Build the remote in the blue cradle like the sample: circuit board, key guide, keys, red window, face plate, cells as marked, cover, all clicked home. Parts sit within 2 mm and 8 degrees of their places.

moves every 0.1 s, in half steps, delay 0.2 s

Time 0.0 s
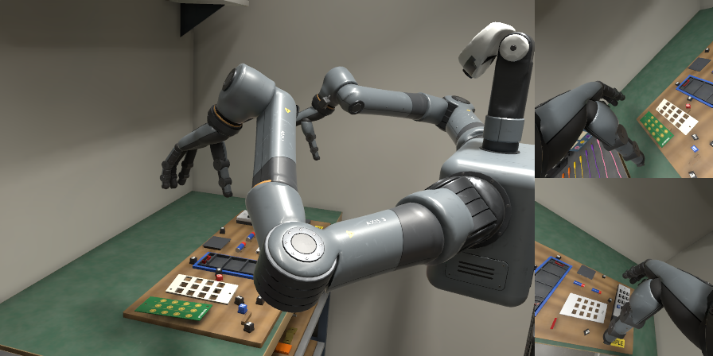C515 R524569592499600500413499549096t517487622i529606624m506607625r482607621e633540604 L472566488499600500587501451096t517513622i529394623m506393625r482393621e513566401

hold
R500496500 L500496500
R500486500e500486500 L500484500e500486500
R500470500e500470500 L500470500e500470500
R502458499e500460500 L502458499e500460500
R502450499e500456500 L502450499e499456503
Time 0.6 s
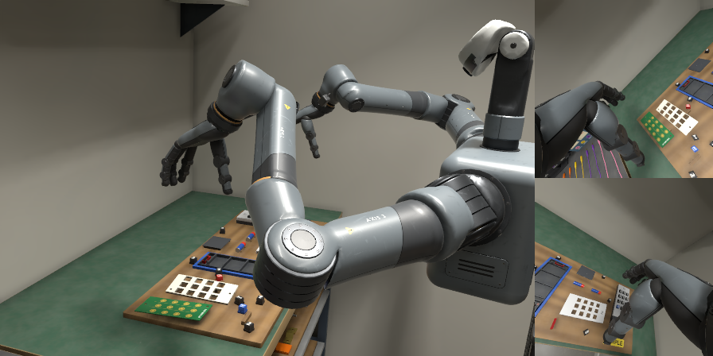C515 R524566593499600500413499549096t517487622i529606624m506607625r482607621e632537604 L472562488499600500587501451096t517513622i529394623m506393625r482393621e512563401

R500446500e497454499 L500446500e497452503
R500456500e500458500 L500456500e500458500
R500460500e500460500 L500460500e502460499
R500460500e500458500 L500460500e502458499
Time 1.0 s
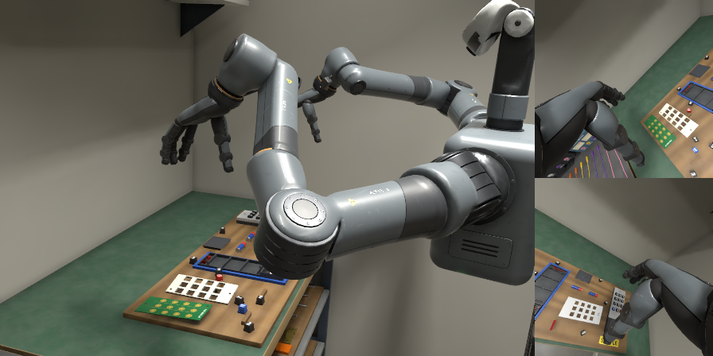C515 R524555592499600500413499549096t517487622i529606624m506607625r482607621e632528604 L472551488499600500587501451096t517513622i529394623m506393625r482393621e512553401

R500456500e500456500 L500458500e500456500
R502458499e500456500 L502458499e500458500
R502456499e500456500 L500456500e500456500
R500454500e500456500 L500456500e500454500
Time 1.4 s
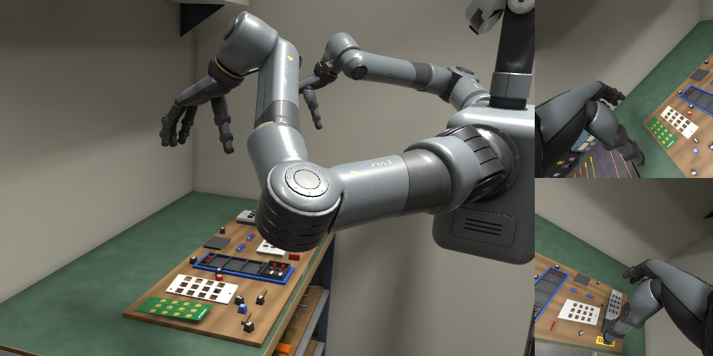C515 R524546593499600500413499549096t517487622i529606623m506607625r482607621e632518604 L472542488499600500587501451096t517513622i529394623m506393625r482393621e512544401

R500460500e500458500 L500458500e501458497
R500470500e503460501 L500470500e503464497
R500484500e503474501 L500484500e502478495
hold
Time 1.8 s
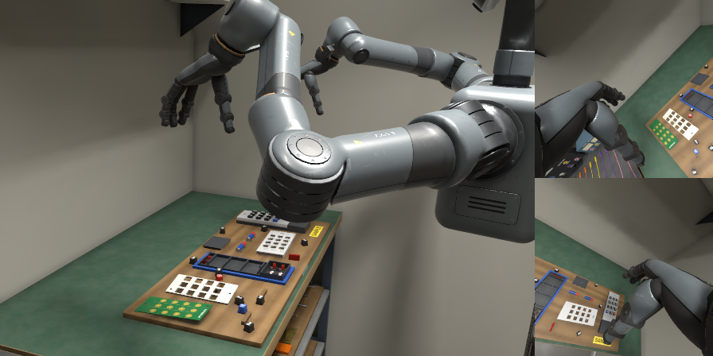C515 R524537593499600500413499549096t517487622i529606623m506607625r482607621e632509604 L472534488499600500587501451096t517513622i529394623m506393625r482393621e512535401

hold
hold
hold
hold
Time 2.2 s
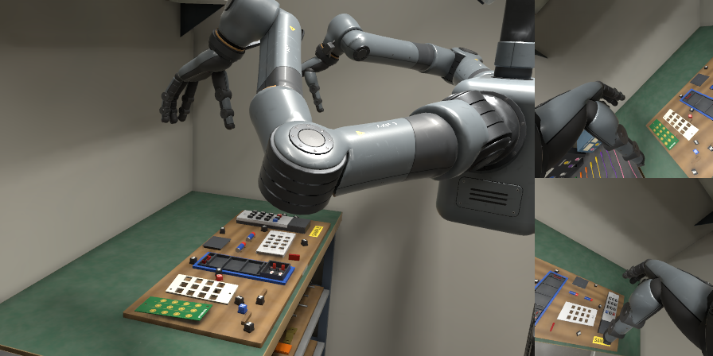C515 R524537593499600500413499549096t517487622i529606623m506607625r482607621e633508604 L472533488499600500587501451096t517513622i529394623m506393625r482393621e513534401

B504500506
B515500521
R496502500 L497502499 B527501540
R485506500 B535502552
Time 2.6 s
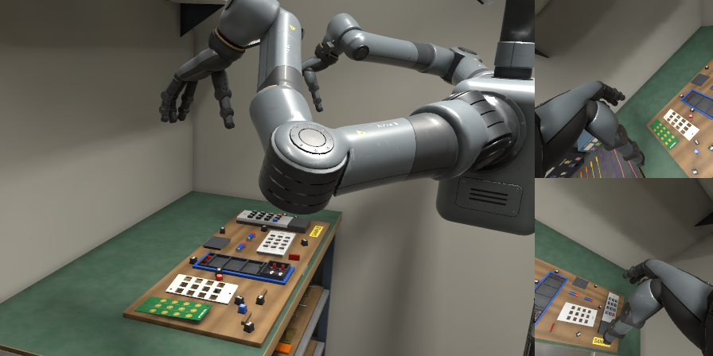C515 R521536591498600501412498547096t517487622i529606623m506607625r482607621e628508605 L471532486499600500588501453096t517513622i529394623m506393625r482393621e512534400

B536502553
L489504496 B530501542
B519501525
L520490500
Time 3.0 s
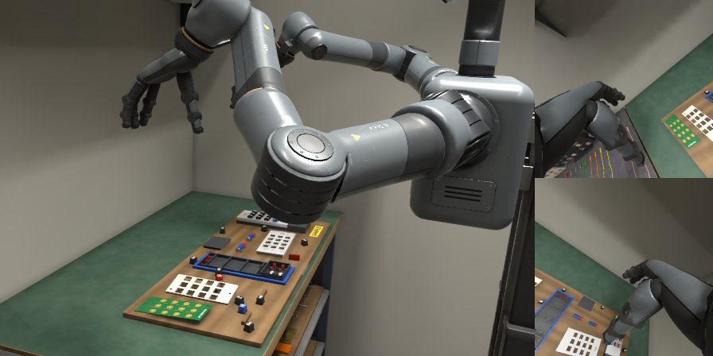C515 R487538581500600500406500533096t517487622i529606623m506607625r482607621e594508611 L454534469500600500594500467096t517513622i529394623m506393625r482393621e512534390

R525490502 L524488505
R521492504
hold
hold
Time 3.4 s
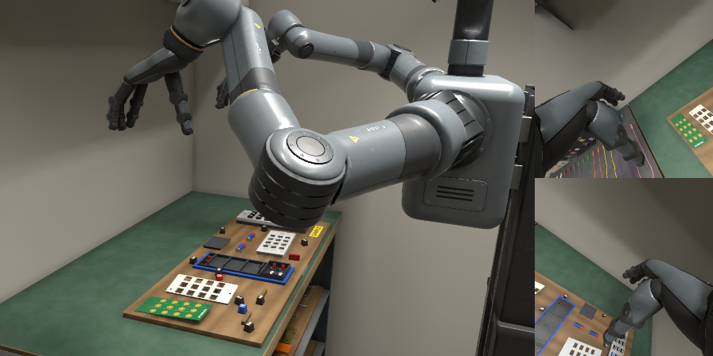C515 R488536580499600500405499532096t517487622i529606623m506607625r482607621e591508612 L456532468499600500595501468096t517513622i529394623m506393625r482393621e511534390

L486508497
hold
hold
hold
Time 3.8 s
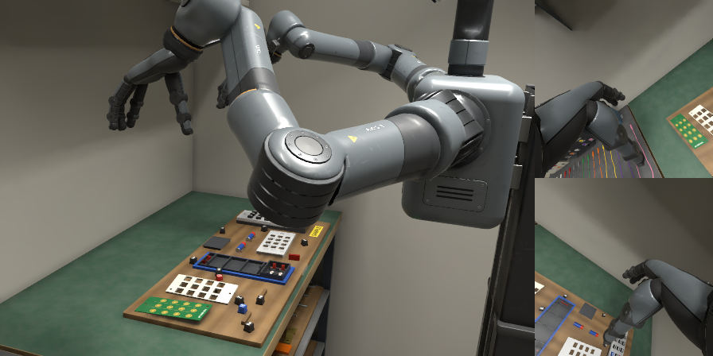C515 R486537580499600500405499532096t517487622i529606623m506607625r482607621e591508612 L454534468500600500595500468096t517513622i529394623m506393625r482393621e511534390

hold
Rm500499500
Rm500488501r501494501
Rm500457489r503467498
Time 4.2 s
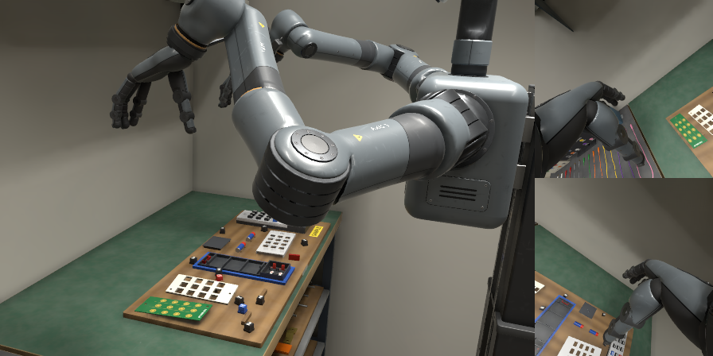C515 R487536580499600500405499532096t517487622i529606623m506607625r482607621e591508612 L455533468499600500595501468096t517513622i529394623m506393625r482393621e511534390

Ri500499500m500442465r505439475
Rm500456456r504445454
Rm500480466r502470451
Rr500492473
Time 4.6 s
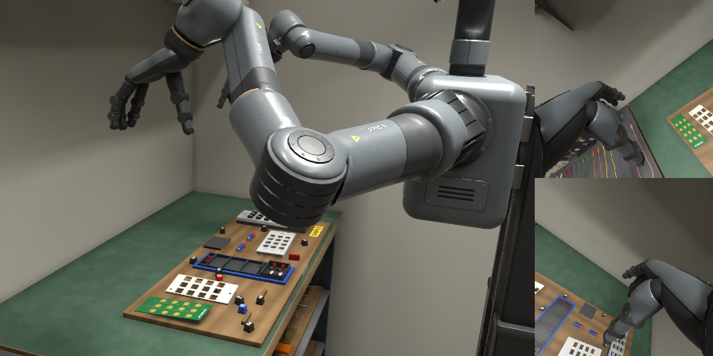C515 R487536580499600500405499532072t517487622i529605624m506547587r487543587e591508612 L455533468499600500595501468096t517513622i529394623m506393625r482393621e511534390

Rm500498493
Rm500499495r500500495
R500504496t500505501i499490501
R496514486500498500500t500510502i499485502
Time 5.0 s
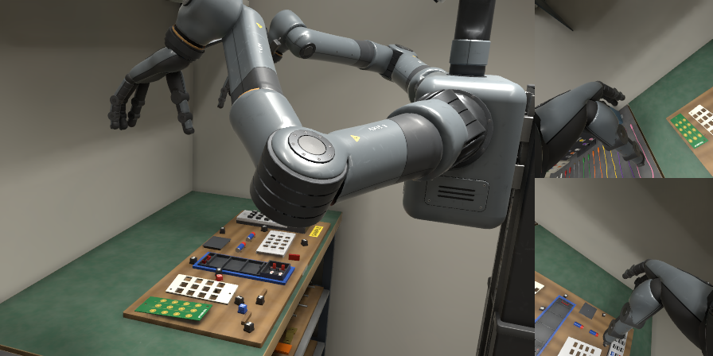C515 R487537580499600500405499532071t517487622i529605624m506544577r487540570e591508612 L455533468499600500595501468096t517513622i529394623m506393625r482393621e511534390

R491530469500494500500t500510501i499485501
R482550449500488500500t500512500i499487500
R475566432500480500500t500512500i499490500
R472578421497472499500t500512500i500495500
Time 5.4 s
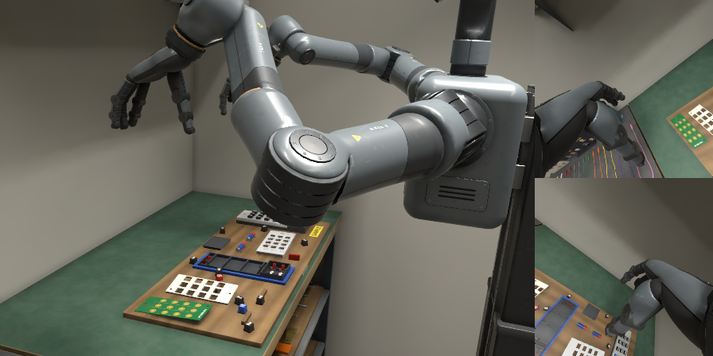C515 R485543574499600500404499528050t517499624i527587625m506544575r487541567e587511612 L455533468499600500595501468096t517513622i529394623m506393625r482393621e511534390

R472584416497464499500t500507500i500497500
R472584416497458499500t500505500
R472582416497454499500t500506500i499492499m500500499r500500499e449538483
R472582416497452499500t499500500i500499500m500501500r500499500
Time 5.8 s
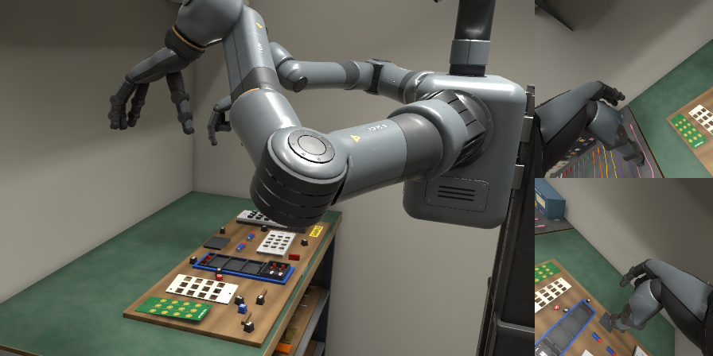C515 R478561556501600499400501502036t517510623i527581625m506544575r487541567e576520610 L455533468499600500595501468096t517513622i529394623m506393625r482393621e511534390

R471580417496450502500t500503500i500496500m500500499
R471580419496448500500t500499500i500504500m500500501
R471580419497446499500
R471582419497446499500
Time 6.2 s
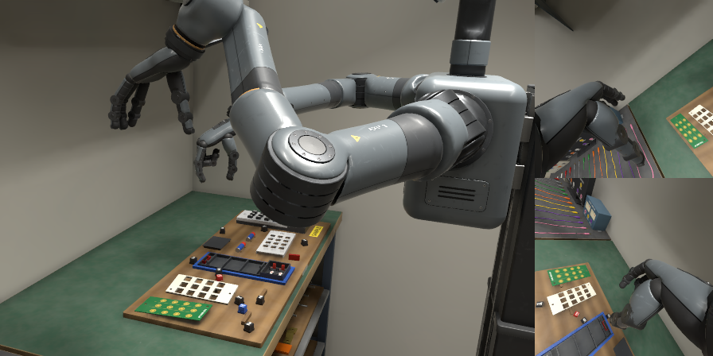C515 R471578538502600498406501465032t517513624i526578625m506544574r487540567e564529604 L455533468499600500595501468096t517513622i529394623m506393625r482393621e511534390

R471582417497448499500
R471582417497450499500
R471582417499454498500
R471582417499458498500
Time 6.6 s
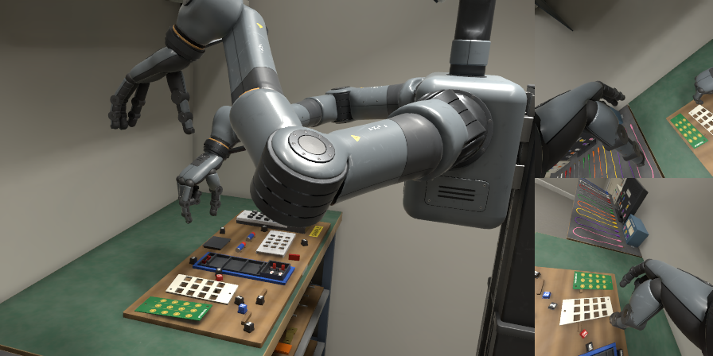C515 R465597520505600498427502431034t517512624i527581625m506544575r487540567e550539592 L455533468499600500595501468096t517513622i529394623m506393625r482393621e511534390

R472582421498462501500e449538407
R475584428498470501500e459538405
R479578442500478500500e472536410
R488564462500486500500e485530430
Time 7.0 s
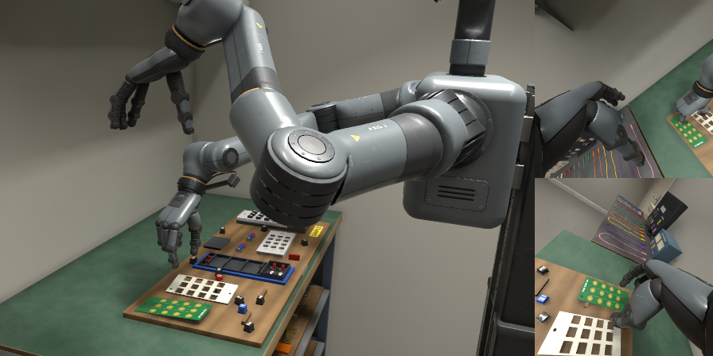C515 R458617501507600499451503413034t517512624i527581625m506544575r487540567e538547572 L455533468499600500595501468096t517513622i529394623m506393625r482393621e511534390

R494544481
R497528493498498501500
R497516499
R498508501
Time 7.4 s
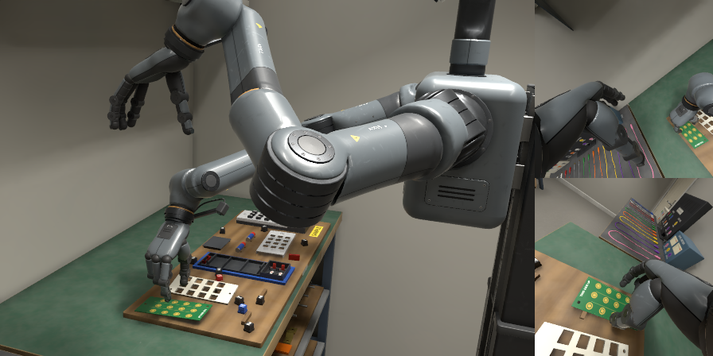C515 R456626497507600499456503410034t517512624i527581625m506544575r487540567e536552561 L455533468499600500595501468096t517513622i529394623m506393625r482393621e511534390

hold
R500502500
hold
hold
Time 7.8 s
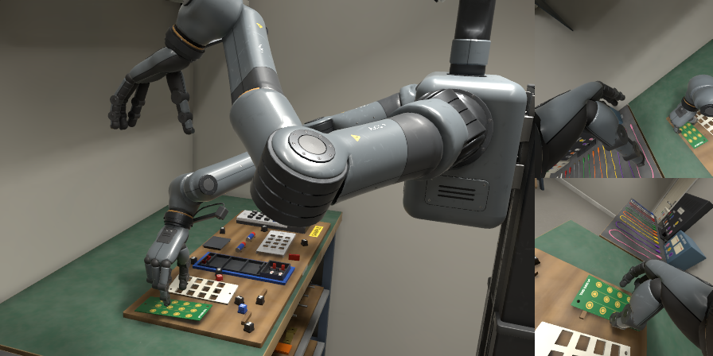C515 R456627497507600499456502410034t517512624i527581625m506544575r487540567e536553560 L455533468499600500595501468096t517513622i529394623m506393625r482393621e511534390

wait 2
R497502499501500502500
R495506498
R497512497
R499516498499502503500
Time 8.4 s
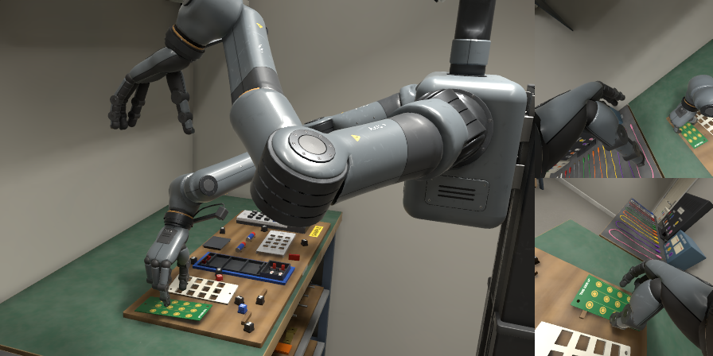C515 R455628497506600500456502410034t517512624i527581625m506544575r487540567e536553559 L455533468499600500595501468096t517513622i529394623m506393625r482393621e511534390

R500520500
R501522502500500500500
R500516500
R499510498
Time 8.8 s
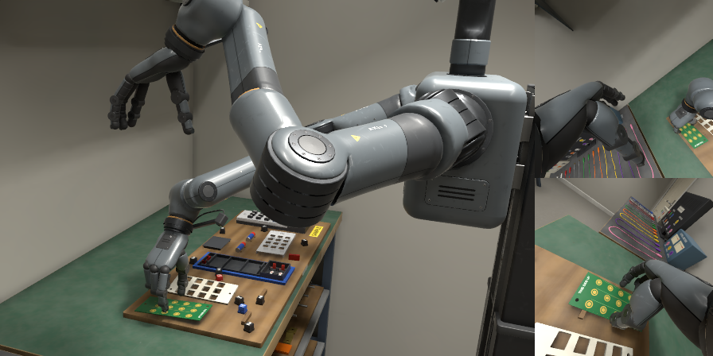C515 R455632497505600499455502411034t517512624i527581625m506544575r487540567e536555557 L455533468499600500595501468096t517513622i529394623m506393625r482393621e511534390

hold
hold
hold
Rt500506500i499495500
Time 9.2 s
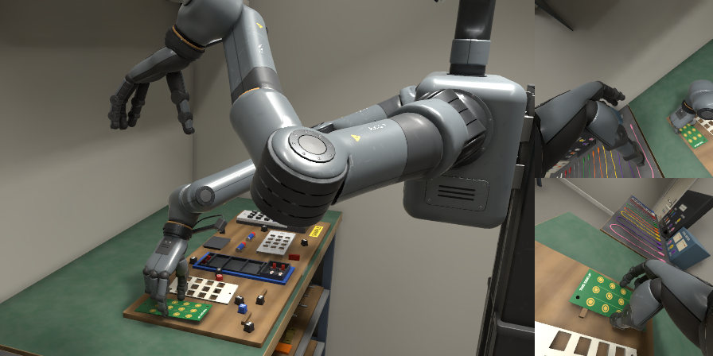C515 R455633496506600499455502411035t517511623i527581624m506544575r487540567e536556556 L455533468499600500595501468096t517513622i529394623m506393625r482393621e511534390

hold
hold
Rt500504500i499495500
Ri500496500m500500499
Rt501512498i499488498m500500497r500501498
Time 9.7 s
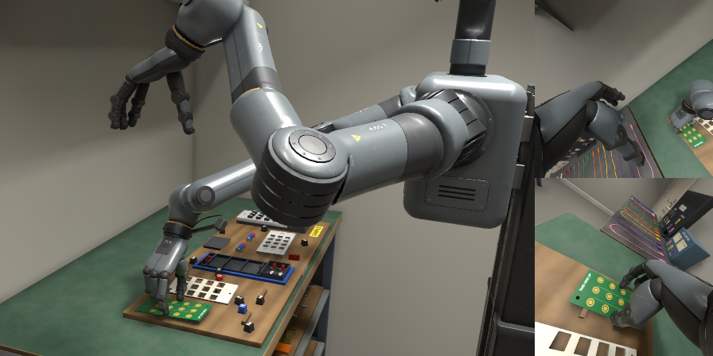C515 R455633496506600499455502411029t517515624i526578625m506544575r487540567e536556556 L455533468499600500595501468096t517513622i529394623m506393625r482393621e511534390

Rt502521496i499479496r500500497
Rt502524495i498477494m500500497r500500497
Rm500500497r500500497
Rm500500497r500500497
R501498502m500500497r500500497
R501488502m500500497r500500497
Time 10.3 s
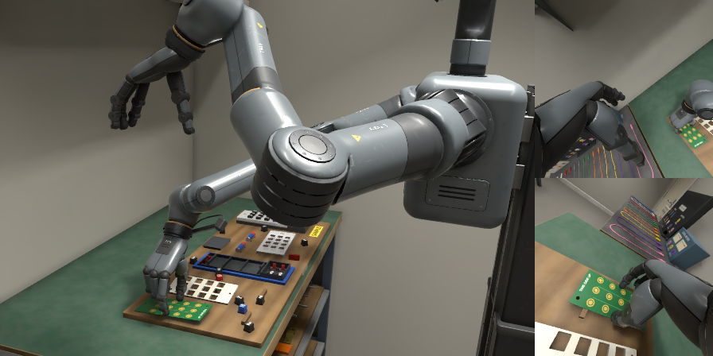C515 R455633496506600499455502411029t516515624i526577625m506544571r487540563e536556556 L455533468499600500595501468096t517513622i529394623m506393625r482393621e511534390

R502472504
R505454507500502500500m500500497r500501497
R508448518500514500500
R516454532500530500500m500500497e515470579
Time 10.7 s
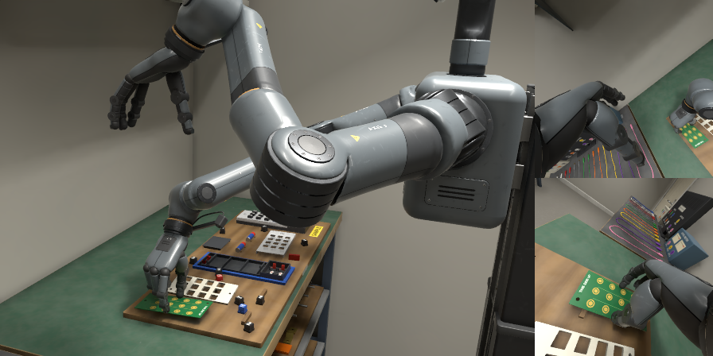C515 R455628497506600499455502411029t515515624i526577625m506544567r487540559e536554561 L455533468499600500595501468096t517513622i529394623m506393625r482393621e511534390

R523466542500542500500r500501499e523474584
R524478546500552500500
R525486542498558501500
R525492537498560501500
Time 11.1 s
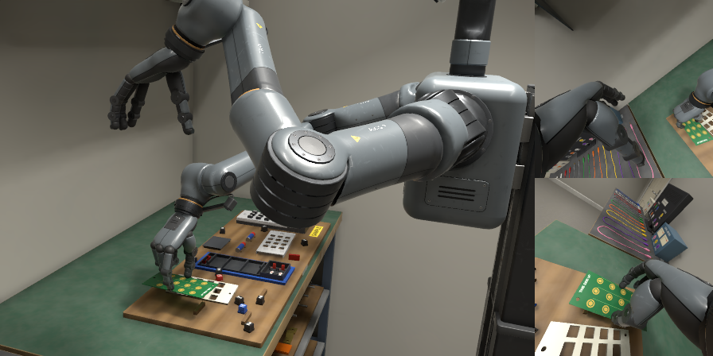C515 R459620504505600498435502424029t515515624i526577625m506544564r487542557e542549577 L455533468499600500595501468096t517513622i529394623m506393625r482393621e511534390

R521494534499560503500
R517496534501560502500
R516498532500560500500
R516500532500560500500
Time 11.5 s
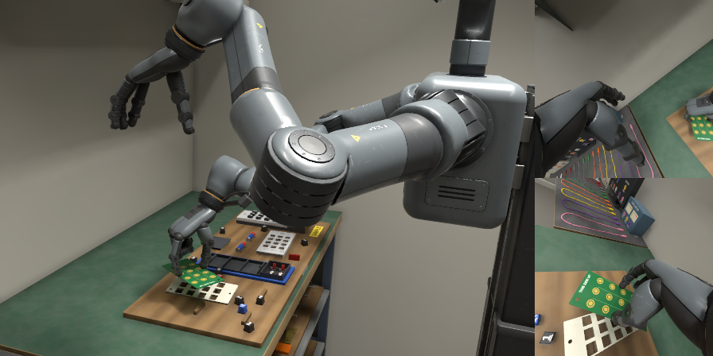C515 R465618513502600496406500465029t515515624i526577625m506544564r487542557e551555586 L455533468499600500595501468096t517513622i529394623m506393625r482393621e511534390

R517500530501558502500
R516500528503558501500
R516500528502560499500
R515500529502560499500
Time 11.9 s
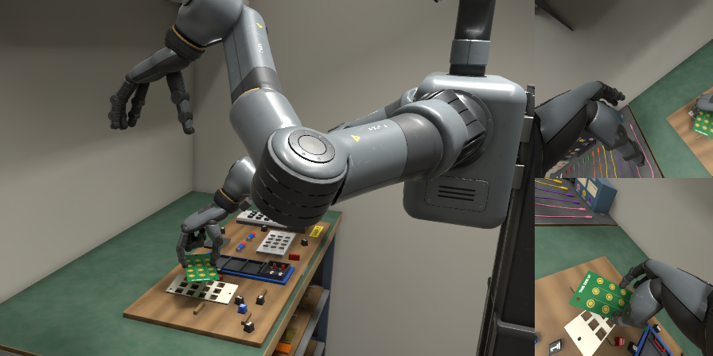C515 R468618519499600495400500504029t515515624i526577625m506544564r487542557e557563586 L455533468499600500595501468096t517513622i529394623m506393625r482393621e511534390

R516502526502560499500e499522478
R516502526502560499500e497518477
R516500526502558499500
R516500528504558498500
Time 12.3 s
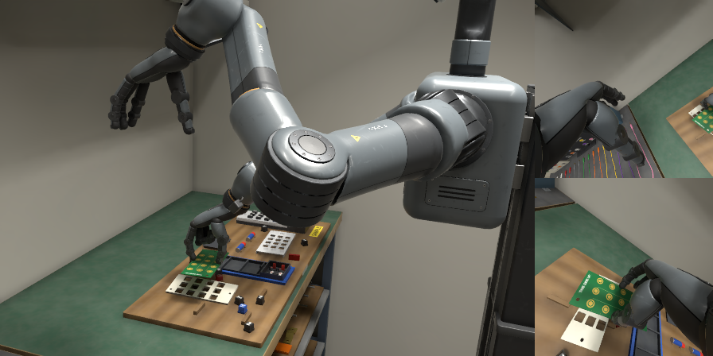C515 R472618525497600496412500547029t515515624i526577625m506544564r487542557e557568582 L455533468499600500595501468096t517513622i529394623m506393625r482393621e511534390

R516502528503560497500
R516500528501560497500
R516500528502558499500e493516468
R517502530504558498500e493512468
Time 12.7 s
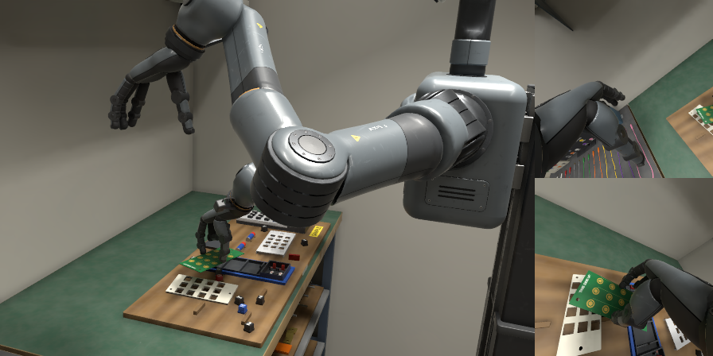C515 R476618533497600498446500584029t515515624i526577625m506544564r487542557e557573575 L455533468499600500595501468096t517513622i529394623m506393625r482393621e511534390

R517502530501556497500e492510471
R516502528501552497500e476476500
R516504528501550497500e452428530
R517504539501554497500e449412538
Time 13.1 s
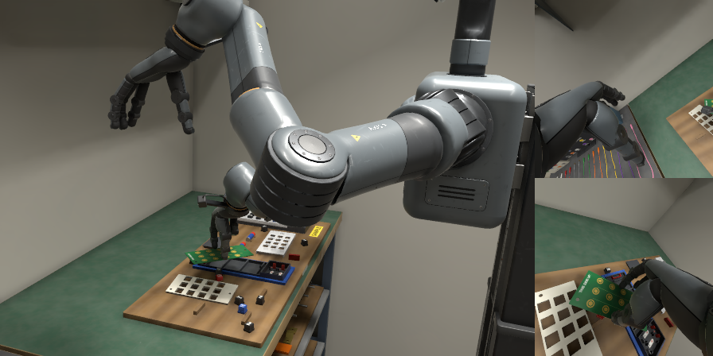C515 R479619538497600499481500598029t515515624i526577625m506544564r487542557e555573571 L455533468499600500595501468096t517513622i529394623m506393625r482393621e511534390

R521506543501558497500e464428527
R524512544501556497500e481454517
R523520542501550497500e492474512
R519524533499536498500e498486510
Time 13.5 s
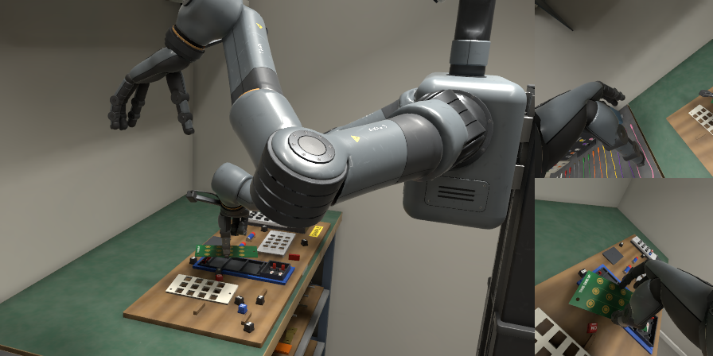C515 R484621547498600502526499596029t515515624i526577625m506544564r487542557e547558578 L455533468499600500595501468096t517513622i529394623m506393625r482393621e511534390

R512524523499522498500e502498506
R507520512499510498500
R503514503
R500508500500500500500
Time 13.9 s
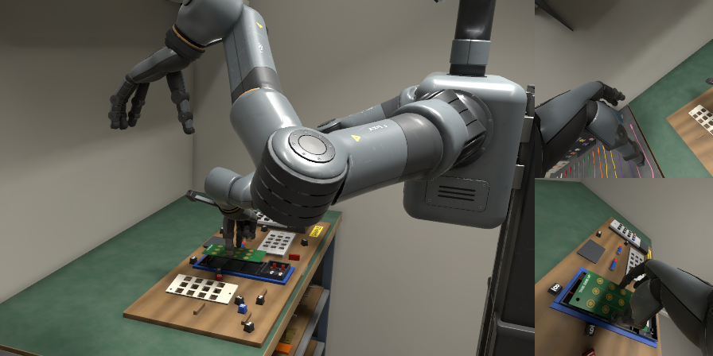C515 R487625553499600502544499590029t515515624i526577625m506544564r487542557e547558579 L455533468499600500595501468096t517513622i529394623m506393625r482393621e511534390

hold
R500502500
hold
hold
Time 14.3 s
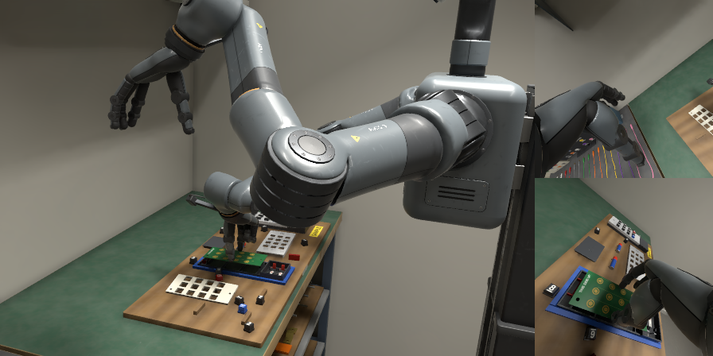C515 R487627553500600502545499589029t515515624i526577625m506544564r487542557e547558579 L455533468499600500595501468096t517513622i529394623m506393625r482393621e511534390

hold
hold
R501504502499502503500
R500510504499504503500
R500512504
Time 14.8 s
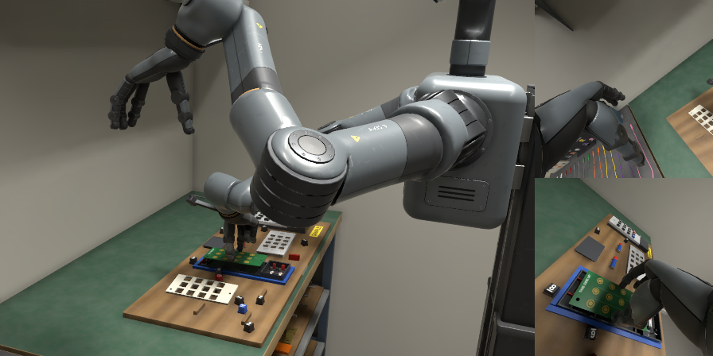C515 R487627553499600501545499589029t515515624i526577625m506544564r487542557e547558579 L455533468499600500595501468096t517513622i529394623m506393625r482393621e511534390

R500512500
R500512500
R500510500
R502508499
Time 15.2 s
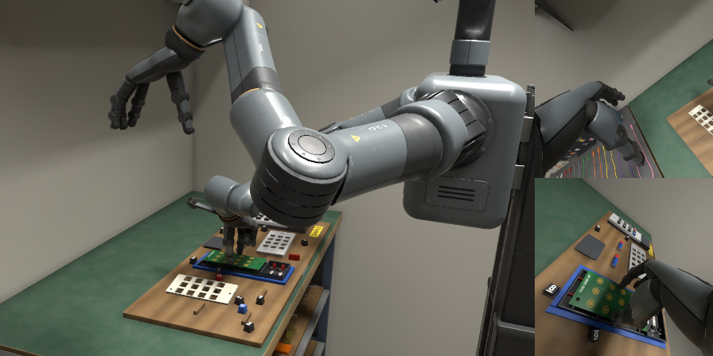C515 R487630553499600501546500589029t515515624i526577625m506544564r487542557e548559578 L455533468499600500595501468096t517513622i529394623m506393625r482393621e511534390

R502506499
R500504500
R500502500
hold
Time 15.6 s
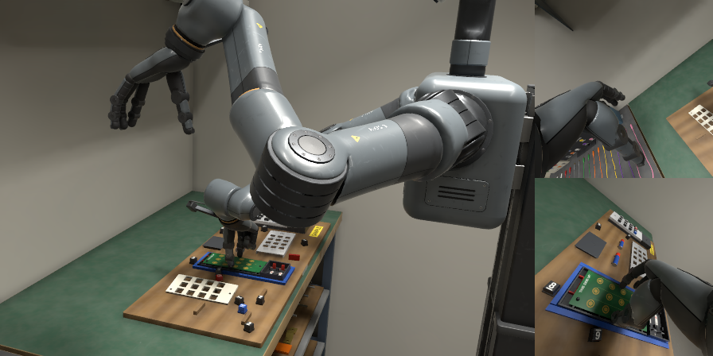C515 R487632553499600501546500589029t515515624i526577625m506544564r487542557e548560577 L455533468499600500595501468096t517513622i529394623m506393625r482393621e511534390

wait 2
Lm500501500
Lm500515500r501508501
Lm500547486r503537497
Li500501500m500555466r505562472
Lm500542454r504555453
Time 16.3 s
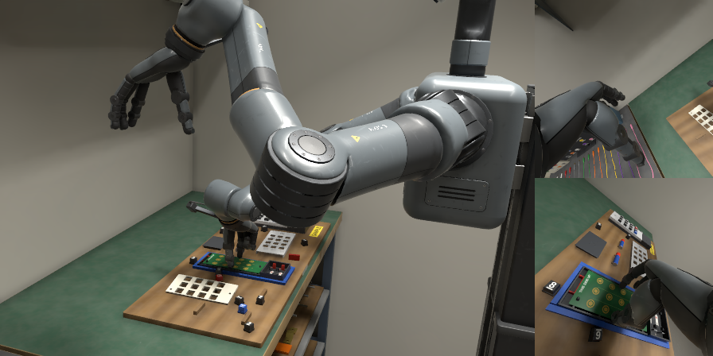C515 R487632553499600501546500589029t515515624i526577625m506544564r487542557e548560577 L455533468499600500595501468096t517513622i529394623m506403625r483398622e511534390

Lm500518465r501528452
hold
Lm500502494
Lr500500496
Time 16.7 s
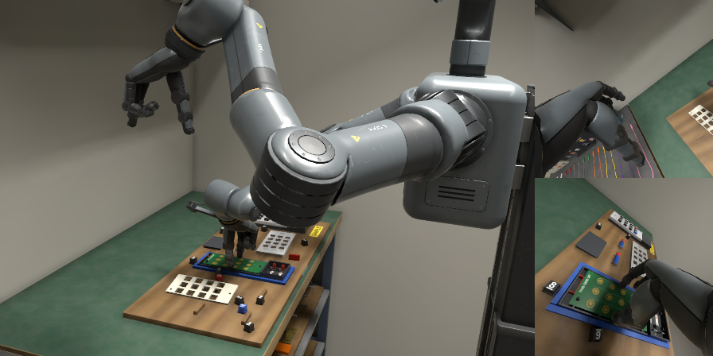C515 R487632553499600501546500589029t515515624i526577625m506544564r487542557e548560577 L455533468499600500595501468071t517513622i529395624m506455578r487460573e511534390

Rt503521496i498479495m500501500r500501500
R500502500t502511498i499489498m500500504r500499504
Rt502500500i500501500m500500506r500499505
Rt501496500i500504500m500498508r500499505
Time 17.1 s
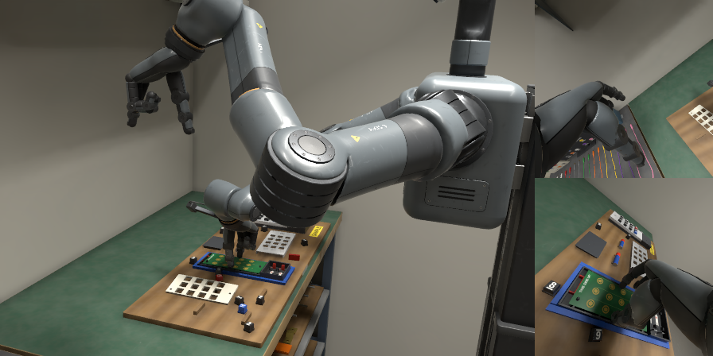C515 R487632553499600501546500589029t515515624i526577625m506545565r487542558e548560577 L455533468499600500595501468071t517513622i529395624m506456575r487460567e511534390

Rt501495500i500505500m500500507r500500506
Rt501495500m500500505r500499505
Rt501496500i500502500
hold
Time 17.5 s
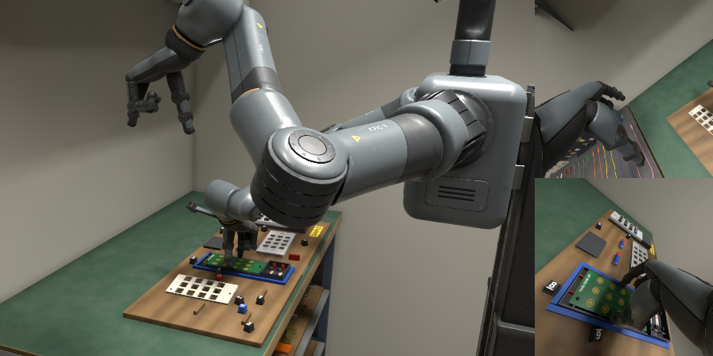C515 R487632553499600501546500589035t517511623i527582625m506544574r487540566e548560577 L455533468499600500595501468071t517513622i529395624m506456575r487460567e511534390

R500498500
R500492500
R500484500
R501478502t500501500
R501476502
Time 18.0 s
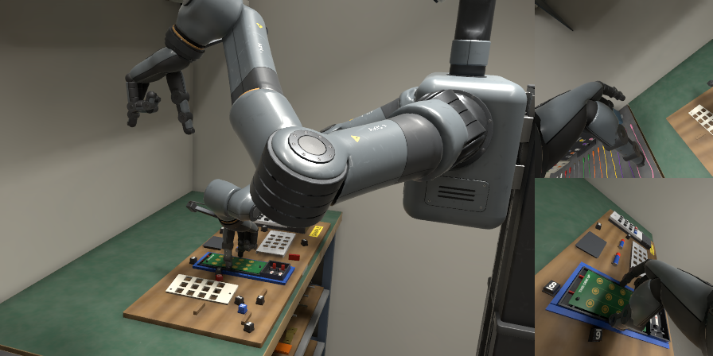C515 R487631553499600501546500589037t517509623i527582625m506544575r487540567e548560578 L455533468499600500595501468071t517513622i529395624m506456575r487460567e511534390

R500478500
R499486498t499501500
R500494500
hold
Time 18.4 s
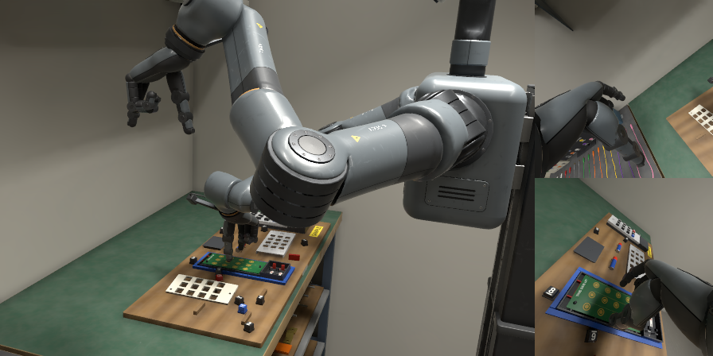C515 R487626553498600501546500589036t517510623i527582625m506544575r487540567e548558579 L455533468499600500595501468071t517513622i529395624m506456575r487460567e511534390

hold
hold
R502486504t500505500i499494500 L503512507500502500500t500495502i499510502
R506472515t500510500i499489500e507484521 L505528515500504500500t500489502i499516502
R521472548500494500500t501505500i500495500e523476549 L508550529501510502500i499515501
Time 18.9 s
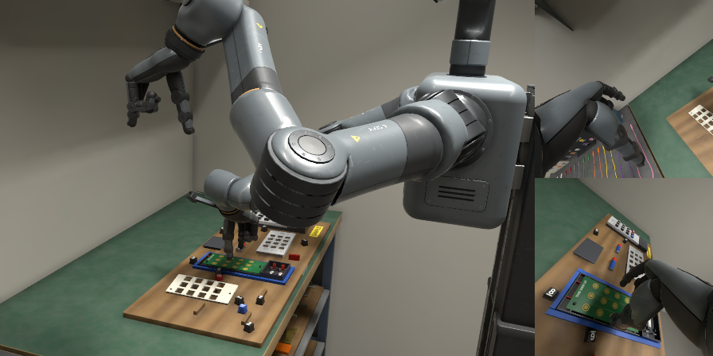C515 R487626553499600501546500589035t517511623i527582625m506544575r487540567e548558580 L455533468499600500595501468071t517513622i529395624m506456575r487460567e511534390

R536478583500486500500t502520497i499481496m500500498r500500498e548472575 L512572543501520502500t500490501i499511500
R549488607500478500500t500501500i500497500m500501500r500500501e569468588 L515588555502530504500t500489500i499509500
R553494617500470500500t500501500m500500501r500500501e584460588 L515594561504538505500t500490500i500504500
R554498618500462500500t499495501m500500501r500500501e591452580 L517598558504544505500t500491500i500504500
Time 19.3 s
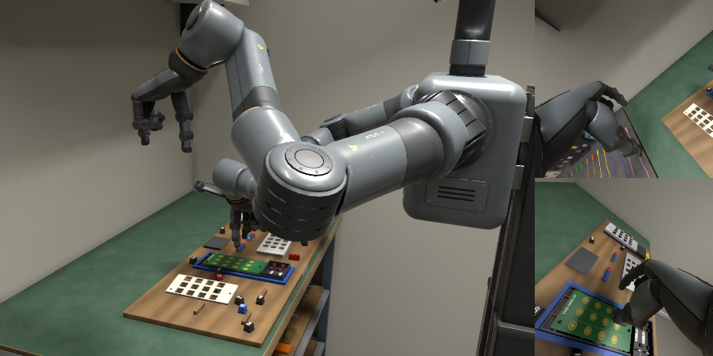C515 R493620566498600501539500592014t518525623i525566623m506544574r487540566e558552594 L457546475498600500590502457049t517500624i527413625m506456575r487460567e512541390

R553500617502458499500e598446571 L516600556504550505500t500498500i500505499
R553500617502456499500e604442559 L515598555506554504500t500483499i498521497m500500498r500499498
R554500618501454497500e610436548 L515596555508556503500t500499500i500501500m500499500r500499500
R552500619500452500500e611432535 L515596555508556503500t500500499i501495501m500500501r500500501
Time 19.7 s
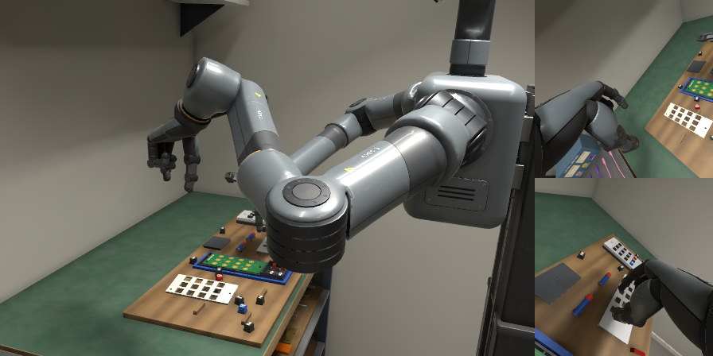C515 R505620592498600502511499599019t517521623i526571625m506544575r487540567e580540610 L460568488496600504570506429036t517491624i527421625m506456575r487460567e515552391

R552500619500454500500e603432521 L512596554508556503500i501489501m500500501
R554500618502456499500 L512598554507556501500
R552500619503460501500 L511598556507554501500
R550504616501466502500 L511598556507550501500
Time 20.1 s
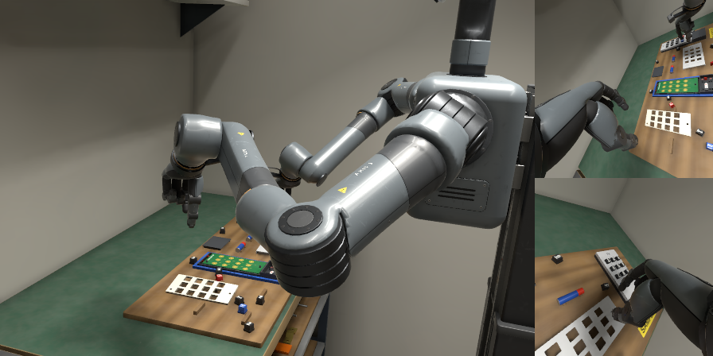C515 R518620621499600502472498596020t517521623i526571625m506544575r487540567e602526614 L464592502498599511529511405034t517488623i527419625m506456575r487460567e515560397

R548512610501472502500 L512598554507544501500
R537522586501480502500 L511596545504536500500
R525528559500488500500 L508588538504526500500
R514524533 L504570524503516501500
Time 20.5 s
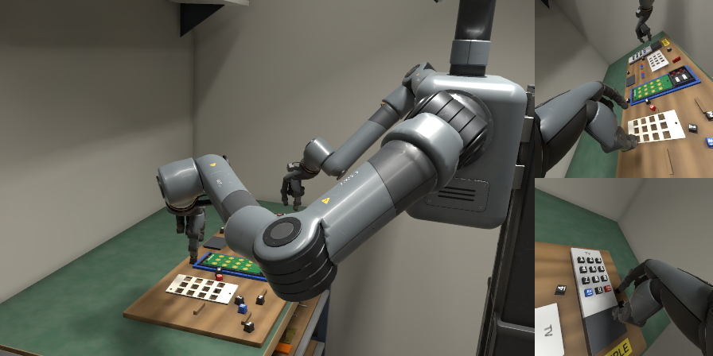C515 R528621642498600503453496588020t517521623i526571625m506544575r487540567e613519613 L467611512502599515499515401035t517489623i527419625m506456575r487460567e512567409

R506518513 L503550512502508499500
R501510502501500502500 L502530504500504500500
R500504500 L500516500
R500502500 L500508500
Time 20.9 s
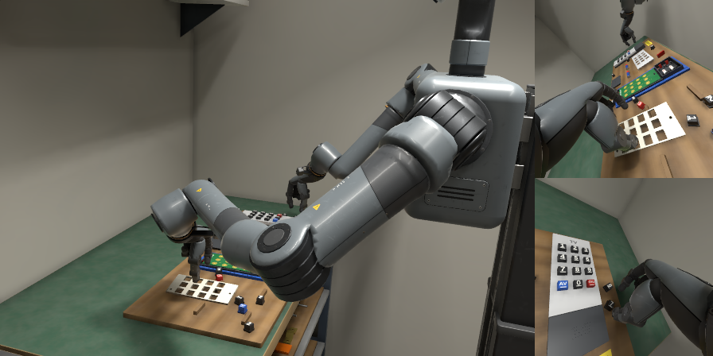C515 R531626648498600503450497586020t517521623i526571625m506544575r487540567e613521613 L468625517505599516488517402035t517489623i527419625m506456575r487460567e512571416

R500502500 L500504500
L500502500
hold
hold
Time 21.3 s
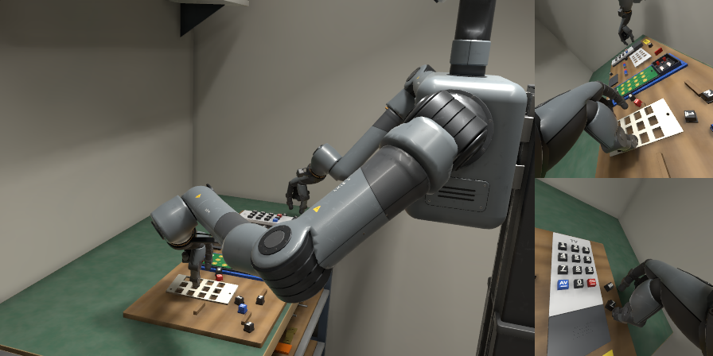C515 R531627648498600503450496586020t517521623i526571625m506544575r487540567e613522613 L468627517504599516488516402035t517489623i527419625m506456575r487460567e513571416

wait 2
L501512497502500499500
L501522497
L502526499
L502522499
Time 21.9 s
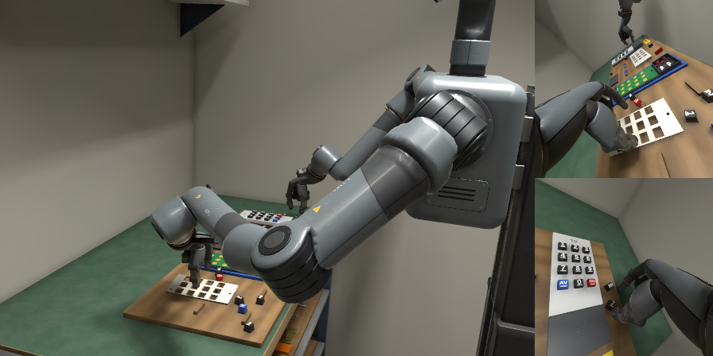C515 R531627648497600503450496586020t517521623i526571625m506544575r487540567e613522613 L468628517504599517488517402035t517489623i527419625m506456575r487460567e513572416

L502516499
L500510500
hold
hold
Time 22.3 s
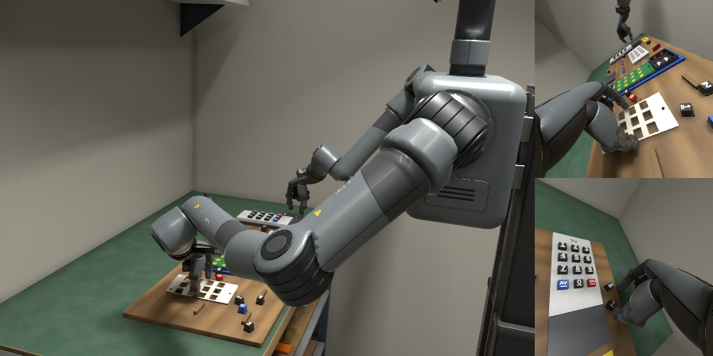C515 R531627648498600503450496586020t517521623i526571625m506544575r487540567e613522613 L468632517504598517488517402035t517489623i527419625m506456575r487460567e514573417

Lt500496500i500503500
L500502500t500494500i500505500
hold
Lt500496500i500505500
Lt500501500i500505500
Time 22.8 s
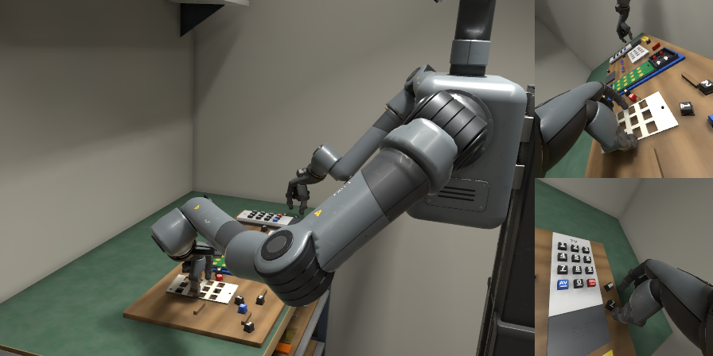C515 R531627648497600503450496586020t517521623i526571625m506544575r487540567e613522613 L468633517504598517488517402031t517486623i526421625m506456575r487460567e514573417

Lt500495500i499506499r500500499
Lt501482498i499518497m500500497r500500497
Lt503470494i498528492
Lt503466492i497532490m500500497r500500497
Lm500500497r500500497
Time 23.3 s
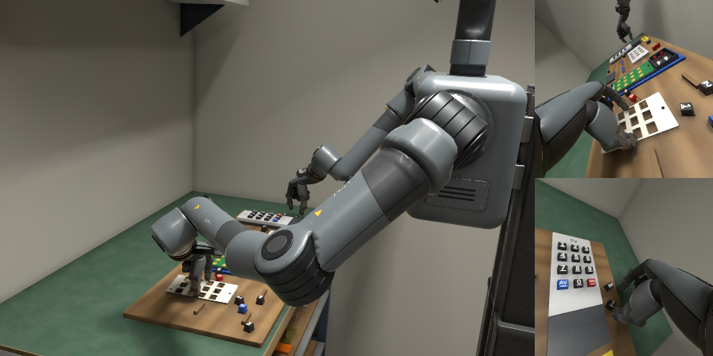C515 R531627648497600503450496586020t517521623i526571625m506544575r487540567e613522613 L468632517504598517488517402029t517485624i526423625m506456573r487460565e514573417

L500502500t503467491m500500497r500500497
L500494500m500500497r500500497
L500482500m500500497r500500497
L504458509
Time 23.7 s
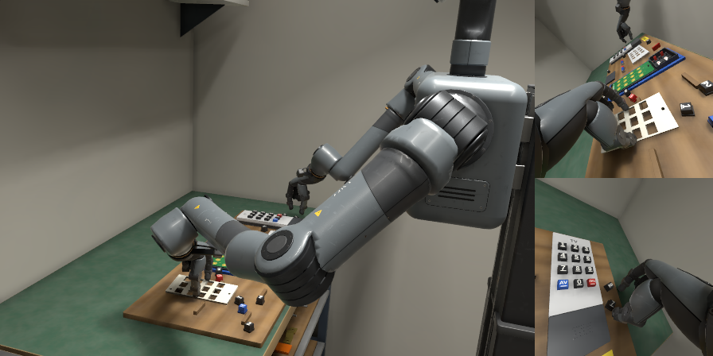C515 R531627648498600503450496586020t517521623i526571625m506544575r487540567e613522613 L468632517504599517488517402029t515485624i526423625m506456569r487460561e514573417

L511442526m500500497r500499497
L523448553494502502500
L535462581490502502500m500500497
L542480597488500503500m500499498r500499499
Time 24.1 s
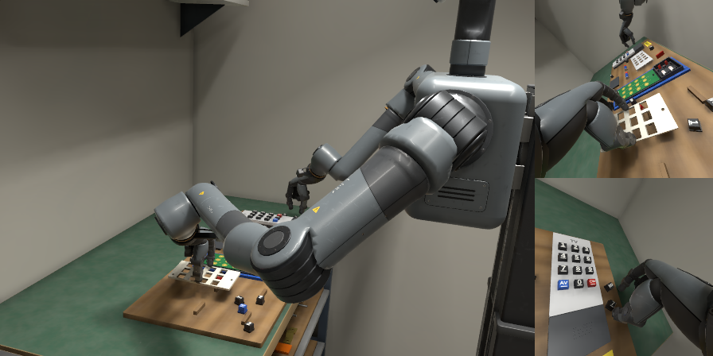C515 R531627647497600503450496586020t517521623i526571625m506544575r487540567e613522613 L471622523504599515487516402029t515485624i526423625m506456566r487459558e511571419

L542494602486500504500
L542508597486500504500
L540516587489500505500
L529522562493500505500
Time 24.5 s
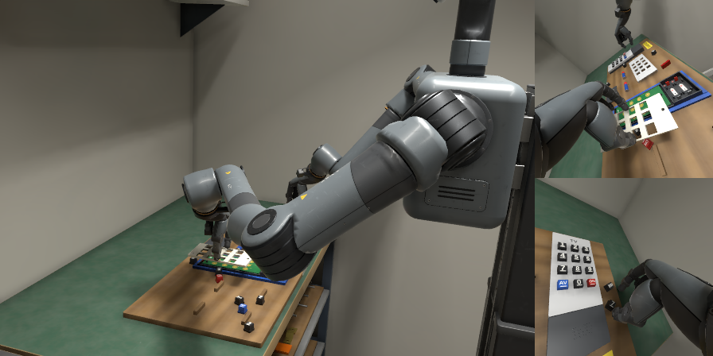C515 R531627648498600503450496586020t517521623i526571625m506544575r487540567e613522613 L480620544502600505487505401029t515485624i526423625m506455564r487458557e508571436

L516524537
L507520517500500500500
L502514504
L500508500
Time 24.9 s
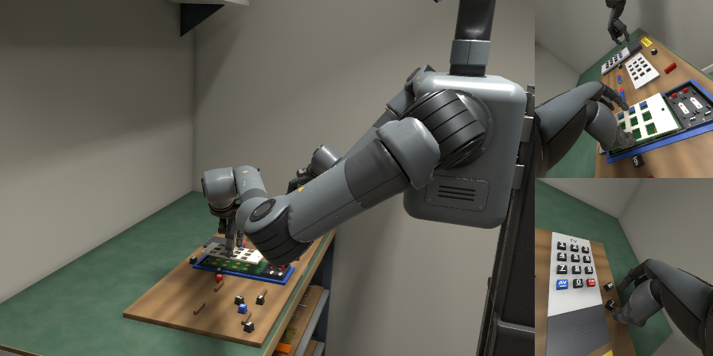C515 R531627648497600503450496586020t517521623i526571625m506544575r487540567e613522613 L484625554500600502487502401029t515485624i526423625m506455564r487458557e509571446

L502504499
L500502500
L500502500
hold
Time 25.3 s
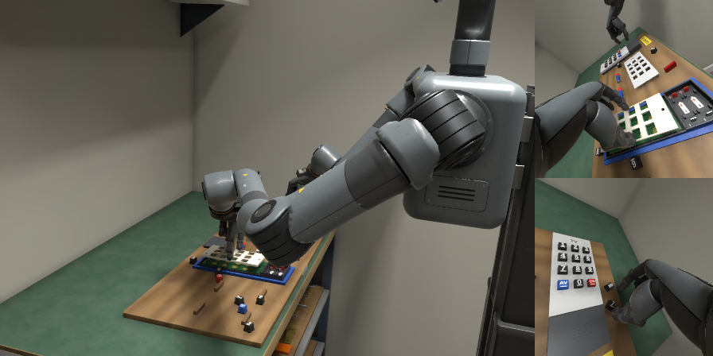C515 R531627648498600503450496586020t517521623i526571625m506544575r487540567e613522613 L484627554500600502487502401029t515485624i526423625m506455564r487458557e510572446

hold
hold
L502502499500496500500
L504504498498494501500
L504506498498496501500
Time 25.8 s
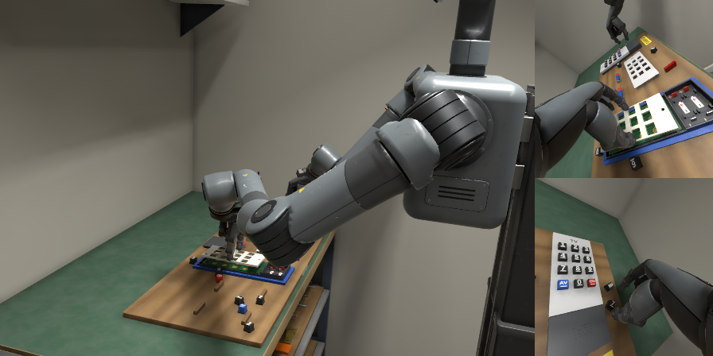C515 R531627648498600503450496586020t517521623i526571625m506544575r487540567e613522613 L484627554500600502488502401029t515485624i526423625m506455564r487458557e510572446

L503510501
L503510501500498500500
L500506500
L500506500
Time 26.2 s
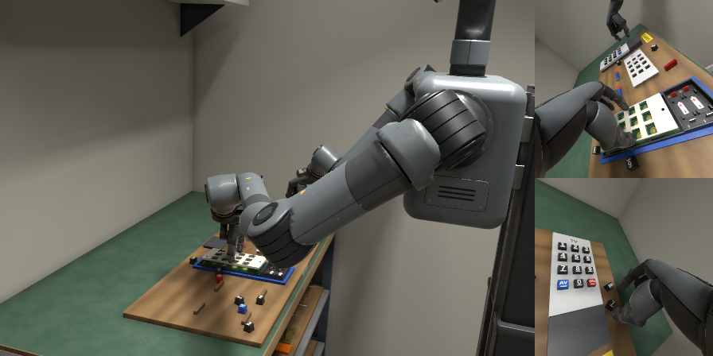C515 R531627648498600503450496586020t517521623i526571625m506544575r487540567e613522613 L485629554499600501490501400029t515485624i526423625m506455564r487458557e511573446

L500506500
L500506500
L500506500
hold
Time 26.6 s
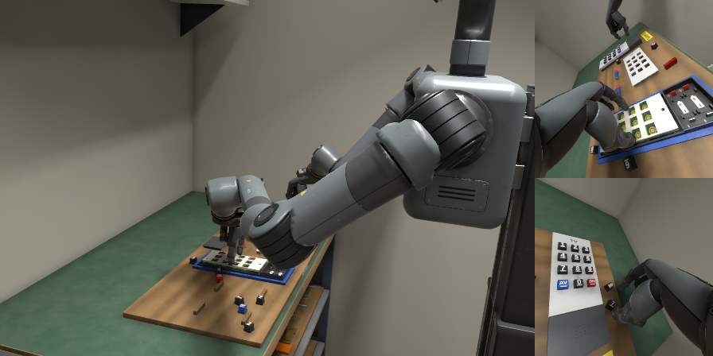C515 R531627648498600503450496586020t517521623i526571625m506544575r487540567e613522613 L485630554499600501490501400029t515485624i526423625m506455564r487458557e511573446

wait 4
L500502500t505470492i498529491
Lt503483497i499516496m500501505r500501504
Lt502499500i500501500m500502508r500502508
Lt502504500i500496500m500500507r500501507
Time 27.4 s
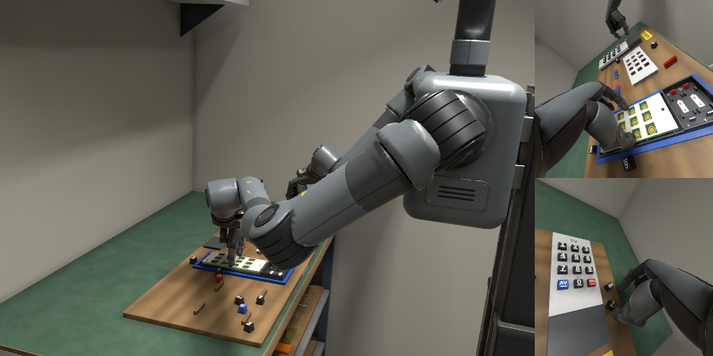C515 R531627648497600503450496586020t517521623i526571625m506544575r487540567e613522613 L485631554499600501490501400029t515485624i526423625m506455565r487458558e511574446

Lt502505500i500495500m500499506r500500506
Lt502505500i500494500m500500504
Lt501504500r500500502
L499500498t501504500i500499500
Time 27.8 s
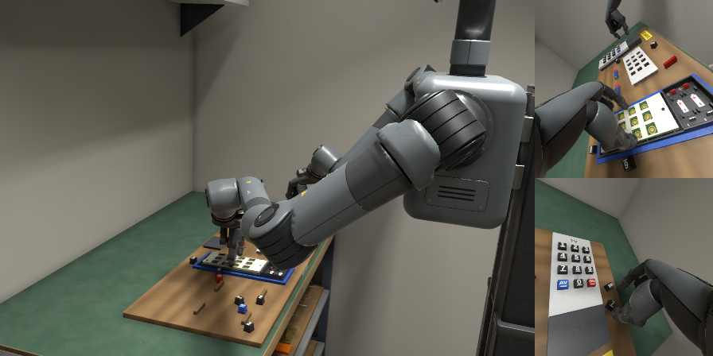C515 R531627648498600503450496586020t517521623i526571625m506544575r487540567e613522613 L485631554499600501490501400034t517488624i527418625m506456574r487459566e511574446

L499496498t501503500i500501500
L499490498
L500480500t500499500
L500476500
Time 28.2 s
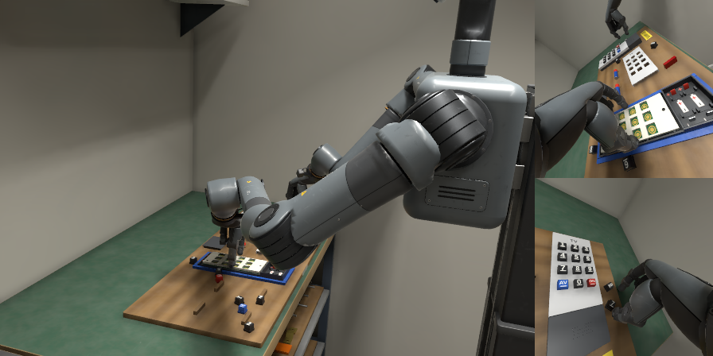C515 R531627648498600503450496586020t517521623i526571625m506544575r487540567e613522613 L485630554499600501490501400038t518491624i527418625m506457575r487460567e511573446

L500476500t499498500
L500482500
L500490500
hold
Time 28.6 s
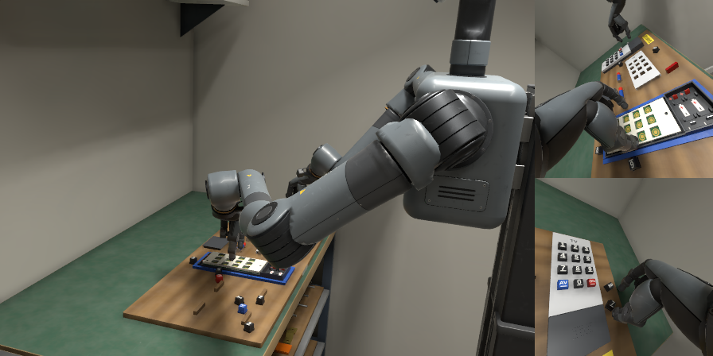C515 R531627648497600503450496586020t517521623i526571625m506544575r487540567e613522613 L485625554499600501490501400036t517490624i527418625m506457575r487460567e510572445

hold
hold
R501510497500498500500t500505500i500495500 L501488493t500496500i499505500
R503522497500496500500 L503478486500502500500t500490500i499511500
R503526497500496500500t500505500i500495500 L506478465500512500500t500498500i500502500e489488464
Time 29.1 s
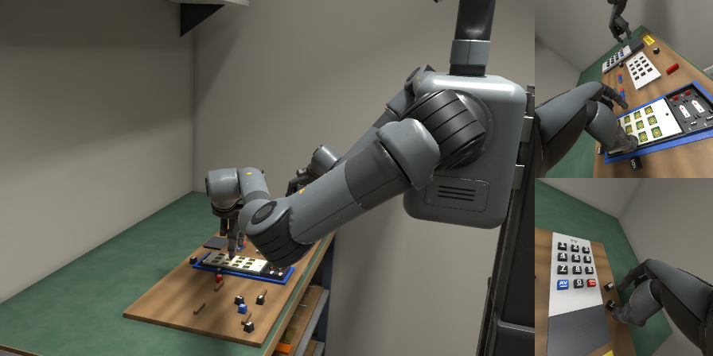C515 R531627648497600503449496586019t517521623i526571625m506544575r487540567e613522613 L485625554499600501490501400035t517489624i527418625m506457575r487460567e510572445

R501522497t500504500i500495500 L511486441500526500500t500496500i500503500m500500498r500500498
R501516497t500504500i500495500 L512492423500544500500t500499500i500503500m500499500r500501500
R500508500i500495500 L515496413499560498500t500497500m500500501r500500501
R498504501t500504500i500495500 L515498415499570498500t500496500r500500501
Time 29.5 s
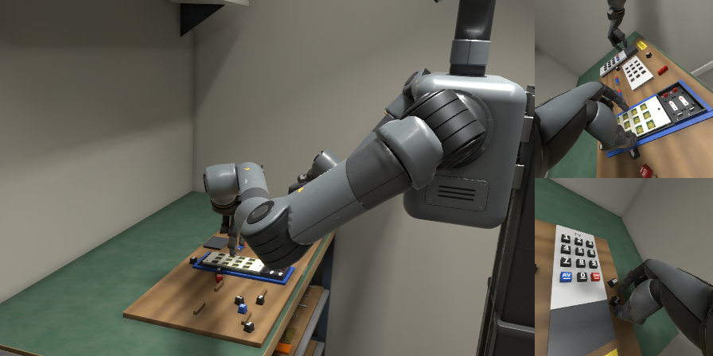C515 R531632647498600503448497585010t517527623i525564625m506544575r487540567e612525614 L487621544499600501477501403027t517484624i526424625m506456574r487460566e507569435

Rt500504500i500495500 L513498420501574497500i500504499m500500501
Rt500504500i500495500 L512498423501576497500t500496499i499505499m500500497r500500498
Rt500501499i500498499 L512500423499576498500t500500499i500501500m500499500r500500501
Rt501503499i500496498m500500498r500500498 L513502420499574498500t500499500i500498500r500500501
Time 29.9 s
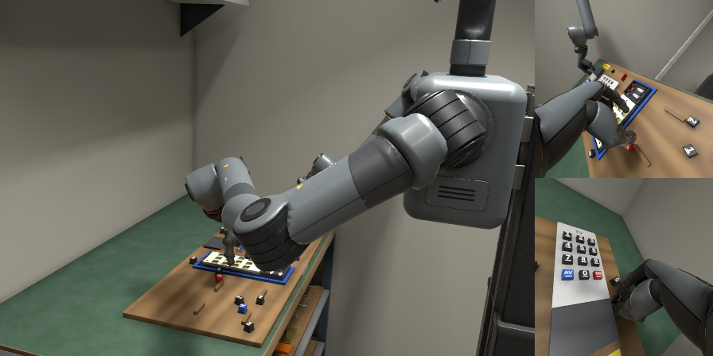C515 R531633647498600503448496585004t517531624i524558625m506544575r487540567e611526614 L490620524500600502427501432019t517479624i526431624m506456575r487460566e505565428

Rt501504499m500500497r500500497 L514506417498570496500m500500501r500500501
Rt501505499i500496499m500500497r500500497 L514512422498560496500
R502498499m500500497r500500497 L512518432499546498500
R502490499m500500497r500501498 L508522448497530499500
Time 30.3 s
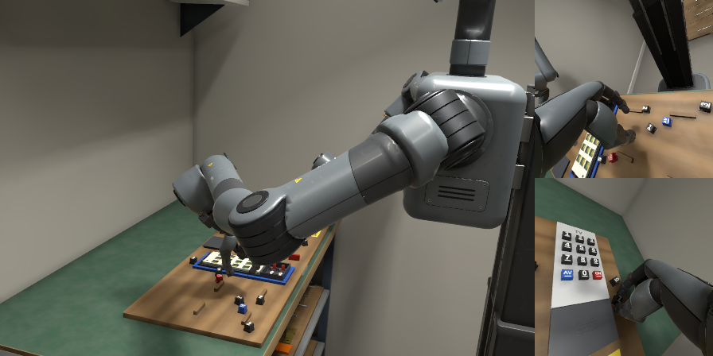C515 R531633647498600503448496585003t517531623i524557624m506544573r487540565e611526614 L492621509502600501404502471019t517478623i526429625m506456575r487460567e504562425

R498478496r500501498 L506522469497516499500
R492456486500496500500 L503518486
R487440471500494500500 L501514493500502500500
R475444437500490500500 L501508497
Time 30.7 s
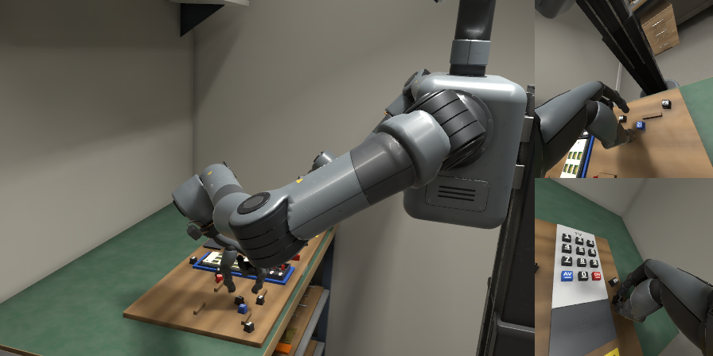C515 R531630647497600503447496585003t517532623i524558625m506544569r487541562e613522613 L494626499502600500400502490019t517478623i526429625m506456574r487460567e504563423

R459458405500484500500 L499504498
R451476386500478500500e484500503
R448492381499474498500e472510506
R449500383499470498500
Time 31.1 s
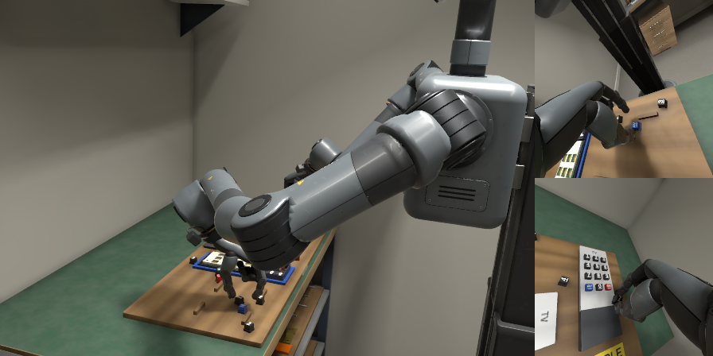C515 R524619631497600503439496579003t517532623i524558625m506544569r487541561e613519613 L494627498502600500400502491019t517478623i526429625m506456574r487460567e505563423

R449502383500468500500
R448500381500468500500
R450500380498468501500 L502500499
R449500383498468501500e445536498
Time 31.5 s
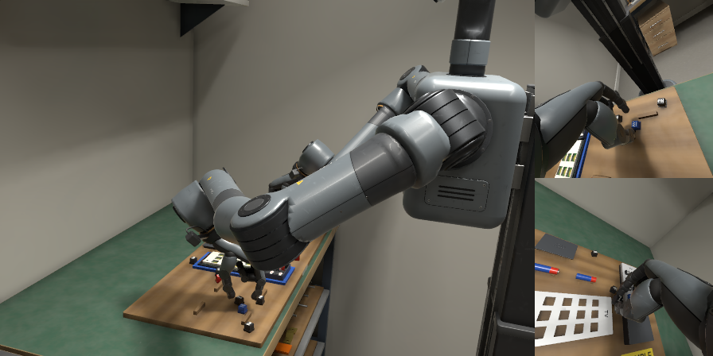C515 R512619605497600502423496564003t517532623i524558625m506544569r487541561e604525614 L493627499502600500400502491019t517478623i526429625m506456574r487460567e505563423

R449500383500468500500e434534494
R449498383500470500500
R449500383500474500500
R452504384500478500500
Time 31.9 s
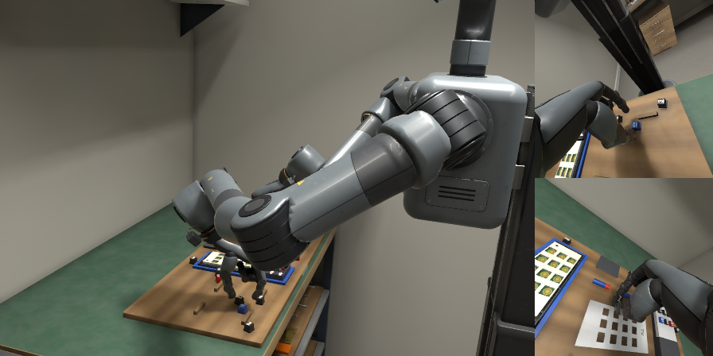C515 R501619579497600502410496543003t517532623i524558625m506544569r487541561e591534613 L494627499502600500400502491019t517478623i526429625m506456574r487460567e505563423

R455508391500482500500e424540470
R463514414498488501500e436534469
R474518439498492501500e456528473
R488518466
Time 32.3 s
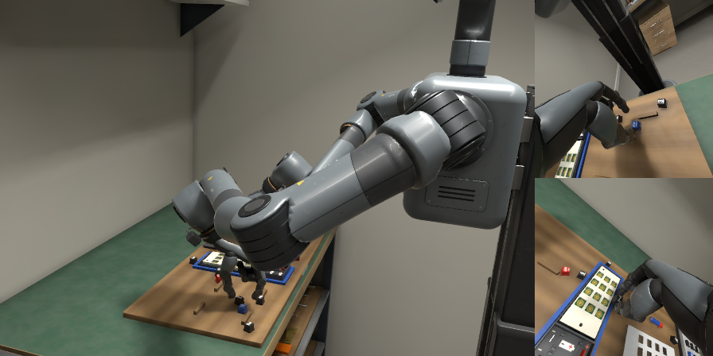C515 R489620554497600501404496528003t517532623i524558625m506544569r487541561e575543607 L493627498502600500400502491019t517478623i526429625m506456574r487460567e505563423

R496514486
R498510496
R500506500
R500504500
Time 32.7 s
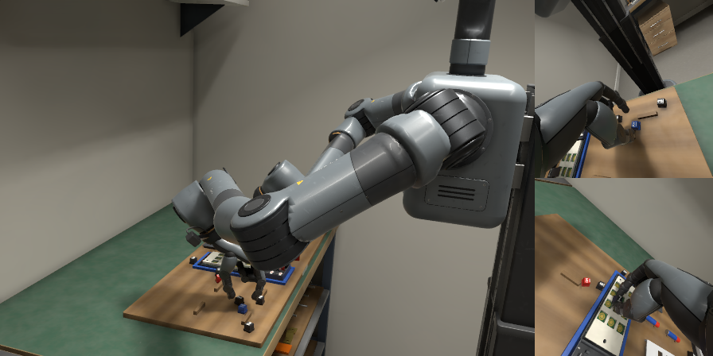C515 R487624549497600501404497527003t517532623i524558625m506544569r487541561e571546605 L494627499502600500400502491019t517478623i526429625m506456574r487460567e505563423

hold
hold
hold
hold
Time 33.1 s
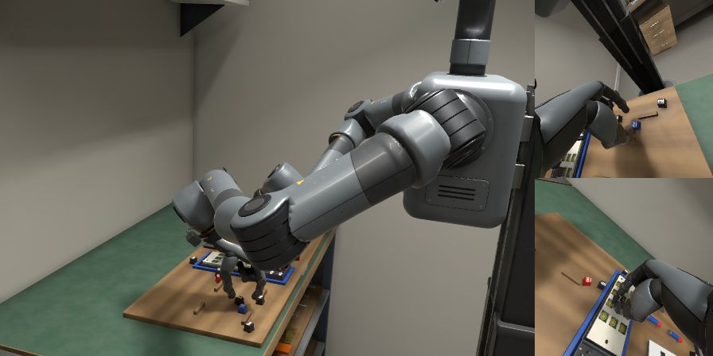C515 R487624549496600501404496527003t517532623i524558625m506544569r487541561e571547604 L494627499502600500400502491019t517478623i526429625m506456574r487460567e505563423

R501502497500514500500
R500504496498526501500
R500506496499524503500
R499506498501516502500
R500508500
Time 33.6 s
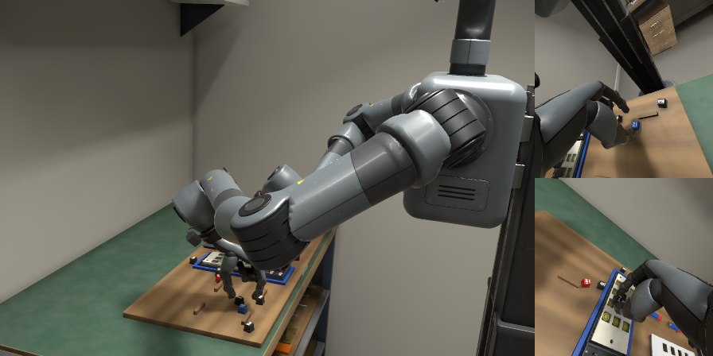C515 R487625548496600500408496540003t517532623i524558625m506544569r487541561e570550603 L494627499502600500400502491019t517478623i526429625m506456574r487460567e505563423

R500510500
R502512499
R500512500
R500512500
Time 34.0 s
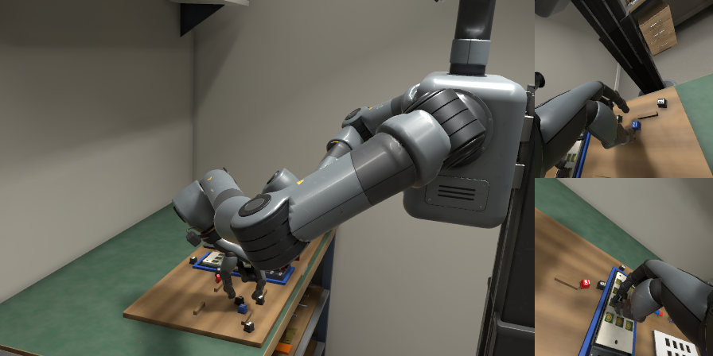C515 R487627548496600501410496543003t517532623i524558625m506544569r487541561e569552602 L494627499502600500400502491019t517478623i526429625m506456574r487460567e505563423

R500508500
R500506500
hold
hold
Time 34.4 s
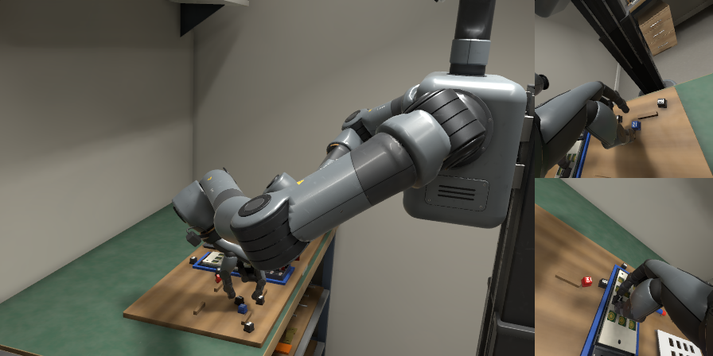C515 R487630548496600501410496542003t517532623i524558625m506544569r487541561e569553601 L494627499502600500400502491019t517478623i526429625m506456574r487460567e505563423

hold
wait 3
Rt501502500i500498500 L499510498497500499500t500495500i500504500
R500498500t499500500i500499500 L499520498
Rt500499500i500501500 L500522500498500501500t500495500
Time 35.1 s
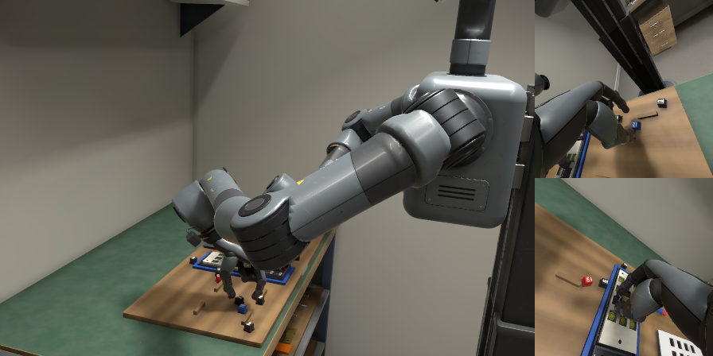C515 R487630548496600501410496542003t517532623i524558625m506544569r487541561e569553601 L493628498503600499400502491018t517477623i526430625m506456574r487460567e505563423

Rt500498500i500502500 L502520499498502501500t500496500i500503500
Rt500498500i500503500 L501516497t500497500i500503500
Rt500497500i500503500 L499510498t500497500i500504500
R500498500t501492500i501510500m500500502r500500502 L500504500t500496500i500504500
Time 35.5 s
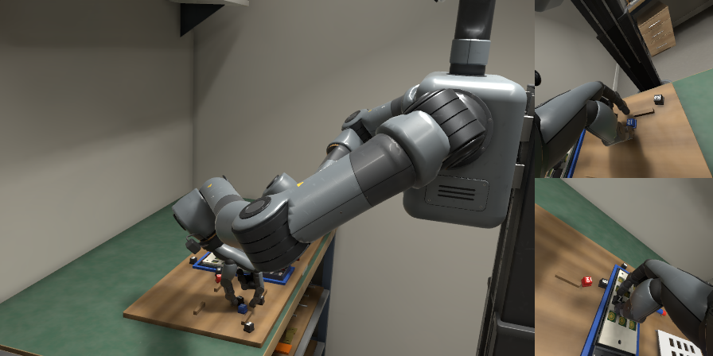C515 R487629548496600501410496542007t516529624i525560625m506544569r487541561e569553601 L493633498502600498400502492009t517471624i525435625m506456574r487460567e505565425

R500496500t501492500i501510500m500500504r500499503 Lt500496500i500504500
R501484502500502500500t501495500m500500504r500499504e495486504 Lt500496500i500504500
R499470507500504500500t500498500m500500503 Lt500496500i500504500
R494462531500512500500m500500502r500500502 Lt500498500i500504500
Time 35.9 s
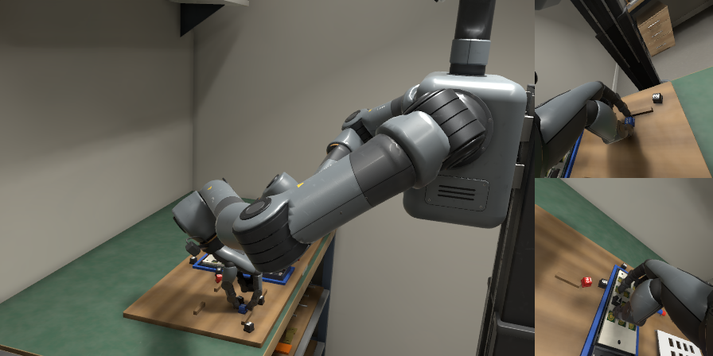C515 R487628549496600501410496543018t517522624i526570625m506544573r487540564e569552602 L493633498502600498400502492004t517467624i525439625m506456574r487460567e505565425

R488462558499526498500 Lt500498499i500502499r500500499
R481472582500544500500 Lt501497499i500503499m500500498r500500497
R476484595500558500500e496492502 L500498500t501494499i500504499m500500497
R477494597500568500500e486500493 L500492500m500500497r500500497
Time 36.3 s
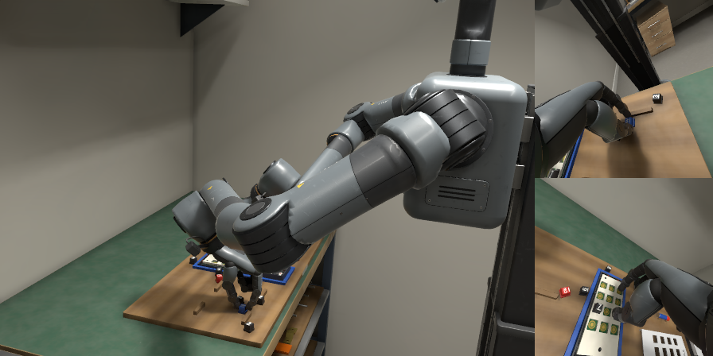C515 R484620563496600501423496564019t517521624i526571625m506544575r487540566e571548604 L494633498502600498400502492002t517467623i525440625m506456573r487460565e505565425

R477496593500574500500e478508485 L499482503500498500500t500495499m500500497r500500497
R480500589502576499500e473514479 L499468507500492500500t500496499r500499498
R480500589502574499500e470514476 L500458515500482500500m500500498
R479502592500574500500e467514473 L500456535500464500500
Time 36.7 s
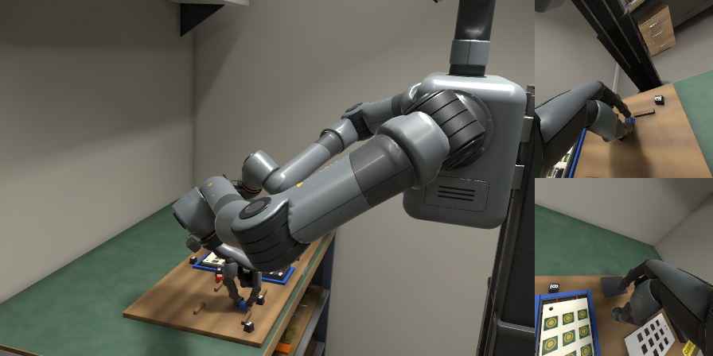C515 R479620584497600502469497595019t517521624i526571625m506544575r487540566e567549602 L493628499502600498401502487001t516465624i525440625m506456570r487459562e505564424

R478504595500572500500e462512468 L497460554500446500500
R479510592502560499500 L496472561501432502500
R479516583502548499500 L497484563501426502500e509506485
R486522563502532499500 L498492560501424502500
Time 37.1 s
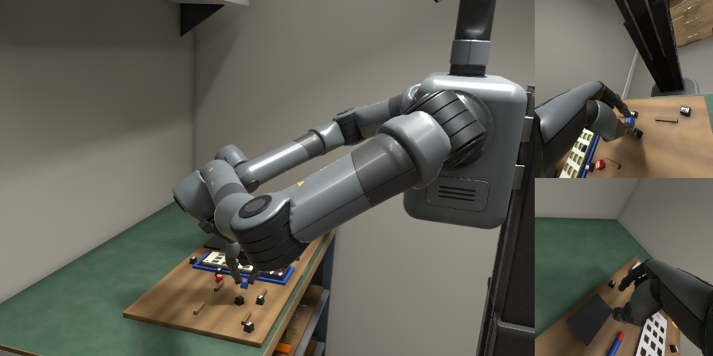C515 R476621602499600503513498599019t517521624i526571625m506544575r487540566e559552595 L493621509502600499411501454001t516465624i525440625m506456569r487459562e505564422

R492524541500518500500 L498496560501424502500
R496520521 L499500559503422501500
R498514510501502502500 L500502561503422501500
R501510502 L499504564503424501500
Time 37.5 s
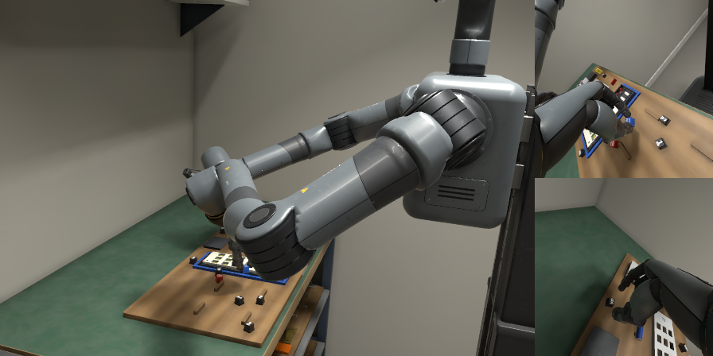C515 R474626612500600502530498595019t517521624i526571625m506544575r487540566e554554590 L492620522501600500451501413001t516465624i525440625m506456569r487459562e508567420

L498506566501426502500
R500502500 L498508566501436502500
L499510564503450503500
R500502500 L499514548502468504500
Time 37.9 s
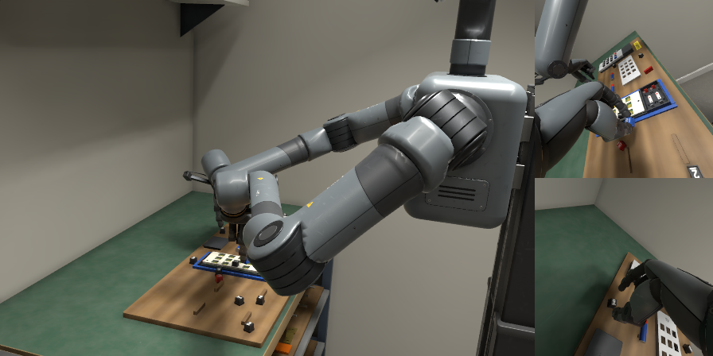C515 R474627612499600503530498595019t517521624i526571625m506544575r487540566e554554589 L492621538501600502507502400001t516465624i525440625m506456569r487459562e513574425

L499516533501482502500
L499516518501492502500
L501512508
L501508502
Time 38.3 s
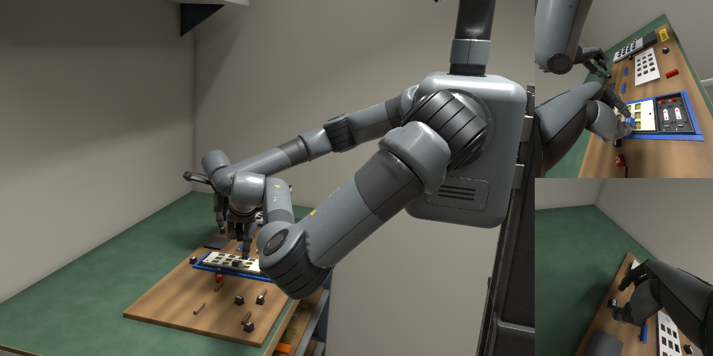C515 R474627612499600503530498595019t517521624i526571625m506544575r487540566e554554589 L492623544500600502519502402001t516465624i525440625m506456569r487459562e516579432

L501504502
hold
L500502500
Lt502497499i500505498r500500499
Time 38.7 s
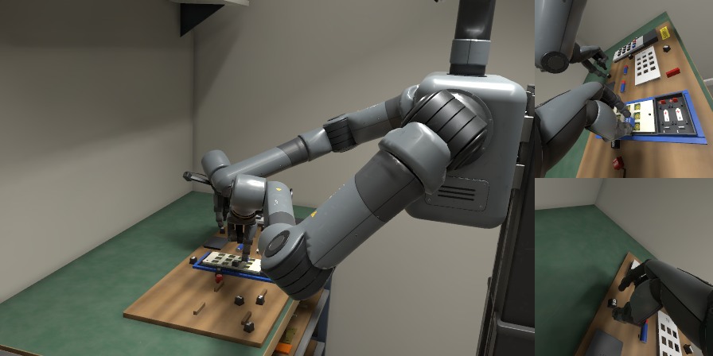C515 R474627612499600503530498595019t517521624i526571625m506544575r487540566e554554589 L492625545499600503519503402001t516465624i525440625m506456569r487459562e516579433

hold
hold
hold
L501502497505502496500
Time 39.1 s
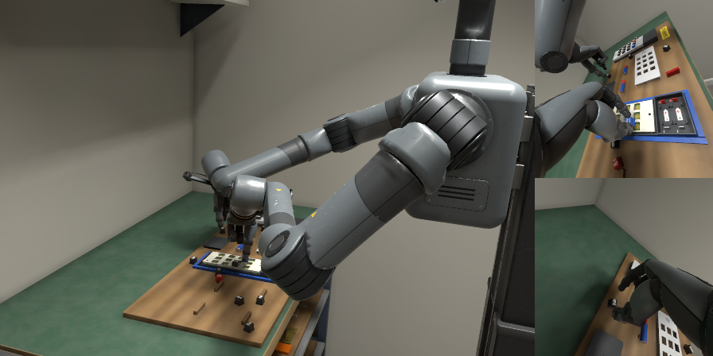C515 R474627612499600503530498595019t517521624i526571625m506544575r487540566e554554589 L492625545499600503519503402002t517467624i525441625m506456569r487459561e516579433

L500504496508504494500
L500508496507504495500
L501512497
L501514497502502499500
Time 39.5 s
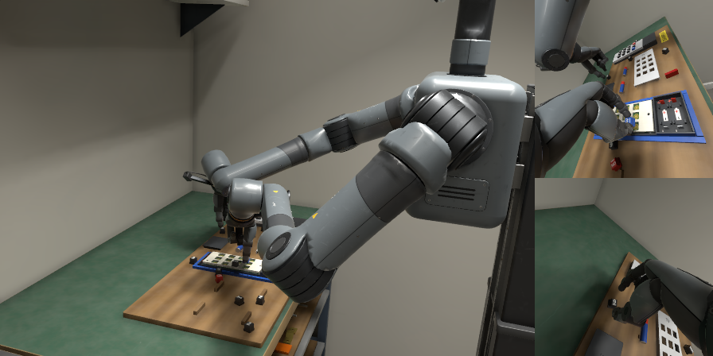C515 R474627612499600503530498595019t517521624i526571625m506544575r487540566e554554589 L492626544502600507517506402002t517467624i525441625m506456569r487459561e517580431

L500514500
L500512500
L502508499
L500504500
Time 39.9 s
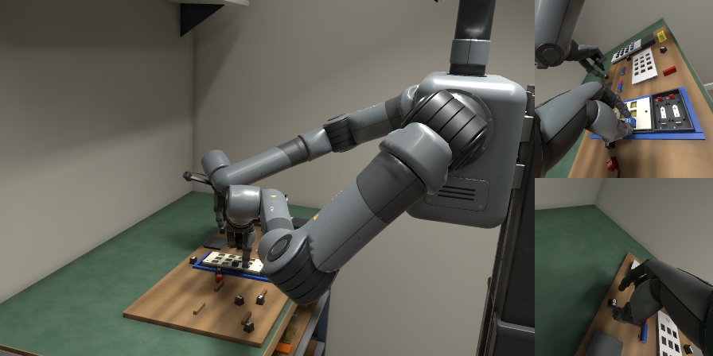C515 R474627612499600503530498595019t517521624i526571625m506544575r487540566e554554589 L492629544503600507516507402002t517467624i525441625m506456569r487459561e517580431

L500504500
hold
hold
hold
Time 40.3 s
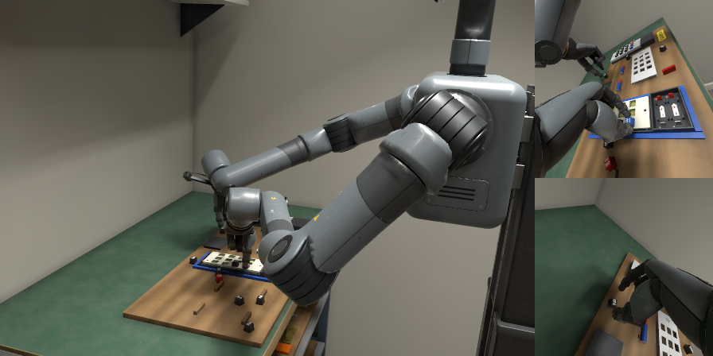C515 R474627612499600503530498595019t517521624i526571625m506544575r487540566e554554589 L492630544503600507516507402002t517467624i525441625m506456569r487459561e518580431

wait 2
R501508502498500501500t500505500i499494500 L500498500t500498500i500502500
R502518504494502502500 Lt500501500i500501500
R501522502494502502500t500505500i499493500 L500498500i500499500
R501520502496500502500t500504500i499493500 L500498500t500502500i500498500
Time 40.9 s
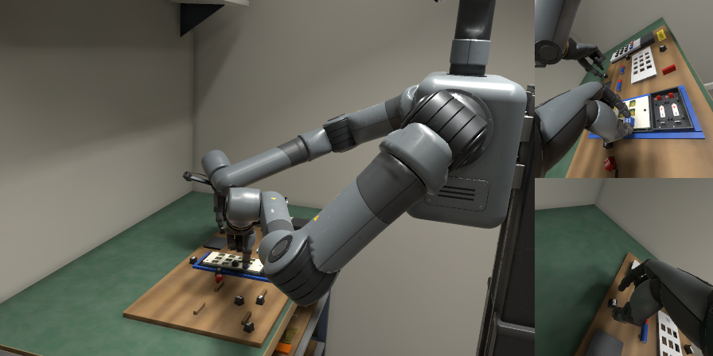C515 R474629612499600502530499595016t517524624i525568625m506544575r487540566e554555589 L492629544503600507516507402002t517467624i525440625m506456569r487459561e518580431

R502514499t500504500i499493499 Lt500502500i500497500
R502508499t500504500i499493499 Lt500503500i500497500
R500504500t500504500i500494500 Lt500508500i501492500m500500502r500501502
Rt500505500 L500496500t500509500i501492500m500500504r500501504
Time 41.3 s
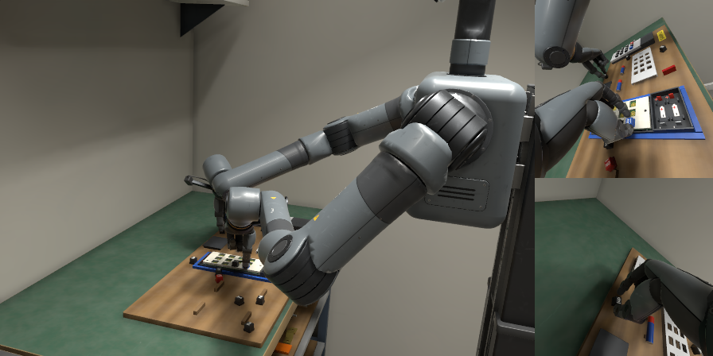C515 R474632613498600499531501595006t517529624i525559625m506544575r487540566e554556588 L492629544503600507516507402006t517469624i525438625m506456569r487459561e518580431

Rt500501499i500499499 L501484497i501493500m500500504r500501504
Rt501503499i500496498m500500498r500500499 L502472495500504500500m500500503r500500503
Rm500500497r500500497 L505466481498514501500m500500502r500500502
Rt501506499i500495499 L509468461498530501500
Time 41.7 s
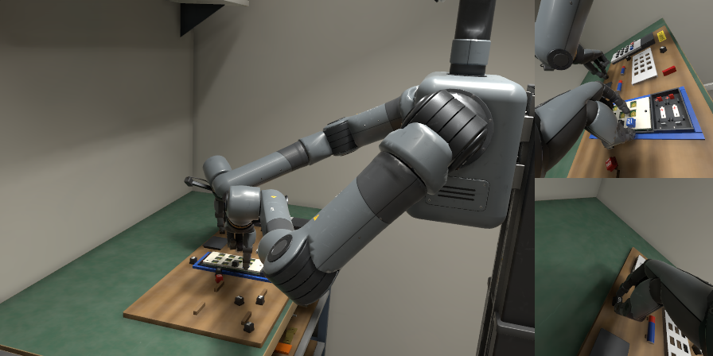C515 R474633613498600499531501595003t517531624i524557625m506544575r487540566e554557588 L492627544503600508516507402019t517478624i526430625m506456573r487460565e517579430

Rm500500497r500500497 L514474446498550501500m500500501
R499498498m500500497r500501498 L514482437497566499500e467452464
R499492498r500501498 L514488437497574499500
R501482497 L515490443498578501500
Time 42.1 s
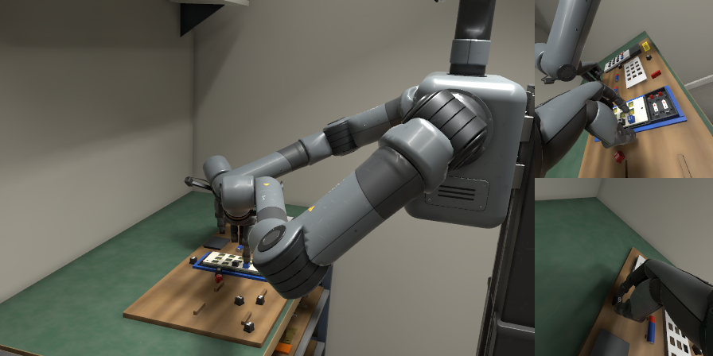C515 R474632613498600499531501595002t517531624i524556625m506544570r487541562e554557588 L495620533504600504481505402020t517479624i526429625m506456575r487460566e510571422

R503464492500494500500 L514494448498578501500
R506452480500486500500t500502500e521474534 L513496449498578501500
R516452456501468502500i500499500 L513496449499580503500
R527460432501452502500t499501501i500498501m500500506r500499505 L513496449499580503500
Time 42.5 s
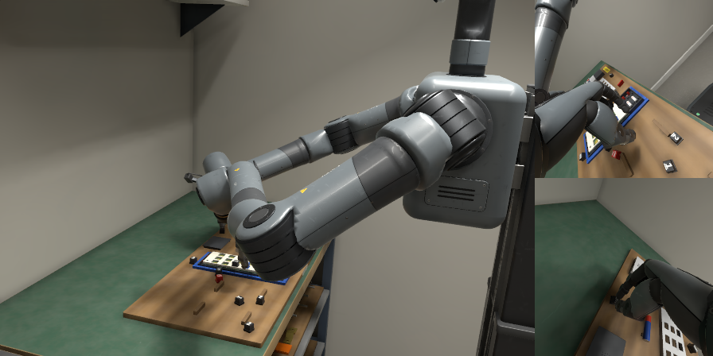C515 R474627611498600499528501596000t518536623i524552624m506544569r487541561e557553592 L497619522504600501436503423020t517479624i526429625m506456575r487460566e505564422

R532474418503440501500t499502501 L514498448498578501500
R531486415503432501500t500503500 L516498445498578501500
R532496414502428499500t500505500e545480533 L515498443501578502500
R524500435500444500500t500502499i500497499 L511498454500560500500
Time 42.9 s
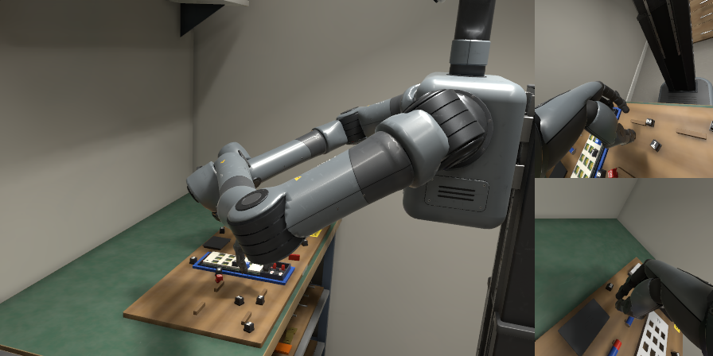C515 R480619594496600501483499599000t517538624i524551625m506544575r487540566e568550602 L500618509502600499402501479020t517479624i526429625m506456575r487460566e503561426

R511500469500474500500t501504499i500495498m500500498r500500498 L506500478498530501500
R501502493m500500497r500500497
Rt501504499m500500497r500500497
R498500501500500500500m500500497r500500498 L500500500500500500500
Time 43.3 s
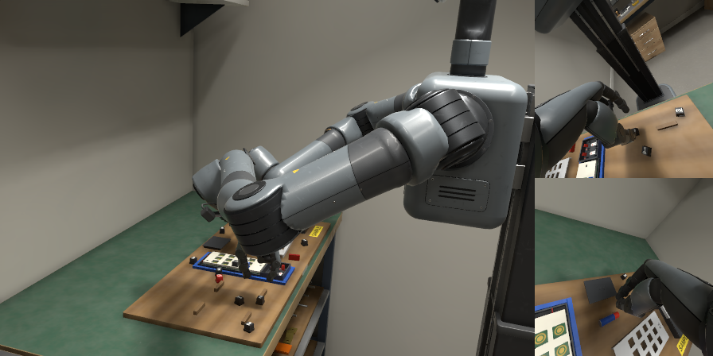C515 R483619585496600501459498591000t517539623i524550625m506544573r487540565e572548605 L501618503500600499400500506020t517479624i526429625m506456575r487460566e502559426

R496500511500494500500t500500499i500501500m500500499
R492500523500488500500t500491500i501511501m500500501r500500502
R486504543500472500500t500484500i502519500m500500504r500500504 L500500500
R477506558502452499500t500484501i502519500
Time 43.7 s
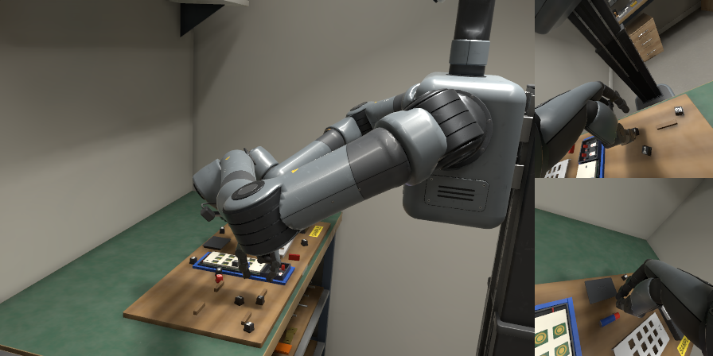C515 R482619587496600501456498590000t517539623i524551625m506544571r487540563e573547605 L501618503500600499400500506020t517479624i526429625m506456575r487460566e502559426

R472506567502436499500
R473508568502426499500e530466520
R475510568502426499500e519470514
R475512563501434502500e505476507
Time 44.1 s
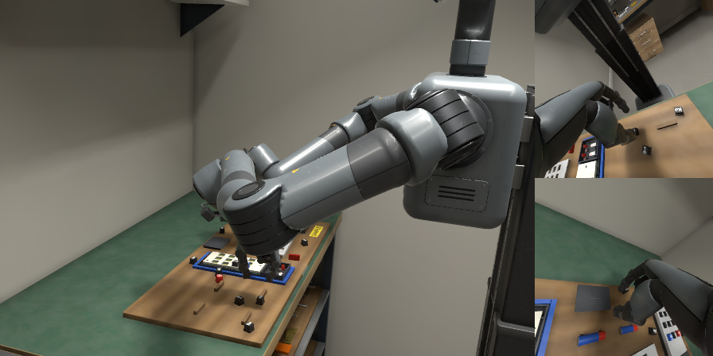C515 R477620599498600501425498566018t517522624i526571625m506544575r487540567e579541609 L501618503500600499400500506020t517479624i526429625m506456575r487460566e502559426

R481518552501454502500
R484518538502472504500
R490518522
R496512511501496502500
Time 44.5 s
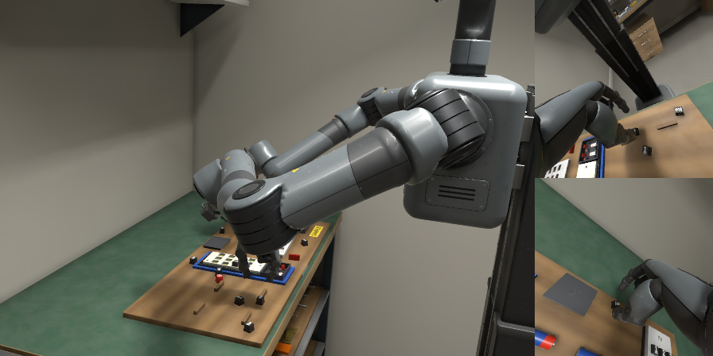C515 R473624611497600501405497530020t516521624i526571625m506544575r487540567e579538610 L501618504500600499400500506020t517479624i526429625m506456575r487460566e502559426

R500510504500500500500
hold
R500502500
hold
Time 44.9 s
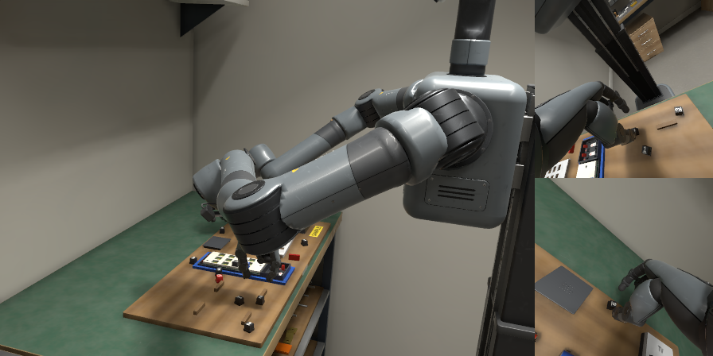C515 R472627614496600501404496527020t516521624i526571625m506544575r487540567e578539609 L501618503500600499400500506020t517479624i526429625m506456575r487460566e502559426

hold
R500500500
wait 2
R500510500t500508500i499496500 L493508503500508500500
R503520501500502500500 L483518507497520499500
R503526501t500508500i499495500 L474526511496536500500
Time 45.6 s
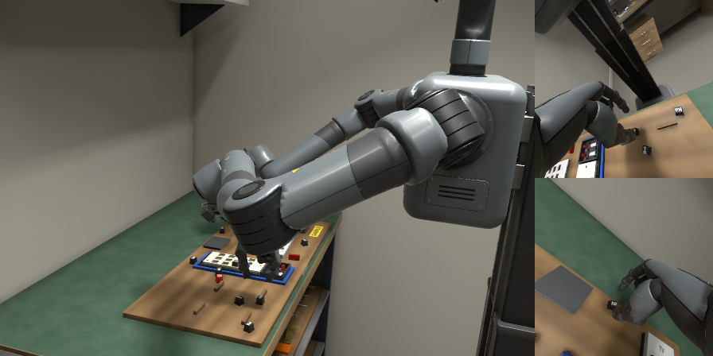C515 R472627614496600501404496527020t516522624i526571625m506544575r487540567e578540609 L501618503500600499400500507020t517479624i526429625m506456575r487460566e502559427

R502524504t500506500i499495500 L471528513496546500500e487486566
R501516502t500505500i499495500 L476524510497540499500e486476558
R500508500t500505500i499495500 L479520507497526499500e492482543
Rt500506500i499495500 L486514504498514501500
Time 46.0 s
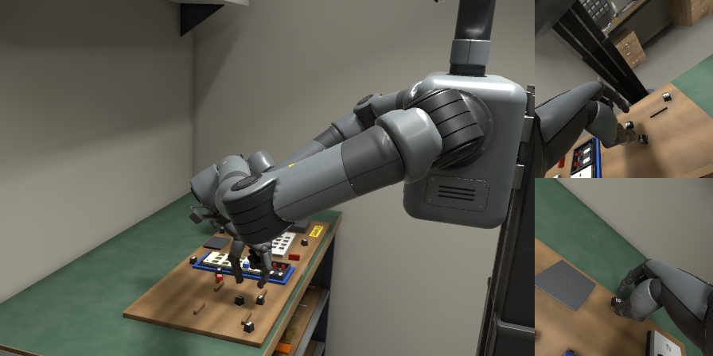C515 R472632614496600501404496528007t516531624i525565625m506544575r487540567e577543608 L496624506501600496406502534020t517479624i526429625m506456575r487460566e499556440

R501500497t500506500i499495500 L492510501
Rt501502499i500498499 L494506501
Rt501505498i499495498m500500498r500500498 L496504502
Rm500500497r500500497
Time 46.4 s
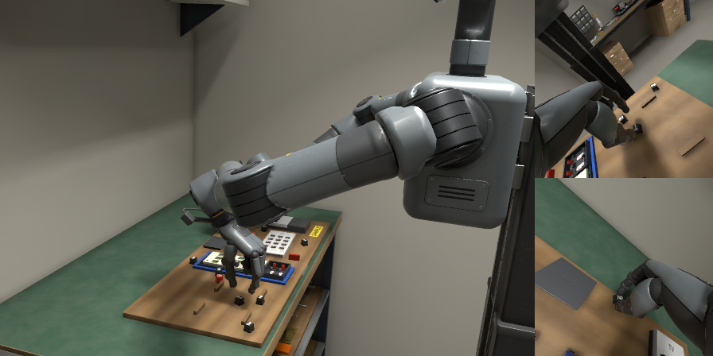C515 R472633614496600501404496528001t516535625i525561626m506544575r487540567e577544608 L493627507500600495409502542020t517479624i526429625m506456575r487460566e499556444

Rt501506499i500494499
Rt501506499m500500497r500500497
R500498500
R500490500
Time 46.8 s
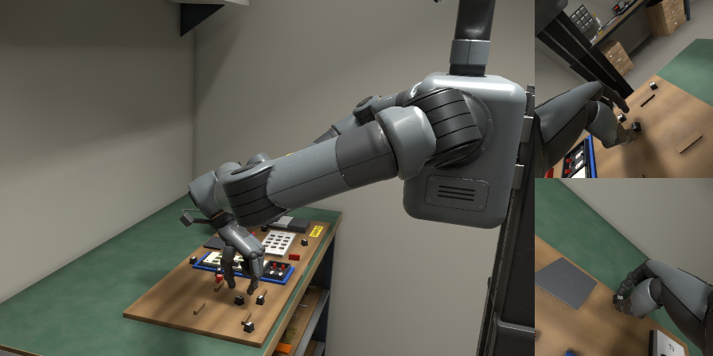C515 R472633614496600501404496528000t516536624i525561625m506544572r487540564e577544608 L492627507500600495409502542020t517479624i526429625m506456575r487460566e500556444

R499480498 L498500501
R503464492500496500500m500500498r500501499
R508450477500486500500
R516448452500470500500
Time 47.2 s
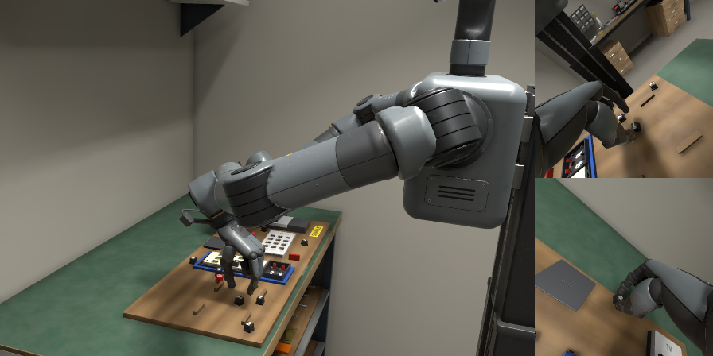C515 R472630614496600501404496528000t516536624i525561626m506544570r487540562e578541609 L492627507500600495409502542020t517479624i526429625m506456575r487460566e500556444

R525456426500454500500
R528472414500440500500e501440506
R528486409499434498500e482436499
R525496422499440498500
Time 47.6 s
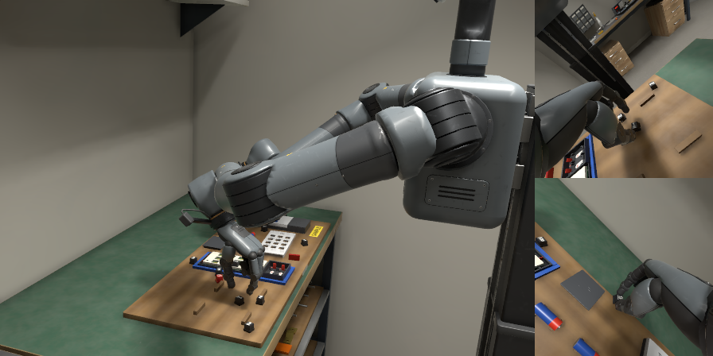C515 R476620601496600501400495501000t516536624i525561626m506544569r487541561e581530611 L492627507500600495409502542020t517479624i526429625m506456575r487460566e500556444

R520500437499448498500
R518500442499452498500e471468489
R522500430500446500500e489504496
R529504411500438500500e496532500 L502500499
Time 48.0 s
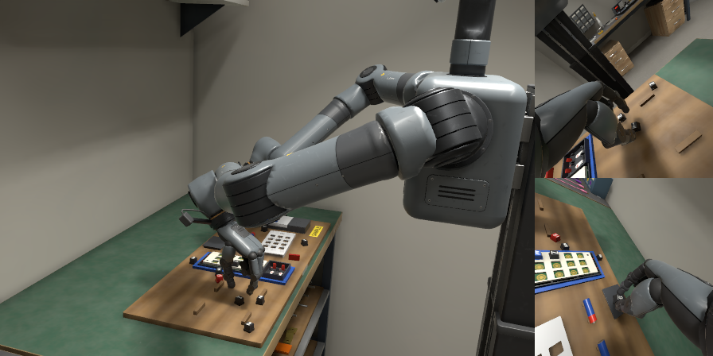C515 R481619586496600500409496459000t516536624i525561626m506544569r487541561e575520610 L492627507500600495409502542020t517479624i526429625m506456575r487460566e500556444

R531506410500442500500e492530497
R528508418499454498500
R520514435499470498500
R513520455500484500500
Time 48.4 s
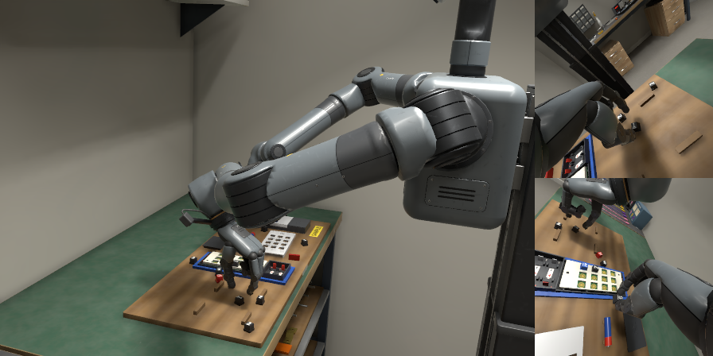C515 R486620568496600499433496426000t516536624i525561626m506544569r487541561e574525609 L492627507500600495409502542020t517479624i526429625m506456575r487460566e500556444

R507516475500492500500
R504514489
R501508497
R500506500
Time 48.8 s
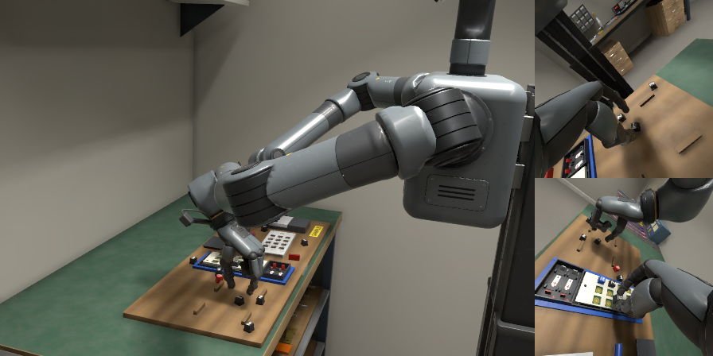C515 R488623559497600498442497419000t516536624i525561626m506544569r487541561e571528608 L492627507500600495409502542020t517479624i526429625m506456575r487460566e500556444

hold
hold
R500500500
hold
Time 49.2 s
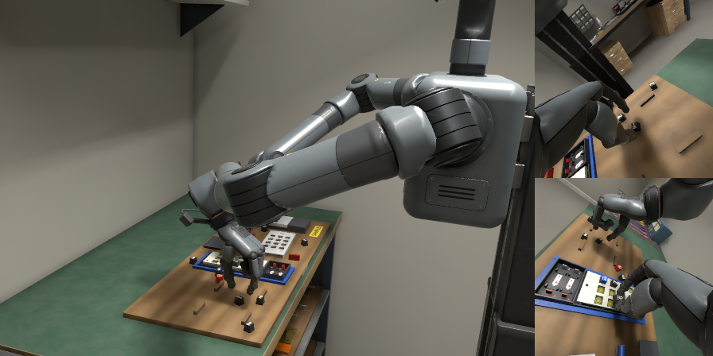C515 R488625559497600498442497419000t516536624i525561626m506544569r487541561e571529608 L492627507500600495409502542020t517479624i526429625m506456575r487460566e500556444

hold
R503502501498508501500
R504504500496514500500
R505508502496512500500
R503512501497508499500
R503514501
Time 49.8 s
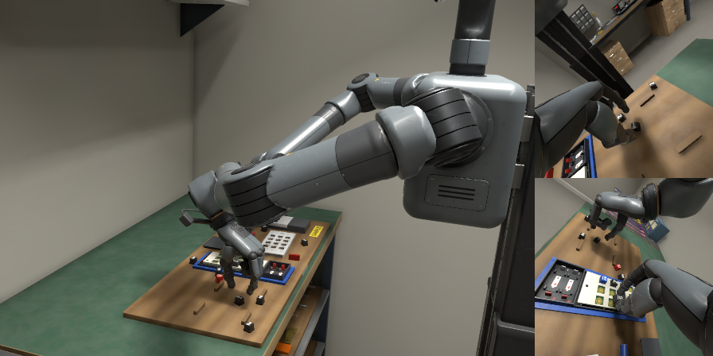C515 R489625559497600496437495423000t516536624i525561626m506544569r487541561e572528608 L492627507500600495409502542020t517479624i526429625m506456575r487460566e500556444

R500514500
R500512500
R500508500
R500504500
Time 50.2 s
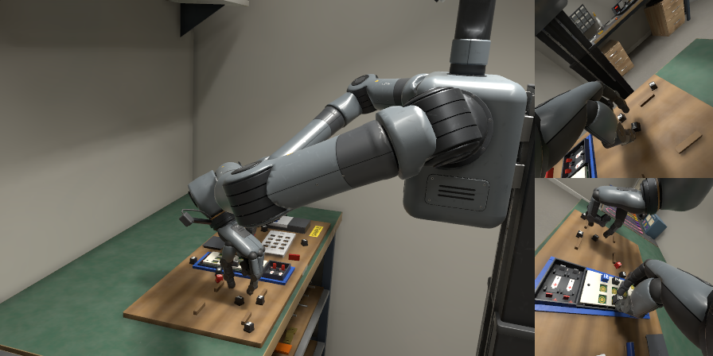C515 R489628559497600495435495424000t516536624i525561626m506544569r487541561e571530608 L492627507500600495409502542020t517479624i526429625m506456575r487460566e500556444

hold
Rt502505499
hold
R500500500
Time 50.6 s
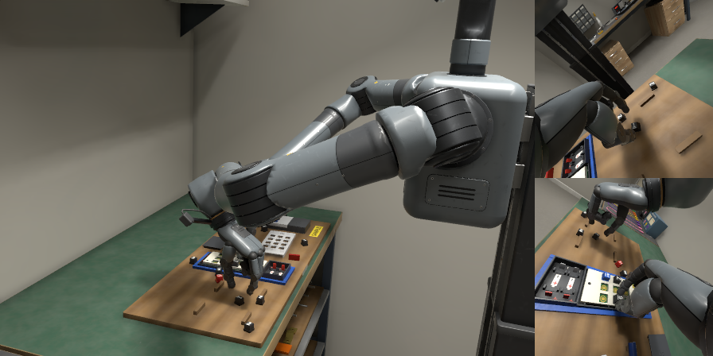C515 R489629559497600495435495424000t516536624i525561626m506544569r487541561e571530608 L492627507500600495409502542020t517479624i526429625m506456575r487460566e500556444

hold
hold
Rt501504499i499495499 L499510498504496498500t500496500i500503500
R500498500t501501500i500498500 L499522498507494497500t500494500i500505500
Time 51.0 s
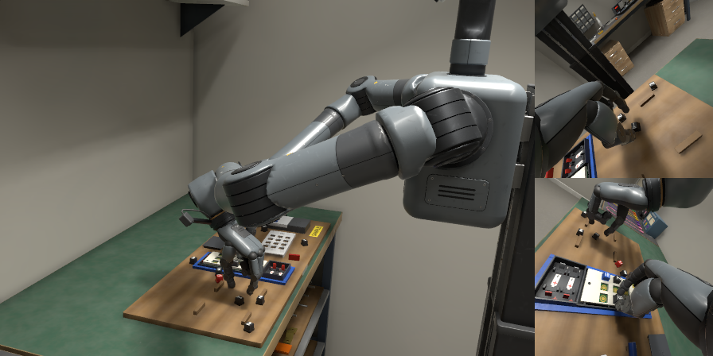C515 R489629559497600495435495424000t516535624i525561625m506544569r487541561e571530608 L492627507500600495409502542020t517479624i526429625m506456575r487460566e500556444

Rt500499500i500501500 L499526498506496498500t500494500
Rt500499500i500501500 L499522498504498498500t500495500i500505500
Rt500498500i500502500 L500516500t500495500i500505500
Rt500498500i500503500 L500510500t500495500i500505500
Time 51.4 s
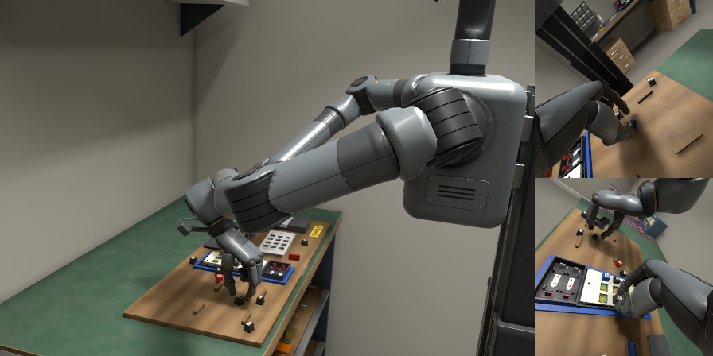C515 R489629559497600495435495424003t516534625i525562626m506544569r487541561e571530608 L492632507502600499408502539011t517472624i525434625m506456575r487460566e501558443

R502498499t500493499i500505499m500500501r500500501 L500506500t500495500i500505500
R502496499t500489499i501509499m500500503r500499503 Lt500495500i500505500
R501484502t500489499m500500505r500499504 Lt500494500i500505500
R501470506500504500500t500493500i500504500r500499504e506476504 Lt500497499i500502499
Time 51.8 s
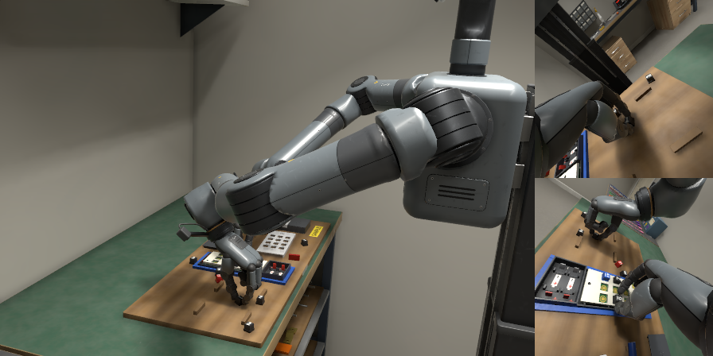C515 R489629559497600495435495424011t516528624i525567625m506544570r487541562e571530608 L492634507502600499408502539003t517467624i525440625m506456575r487460566e501559444

R505464526500518500500m500500503 Lt501495498i500504498m500500498r500500499
R509466546502532499500 Lm500500497r500500497
R513478549500538500500m500500501 Lt501494499i500506499
R512486543498540501500e559512520 Lt501494499m500500497r500500497
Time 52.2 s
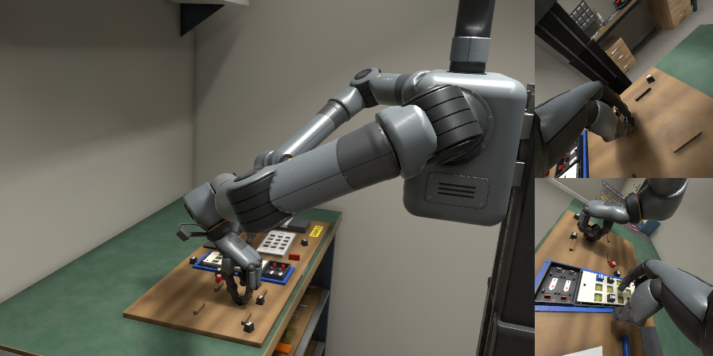C515 R490621566496600497423495436020t516521624i526571625m506544574r487540566e576523610 L492634507502600499408502539001t517466624i525440625m506456573r487460564e501558444

R511494541500542500500
R509496546502550499500 L500494500
R511496556500564500500 L500486500m500500498r500499499
R515498565500576500500 L498478501500496500500
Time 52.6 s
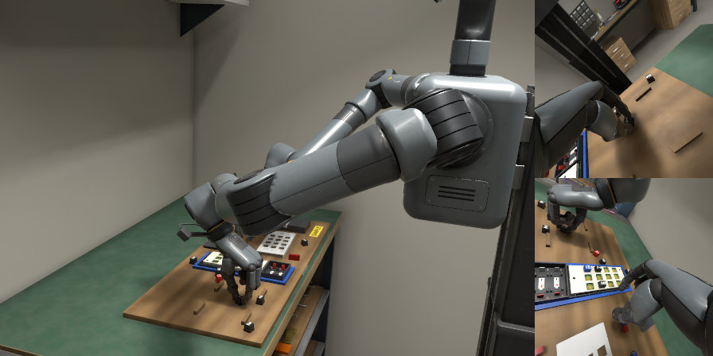C515 R493620574496600498408496461020t516521624i526571625m506544574r487540566e589528613 L492633507502600499408502539001t516466624i525441625m506456570r487460562e501559444

R515498570500582500500 L498468505500484500500
R513498571500580500500 L495464513500468500500
R514500572502576499500 L488466523500446500500
R514502572502566499500 L484470529500430500500e498496470
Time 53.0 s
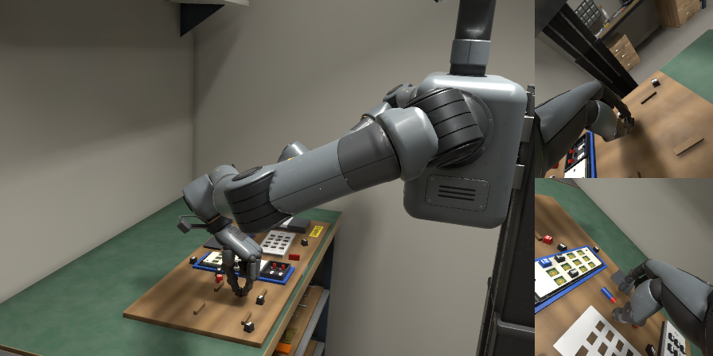C515 R497619589496600499402496518020t516521624i526571625m506544574r487540566e600536614 L492627508502600500404502528001t516466624i525441625m506456569r487459562e500557441

R513502564502548499500 L483476531499422498500e500498465
R513504566502530499500 L483484531501418497500e504504459
R518510588500514500500 L485490531502418499500
R522518595500504500500 L487492530500418500500
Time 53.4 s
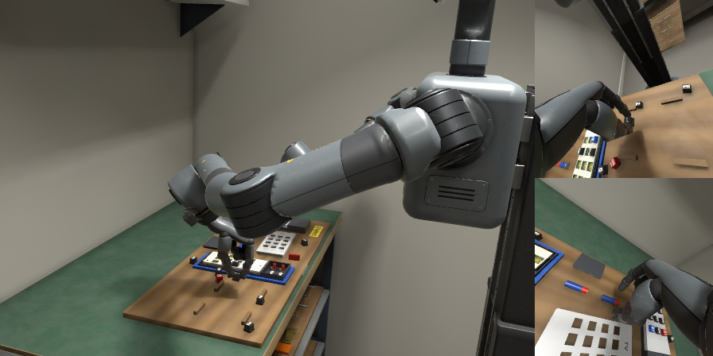C515 R500620607496600501416496554020t516521624i526571625m506544574r487540566e603537614 L488621516503600501407503464001t516466624i525441625m506456569r487459562e500557434

R519524575e507490501 L489494529500418500500
R512526547 L487496530500418500500
R503522523 L485498526500418500500
R501516506 L487500525501418502500
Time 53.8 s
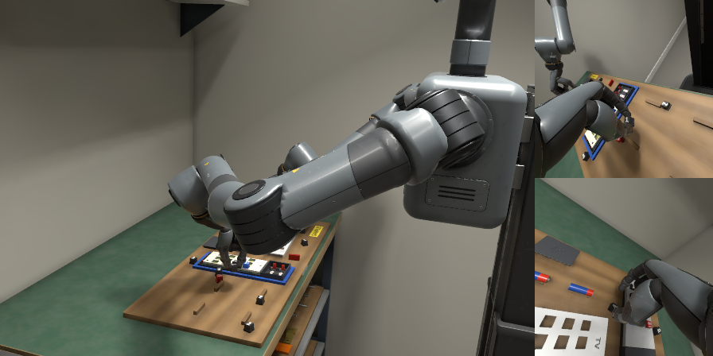C515 R504624621496600501416496555020t516521624i526571625m506544574r487540566e606534614 L485620522502600501439502421001t516466624i525441625m506456569r487459562e502560424

R500508500 L490502526501418502500
R502504499 L490500528501418502500
L489500529501418502500
R500502500 L489500529501418502500
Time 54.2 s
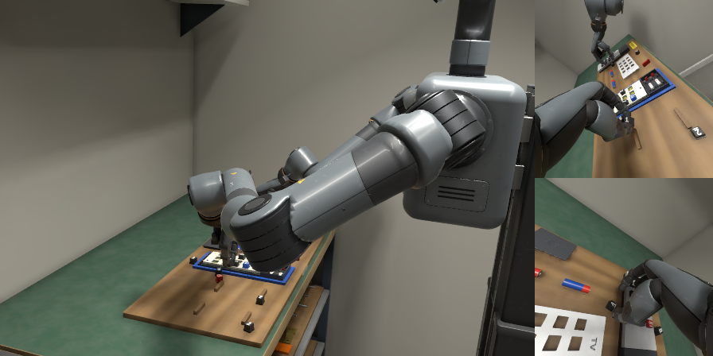C515 R504627622496600501416496555020t516521624i526571625m506544574r487540566e605536614 L482620527501600502496502400001t516466624i525441625m506456569r487459562e506563418

L489502529501418502500
L487502530501418502500
L486502532499416503500
L486502534499416503500
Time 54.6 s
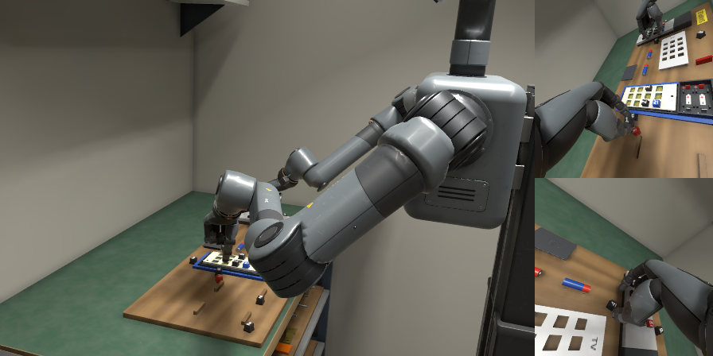C515 R504627622496600502416496555020t516521624i526571625m506544574r487540566e605536614 L479620534500600503555502416001t516466624i525441625m506456569r487459562e514576424

L485502537499418503500
L484506538499420503500
L481508541499422503500
L483510540497432503500
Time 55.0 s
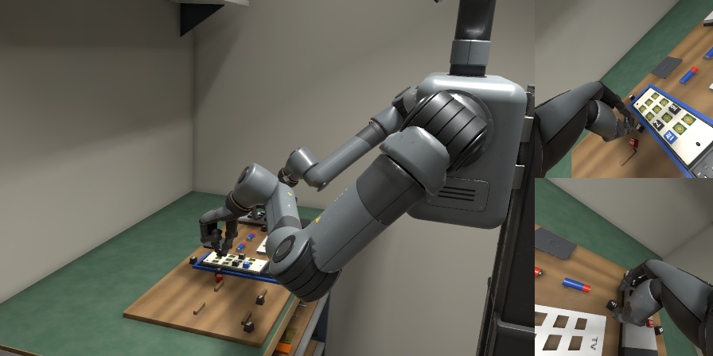C515 R504627622496600502416496555020t516521624i526571625m506544574r487540566e605536614 L476621541499600503593502464001t516466624i525441625m506456569r487459562e521584443

L486510534497452503500
L491510526498472501500
L495510513500488500500
L496510506501496502500
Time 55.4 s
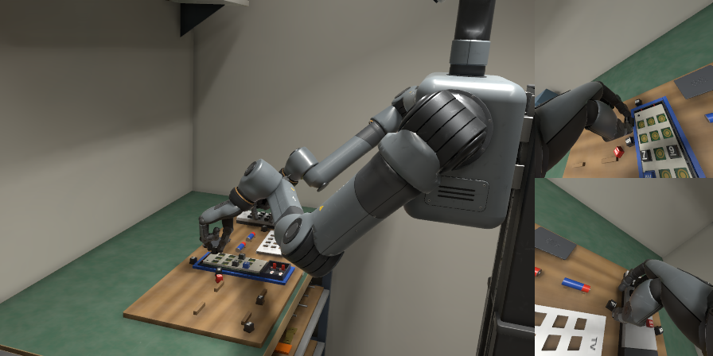C515 R504627622496600501416496555020t516521624i526571625m506544574r487540566e605536614 L473623549497600501600503502001t516466624i525441625m506456569r487459562e525582461

hold
L501504502
hold
Lt502494499i499506498
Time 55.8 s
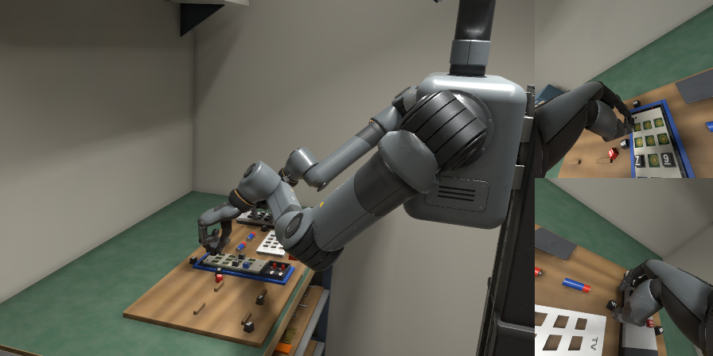C515 R504627622496600502416496555020t516521624i526571625m506544574r487540566e605536614 L472625550496600501600504503001t516466624i525441625m506456569r487459562e526581463

hold
hold
hold
L504502500501496506500
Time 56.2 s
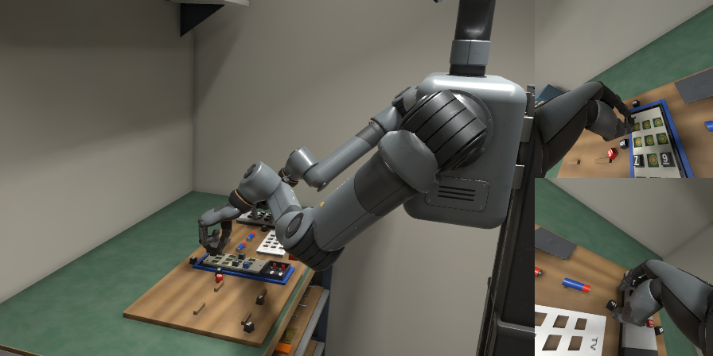C515 R504627622496600501416496555020t516521624i526571625m506544574r487540566e605536614 L472625550496600501600504503001t517466624i525441625m506456569r487459562e526581463

L509504500504494514500e503504492
L509506500506494513500
L506506499503496507500
L504506498
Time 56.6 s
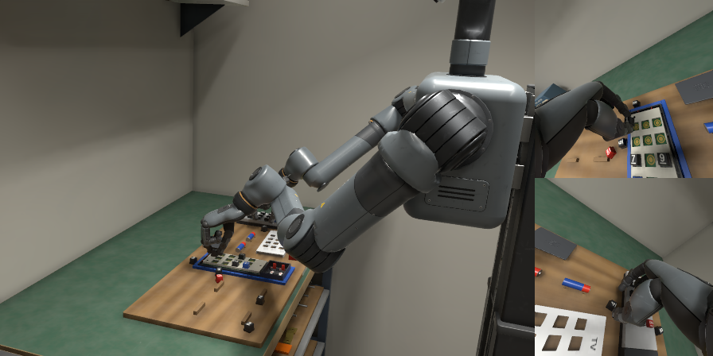C515 R504627622496600501416496555020t516521624i526571625m506544574r487540566e605536614 L473626550489599504599511506001t517466624i525441625m506456569r487459562e526582462

L500508500
L500510500
L500510500
L500510500
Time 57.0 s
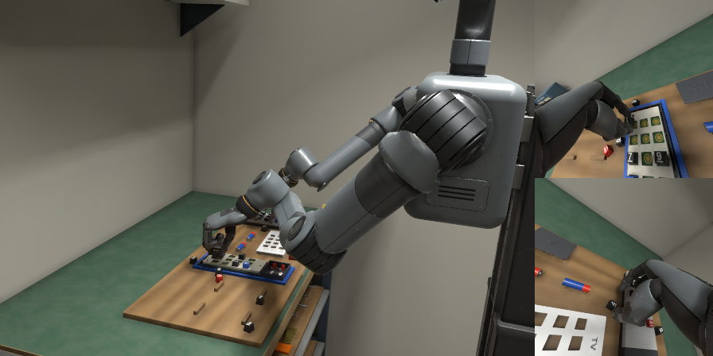C515 R504627622496600501416496555020t516521624i526571625m506544574r487540566e605536614 L474628550488599504599512507001t517466624i525441625m506456569r487459562e527582462

L500508500
hold
L500502500
hold
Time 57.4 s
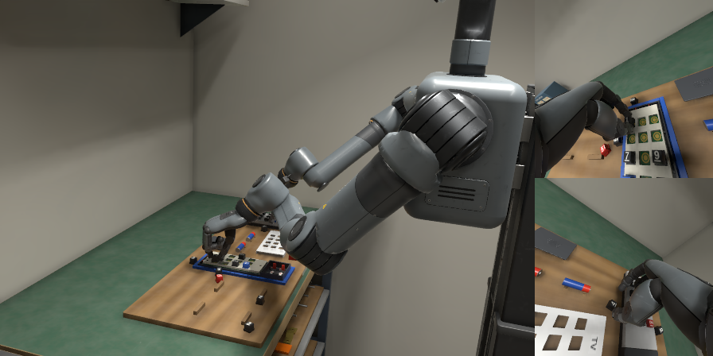C515 R504627622496600501416496555020t516521624i526571625m506544574r487540566e605536614 L474629550488599504599512507001t517466624i525441625m506456569r487459562e527583462

hold
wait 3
R503510501502500499500t500506500i499494500 Lt501497499i500503499
R504520500 L500498500t499500500i500501500
R504524500t500506500i499494500 Lt500501500i500499500
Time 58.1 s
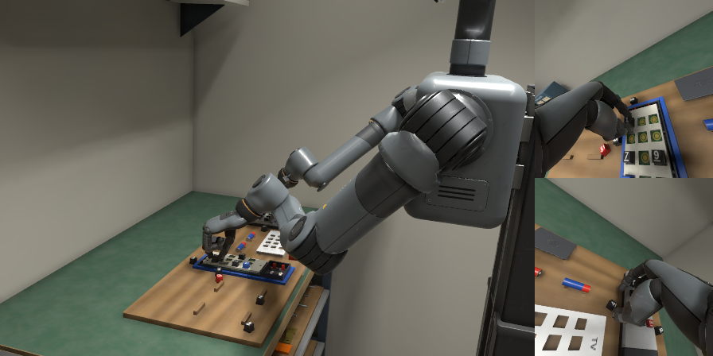C515 R504627622496600502416496555020t516521624i526571625m506544574r487540566e605537614 L474629550488599504599511507001t517466624i525441625m506456569r487459562e527583462

R503522501t500505500i499494500 Lt500502500i500498500
R500516500t500505500i499494500 Li500498500
R499510498t500505500i499494500 Lt500503500i500497500
R500504500t500506500i499494500 L502498499t500506500i500495500m500500502r500500502
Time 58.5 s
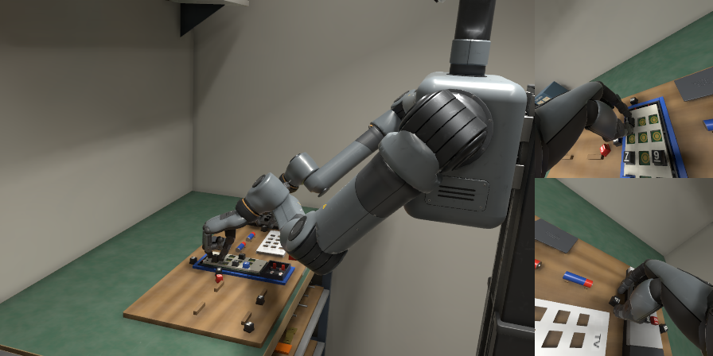C515 R505632622497600502416496555007t516529624i525562625m506544574r487540566e605540613 L474629550488599504599511507005t516468625i525439625m506456569r487459562e527583462

Rt500506500i499494500 L502496499t500504499i500497499m500500504r500501503
Rt501503499i500496499 L501486497m500500505r500501504
Rt502504498i500495497m500500498r500500498 L501472493500502500500
Rm500500497r500500497 L509464474500512500500t500499500m500500502r500500502
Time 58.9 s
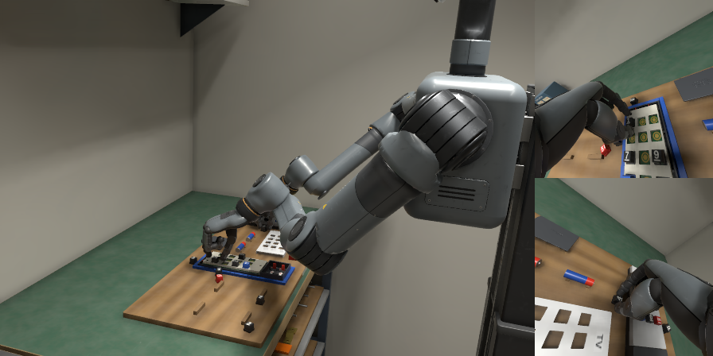C515 R505633622497600502416496555002t516532625i524558626m506544574r487540566e605540613 L474628550488599504599511507011t516473624i525435625m506456571r487460564e527583462

L515462450500524500500m500500501
Rt501504499i500496499m500500497r500500498 L523472427499542498500m500500501e487518386
L528484414498558496500e487508360
R499490498m500500498r500501498 L529492411497568497500e492492351
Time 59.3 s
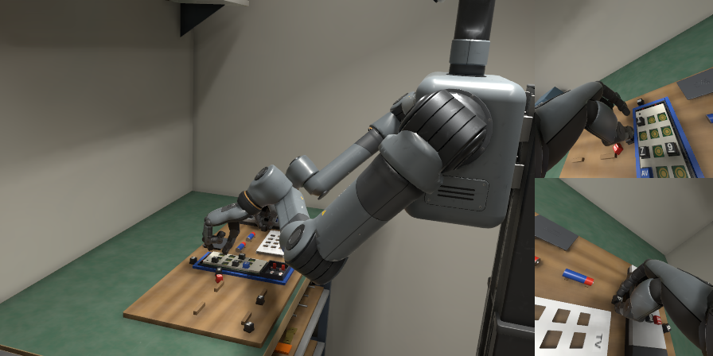C515 R505633622497600502416496555002t516532623i524558625m506544572r487540564e605540613 L476621543489599505599512494010t516472624i525435625m506456574r487460566e525586446

R499478498500502500500 L528496418497572497500e493474357
R496462491500506500500 L528500423497574497500e490454367
R492448477500510500500 L526500425497574497500
R484446448500522500500 L525500428497574497500
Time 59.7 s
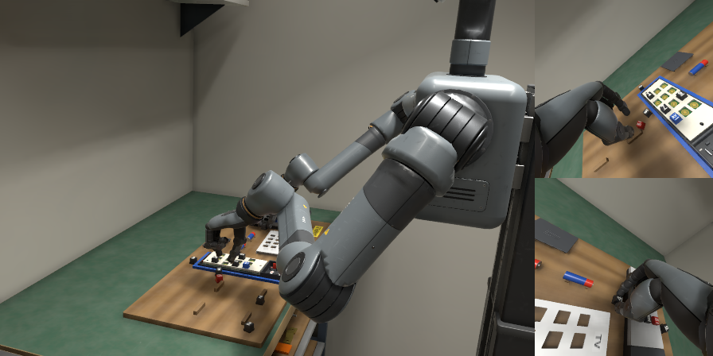C515 R505630622497600502417496556003t516532623i524558625m506544569r487541562e605538613 L482619524494600507584509446010t516472624i525435625m506456575r487460566e522581415

R475456417500536500500 L524500429497576497500
R469472398500548500500e439546489 L523500427497576497500
R465488393500556500500e416568478 L523502422497574497500
R465498393499560498500e403578463 L526504419497572497500
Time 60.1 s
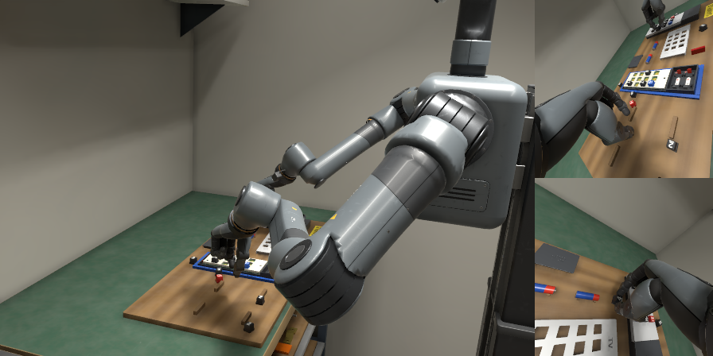C515 R500619609497600503430496572003t516532623i524558625m506544569r487541561e599541613 L488619508498600506541506409010t516472624i525435625m506456575r487460566e518561394

R467500394499562498500e394580448 L525506417497570499500
R469500394500564500500e392576431 L524512420498558501500
R468500392500564500500e394570415 L524518429497544499500
R465500389502560499500e397558403 L517524449499528498500
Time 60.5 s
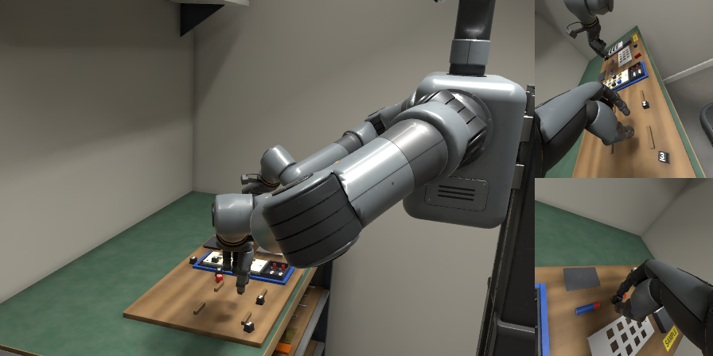C515 R492619583498600502475497597002t516532623i524558625m506544569r487541561e577557603 L494621489500600503486503401010t516472624i525435625m506456575r487460566e516540386

R465502389502556499500e398526405 L508526468499516498500
R469508398500544500500e403484422 L504522483499508498500
R473512413500532500500e418468435 L501514493
R481516436500522500500e446482447 L502510499
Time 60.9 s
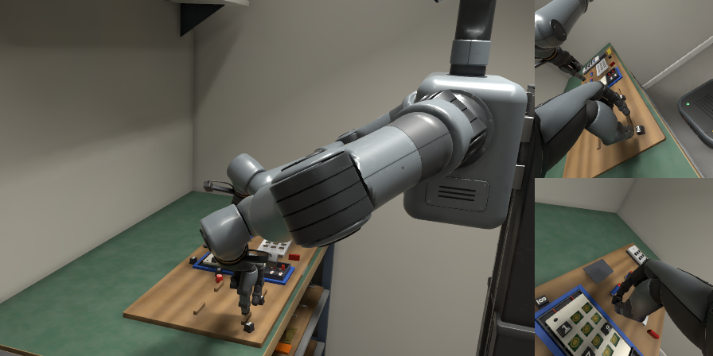C515 R485619562499600503513497599002t516532623i524558625m506544569r487541561e555563584 L497626481501600503471503404010t516472624i525435625m506456575r487460566e517538384

R489518459498512501500
R495516478497504499500
R498512490 L500500500
R498508496
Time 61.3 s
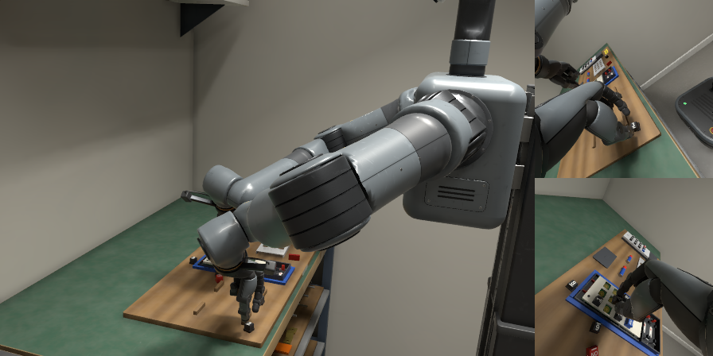C515 R481623550499600503527497596002t516532623i524558625m506544569r487541561e547561575 L497627480501600503471503404010t516472624i525435625m506456575r487460566e517539384

R499506498
hold
L500500500
R501500502
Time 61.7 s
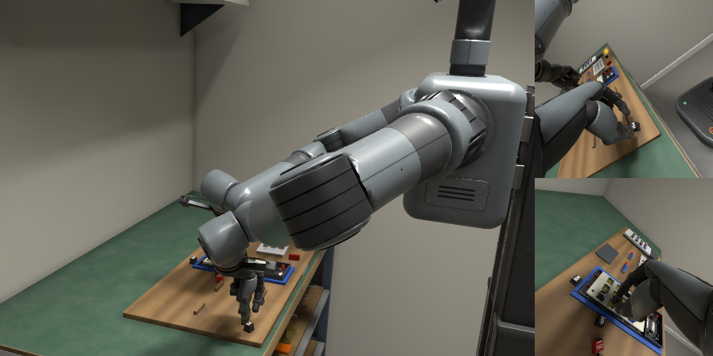C515 R481625549500600502526498596002t516532623i524558625m506544569r487541561e547562574 L497627480501600502471503404010t516472624i525435625m506456575r487460566e517539384

hold
hold
hold
R502502499501516502500
R502504499501530502500e489496485
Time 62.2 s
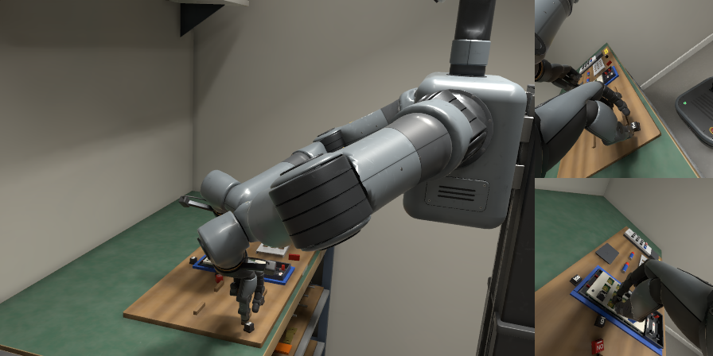C515 R481625549500600502526498596002t516532623i524558625m506544569r487541561e547562574 L497627480501600502471503404010t516472624i525435625m506456575r487460566e517539384

R502510499501528502500
R500512500500516500500
R502514499500508500500
R502514499
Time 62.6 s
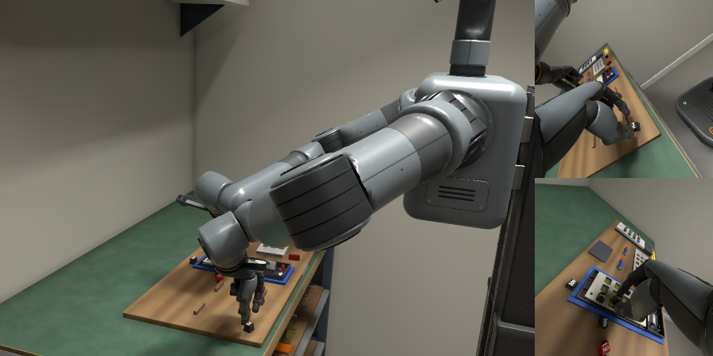C515 R481627549499600503542498591002t516532623i524558625m506544569r487541561e545562571 L497628480501600502471503404010t516472624i525435625m506456575r487460566e517539384

R500512500
R500508500
R500504500
hold
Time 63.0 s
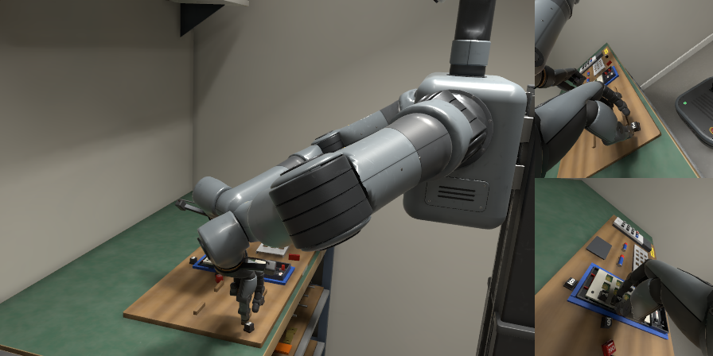C515 R481629549499600503544498590002t516532623i524558625m506544569r487541561e545563570 L497627480501600502471503404010t516472624i525435625m506456575r487460566e517539384

R501502502
hold
hold
hold
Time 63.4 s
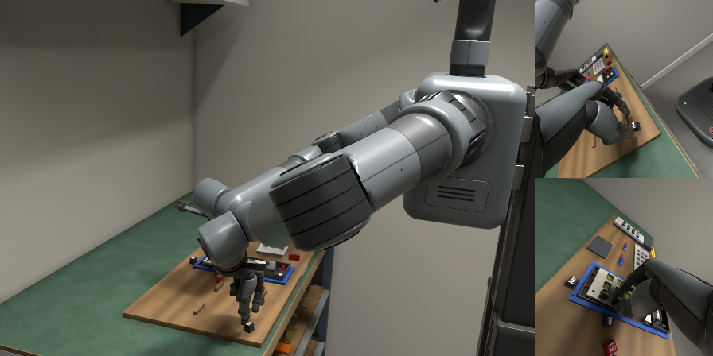C515 R481630549499600503544498590002t516532623i524558625m506544569r487541561e545563570 L497627480501600502471503404010t516472624i525435625m506456575r487460566e517539384

hold
L500510500501498502500
L500522500501496502500
L500526500500496500500
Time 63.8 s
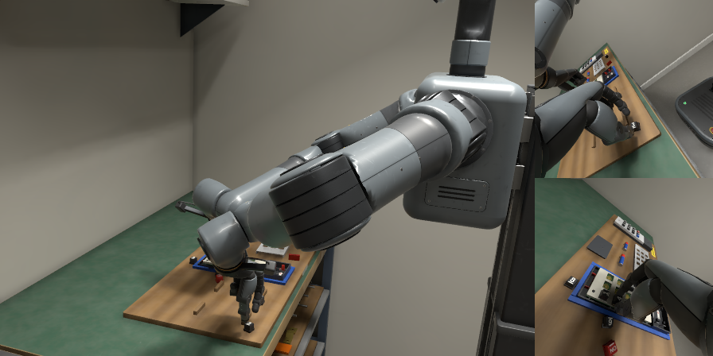C515 R481630549499600503544498590002t516532623i524558625m506544569r487541561e545563570 L497628480501600503471503404010t516472624i525435625m506456575r487460566e517540384

L498522501
L501516502
L500510500
hold
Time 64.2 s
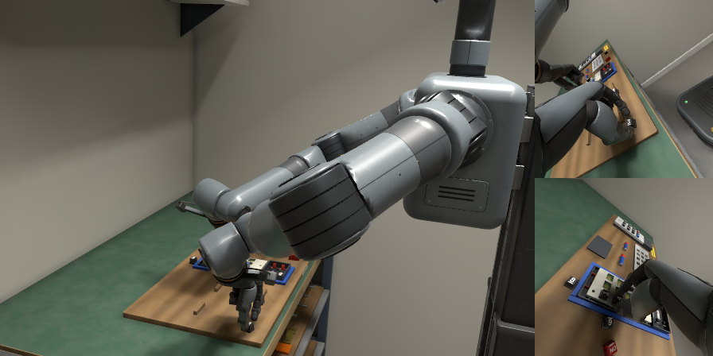C515 R481630549499600503544498590002t516532623i524558625m506544569r487541561e545563570 L497633480501600503473503404010t516472624i525435625m506456575r487460566e517542385

hold
hold
Rt501502499i500498499 Lt500494500i499504501
Rt500499500i500499500
Ri500501500 Lt500494500i499505500
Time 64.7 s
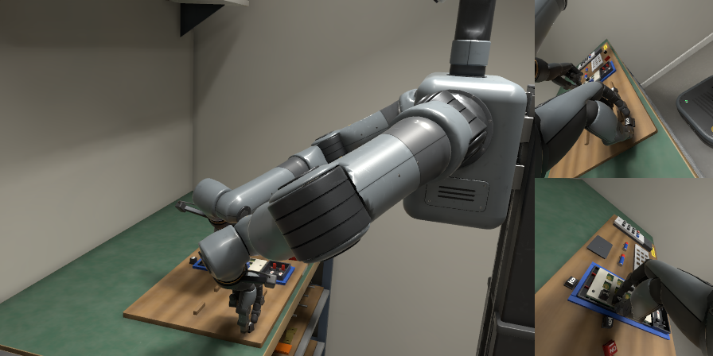C515 R481630549499600503544498590003t516532623i524558625m506544569r487541561e545563570 L497634480501600503473503404010t516472624i525435625m506456575r487460566e517543385

Rt500499500i500502500 Lt500495500i499507500
Rt500498500i500503500 Lt501498499i500504499
Rt500497500i500503500 Lt501496498i500506498m500500499r500500499
Rt501492500i501509500m500500502r500500502 Lt501495498m500500497r500500497
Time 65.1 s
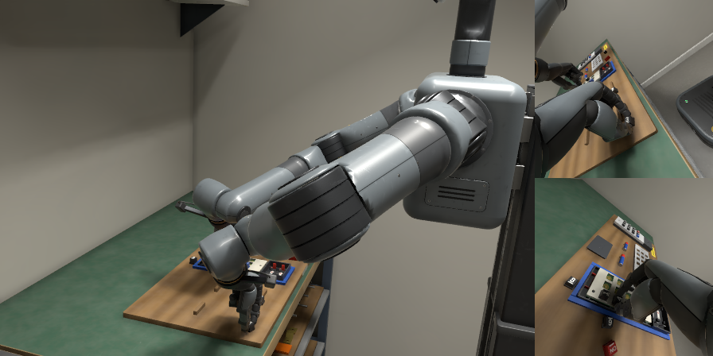C515 R481630549499600503544498590005t516530623i525559625m506544569r487541561e545563570 L497634480501600503473503404002t516466624i525440626m506456575r487460566e517543385

Rt501492500i501510500m500500504r500499504 Lt501493498i500506498
Rm500500504 Lt501494499m500500497r500500497
Rm500500503r500500503
Rm500500502 Lm500500497r500499498
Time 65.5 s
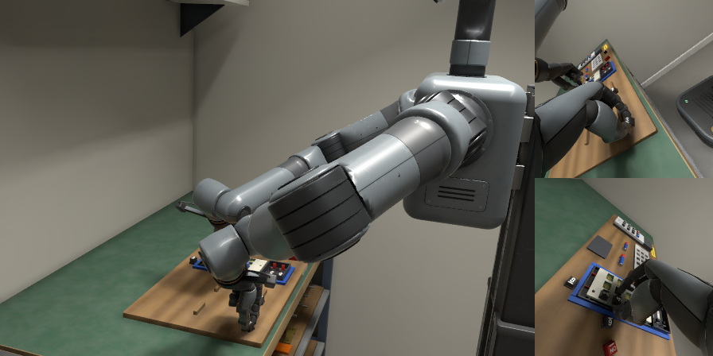C515 R481630549499600503544498590017t517523624i525569625m506544572r487540564e545563570 L497634480501600503473503404001t516466623i525441625m506456572r487460564e517543385

Rr500500501
R500490500
R501474502500498500500e495482513
R507460512500490500500e501468537 L500494500
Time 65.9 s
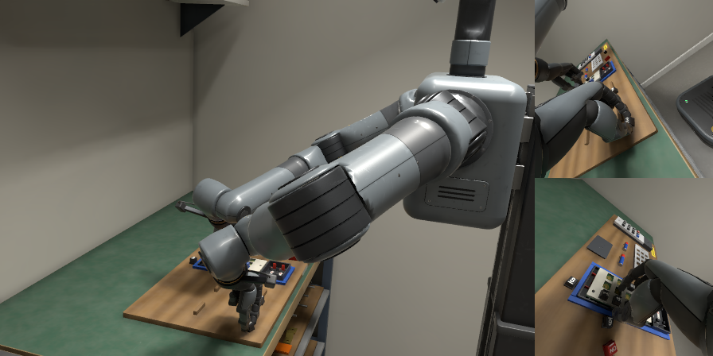C515 R481629549499600503544498590020t517521623i526571625m506544575r487540566e545563570 L497634480501600503473503404001t516466624i525441625m506456569r487459561e517543385

R518452531500478500500e515466561 L503486501
R530452550499460498500e537464586 L501470506500496500500
R539456566497440499500e556454604 L496452517498490501500
R542466571499428498500e572444606 L489444540498478501500
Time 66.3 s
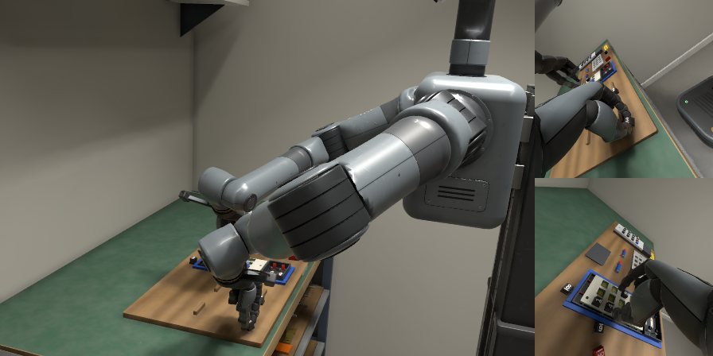C515 R484621554498600503533498594020t517521623i526571625m506544575r487540566e549556583 L497632480501600503473503404001t516466624i525441625m506456569r487459561e517541385

R540474568500424500500e583440597 L480450570500462500500
R538478562499422498500e594438586 L476466591500446500500
R536482558499420498500e602432574 L473482599500436500500
R534482557499420498500 L473492599501430502500e503616557
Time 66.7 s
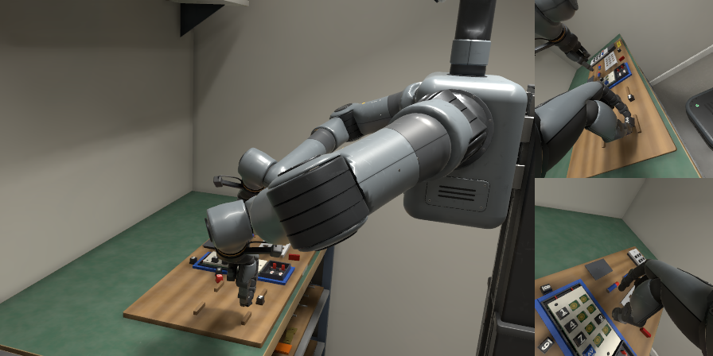C515 R493614568497600502479498598020t517521623i526571625m506544575r487540566e567543604 L494621491500600502495502400001t516466624i525441625m506456569r487459561e515544388

R534482557499420498500 L474496596501426502500e512624573
R534482557500420500500 L476500591501422502500e514614592
R534482559498420501500 L475500589501422502500e510596609
R536482563499420498500 L475502589501424502500e508580623
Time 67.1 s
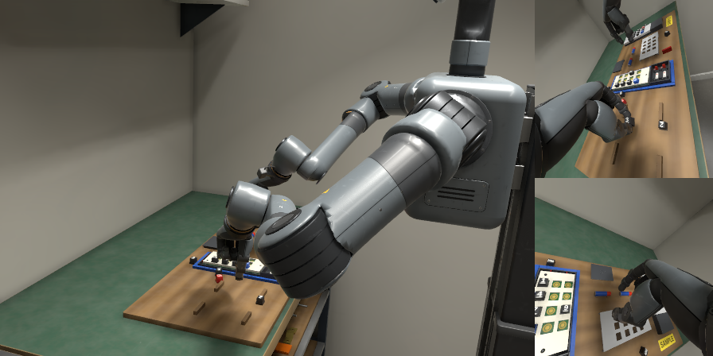C515 R500609580498600501427498568020t517521623i526571625m506544575r487540566e592527614 L488619513500600502546502411001t516466624i525441625m506456569r487459561e516568404

R538480567499420498500 L474502592501424502500e506560639
R535480566500432500500 L476502586499432503500
R527482558498450501500 L482502573499446503500
R523484549500462500500 L483502562499456503500
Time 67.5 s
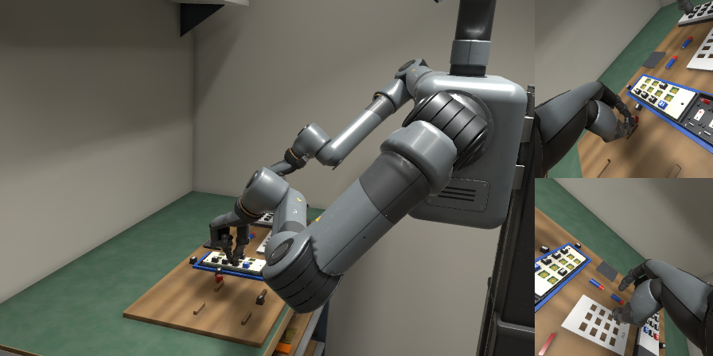C515 R509605593499600501401499514020t517521623i526571625m506544575r487540566e611513612 L483619532498600502586503450001t516466624i525441625m506456569r487459561e518581432

R523484542500468500500 L483504562500458500500
R521486539500474500500 L480506574500458500500
R520488535500480500500 L479512583499460503500
R516494526502488499500 L485516570499470503500e512464599
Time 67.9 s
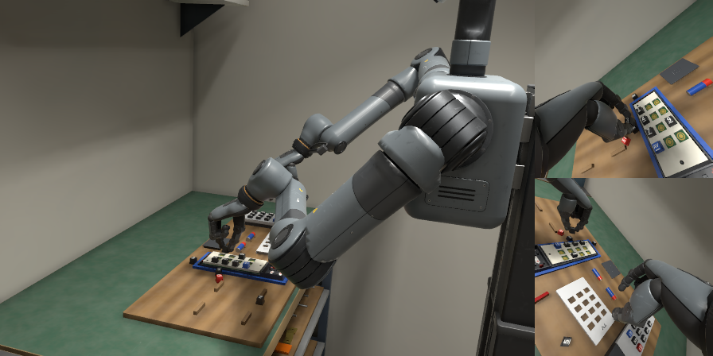C515 R515602603498600500401498486020t517521623i526571625m506544575r487540566e616508610 L479620547498600501598503482001t516466624i525441625m506456569r487459561e521580456

R511496515 L488520549500484500500e501466563
R506496504 L492518523500492500500e496476532
R502496499 L496512506e495486513
L498506501e492490501
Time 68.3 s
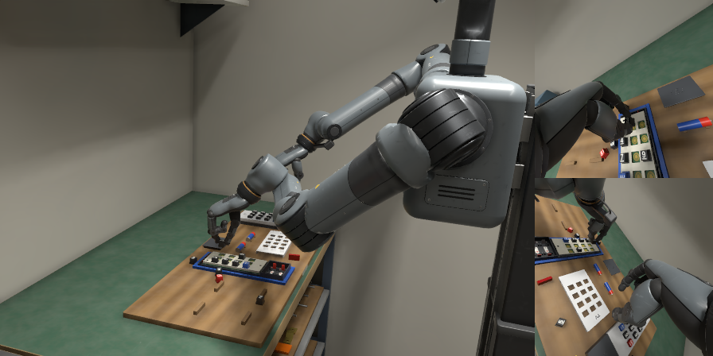C515 R518601609497600501402498479020t517521623i526571625m506544575r487540566e618506609 L476623560497600500600503501001t516466624i525441625m506456569r487459561e522573472

L499506503e492492497
Le492492497
R501500502 L500502500
hold
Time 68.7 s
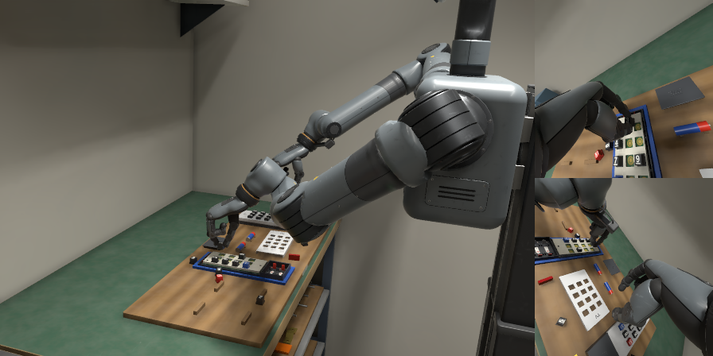C515 R518600609498600501402498479020t517521623i526571625m506544575r487540566e618506609 L476625561496600500600504502001t516466624i525441625m506456569r487459561e520571472

hold
hold
hold
hold
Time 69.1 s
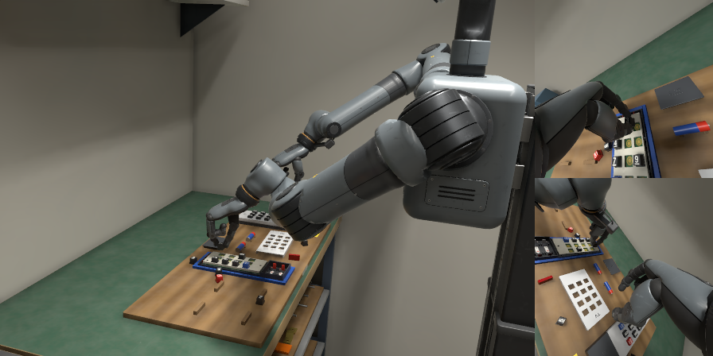C515 R518600609498600501402498479020t517521623i526571625m506544575r487540566e618506609 L476625561496600500600504502001t516466624i525441625m506456569r487459561e520571472

L503502501503498501500
L506504499506496504500
L506508498505498502500
L502512499504498500500
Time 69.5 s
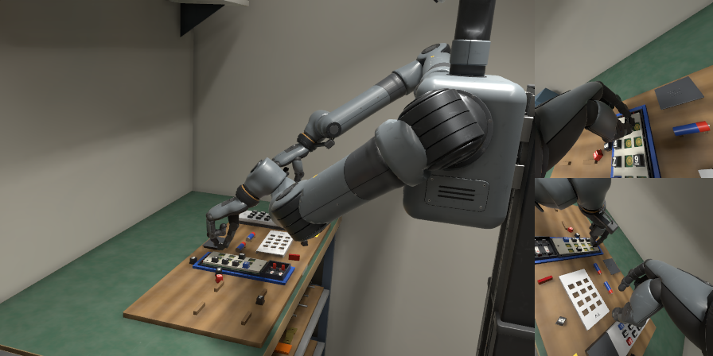C515 R518600609498600501402498479020t517521623i526571625m506544575r487540566e618506609 L476625561496600501600504503001t516466624i525441625m506456569r487459561e521572471

L501514502e495496498
L503512501e491492500
L500508500e493492499
L500508500e494492501
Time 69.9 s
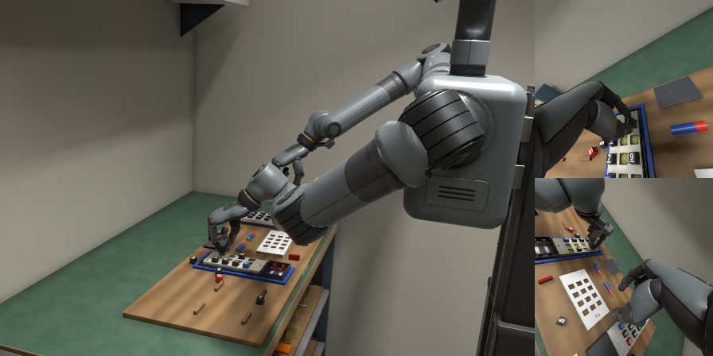C515 R518600609498600501402498479020t517521623i526571625m506544575r487540566e618506609 L477628561495600504600505505001t516466624i525441625m506456569r487459561e520572471

L499506498
hold
hold
L500500500
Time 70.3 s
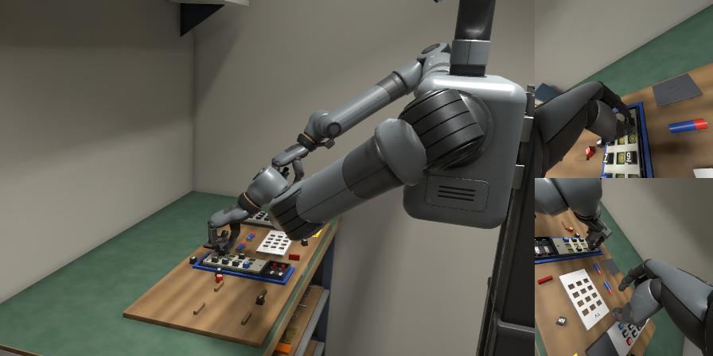C515 R518600609498600501402498479020t517521623i526571625m506544575r487540566e618506609 L477629561495600504600505505001t516466624i525441625m506456569r487459561e519571471

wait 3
L500498500t501497499i500503499
Lt501500500i500501500
L500498500t500501500i500499500
Lt500502500i500498500
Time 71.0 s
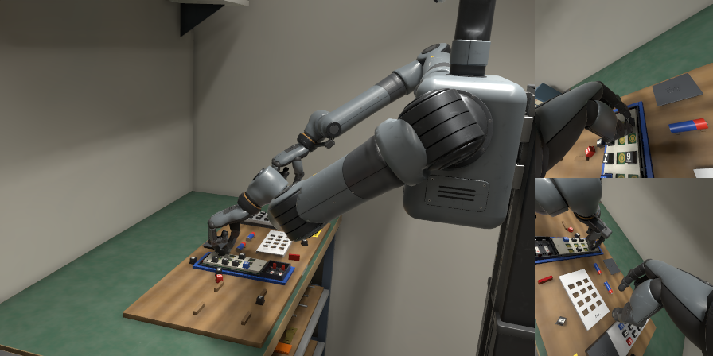C515 R518600609498600501402498479020t517521623i526571625m506544575r487540566e618506609 L477629561495600504600505505002t516467624i525441625m506456569r487459561e519571471

Lt500502500i500498500
Lt500503500i500497500
L499498498t501507500i501492500m500500502r500500502
L499496498t501510500i501490500m500500504r500501504
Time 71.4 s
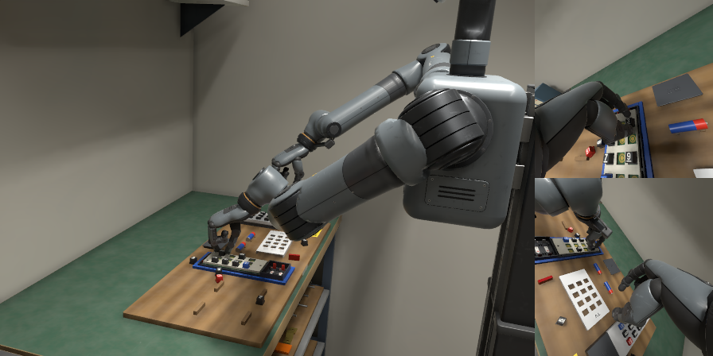C515 R518600609498600501402498479020t517521623i526571625m506544575r487540566e618506609 L477629561495600504600505505006t516469624i525438625m506456569r487459561e519571471

L499484498m500500505r500501504
R501500497 L497468493t500504500
R500502485500498500500 L483450466m500500502r500500502
R496506467 L468442436m500500501
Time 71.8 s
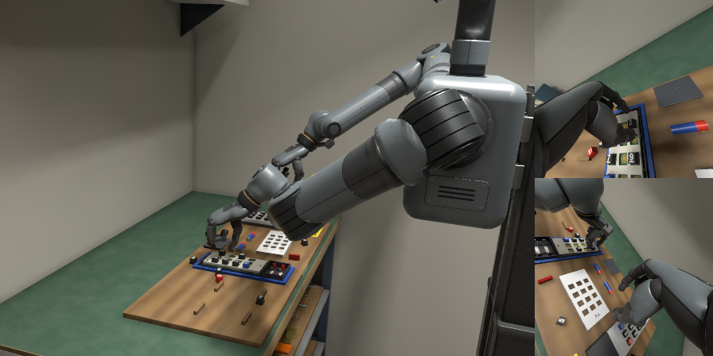C515 R518600609498600501402498479020t517521623i526571625m506544575r487540566e618506609 L476626560495600504600505505019t517478624i526429625m506456574r487460565e518571469

R489512435500496500500 L454446409497500499500e461498415
R485518406500492500500 L447456392497500497500e463494405
R484522387500486500500 L443462388497500497500e472494401
R484522378499482503500 L443468388497500497500e480492404
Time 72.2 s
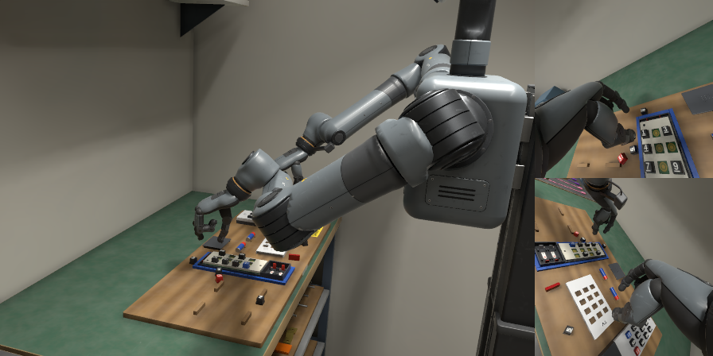C515 R515603593498600501403499474020t517521623i526571625m506544575r487540566e616508611 L465613539496600503600504504020t517478624i526428625m506456575r487460567e510570452

R483522376499480503500 L443468389497500497500e486486408
R483524376498478501500 L445468389497500497500e491482410
R483524375498476501500e429546507 L445466389497500497500e498480414
R483524375499474503500e422548501 L448470394e501478421
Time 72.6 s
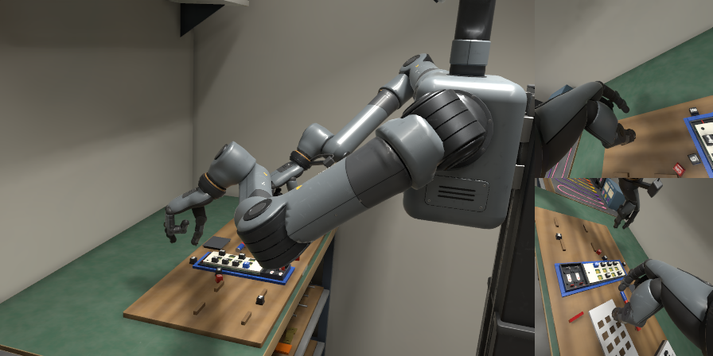C515 R512608569498600500408498462020t517521623i526571625m506544575r487540566e605517614 L454607518497600501600503504020t517478624i526428625m506456575r487460567e506568431

R483522375501474502500e417556495 L458476418499498498500
R483524376500476500500e416562486 L472482445
R482524379498478501500e414560478 L484490468
R485524380498480501500e414562468 L491496484
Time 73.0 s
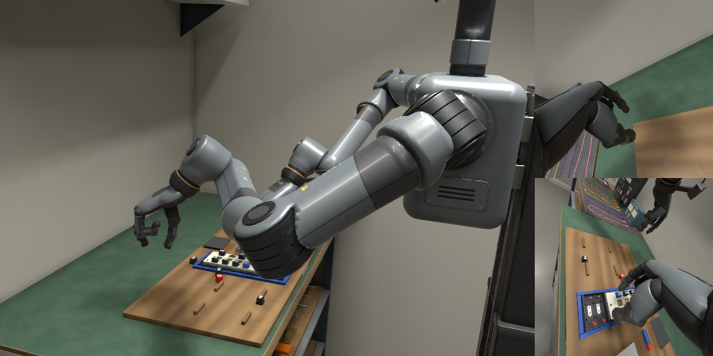C515 R507613541497600500417498445020t517521623i526571625m506544575r487540566e587529613 L445601500499600501600501505020t517478624i526428625m506456575r487460567e506563417

R484530383498482501500e416562458 L494496492
R485536391498486501500e424562450 L498498494
R490538417498490501500 L498500496
R495536448
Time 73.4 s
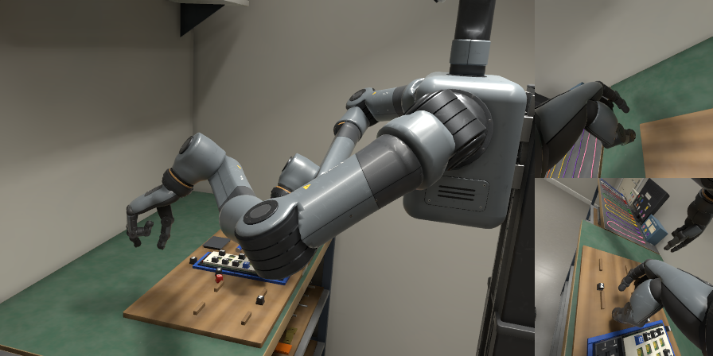C515 R503620516497600499425497434020t517521623i526571625m506544575r487540566e568542604 L443600497499600500600501505020t517478624i526428625m506456575r487460567e507563415

R499528477
R501518493
R500510500
R499506498
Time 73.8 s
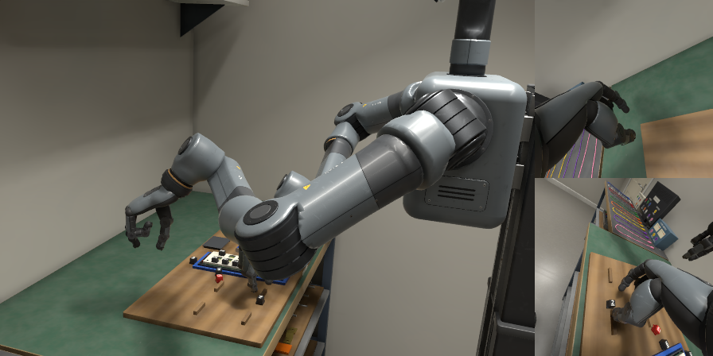C515 R502626509497600498426497433020t517521623i526571625m506544575r487540566e564549599 L443600497499600500600501505020t517478624i526428625m506456575r487460567e507563415

hold
R500502500
hold
hold
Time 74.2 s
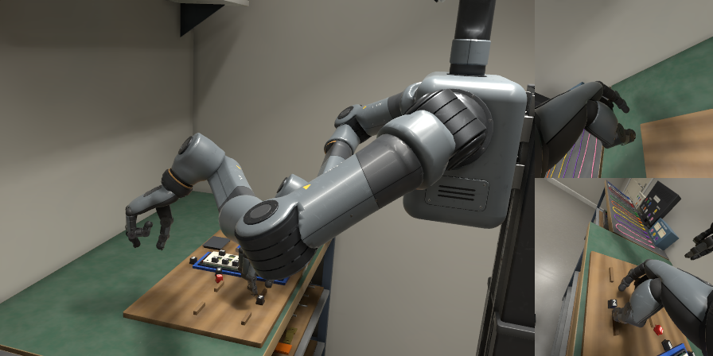C515 R502627508497600498426496433020t517521623i526571625m506544575r487540566e564550599 L443600497499600500600501505020t517478624i526428625m506456575r487460567e507563415

hold
hold
R500510500500496500500t500503500i500497500
R500520500500494500500t500505500i500494500
R497522499
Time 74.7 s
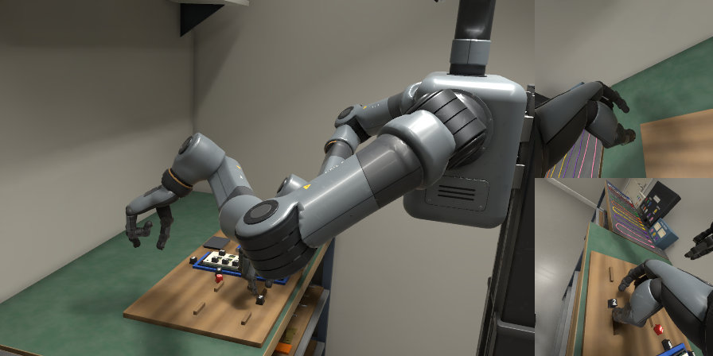C515 R502628508497600498427496432019t517521623i526570625m506544575r487540566e564550599 L443600497499600500600501505020t517478624i526428625m506456575r487460567e507563415

R497520499500498500500t500504500i500494500
R500516500t500504500i500494500
R502510499i500494500
Rt500504500i500494500
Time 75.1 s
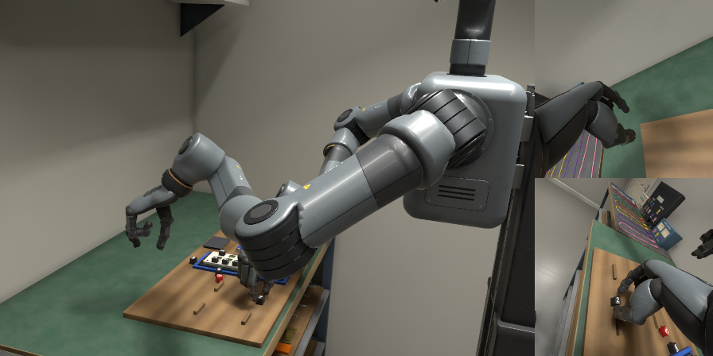C515 R502632508497600498428497430011t517526623i525564625m506544575r487540566e564552598 L443600497499600500600501505020t517478624i526428625m506456575r487460567e507563415

R500500500t500504500i500494500
Rt500504500i500494500
Rt500501500i500497499
Rt500504499i499495498m500500499r500500499
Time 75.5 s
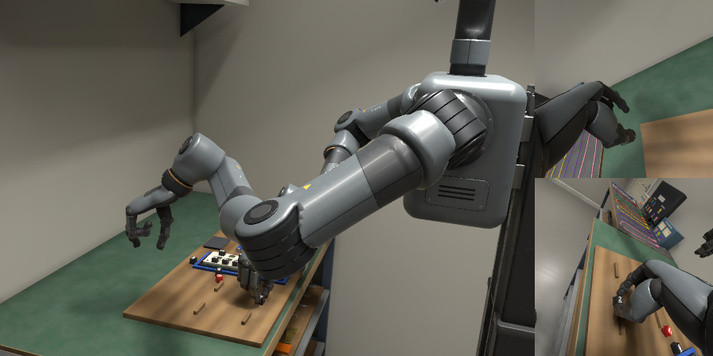C515 R502633508497600498428497430004t517530624i524558626m506544575r487540566e564553598 L443600497499600500600501505020t517478624i526428625m506456575r487460567e507563415

Rm500500497r500500497
Rt500506498i499494498
R500498500t500506499m500500497r500500497
R500490500
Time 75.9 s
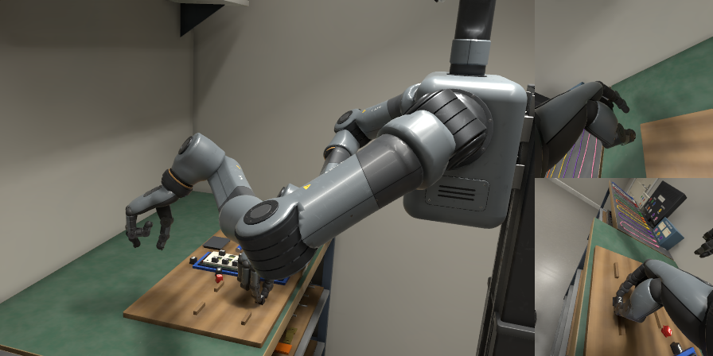C515 R502633508497600498428497430004t517530624i524556625m506544573r487540565e564553598 L443600497499600500600501505020t517478624i526428625m506456575r487460567e507563415

R499480503t501505499m500500497r500501498
R495466509500506500500
R491454515500514500500
R480452535500532500500
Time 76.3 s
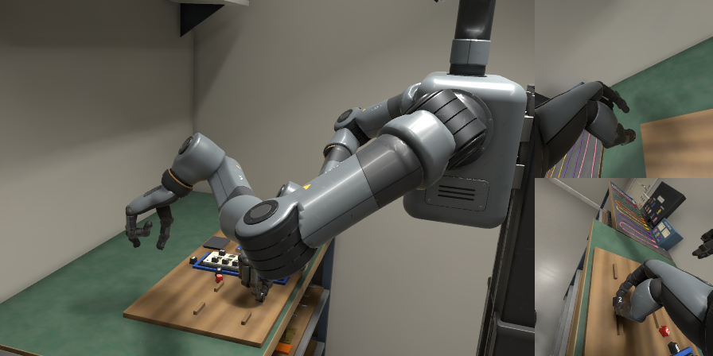C515 R502630509497600498428497431003t516530624i524556625m506544570r487541562e564550599 L443600497499600500600501505020t517478624i526428625m506456575r487460567e507563415

R469458555500550500500e526492519
R463472566500562500500
R460484569500568500500
R462494569500572500500
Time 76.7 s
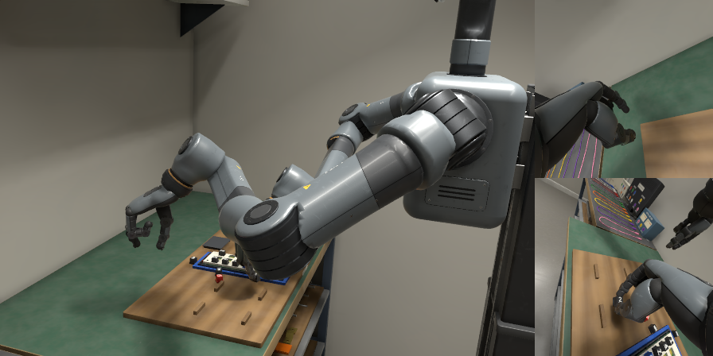C515 R497620518497600498411496454003t516530624i524556625m506544569r487541561e569549603 L443600497499600500600501505020t517478624i526428625m506456575r487460567e507563415

R462498564500574500500e502528490
R462500564500576500500e491524484
R461500565502574499500
R460504568502574499500
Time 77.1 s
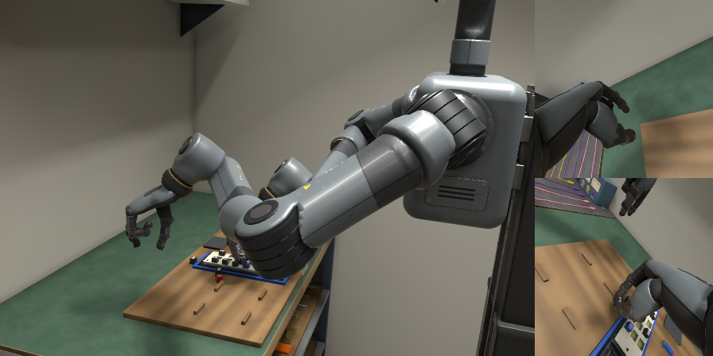C515 R488619535496600499401497514003t516530624i524556625m506544569r487541561e570554601 L443600497499600500600501505020t517478624i526428625m506456575r487460567e507563415

R460508569502570499500
R461510567503558501500
R467512560503544501500e482508484
R475516543500528500500e487502490
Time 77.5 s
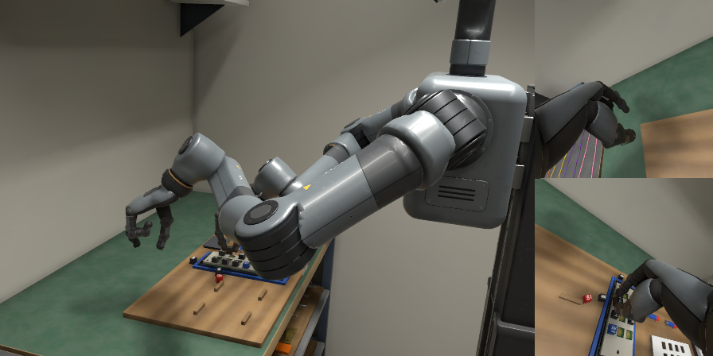C515 R480620548497600501418497557003t516530624i524556625m506544569r487541561e567560596 L443600497499600500600501505020t517478624i526428625m506456575r487460567e507563415

R482516529500514500500
R489514516
R497512508
hold
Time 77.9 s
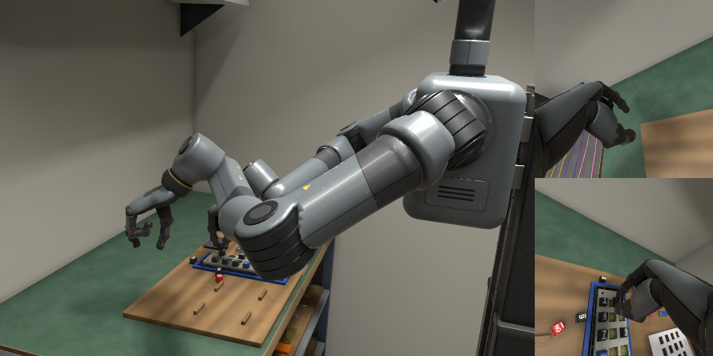C515 R475623557497600501430497571003t516530624i524556625m506544569r487541561e565560595 L443600497499600500600501505020t517478624i526428625m506456575r487460567e507563415

R500504500
hold
R500502500
hold
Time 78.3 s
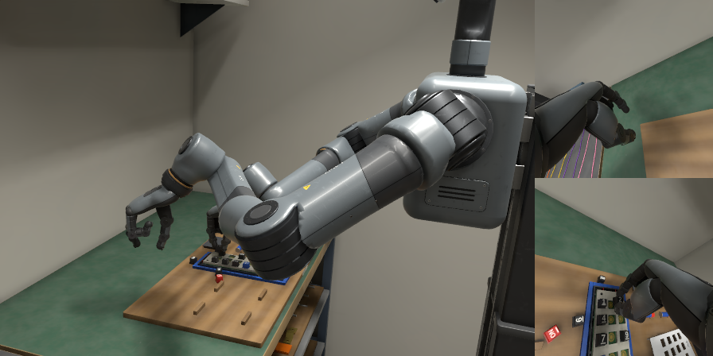C515 R475624558497600502430497571003t516530624i524556625m506544569r487541561e565561594 L443600497499600500600501505020t517478624i526428625m506456575r487460567e507563415

hold
hold
R501508502499498498500
R501514502
R501518502497498499500
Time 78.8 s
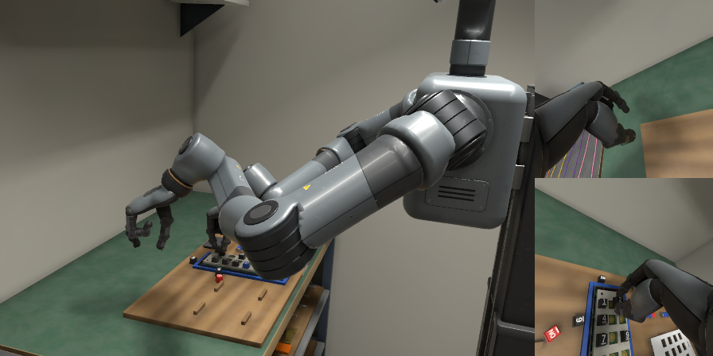C515 R475625558498600501429497570003t516530624i524556625m506544569r487541561e565561594 L443600497499600500600501505020t517478624i526428625m506456575r487460567e507563415

R500516500
R500512500
R500508500
R500506500
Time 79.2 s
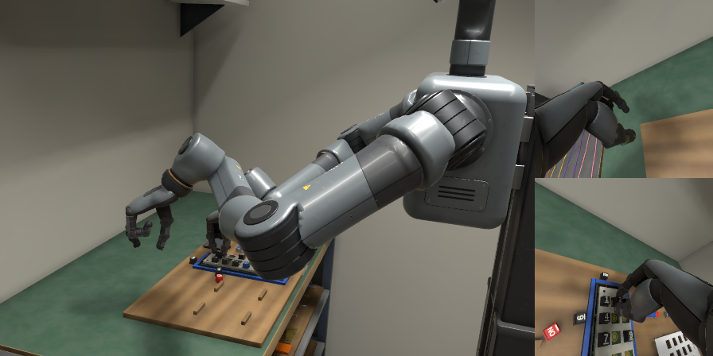C515 R475629558498600500428498570003t516530624i524556625m506544569r487541561e566562594 L443600497499600500600501505020t517478624i526428625m506456575r487460567e507563415

hold
Rt502506499
R500500500
hold
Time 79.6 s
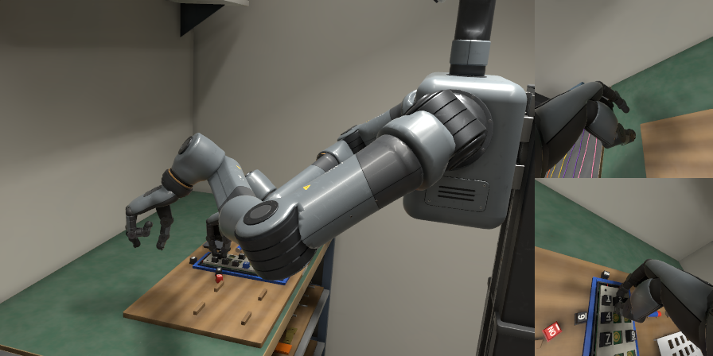C515 R475630558498600500428498570003t517530624i524556625m506544569r487541561e566562594 L443600497499600500600501505020t517478624i526428625m506456575r487460567e507563415

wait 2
R500498500t501503499i500497499
Rt499500500i500499500
R500498500t500499500i500501500
Rt500498500i500502500
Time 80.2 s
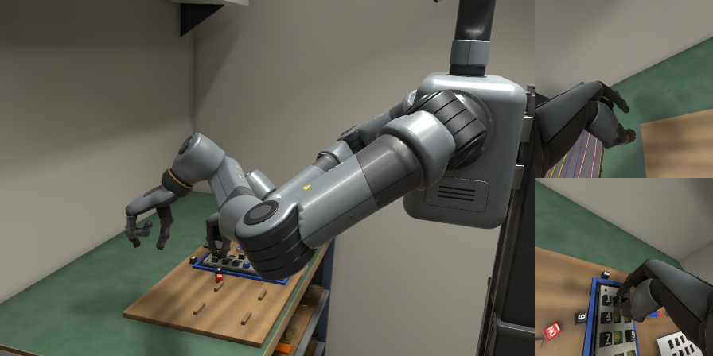C515 R475629558498600500428498570004t517530624i524557625m506544569r487541561e566562594 L443600497499600500600501505020t517478624i526428625m506456575r487460567e507563415

R500498500t500498500i500502500
Rt500497500i500503500
Rt500495500i501508500m500500502r500499502
R500498500t500498500m500500504r500499503
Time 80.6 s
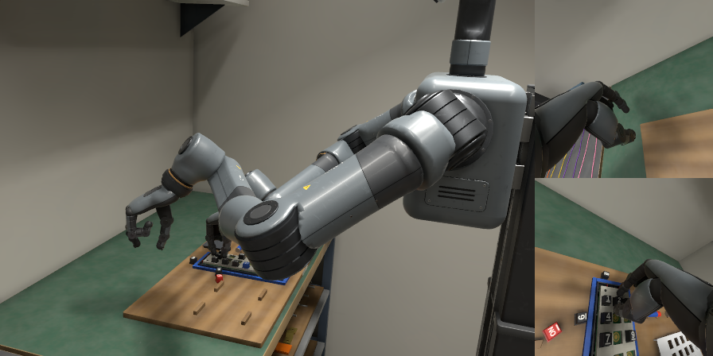C515 R475629558498600500428498570008t517527624i525560625m506544569r487541561e566562594 L443600497499600500600501505020t517478624i526428625m506456575r487460567e507563415

R500496500m500500505r500499504
R500492500t500502500r500500503
R502486499m500500502r500500502
R502478499m500500501
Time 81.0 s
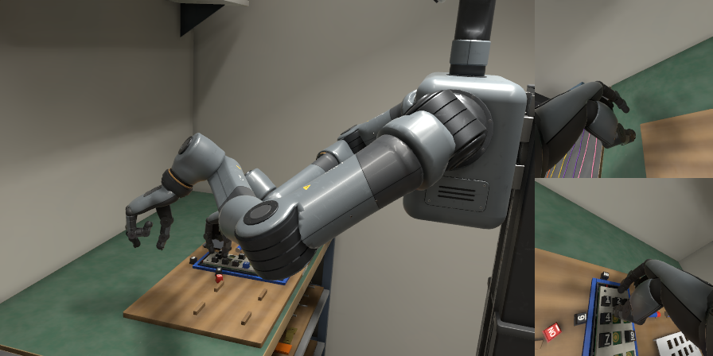C515 R475628558498600500428498570013t517526624i525566625m506544574r487540565e566562594 L443600497499600500600501505020t517478624i526428625m506456575r487460567e507563415

R500478500m500500501
R500482500
R500490500
R500496500
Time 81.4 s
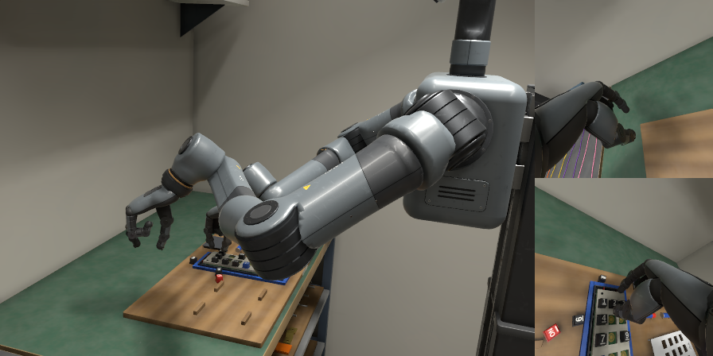C515 R475624558498600500429498570012t517527624i525566625m506544575r487540566e566561595 L443600497499600500600501505020t517478624i526428625m506456575r487460567e507563415

hold
hold
Re505512496
R499500498e519542483
R501500497e532568469
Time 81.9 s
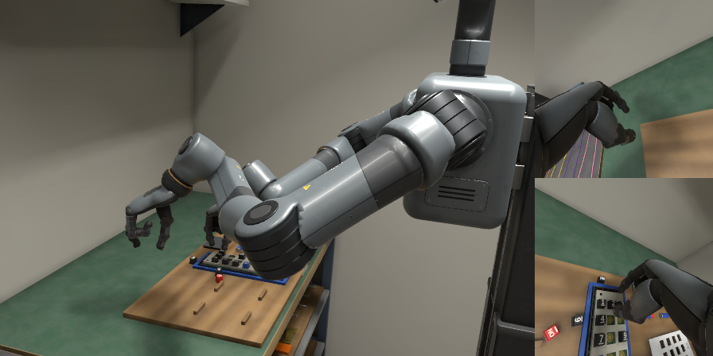C515 R475623558498600500428498570012t517527624i525566625m506544575r487540566e566561595 L443600497499600500600501505020t517478624i526428625m506456575r487460567e507563415

Re536576458
R500500500e535574450
Re532568443
Re530564434
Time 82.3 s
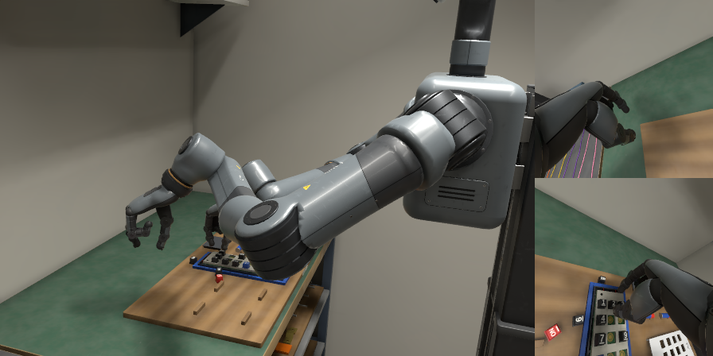C515 R475623558498600500428499570012t517527624i525566625m506544575r487540566e573577586 L443600497499600500600501505020t517478624i526428625m506456575r487460567e507563415

Re527558427
Re525552422
Re521546417
R499500498e518538411
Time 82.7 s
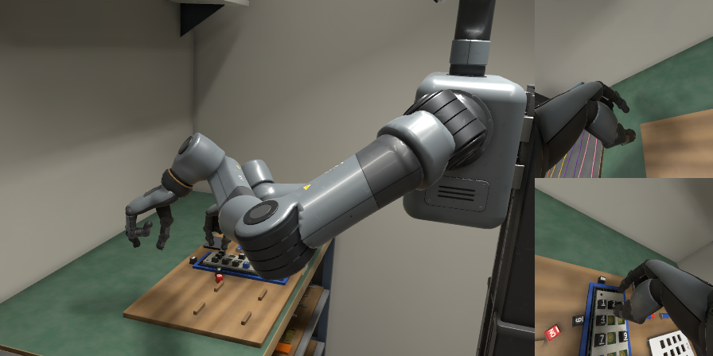C515 R475623558498600500429499570012t517527624i525566625m506544575r487540566e579589570 L443600497499600500600501505020t517478624i526428625m506456575r487460567e507563415

Re512526423
hold
R500500500
hold
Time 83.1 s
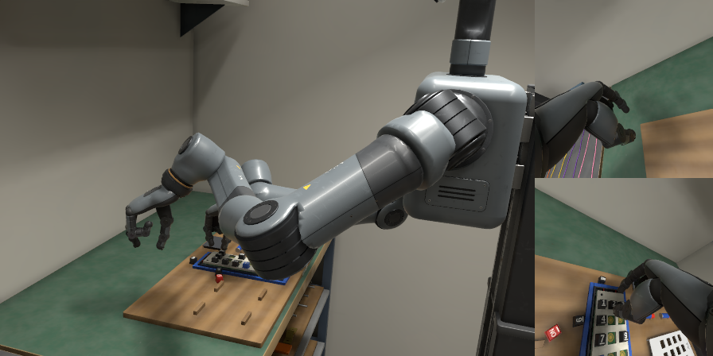C515 R475624558498600500429498570012t517527624i525566625m506544575r487540566e581595556 L443600497499600500600501505020t517478624i526428625m506456575r487460567e507563415

hold
R502498499t500501500i500499500
R505488502500498500500t500495500i500504500
R512480508500496500500i500505500e507498517
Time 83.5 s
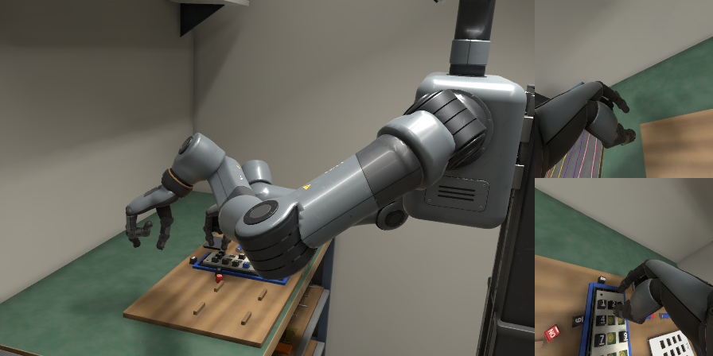C515 R475623558498600501428498570011t517527624i525566625m506544575r487540566e581595556 L443600497499600500600501505020t517478624i526428625m506456575r487460567e507563415

R528482520500486500500
R547490532500472500500 L503500503
R560496542500452500500 L509504511
R564496546500436500500 L519510524
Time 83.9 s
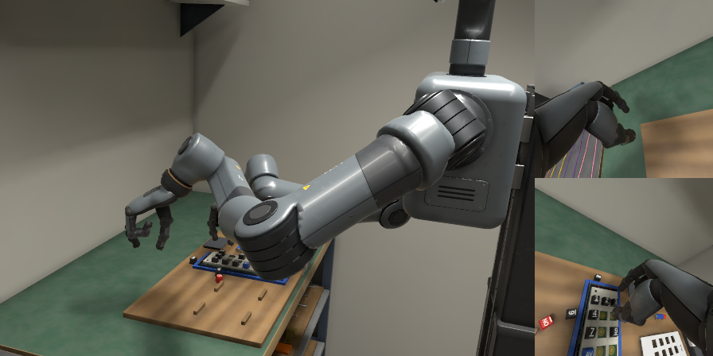C515 R481620562498600501421498561019t517522624i526571625m506544575r487540566e588596561 L443601497499600500600501505020t517478624i526428625m506456575r487460567e507563415

R562498543500428500500 L536520548
R557498541499424498500 L552532569498502501500
R552500539499424498500 L563540586
R548500536500422500500 L570544592501502502500e504526566
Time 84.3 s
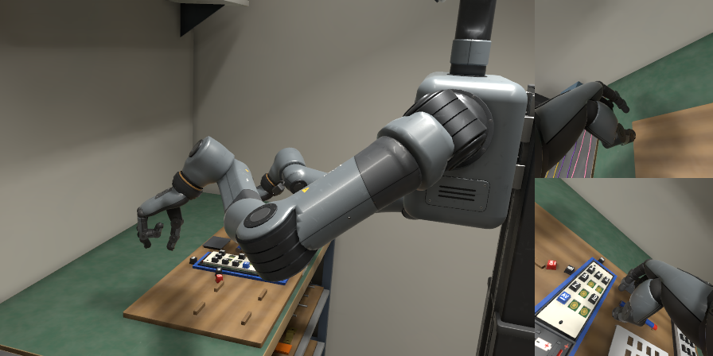C515 R496620572499600501400499506019t517522624i526571625m506544575r487540566e607591577 L452606509498600500600502504020t517478624i526428625m506456575r487460567e507567422

R547500534498422501500 L571546593e508524569
R547498534497424499500 L569546590501502502500e514524572
R547498534499424498500 L565550585501502502500e518522571
R546500535498422501500 L558554573501502502500
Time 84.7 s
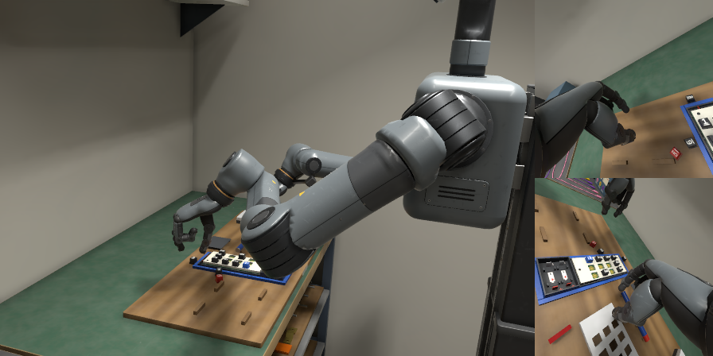C515 R505620578498600501410499457019t517522624i526571625m506544575r487540566e616577594 L466615527497600500600503503020t517478624i526428625m506456575r487460567e509572438

R547500534497422499500 L539546551
R550500535497424499500 L521536528
R553500538499424498500 L509524511
R557506541499424498500 L505514502
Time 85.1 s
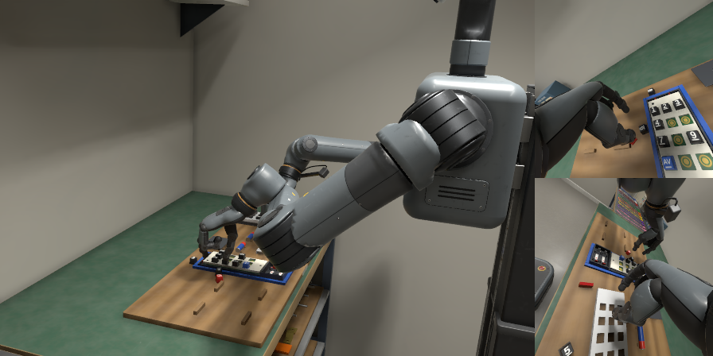C515 R516620585498600500448499414019t517522624i526571625m506544575r487540566e615567601 L475625538496600500600504502020t517478624i526428625m506456575r487460567e513576448

R557512541499434498500 L502508499
R552518539499448498500
R540522531499466498500 L500502500
R526524519499480498500
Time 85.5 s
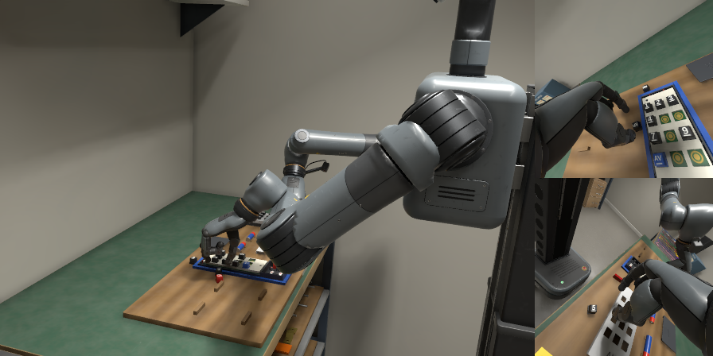C515 R528622593498600499495499400019t517522624i526571625m506544575r487540566e613563604 L476627539496600500600504502020t517478624i526428625m506456575r487460567e514576449

R515520509499490498500
R505514502
R500508500
R500504500
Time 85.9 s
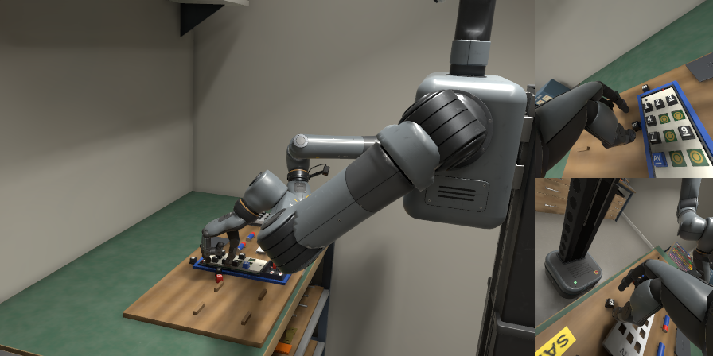C515 R532627596499600498504498400019t517522624i526571625m506544575r487540566e612564604 L476627539496600501600503502020t517478624i526428625m506456575r487460567e514576449

R500502500
R500502500
L500500500
hold
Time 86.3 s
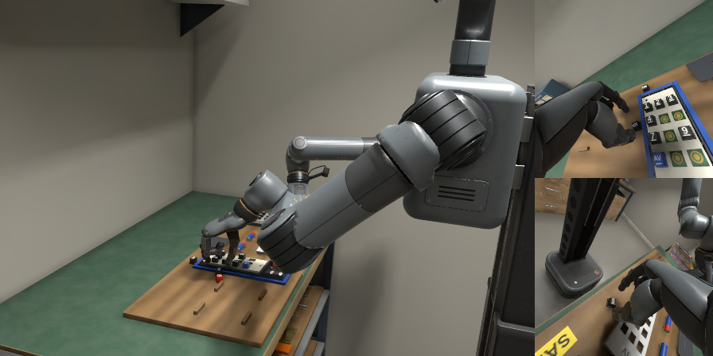C515 R532627596499600498504498400019t517522624i526571625m506544575r487540566e612564604 L476627539496600500600504502020t517478624i526428625m506456575r487460567e514576449

hold
L500510500t500496500i499505500
L500520500502498499500t500494500i499507500
L502524499t500494500i499507500
L503522501t500495500i499507500
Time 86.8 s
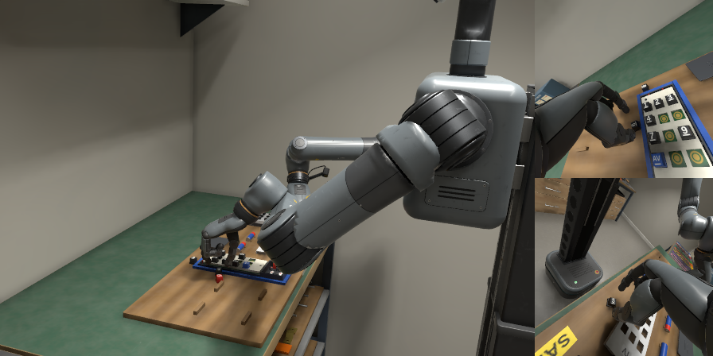C515 R532627596499600498504498400019t517522624i526571625m506544575r487540566e612564604 L476630539497600501600503503015t517475624i525432626m506456575r487460567e515577449

L500518500t500495500i499507500
L500510500t500495500i499507500
L500504500t500495499i499508499
Lt500495499i499508499
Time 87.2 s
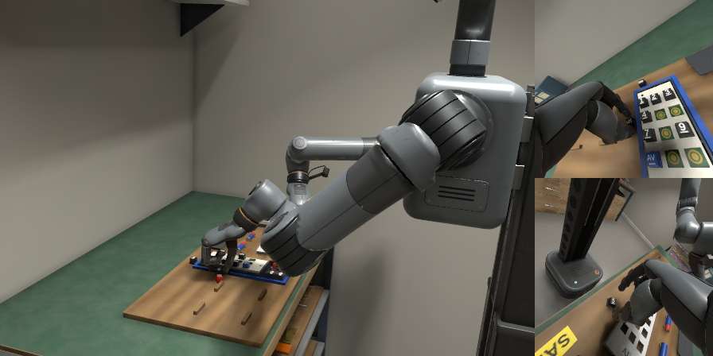C515 R532627596499600498504499400019t517522624i526571625m506544575r487540566e612564604 L476633539497600501600503503004t517469624i525441626m506456575r487460567e516578449

Lt501496499i500505498r500500499
Lt501495499i500505498m500500498r500500497
Lt501496499m500500497
Lm500500497r500500497
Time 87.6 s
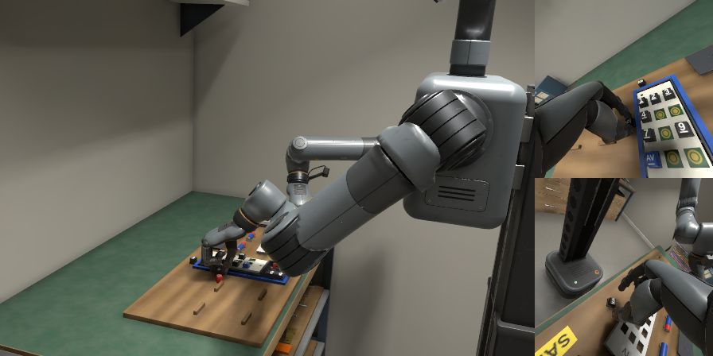C515 R532627596499600498504499400019t517522624i526571625m506544575r487540566e612564604 L476633539497600501600503503002t516468624i524443625m506456574r487460566e516578449

Lt501496499m500500497r500500498
L500498500
L500490500
L500480500500502500500m500500499r500499499
L501470502500512500500e484486489
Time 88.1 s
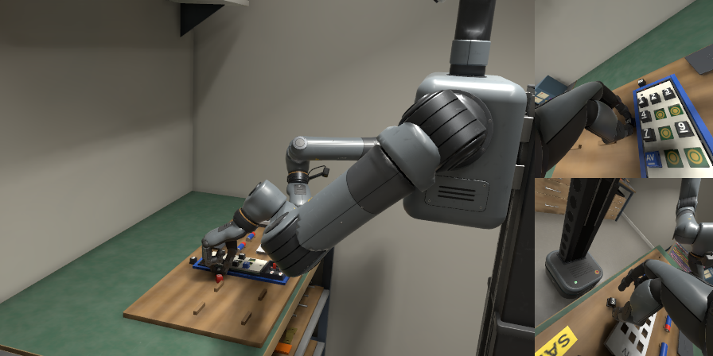C515 R532627596499600498504499400019t517522624i526571625m506544575r487540566e612564604 L476633539497600501600503503002t516468624i524443625m506456570r487460563e516578449

L503466507500526500500
L504466514500550500500
L504468520500570500500
L505474526500580500500e465462459
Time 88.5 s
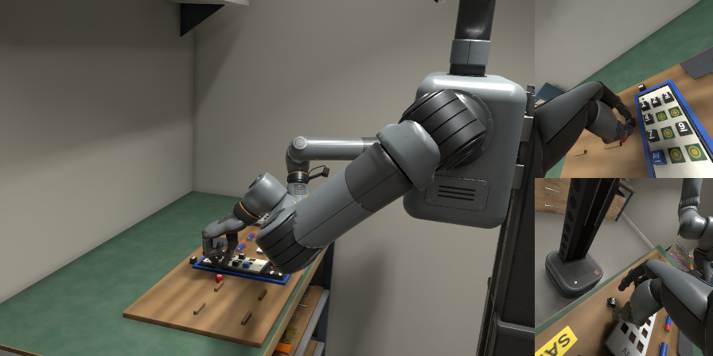C515 R532627596499600498504498400019t517522624i526571625m506544575r487540566e612564604 L476627540497600502599503489002t516468624i524443625m506456569r487459562e512574445

L506482530500584500500e464456468
L507490532500584500500e469454479
L507494532500584500500e468450492
L509498531500584500500e466442506
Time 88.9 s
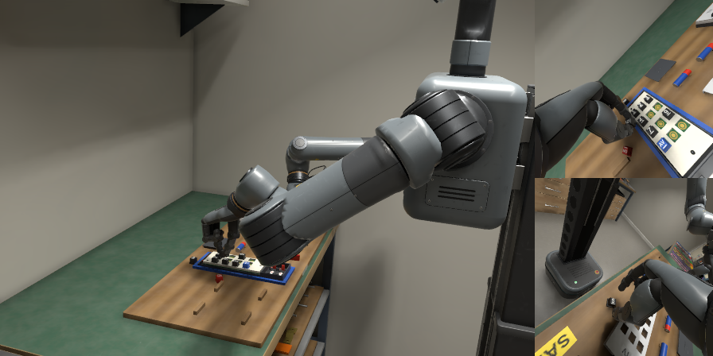C515 R532627596499600498504499400019t517522624i526571625m506544575r487540566e612564604 L478622546498600502575503434002t516468624i524443625m506456569r487459562e505566438

L507500532501584497500
L506500534501578497500
L505502537502570499500
L506504534502554499500
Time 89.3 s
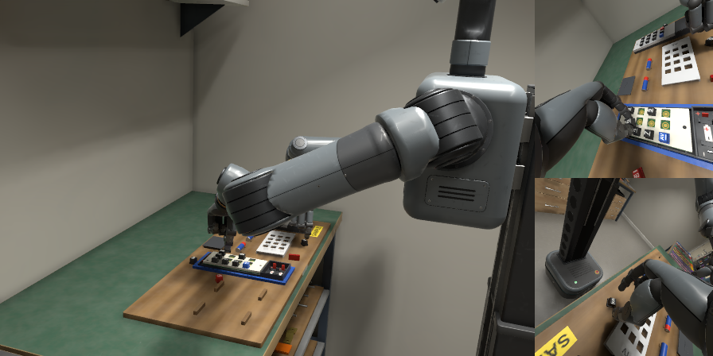C515 R532627596499600499504499400019t517522624i526571625m506544575r487540566e612564604 L480622553499600502523502403002t516468624i524443625m506456569r487459562e498552443

L506506528500538500500
L505508517500522500500
L504510509
L502508504500502500500
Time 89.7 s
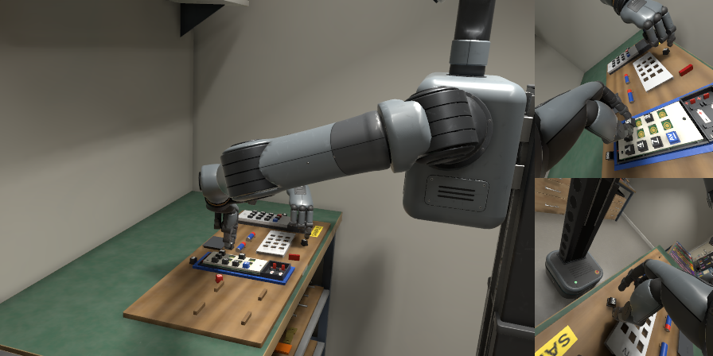C515 R532627596499600498504499400019t517522624i526571625m506544575r487540566e612564604 L481623560500600502486502401002t516468624i524443625m506456569r487459562e498549453

L501506502
hold
hold
hold
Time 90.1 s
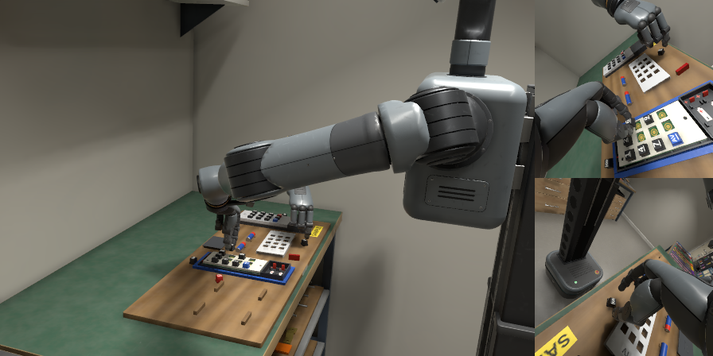C515 R532627596499600499504499400019t517522624i526571625m506544575r487540566e612564604 L482625561500600502484502401002t516468624i524443625m506456569r487459562e499550455

hold
hold
L502502499500490500500
L502506499499480498500
L502510499499482498500
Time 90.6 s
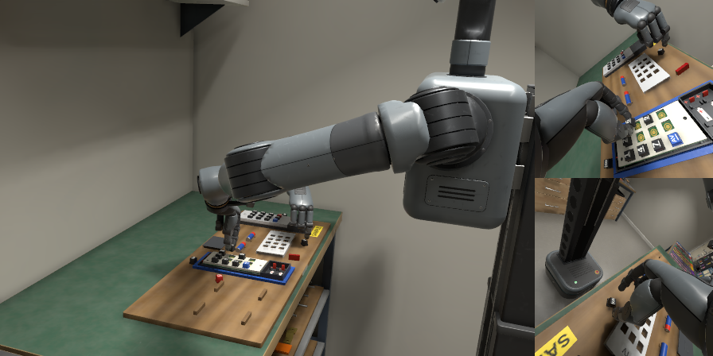C515 R532627596499600498504498400019t517522624i526571625m506544575r487540566e612564604 L482625561500600502489502401002t516468624i524443625m506456569r487459562e499550454

L502512499500488500500
L502514499
L502514499
L500510500
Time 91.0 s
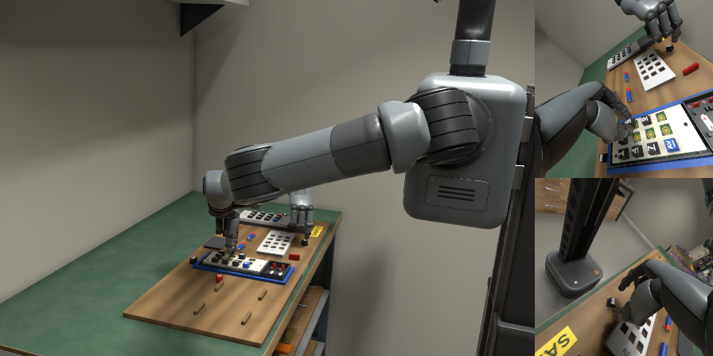C515 R532627596499600498504499400019t517522624i526571625m506544575r487540566e612564604 L482628561501600502497502400002t516468624i524443625m506456569r487459562e499551453

L500508500
L500506500
hold
hold
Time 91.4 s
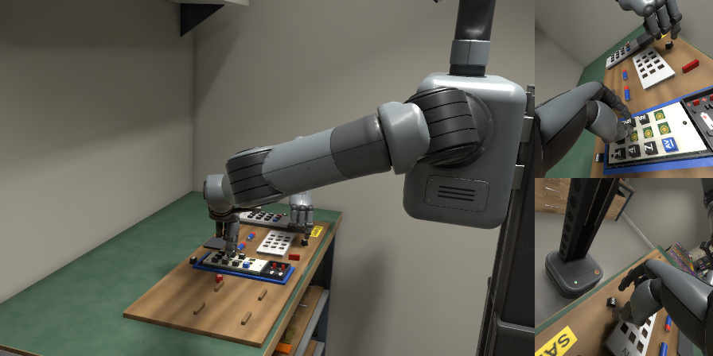C515 R532627596499600498504499400019t517522624i526571625m506544575r487540566e612564604 L482630561501600502497502400002t516468624i524443625m506456569r487459562e499552454

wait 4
R502508499498498501500t500508500i499493500 Lt501498499i500502499
R504518500497496499500 L500498500t501500500i500501500
R504522500i499492499 Lt500501500i500499500
R502518499499498498500t500506499i499492499 Lt500502500i500498500
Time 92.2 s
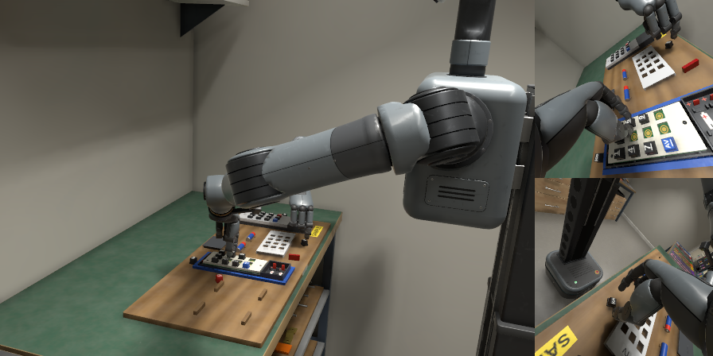C515 R533629596499600497506497400012t517527624i525566626m506544575r487540566e612565603 L482630561500600502497502400003t516469624i524442625m506456569r487459562e499552454

R502514499t500505500 Lt500502500i500498500
R500508500t500505500i499495500 Lt500503500i500497500
R500504500t500504500i499495500 Lt500507500i501490500m500500502r500501502
Rt500501499i500499499 L500496500t500509500i501488500m500500504r500501503
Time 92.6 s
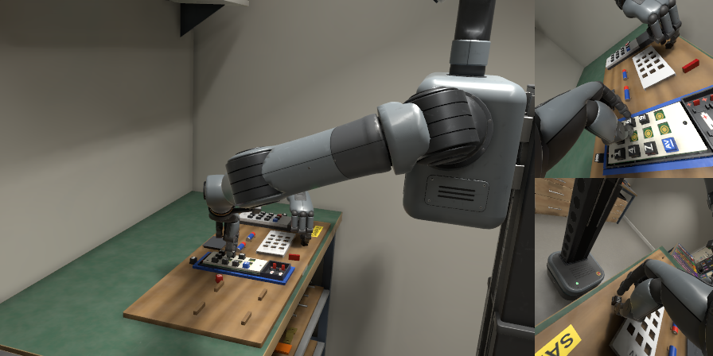C515 R533632596500600497507497400002t517533624i525559625m506544575r487540566e611566603 L482629561500600502497502400007t516471624i525440626m506456569r487459562e499552454

Rt501503498i500497498m500500498r500500499 L499484498t500506500m500500504r500501504
Rm500500497r500500497 L492472497498498501500t500502500m500500503
Rt501505499i500495499 L468466492498490501500i500499499m500500502r500500502e490476491
Rm500500497r500500497 L442464486500480500500e489474490
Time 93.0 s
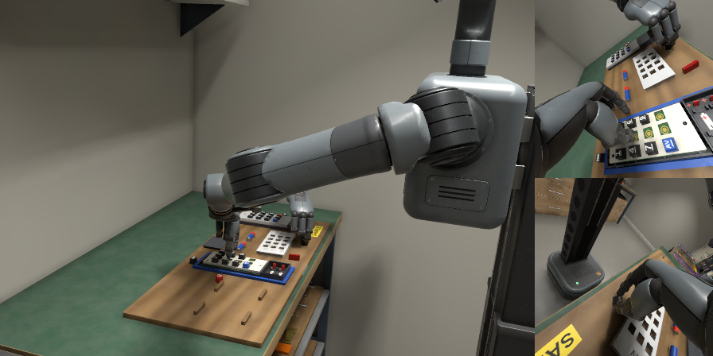C515 R533633596500600497507497400001t517534623i525558624m506544573r487540565e611566603 L481626560500600502497502400020t516479624i526429626m506456574r487460566e499550453

Rm500500497r500501498 L417472479500466500500
R500498500 L400480476500454500500
R500492500 L394488472500448500500
R499482498500502500500 L395492474498448501500
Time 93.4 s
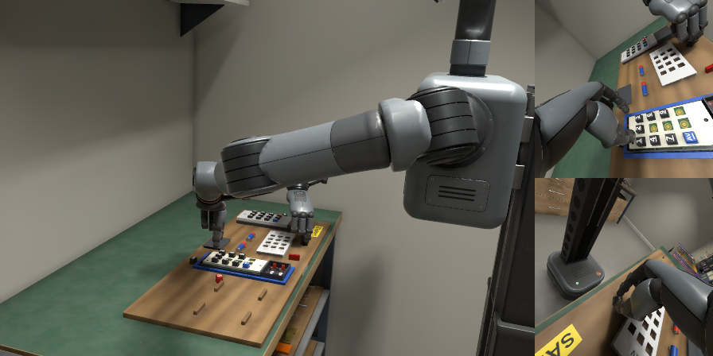C515 R533632596500600497507497400000t516534623i524557625m506544570r487541562e611566603 L468620557500600501517502401020t516479624i526429625m506456575r487460566e497547451

R496468495500508500500 L407494477498456501500
R487454490500516500500r500500499 L422494481501468502500
R470450476500534500500 L442496486501480502500
R455456461500554500500t500501501i500499501m500500506r500499505 L459496492498490501500
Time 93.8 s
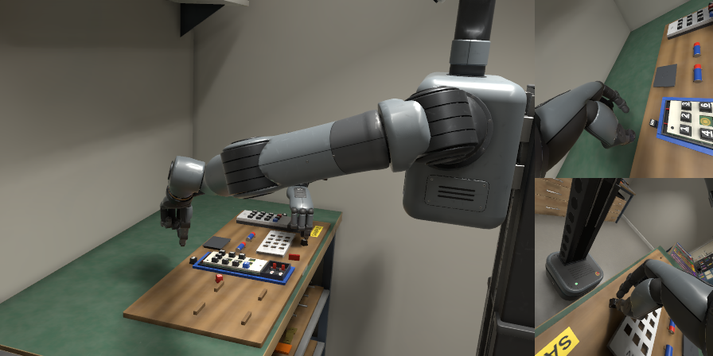C515 R532627595500600497502497400000t517538622i524554624m506544569r487541562e612564604 L446619552500600501550501413020t516479624i526429625m506456575r487460566e498548454

R448470455500566500500 L475498493
R445482454500572500500t500502501i500498501 L488500497
R448492455500576500500t500503500i500497500 L493500499501500502500
R452498460500574500500t500501500i500499500 L496500500
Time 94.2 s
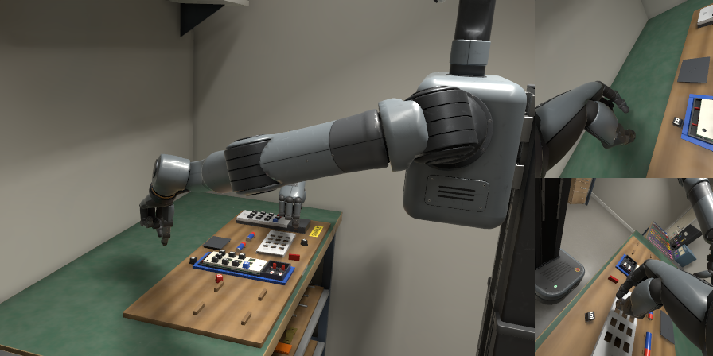C515 R522619587499600497462497408000t517538623i524553625m506544575r487540566e616565602 L438618550500600500555500417020t516479624i526429625m506456575r487460566e498547457

R469500474500548500500t500504499i500495499m500500498r500500498
Rm500500497r500500497 L500500500
Rt500504499m500500497r500500497
R501500502500500500500t501504499i500496498m500500497r500500497
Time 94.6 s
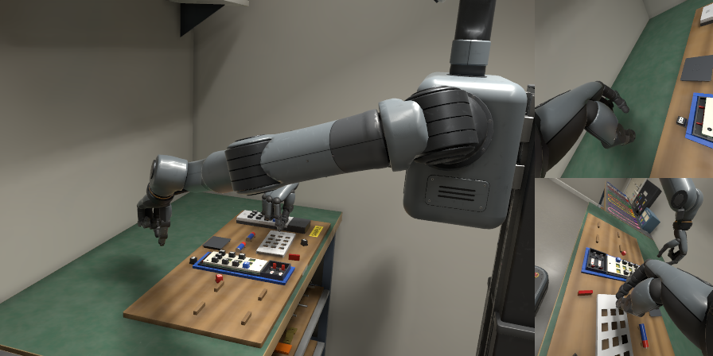C515 R514618581499600498427498432000t517540624i524552625m506544574r487540566e619568600 L437618550499600501556501417020t516479624i526429625m506456575r487460566e498547457

R507500506500494500500t501501499i500500499m500500499r500500499
R516502513500486500500t500492500i501509501m500500501r500500502
R527508523500470500500t500484500i502518500m500500503r500500504
R538510532501452502500t500483500i502518500m500500503
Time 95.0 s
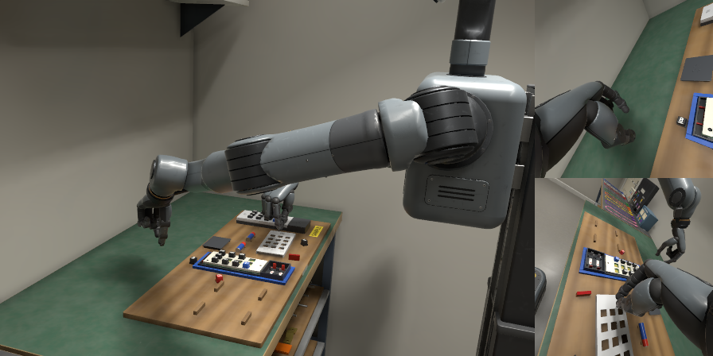C515 R515618582499600498429497430000t517540623i524552625m506544571r487540563e619567601 L437618550499600501556501417020t516479624i526429625m506456575r487460566e499547457

R541510534501436502500t500488500
R542512536500424500500m500500501
R540514533500428500500
R536518528500438500500
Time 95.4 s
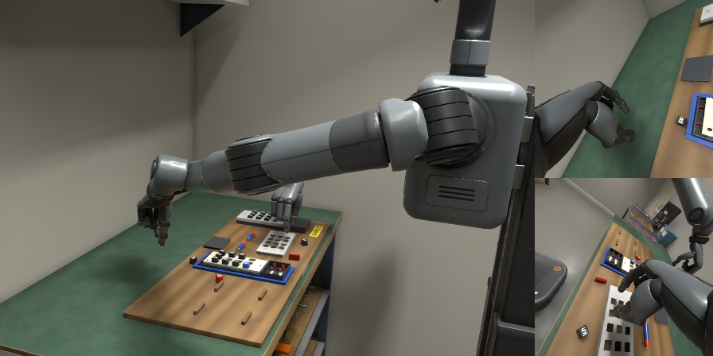C515 R523621588499600498461498408018t517523623i526570625m506544574r487540566e616564603 L437618550499600501555501417020t516479624i526429625m506456575r487460566e498547457

R529522522500454500500
R521522517500470500500
R513518510502484499500
R507514506502492499500
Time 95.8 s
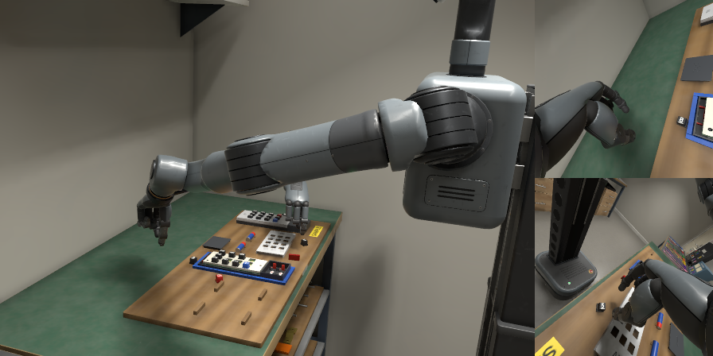C515 R530625594499600498502498400020t517521623i526571625m506544575r487540566e611563604 L437618550499600501556501417020t516479624i526429625m506456575r487460566e498547457

R503508501
R502504499
R502502499500498500500
R501502502
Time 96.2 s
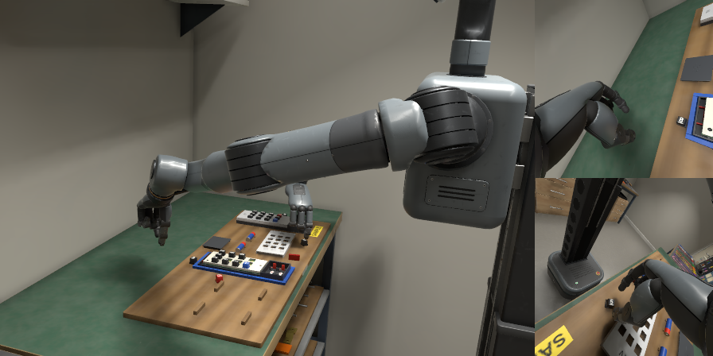C515 R531627595499600498508498400020t517521623i526571625m506544575r487540566e611564604 L437618550499600501556501417020t516479624i526429625m506456575r487460566e498547457

hold
R500500500
hold
hold
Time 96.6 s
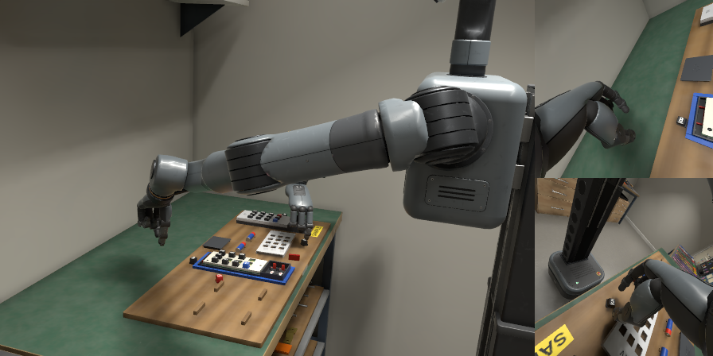C515 R532628595499600498509498400020t517521623i526571625m506544575r487540566e610564604 L437618550499600501556501417020t516479624i526429625m506456575r487460566e498547457

R503510501500498500500t500502500i500499500
R504520500500496500500t500506500i499496500
R504522500500496500500
R502520499500496500500t500505500i499496500
R502516499t500504500i499495500
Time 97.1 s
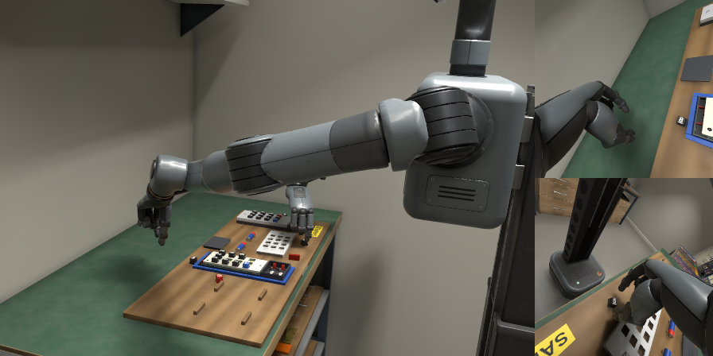C515 R532631595499600498510498401015t517525623i525569625m506544575r487540566e610565603 L437618550499600501555501417020t516479624i526429625m506456575r487460566e499547457

R502510499t500503500
Rt500503500i499495500
Rt500504500i499495500
R500500500t500504500i499495500
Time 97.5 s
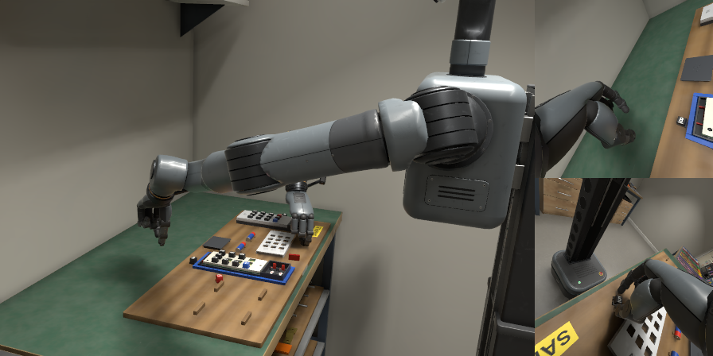C515 R533634595500600498512498401008t517529624i525563625m506544575r487540566e609566603 L437618550499600501555501417020t516479624i526429625m506456575r487460566e499547457

Rt500504500i499495500
Rt501500500i500499500
Rt501503499i500496498m500500499r500500499
Rm500500497r500500497
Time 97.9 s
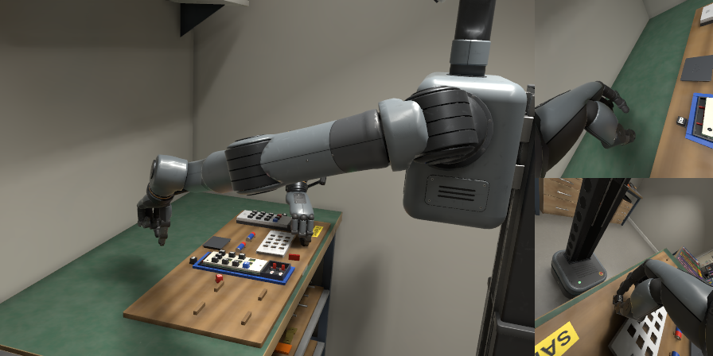C515 R533634595500600498512498401003t517532624i525559626m506544575r487540566e609566603 L437618550499600501556501417020t516479624i526429625m506456575r487460566e499547457

R500498500t500505499i500495499
R500490500t500505499m500500497r500500497
R499480498500502500500m500500497r500501498
R493466494500508500500r500501498
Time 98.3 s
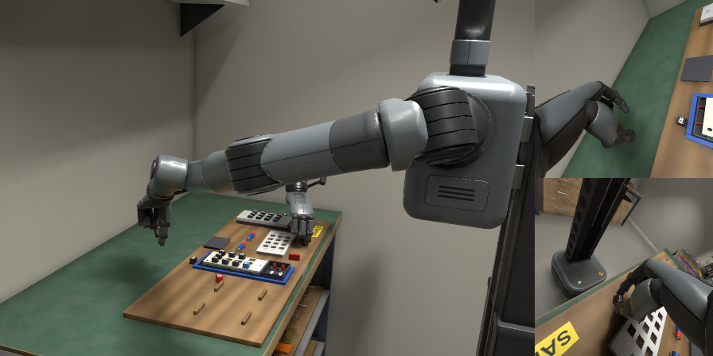C515 R533633595500600498512498401002t517533623i525558625m506544572r487540564e610565603 L437618550499600501556501417020t516479624i526429625m506456575r487460566e499547457

R486454489499518498500
R470452476499536498500
R455456463500554500500
R448468455500568500500
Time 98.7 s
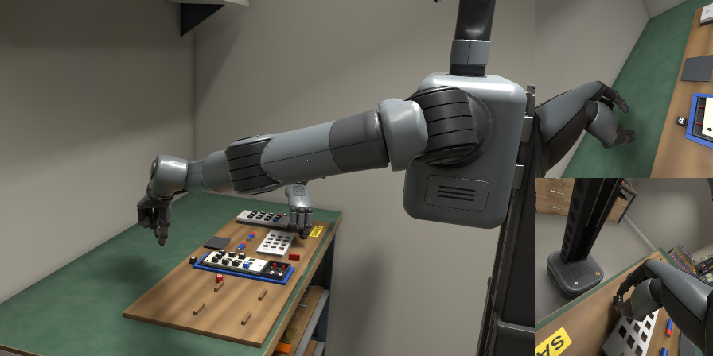C515 R530625594500600498501498400002t516533624i524558625m506544569r487541562e612563604 L437618550499600501556501417020t516479624i526429625m506456575r487460566e499547457

R446482456500574500500
R449492457500576500500
R451496458501578502500
R452500460501578502500
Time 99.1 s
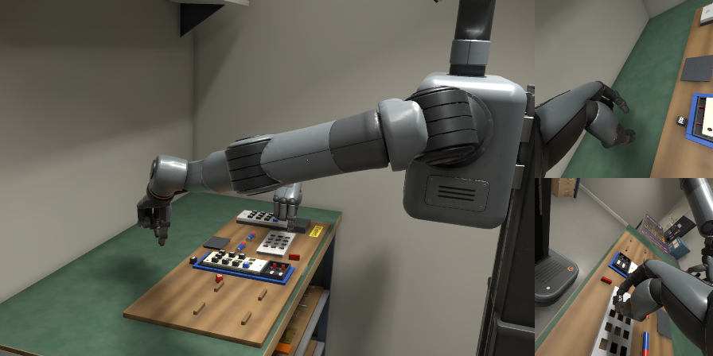C515 R519619585499600498452498412002t516533624i524558625m506544569r487541562e616566602 L437618550499600501556501417020t516479624i526429625m506456575r487460566e499547457

R453502462501578502500
R453500462501578502500e501560452
R452498460501578502500e488578433
R451500458501580502500
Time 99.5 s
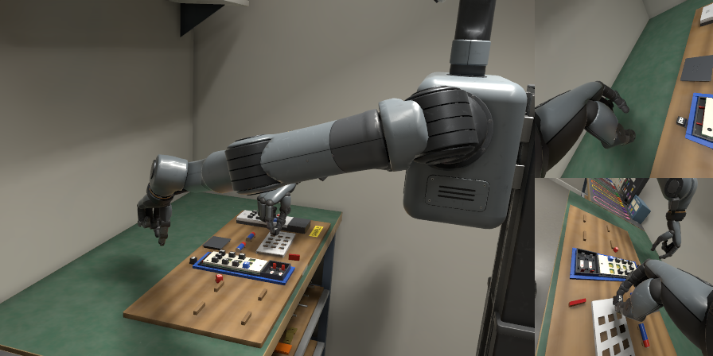C515 R508619576498600499412498453002t516533624i524558625m506544569r487541562e618574595 L437618550499600501555501417020t516479624i526429625m506456575r487460566e499547457

R449502457502578504500
R445502454503578501500
R442504451503576501500
R441508449503566501500
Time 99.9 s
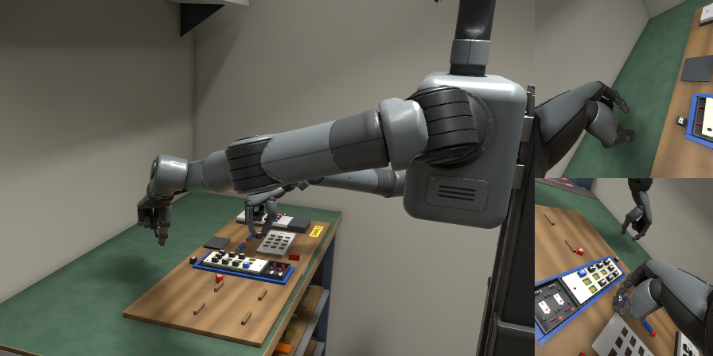C515 R497619568496600499401496510002t516533624i524558625m506544569r487541562e608590578 L437618550499600501555501417020t516479624i526429625m506456575r487460566e499547457

R444512452503552501500
R457514462503536501500
R471516473502520499500
R486516487502508499500
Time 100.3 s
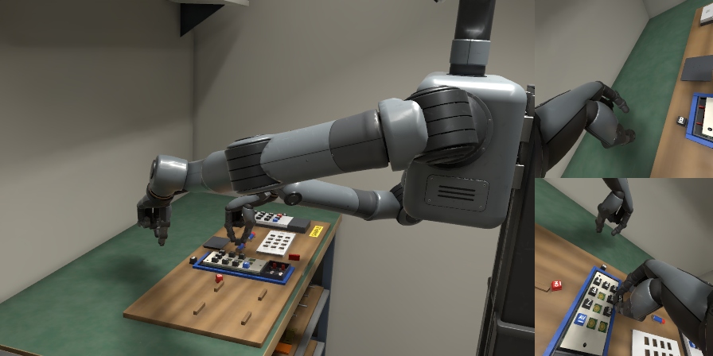C515 R484621557496600502416496555002t516533624i524558625m506544569r487541562e592596563 L437618550499600501556501417020t516479624i526429625m506456575r487460566e499547457

R493512494
R499508498
R500504500
R500502500500502500500
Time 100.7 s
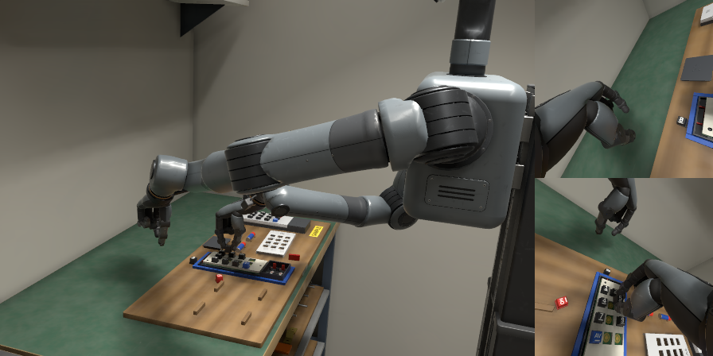C515 R481624556496600502418496558002t516533624i524558625m506544569r487541562e590596561 L437618550499600501556501417020t516479624i526429625m506456575r487460566e499547457

R500502500
R500500500500500500500
hold
hold
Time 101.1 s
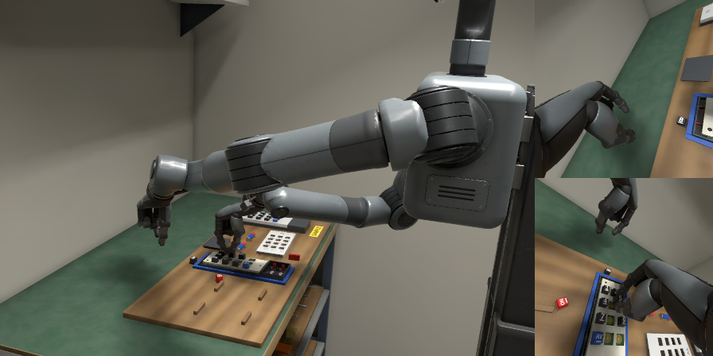C515 R481624556496600502419496558002t516533624i524558625m506544569r487541562e590596560 L437618550499600501555501417020t516479624i526429625m506456575r487460566e499547457

R504502500502504504500
R505506502501508506500
R505510502500508504500
R503514501501506502500
R502516499
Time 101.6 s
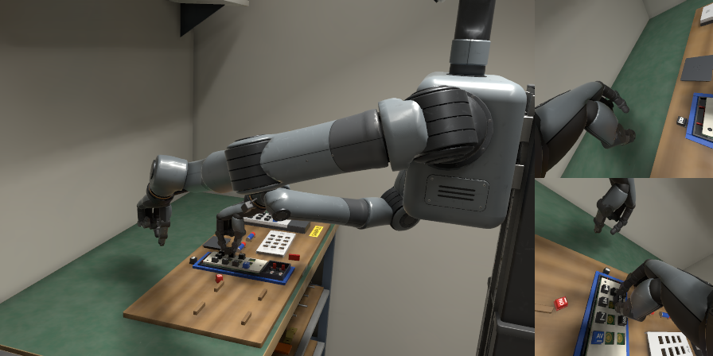C515 R482625556494600503421493561002t516533624i524558625m506544569r487541562e591597560 L437618550499600501555501417020t516479624i526429625m506456575r487460566e499547457

R500516500t502504499i499495498
R500512500
R502510499
R502506499
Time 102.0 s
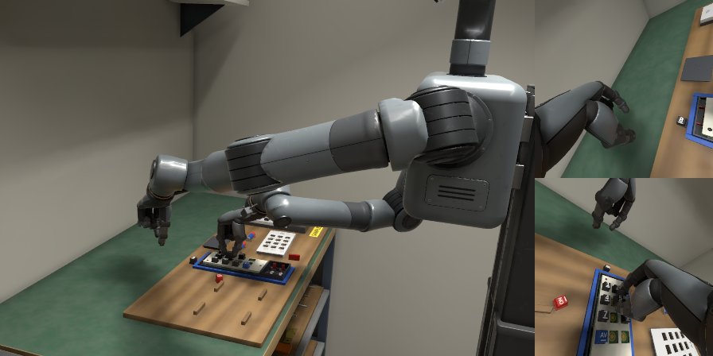C515 R482628556493600504422493563002t516533624i524558625m506544569r487541562e592597559 L437618550499600501555501417020t516479624i526429625m506456575r487460566e499547457

R500504500
hold
hold
hold
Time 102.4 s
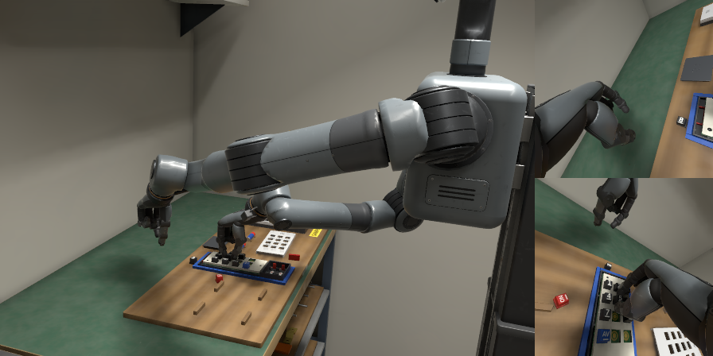C515 R482630556493600504422493563002t517532624i524558625m506544569r487541562e592597559 L437618550499600501556501417020t516479624i526429625m506456575r487460566e499547457

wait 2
Rt500497500i500499500
Ri500499500
Rt499497500i500499500
Rt499496501
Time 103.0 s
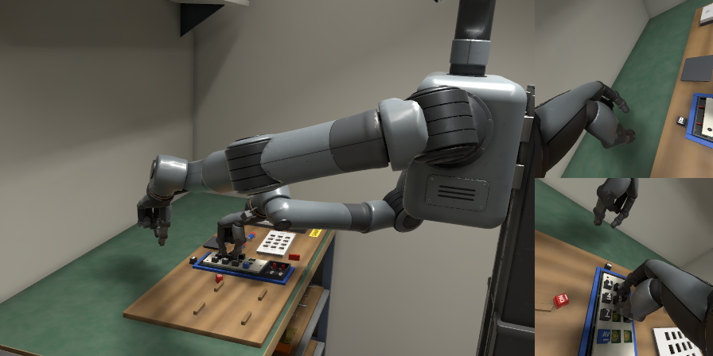C515 R482630556493600503422493563004t517531624i524558625m506544569r487541562e592597559 L437618550499600501556501417020t516479624i526429625m506456575r487460566e499547457

Rt499496500i500500499
Ri500501500
Ri500501500
Rt500497500
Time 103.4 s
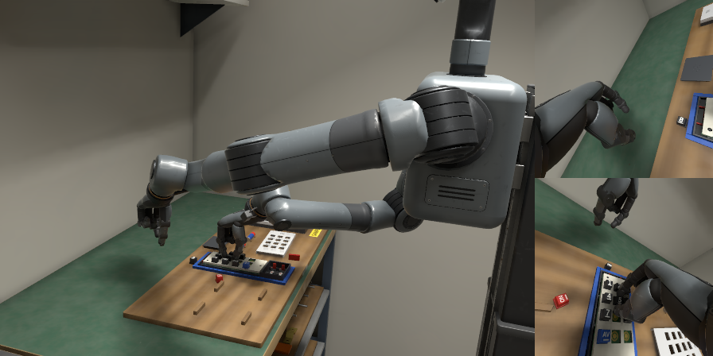C515 R482630556493600503422493563008t516526624i524558625m506544569r487541562e592597559 L437618550499600501556501417020t516479624i526429625m506456575r487460566e499547457

Rt500497500
Rt499497500
Rt499497500
hold
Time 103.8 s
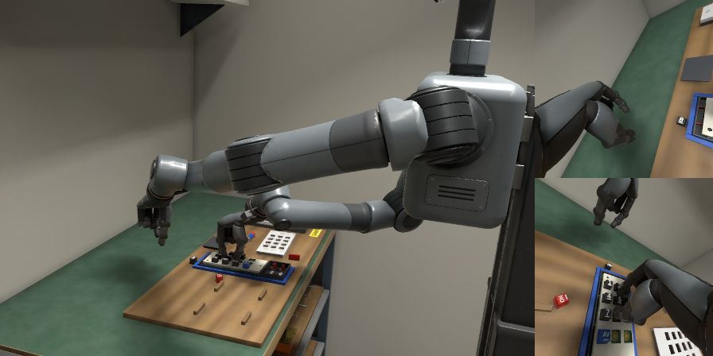C515 R482630556493600503422493563012t515523624i524558625m506544569r487541562e592597559 L437618550499600501555501417020t516479624i526429625m506456575r487460566e499547457

Rt500499500
hold
R500498500
R500494500
R500488500
R500480500
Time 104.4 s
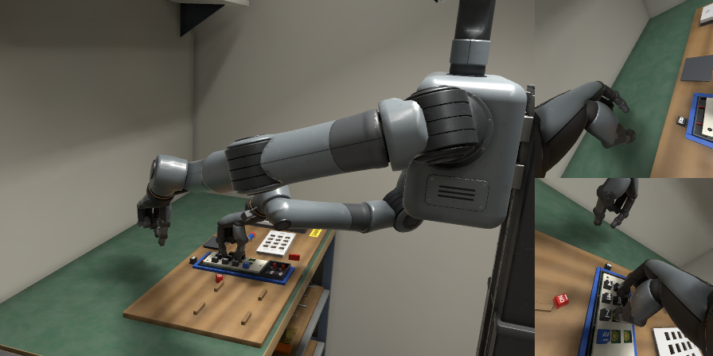C515 R482629556493600504422493563013t515521624i524558625m506544569r487541562e592597559 L437618550499600501555501417020t516479624i526429625m506456575r487460566e499547457

R500476500
R502478499e496498506
R500484500e497498508
R500492500
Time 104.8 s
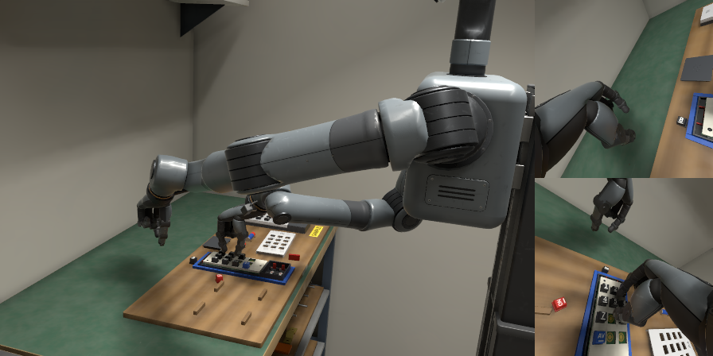C515 R482624556493600503422493563013t515521624i524558625m506544569r487541562e591597559 L437618550499600501555501417020t516479624i526429625m506456575r487460566e499547457

R500496500
hold
hold
R502488506t502504500i501509500m500500506r500499505 L512502503500506500500
R507478517500502500500t502500500i501513500 L525504507500514500500
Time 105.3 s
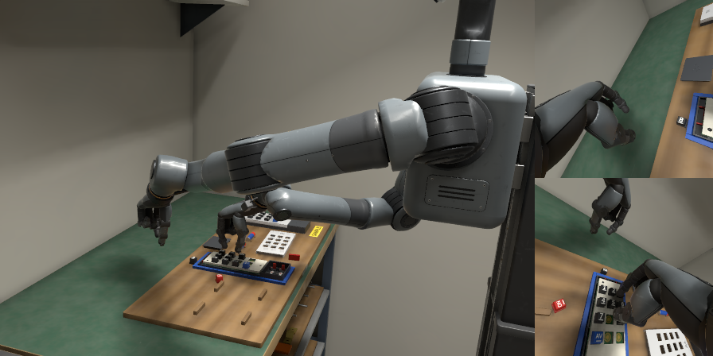C515 R482624556493600503422493563013t515521624i524558625m506544569r487541562e591597560 L437618550499600501555501417020t516479624i526429625m506456575r487460566e499547457

R520480550500506500500 L538508512500528500500
R533486586500510500500m500500501 L548510514502544499500
R543494610500518500500 L555512517502558499500
R545498620500524500500e540494531 L556512519503564501500
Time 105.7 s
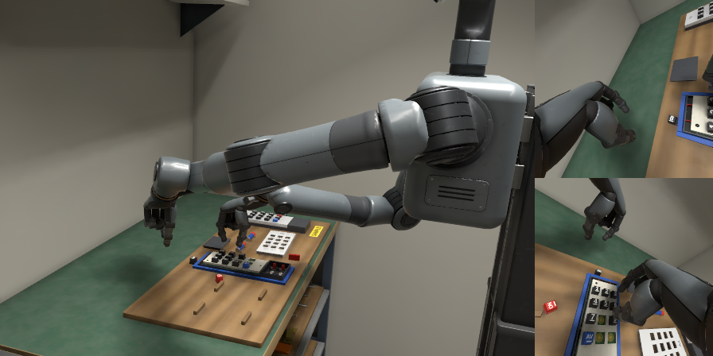C515 R487620566493600504425493566019t517522624i526571625m506544575r487540566e595596563 L444620552499600501537501407020t516479624i526429625m506456575r487460566e498548456

R545500620499528498500e532492530 L549516518503556501500
R545500620499534498500e525492522 L540520513500542500500
R547500619499536498500 L527522508499526498500
R548498621501536497500 L515520504500512500500
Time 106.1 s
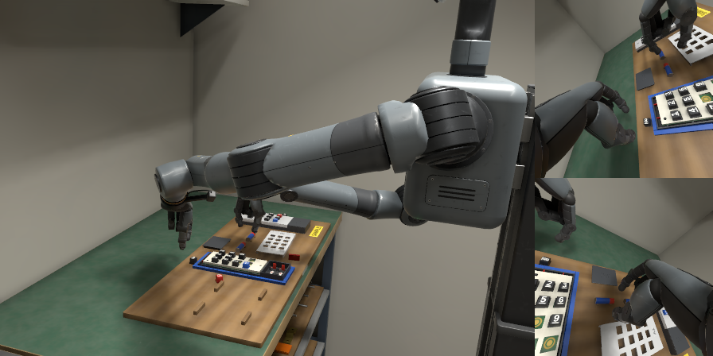C515 R497619593495600504441494580019t517522624i526571625m506544575r487540566e603595569 L455623556500600502497502400020t516479624i526429625m506456575r487460566e501550461

R545498620501538497500 L507514501500504500500
R545500620499538498500 L504508498
R545500620499534498500e499488529 L501506497
R545500620501530497500e499484533 L500504500
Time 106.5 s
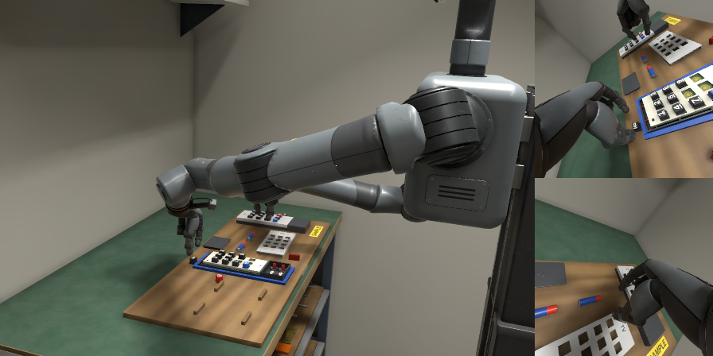C515 R507619616497600504462495592019t517522624i526571625m506544575r487540566e604594572 L458627557500600502492502400020t516479624i526429625m506456575r487460566e502552463

R546506617502528499500e497484529
R542514608500522500500e499484527
R534522583500514500500 L500500500
R522526556502508499500
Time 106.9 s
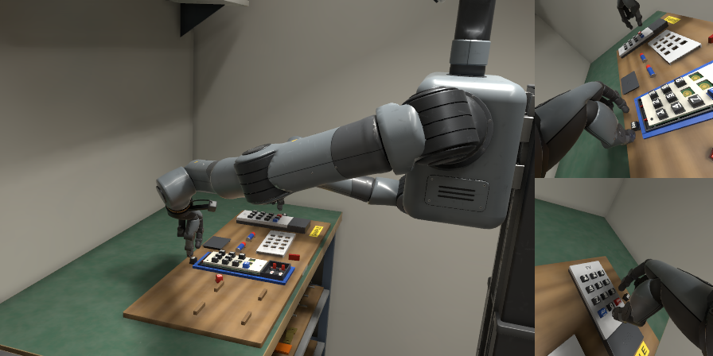C515 R517620641499600504483496599019t517522624i526571625m506544575r487540566e604590579 L458627557500600502492502400020t516479624i526429625m506456575r487460566e503552463

R510524528502504499500
R505516511
R503510501
R502506499
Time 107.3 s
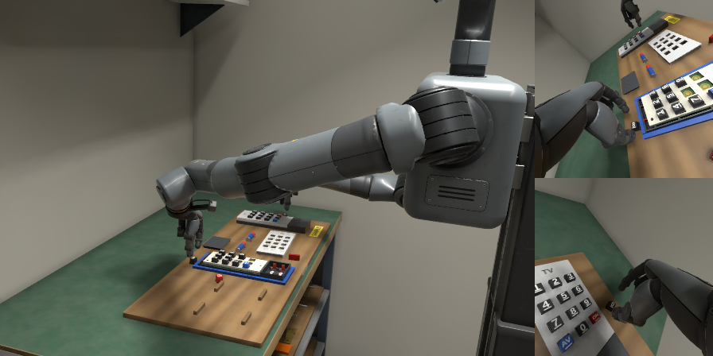C515 R522625652499600504489496599019t517522624i526571625m506544575r487540566e603589580 L458627557500600502492502400020t516479624i526429625m506456575r487460566e503552463

R499504498
hold
hold
R500500500
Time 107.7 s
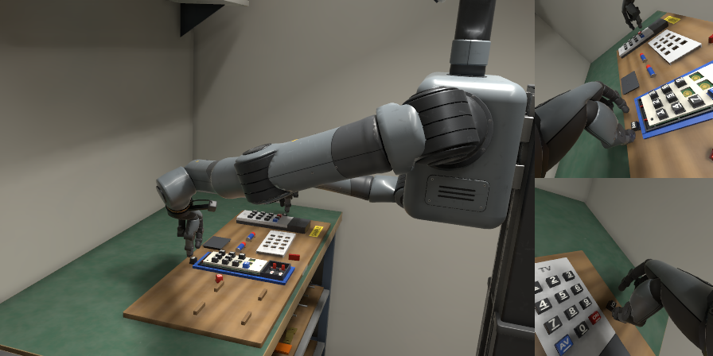C515 R522627652499600504489496599019t517522624i526571625m506544575r487540566e603589580 L458627557500600502492502400020t516479624i526429625m506456575r487460566e503552463

R500500500
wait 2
L500510500t501494500i500504500
L501522497502498499500
L502526499502496499500t500494500
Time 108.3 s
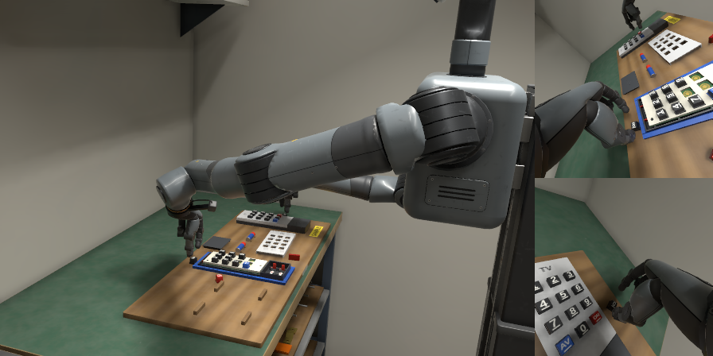C515 R522627652499600504489496599019t517522624i526571625m506544575r487540566e603589580 L458628557500600502492502400018t517477624i526429625m506456575r487460566e503553464

L499522498t500496500i500504500
L500514500t500496500i500504500
L500510500t500496500i500504500
Lt500495500i500504500
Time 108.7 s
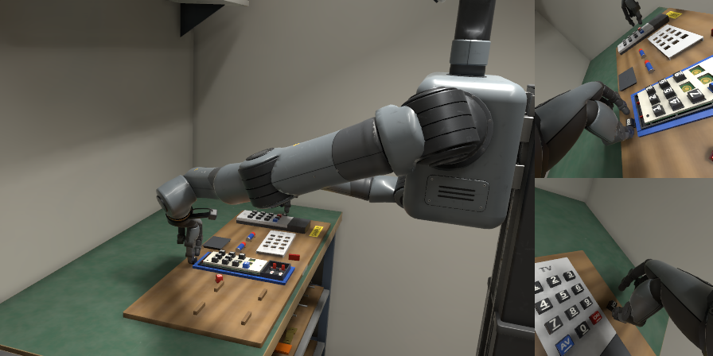C515 R522627652499600504489496599019t517522624i526571625m506544575r487540566e603589580 L458633556501600503494503400009t517471624i525435625m506456575r487460566e505555466

Lt500495500i500504500
Lt500495500i500504500
Lt500495500i500504500
Lt500497499i500502499
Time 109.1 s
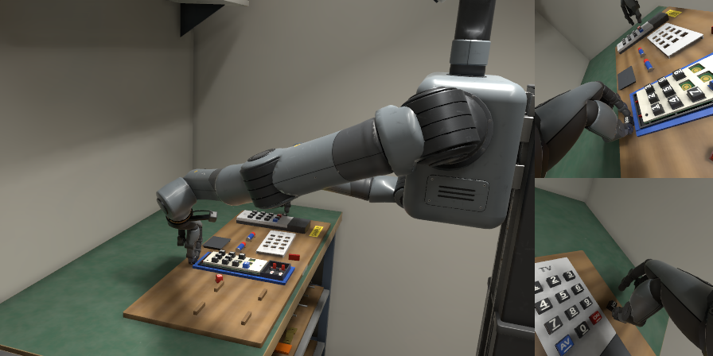C515 R522627652499600504489496599019t517522624i526571625m506544575r487540566e603589580 L458634556501600503494503400002t517466624i525439625m506456575r487460566e505555466

Lt501497498i500503498m500500498r500500498
Lt501494498i500506498m500500497r500500497
L500498500
L500490500m500500497r500500497
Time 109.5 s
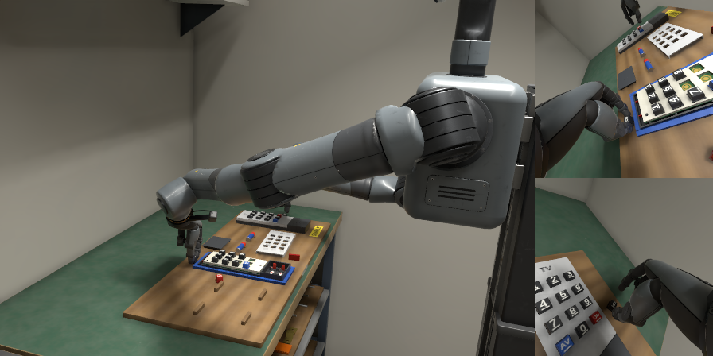C515 R522627652499600504489496599019t517522624i526571625m506544575r487540566e603589580 L458634556501600503494503400001t517465623i525439624m506456572r487460564e505555466

L500480500500498500500
L504468498500488500500
L510460498498476501500e469474444
L519466494498464501500e470476437
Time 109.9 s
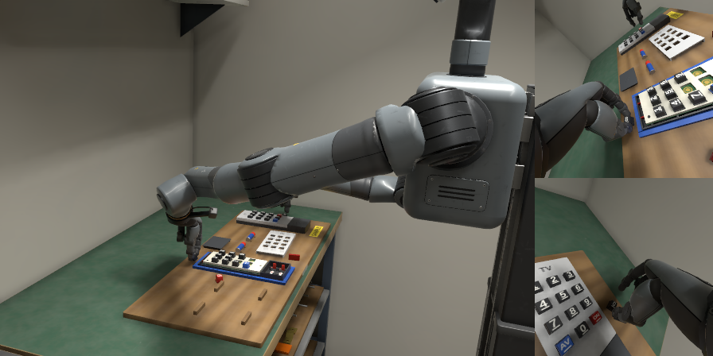C515 R522627652499600504489496599019t517522624i526571625m506544575r487540566e603589580 L458629557500600503498503400000t517465624i525439625m506456570r487460562e503554462

L528474494499454498500e483490440
L535478496501448497500
L538484497502440499500
L538490497502434499500
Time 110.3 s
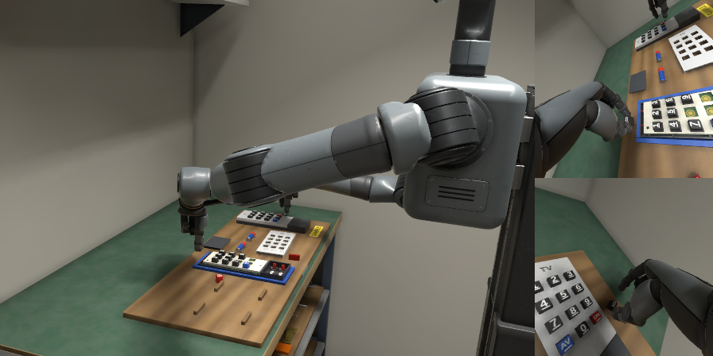C515 R522627652499600504489496599019t517522624i526571625m506544575r487540566e603589580 L463623555499600502529502404000t516465624i525439625m506456570r487460562e498551449

L538492497502426499500
L541494495500420500500
L544498496500418500500
L546500495498418501500e532540545
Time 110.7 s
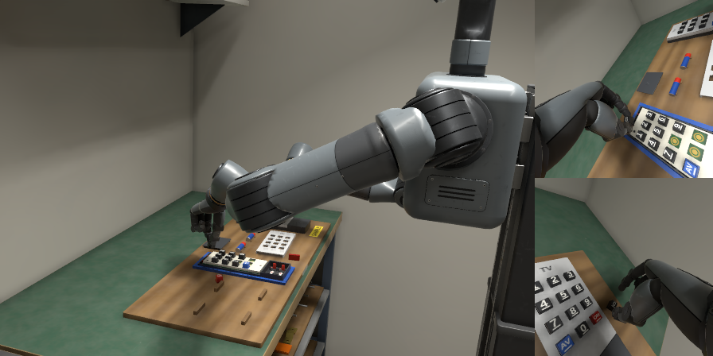C515 R522627652499600504489496599019t517522624i526571625m506544575r487540566e603589580 L472621554499600503574503433000t516465624i525439625m506456570r487460562e503562446

L550504494498422501500e534532553
L550506494498428501500e537530556
L545510494497444499500e536526548
L537512495497464499500e528518534
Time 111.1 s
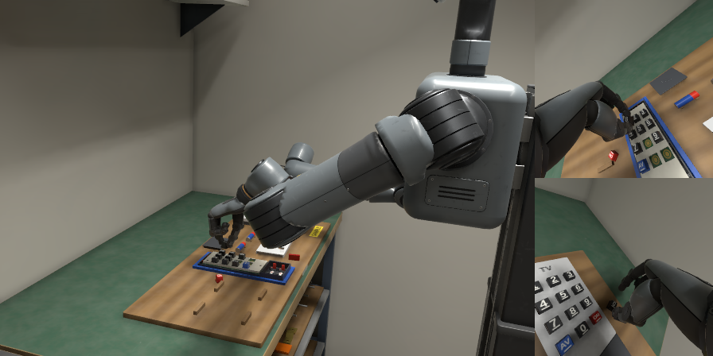C515 R522627652499600504489496599019t517522624i526571625m506544575r487540566e603589580 L482621553497600502599504484000t516465624i525439625m506456570r487460562e510570456

L524514496498480501500
L512512497
L506510498
hold
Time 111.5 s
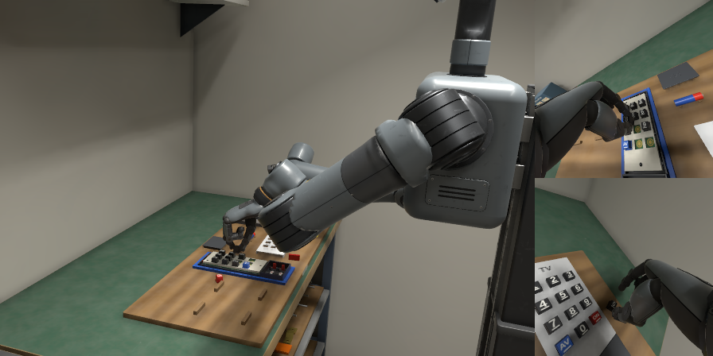C515 R522627652499600504489496599019t517522624i526571625m506544575r487540566e603589580 L487624552496600501600504502000t516465624i525439625m506456570r487460562e515573460

L502504499
hold
L500502500
hold
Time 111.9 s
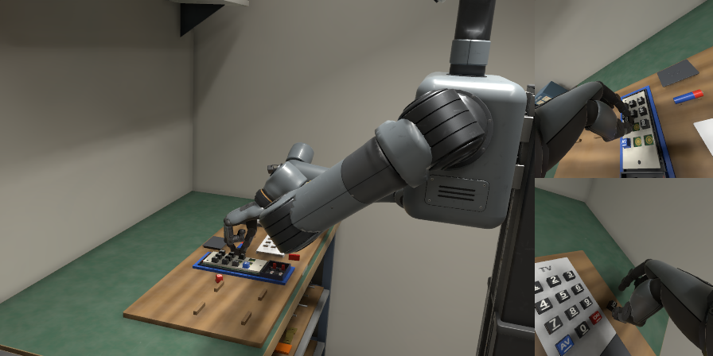C515 R522627652499600504489496599019t517522624i526571625m506544575r487540566e603589580 L488625552496600501600504502000t516465624i525439625m506456570r487460562e515573460

hold
L502502499500496500500
L506504499498494501500
L506508499
L504514500
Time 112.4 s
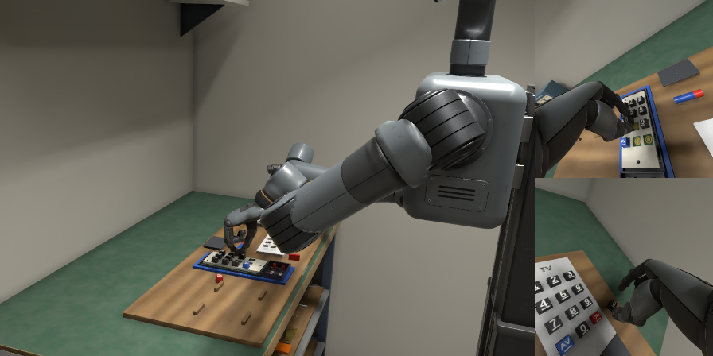C515 R522627652499600504489496599019t517522624i526571625m506544575r487540566e603589580 L488625552496600500600504504000t516465624i525439625m506456570r487460562e516573461

L500516500500498500500
L500514500
L500512500
L500508500
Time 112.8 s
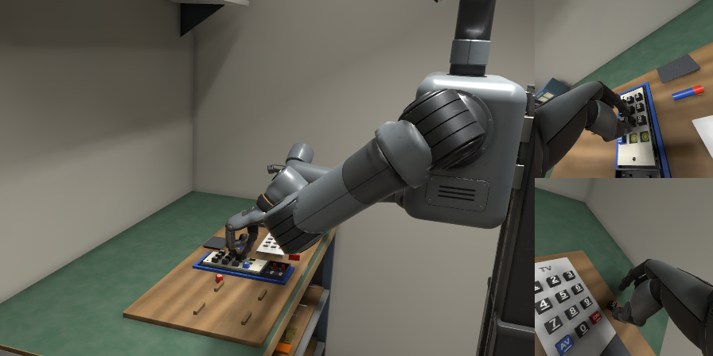C515 R522627652499600504489496599019t517522624i526571625m506544575r487540566e603589580 L489628552496600500600504506000t516465624i525439625m506456570r487460562e517574462

L500504500
L500502500
L500502500
hold
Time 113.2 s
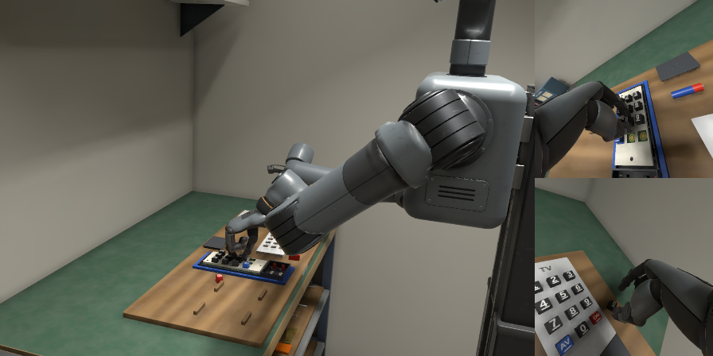C515 R522627652499600504489496599019t517522624i526571625m506544575r487540566e603589580 L489630552496600500600504505000t516465624i525439625m506456570r487460562e517574462

hold
hold
hold
Lt500501500i500501500
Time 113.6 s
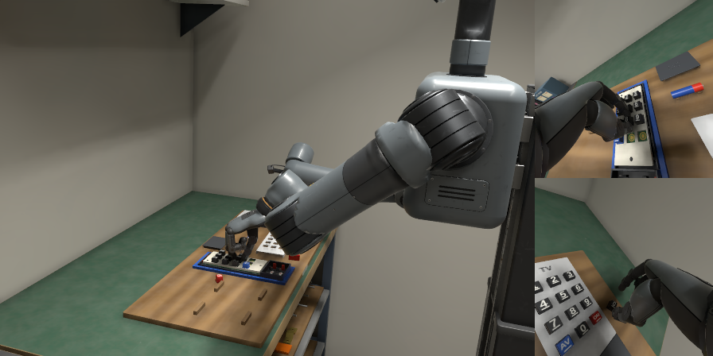C515 R522627652499600504489496599019t517522624i526571625m506544575r487540566e603589580 L489630552496600500600504505000t516465624i525439625m506456570r487460562e517574462

Li500501500
Li500501500
Lt500501500
hold
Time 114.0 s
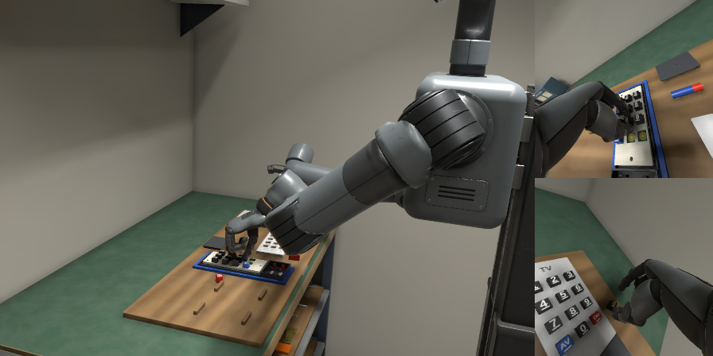C515 R522627652499600504489496599019t517522624i526571625m506544575r487540566e603589580 L489630552496600500600504505002t516466624i525439625m506456570r487460562e517574462

hold
Lt500501500
Li500500499
Li500500499
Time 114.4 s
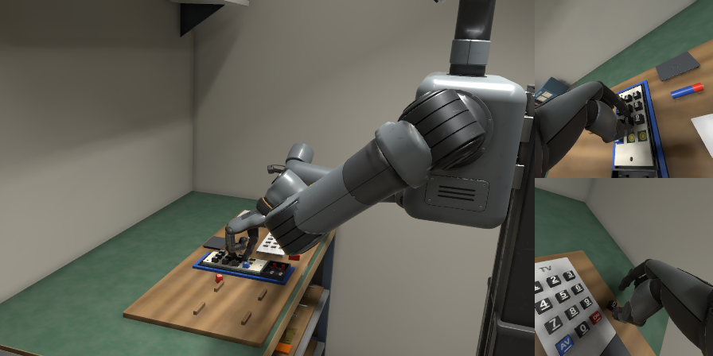C515 R522627652499600504489496599019t517522624i526571625m506544575r487540566e603589580 L489630552496600500600504505003t516468624i525439625m506456570r487460562e517574462

Lt500501499i500499500
Lt500501500i500500501
Lt500502500
Lt499503500
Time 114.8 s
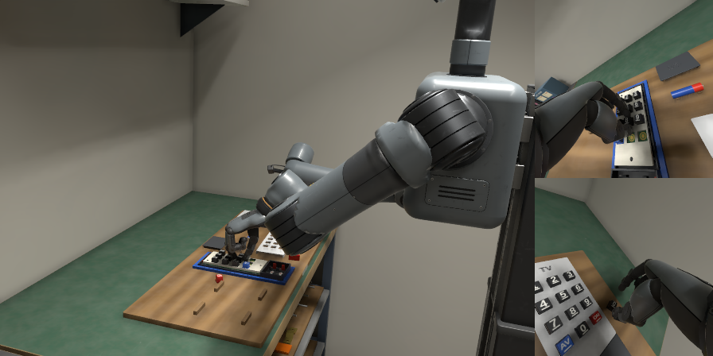C515 R522627652499600504489496599019t517522624i526571625m506544575r487540566e603589580 L489630552496600500600504505005t516469624i525439625m506456570r487460562e517574462

hold
L500498500t499502500
L500494500t500503500
L502488499
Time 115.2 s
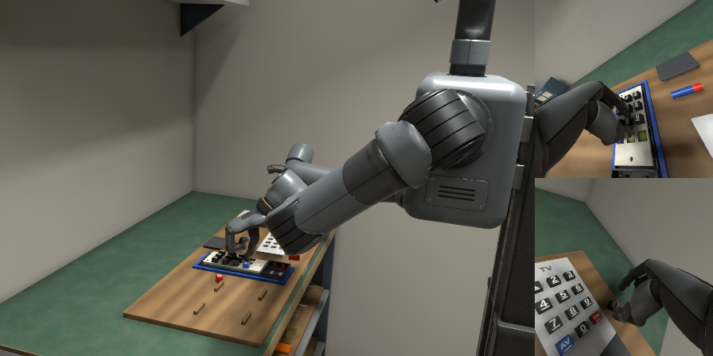C515 R522627652499600504489496599019t517522624i526571625m506544575r487540566e603589580 L489630552496600500600504505007t515471624i525439625m506456570r487460562e517574462

L499480498
L499476498t500500499
L500478500t500499500
L500484500
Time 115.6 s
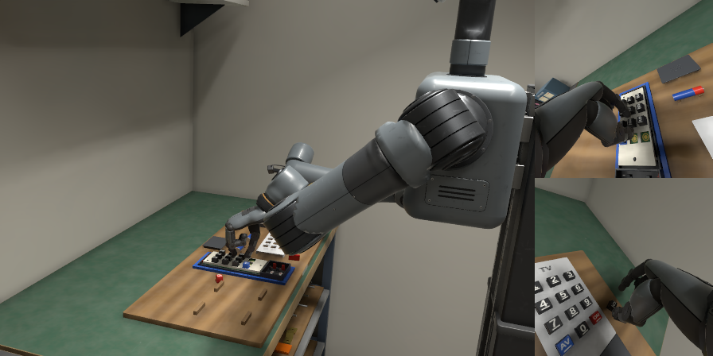C515 R522627652499600504489496599019t517522624i526571625m506544575r487540566e603589580 L489625552496600500600504505009t515473623i525439625m506456570r487460562e517574462

hold
hold
hold
L497492493t502501500i501494500m500500505r500500505
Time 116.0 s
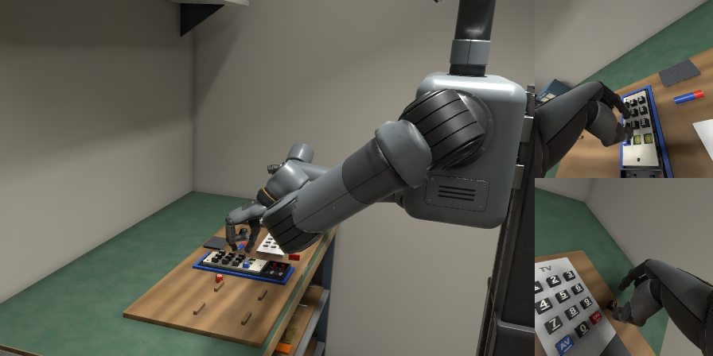C515 R522627652499600504489496599019t517522624i526571625m506544575r487540566e603589580 L489624552496600500600504505008t515473624i525439625m506456570r487460562e516573462

L493488483500498500500t502506500i501489500
L485492470500486500500e491500484
L479496457500470500500t500504500e497504488
L472500447500450500500e509510496
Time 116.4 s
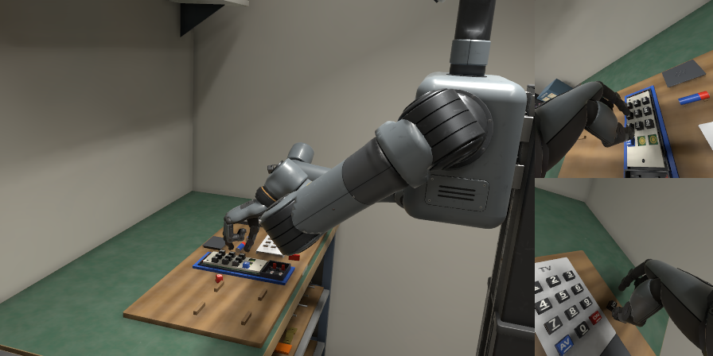C515 R522627652499600504489496599019t517522624i526571625m506544575r487540566e603589580 L487622548496600500599504510017t517477624i526430625m506456575r487460567e515573459

L471502443500436500500e517512508
L474508446500438500500
L477512453500450500500
L485516465500468500500
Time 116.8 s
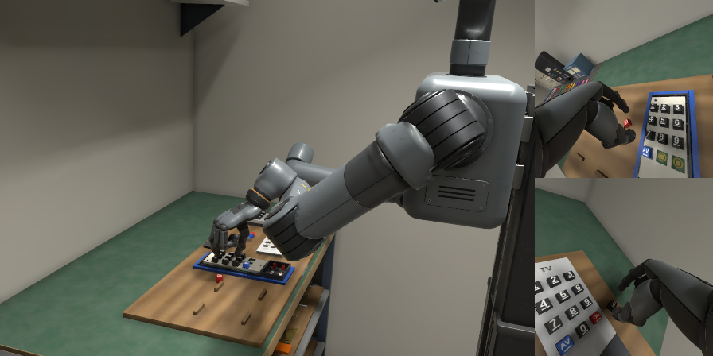C515 R522627652499600504489496599019t517522624i526571625m506544575r487540566e603589580 L481623536496600499587504549020t517478624i526429625m506456575r487460567e518576459

L490518478500482500500
L494516487
L498510496500498500500
L499506498
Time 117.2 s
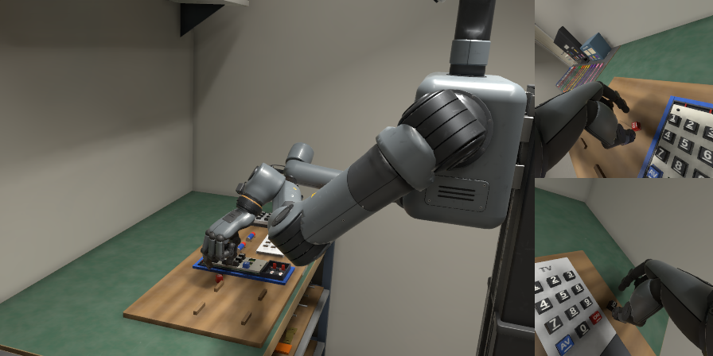C515 R522627652499600504489496599019t517522624i526571625m506544575r487540566e603589580 L478626531497600499577503563020t517478624i526429625m506456575r487460567e519578459

L500504500
hold
L500500500
L500500500
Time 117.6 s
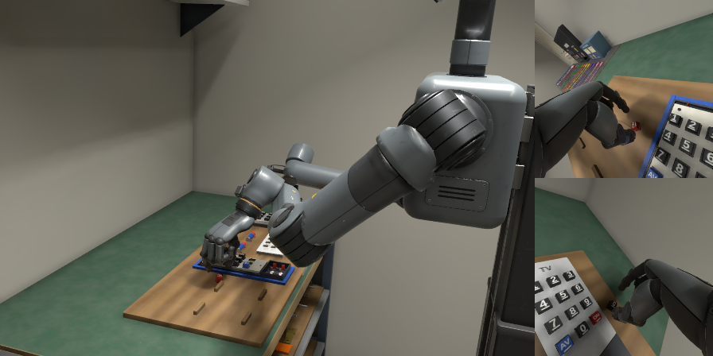C515 R522627652499600504489496599019t517522624i526571625m506544575r487540566e603589580 L478627531497600499577503563020t517478624i526429625m506456575r487460567e520578459

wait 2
L500510500t500494500i499506500
L500520500
L502524499497500499500i499507500
L499522498t500496500i499507500
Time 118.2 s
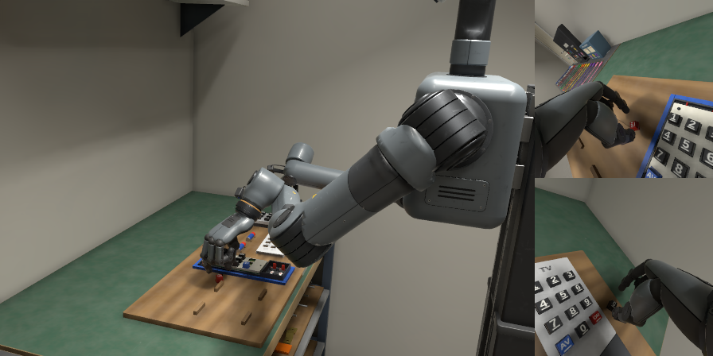C515 R522627652499600504489496599019t517522624i526571625m506544575r487540566e603589580 L478630531497600499577503563013t517474624i525433625m506456575r487460567e520578459

L500516500t500496500i499507500
L500510500i499507499
Lt500496500i499507499
Lt500496500i499506500
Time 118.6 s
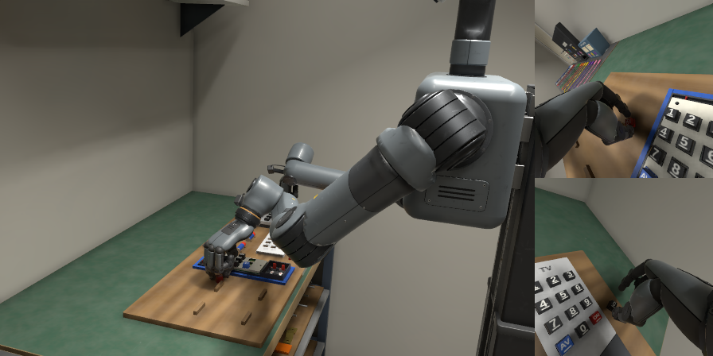C515 R522627652499600504489496599019t517522624i526571625m506544575r487540566e603589580 L478633531497600498577504563005t517470624i525441625m506456575r487460567e521579460

Lt500498499i500502499
Lt501496499i500504498m500500498r500500498
Lm500500497r500500497
Lt501494499i500506499
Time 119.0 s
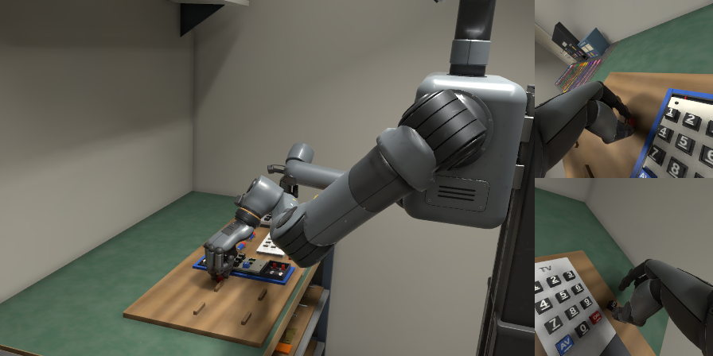C515 R522627652499600504489496599019t517522624i526571625m506544575r487540566e603589580 L478633531497600498577504563003t516469624i524443625m506456575r487460566e521579460

Lm500500497r500500497
L499498498
L499490498
L502482499m500500498r500499499
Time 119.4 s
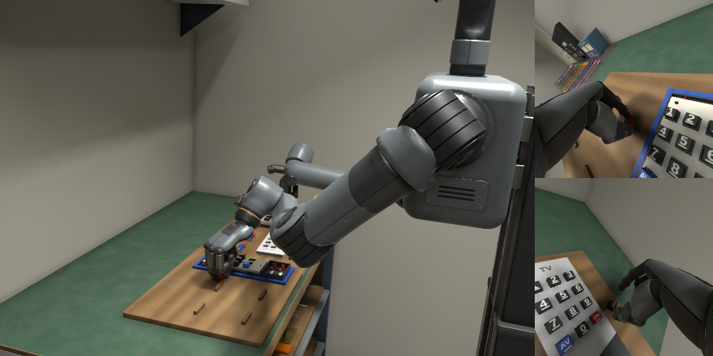C515 R522627652499600504489496599019t517522624i526571625m506544575r487540566e603589580 L478633531497600498577504563002t516469624i524443626m506456571r487460563e521579460

L503472503500510500500e486492487
L505466507500524500500
L508464514500546500500
L513466520502564499500
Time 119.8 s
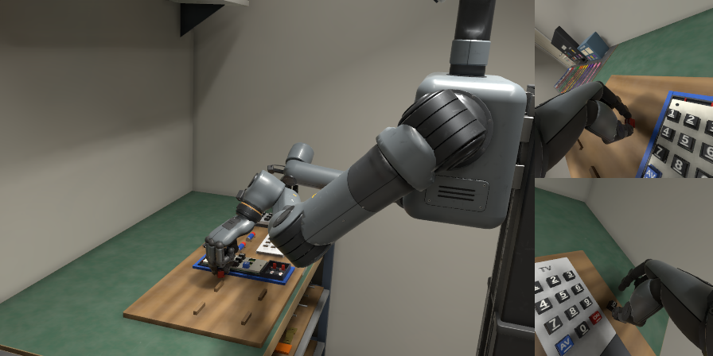C515 R522627652499600504489496599019t517522624i526571625m506544575r487540566e603589580 L478628531497600498582504556003t516469624i524443626m506456569r487459562e518577458

L517474525502574499500
L518482527499578498500e467476449
L519490529499580498500e465470450
L519494529502580499500e470470450
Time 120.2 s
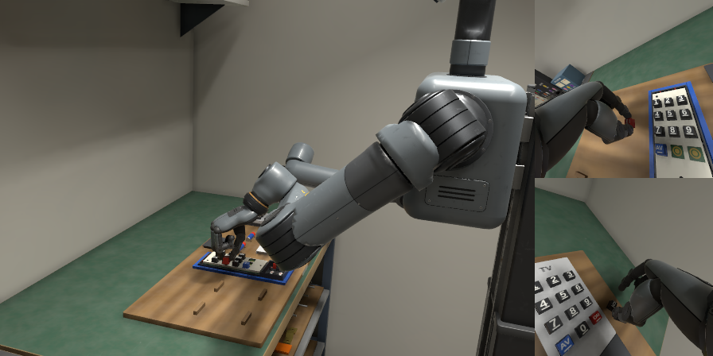C515 R522627652499600504489496599019t517522624i526571625m506544575r487540566e603589580 L482622537497600500600503507003t516469624i524443626m506456569r487459562e512574447

L518496527502580499500e476470454
L517496525501582497500e476466460
L517498525501580497500e475464467
L516500528502580499500e475462478
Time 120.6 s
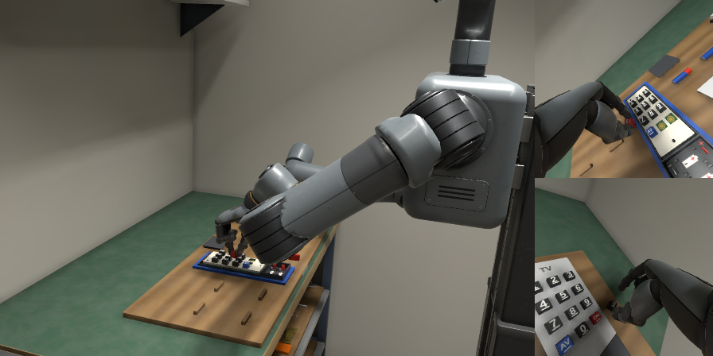C515 R522627652499600504489496599019t517522624i526571625m506544575r487540566e603589580 L486621543497600501585502448002t516469624i524443626m506456569r487459562e506567438

L518502531502580499500e474456491
L519502533502580499500
L520504535501574497500
L520506535501566497500
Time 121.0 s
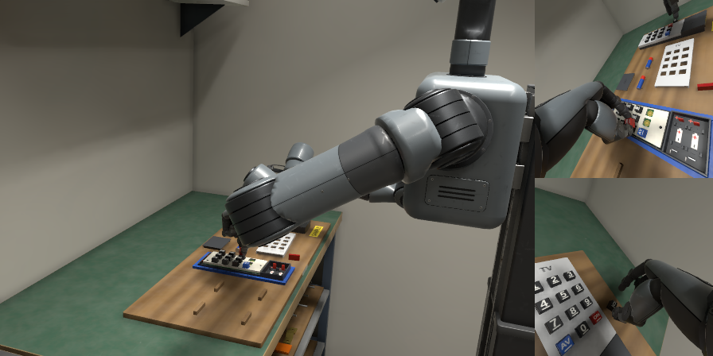C515 R522627652499600504489496599019t517522624i526571625m506544575r487540566e603589580 L491622550498600502534502406002t516469624i524443626m506456569r487459562e500558437

L517506530502548499500
L512508523502528499500
L510510513502514499500
L505510507
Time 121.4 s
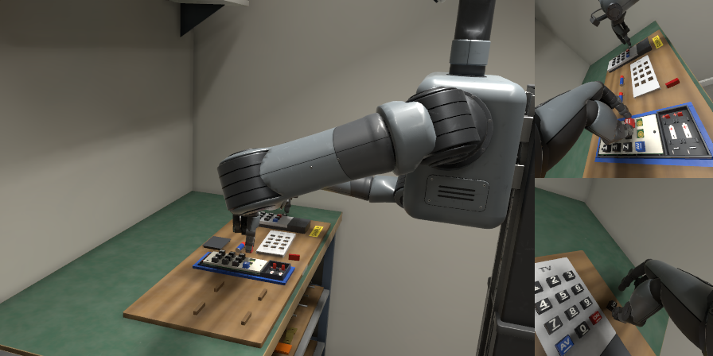C515 R522627652499600504489496599019t517522624i526571625m506544575r487540566e603589580 L495623555500600503504503400002t516469624i524443626m506456569r487459562e497550444

hold
L501504502
hold
hold
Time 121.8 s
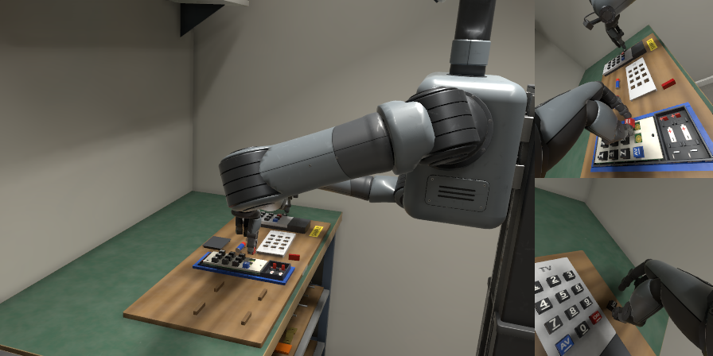C515 R522627652499600504489496599019t517522624i526571625m506544575r487540566e603589580 L495625556500600503502503400002t516469624i524443626m506456569r487459562e497550445

hold
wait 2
L501508497502496499500
L503514497504492498500
L502516499504492498500
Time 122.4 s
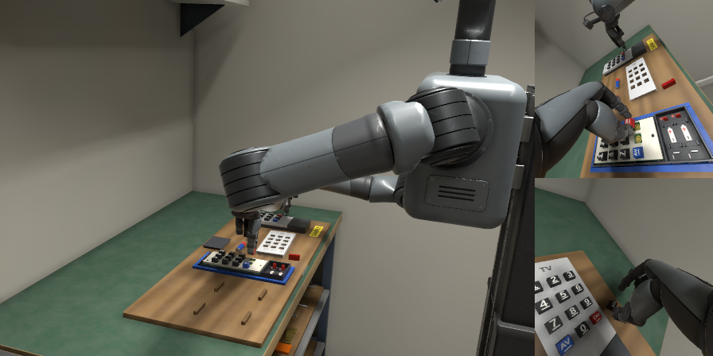C515 R522627652499600504489496599019t517522624i526571625m506544575r487540566e603589580 L495625557500600503502503400002t516469624i524443626m506456569r487459562e498551445

L502516499
L500514500500500500500
L500510500
L500504500
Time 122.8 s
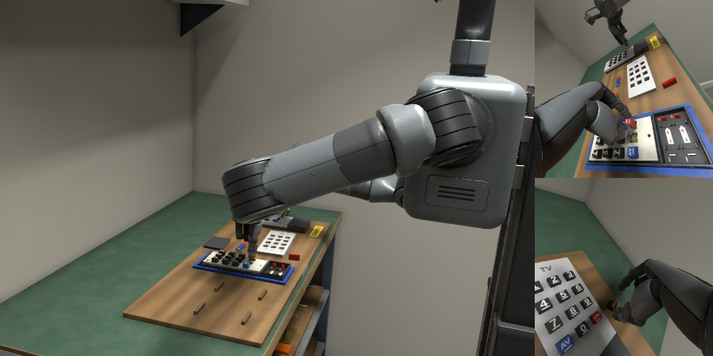C515 R522627652499600504489496599019t517522624i526571625m506544575r487540566e603589580 L496628556501600505507505400002t516469624i524443626m506456569r487459562e499555444

L502502499
hold
L500500500
hold
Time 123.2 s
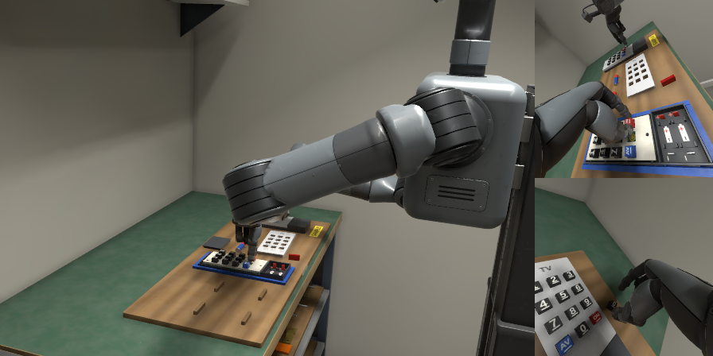C515 R522627652499600504489496599019t517522624i526571625m506544575r487540566e603589580 L496629556501600505506505400002t516469624i524443626m506456569r487459562e499555444

hold
hold
R504510498501498502500t500507500i500495500 Lt501497500i500503499
R506520498501496502500 L500498500t500499500i500501500
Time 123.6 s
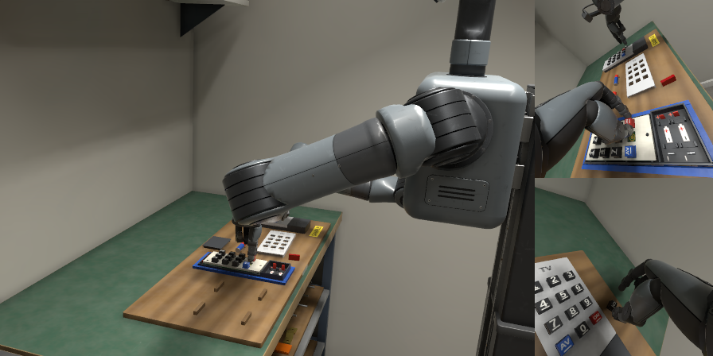C515 R522627652499600504489496599019t517522624i526571625m506544575r487540566e603589580 L496630556501600505506505400002t516469624i524443626m506456569r487459562e499555444

R506524498i500495500 Lt500501500i500499500
R504524500t500505500i500495500 Lt500502500i500498500
R503518501t500504500i500495500 Lt500502500i500498500
R502510499t500504500i500495500 L500498500t500503500i500497500
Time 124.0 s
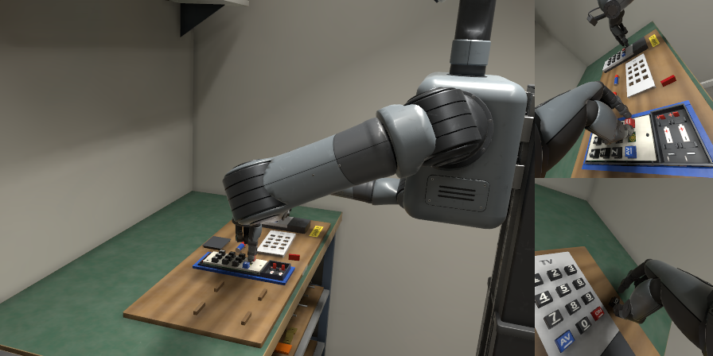C515 R523632652498600504487496599009t517529624i525565625m506544575r487540566e605590579 L496629556501600505506505400005t516470624i524442626m506456569r487459562e499555444

R501504497500498500500t500505500i500495500 Lt500507499i501490499m500500502r500500502
Rt500505500i500495500 L502496499t500512499i501486499m500500504r500501503
R500500500t500501500i500498500 L501484497t501509499m500500505r500501504e492484497
Rt501503498i500495498m500500499r500500499 L498472490t501504500
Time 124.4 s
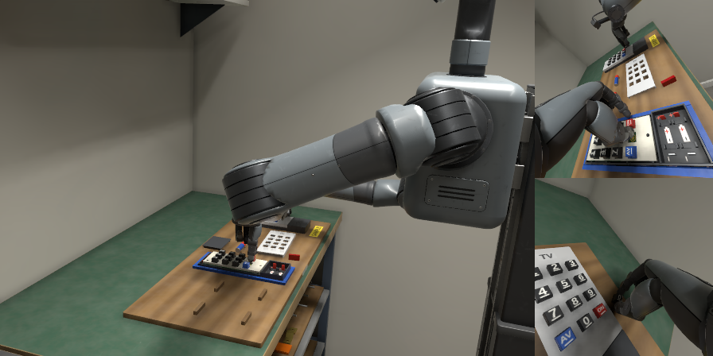C515 R523633652498600504486496599002t517533624i525560625m506544575r487540566e605590578 L496629556501600505506505400016t516477623i525433625m506456571r487459563e499555444

Rm500500497r500500497 L491464458m500500502r500500502
Rt501506498i500494498 L486460423497500499500
Rt501506499m500500497r500500497 L482470394496500500500t500499500
R499496498i500496499m500500497r500501498 L481482380494500501500
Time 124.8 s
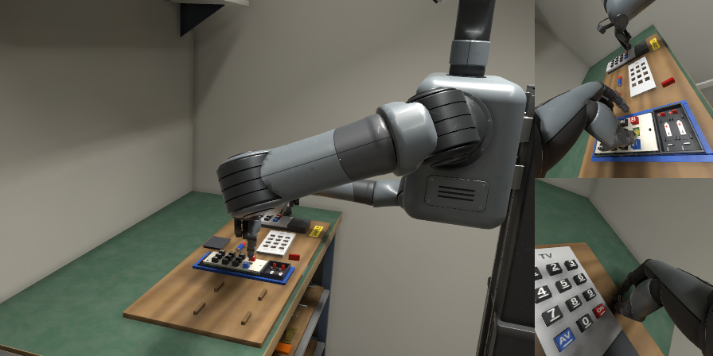C515 R523633652498600504486496599002t517533623i525559625m506544573r487540564e605590579 L494622548500600504506504400023t517481623i526427625m506456574r487460566e496549435

R500488500r500501498 L481490380
R499478498 L482492392496500500500e515452413
R497460488500498500500 L487496419e513460440
R492444471500492500500 L492498447
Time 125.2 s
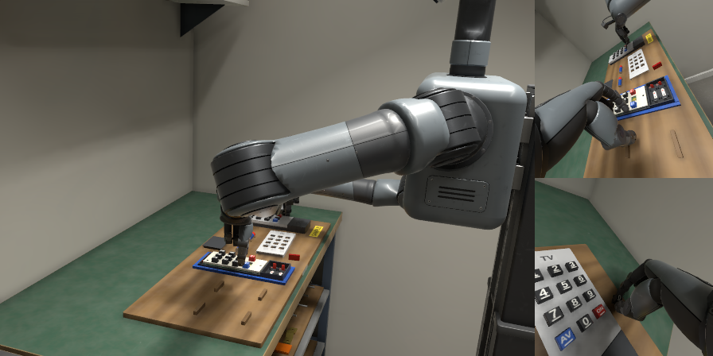C515 R523631652498600504486496599001t516534623i525559625m506544570r487541562e605590579 L489618523499600502507502400023t517481623i526427625m506456574r487460566e498540414

R484444437500482500500 L495500469
R476456404500474500500e522506486 L497500482498500501500
R472476386500466500500e527508482
R470490380499460498500e526508480 L500500496
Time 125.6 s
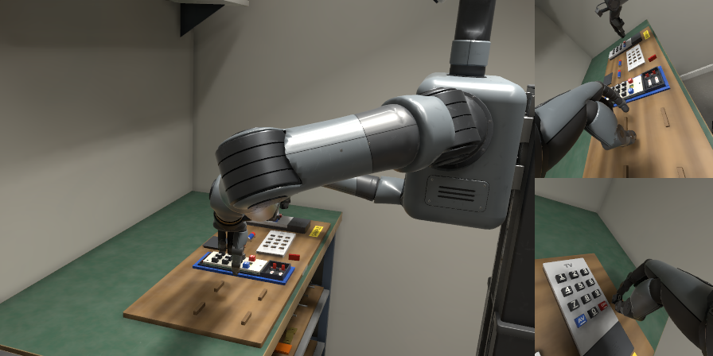C515 R519620639498600505474495596001t516534623i525559625m506544570r487541561e609591577 L488618515499600501507501400023t517481623i526427625m506456574r487460566e500536408

R469498378499454498500e525506483 L499500498
R469502378500452500500e522504486
R469502378498450501500e518502492 L499500498
R467500379497448499500
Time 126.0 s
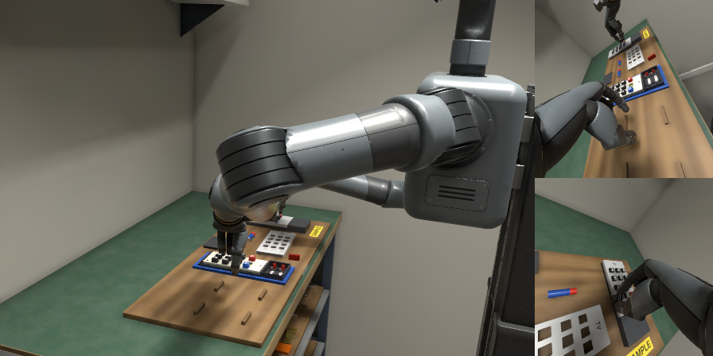C515 R512618613497600505444495583001t516534623i525559625m506544570r487541561e614592573 L488618514499600500507500400023t517481623i526427625m506456574r487460566e500536408

R467500379497448499500
R467500379500450500500
R469502378500454500500
R469502378498458501500
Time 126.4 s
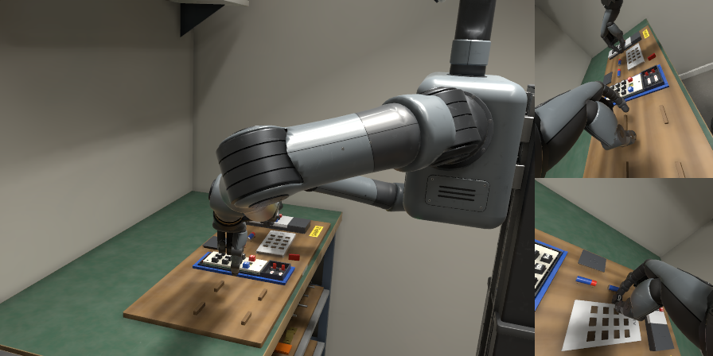C515 R505618586497600503417495556001t516534623i525559625m506544570r487541561e615593572 L488618514499600500506500400023t517481623i526427625m506456574r487460566e500536407

R469504383497464499500
R471510393497472499500e466506491
R479516416498482501500
R485518441498490501500
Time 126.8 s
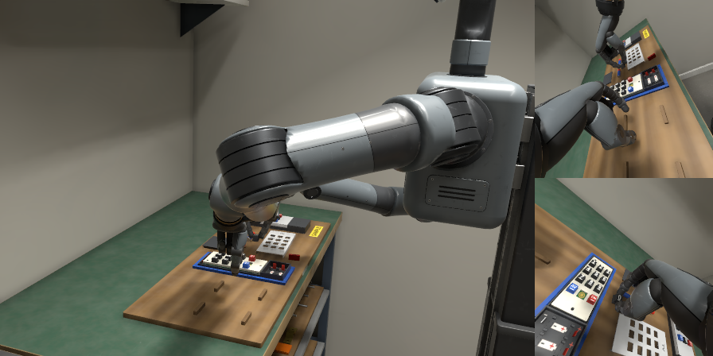C515 R497620561497600502405496532001t516534623i525559625m506544570r487541561e608594570 L488618514499600500507500400023t517481623i526427625m506456574r487460566e500536407

R492518466
R495514485500498500500
R498510496
R500506500
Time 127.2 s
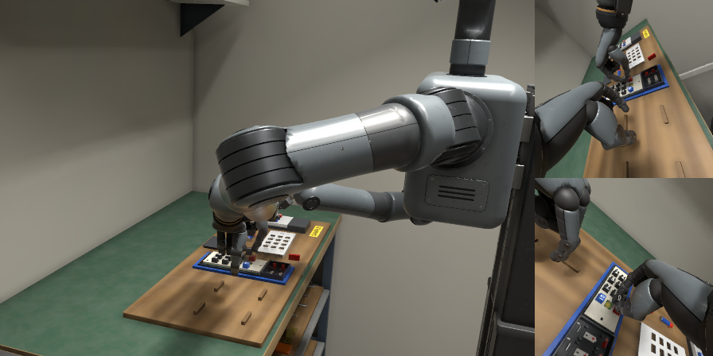C515 R495624552496600502404496527001t516534623i525559625m506544570r487541561e605595568 L488618514499600500507500400023t517481623i526427625m506456574r487460566e500536407

R500504500
hold
hold
R500500500
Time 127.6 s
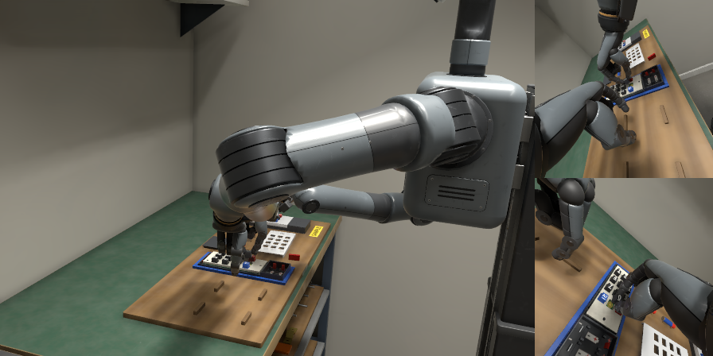C515 R495624552496600502404496527001t516534623i525559625m506544570r487541561e605595568 L488618514499600500507500400023t517481623i526427625m506456574r487460566e500536407

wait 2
R503500501498510501500
R504500500499522503500
R504502500499526503500
R504500498499526503500
R502500499498520501500
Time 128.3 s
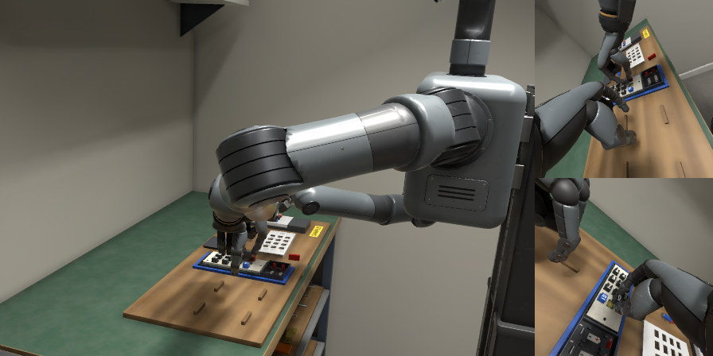C515 R495625552495600501408495539001t516534623i525559625m506544570r487541561e606597564 L488618514499600500507500400023t517481623i526427625m506456574r487460566e500536407

R502500499500512500500
R501500502500506500500
R501502502500504500500
hold
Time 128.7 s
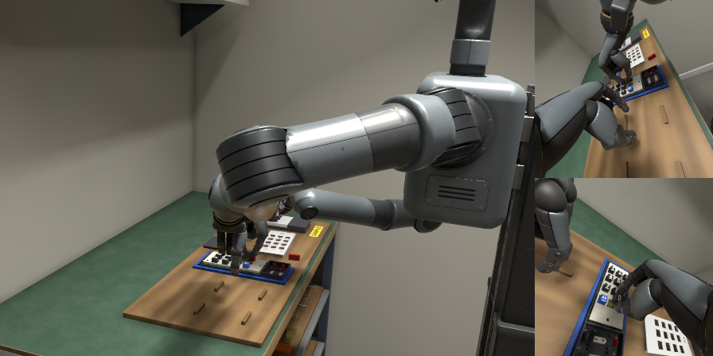C515 R496625552495600501413495549001t516534623i525559625m506544570r487541561e606598560 L488618514499600500507500400023t517481623i526427625m506456574r487460566e500536407

hold
hold
R500508500500496500500
R500514500499494498500
R501518502
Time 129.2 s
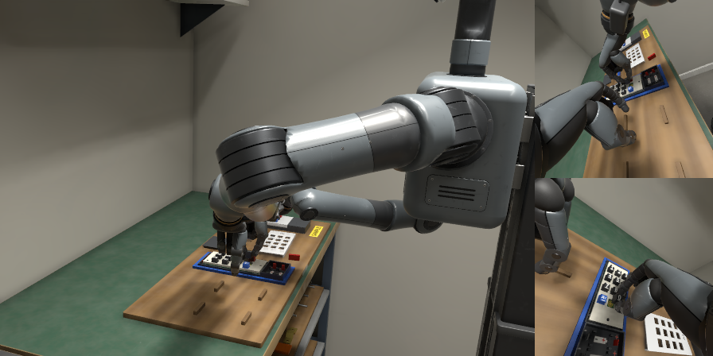C515 R496625552495600501413495549001t516534623i525559625m506544570r487541561e606598560 L488618514499600500507500400023t517481623i526427625m506456574r487460566e500536407

R500516500500498500500
R500514500
R500510500
R500506500
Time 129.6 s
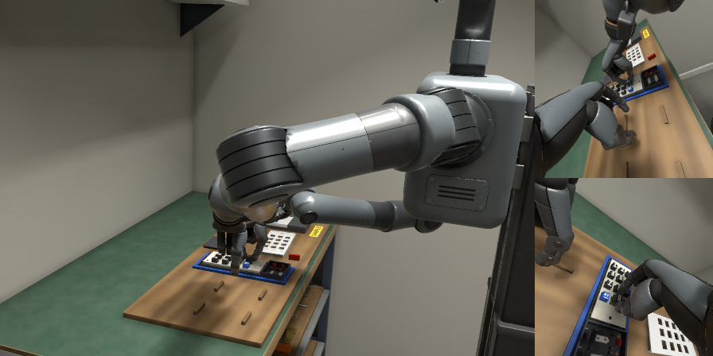C515 R496629552495600501412496547001t516534623i525559625m506544570r487541561e606598561 L488618514499600500507500400023t517481623i526427625m506456574r487460566e500536407

hold
hold
hold
hold
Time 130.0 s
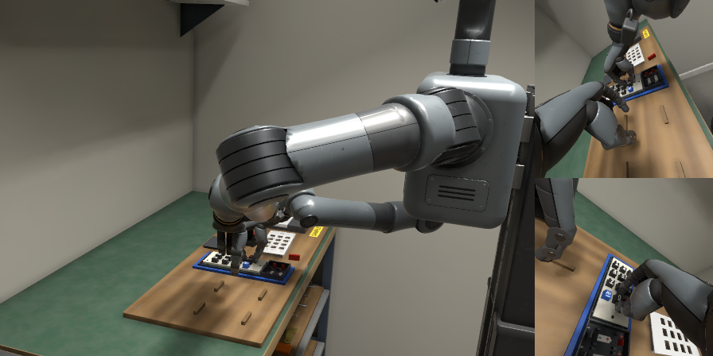C515 R496630552495600501412496547001t516534623i525559625m506544570r487541561e607598561 L488618514499600500507500400023t517481623i526427625m506456574r487460566e500536407

hold
Rt502505499i499494498m500500499
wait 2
Rt500498500i500501500
Rt500499499m500500501
hold
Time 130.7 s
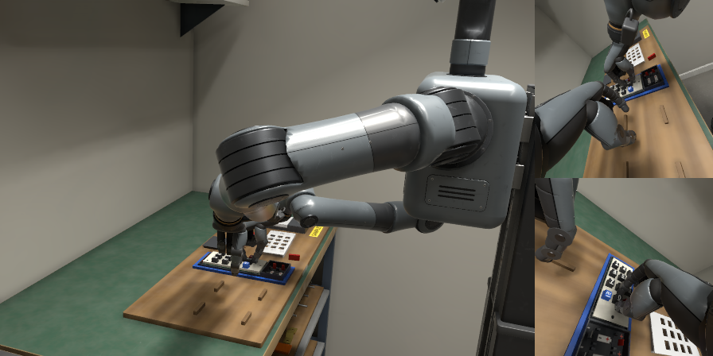C515 R496630552495600501412496547001t517533624i525559625m506544569r487541561e606598561 L488618514499600500507500400023t517481623i526427625m506456574r487460566e500536407

Rt500499500i500499500
Rt499496500
hold
Rt499496500
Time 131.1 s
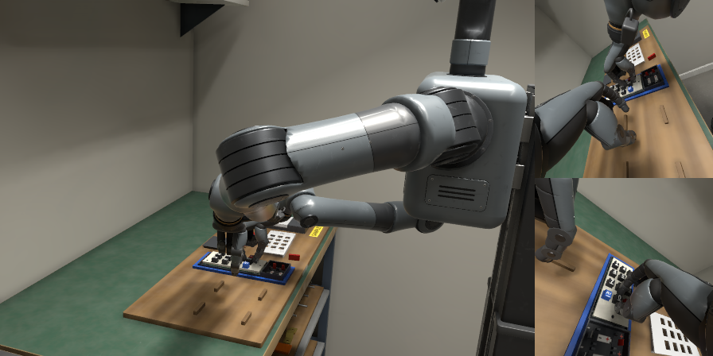C515 R496630552495600501412495547004t516531623i525560625m506544570r487541561e606598561 L488618514499600500507500400023t517481623i526427625m506456574r487460566e500536407

Rt499496500
Rt499496500
hold
Rt500499500
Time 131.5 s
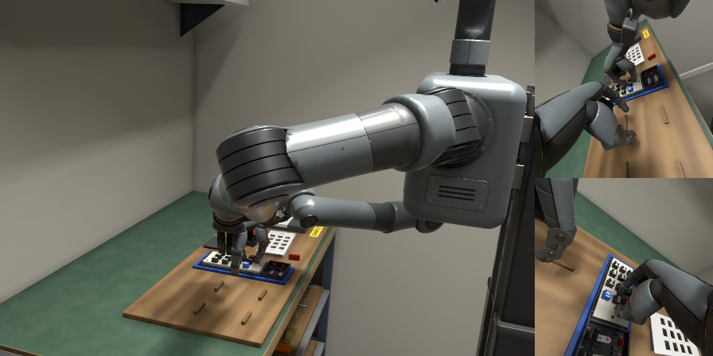C515 R496630552495600501412496547009t515526623i525559625m506544570r487541561e606598561 L488618514499600500507500400023t517481623i526427625m506456574r487460566e500536407

hold
hold
R500496500
R500490500
R500482500
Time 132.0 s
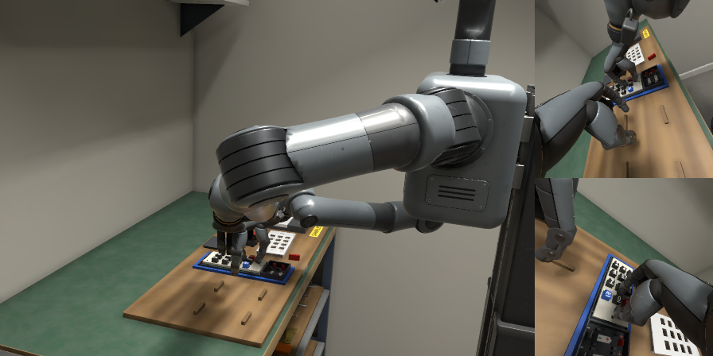C515 R496630552495600501412496547010t515525623i525559625m506544570r487541561e606598561 L488618514499600500507500400023t517481623i526427625m506456574r487460566e500536407

R500478500
R500478500
R500480500
hold
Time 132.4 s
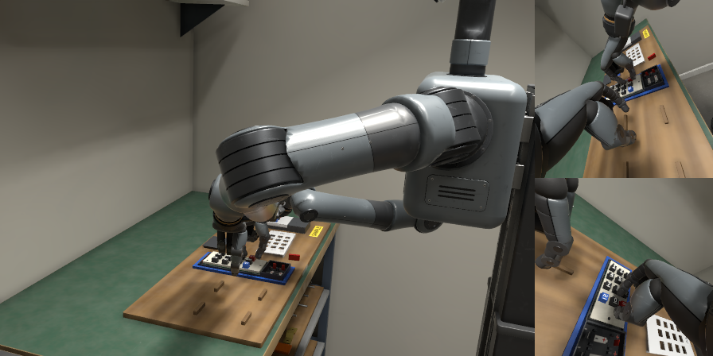C515 R496625552495600501412495547010t515525623i525559625m506544570r487541561e606598561 L488618514499600500507500400023t517481623i526427625m506456574r487460566e500536407

hold
hold
R502486504t502499500i501510500m500500505r500499505
R506472515t502494500i502515500e497496514 L502500504
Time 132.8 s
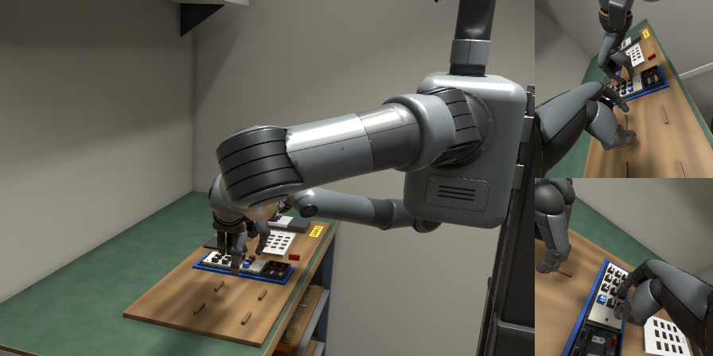C515 R496624553495600501412496547010t515525623i525559625m506544570r487541561e605598561 L488618514499600500507500400023t517481623i526427625m506456574r487460566e500536407

R517466545502498499500t502488500i502519500 L508500514500496500500
R528466579t501484500i502518500 L518500527500490500500
R537466601499494498500t500482500i502518500 L534502548500478500500
R542464612499492498500t500482500i502518500 L546504565500462500500
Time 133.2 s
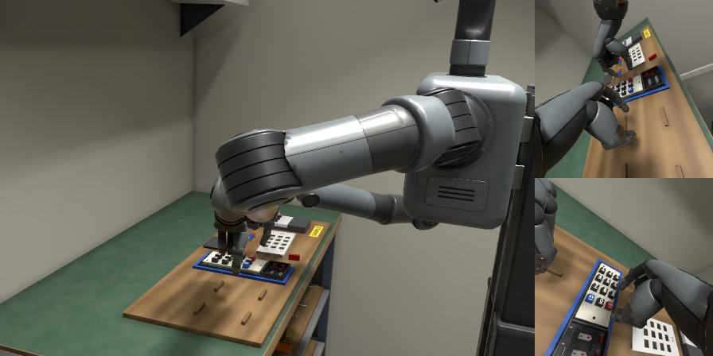C515 R499617562496600502411495546031t517514623i526579625m506544575r487540566e608596566 L489618517499600500510501401023t517481623i526427625m506456574r487460566e500539409

R541464615501492497500t499486500i501514500 L550502574500444500500
R541466615501492497500t500492500 L549502577501430502500
R541468615501492497500 L548502575501424502500e525594594
R541468615501492497500 L547500573503422501500e529580612
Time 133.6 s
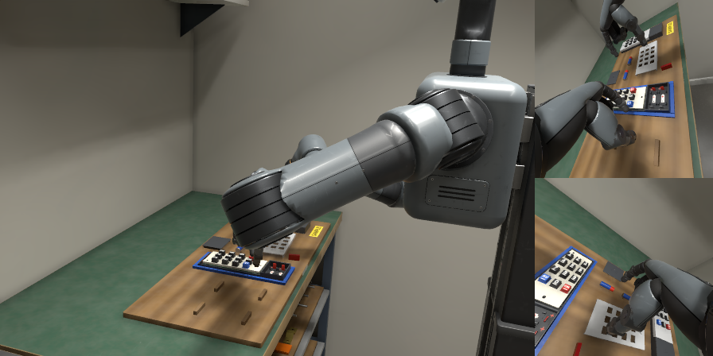C515 R510609589497600501408497540060t517495623i528598625m506544575r487540566e618590576 L501619534500600500553500415023t517481623i526427625m506456574r487460566e503559420

R540468613501494497500 L547500573502422504500e538570623
R538470603500494500500 L548504571499422503500e551560633
R530476579 L549504573499424503500e563544640
R520484552 L552506575501426502500e576528641
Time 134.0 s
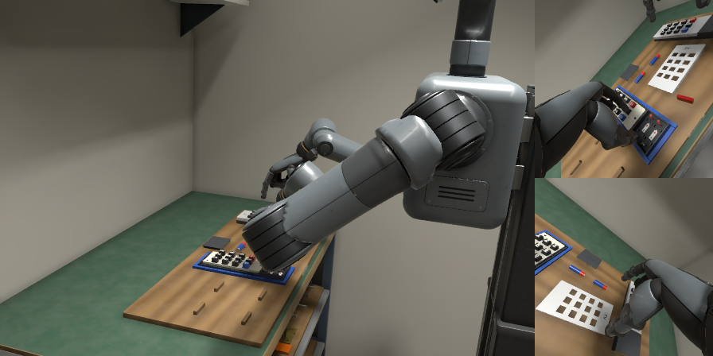C515 R518603610498600501406498535060t517495623i528598625m506544575r487540566e625583584 L510619547499600501588501453023t517481623i526427625m506456574r487460566e512574446

R511490530502502499500 L552512574501436502500e571502633
R505496517 L547520567499448503500e553474617
R501498508 L535524550499466503500e533466586
L522524532500482500500e519472553
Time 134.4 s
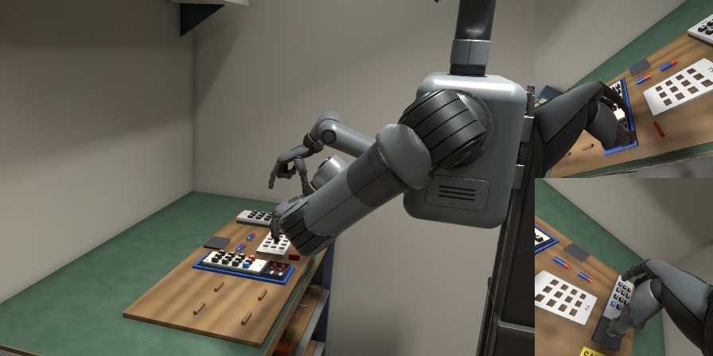C515 R521600619498600502407498535060t517495623i528598625m506544575r487540566e627581586 L521622563498600500600502500023t517481623i526427625m506456574r487460566e526575474

R500498500 L511520515502492499500e507484527
L504514505e501490513
L500510500500500500500e496490506
L500506500e493490505
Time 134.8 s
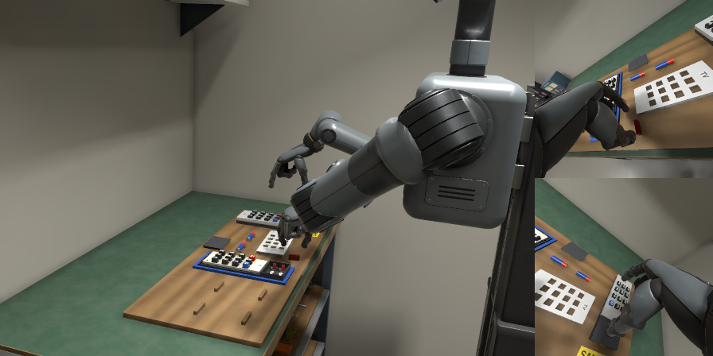C515 R521600619498600502407498536060t517495623i528598625m506544575r487540566e627581586 L524626567497600500600503509023t517481623i526427625m506456574r487460566e529571481

Le491490504
hold
L500500500
hold
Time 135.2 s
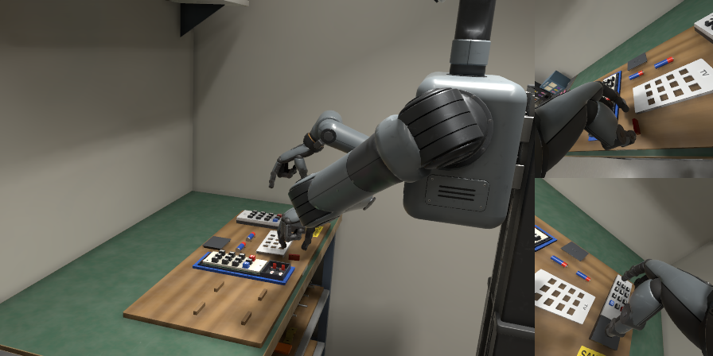C515 R521600619499600502407498536060t517495623i528598625m506544575r487540566e627581586 L524627567497600500600503509023t517481623i526427625m506456574r487460566e528569482

hold
hold
L499510498e494494502
L501522497e494492502
L499526498e497494503
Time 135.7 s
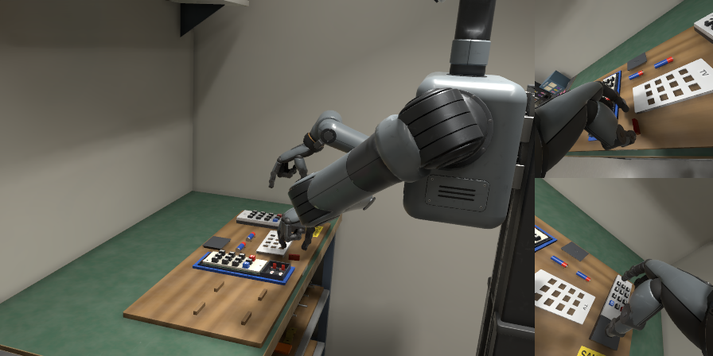C515 R521600619498600502407498536060t517495623i528598625m506544575r487540566e627581586 L524628567497600500600503509023t517481623i526427625m506456574r487460566e527568482

L499522498e499494503
L500516500e497492503
L502510499e495492504
Le496494502
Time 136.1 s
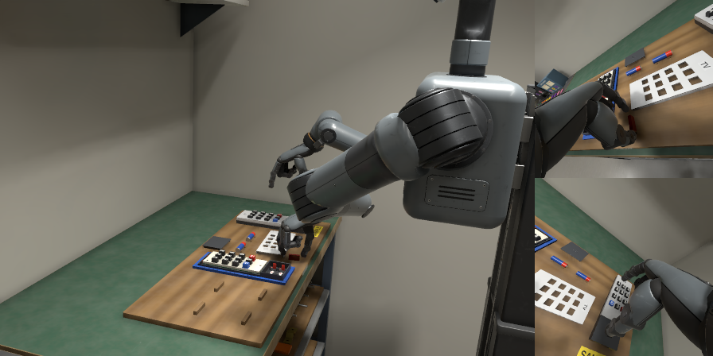C515 R521600619498600502407498536060t517495623i528598625m506544575r487540566e627581586 L524633567497600500600503509023t517481623i526427625m506456574r487460566e527567483

L500500500
hold
hold
Lt500498500i500503500
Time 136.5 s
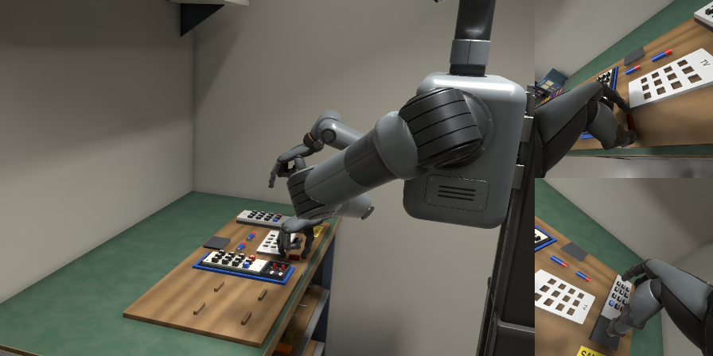C515 R521600619498600502407498536060t517495623i528598625m506544575r487540566e627581586 L524634567497600500600503509023t517481623i526427625m506456574r487460566e527566484

Lt500496500i500505500
Lt500496500i500505500
Lt500496500i500505500
Lt500497500i500505500
Lt500496500i500505500
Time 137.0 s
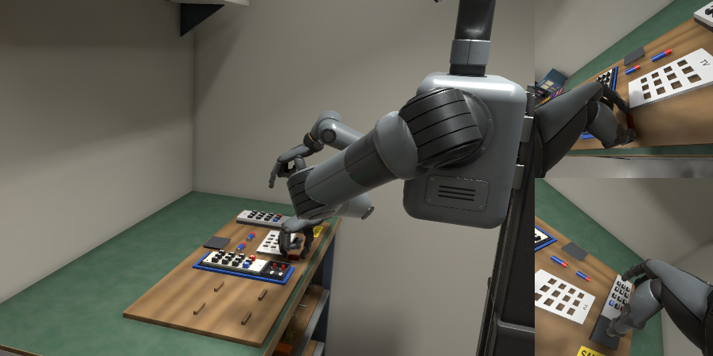C515 R521600619498600502407498536060t517495623i528598625m506544575r487540566e627581586 L524634567497600500600503509016t517476623i525432625m506456574r487460566e527566484

Lt500498500i500503499
Lt500497499i500503498m500500498r500500498
Li500503499m500500497r500500497
Lt501495499i500505499m500500497
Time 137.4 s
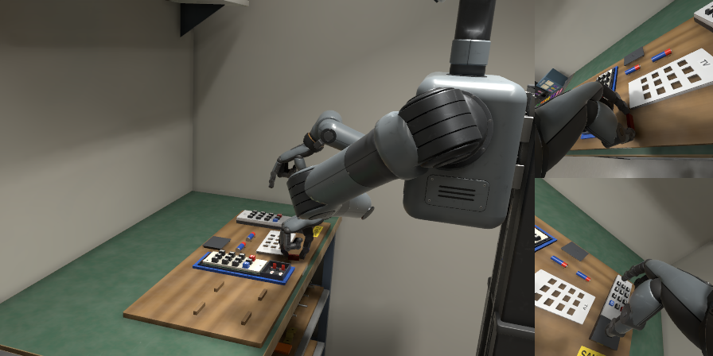C515 R521600619498600502407498536060t517495623i528598625m506544575r487540566e627581586 L524634567497600500600503509015t517476624i525434625m506456574r487460566e527566484

L500498500m500500497r500500497
L500490500
L497478499e485486500
L490462498500508500500e471476493
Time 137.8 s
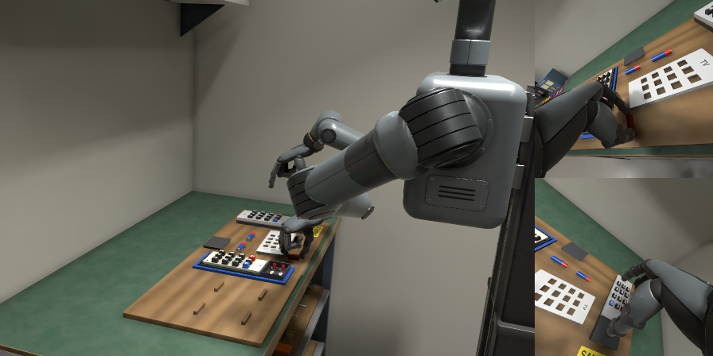C515 R521600619498600502407498536060t517495623i528598625m506544575r487540566e627581586 L524633567497600500600503509014t517476623i525434625m506456570r487460562e526566484

L476450495500518500500e456474480
L450450491499536498500e436466458
L427458488499554498500e421458438
L417472486500568500500e422454425
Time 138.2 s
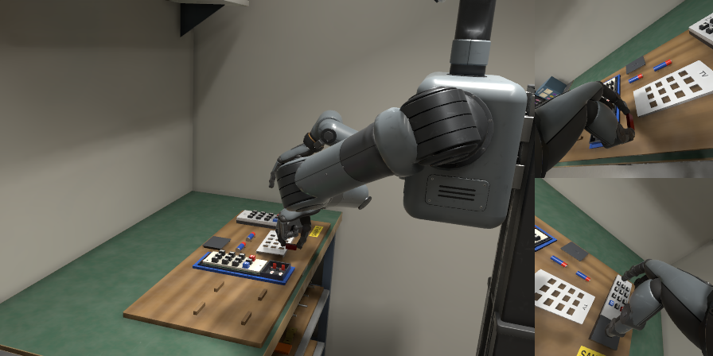C515 R522600619498600502407498536060t517495623i528598625m506544575r487540566e627581586 L517622566498600500599503488014t517476623i525434625m506456570r487460562e517560479

L416486486500574500500e432454418
L418494487500576500500e444454422
L423498488501578497500e456454428
L424502490501580497500e466452441
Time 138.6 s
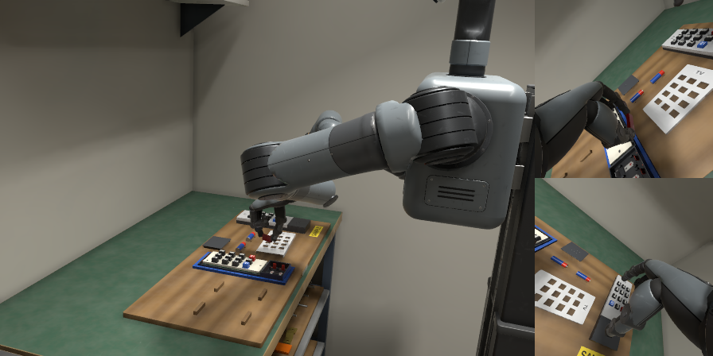C515 R521600619498600502407498536060t517495623i528598625m506544575r487540566e627581586 L501619564497600501583503444014t517476623i525434625m506456570r487460562e501550463

L425504489501578497500e475452463
L432502488502566499500e482450479
L439502489502554499500
L444504492500546500500e496446521
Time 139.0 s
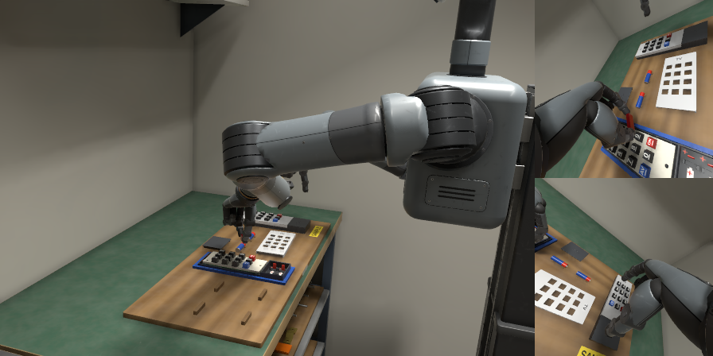C515 R521600619498600502407498536060t517495623i528598625m506544575r487540566e627581586 L485619562499600501540502408014t517476623i525434625m506456570r487460562e495539454

L446506495500540500500e503462532
L447508494500534500500e506496524
L452512495500530500500
L460518493500528500500
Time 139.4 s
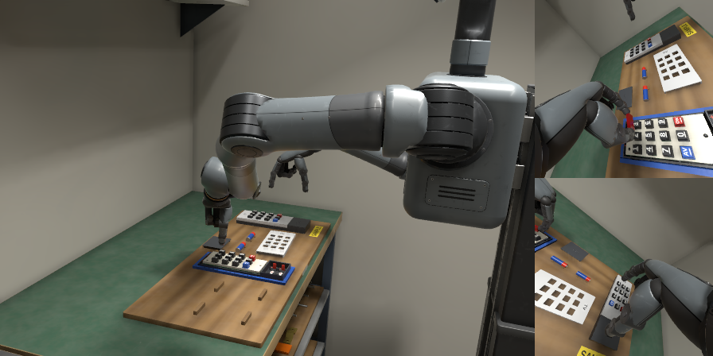C515 R522600619498600502407498536060t517495623i528598625m506544575r487540566e627581586 L473621561499600502510502401014t517476623i525434625m506456570r487460562e496532459

L469524494500522500500
L478526494500514500500
L490522498500508500500
L497514499
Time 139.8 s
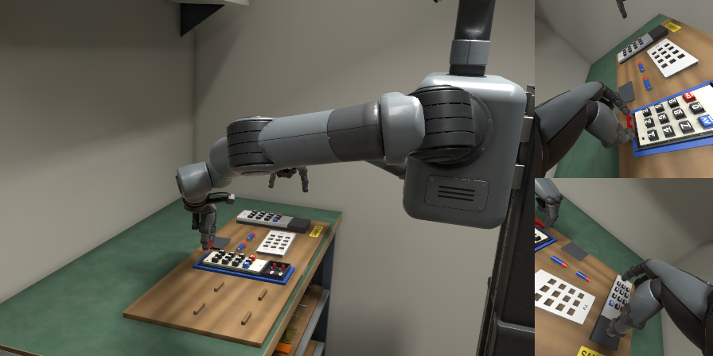C515 R521600619499600502407498536060t517495623i528598625m506544575r487540566e627581586 L466625560500600502494502400014t517476623i525434625m506456570r487460562e499542462

L497508499
hold
L500502500
hold
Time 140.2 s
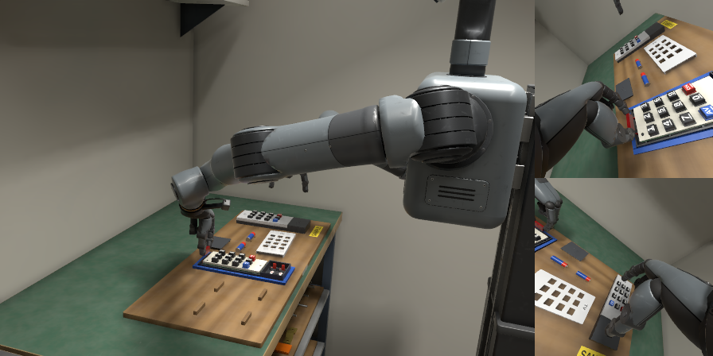C515 R521600619498600502407498536060t517495623i528598625m506544575r487540566e627581586 L465628560500600502493502400014t517476623i525434625m506456570r487460562e500545463

hold
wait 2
L499504498504498500500
L501510497506498499500
L501512497
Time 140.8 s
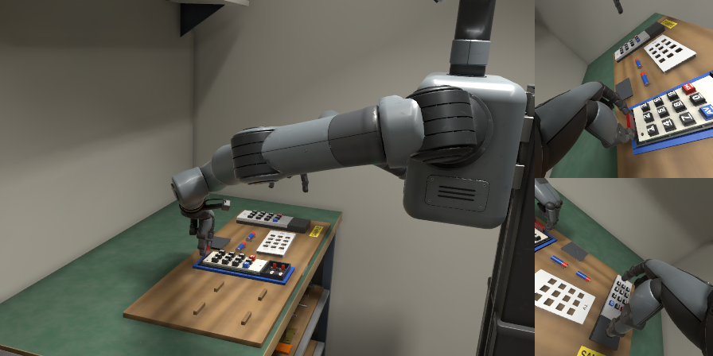C515 R521600619498600502407498536060t517495623i528598625m506544575r487540566e627581586 L465628560500600502493502400014t517476623i525434625m506456570r487460562e500545463

L502510499
L501508502
L501508502
L500506500
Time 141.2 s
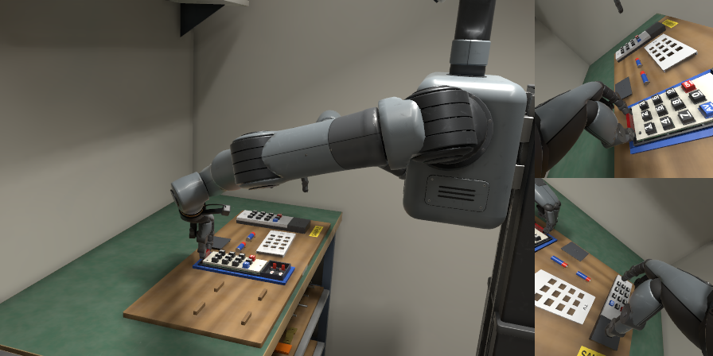C515 R521600619498600502407498536060t517495623i528598625m506544575r487540566e627581586 L465630559501600505493505400014t517476623i525434625m506456570r487460562e500547463

hold
hold
hold
hold
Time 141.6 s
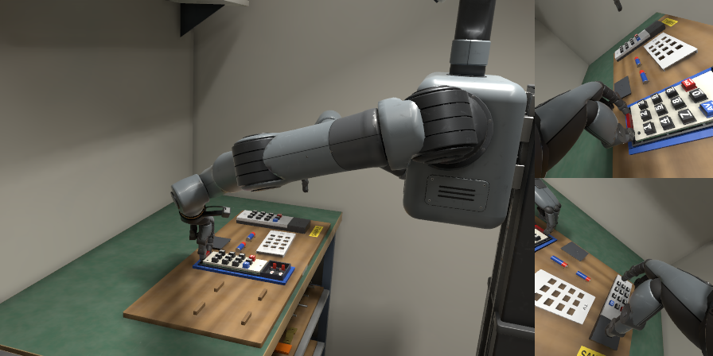C515 R521600619498600502407498536060t517495623i528598625m506544575r487540566e627581586 L465631560500600505493505400014t517476623i525434625m506456570r487460562e501548463

L500502500t501498500i500502500
Lt501500500i500501500
L502502499t500501500i500499500
Lt500502500i500498500
Lt500503500i500498500
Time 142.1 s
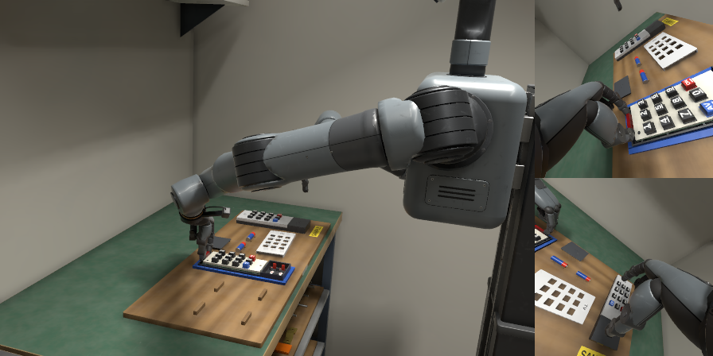C515 R521600619498600502407498536060t517495623i528598625m506544575r487540566e627581586 L465631560500600504493505400015t517476623i525433625m506456570r487460562e501548463

Li500498500
Lt500504500
L499500498t501504500
L499496498t501504500
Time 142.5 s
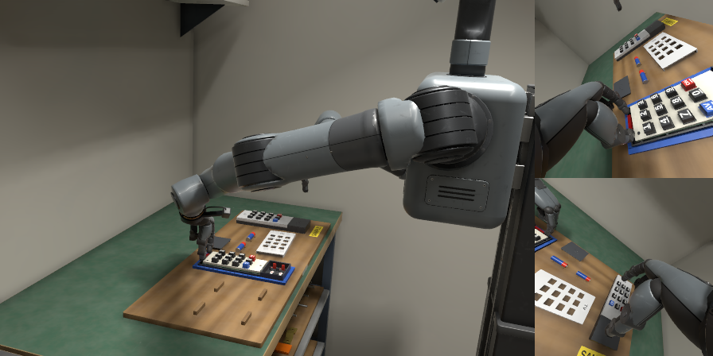C515 R521600619498600502407498536060t517495623i528598625m506544575r487540566e627581586 L465631560500600504493504400018t516478623i526431625m506456570r487460562e501548463

L499492498
L500486500t501503501
L500482500
L500482500t500499500i500498499m500500501r500500501
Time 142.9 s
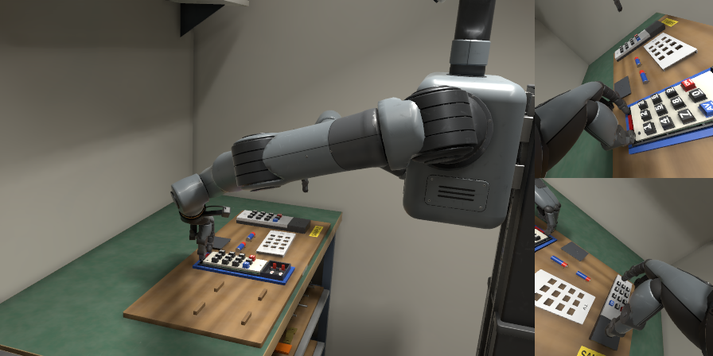C515 R521600619498600502407498536060t517495623i528598625m506544575r487540566e627581586 L465630559501600504494504400021t517481623i526430625m506456570r487460562e500547462

L500486500t500497500i500498500m500500503r500500503
L500492500m500500504
Lr500500503
Lm500500502r500500502
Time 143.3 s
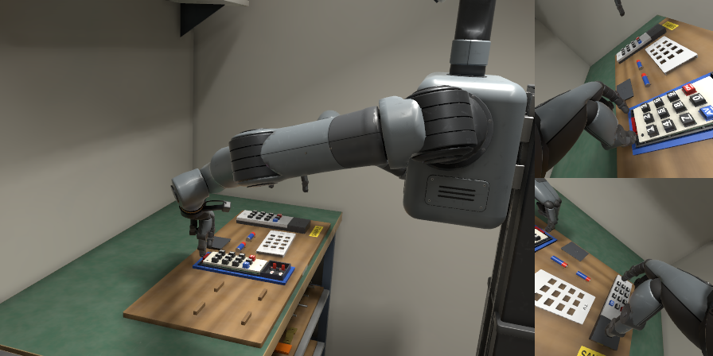C515 R521600619498600502407498536060t517495623i528598625m506544575r487540566e627581586 L465627560500600504493504400021t517480624i526429625m506456572r487460564e499545461

L500498500
Lr500500501
hold
hold
R497510488
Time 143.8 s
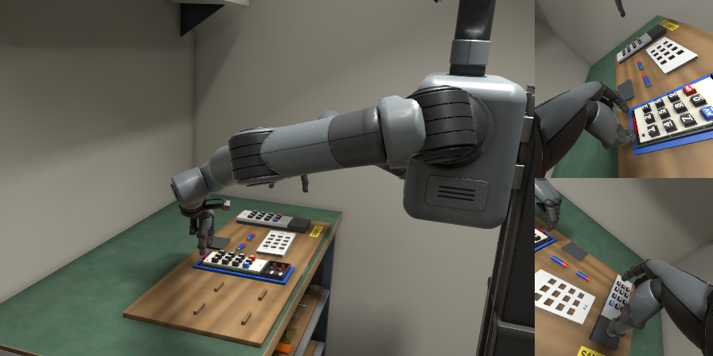C515 R521600619498600502407498536060t517495623i528598625m506544575r487540566e627581586 L465627560500600504493505400021t517479624i526428625m506456574r487460566e499545461

R493524473
R484546448
R477566427
R474580415501502502500
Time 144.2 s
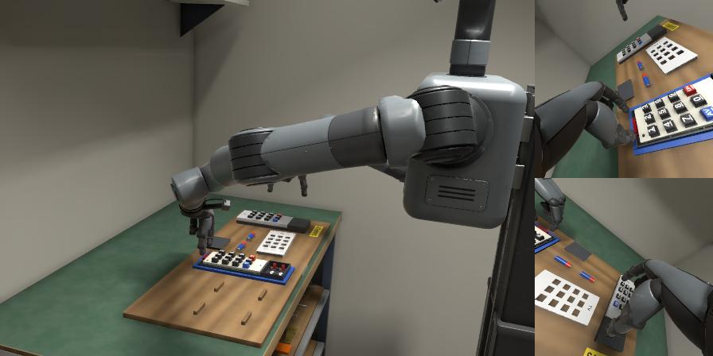C515 R519606613499600502407498536060t517495623i528598625m506544575r487540566e627583583 L465627560500600504493504400021t517479624i526428625m506456574r487460567e499545461

R476586419
R482572443
R490554467
R496534486
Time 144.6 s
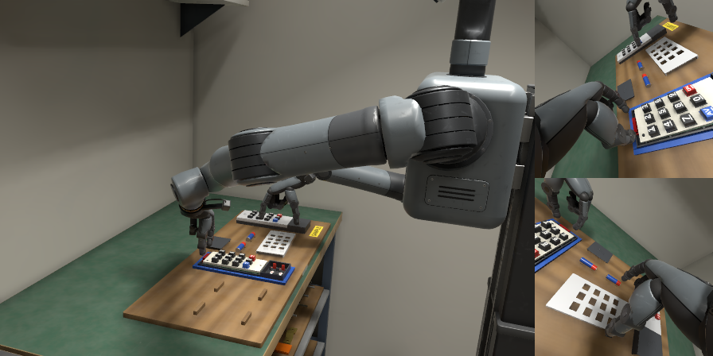C515 R514624597498600502407497536060t517495624i528598625m506544575r487540566e625589574 L465627559500600505493505400021t517479624i526428625m506456574r487460567e499545461

R499520494
R501510497500498500500
R500504500
R500502500
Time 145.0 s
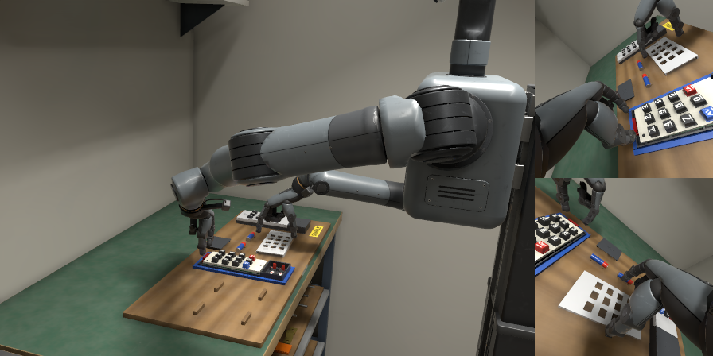C515 R513628595498600502407497536060t517495624i528598625m506544575r487540566e625590572 L465627560500600504493505400021t517479624i526428625m506456574r487460567e499545461

hold
hold
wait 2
R503510501498502501500
R504522500
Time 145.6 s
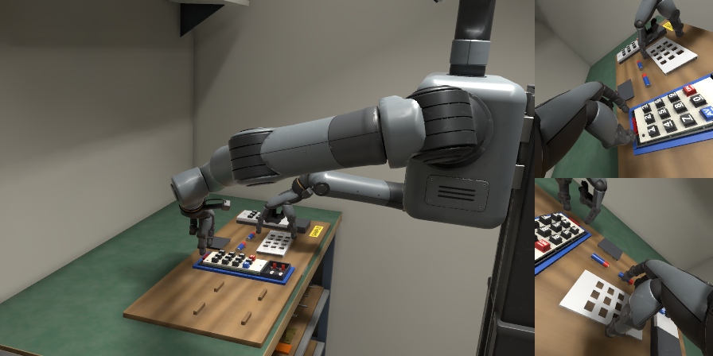C515 R513628595498600502407497536060t517495624i528598625m506544575r487540566e626590572 L465627560500600505493505400021t517479624i526428625m506456574r487460567e499545461

R504526500
R502522499
R500516500
R498510501
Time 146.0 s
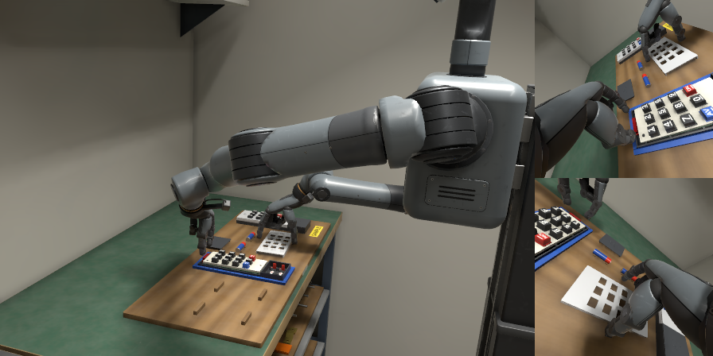C515 R514633596498600501407497536060t517495624i528598625m506544575r487540566e626591571 L465627560500600504493505400021t517479624i526428625m506456574r487460567e499545461

hold
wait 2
Rt500505500i500495500
hold
Rt500505500
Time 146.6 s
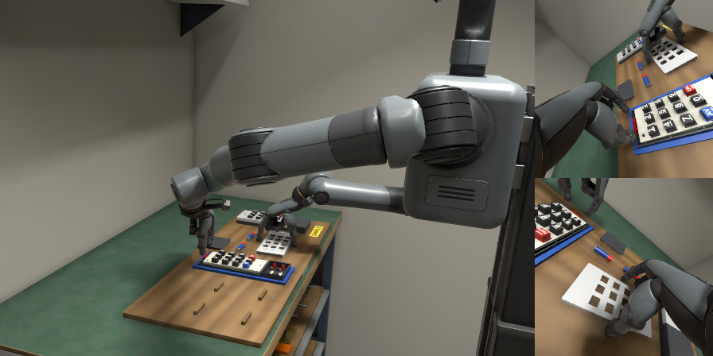C515 R514634596497600502407497536058t517496624i528597625m506544575r487540566e626591570 L465627560500600505493505400021t517479624i526428625m506456574r487460567e499545461

Rt500505500i500496500
Rt500505500i500496500
Rt500501500i500501500
Rt500504501i500497501
Rt500508501i499492501m500500497r500500497
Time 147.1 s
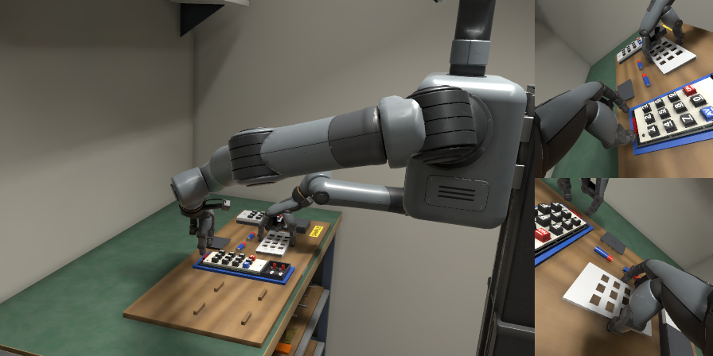C515 R514634596497600502407497536051t517501624i528593625m506544575r487540566e626591570 L465627560500600505493505400021t517479624i526428625m506456574r487460567e499545461

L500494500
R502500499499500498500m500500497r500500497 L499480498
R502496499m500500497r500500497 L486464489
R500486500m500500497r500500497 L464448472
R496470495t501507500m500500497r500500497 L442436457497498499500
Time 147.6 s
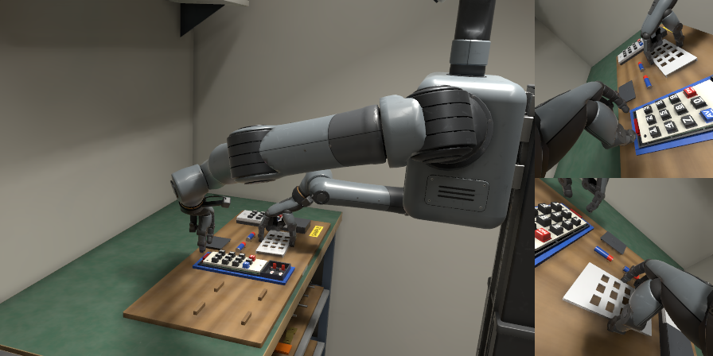C515 R514634596498600501407498536049t516502624i528592625m506544571r487540563e626591571 L464623559500600504493504400021t517479624i526428625m506456574r487460567e498543459

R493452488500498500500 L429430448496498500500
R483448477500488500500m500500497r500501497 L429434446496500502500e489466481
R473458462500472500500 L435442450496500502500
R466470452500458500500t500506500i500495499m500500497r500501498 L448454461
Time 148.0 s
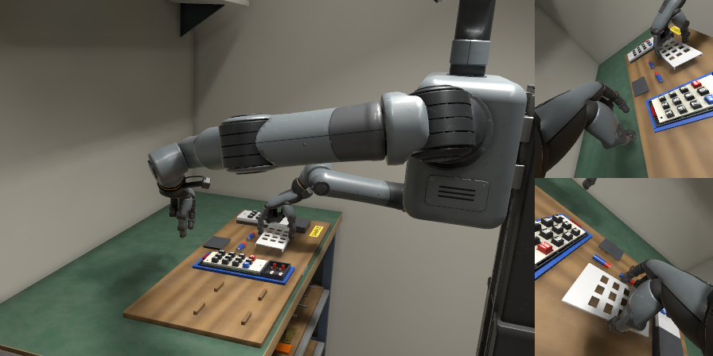C515 R512625593498600501406498533041t517507624i527586626m506544568r487541559e624590573 L450608548500600502494502400020t517479624i526428625m506456574r487460567e495536454

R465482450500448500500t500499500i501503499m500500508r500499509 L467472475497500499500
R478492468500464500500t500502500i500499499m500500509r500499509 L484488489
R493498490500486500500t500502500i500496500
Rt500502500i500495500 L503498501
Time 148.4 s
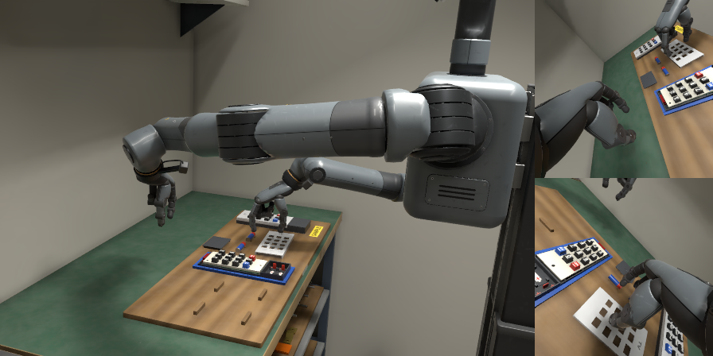C515 R505621584498600501400498503038t517510624i527585625m506543572r487540565e619587581 L442602542500600501494501400020t517479624i526428625m506456574r487460567e494534453

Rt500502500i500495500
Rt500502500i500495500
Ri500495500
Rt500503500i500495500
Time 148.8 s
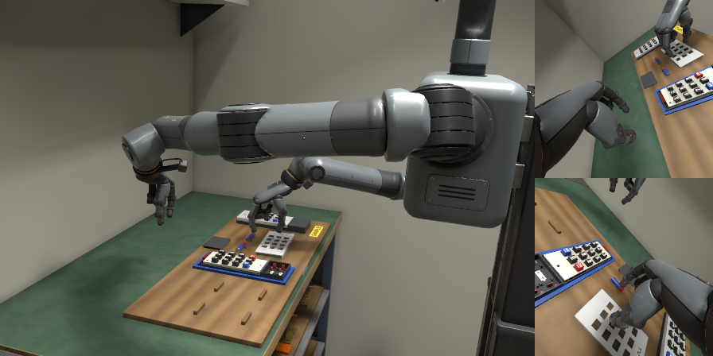C515 R505621584498600501400498502032t517512624i526579625m506544575r487540567e619586581 L442601542500600501494501400020t517479624i526428625m506456574r487460567e494533453

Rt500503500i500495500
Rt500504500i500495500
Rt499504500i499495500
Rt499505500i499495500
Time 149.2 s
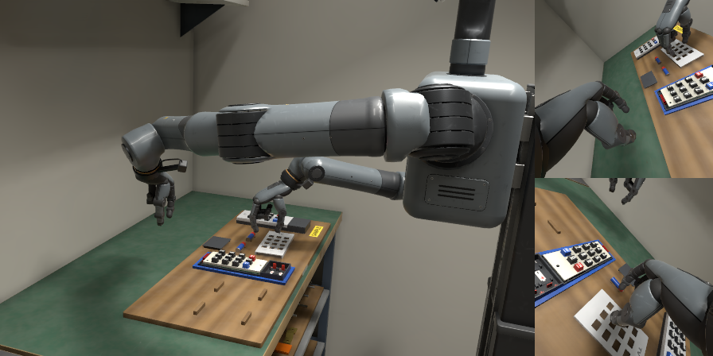C515 R505621584498600501400498502026t517516624i526572625m506544575r487540567e619587581 L442601543500600501494501400020t517479624i526428625m506456574r487460567e494533453

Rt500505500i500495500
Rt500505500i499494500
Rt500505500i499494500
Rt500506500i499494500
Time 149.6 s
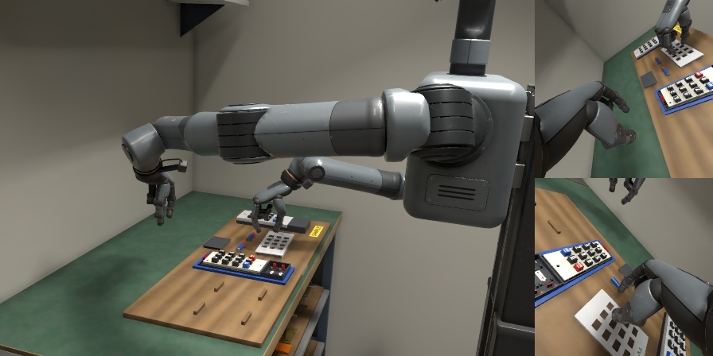C515 R505621584498600501400498502017t517521624i525566625m506544575r487540567e619587581 L442602542500600501494501400020t517479624i526428625m506456574r487460567e494533453

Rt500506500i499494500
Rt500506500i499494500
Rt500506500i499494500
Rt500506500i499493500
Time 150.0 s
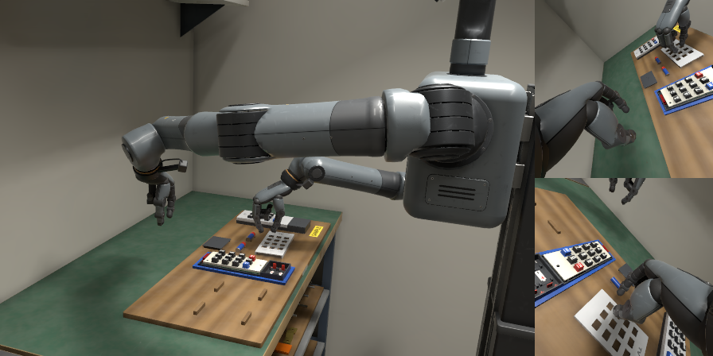C515 R505621584498600501400498502007t517528624i525558625m506544575r487540567e619587581 L442601542500600501494501400020t517479624i526428625m506456574r487460567e494533453

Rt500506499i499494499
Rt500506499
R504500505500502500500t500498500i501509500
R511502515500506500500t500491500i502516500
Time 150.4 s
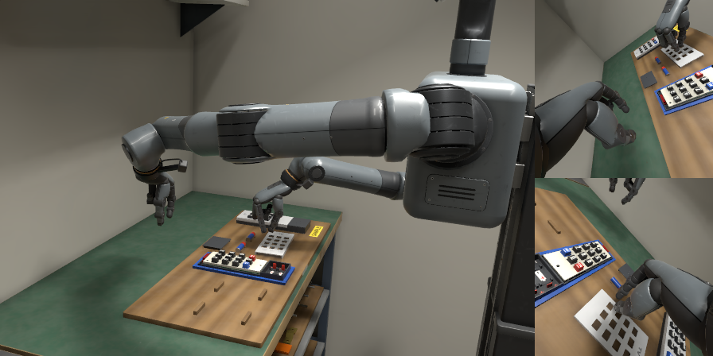C515 R505621584498600501400498502000t517535623i524551625m506544575r487540567e619587581 L442601543500600501494501400020t517479624i526428625m506456574r487460567e494533453

R518504527500518500500t500485500i502520500
R525506537501532502500t500482500i502519500
R526512539501538502500t500481500i502518500
R522520532501536502500t500481500i502518500
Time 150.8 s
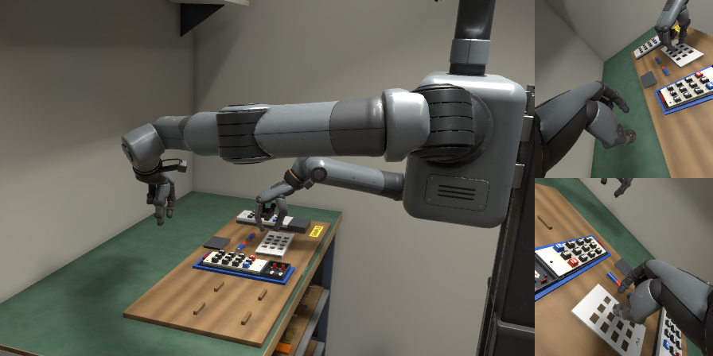C515 R509622589498600502401497515019t517522624i526571625m506544575r487540567e623587578 L442602543500600501494501400020t517479624i526428625m506456574r487460567e494533453

R516524521500526500500t500482500i502518500
R507524510500514500500t500484500i501515500
R502520506500506500500
R501514502
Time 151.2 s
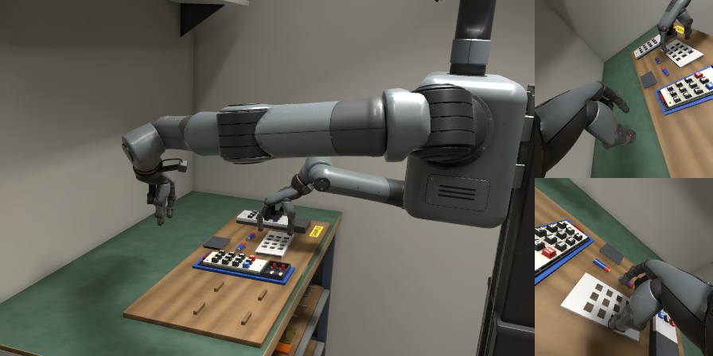C515 R513626594497600502406497534053t517499624i528594625m506544575r487540567e625590572 L442601542500600501494501400020t517479624i526428625m506456574r487460567e494533453

R500506500
R500502500
R502502499
hold
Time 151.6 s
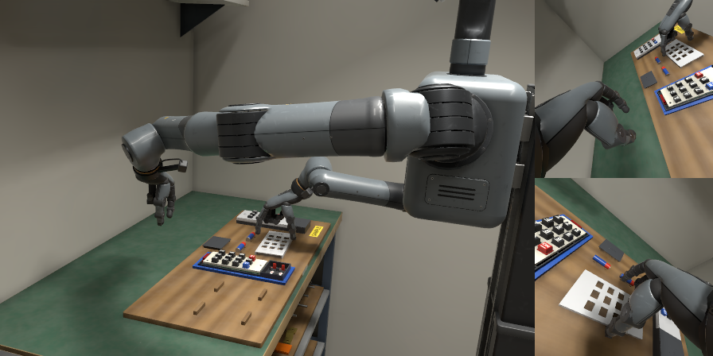C515 R513628594497600502406497535060t517494624i528597625m506544575r487540567e625590572 L442601543500600501494501400020t517479624i526428625m506456574r487460567e494533453

hold
R500500500
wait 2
R500510500502502499500
R500520500
R500524500
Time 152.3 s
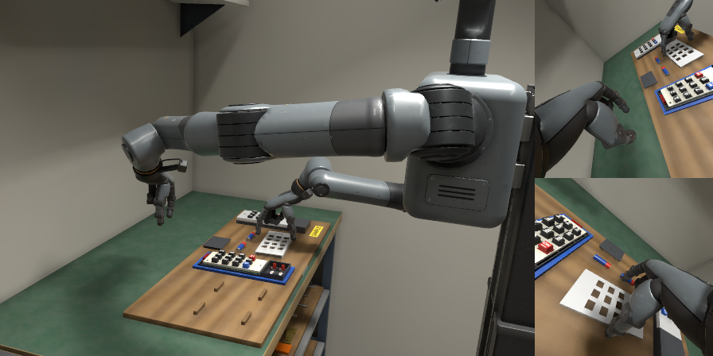C515 R513629594497600502406497535060t517494624i528597625m506544575r487540567e625590571 L442601542500600501494501400020t517479624i526428625m506456574r487460567e494533453

R500522500
R502516499499500498500
R502508499
hold
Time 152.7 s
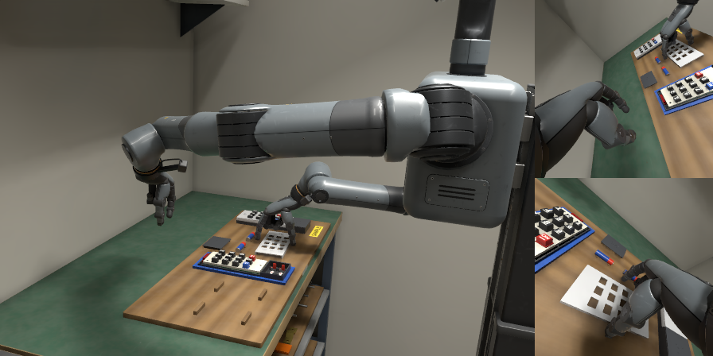C515 R513634595498600502407497536060t517494624i528597625m506544575r487540567e625591570 L442601542500600501494501400020t517479624i526428625m506456574r487460567e494533453

hold
R500500500
hold
Rt500502500i500497500
Rt500505500i499495500
hold
Rt500504500i500496500
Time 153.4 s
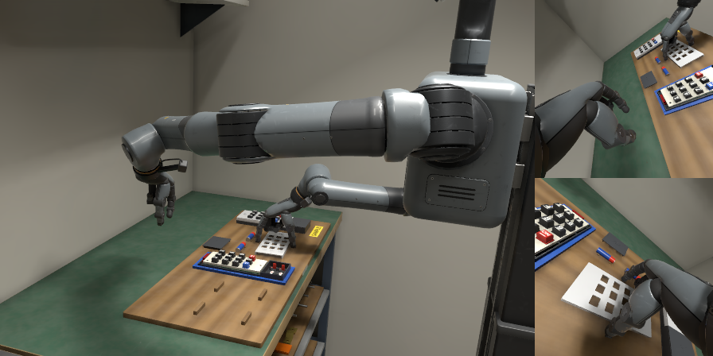C515 R513635594498600502407498536058t517495624i528595625m506544575r487540567e625591570 L442601542500600501494501400020t517479624i526428625m506456574r487460567e494533453

Rt500504500i500495500
Rt500504500
Rt500501500i500498500
Rt500506501i499495501m500500498r500500498
Rt500508501i499493501m500500497r500500497
hold
R500498500t501508501i500492500m500500497r500500497
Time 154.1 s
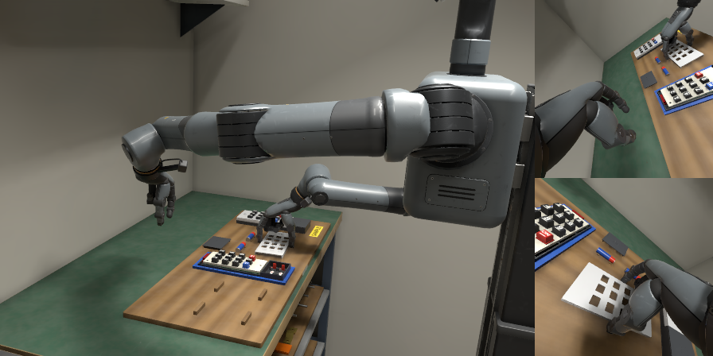C515 R513635594498600502407498536051t517500624i528590625m506544574r487540566e625591570 L442601542500600501494501400020t517479624i526428625m506456574r487460567e494533453

R500490500m500500497r500500497
R499480498m500500497
R495462493500498500500m500500497r500500497
R489448485500494500500
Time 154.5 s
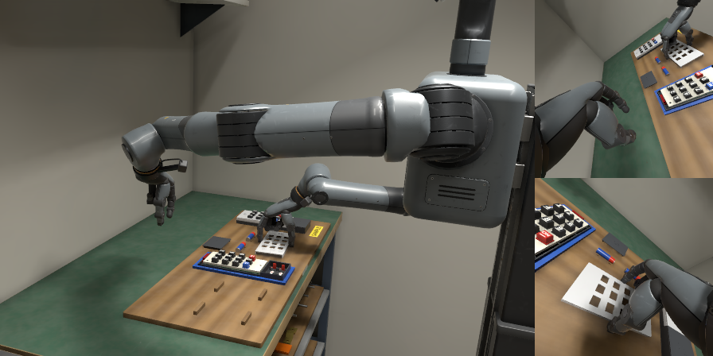C515 R513633594498600502407498536050t516500624i527590625m506544570r487541562e625591571 L442602543500600501494501400020t517479624i526428625m506456574r487460567e494533453

R478450470500480500500m500500497r500501497
R470462456500464500500
R466476452500452500500m500500497r500501498
R465486450500446500500
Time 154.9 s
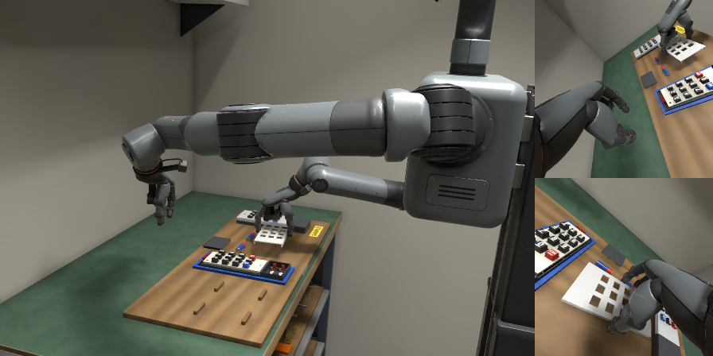C515 R509624590498600502403498526050t516500624i527590625m506544566r487541559e622589576 L442601542500600501494501400020t517479624i526428625m506456574r487460567e494533453

R467492453499444498500
R470494456497442499500m500501499r500501499
R471498458498440501500
R471500458500440500500
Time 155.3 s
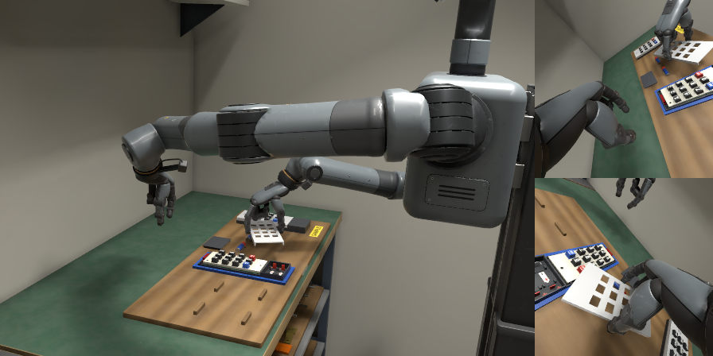C515 R502621579498600502401499485050t516500624i527590625m506544564r487542557e614584586 L442601543500600501494501400020t517479624i526428625m506456574r487460567e494533453

R471500458500442500500
R471500458498442501500
R469500454498442501500
R467502453500444500500
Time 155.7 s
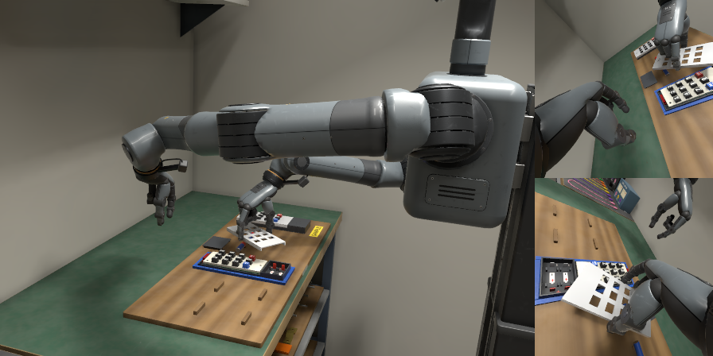C515 R495621570498600501417499444050t516500624i527590625m506545564r486543557e601579592 L442601543500600501494501400020t517479624i526428625m506456574r487460567e494533453

R465506450499448498500
R465508450497454499500
R472512460498468501500
R480514469501482502500
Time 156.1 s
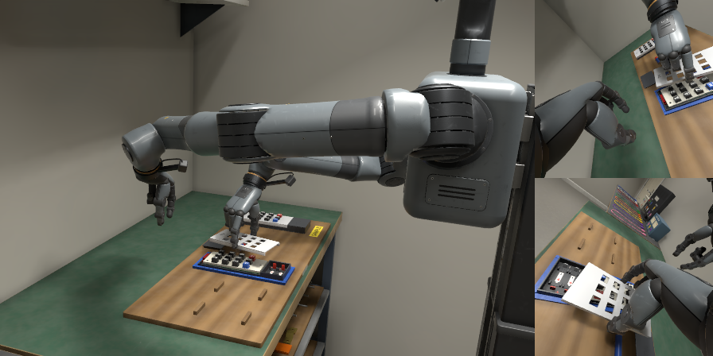C515 R488622560499600500447499415050t516500624i527590625m506545564r486543557e585577591 L442601543500600501494500400020t517479624i526428625m506456574r487460567e494533453

R490512482500492500500
R496508491
R498508496
R499504498501500502500
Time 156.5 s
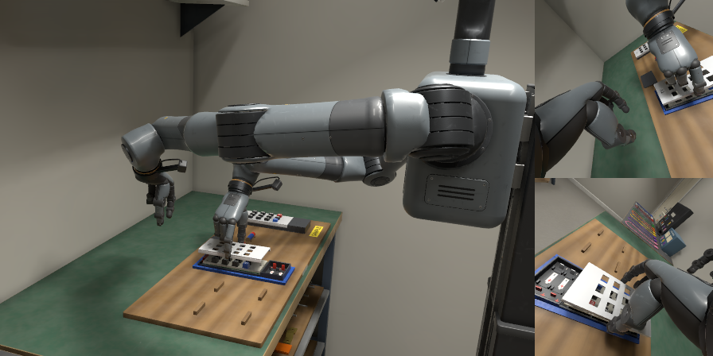C515 R484625554499600500458499409050t516500624i527590625m506545564r486543557e579577589 L442601542500600501494501400020t517479624i526428625m506456574r487460567e494533453

R500502500
hold
hold
hold
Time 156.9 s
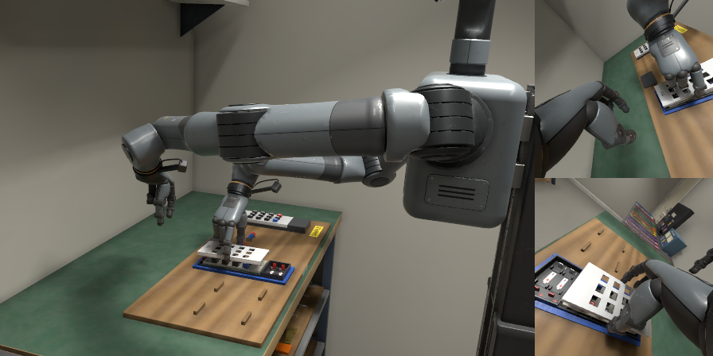C515 R483626554498600500458499409050t516500624i527590625m506545564r486543557e579577589 L442602542500600501494501400020t517479624i526428625m506456574r487460567e494533453

R500500500
hold
hold
R501506502499500503500
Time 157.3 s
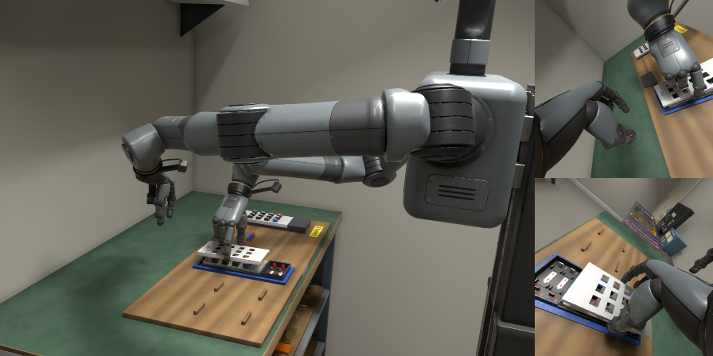C515 R483626554498600500458499409050t516500624i527590625m506545564r486543557e579577589 L442602543500600501494501400020t517479624i526428625m506456574r487460567e494533453

R503512503
R503516501
R500514500501500502500
R500514500
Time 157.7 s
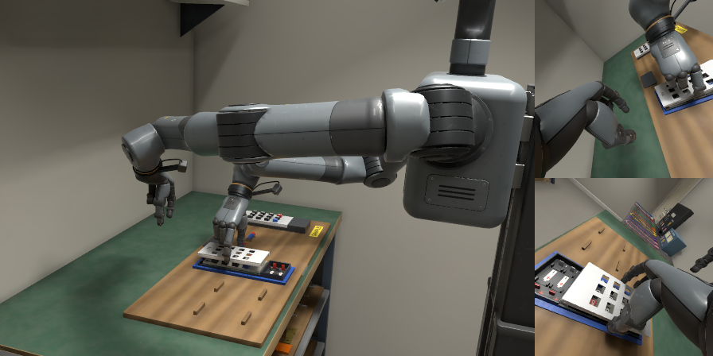C515 R484628554497600500458498409050t516500624i527590625m506545564r486543557e580578588 L442601543500600501494501400020t517479624i526428625m506456574r487460567e494533453

R500512500
R500510500
R500506500
R500504500
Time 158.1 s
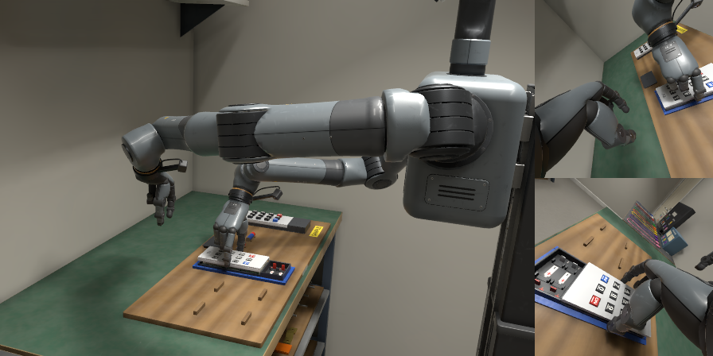C515 R484631554496600500458498409050t516500624i527590625m506545564r486543557e580578588 L442602542500600501494501400020t517479624i526428625m506456574r487460567e494533453

hold
R500502500
Rt502508500
hold
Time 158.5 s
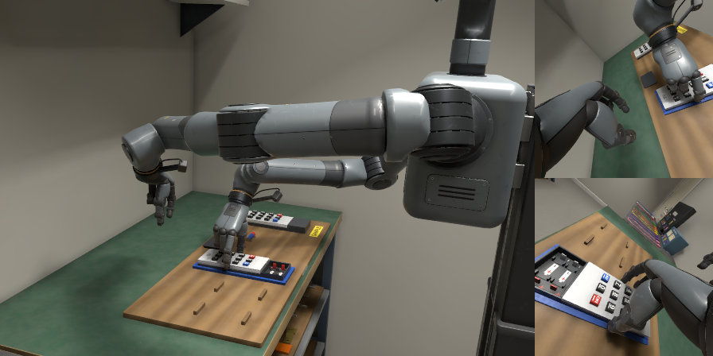C515 R484631554496600500458498409050t516500624i527590625m506545564r486543557e580579587 L442601542500600501494501400020t517479624i526428625m506456574r487460567e494533453

hold
hold
hold
Rt501504500i500496500
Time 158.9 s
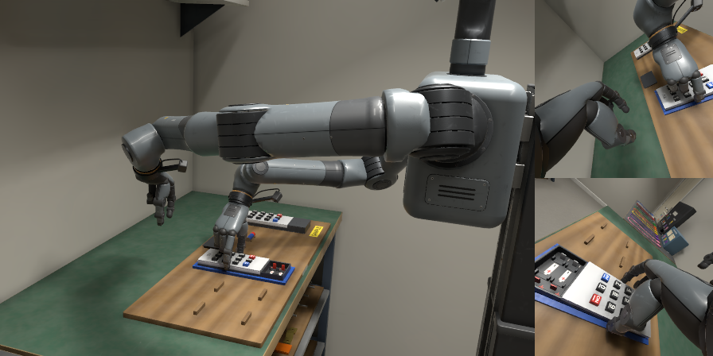C515 R483632554496600500458498409050t517500623i527590625m506545564r486543557e580579587 L442602542500600501494501400020t517479624i526428625m506456574r487460567e494533453

R502502499t499500500i500499500
Rt500499500i500501500
Rt500498500i500502500
R500500500t500498500i500502500
Rt500498500i500503500
Rt500496500i500505500m500499504r500499504
R499498498i500505500m500500506r500498506
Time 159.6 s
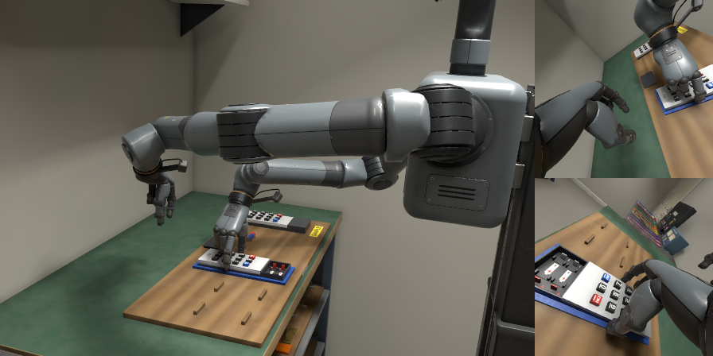C515 R484632554496600500458498409055t517497623i528593625m506545564r486543557e580579587 L442602542500600501494501400020t517479624i526428625m506456574r487460567e494533453

R500494500t500498500m500500506r500498507
R500492500m500500506r500499505
R500488500m500500505r500500504
R500484500m500499504
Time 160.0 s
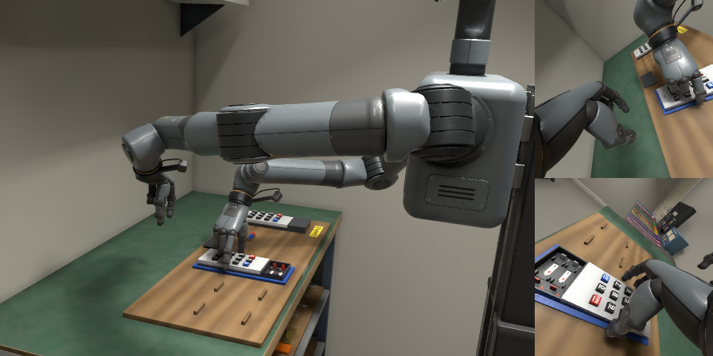C515 R484631554496600500458498409061t517494623i528598625m506544570r487540564e580579588 L442601542500600501494501400020t517479624i526428625m506456574r487460567e494533453

R500486500r500500502
R500490500m500500501
hold
R500496500
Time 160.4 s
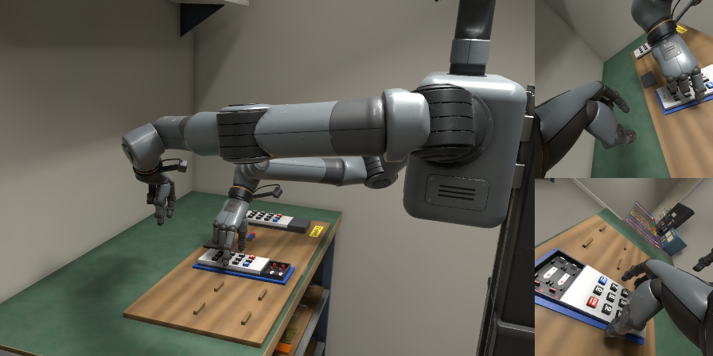C515 R483628554496600500458498409060t517494623i528598625m506544574r487540567e580578588 L442601542500600501494501400020t517479624i526428625m506456574r487460567e494533453

hold
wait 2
Rt500507500i499494500
R500500500499500498500t500513500i499489500
R500500500499502498500t500513500i499488500
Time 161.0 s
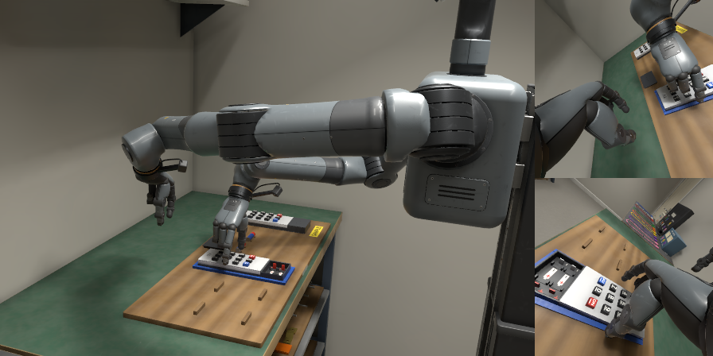C515 R483628554496600500458498409060t517494623i528598625m506544575r487540567e580578588 L442601542500600501494501400020t517479624i526428625m506456574r487460567e494533453

Rt500513500i499489500
Rt500507500i499490500
Rt500506500i500495500
R500500500499502498500t500501500i500499500
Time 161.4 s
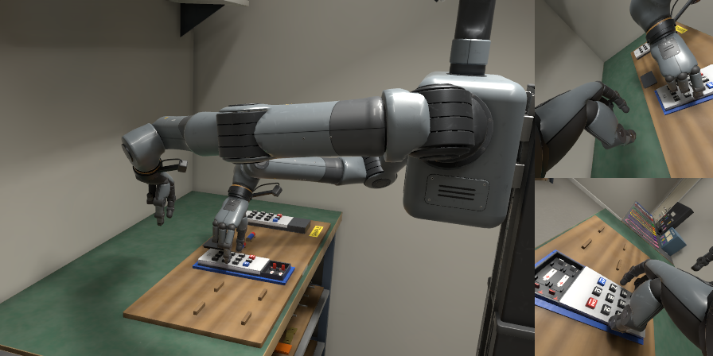C515 R483628554497600499457498410037t517510623i527583625m506544575r487540567e580578588 L442602542500600501494501400020t517479624i526428625m506456574r487460567e494533453

Rt500511499i499490498m500500499r500500499
R500500500t500499500i500499500m500500501r500499500
Rt500505500i499494500m500499500r500500499
Rt500497501i500504501m500500501r500500501
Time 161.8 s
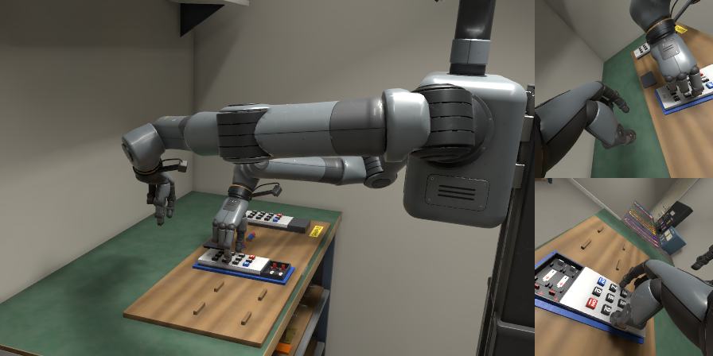C515 R483628554498600499456498410026t517517623i526575624m506544574r487540566e580578588 L442601542500600501494501400020t517479624i526428625m506456574r487460567e494533453

R500502500499502498500
hold
R500500500500500500500t500499500
hold
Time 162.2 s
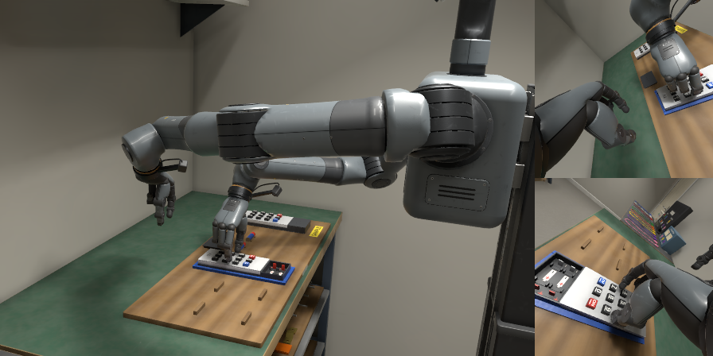C515 R483628554499600499455498410029t517515624i526577625m506544575r487540567e580578588 L442601542500600501494501400020t517479624i526428625m506456574r487460567e494533453

R502502499
R502508499
R500512500
R500514500
R500518500
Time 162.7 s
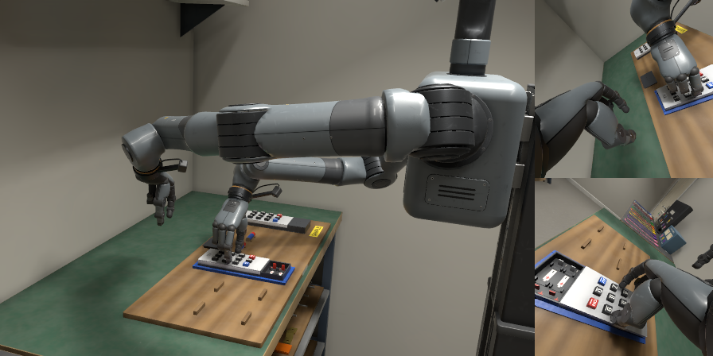C515 R483629554498600499456498410030t517515624i526578625m506544575r487540567e580578588 L442601542500600501494501400020t517479624i526428625m506456574r487460567e494533453

R500524500
R501530502i500501500 L496502502
R503536503
R503540503i500502500
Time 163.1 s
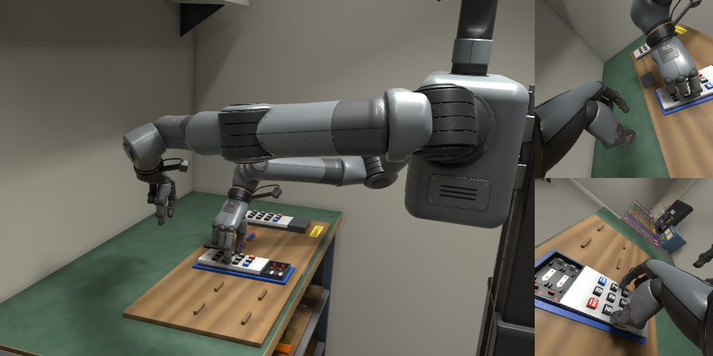C515 R483629554498600499456498410030t517513624i526577625m506544575r487540567e579578587 L443601542500600501494501400020t517479624i526428625m506456574r487460567e494533453

R503542503
R502538504t499502500
R502520506
R502502506t499503500i500503500
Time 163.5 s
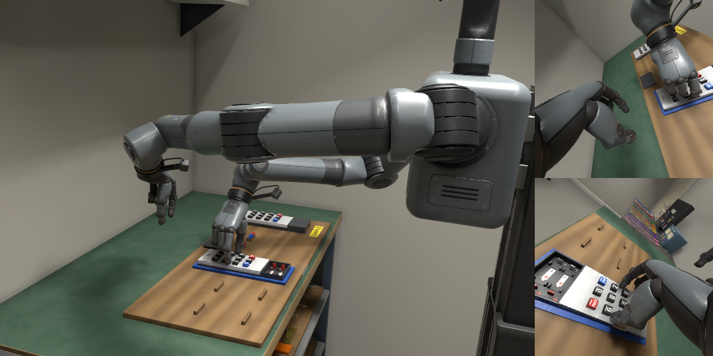C515 R483629554498600500456499410031t517513623i526577625m506544575r487540567e579578587 L443601542499600501494501400020t517479624i526428625m506456574r487460567e494533453

R502488504
R502478499i500501500
R503476497i500499500
R502486499t500499500
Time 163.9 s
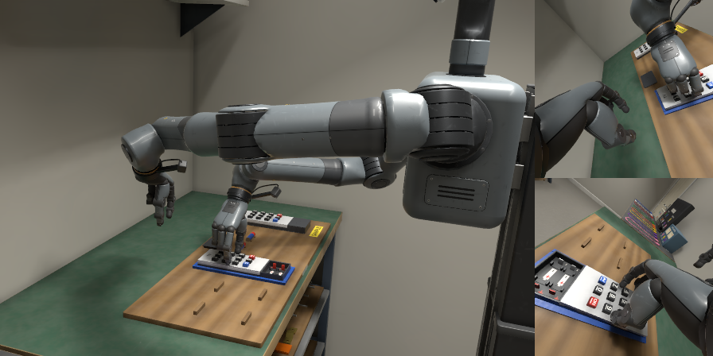C515 R483628555499600499456499410030t517516623i527580625m506544575r487540567e580578588 L441602543500600500494500400020t517479624i526428625m506456574r487460567e494533453

R500494500
R498498501
hold
hold
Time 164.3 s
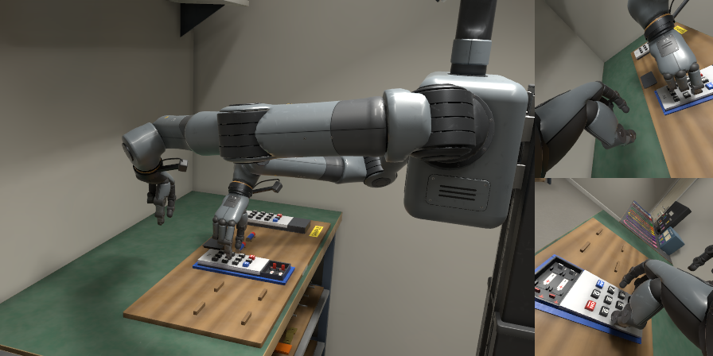C515 R484625554498600499456498410030t516515623i526579625m506544575r487540567e580577589 L442601542500600501494501400020t517479624i526428625m506456574r487460567e494533453

hold
hold
hold
R501490506t500493500i500505500
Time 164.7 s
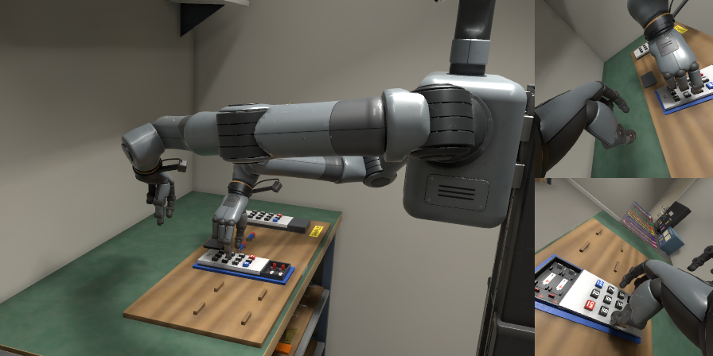C515 R483625554498600499456498410030t516515623i526579625m506544575r487540567e580577589 L442601542500600501494501400020t517479624i526428625m506456574r487460567e494533453

R502480519
R506482554
R510492587
R510504609500502500500
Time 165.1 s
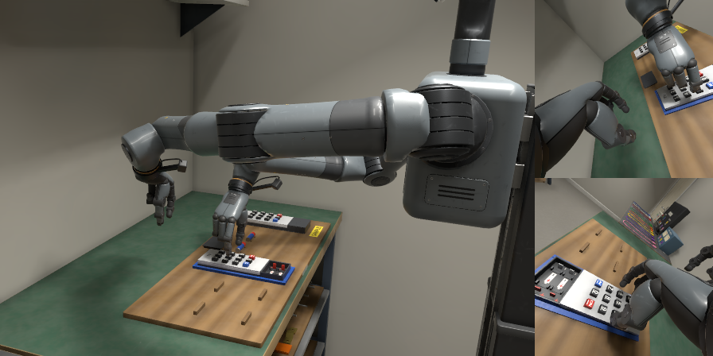C515 R484622560498600499456498410038t516509623i527583625m506544575r487540567e581576591 L442601542500600501494501400020t517479624i526428625m506456574r487460567e494533453

R509512607
R507520576
R503522542
R501518517
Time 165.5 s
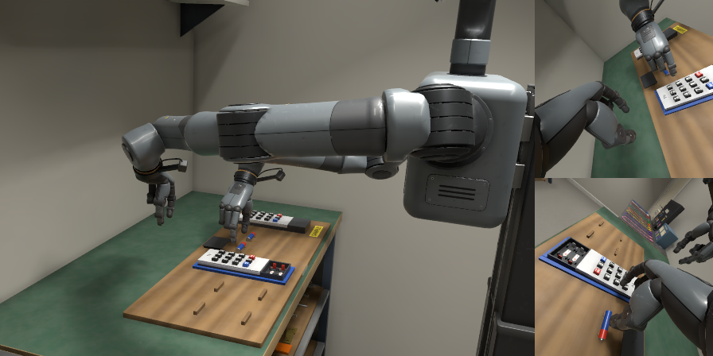C515 R486624580498600499455498411039t516508623i527583625m506544575r487540567e583572595 L442601543500600501494501400020t517479624i526428625m506456574r487460567e494533453

R501512506
R500508500
R500504500
hold
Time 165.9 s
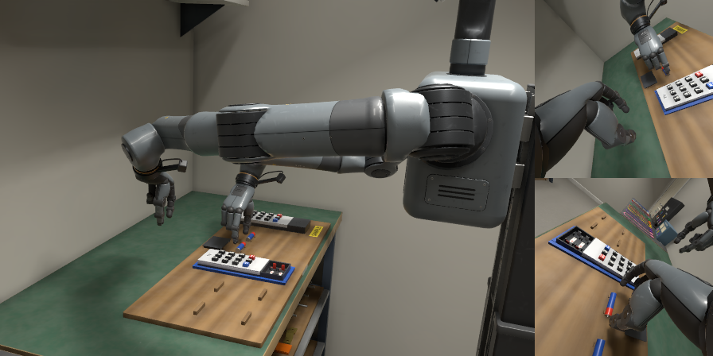C515 R487627583498600499455498411039t516508623i527583625m506544575r487540567e582572594 L442601542500600501494501400020t517479624i526428625m506456574r487460567e494533453

R502502499
hold
hold
hold
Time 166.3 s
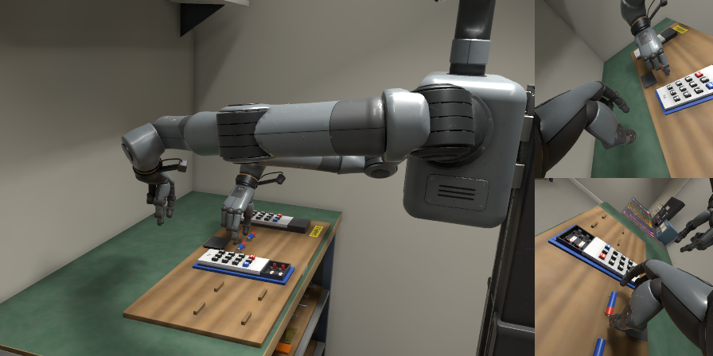C515 R487628583498600499455498411039t516508623i527583625m506544575r487540567e582572594 L442601542500600501494501400020t517479624i526428625m506456574r487460567e494533453

R501510502
R503520501
R502524499
R499522498
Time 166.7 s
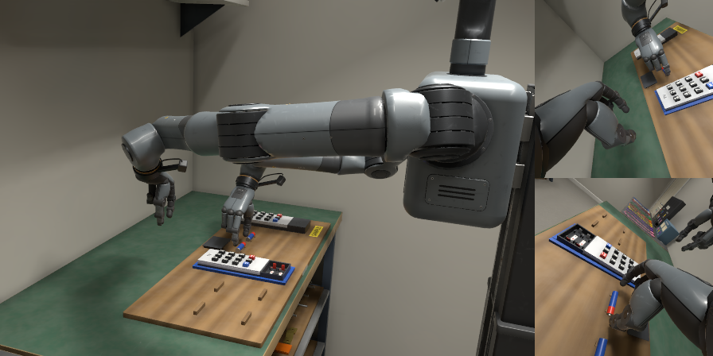C515 R487630583498600499455498411039t516508623i527583625m506544575r487540567e582573594 L442601542500600501494501400020t517479624i526428625m506456574r487460567e494533453

R499516498
R500510500
hold
hold
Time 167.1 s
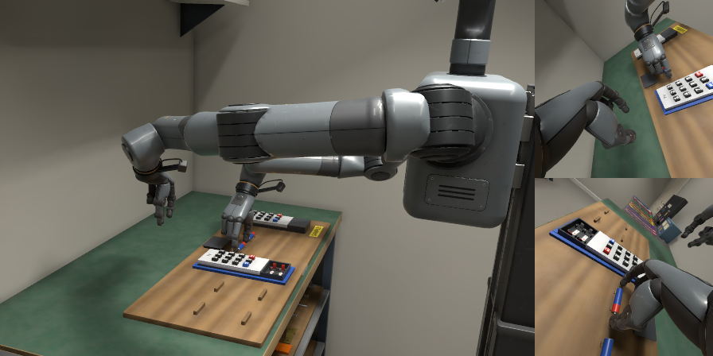C515 R487634583498600499455498411039t516508623i527583625m506544575r487540567e582574593 L442601542500600501494501400020t517479624i526428625m506456574r487460567e494533453

hold
Rt501507500i500494500
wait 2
Rt500503500i500495500
Rt500497500i500499500
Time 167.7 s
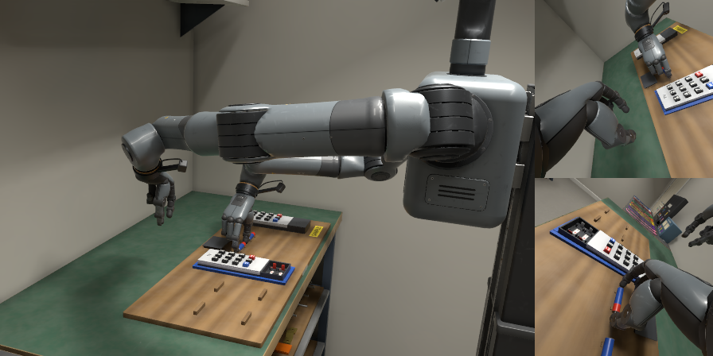C515 R487634583498600499455498411031t517514623i526578625m506544575r487540567e582574593 L442601542500600501494501400020t517479624i526428625m506456574r487460567e494533453

Rt500501500i500497500m500500499r500500499
Rt500506500i499494500m500500497r500500497
Ri499493499
Rt500508499i499492499m500500497r500500497
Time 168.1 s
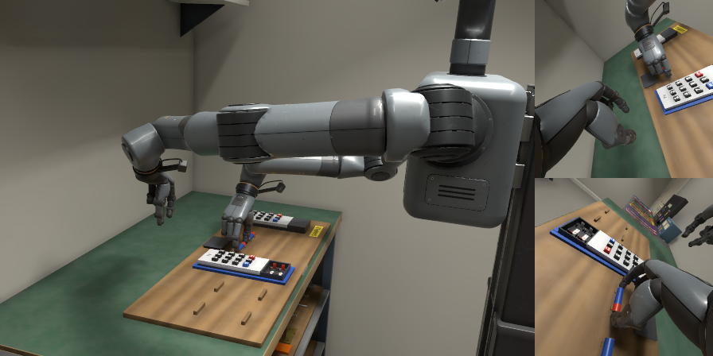C515 R487634583498600499455498411031t517513623i526577625m506544575r487540567e582574593 L442601542500600501494501400020t517479624i526428625m506456574r487460567e494533453

Rt500508499i499491499m500500497r500500497
R500496500t501509499m500500497r500500497
R500488500m500500497r500500497
R502472495m500500497r500500497
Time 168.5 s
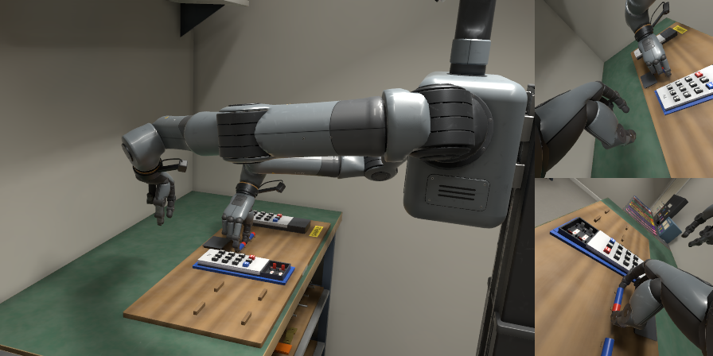C515 R487634583498600499455499411028t516515623i526575625m506544571r487540563e582574593 L442601542500600501494501400020t517479624i526428625m506456574r487460567e494533453

R509454485
R525448461m500500497r500501497
R543452429
R558468407m500500497
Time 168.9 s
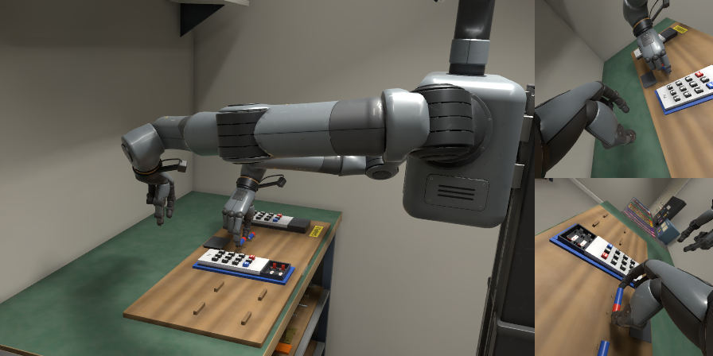C515 R489625579498600499455499411028t516515623i526575625m506544567r487541559e586573595 L442602543500600501494501400020t517479624i526428625m506456574r487460567e494533453

R563484399m500501498r500501499
R559500400
R554512409
R543520429
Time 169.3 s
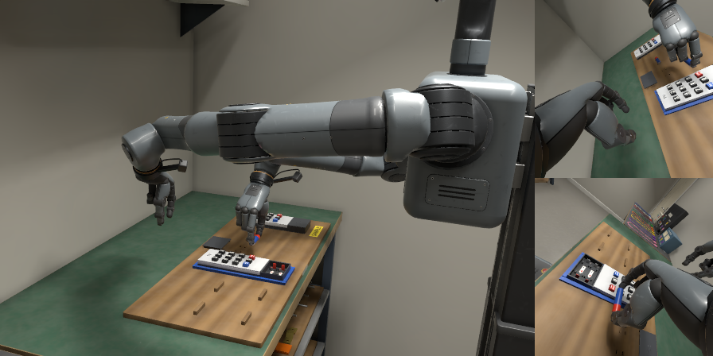C515 R500621561498600500455499411028t516515623i526575625m506545564r487542557e598576595 L442601542500600501494501400020t517479624i526428625m506456574r487460567e494533453

R527522456
R512518477
R504514489
R501508497
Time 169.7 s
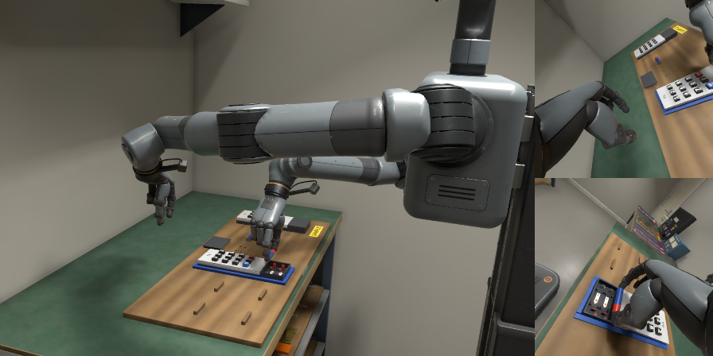C515 R508625547498600499455499411029t516515623i526575625m506545564r487542557e603579592 L442601542500600501494501400020t517479624i526428625m506456574r487460567e494533453

R502506499
hold
hold
R500500500
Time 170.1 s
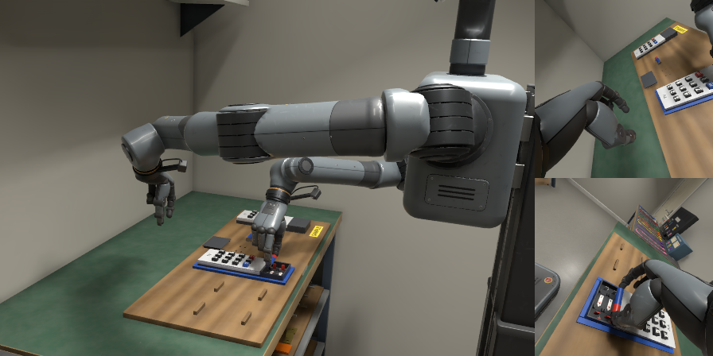C515 R508627547498600499455498411029t516515623i526575625m506545564r487542557e603580592 L442601543500600501494501400020t517479624i526428625m506456574r487460567e494533453

hold
hold
Rt502508499m500500499r500501499
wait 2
R500504500504504498500
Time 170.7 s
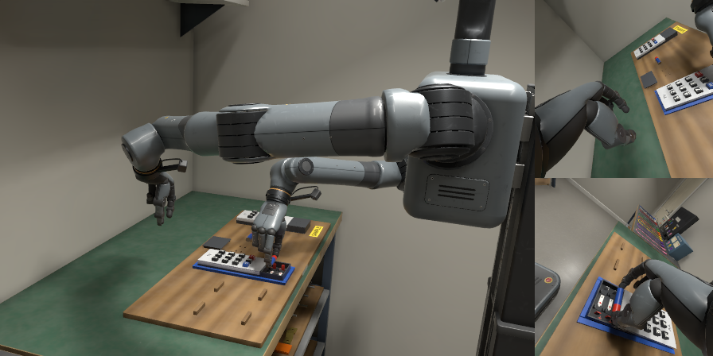C515 R508627547498600499455498411029t516515623i526575625m506545563r486543556e603580592 L442601542500600501494501400020t517479624i526428625m506456574r487460567e494533453

R502508499506506499500
R502508499506504499500
R502508499
R500506500
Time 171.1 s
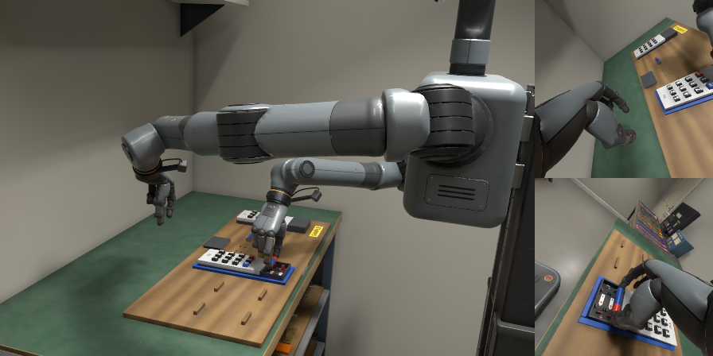C515 R508628547499600503453502412029t517515623i526575625m506545563r486543556e603580591 L442601542500600501494501400020t517479624i526428625m506456574r487460567e494533453

R500506500
hold
hold
hold
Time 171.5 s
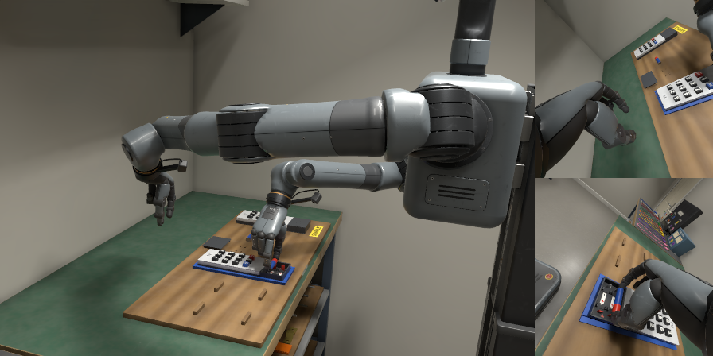C515 R508629547499600503453502412029t517515623i526575625m506545563r486543556e603580591 L442601542500600501494501400020t517479624i526428625m506456574r487460567e494533453

hold
R500502500
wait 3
Rt501504500i499496499
R502500499t499500500i500499500
Rt500499500i500501500
Rt500499500i500502500
R500500500t500498500i500502500
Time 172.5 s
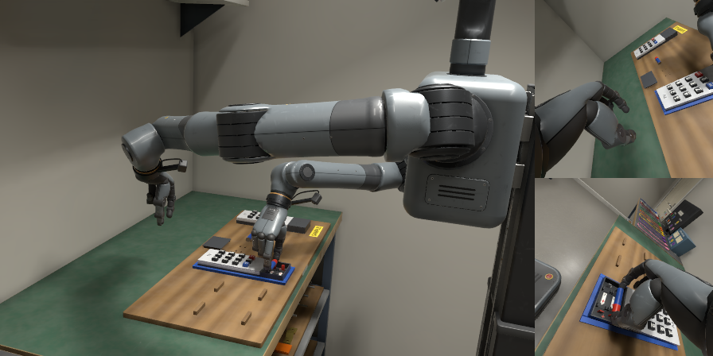C515 R508630547499600503453502412031t516513623i526576625m506545563r486543556e603580591 L442601542500600501494501400020t517479624i526428625m506456574r487460567e494533453

Rt500497500i500503500
Rt501494500i501507500m500499504r500498504
R500496500t501496500m500498507r500497506
R499484503m500499508r500498508
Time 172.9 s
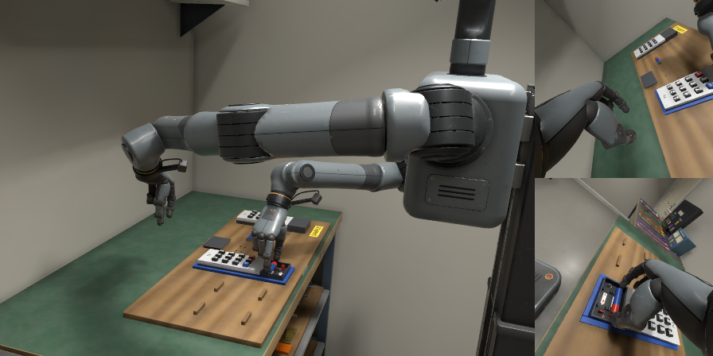C515 R508630547499600503453502412035t516510623i527580625m506545564r486543557e603580591 L442601542500600501494501400020t517479624i526428625m506456574r487460567e494533453

R497468508m500500506e497496503
R487458540m500501505r500500504
R477458578498500501500r500500503
R468472608497498499500t500501500m500500502
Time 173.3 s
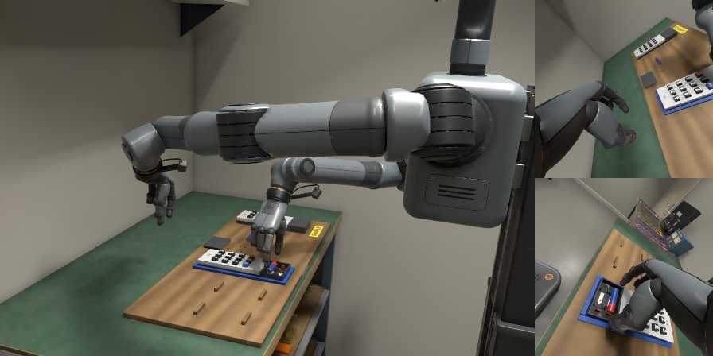C515 R507624550499600503452502412040t517508623i527584625m506544573r487540565e603579592 L442601542500600501494501400020t517479624i526428625m506456574r487460567e494533453

R464488623497498499500
R462496628496498502500
R464500627
R464508623498498501500
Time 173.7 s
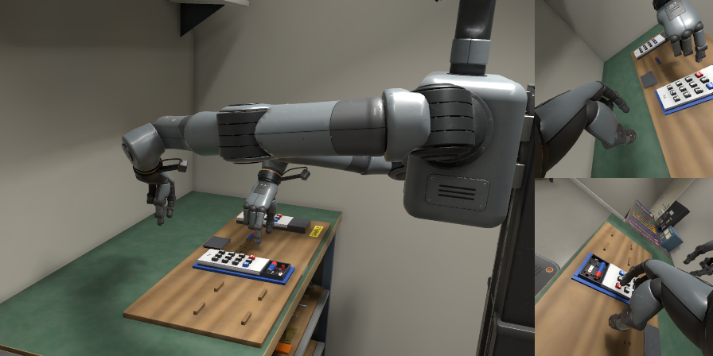C515 R500620576498600501454500411039t517509623i527584625m506544575r487540567e598573598 L442601543500600501494501400020t517479624i526428625m506456574r487460567e494533453

R465516615
R475524587
R484528555
R493526525
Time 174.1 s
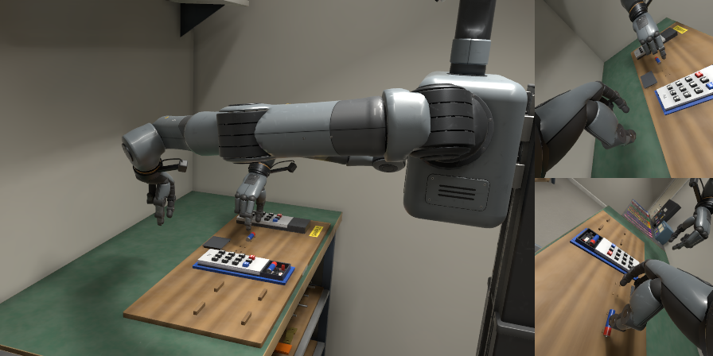C515 R493624601498600499455498411039t517509623i527584625m506544575r487540567e587568599 L442602543500600501494501400020t517479624i526428625m506456574r487460567e494533453

R500516509
R501510502
R500506500
R500504500
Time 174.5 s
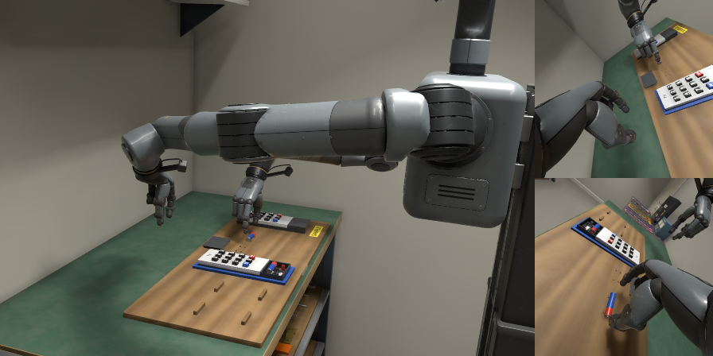C515 R493627604498600499455499411039t517509623i527584625m506544575r487540567e584568598 L442601542500600501494501400020t517479624i526428625m506456574r487460567e494533453

hold
hold
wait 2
R502510499
R503522501
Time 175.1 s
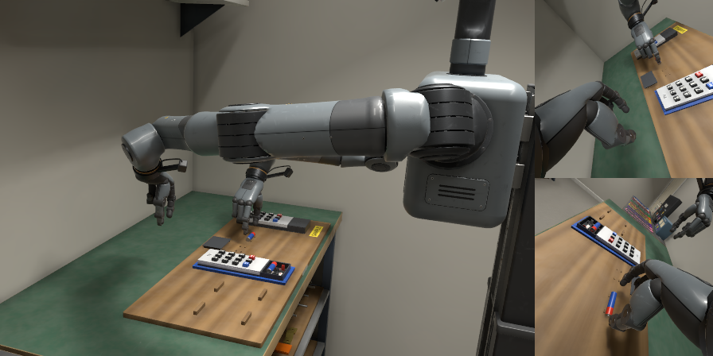C515 R493628604498600500454499411039t517509623i527584625m506544575r487540567e584569598 L442601542500600501494501400020t517479624i526428625m506456574r487460567e494533453

R503526501
R500522500
R499516498
R499508498
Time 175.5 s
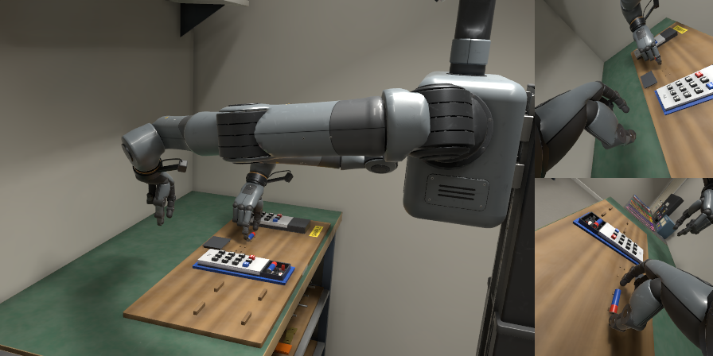C515 R493633604498600500454499411039t517509623i527584625m506544575r487540567e583570597 L442601543500600501494501400020t517479624i526428625m506456574r487460567e494533453

hold
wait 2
Rt500504500i500495500
hold
Rt500504500i500495500
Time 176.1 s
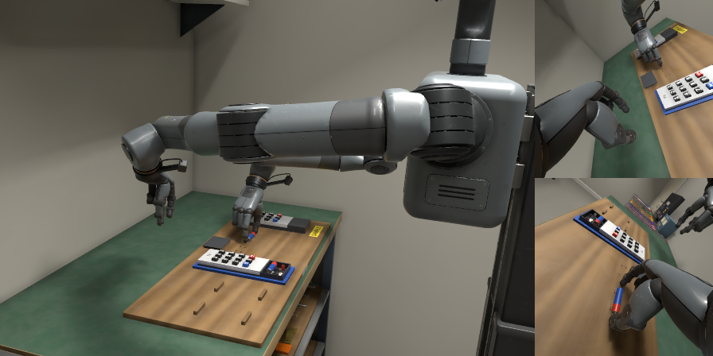C515 R493634604498600500454499411038t517509623i527583625m506544575r487540567e583570596 L442601543500600501494501400020t517479624i526428625m506456574r487460567e494533453

Rt500503500i500495500
Rt500503500i500495500
Ri500495500
Rt499500500i500499500
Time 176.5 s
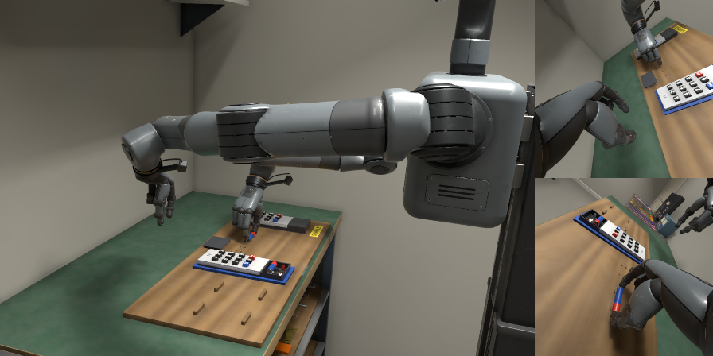C515 R493634604498600500454499411031t517513623i526577625m506544575r487540567e583570596 L442601542500600501494501400020t517479624i526428625m506456574r487460567e494533453

Rt500504500i500495499m500500499r500500499
Rt500508500i499492499m500500497r500500497
hold
Rt501509499i500492499m500500497r500500497
Ri499491499m500500497r500500497
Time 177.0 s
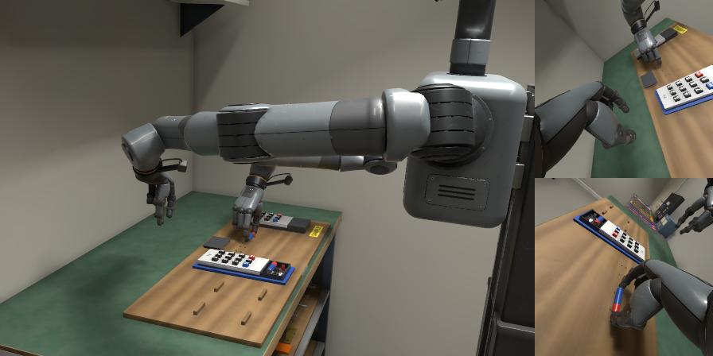C515 R493634604498600500454499411029t516514624i526575625m506544572r487540564e583570596 L442601542500600501494501400020t517479624i526428625m506456574r487460567e494533453

R500496500m500500497r500500497
R500488500m500500497r500500497
R503470492
R508448479m500500497r500501497
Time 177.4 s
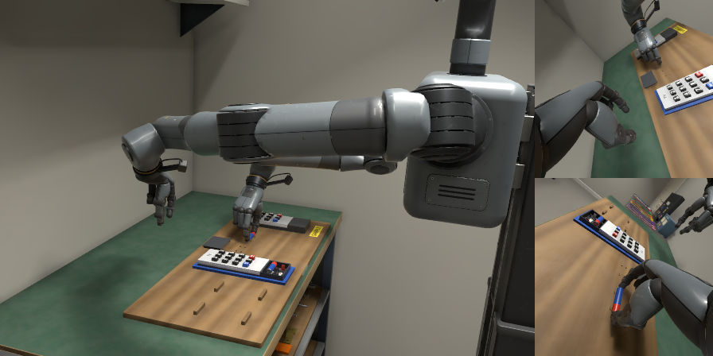C515 R493633604498600500454499411028t517515624i526575625m506544569r487540561e583570597 L442601542500600501494501400020t517479624i526428625m506456574r487460567e494533453

R520442454
R530448419
R541466393m500501498r500501498
R544484381497498499500
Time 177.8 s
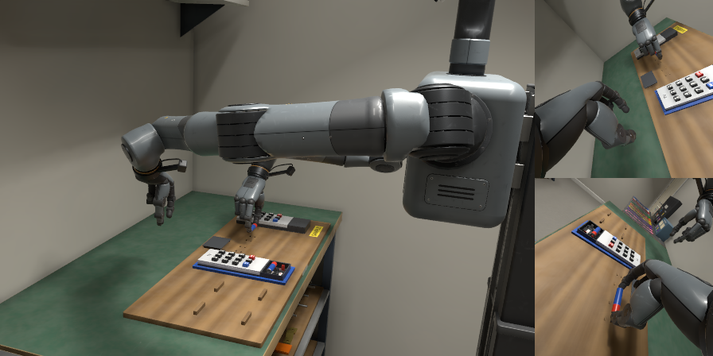C515 R497622594498600500454499411028t516514624i526574625m506544566r487541558e592570599 L442601543500600501494501400020t517479624i526428625m506456574r487460567e494533453

R545496378
R543500379
R543504383
R542512386
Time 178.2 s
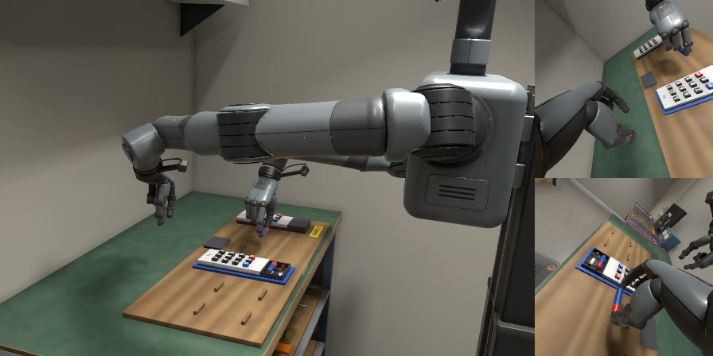C515 R506620567498600500455499411029t516514624i526574625m506545564r486542556e603574597 L442601542500600501494501400020t517479624i526428625m506456574r487460567e494533453

R536520406
R525524437
R512524467
R504518485
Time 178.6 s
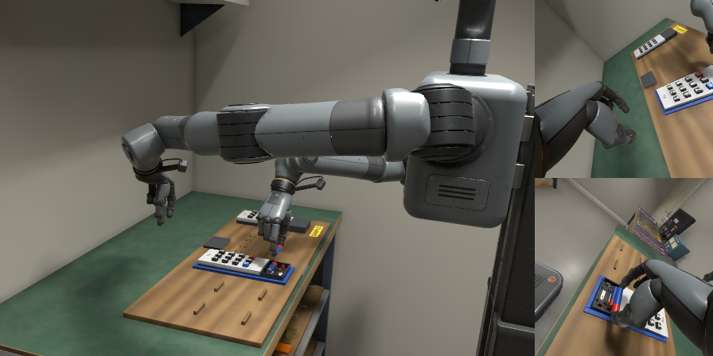C515 R513623548498600499455499411029t516514624i526574625m506545564r486542556e608578593 L442601542500600501494501400020t517479624i526428625m506456574r487460567e494533453

R502512495
R500508500
R500504500
hold
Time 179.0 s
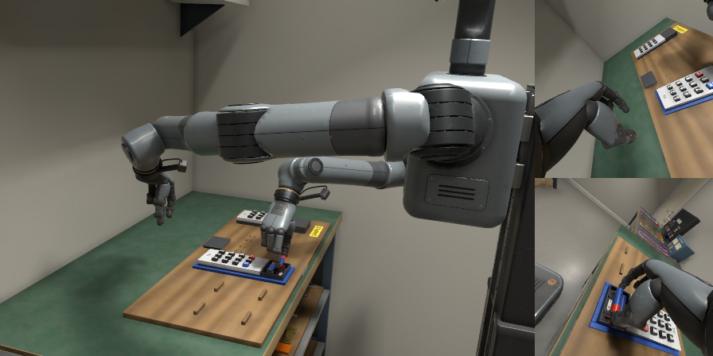C515 R514626545498600499455498411029t516514624i526574625m506545564r486542556e608580592 L442601543500600501494501400020t517479624i526428625m506456574r487460567e494533453

R500500500
hold
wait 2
R500504500504504500500
R502508499506506499500
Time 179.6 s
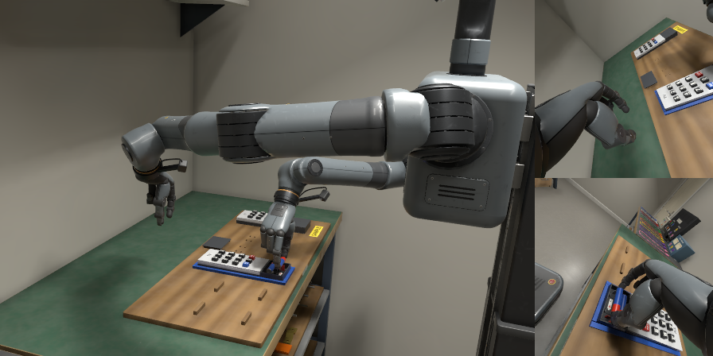C515 R513627545498600499455499411029t516514624i526574625m506545564r486542556e608580591 L442601542500600501494501400020t517479624i526428625m506456574r487460567e494533453

R501510497
R499510498502500499500
R500508500
hold
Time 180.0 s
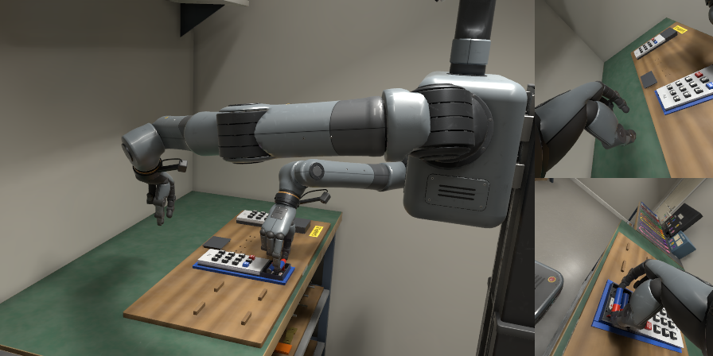C515 R514629545499600502453501412029t516514624i526574625m506545564r486542556e608580591 L442601542500600501494501400020t517479624i526428625m506456574r487460567e494533453

R500504500t502509499i499492498m500500499r500501500
hold
hold
hold
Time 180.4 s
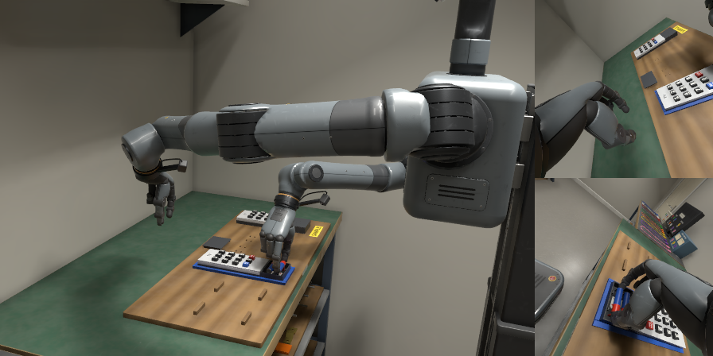C515 R514630545499600502453502412029t517514624i526574625m506545564r486543556e608580591 L442601542500600501494501400020t517479624i526428625m506456574r487460567e494533453

hold
R502502499t501504500i500496500
Rt499500500i500499500
Rt500499500i500501500
R500500500t500498500i500501500
Rt500498500i500502500
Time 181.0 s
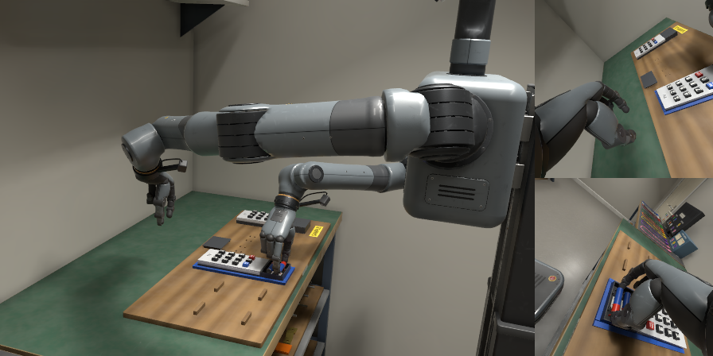C515 R514630545499600502453502412030t516513624i526575625m506545563r486543556e608580591 L442601542500600501494501400020t517479624i526428625m506456574r487460567e494533453

Rt500497500i500503500
Rt501493500i501507500m500499504r500498504
R500498500m500500506r500497506
R500496500t500493500i500507500m500501507r500497507
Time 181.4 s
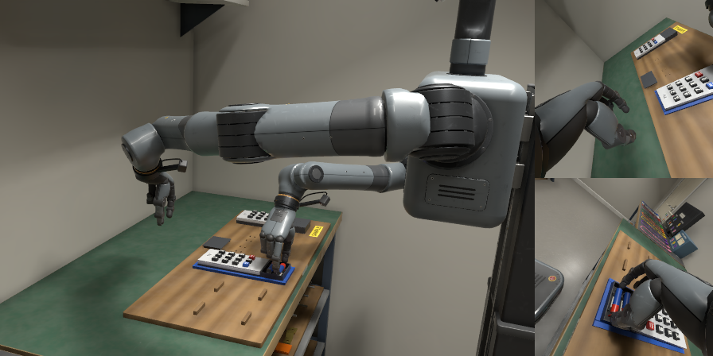C515 R514630545499600502453502412033t517512624i526578625m506545564r486543557e608580591 L442601542500600501494501400020t517479624i526428625m506456574r487460567e494533453

R500492500t500499500i501506500m500500506r500499506
R500486500t500502500i501506500m500499505r500500504
R500482500i500501500m500499504
R500484500i500499500r500500501
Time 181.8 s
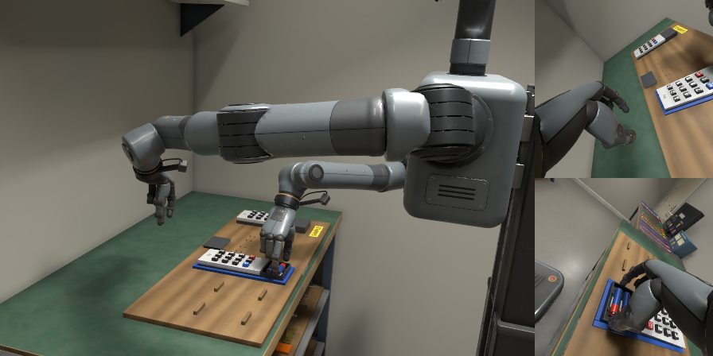C515 R514629545499600502453501412042t517506624i527585625m506544572r487540565e608580591 L442601543500600501494501400020t517479624i526428625m506456574r487460567e494533453

R500488500i500498500r500500501
R500492500t499500500
R500496500
R500498500
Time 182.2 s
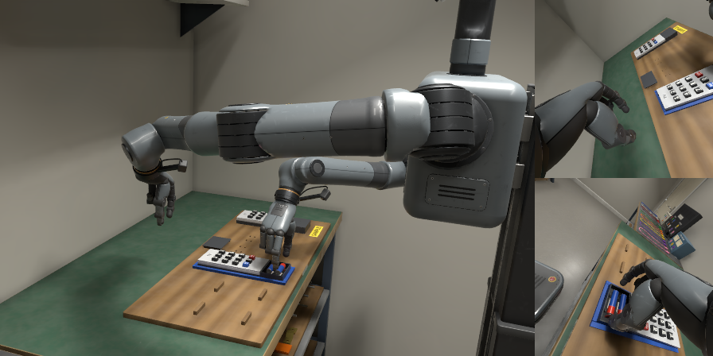C515 R514626545499600502453502412039t517508624i527584625m506544575r487540566e608579592 L442601543500600501494501400020t517479624i526428625m506456574r487460567e494533453

hold
hold
R500500500500502500500t500501500i500497500
Rt500507500i499492500
R500500500498504501500t500510500i499488500
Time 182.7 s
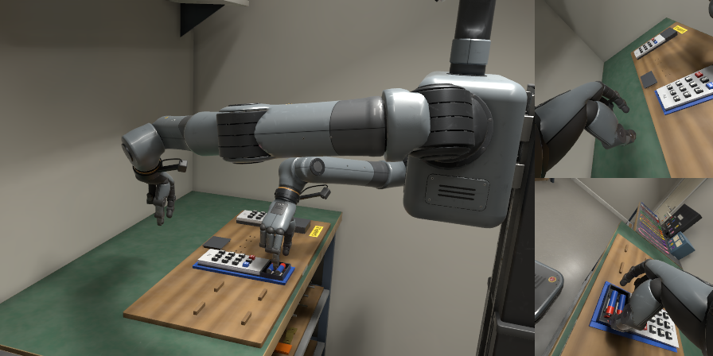C515 R514626545499600502452502412038t517509624i527583625m506544575r487540567e608579592 L442601542500600501494501400020t517479624i526428625m506456574r487460567e494533453

Rt500510500i499488500
R502500499498502501500t500508500i499488500
R502502499498502501500t500508500i499494500
R500502500498502501500t500509500i499495500
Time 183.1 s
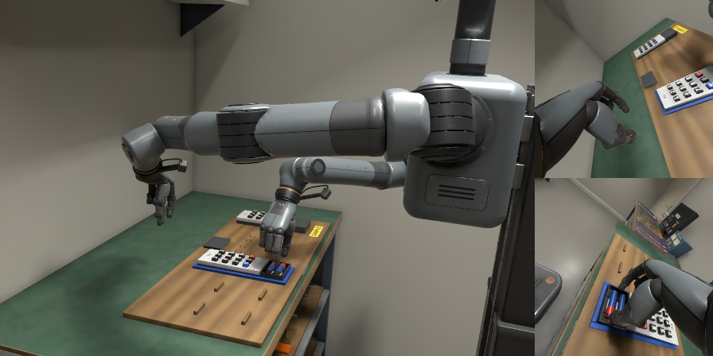C515 R514626545498600501451500413021t517519624i526569625m506544575r487540567e609580591 L442601542500600501494501400020t517479624i526428625m506456574r487460567e494533453

R501502502498504501500t500503499i499493498
Rt502517495i498479493m500500498r500500498
R500502500498502501500t500503500i500500501m500500501r500500501
R500502500498502501500t501510498i500494498m500500499r500500499
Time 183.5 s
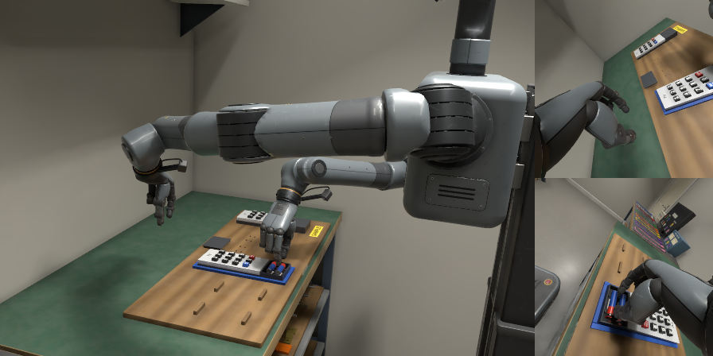C515 R514626545498600500449499414006t517528622i525558623m506544574r487540566e610580591 L442601542500600501494501400020t517479624i526428625m506456574r487460567e494533453

R500504500t499495502i501511503m500500501r500500501
R500504500
R500504500
R500504500
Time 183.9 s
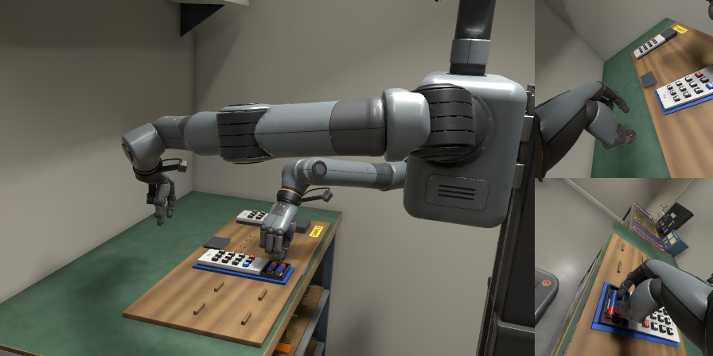C515 R514627545498600499448498415005t517531623i525561624m506544575r487540566e610580591 L442601542500600501494501400020t517479624i526428625m506456574r487460567e494533453

R500506500
R502508499
R502510499
R500510500
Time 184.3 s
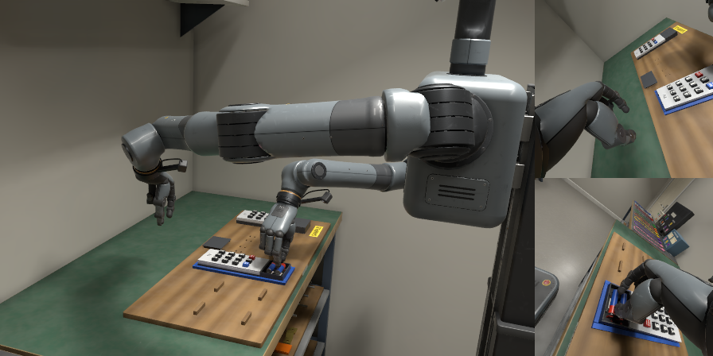C515 R514628545498600499448498414009t517529623i525564625m506544575r487540567e610580590 L442601542500600501494501400020t517479624i526428625m506456574r487460567e494533453

R500512500
R500516500
R502520499
R502522499
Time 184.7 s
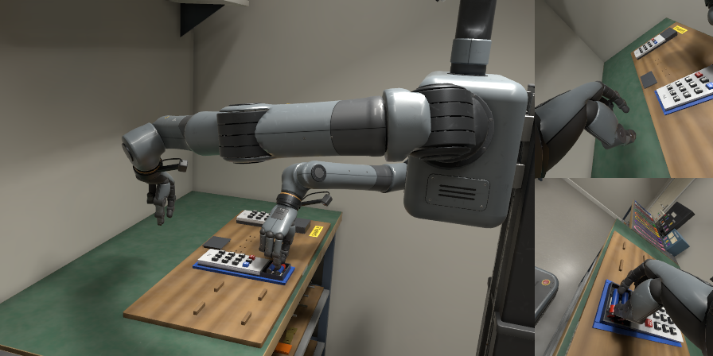C515 R513629545497600499448498415009t516528623i525564625m506544575r487540567e610581590 L442601542500600501494501400020t517479624i526428625m506456574r487460567e494533453

R503524501
R503522501
R503518501i500502501
R503510501t501500501
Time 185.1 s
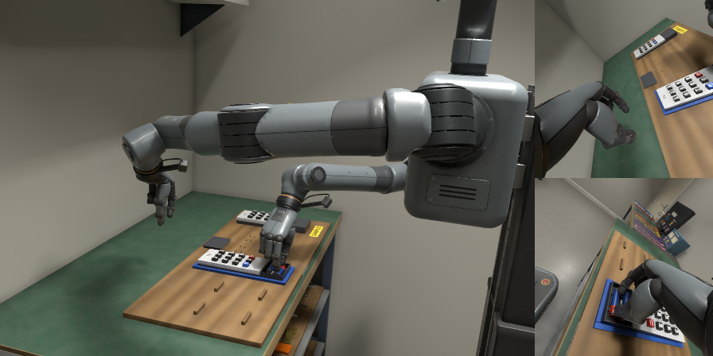C515 R513630545497600499448498415009t516528623i525563625m506544575r487540567e610581590 L442601542500600501494501400020t517479624i526428625m506456574r487460567e494533453

R503498501
R503486501
R500478500
R492482501i500499500
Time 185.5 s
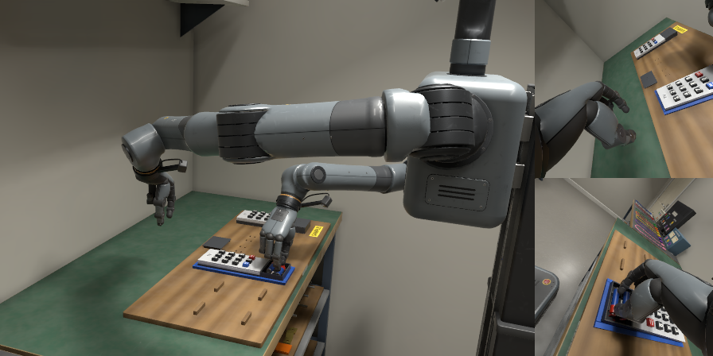C515 R514629545498600499448498415009t517528624i525565625m506544575r487540567e610580590 L442602543500600500494500400020t517479624i526428625m506456574r487460567e494533453

R480494504
R475500507
R476502506
R485504505
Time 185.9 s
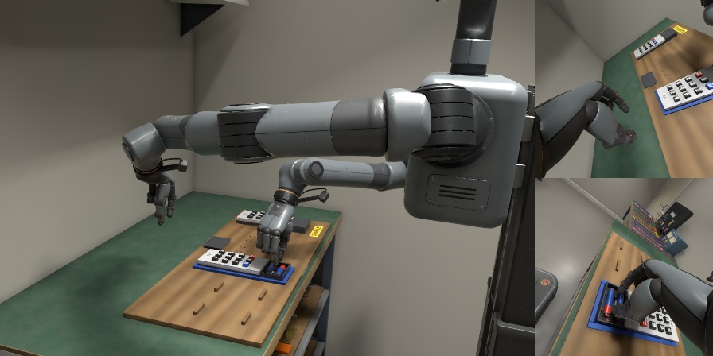C515 R510627546498600499448498415009t517528624i525564625m506544575r487540567e607580591 L442601542500600501494501400020t517479624i526428625m506456574r487460567e494533453

R494504502
R500506500500502500500
R502508499
R500512500
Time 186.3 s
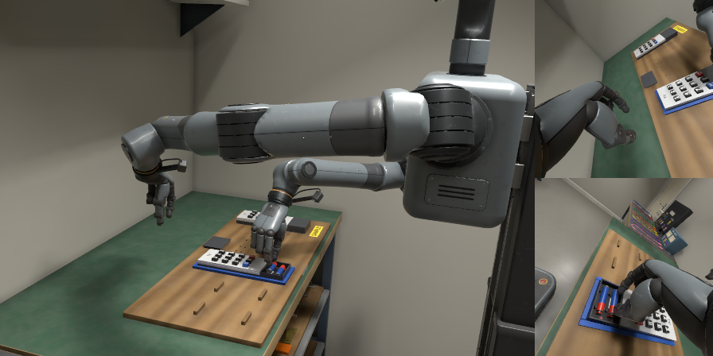C515 R508628547498600499448498415009t517528624i525564625m506544575r487540567e605581591 L442601542500600501494501400020t517479624i526428625m506456574r487460567e494533453

R500514500t500500499
R502516499
R503520501
R503524501t500502500i500501500
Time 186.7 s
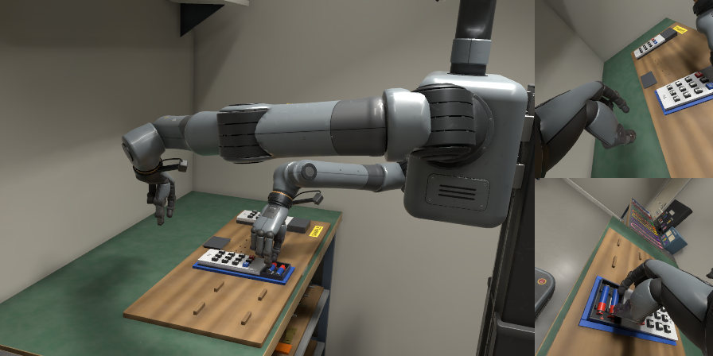C515 R508629546497600499447498415010t517527624i525563625m506544575r487540567e605581590 L442601542500600501494501400020t517479624i526428625m506456574r487460567e494533453

R501524502
hold
Ri500501500
R503510501t500502500
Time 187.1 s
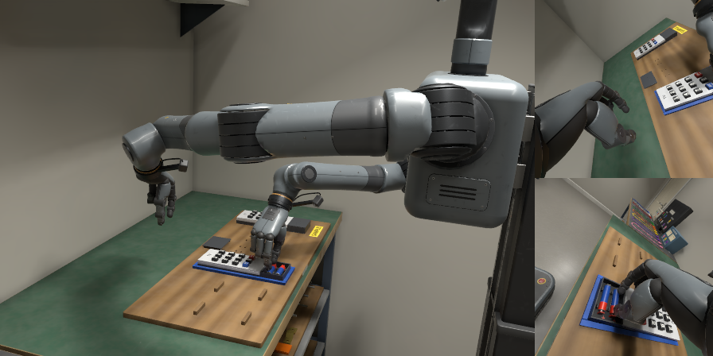C515 R508630547497600499447498415010t517528623i525564625m506544575r487540567e605581590 L442601542500600501494501400020t517479624i526428625m506456574r487460567e494533453

R503498501
R500486500e502502499
R500478500
R502480499t500499500
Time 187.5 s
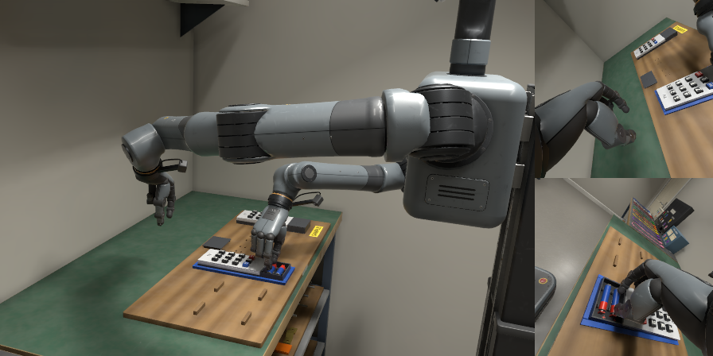C515 R508629547498600499447498415008t516530623i525564625m506544575r487540567e605581590 L442602543500600500494500400020t517479624i526428625m506456574r487460567e494533453

R502486499
hold
R498498501
hold
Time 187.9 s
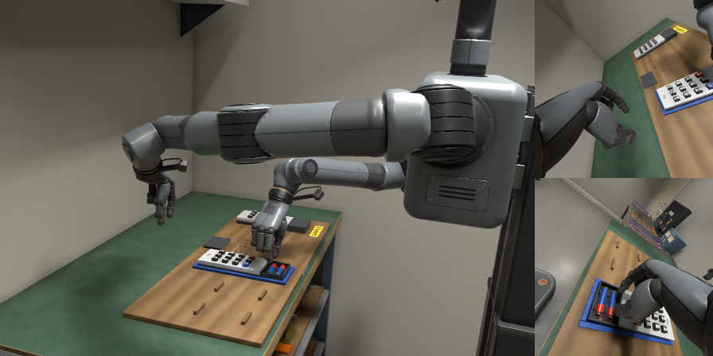C515 R508626547498600499447498415009t516529623i525564625m506544575r487540567e605581591 L442601542500600501494501400020t517479624i526428625m506456574r487460567e494533453

R500498500
hold
hold
hold
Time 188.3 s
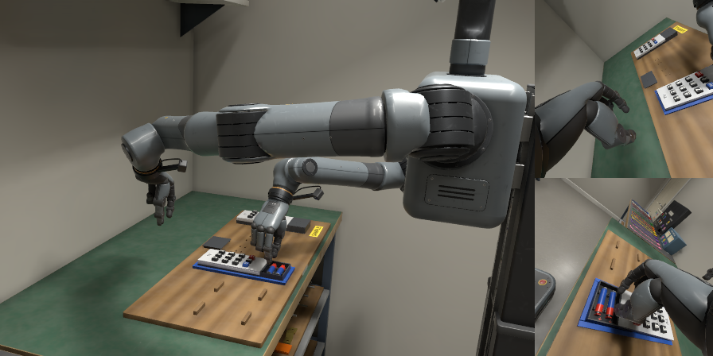C515 R508626547498600499447498415009t516529623i525564625m506544575r487540567e605581591 L442601542500600501494501400020t517479624i526428625m506456574r487460567e494533453

R497488503t500497500i500503500
R490474511t501491500i501508500
R466472537500498500500t500486500i501513500
R440480563500496500500t500483500i501516500
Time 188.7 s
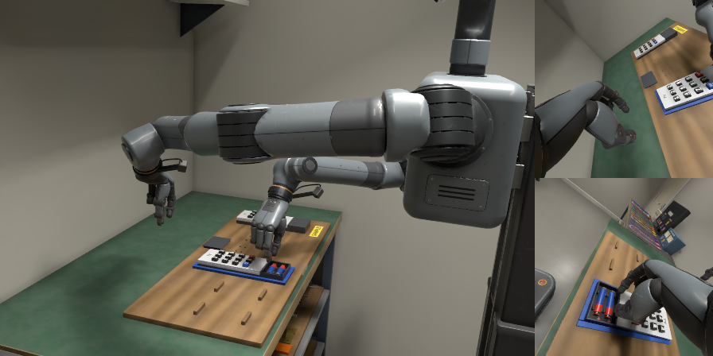C515 R507623548498600499447498415014t517526623i525568625m506544575r487540567e604580592 L442601542500600501494501400020t517479624i526428625m506456574r487460567e494533453

R422488582499494498500t500485500i501515500
R414496589499492498500
R410498594500492500500
R413500592500492500500i500501500
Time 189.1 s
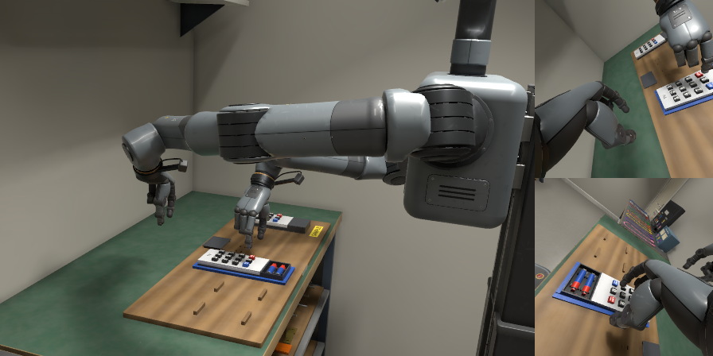C515 R492620565499600498451498413040t517508624i527585625m506544575r487540567e590575594 L442601543500600501494501400020t517479624i526428625m506456574r487460567e494533453

R418508588500494500500
R424516581501496502500
R444522561501496502500
R467526538
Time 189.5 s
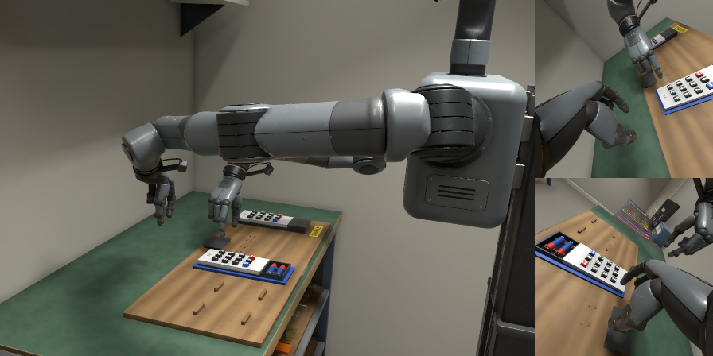C515 R473622586499600497456497410043t517506623i527587625m506544575r487540567e569568591 L442601543500600501494501400020t517479624i526428625m506456574r487460567e494533453

R485524520
R495516509
R500508504502502499500
R501506502
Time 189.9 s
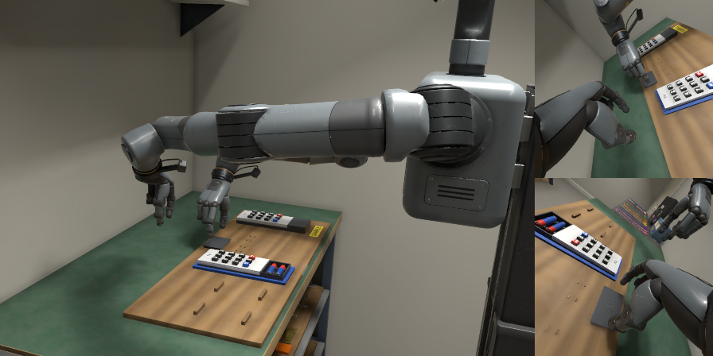C515 R469626590499600498457497410043t517506624i527587625m506544575r487540567e560564588 L442601542500600501494501400020t517479624i526428625m506456574r487460567e494533453

hold
hold
hold
hold
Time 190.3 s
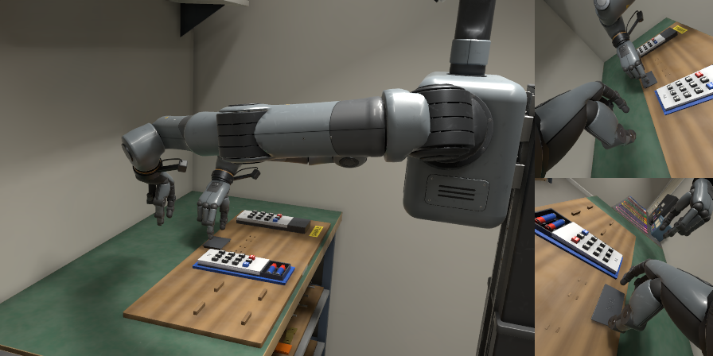C515 R469627590499600498456498410043t517506624i527587625m506544575r487540567e560564587 L442601542500600501494501400020t517479624i526428625m506456574r487460567e494533453

hold
R502512499503500501500
R502522499
R502526499503500501500
R500522500
R500516500
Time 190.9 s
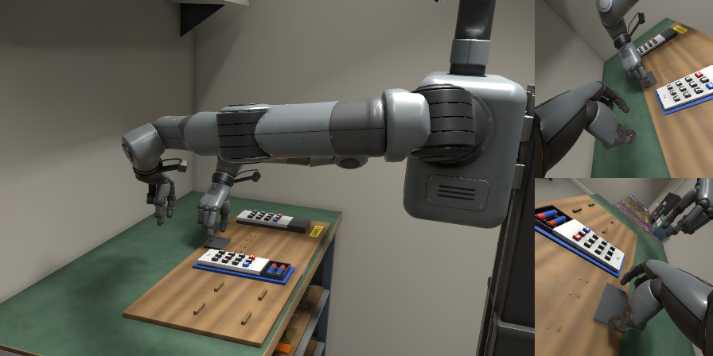C515 R470630590499600499456499410043t517506624i527587625m506544575r487540567e560565587 L442601542500600501494501400020t517479624i526428625m506456574r487460567e494533453

R500508500
R500504500
hold
hold
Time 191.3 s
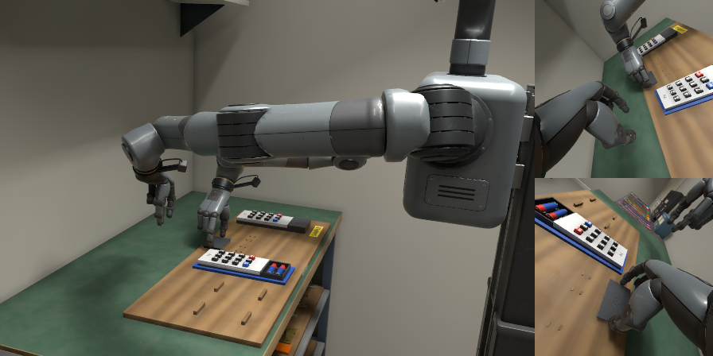C515 R470633590498600500456499410043t517506623i527587625m506544575r487540567e559565586 L442601542500600501494501400020t517479624i526428625m506456574r487460567e494533453

Rt500504500i500495500
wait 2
Rt500504500i499495500
hold
Rt500503500i499495500
Rt500503500i499495500
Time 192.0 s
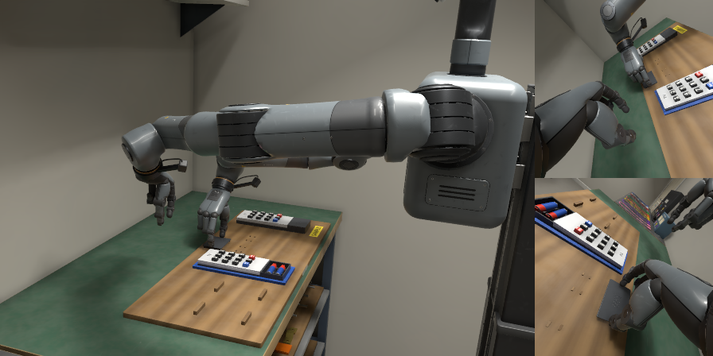C515 R470633590498600500456499410037t517509623i527581625m506544575r487540567e559565586 L442601542500600501494501400020t517479624i526428625m506456574r487460567e494533453

Rt500504500i500499500
Rt501503500i500496500
Rt500508500i499491499m500500498r500500498
R500502500t501513499i499486498m500500497r500500497
hold
Rm500500497r500500497
Rm500500497r500500497
R500498500m500500497r500500497
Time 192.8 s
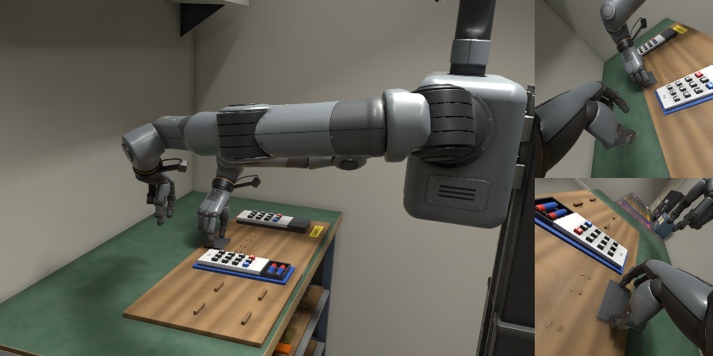C515 R470633590498600500456499410036t516510624i527581625m506544572r487540564e559565586 L442601542500600501494501400020t517479624i526428625m506456574r487460567e494533453

R500488500
R504470498m500500497r500500497
R509450492
R525442476
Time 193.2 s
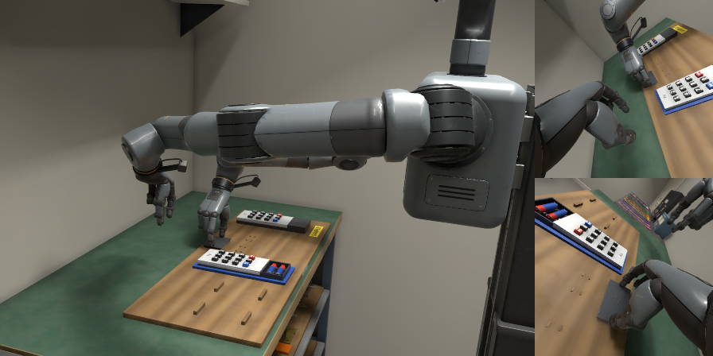C515 R470631590499600500456499410036t516510624i527581625m506544569r487540561e560565587 L442602543500600501494501400020t517479624i526428625m506456574r487460567e494533453

R547448451m500500497r500501498
R564464435
R571480428
R574492424m500501499r500502499
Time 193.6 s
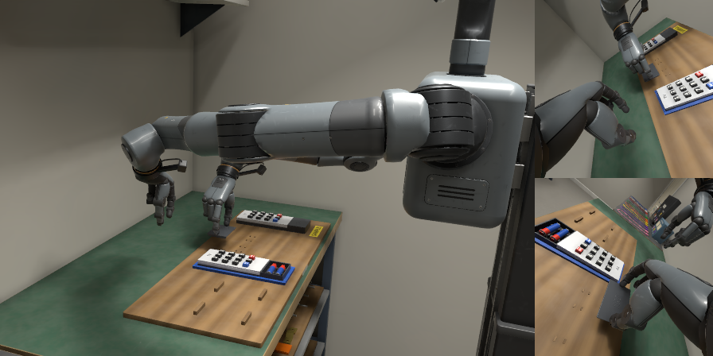C515 R477620582498600500456500410036t516510624i527581625m506544565r487541558e575570593 L442601543500600501494501400020t517479624i526428625m506456574r487460567e494533453

R574498424
R574500424
R574502424
R571508428
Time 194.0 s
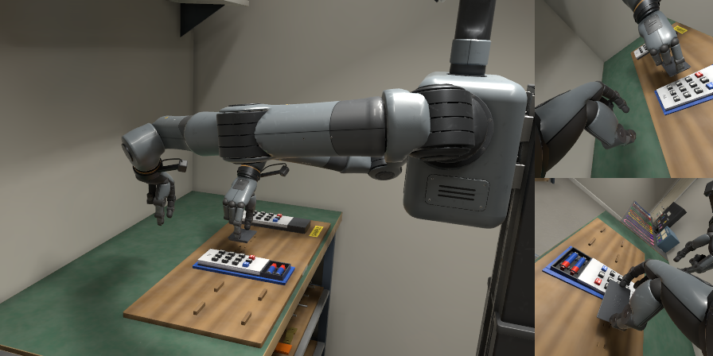C515 R492618566498600501456500410037t516510624i527581625m506545564r486543556e591575595 L442601542500600501494501400020t517479624i526428625m506456574r487460567e494533453

R569516429
R556520443
R536524463
R518524481
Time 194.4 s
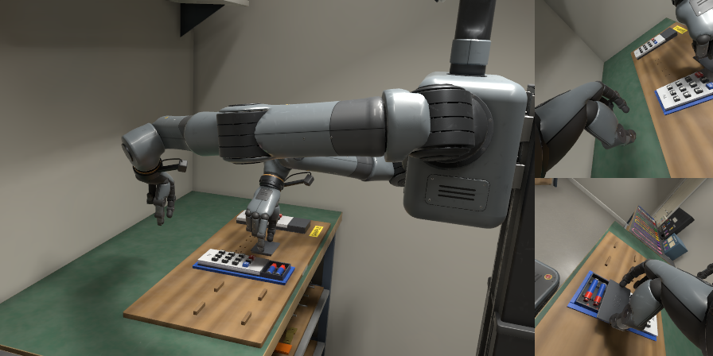C515 R507621550498600500456499410037t516510624i527581625m506545564r486543556e603578593 L442601542500600501494501400020t517479624i526428625m506456574r487460567e494533453

R507518491497500499500
R501510497
R499506498
hold
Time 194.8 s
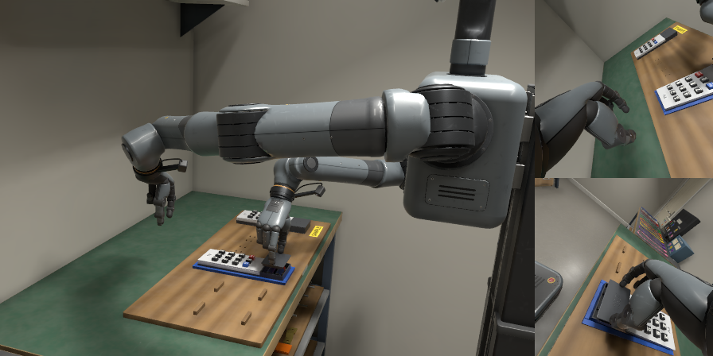C515 R511625546498600499456499410037t516510624i527581625m506545564r486543556e605580592 L442601542500600501494501400020t517479624i526428625m506456574r487460567e494533453

R500500500
R500500500
hold
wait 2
R500504500
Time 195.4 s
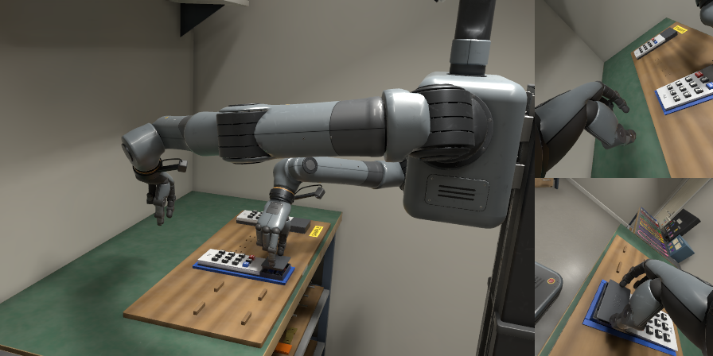C515 R511626546498600499456499410037t516510624i527581625m506545564r486543556e605580592 L442601542500600501494501400020t517479624i526428625m506456574r487460567e494533453

R502508499
R502510499
R500508500
R500508500
R500508500
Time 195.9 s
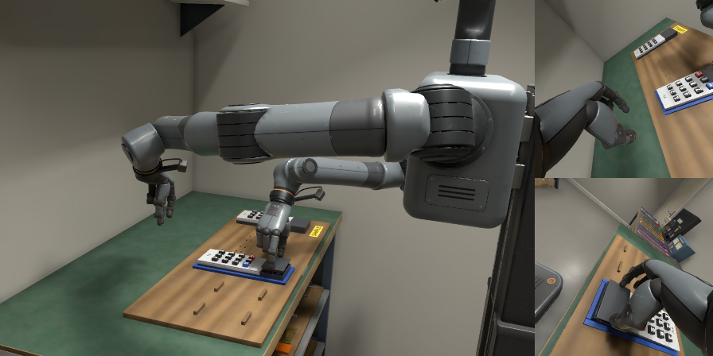C515 R511628546498600499456499410037t516510624i527581625m506545564r486543556e605580591 L442601542500600501494501400020t517479624i526428625m506456574r487460567e494533453

R502506499
R502506499
hold
hold
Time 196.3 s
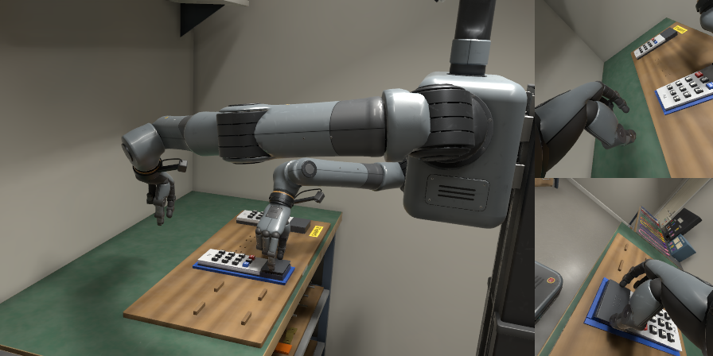C515 R511629546498600499456499410037t516510623i527581625m506545564r486543556e605580591 L442601542500600501494501400020t517479624i526428625m506456574r487460567e494533453

hold
hold
R500500500
hold
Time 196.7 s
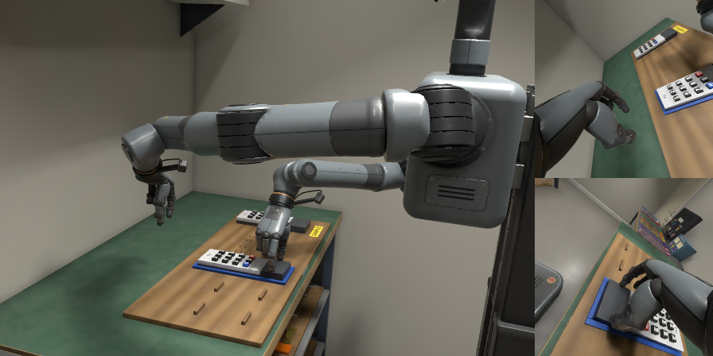C515 R511629546498600499456499410037t516510623i527581625m506545564r486543556e605581591 L442601542500600501494501400020t517479624i526428625m506456574r487460567e494533453

hold
Rt501512500i499488499r500500501
R500502500t501506500i500495500m500499505r500498504
Rt501499500i500503500m500498508r500498508
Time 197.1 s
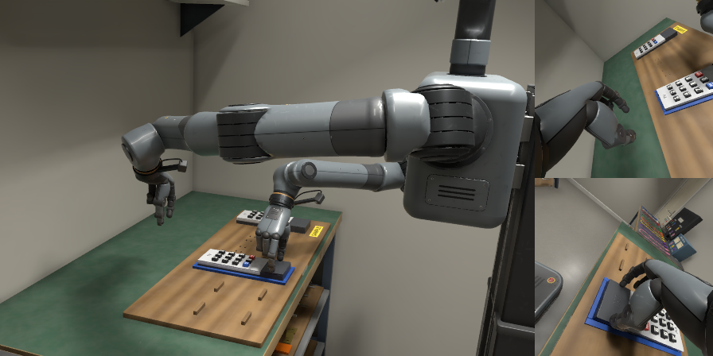C515 R511629545498600499456499410037t516510624i527581625m506545564r486543556e605581591 L442601542500600501494501400020t517479624i526428625m506456574r487460567e494533453

Rt501496500i501506500m500500507r500500507
Rm500501506r500500506
Rt500495500i500506500m500500504r500499504
Rt500495500i500502500
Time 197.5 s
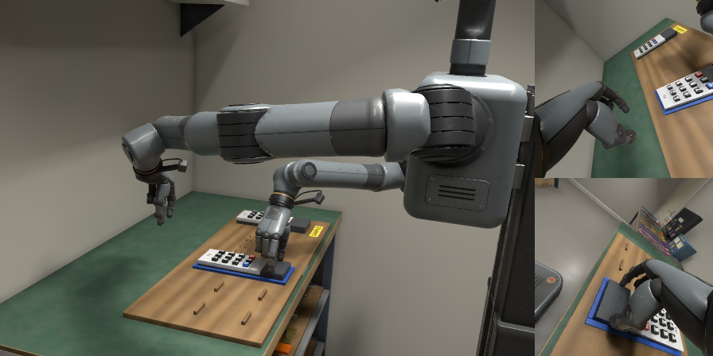C515 R511629545498600499456499410040t517509624i527586625m506544572r487542565e605581591 L442601542500600501494501400020t517479624i526428625m506456574r487460567e494533453

R501500502i500500499
R501496502i500499500
R501494502i500499500
R500488500
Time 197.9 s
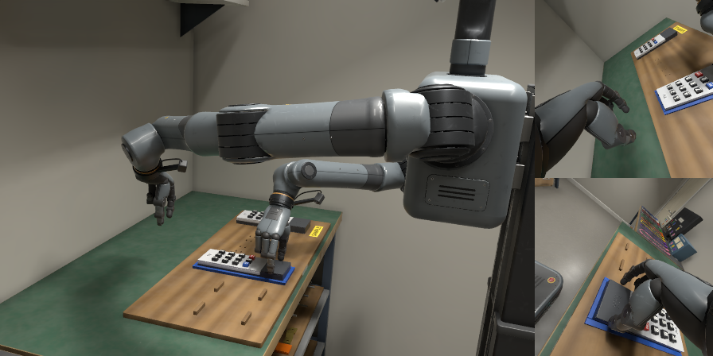C515 R511629546499600499456499410044t517505624i527587625m506543575r487540567e605581591 L442601542500600501494501400020t517479624i526428625m506456574r487460567e494533453

R499484498t500501500
R499486498t500502500
R500490500
R500494500
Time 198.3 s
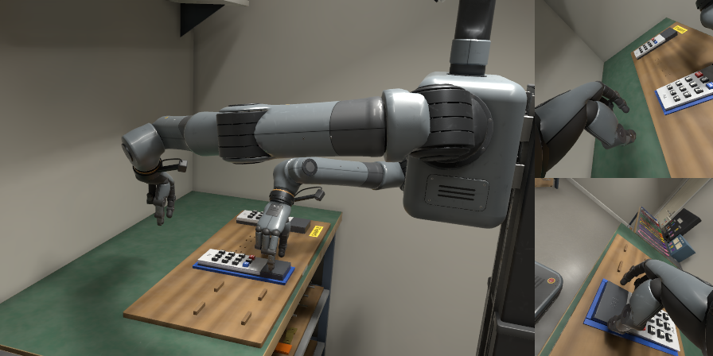C515 R511626546499600499456499410044t517505624i527587625m506543575r487540567e605580591 L442601542500600501494501400020t517479624i526428625m506456574r487460567e494533453

R500496500
hold
hold
hold
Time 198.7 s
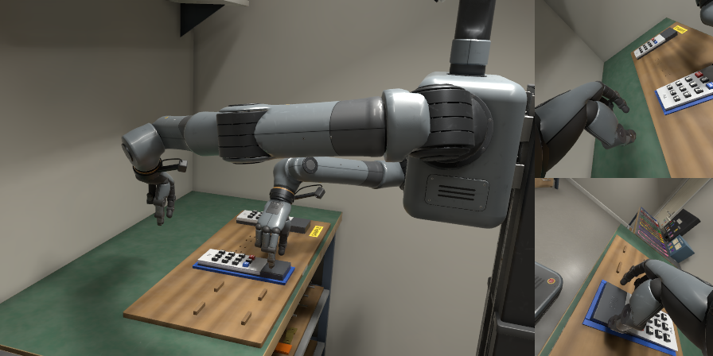C515 R511626546498600499456499410043t517506624i527587625m506543575r487540567e605580592 L442601542500600501494501400020t517479624i526428625m506456574r487460567e494533453

Rt500504500i500495500
R500502500t500509500
R500504500500502500500i500495500
R500504500t500502500i500495500
R500506500t500501500
R500508500
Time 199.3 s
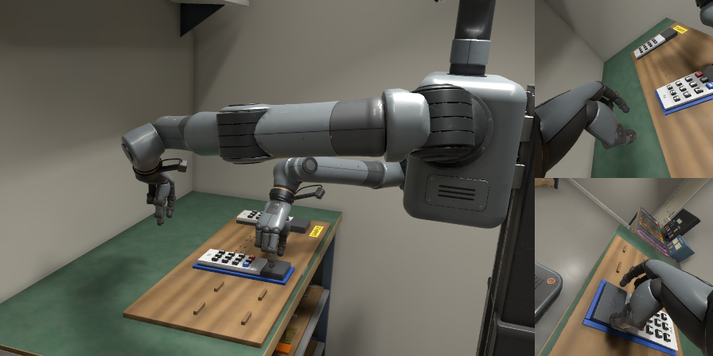C515 R511626546498600499456499410033t517513624i527581625m506543575r487540567e605580592 L442601542500600501494501400020t517479624i526428625m506456574r487460567e494533453

R502510499t500497500
R502510499t500506499i499492499m500500499r500500499
R500512500t500501500i500499500m500501500
R500514500t501507499i500495499
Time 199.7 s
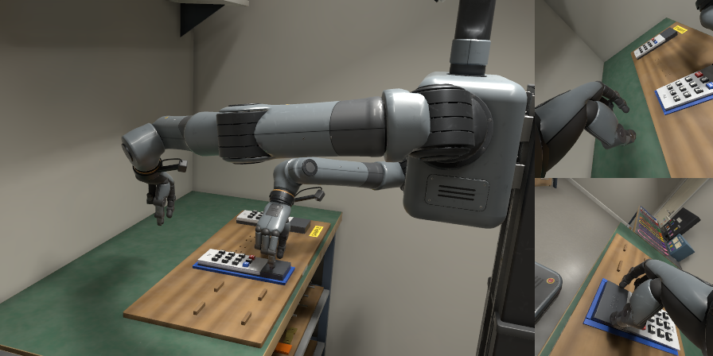C515 R511628546498600499455498410032t517512624i526578625m506543575r487540567e605580591 L442601542500600501494501400020t517479624i526428625m506456574r487460567e494533453

R500514500t500499500i500504500m500500501
R502518499i501504500
R503524501i501505501r500500501
R501528502i501506501
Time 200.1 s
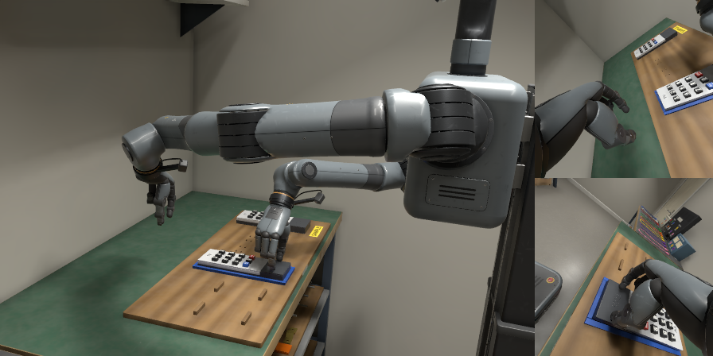C515 R511629546498600499455499410028t517515623i526574624m506544575r487540566e605581591 L442601542500600501494501400020t517479624i526428625m506456574r487460567e494533453

R501528502i501506501
R503526501i501507501
R502514504t500500501
R502500504i501508501
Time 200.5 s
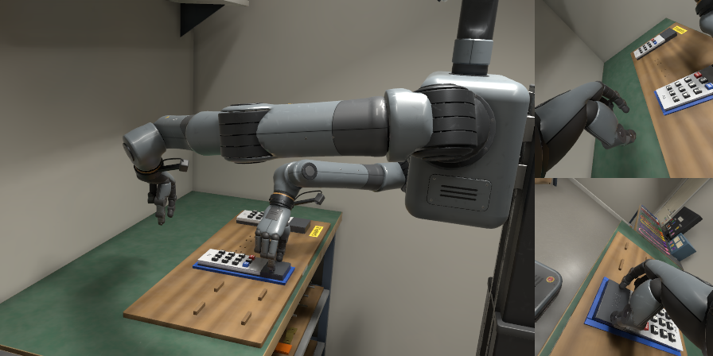C515 R511630545498600500456499410028t517514623i526575624m506544575r487540567e605581591 L443601542500600501494501400020t517479624i526428625m506456574r487460567e494533453

R503486501i501508501
R502478499i500503500
R502478499i500497500
R500486500i500495500
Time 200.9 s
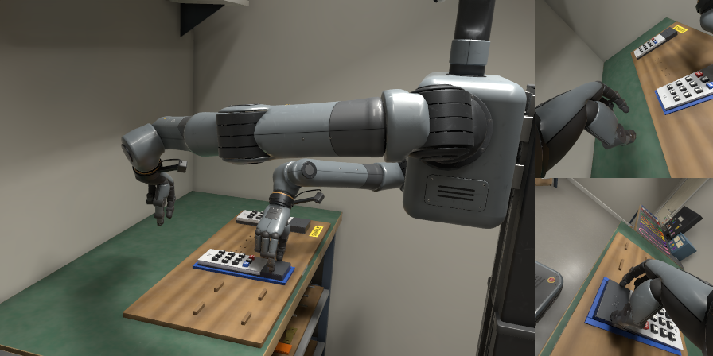C515 R511627546499600499456499410032t517514624i527583626m506544575r487540567e605580592 L442602543500600501494500400020t517479624i526428625m506456574r487460567e494534453

hold
R498498501
R500498500
hold
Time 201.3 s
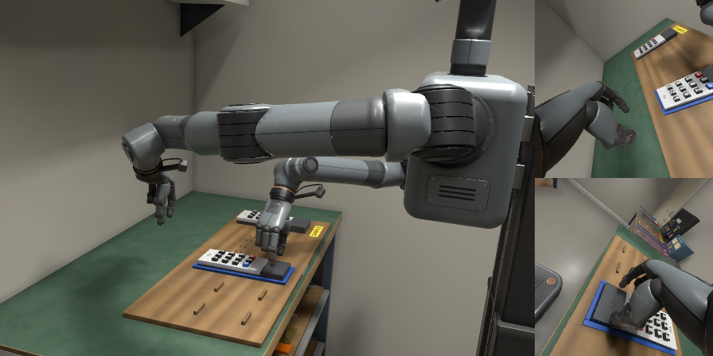C515 R511625546498600499456499410030t517514624i526579626m506544575r487540567e605579592 L442601542500600501494501400020t517479624i526428625m506456574r487460567e494533453

hold
hold
hold
R501488506t500497500i500502500
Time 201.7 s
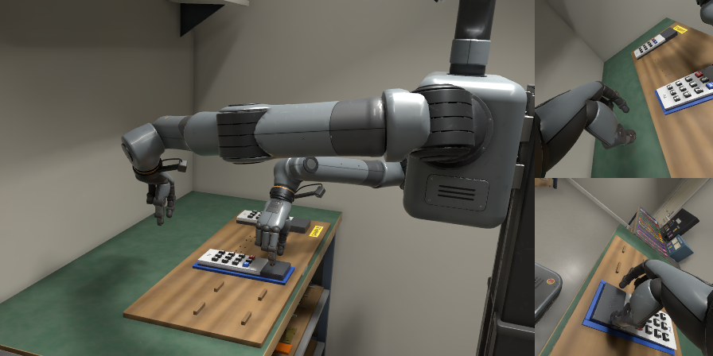C515 R511625546498600499456499410030t517514624i526578626m506544575r487540567e605579592 L442601542500600501494501400020t517479624i526428625m506456574r487460567e494533453

R505470515t500492500i501508500
R515454544t500488500i501512500
R526442574
R530434594
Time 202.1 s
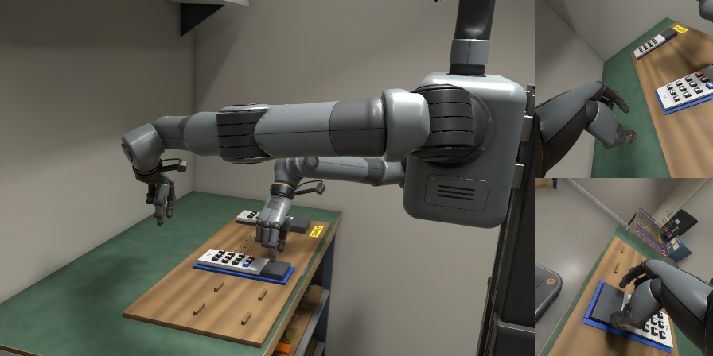C515 R512621548498600499456498410037t517510624i527583626m506544575r487540567e607577595 L442601542500600501494501400020t517479624i526428625m506456574r487460567e494533453

R530436594i500501499
R524450575
R517466549
R507480527
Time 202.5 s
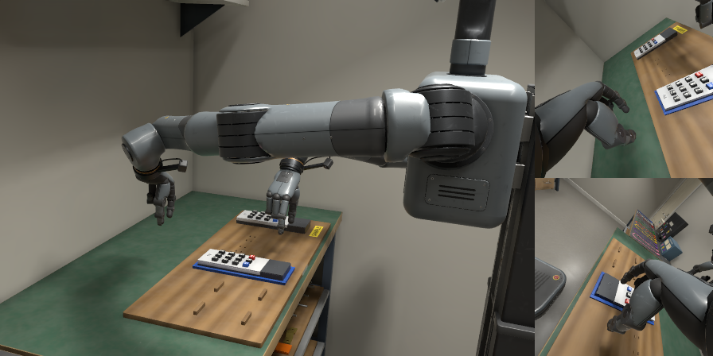C515 R518607567498600499455498411048t517502624i527590625m506544575r487540567e615567601 L442601543500600501494501400020t517479624i526428625m506456574r487460567e494533453

R505490515
R503496507
R502498504
R501498502
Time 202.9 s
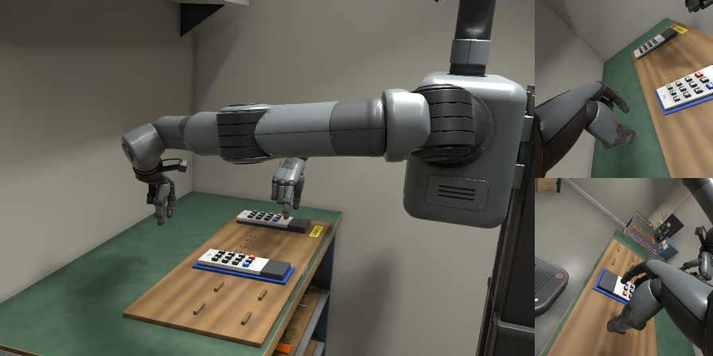C515 R520603573498600499456499410048t517502624i528590625m506544575r487540567e617565602 L442601542500600501494501400020t517479624i526428625m506456574r487460567e494533453

hold
hold
hold
hold
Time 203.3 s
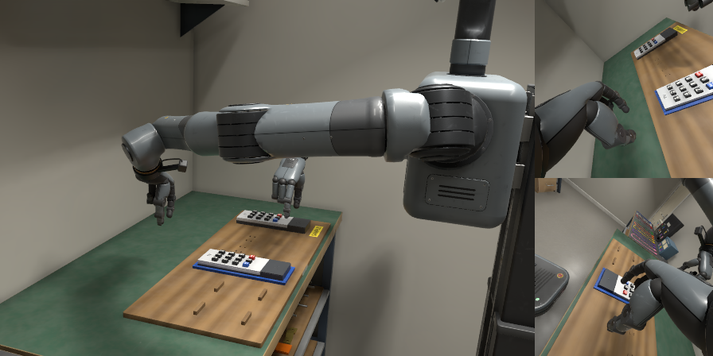C515 R520603573498600499456499410048t517502624i528590625m506544575r487540567e617565602 L442601542500600501494501400020t517479624i526428625m506456574r487460567e494533453

hold
hold
hold
hold
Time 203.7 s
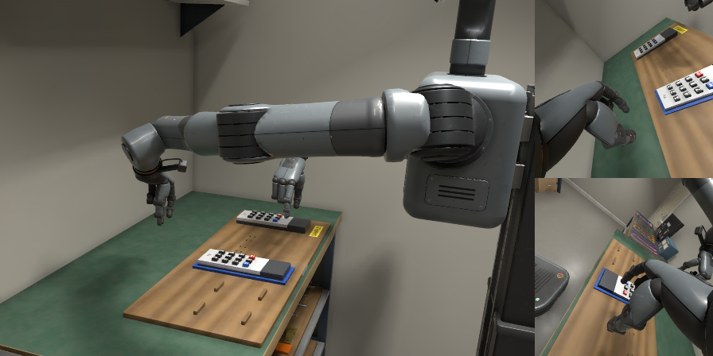C515 R520603573499600499456499410048t517502624i528590625m506544575r487540567e617565602 L442601542500600501494501400020t517479624i526428625m506456574r487460567e494533453

hold
hold
hold
hold
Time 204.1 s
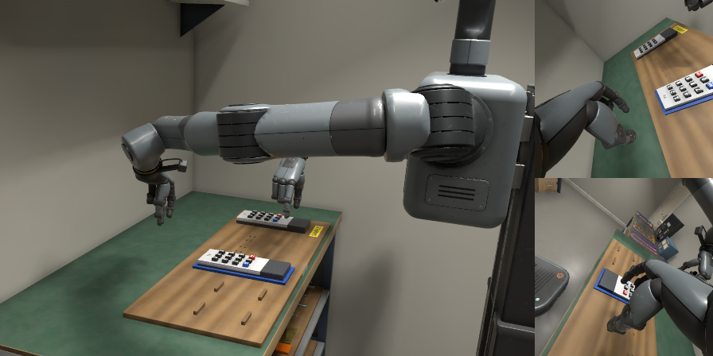C515 R520603573498600499456499410048t517502624i528590625m506544575r487540567e617565602 L442601542500600501494501400020t517479624i526428625m506456574r487460567e494533453

done
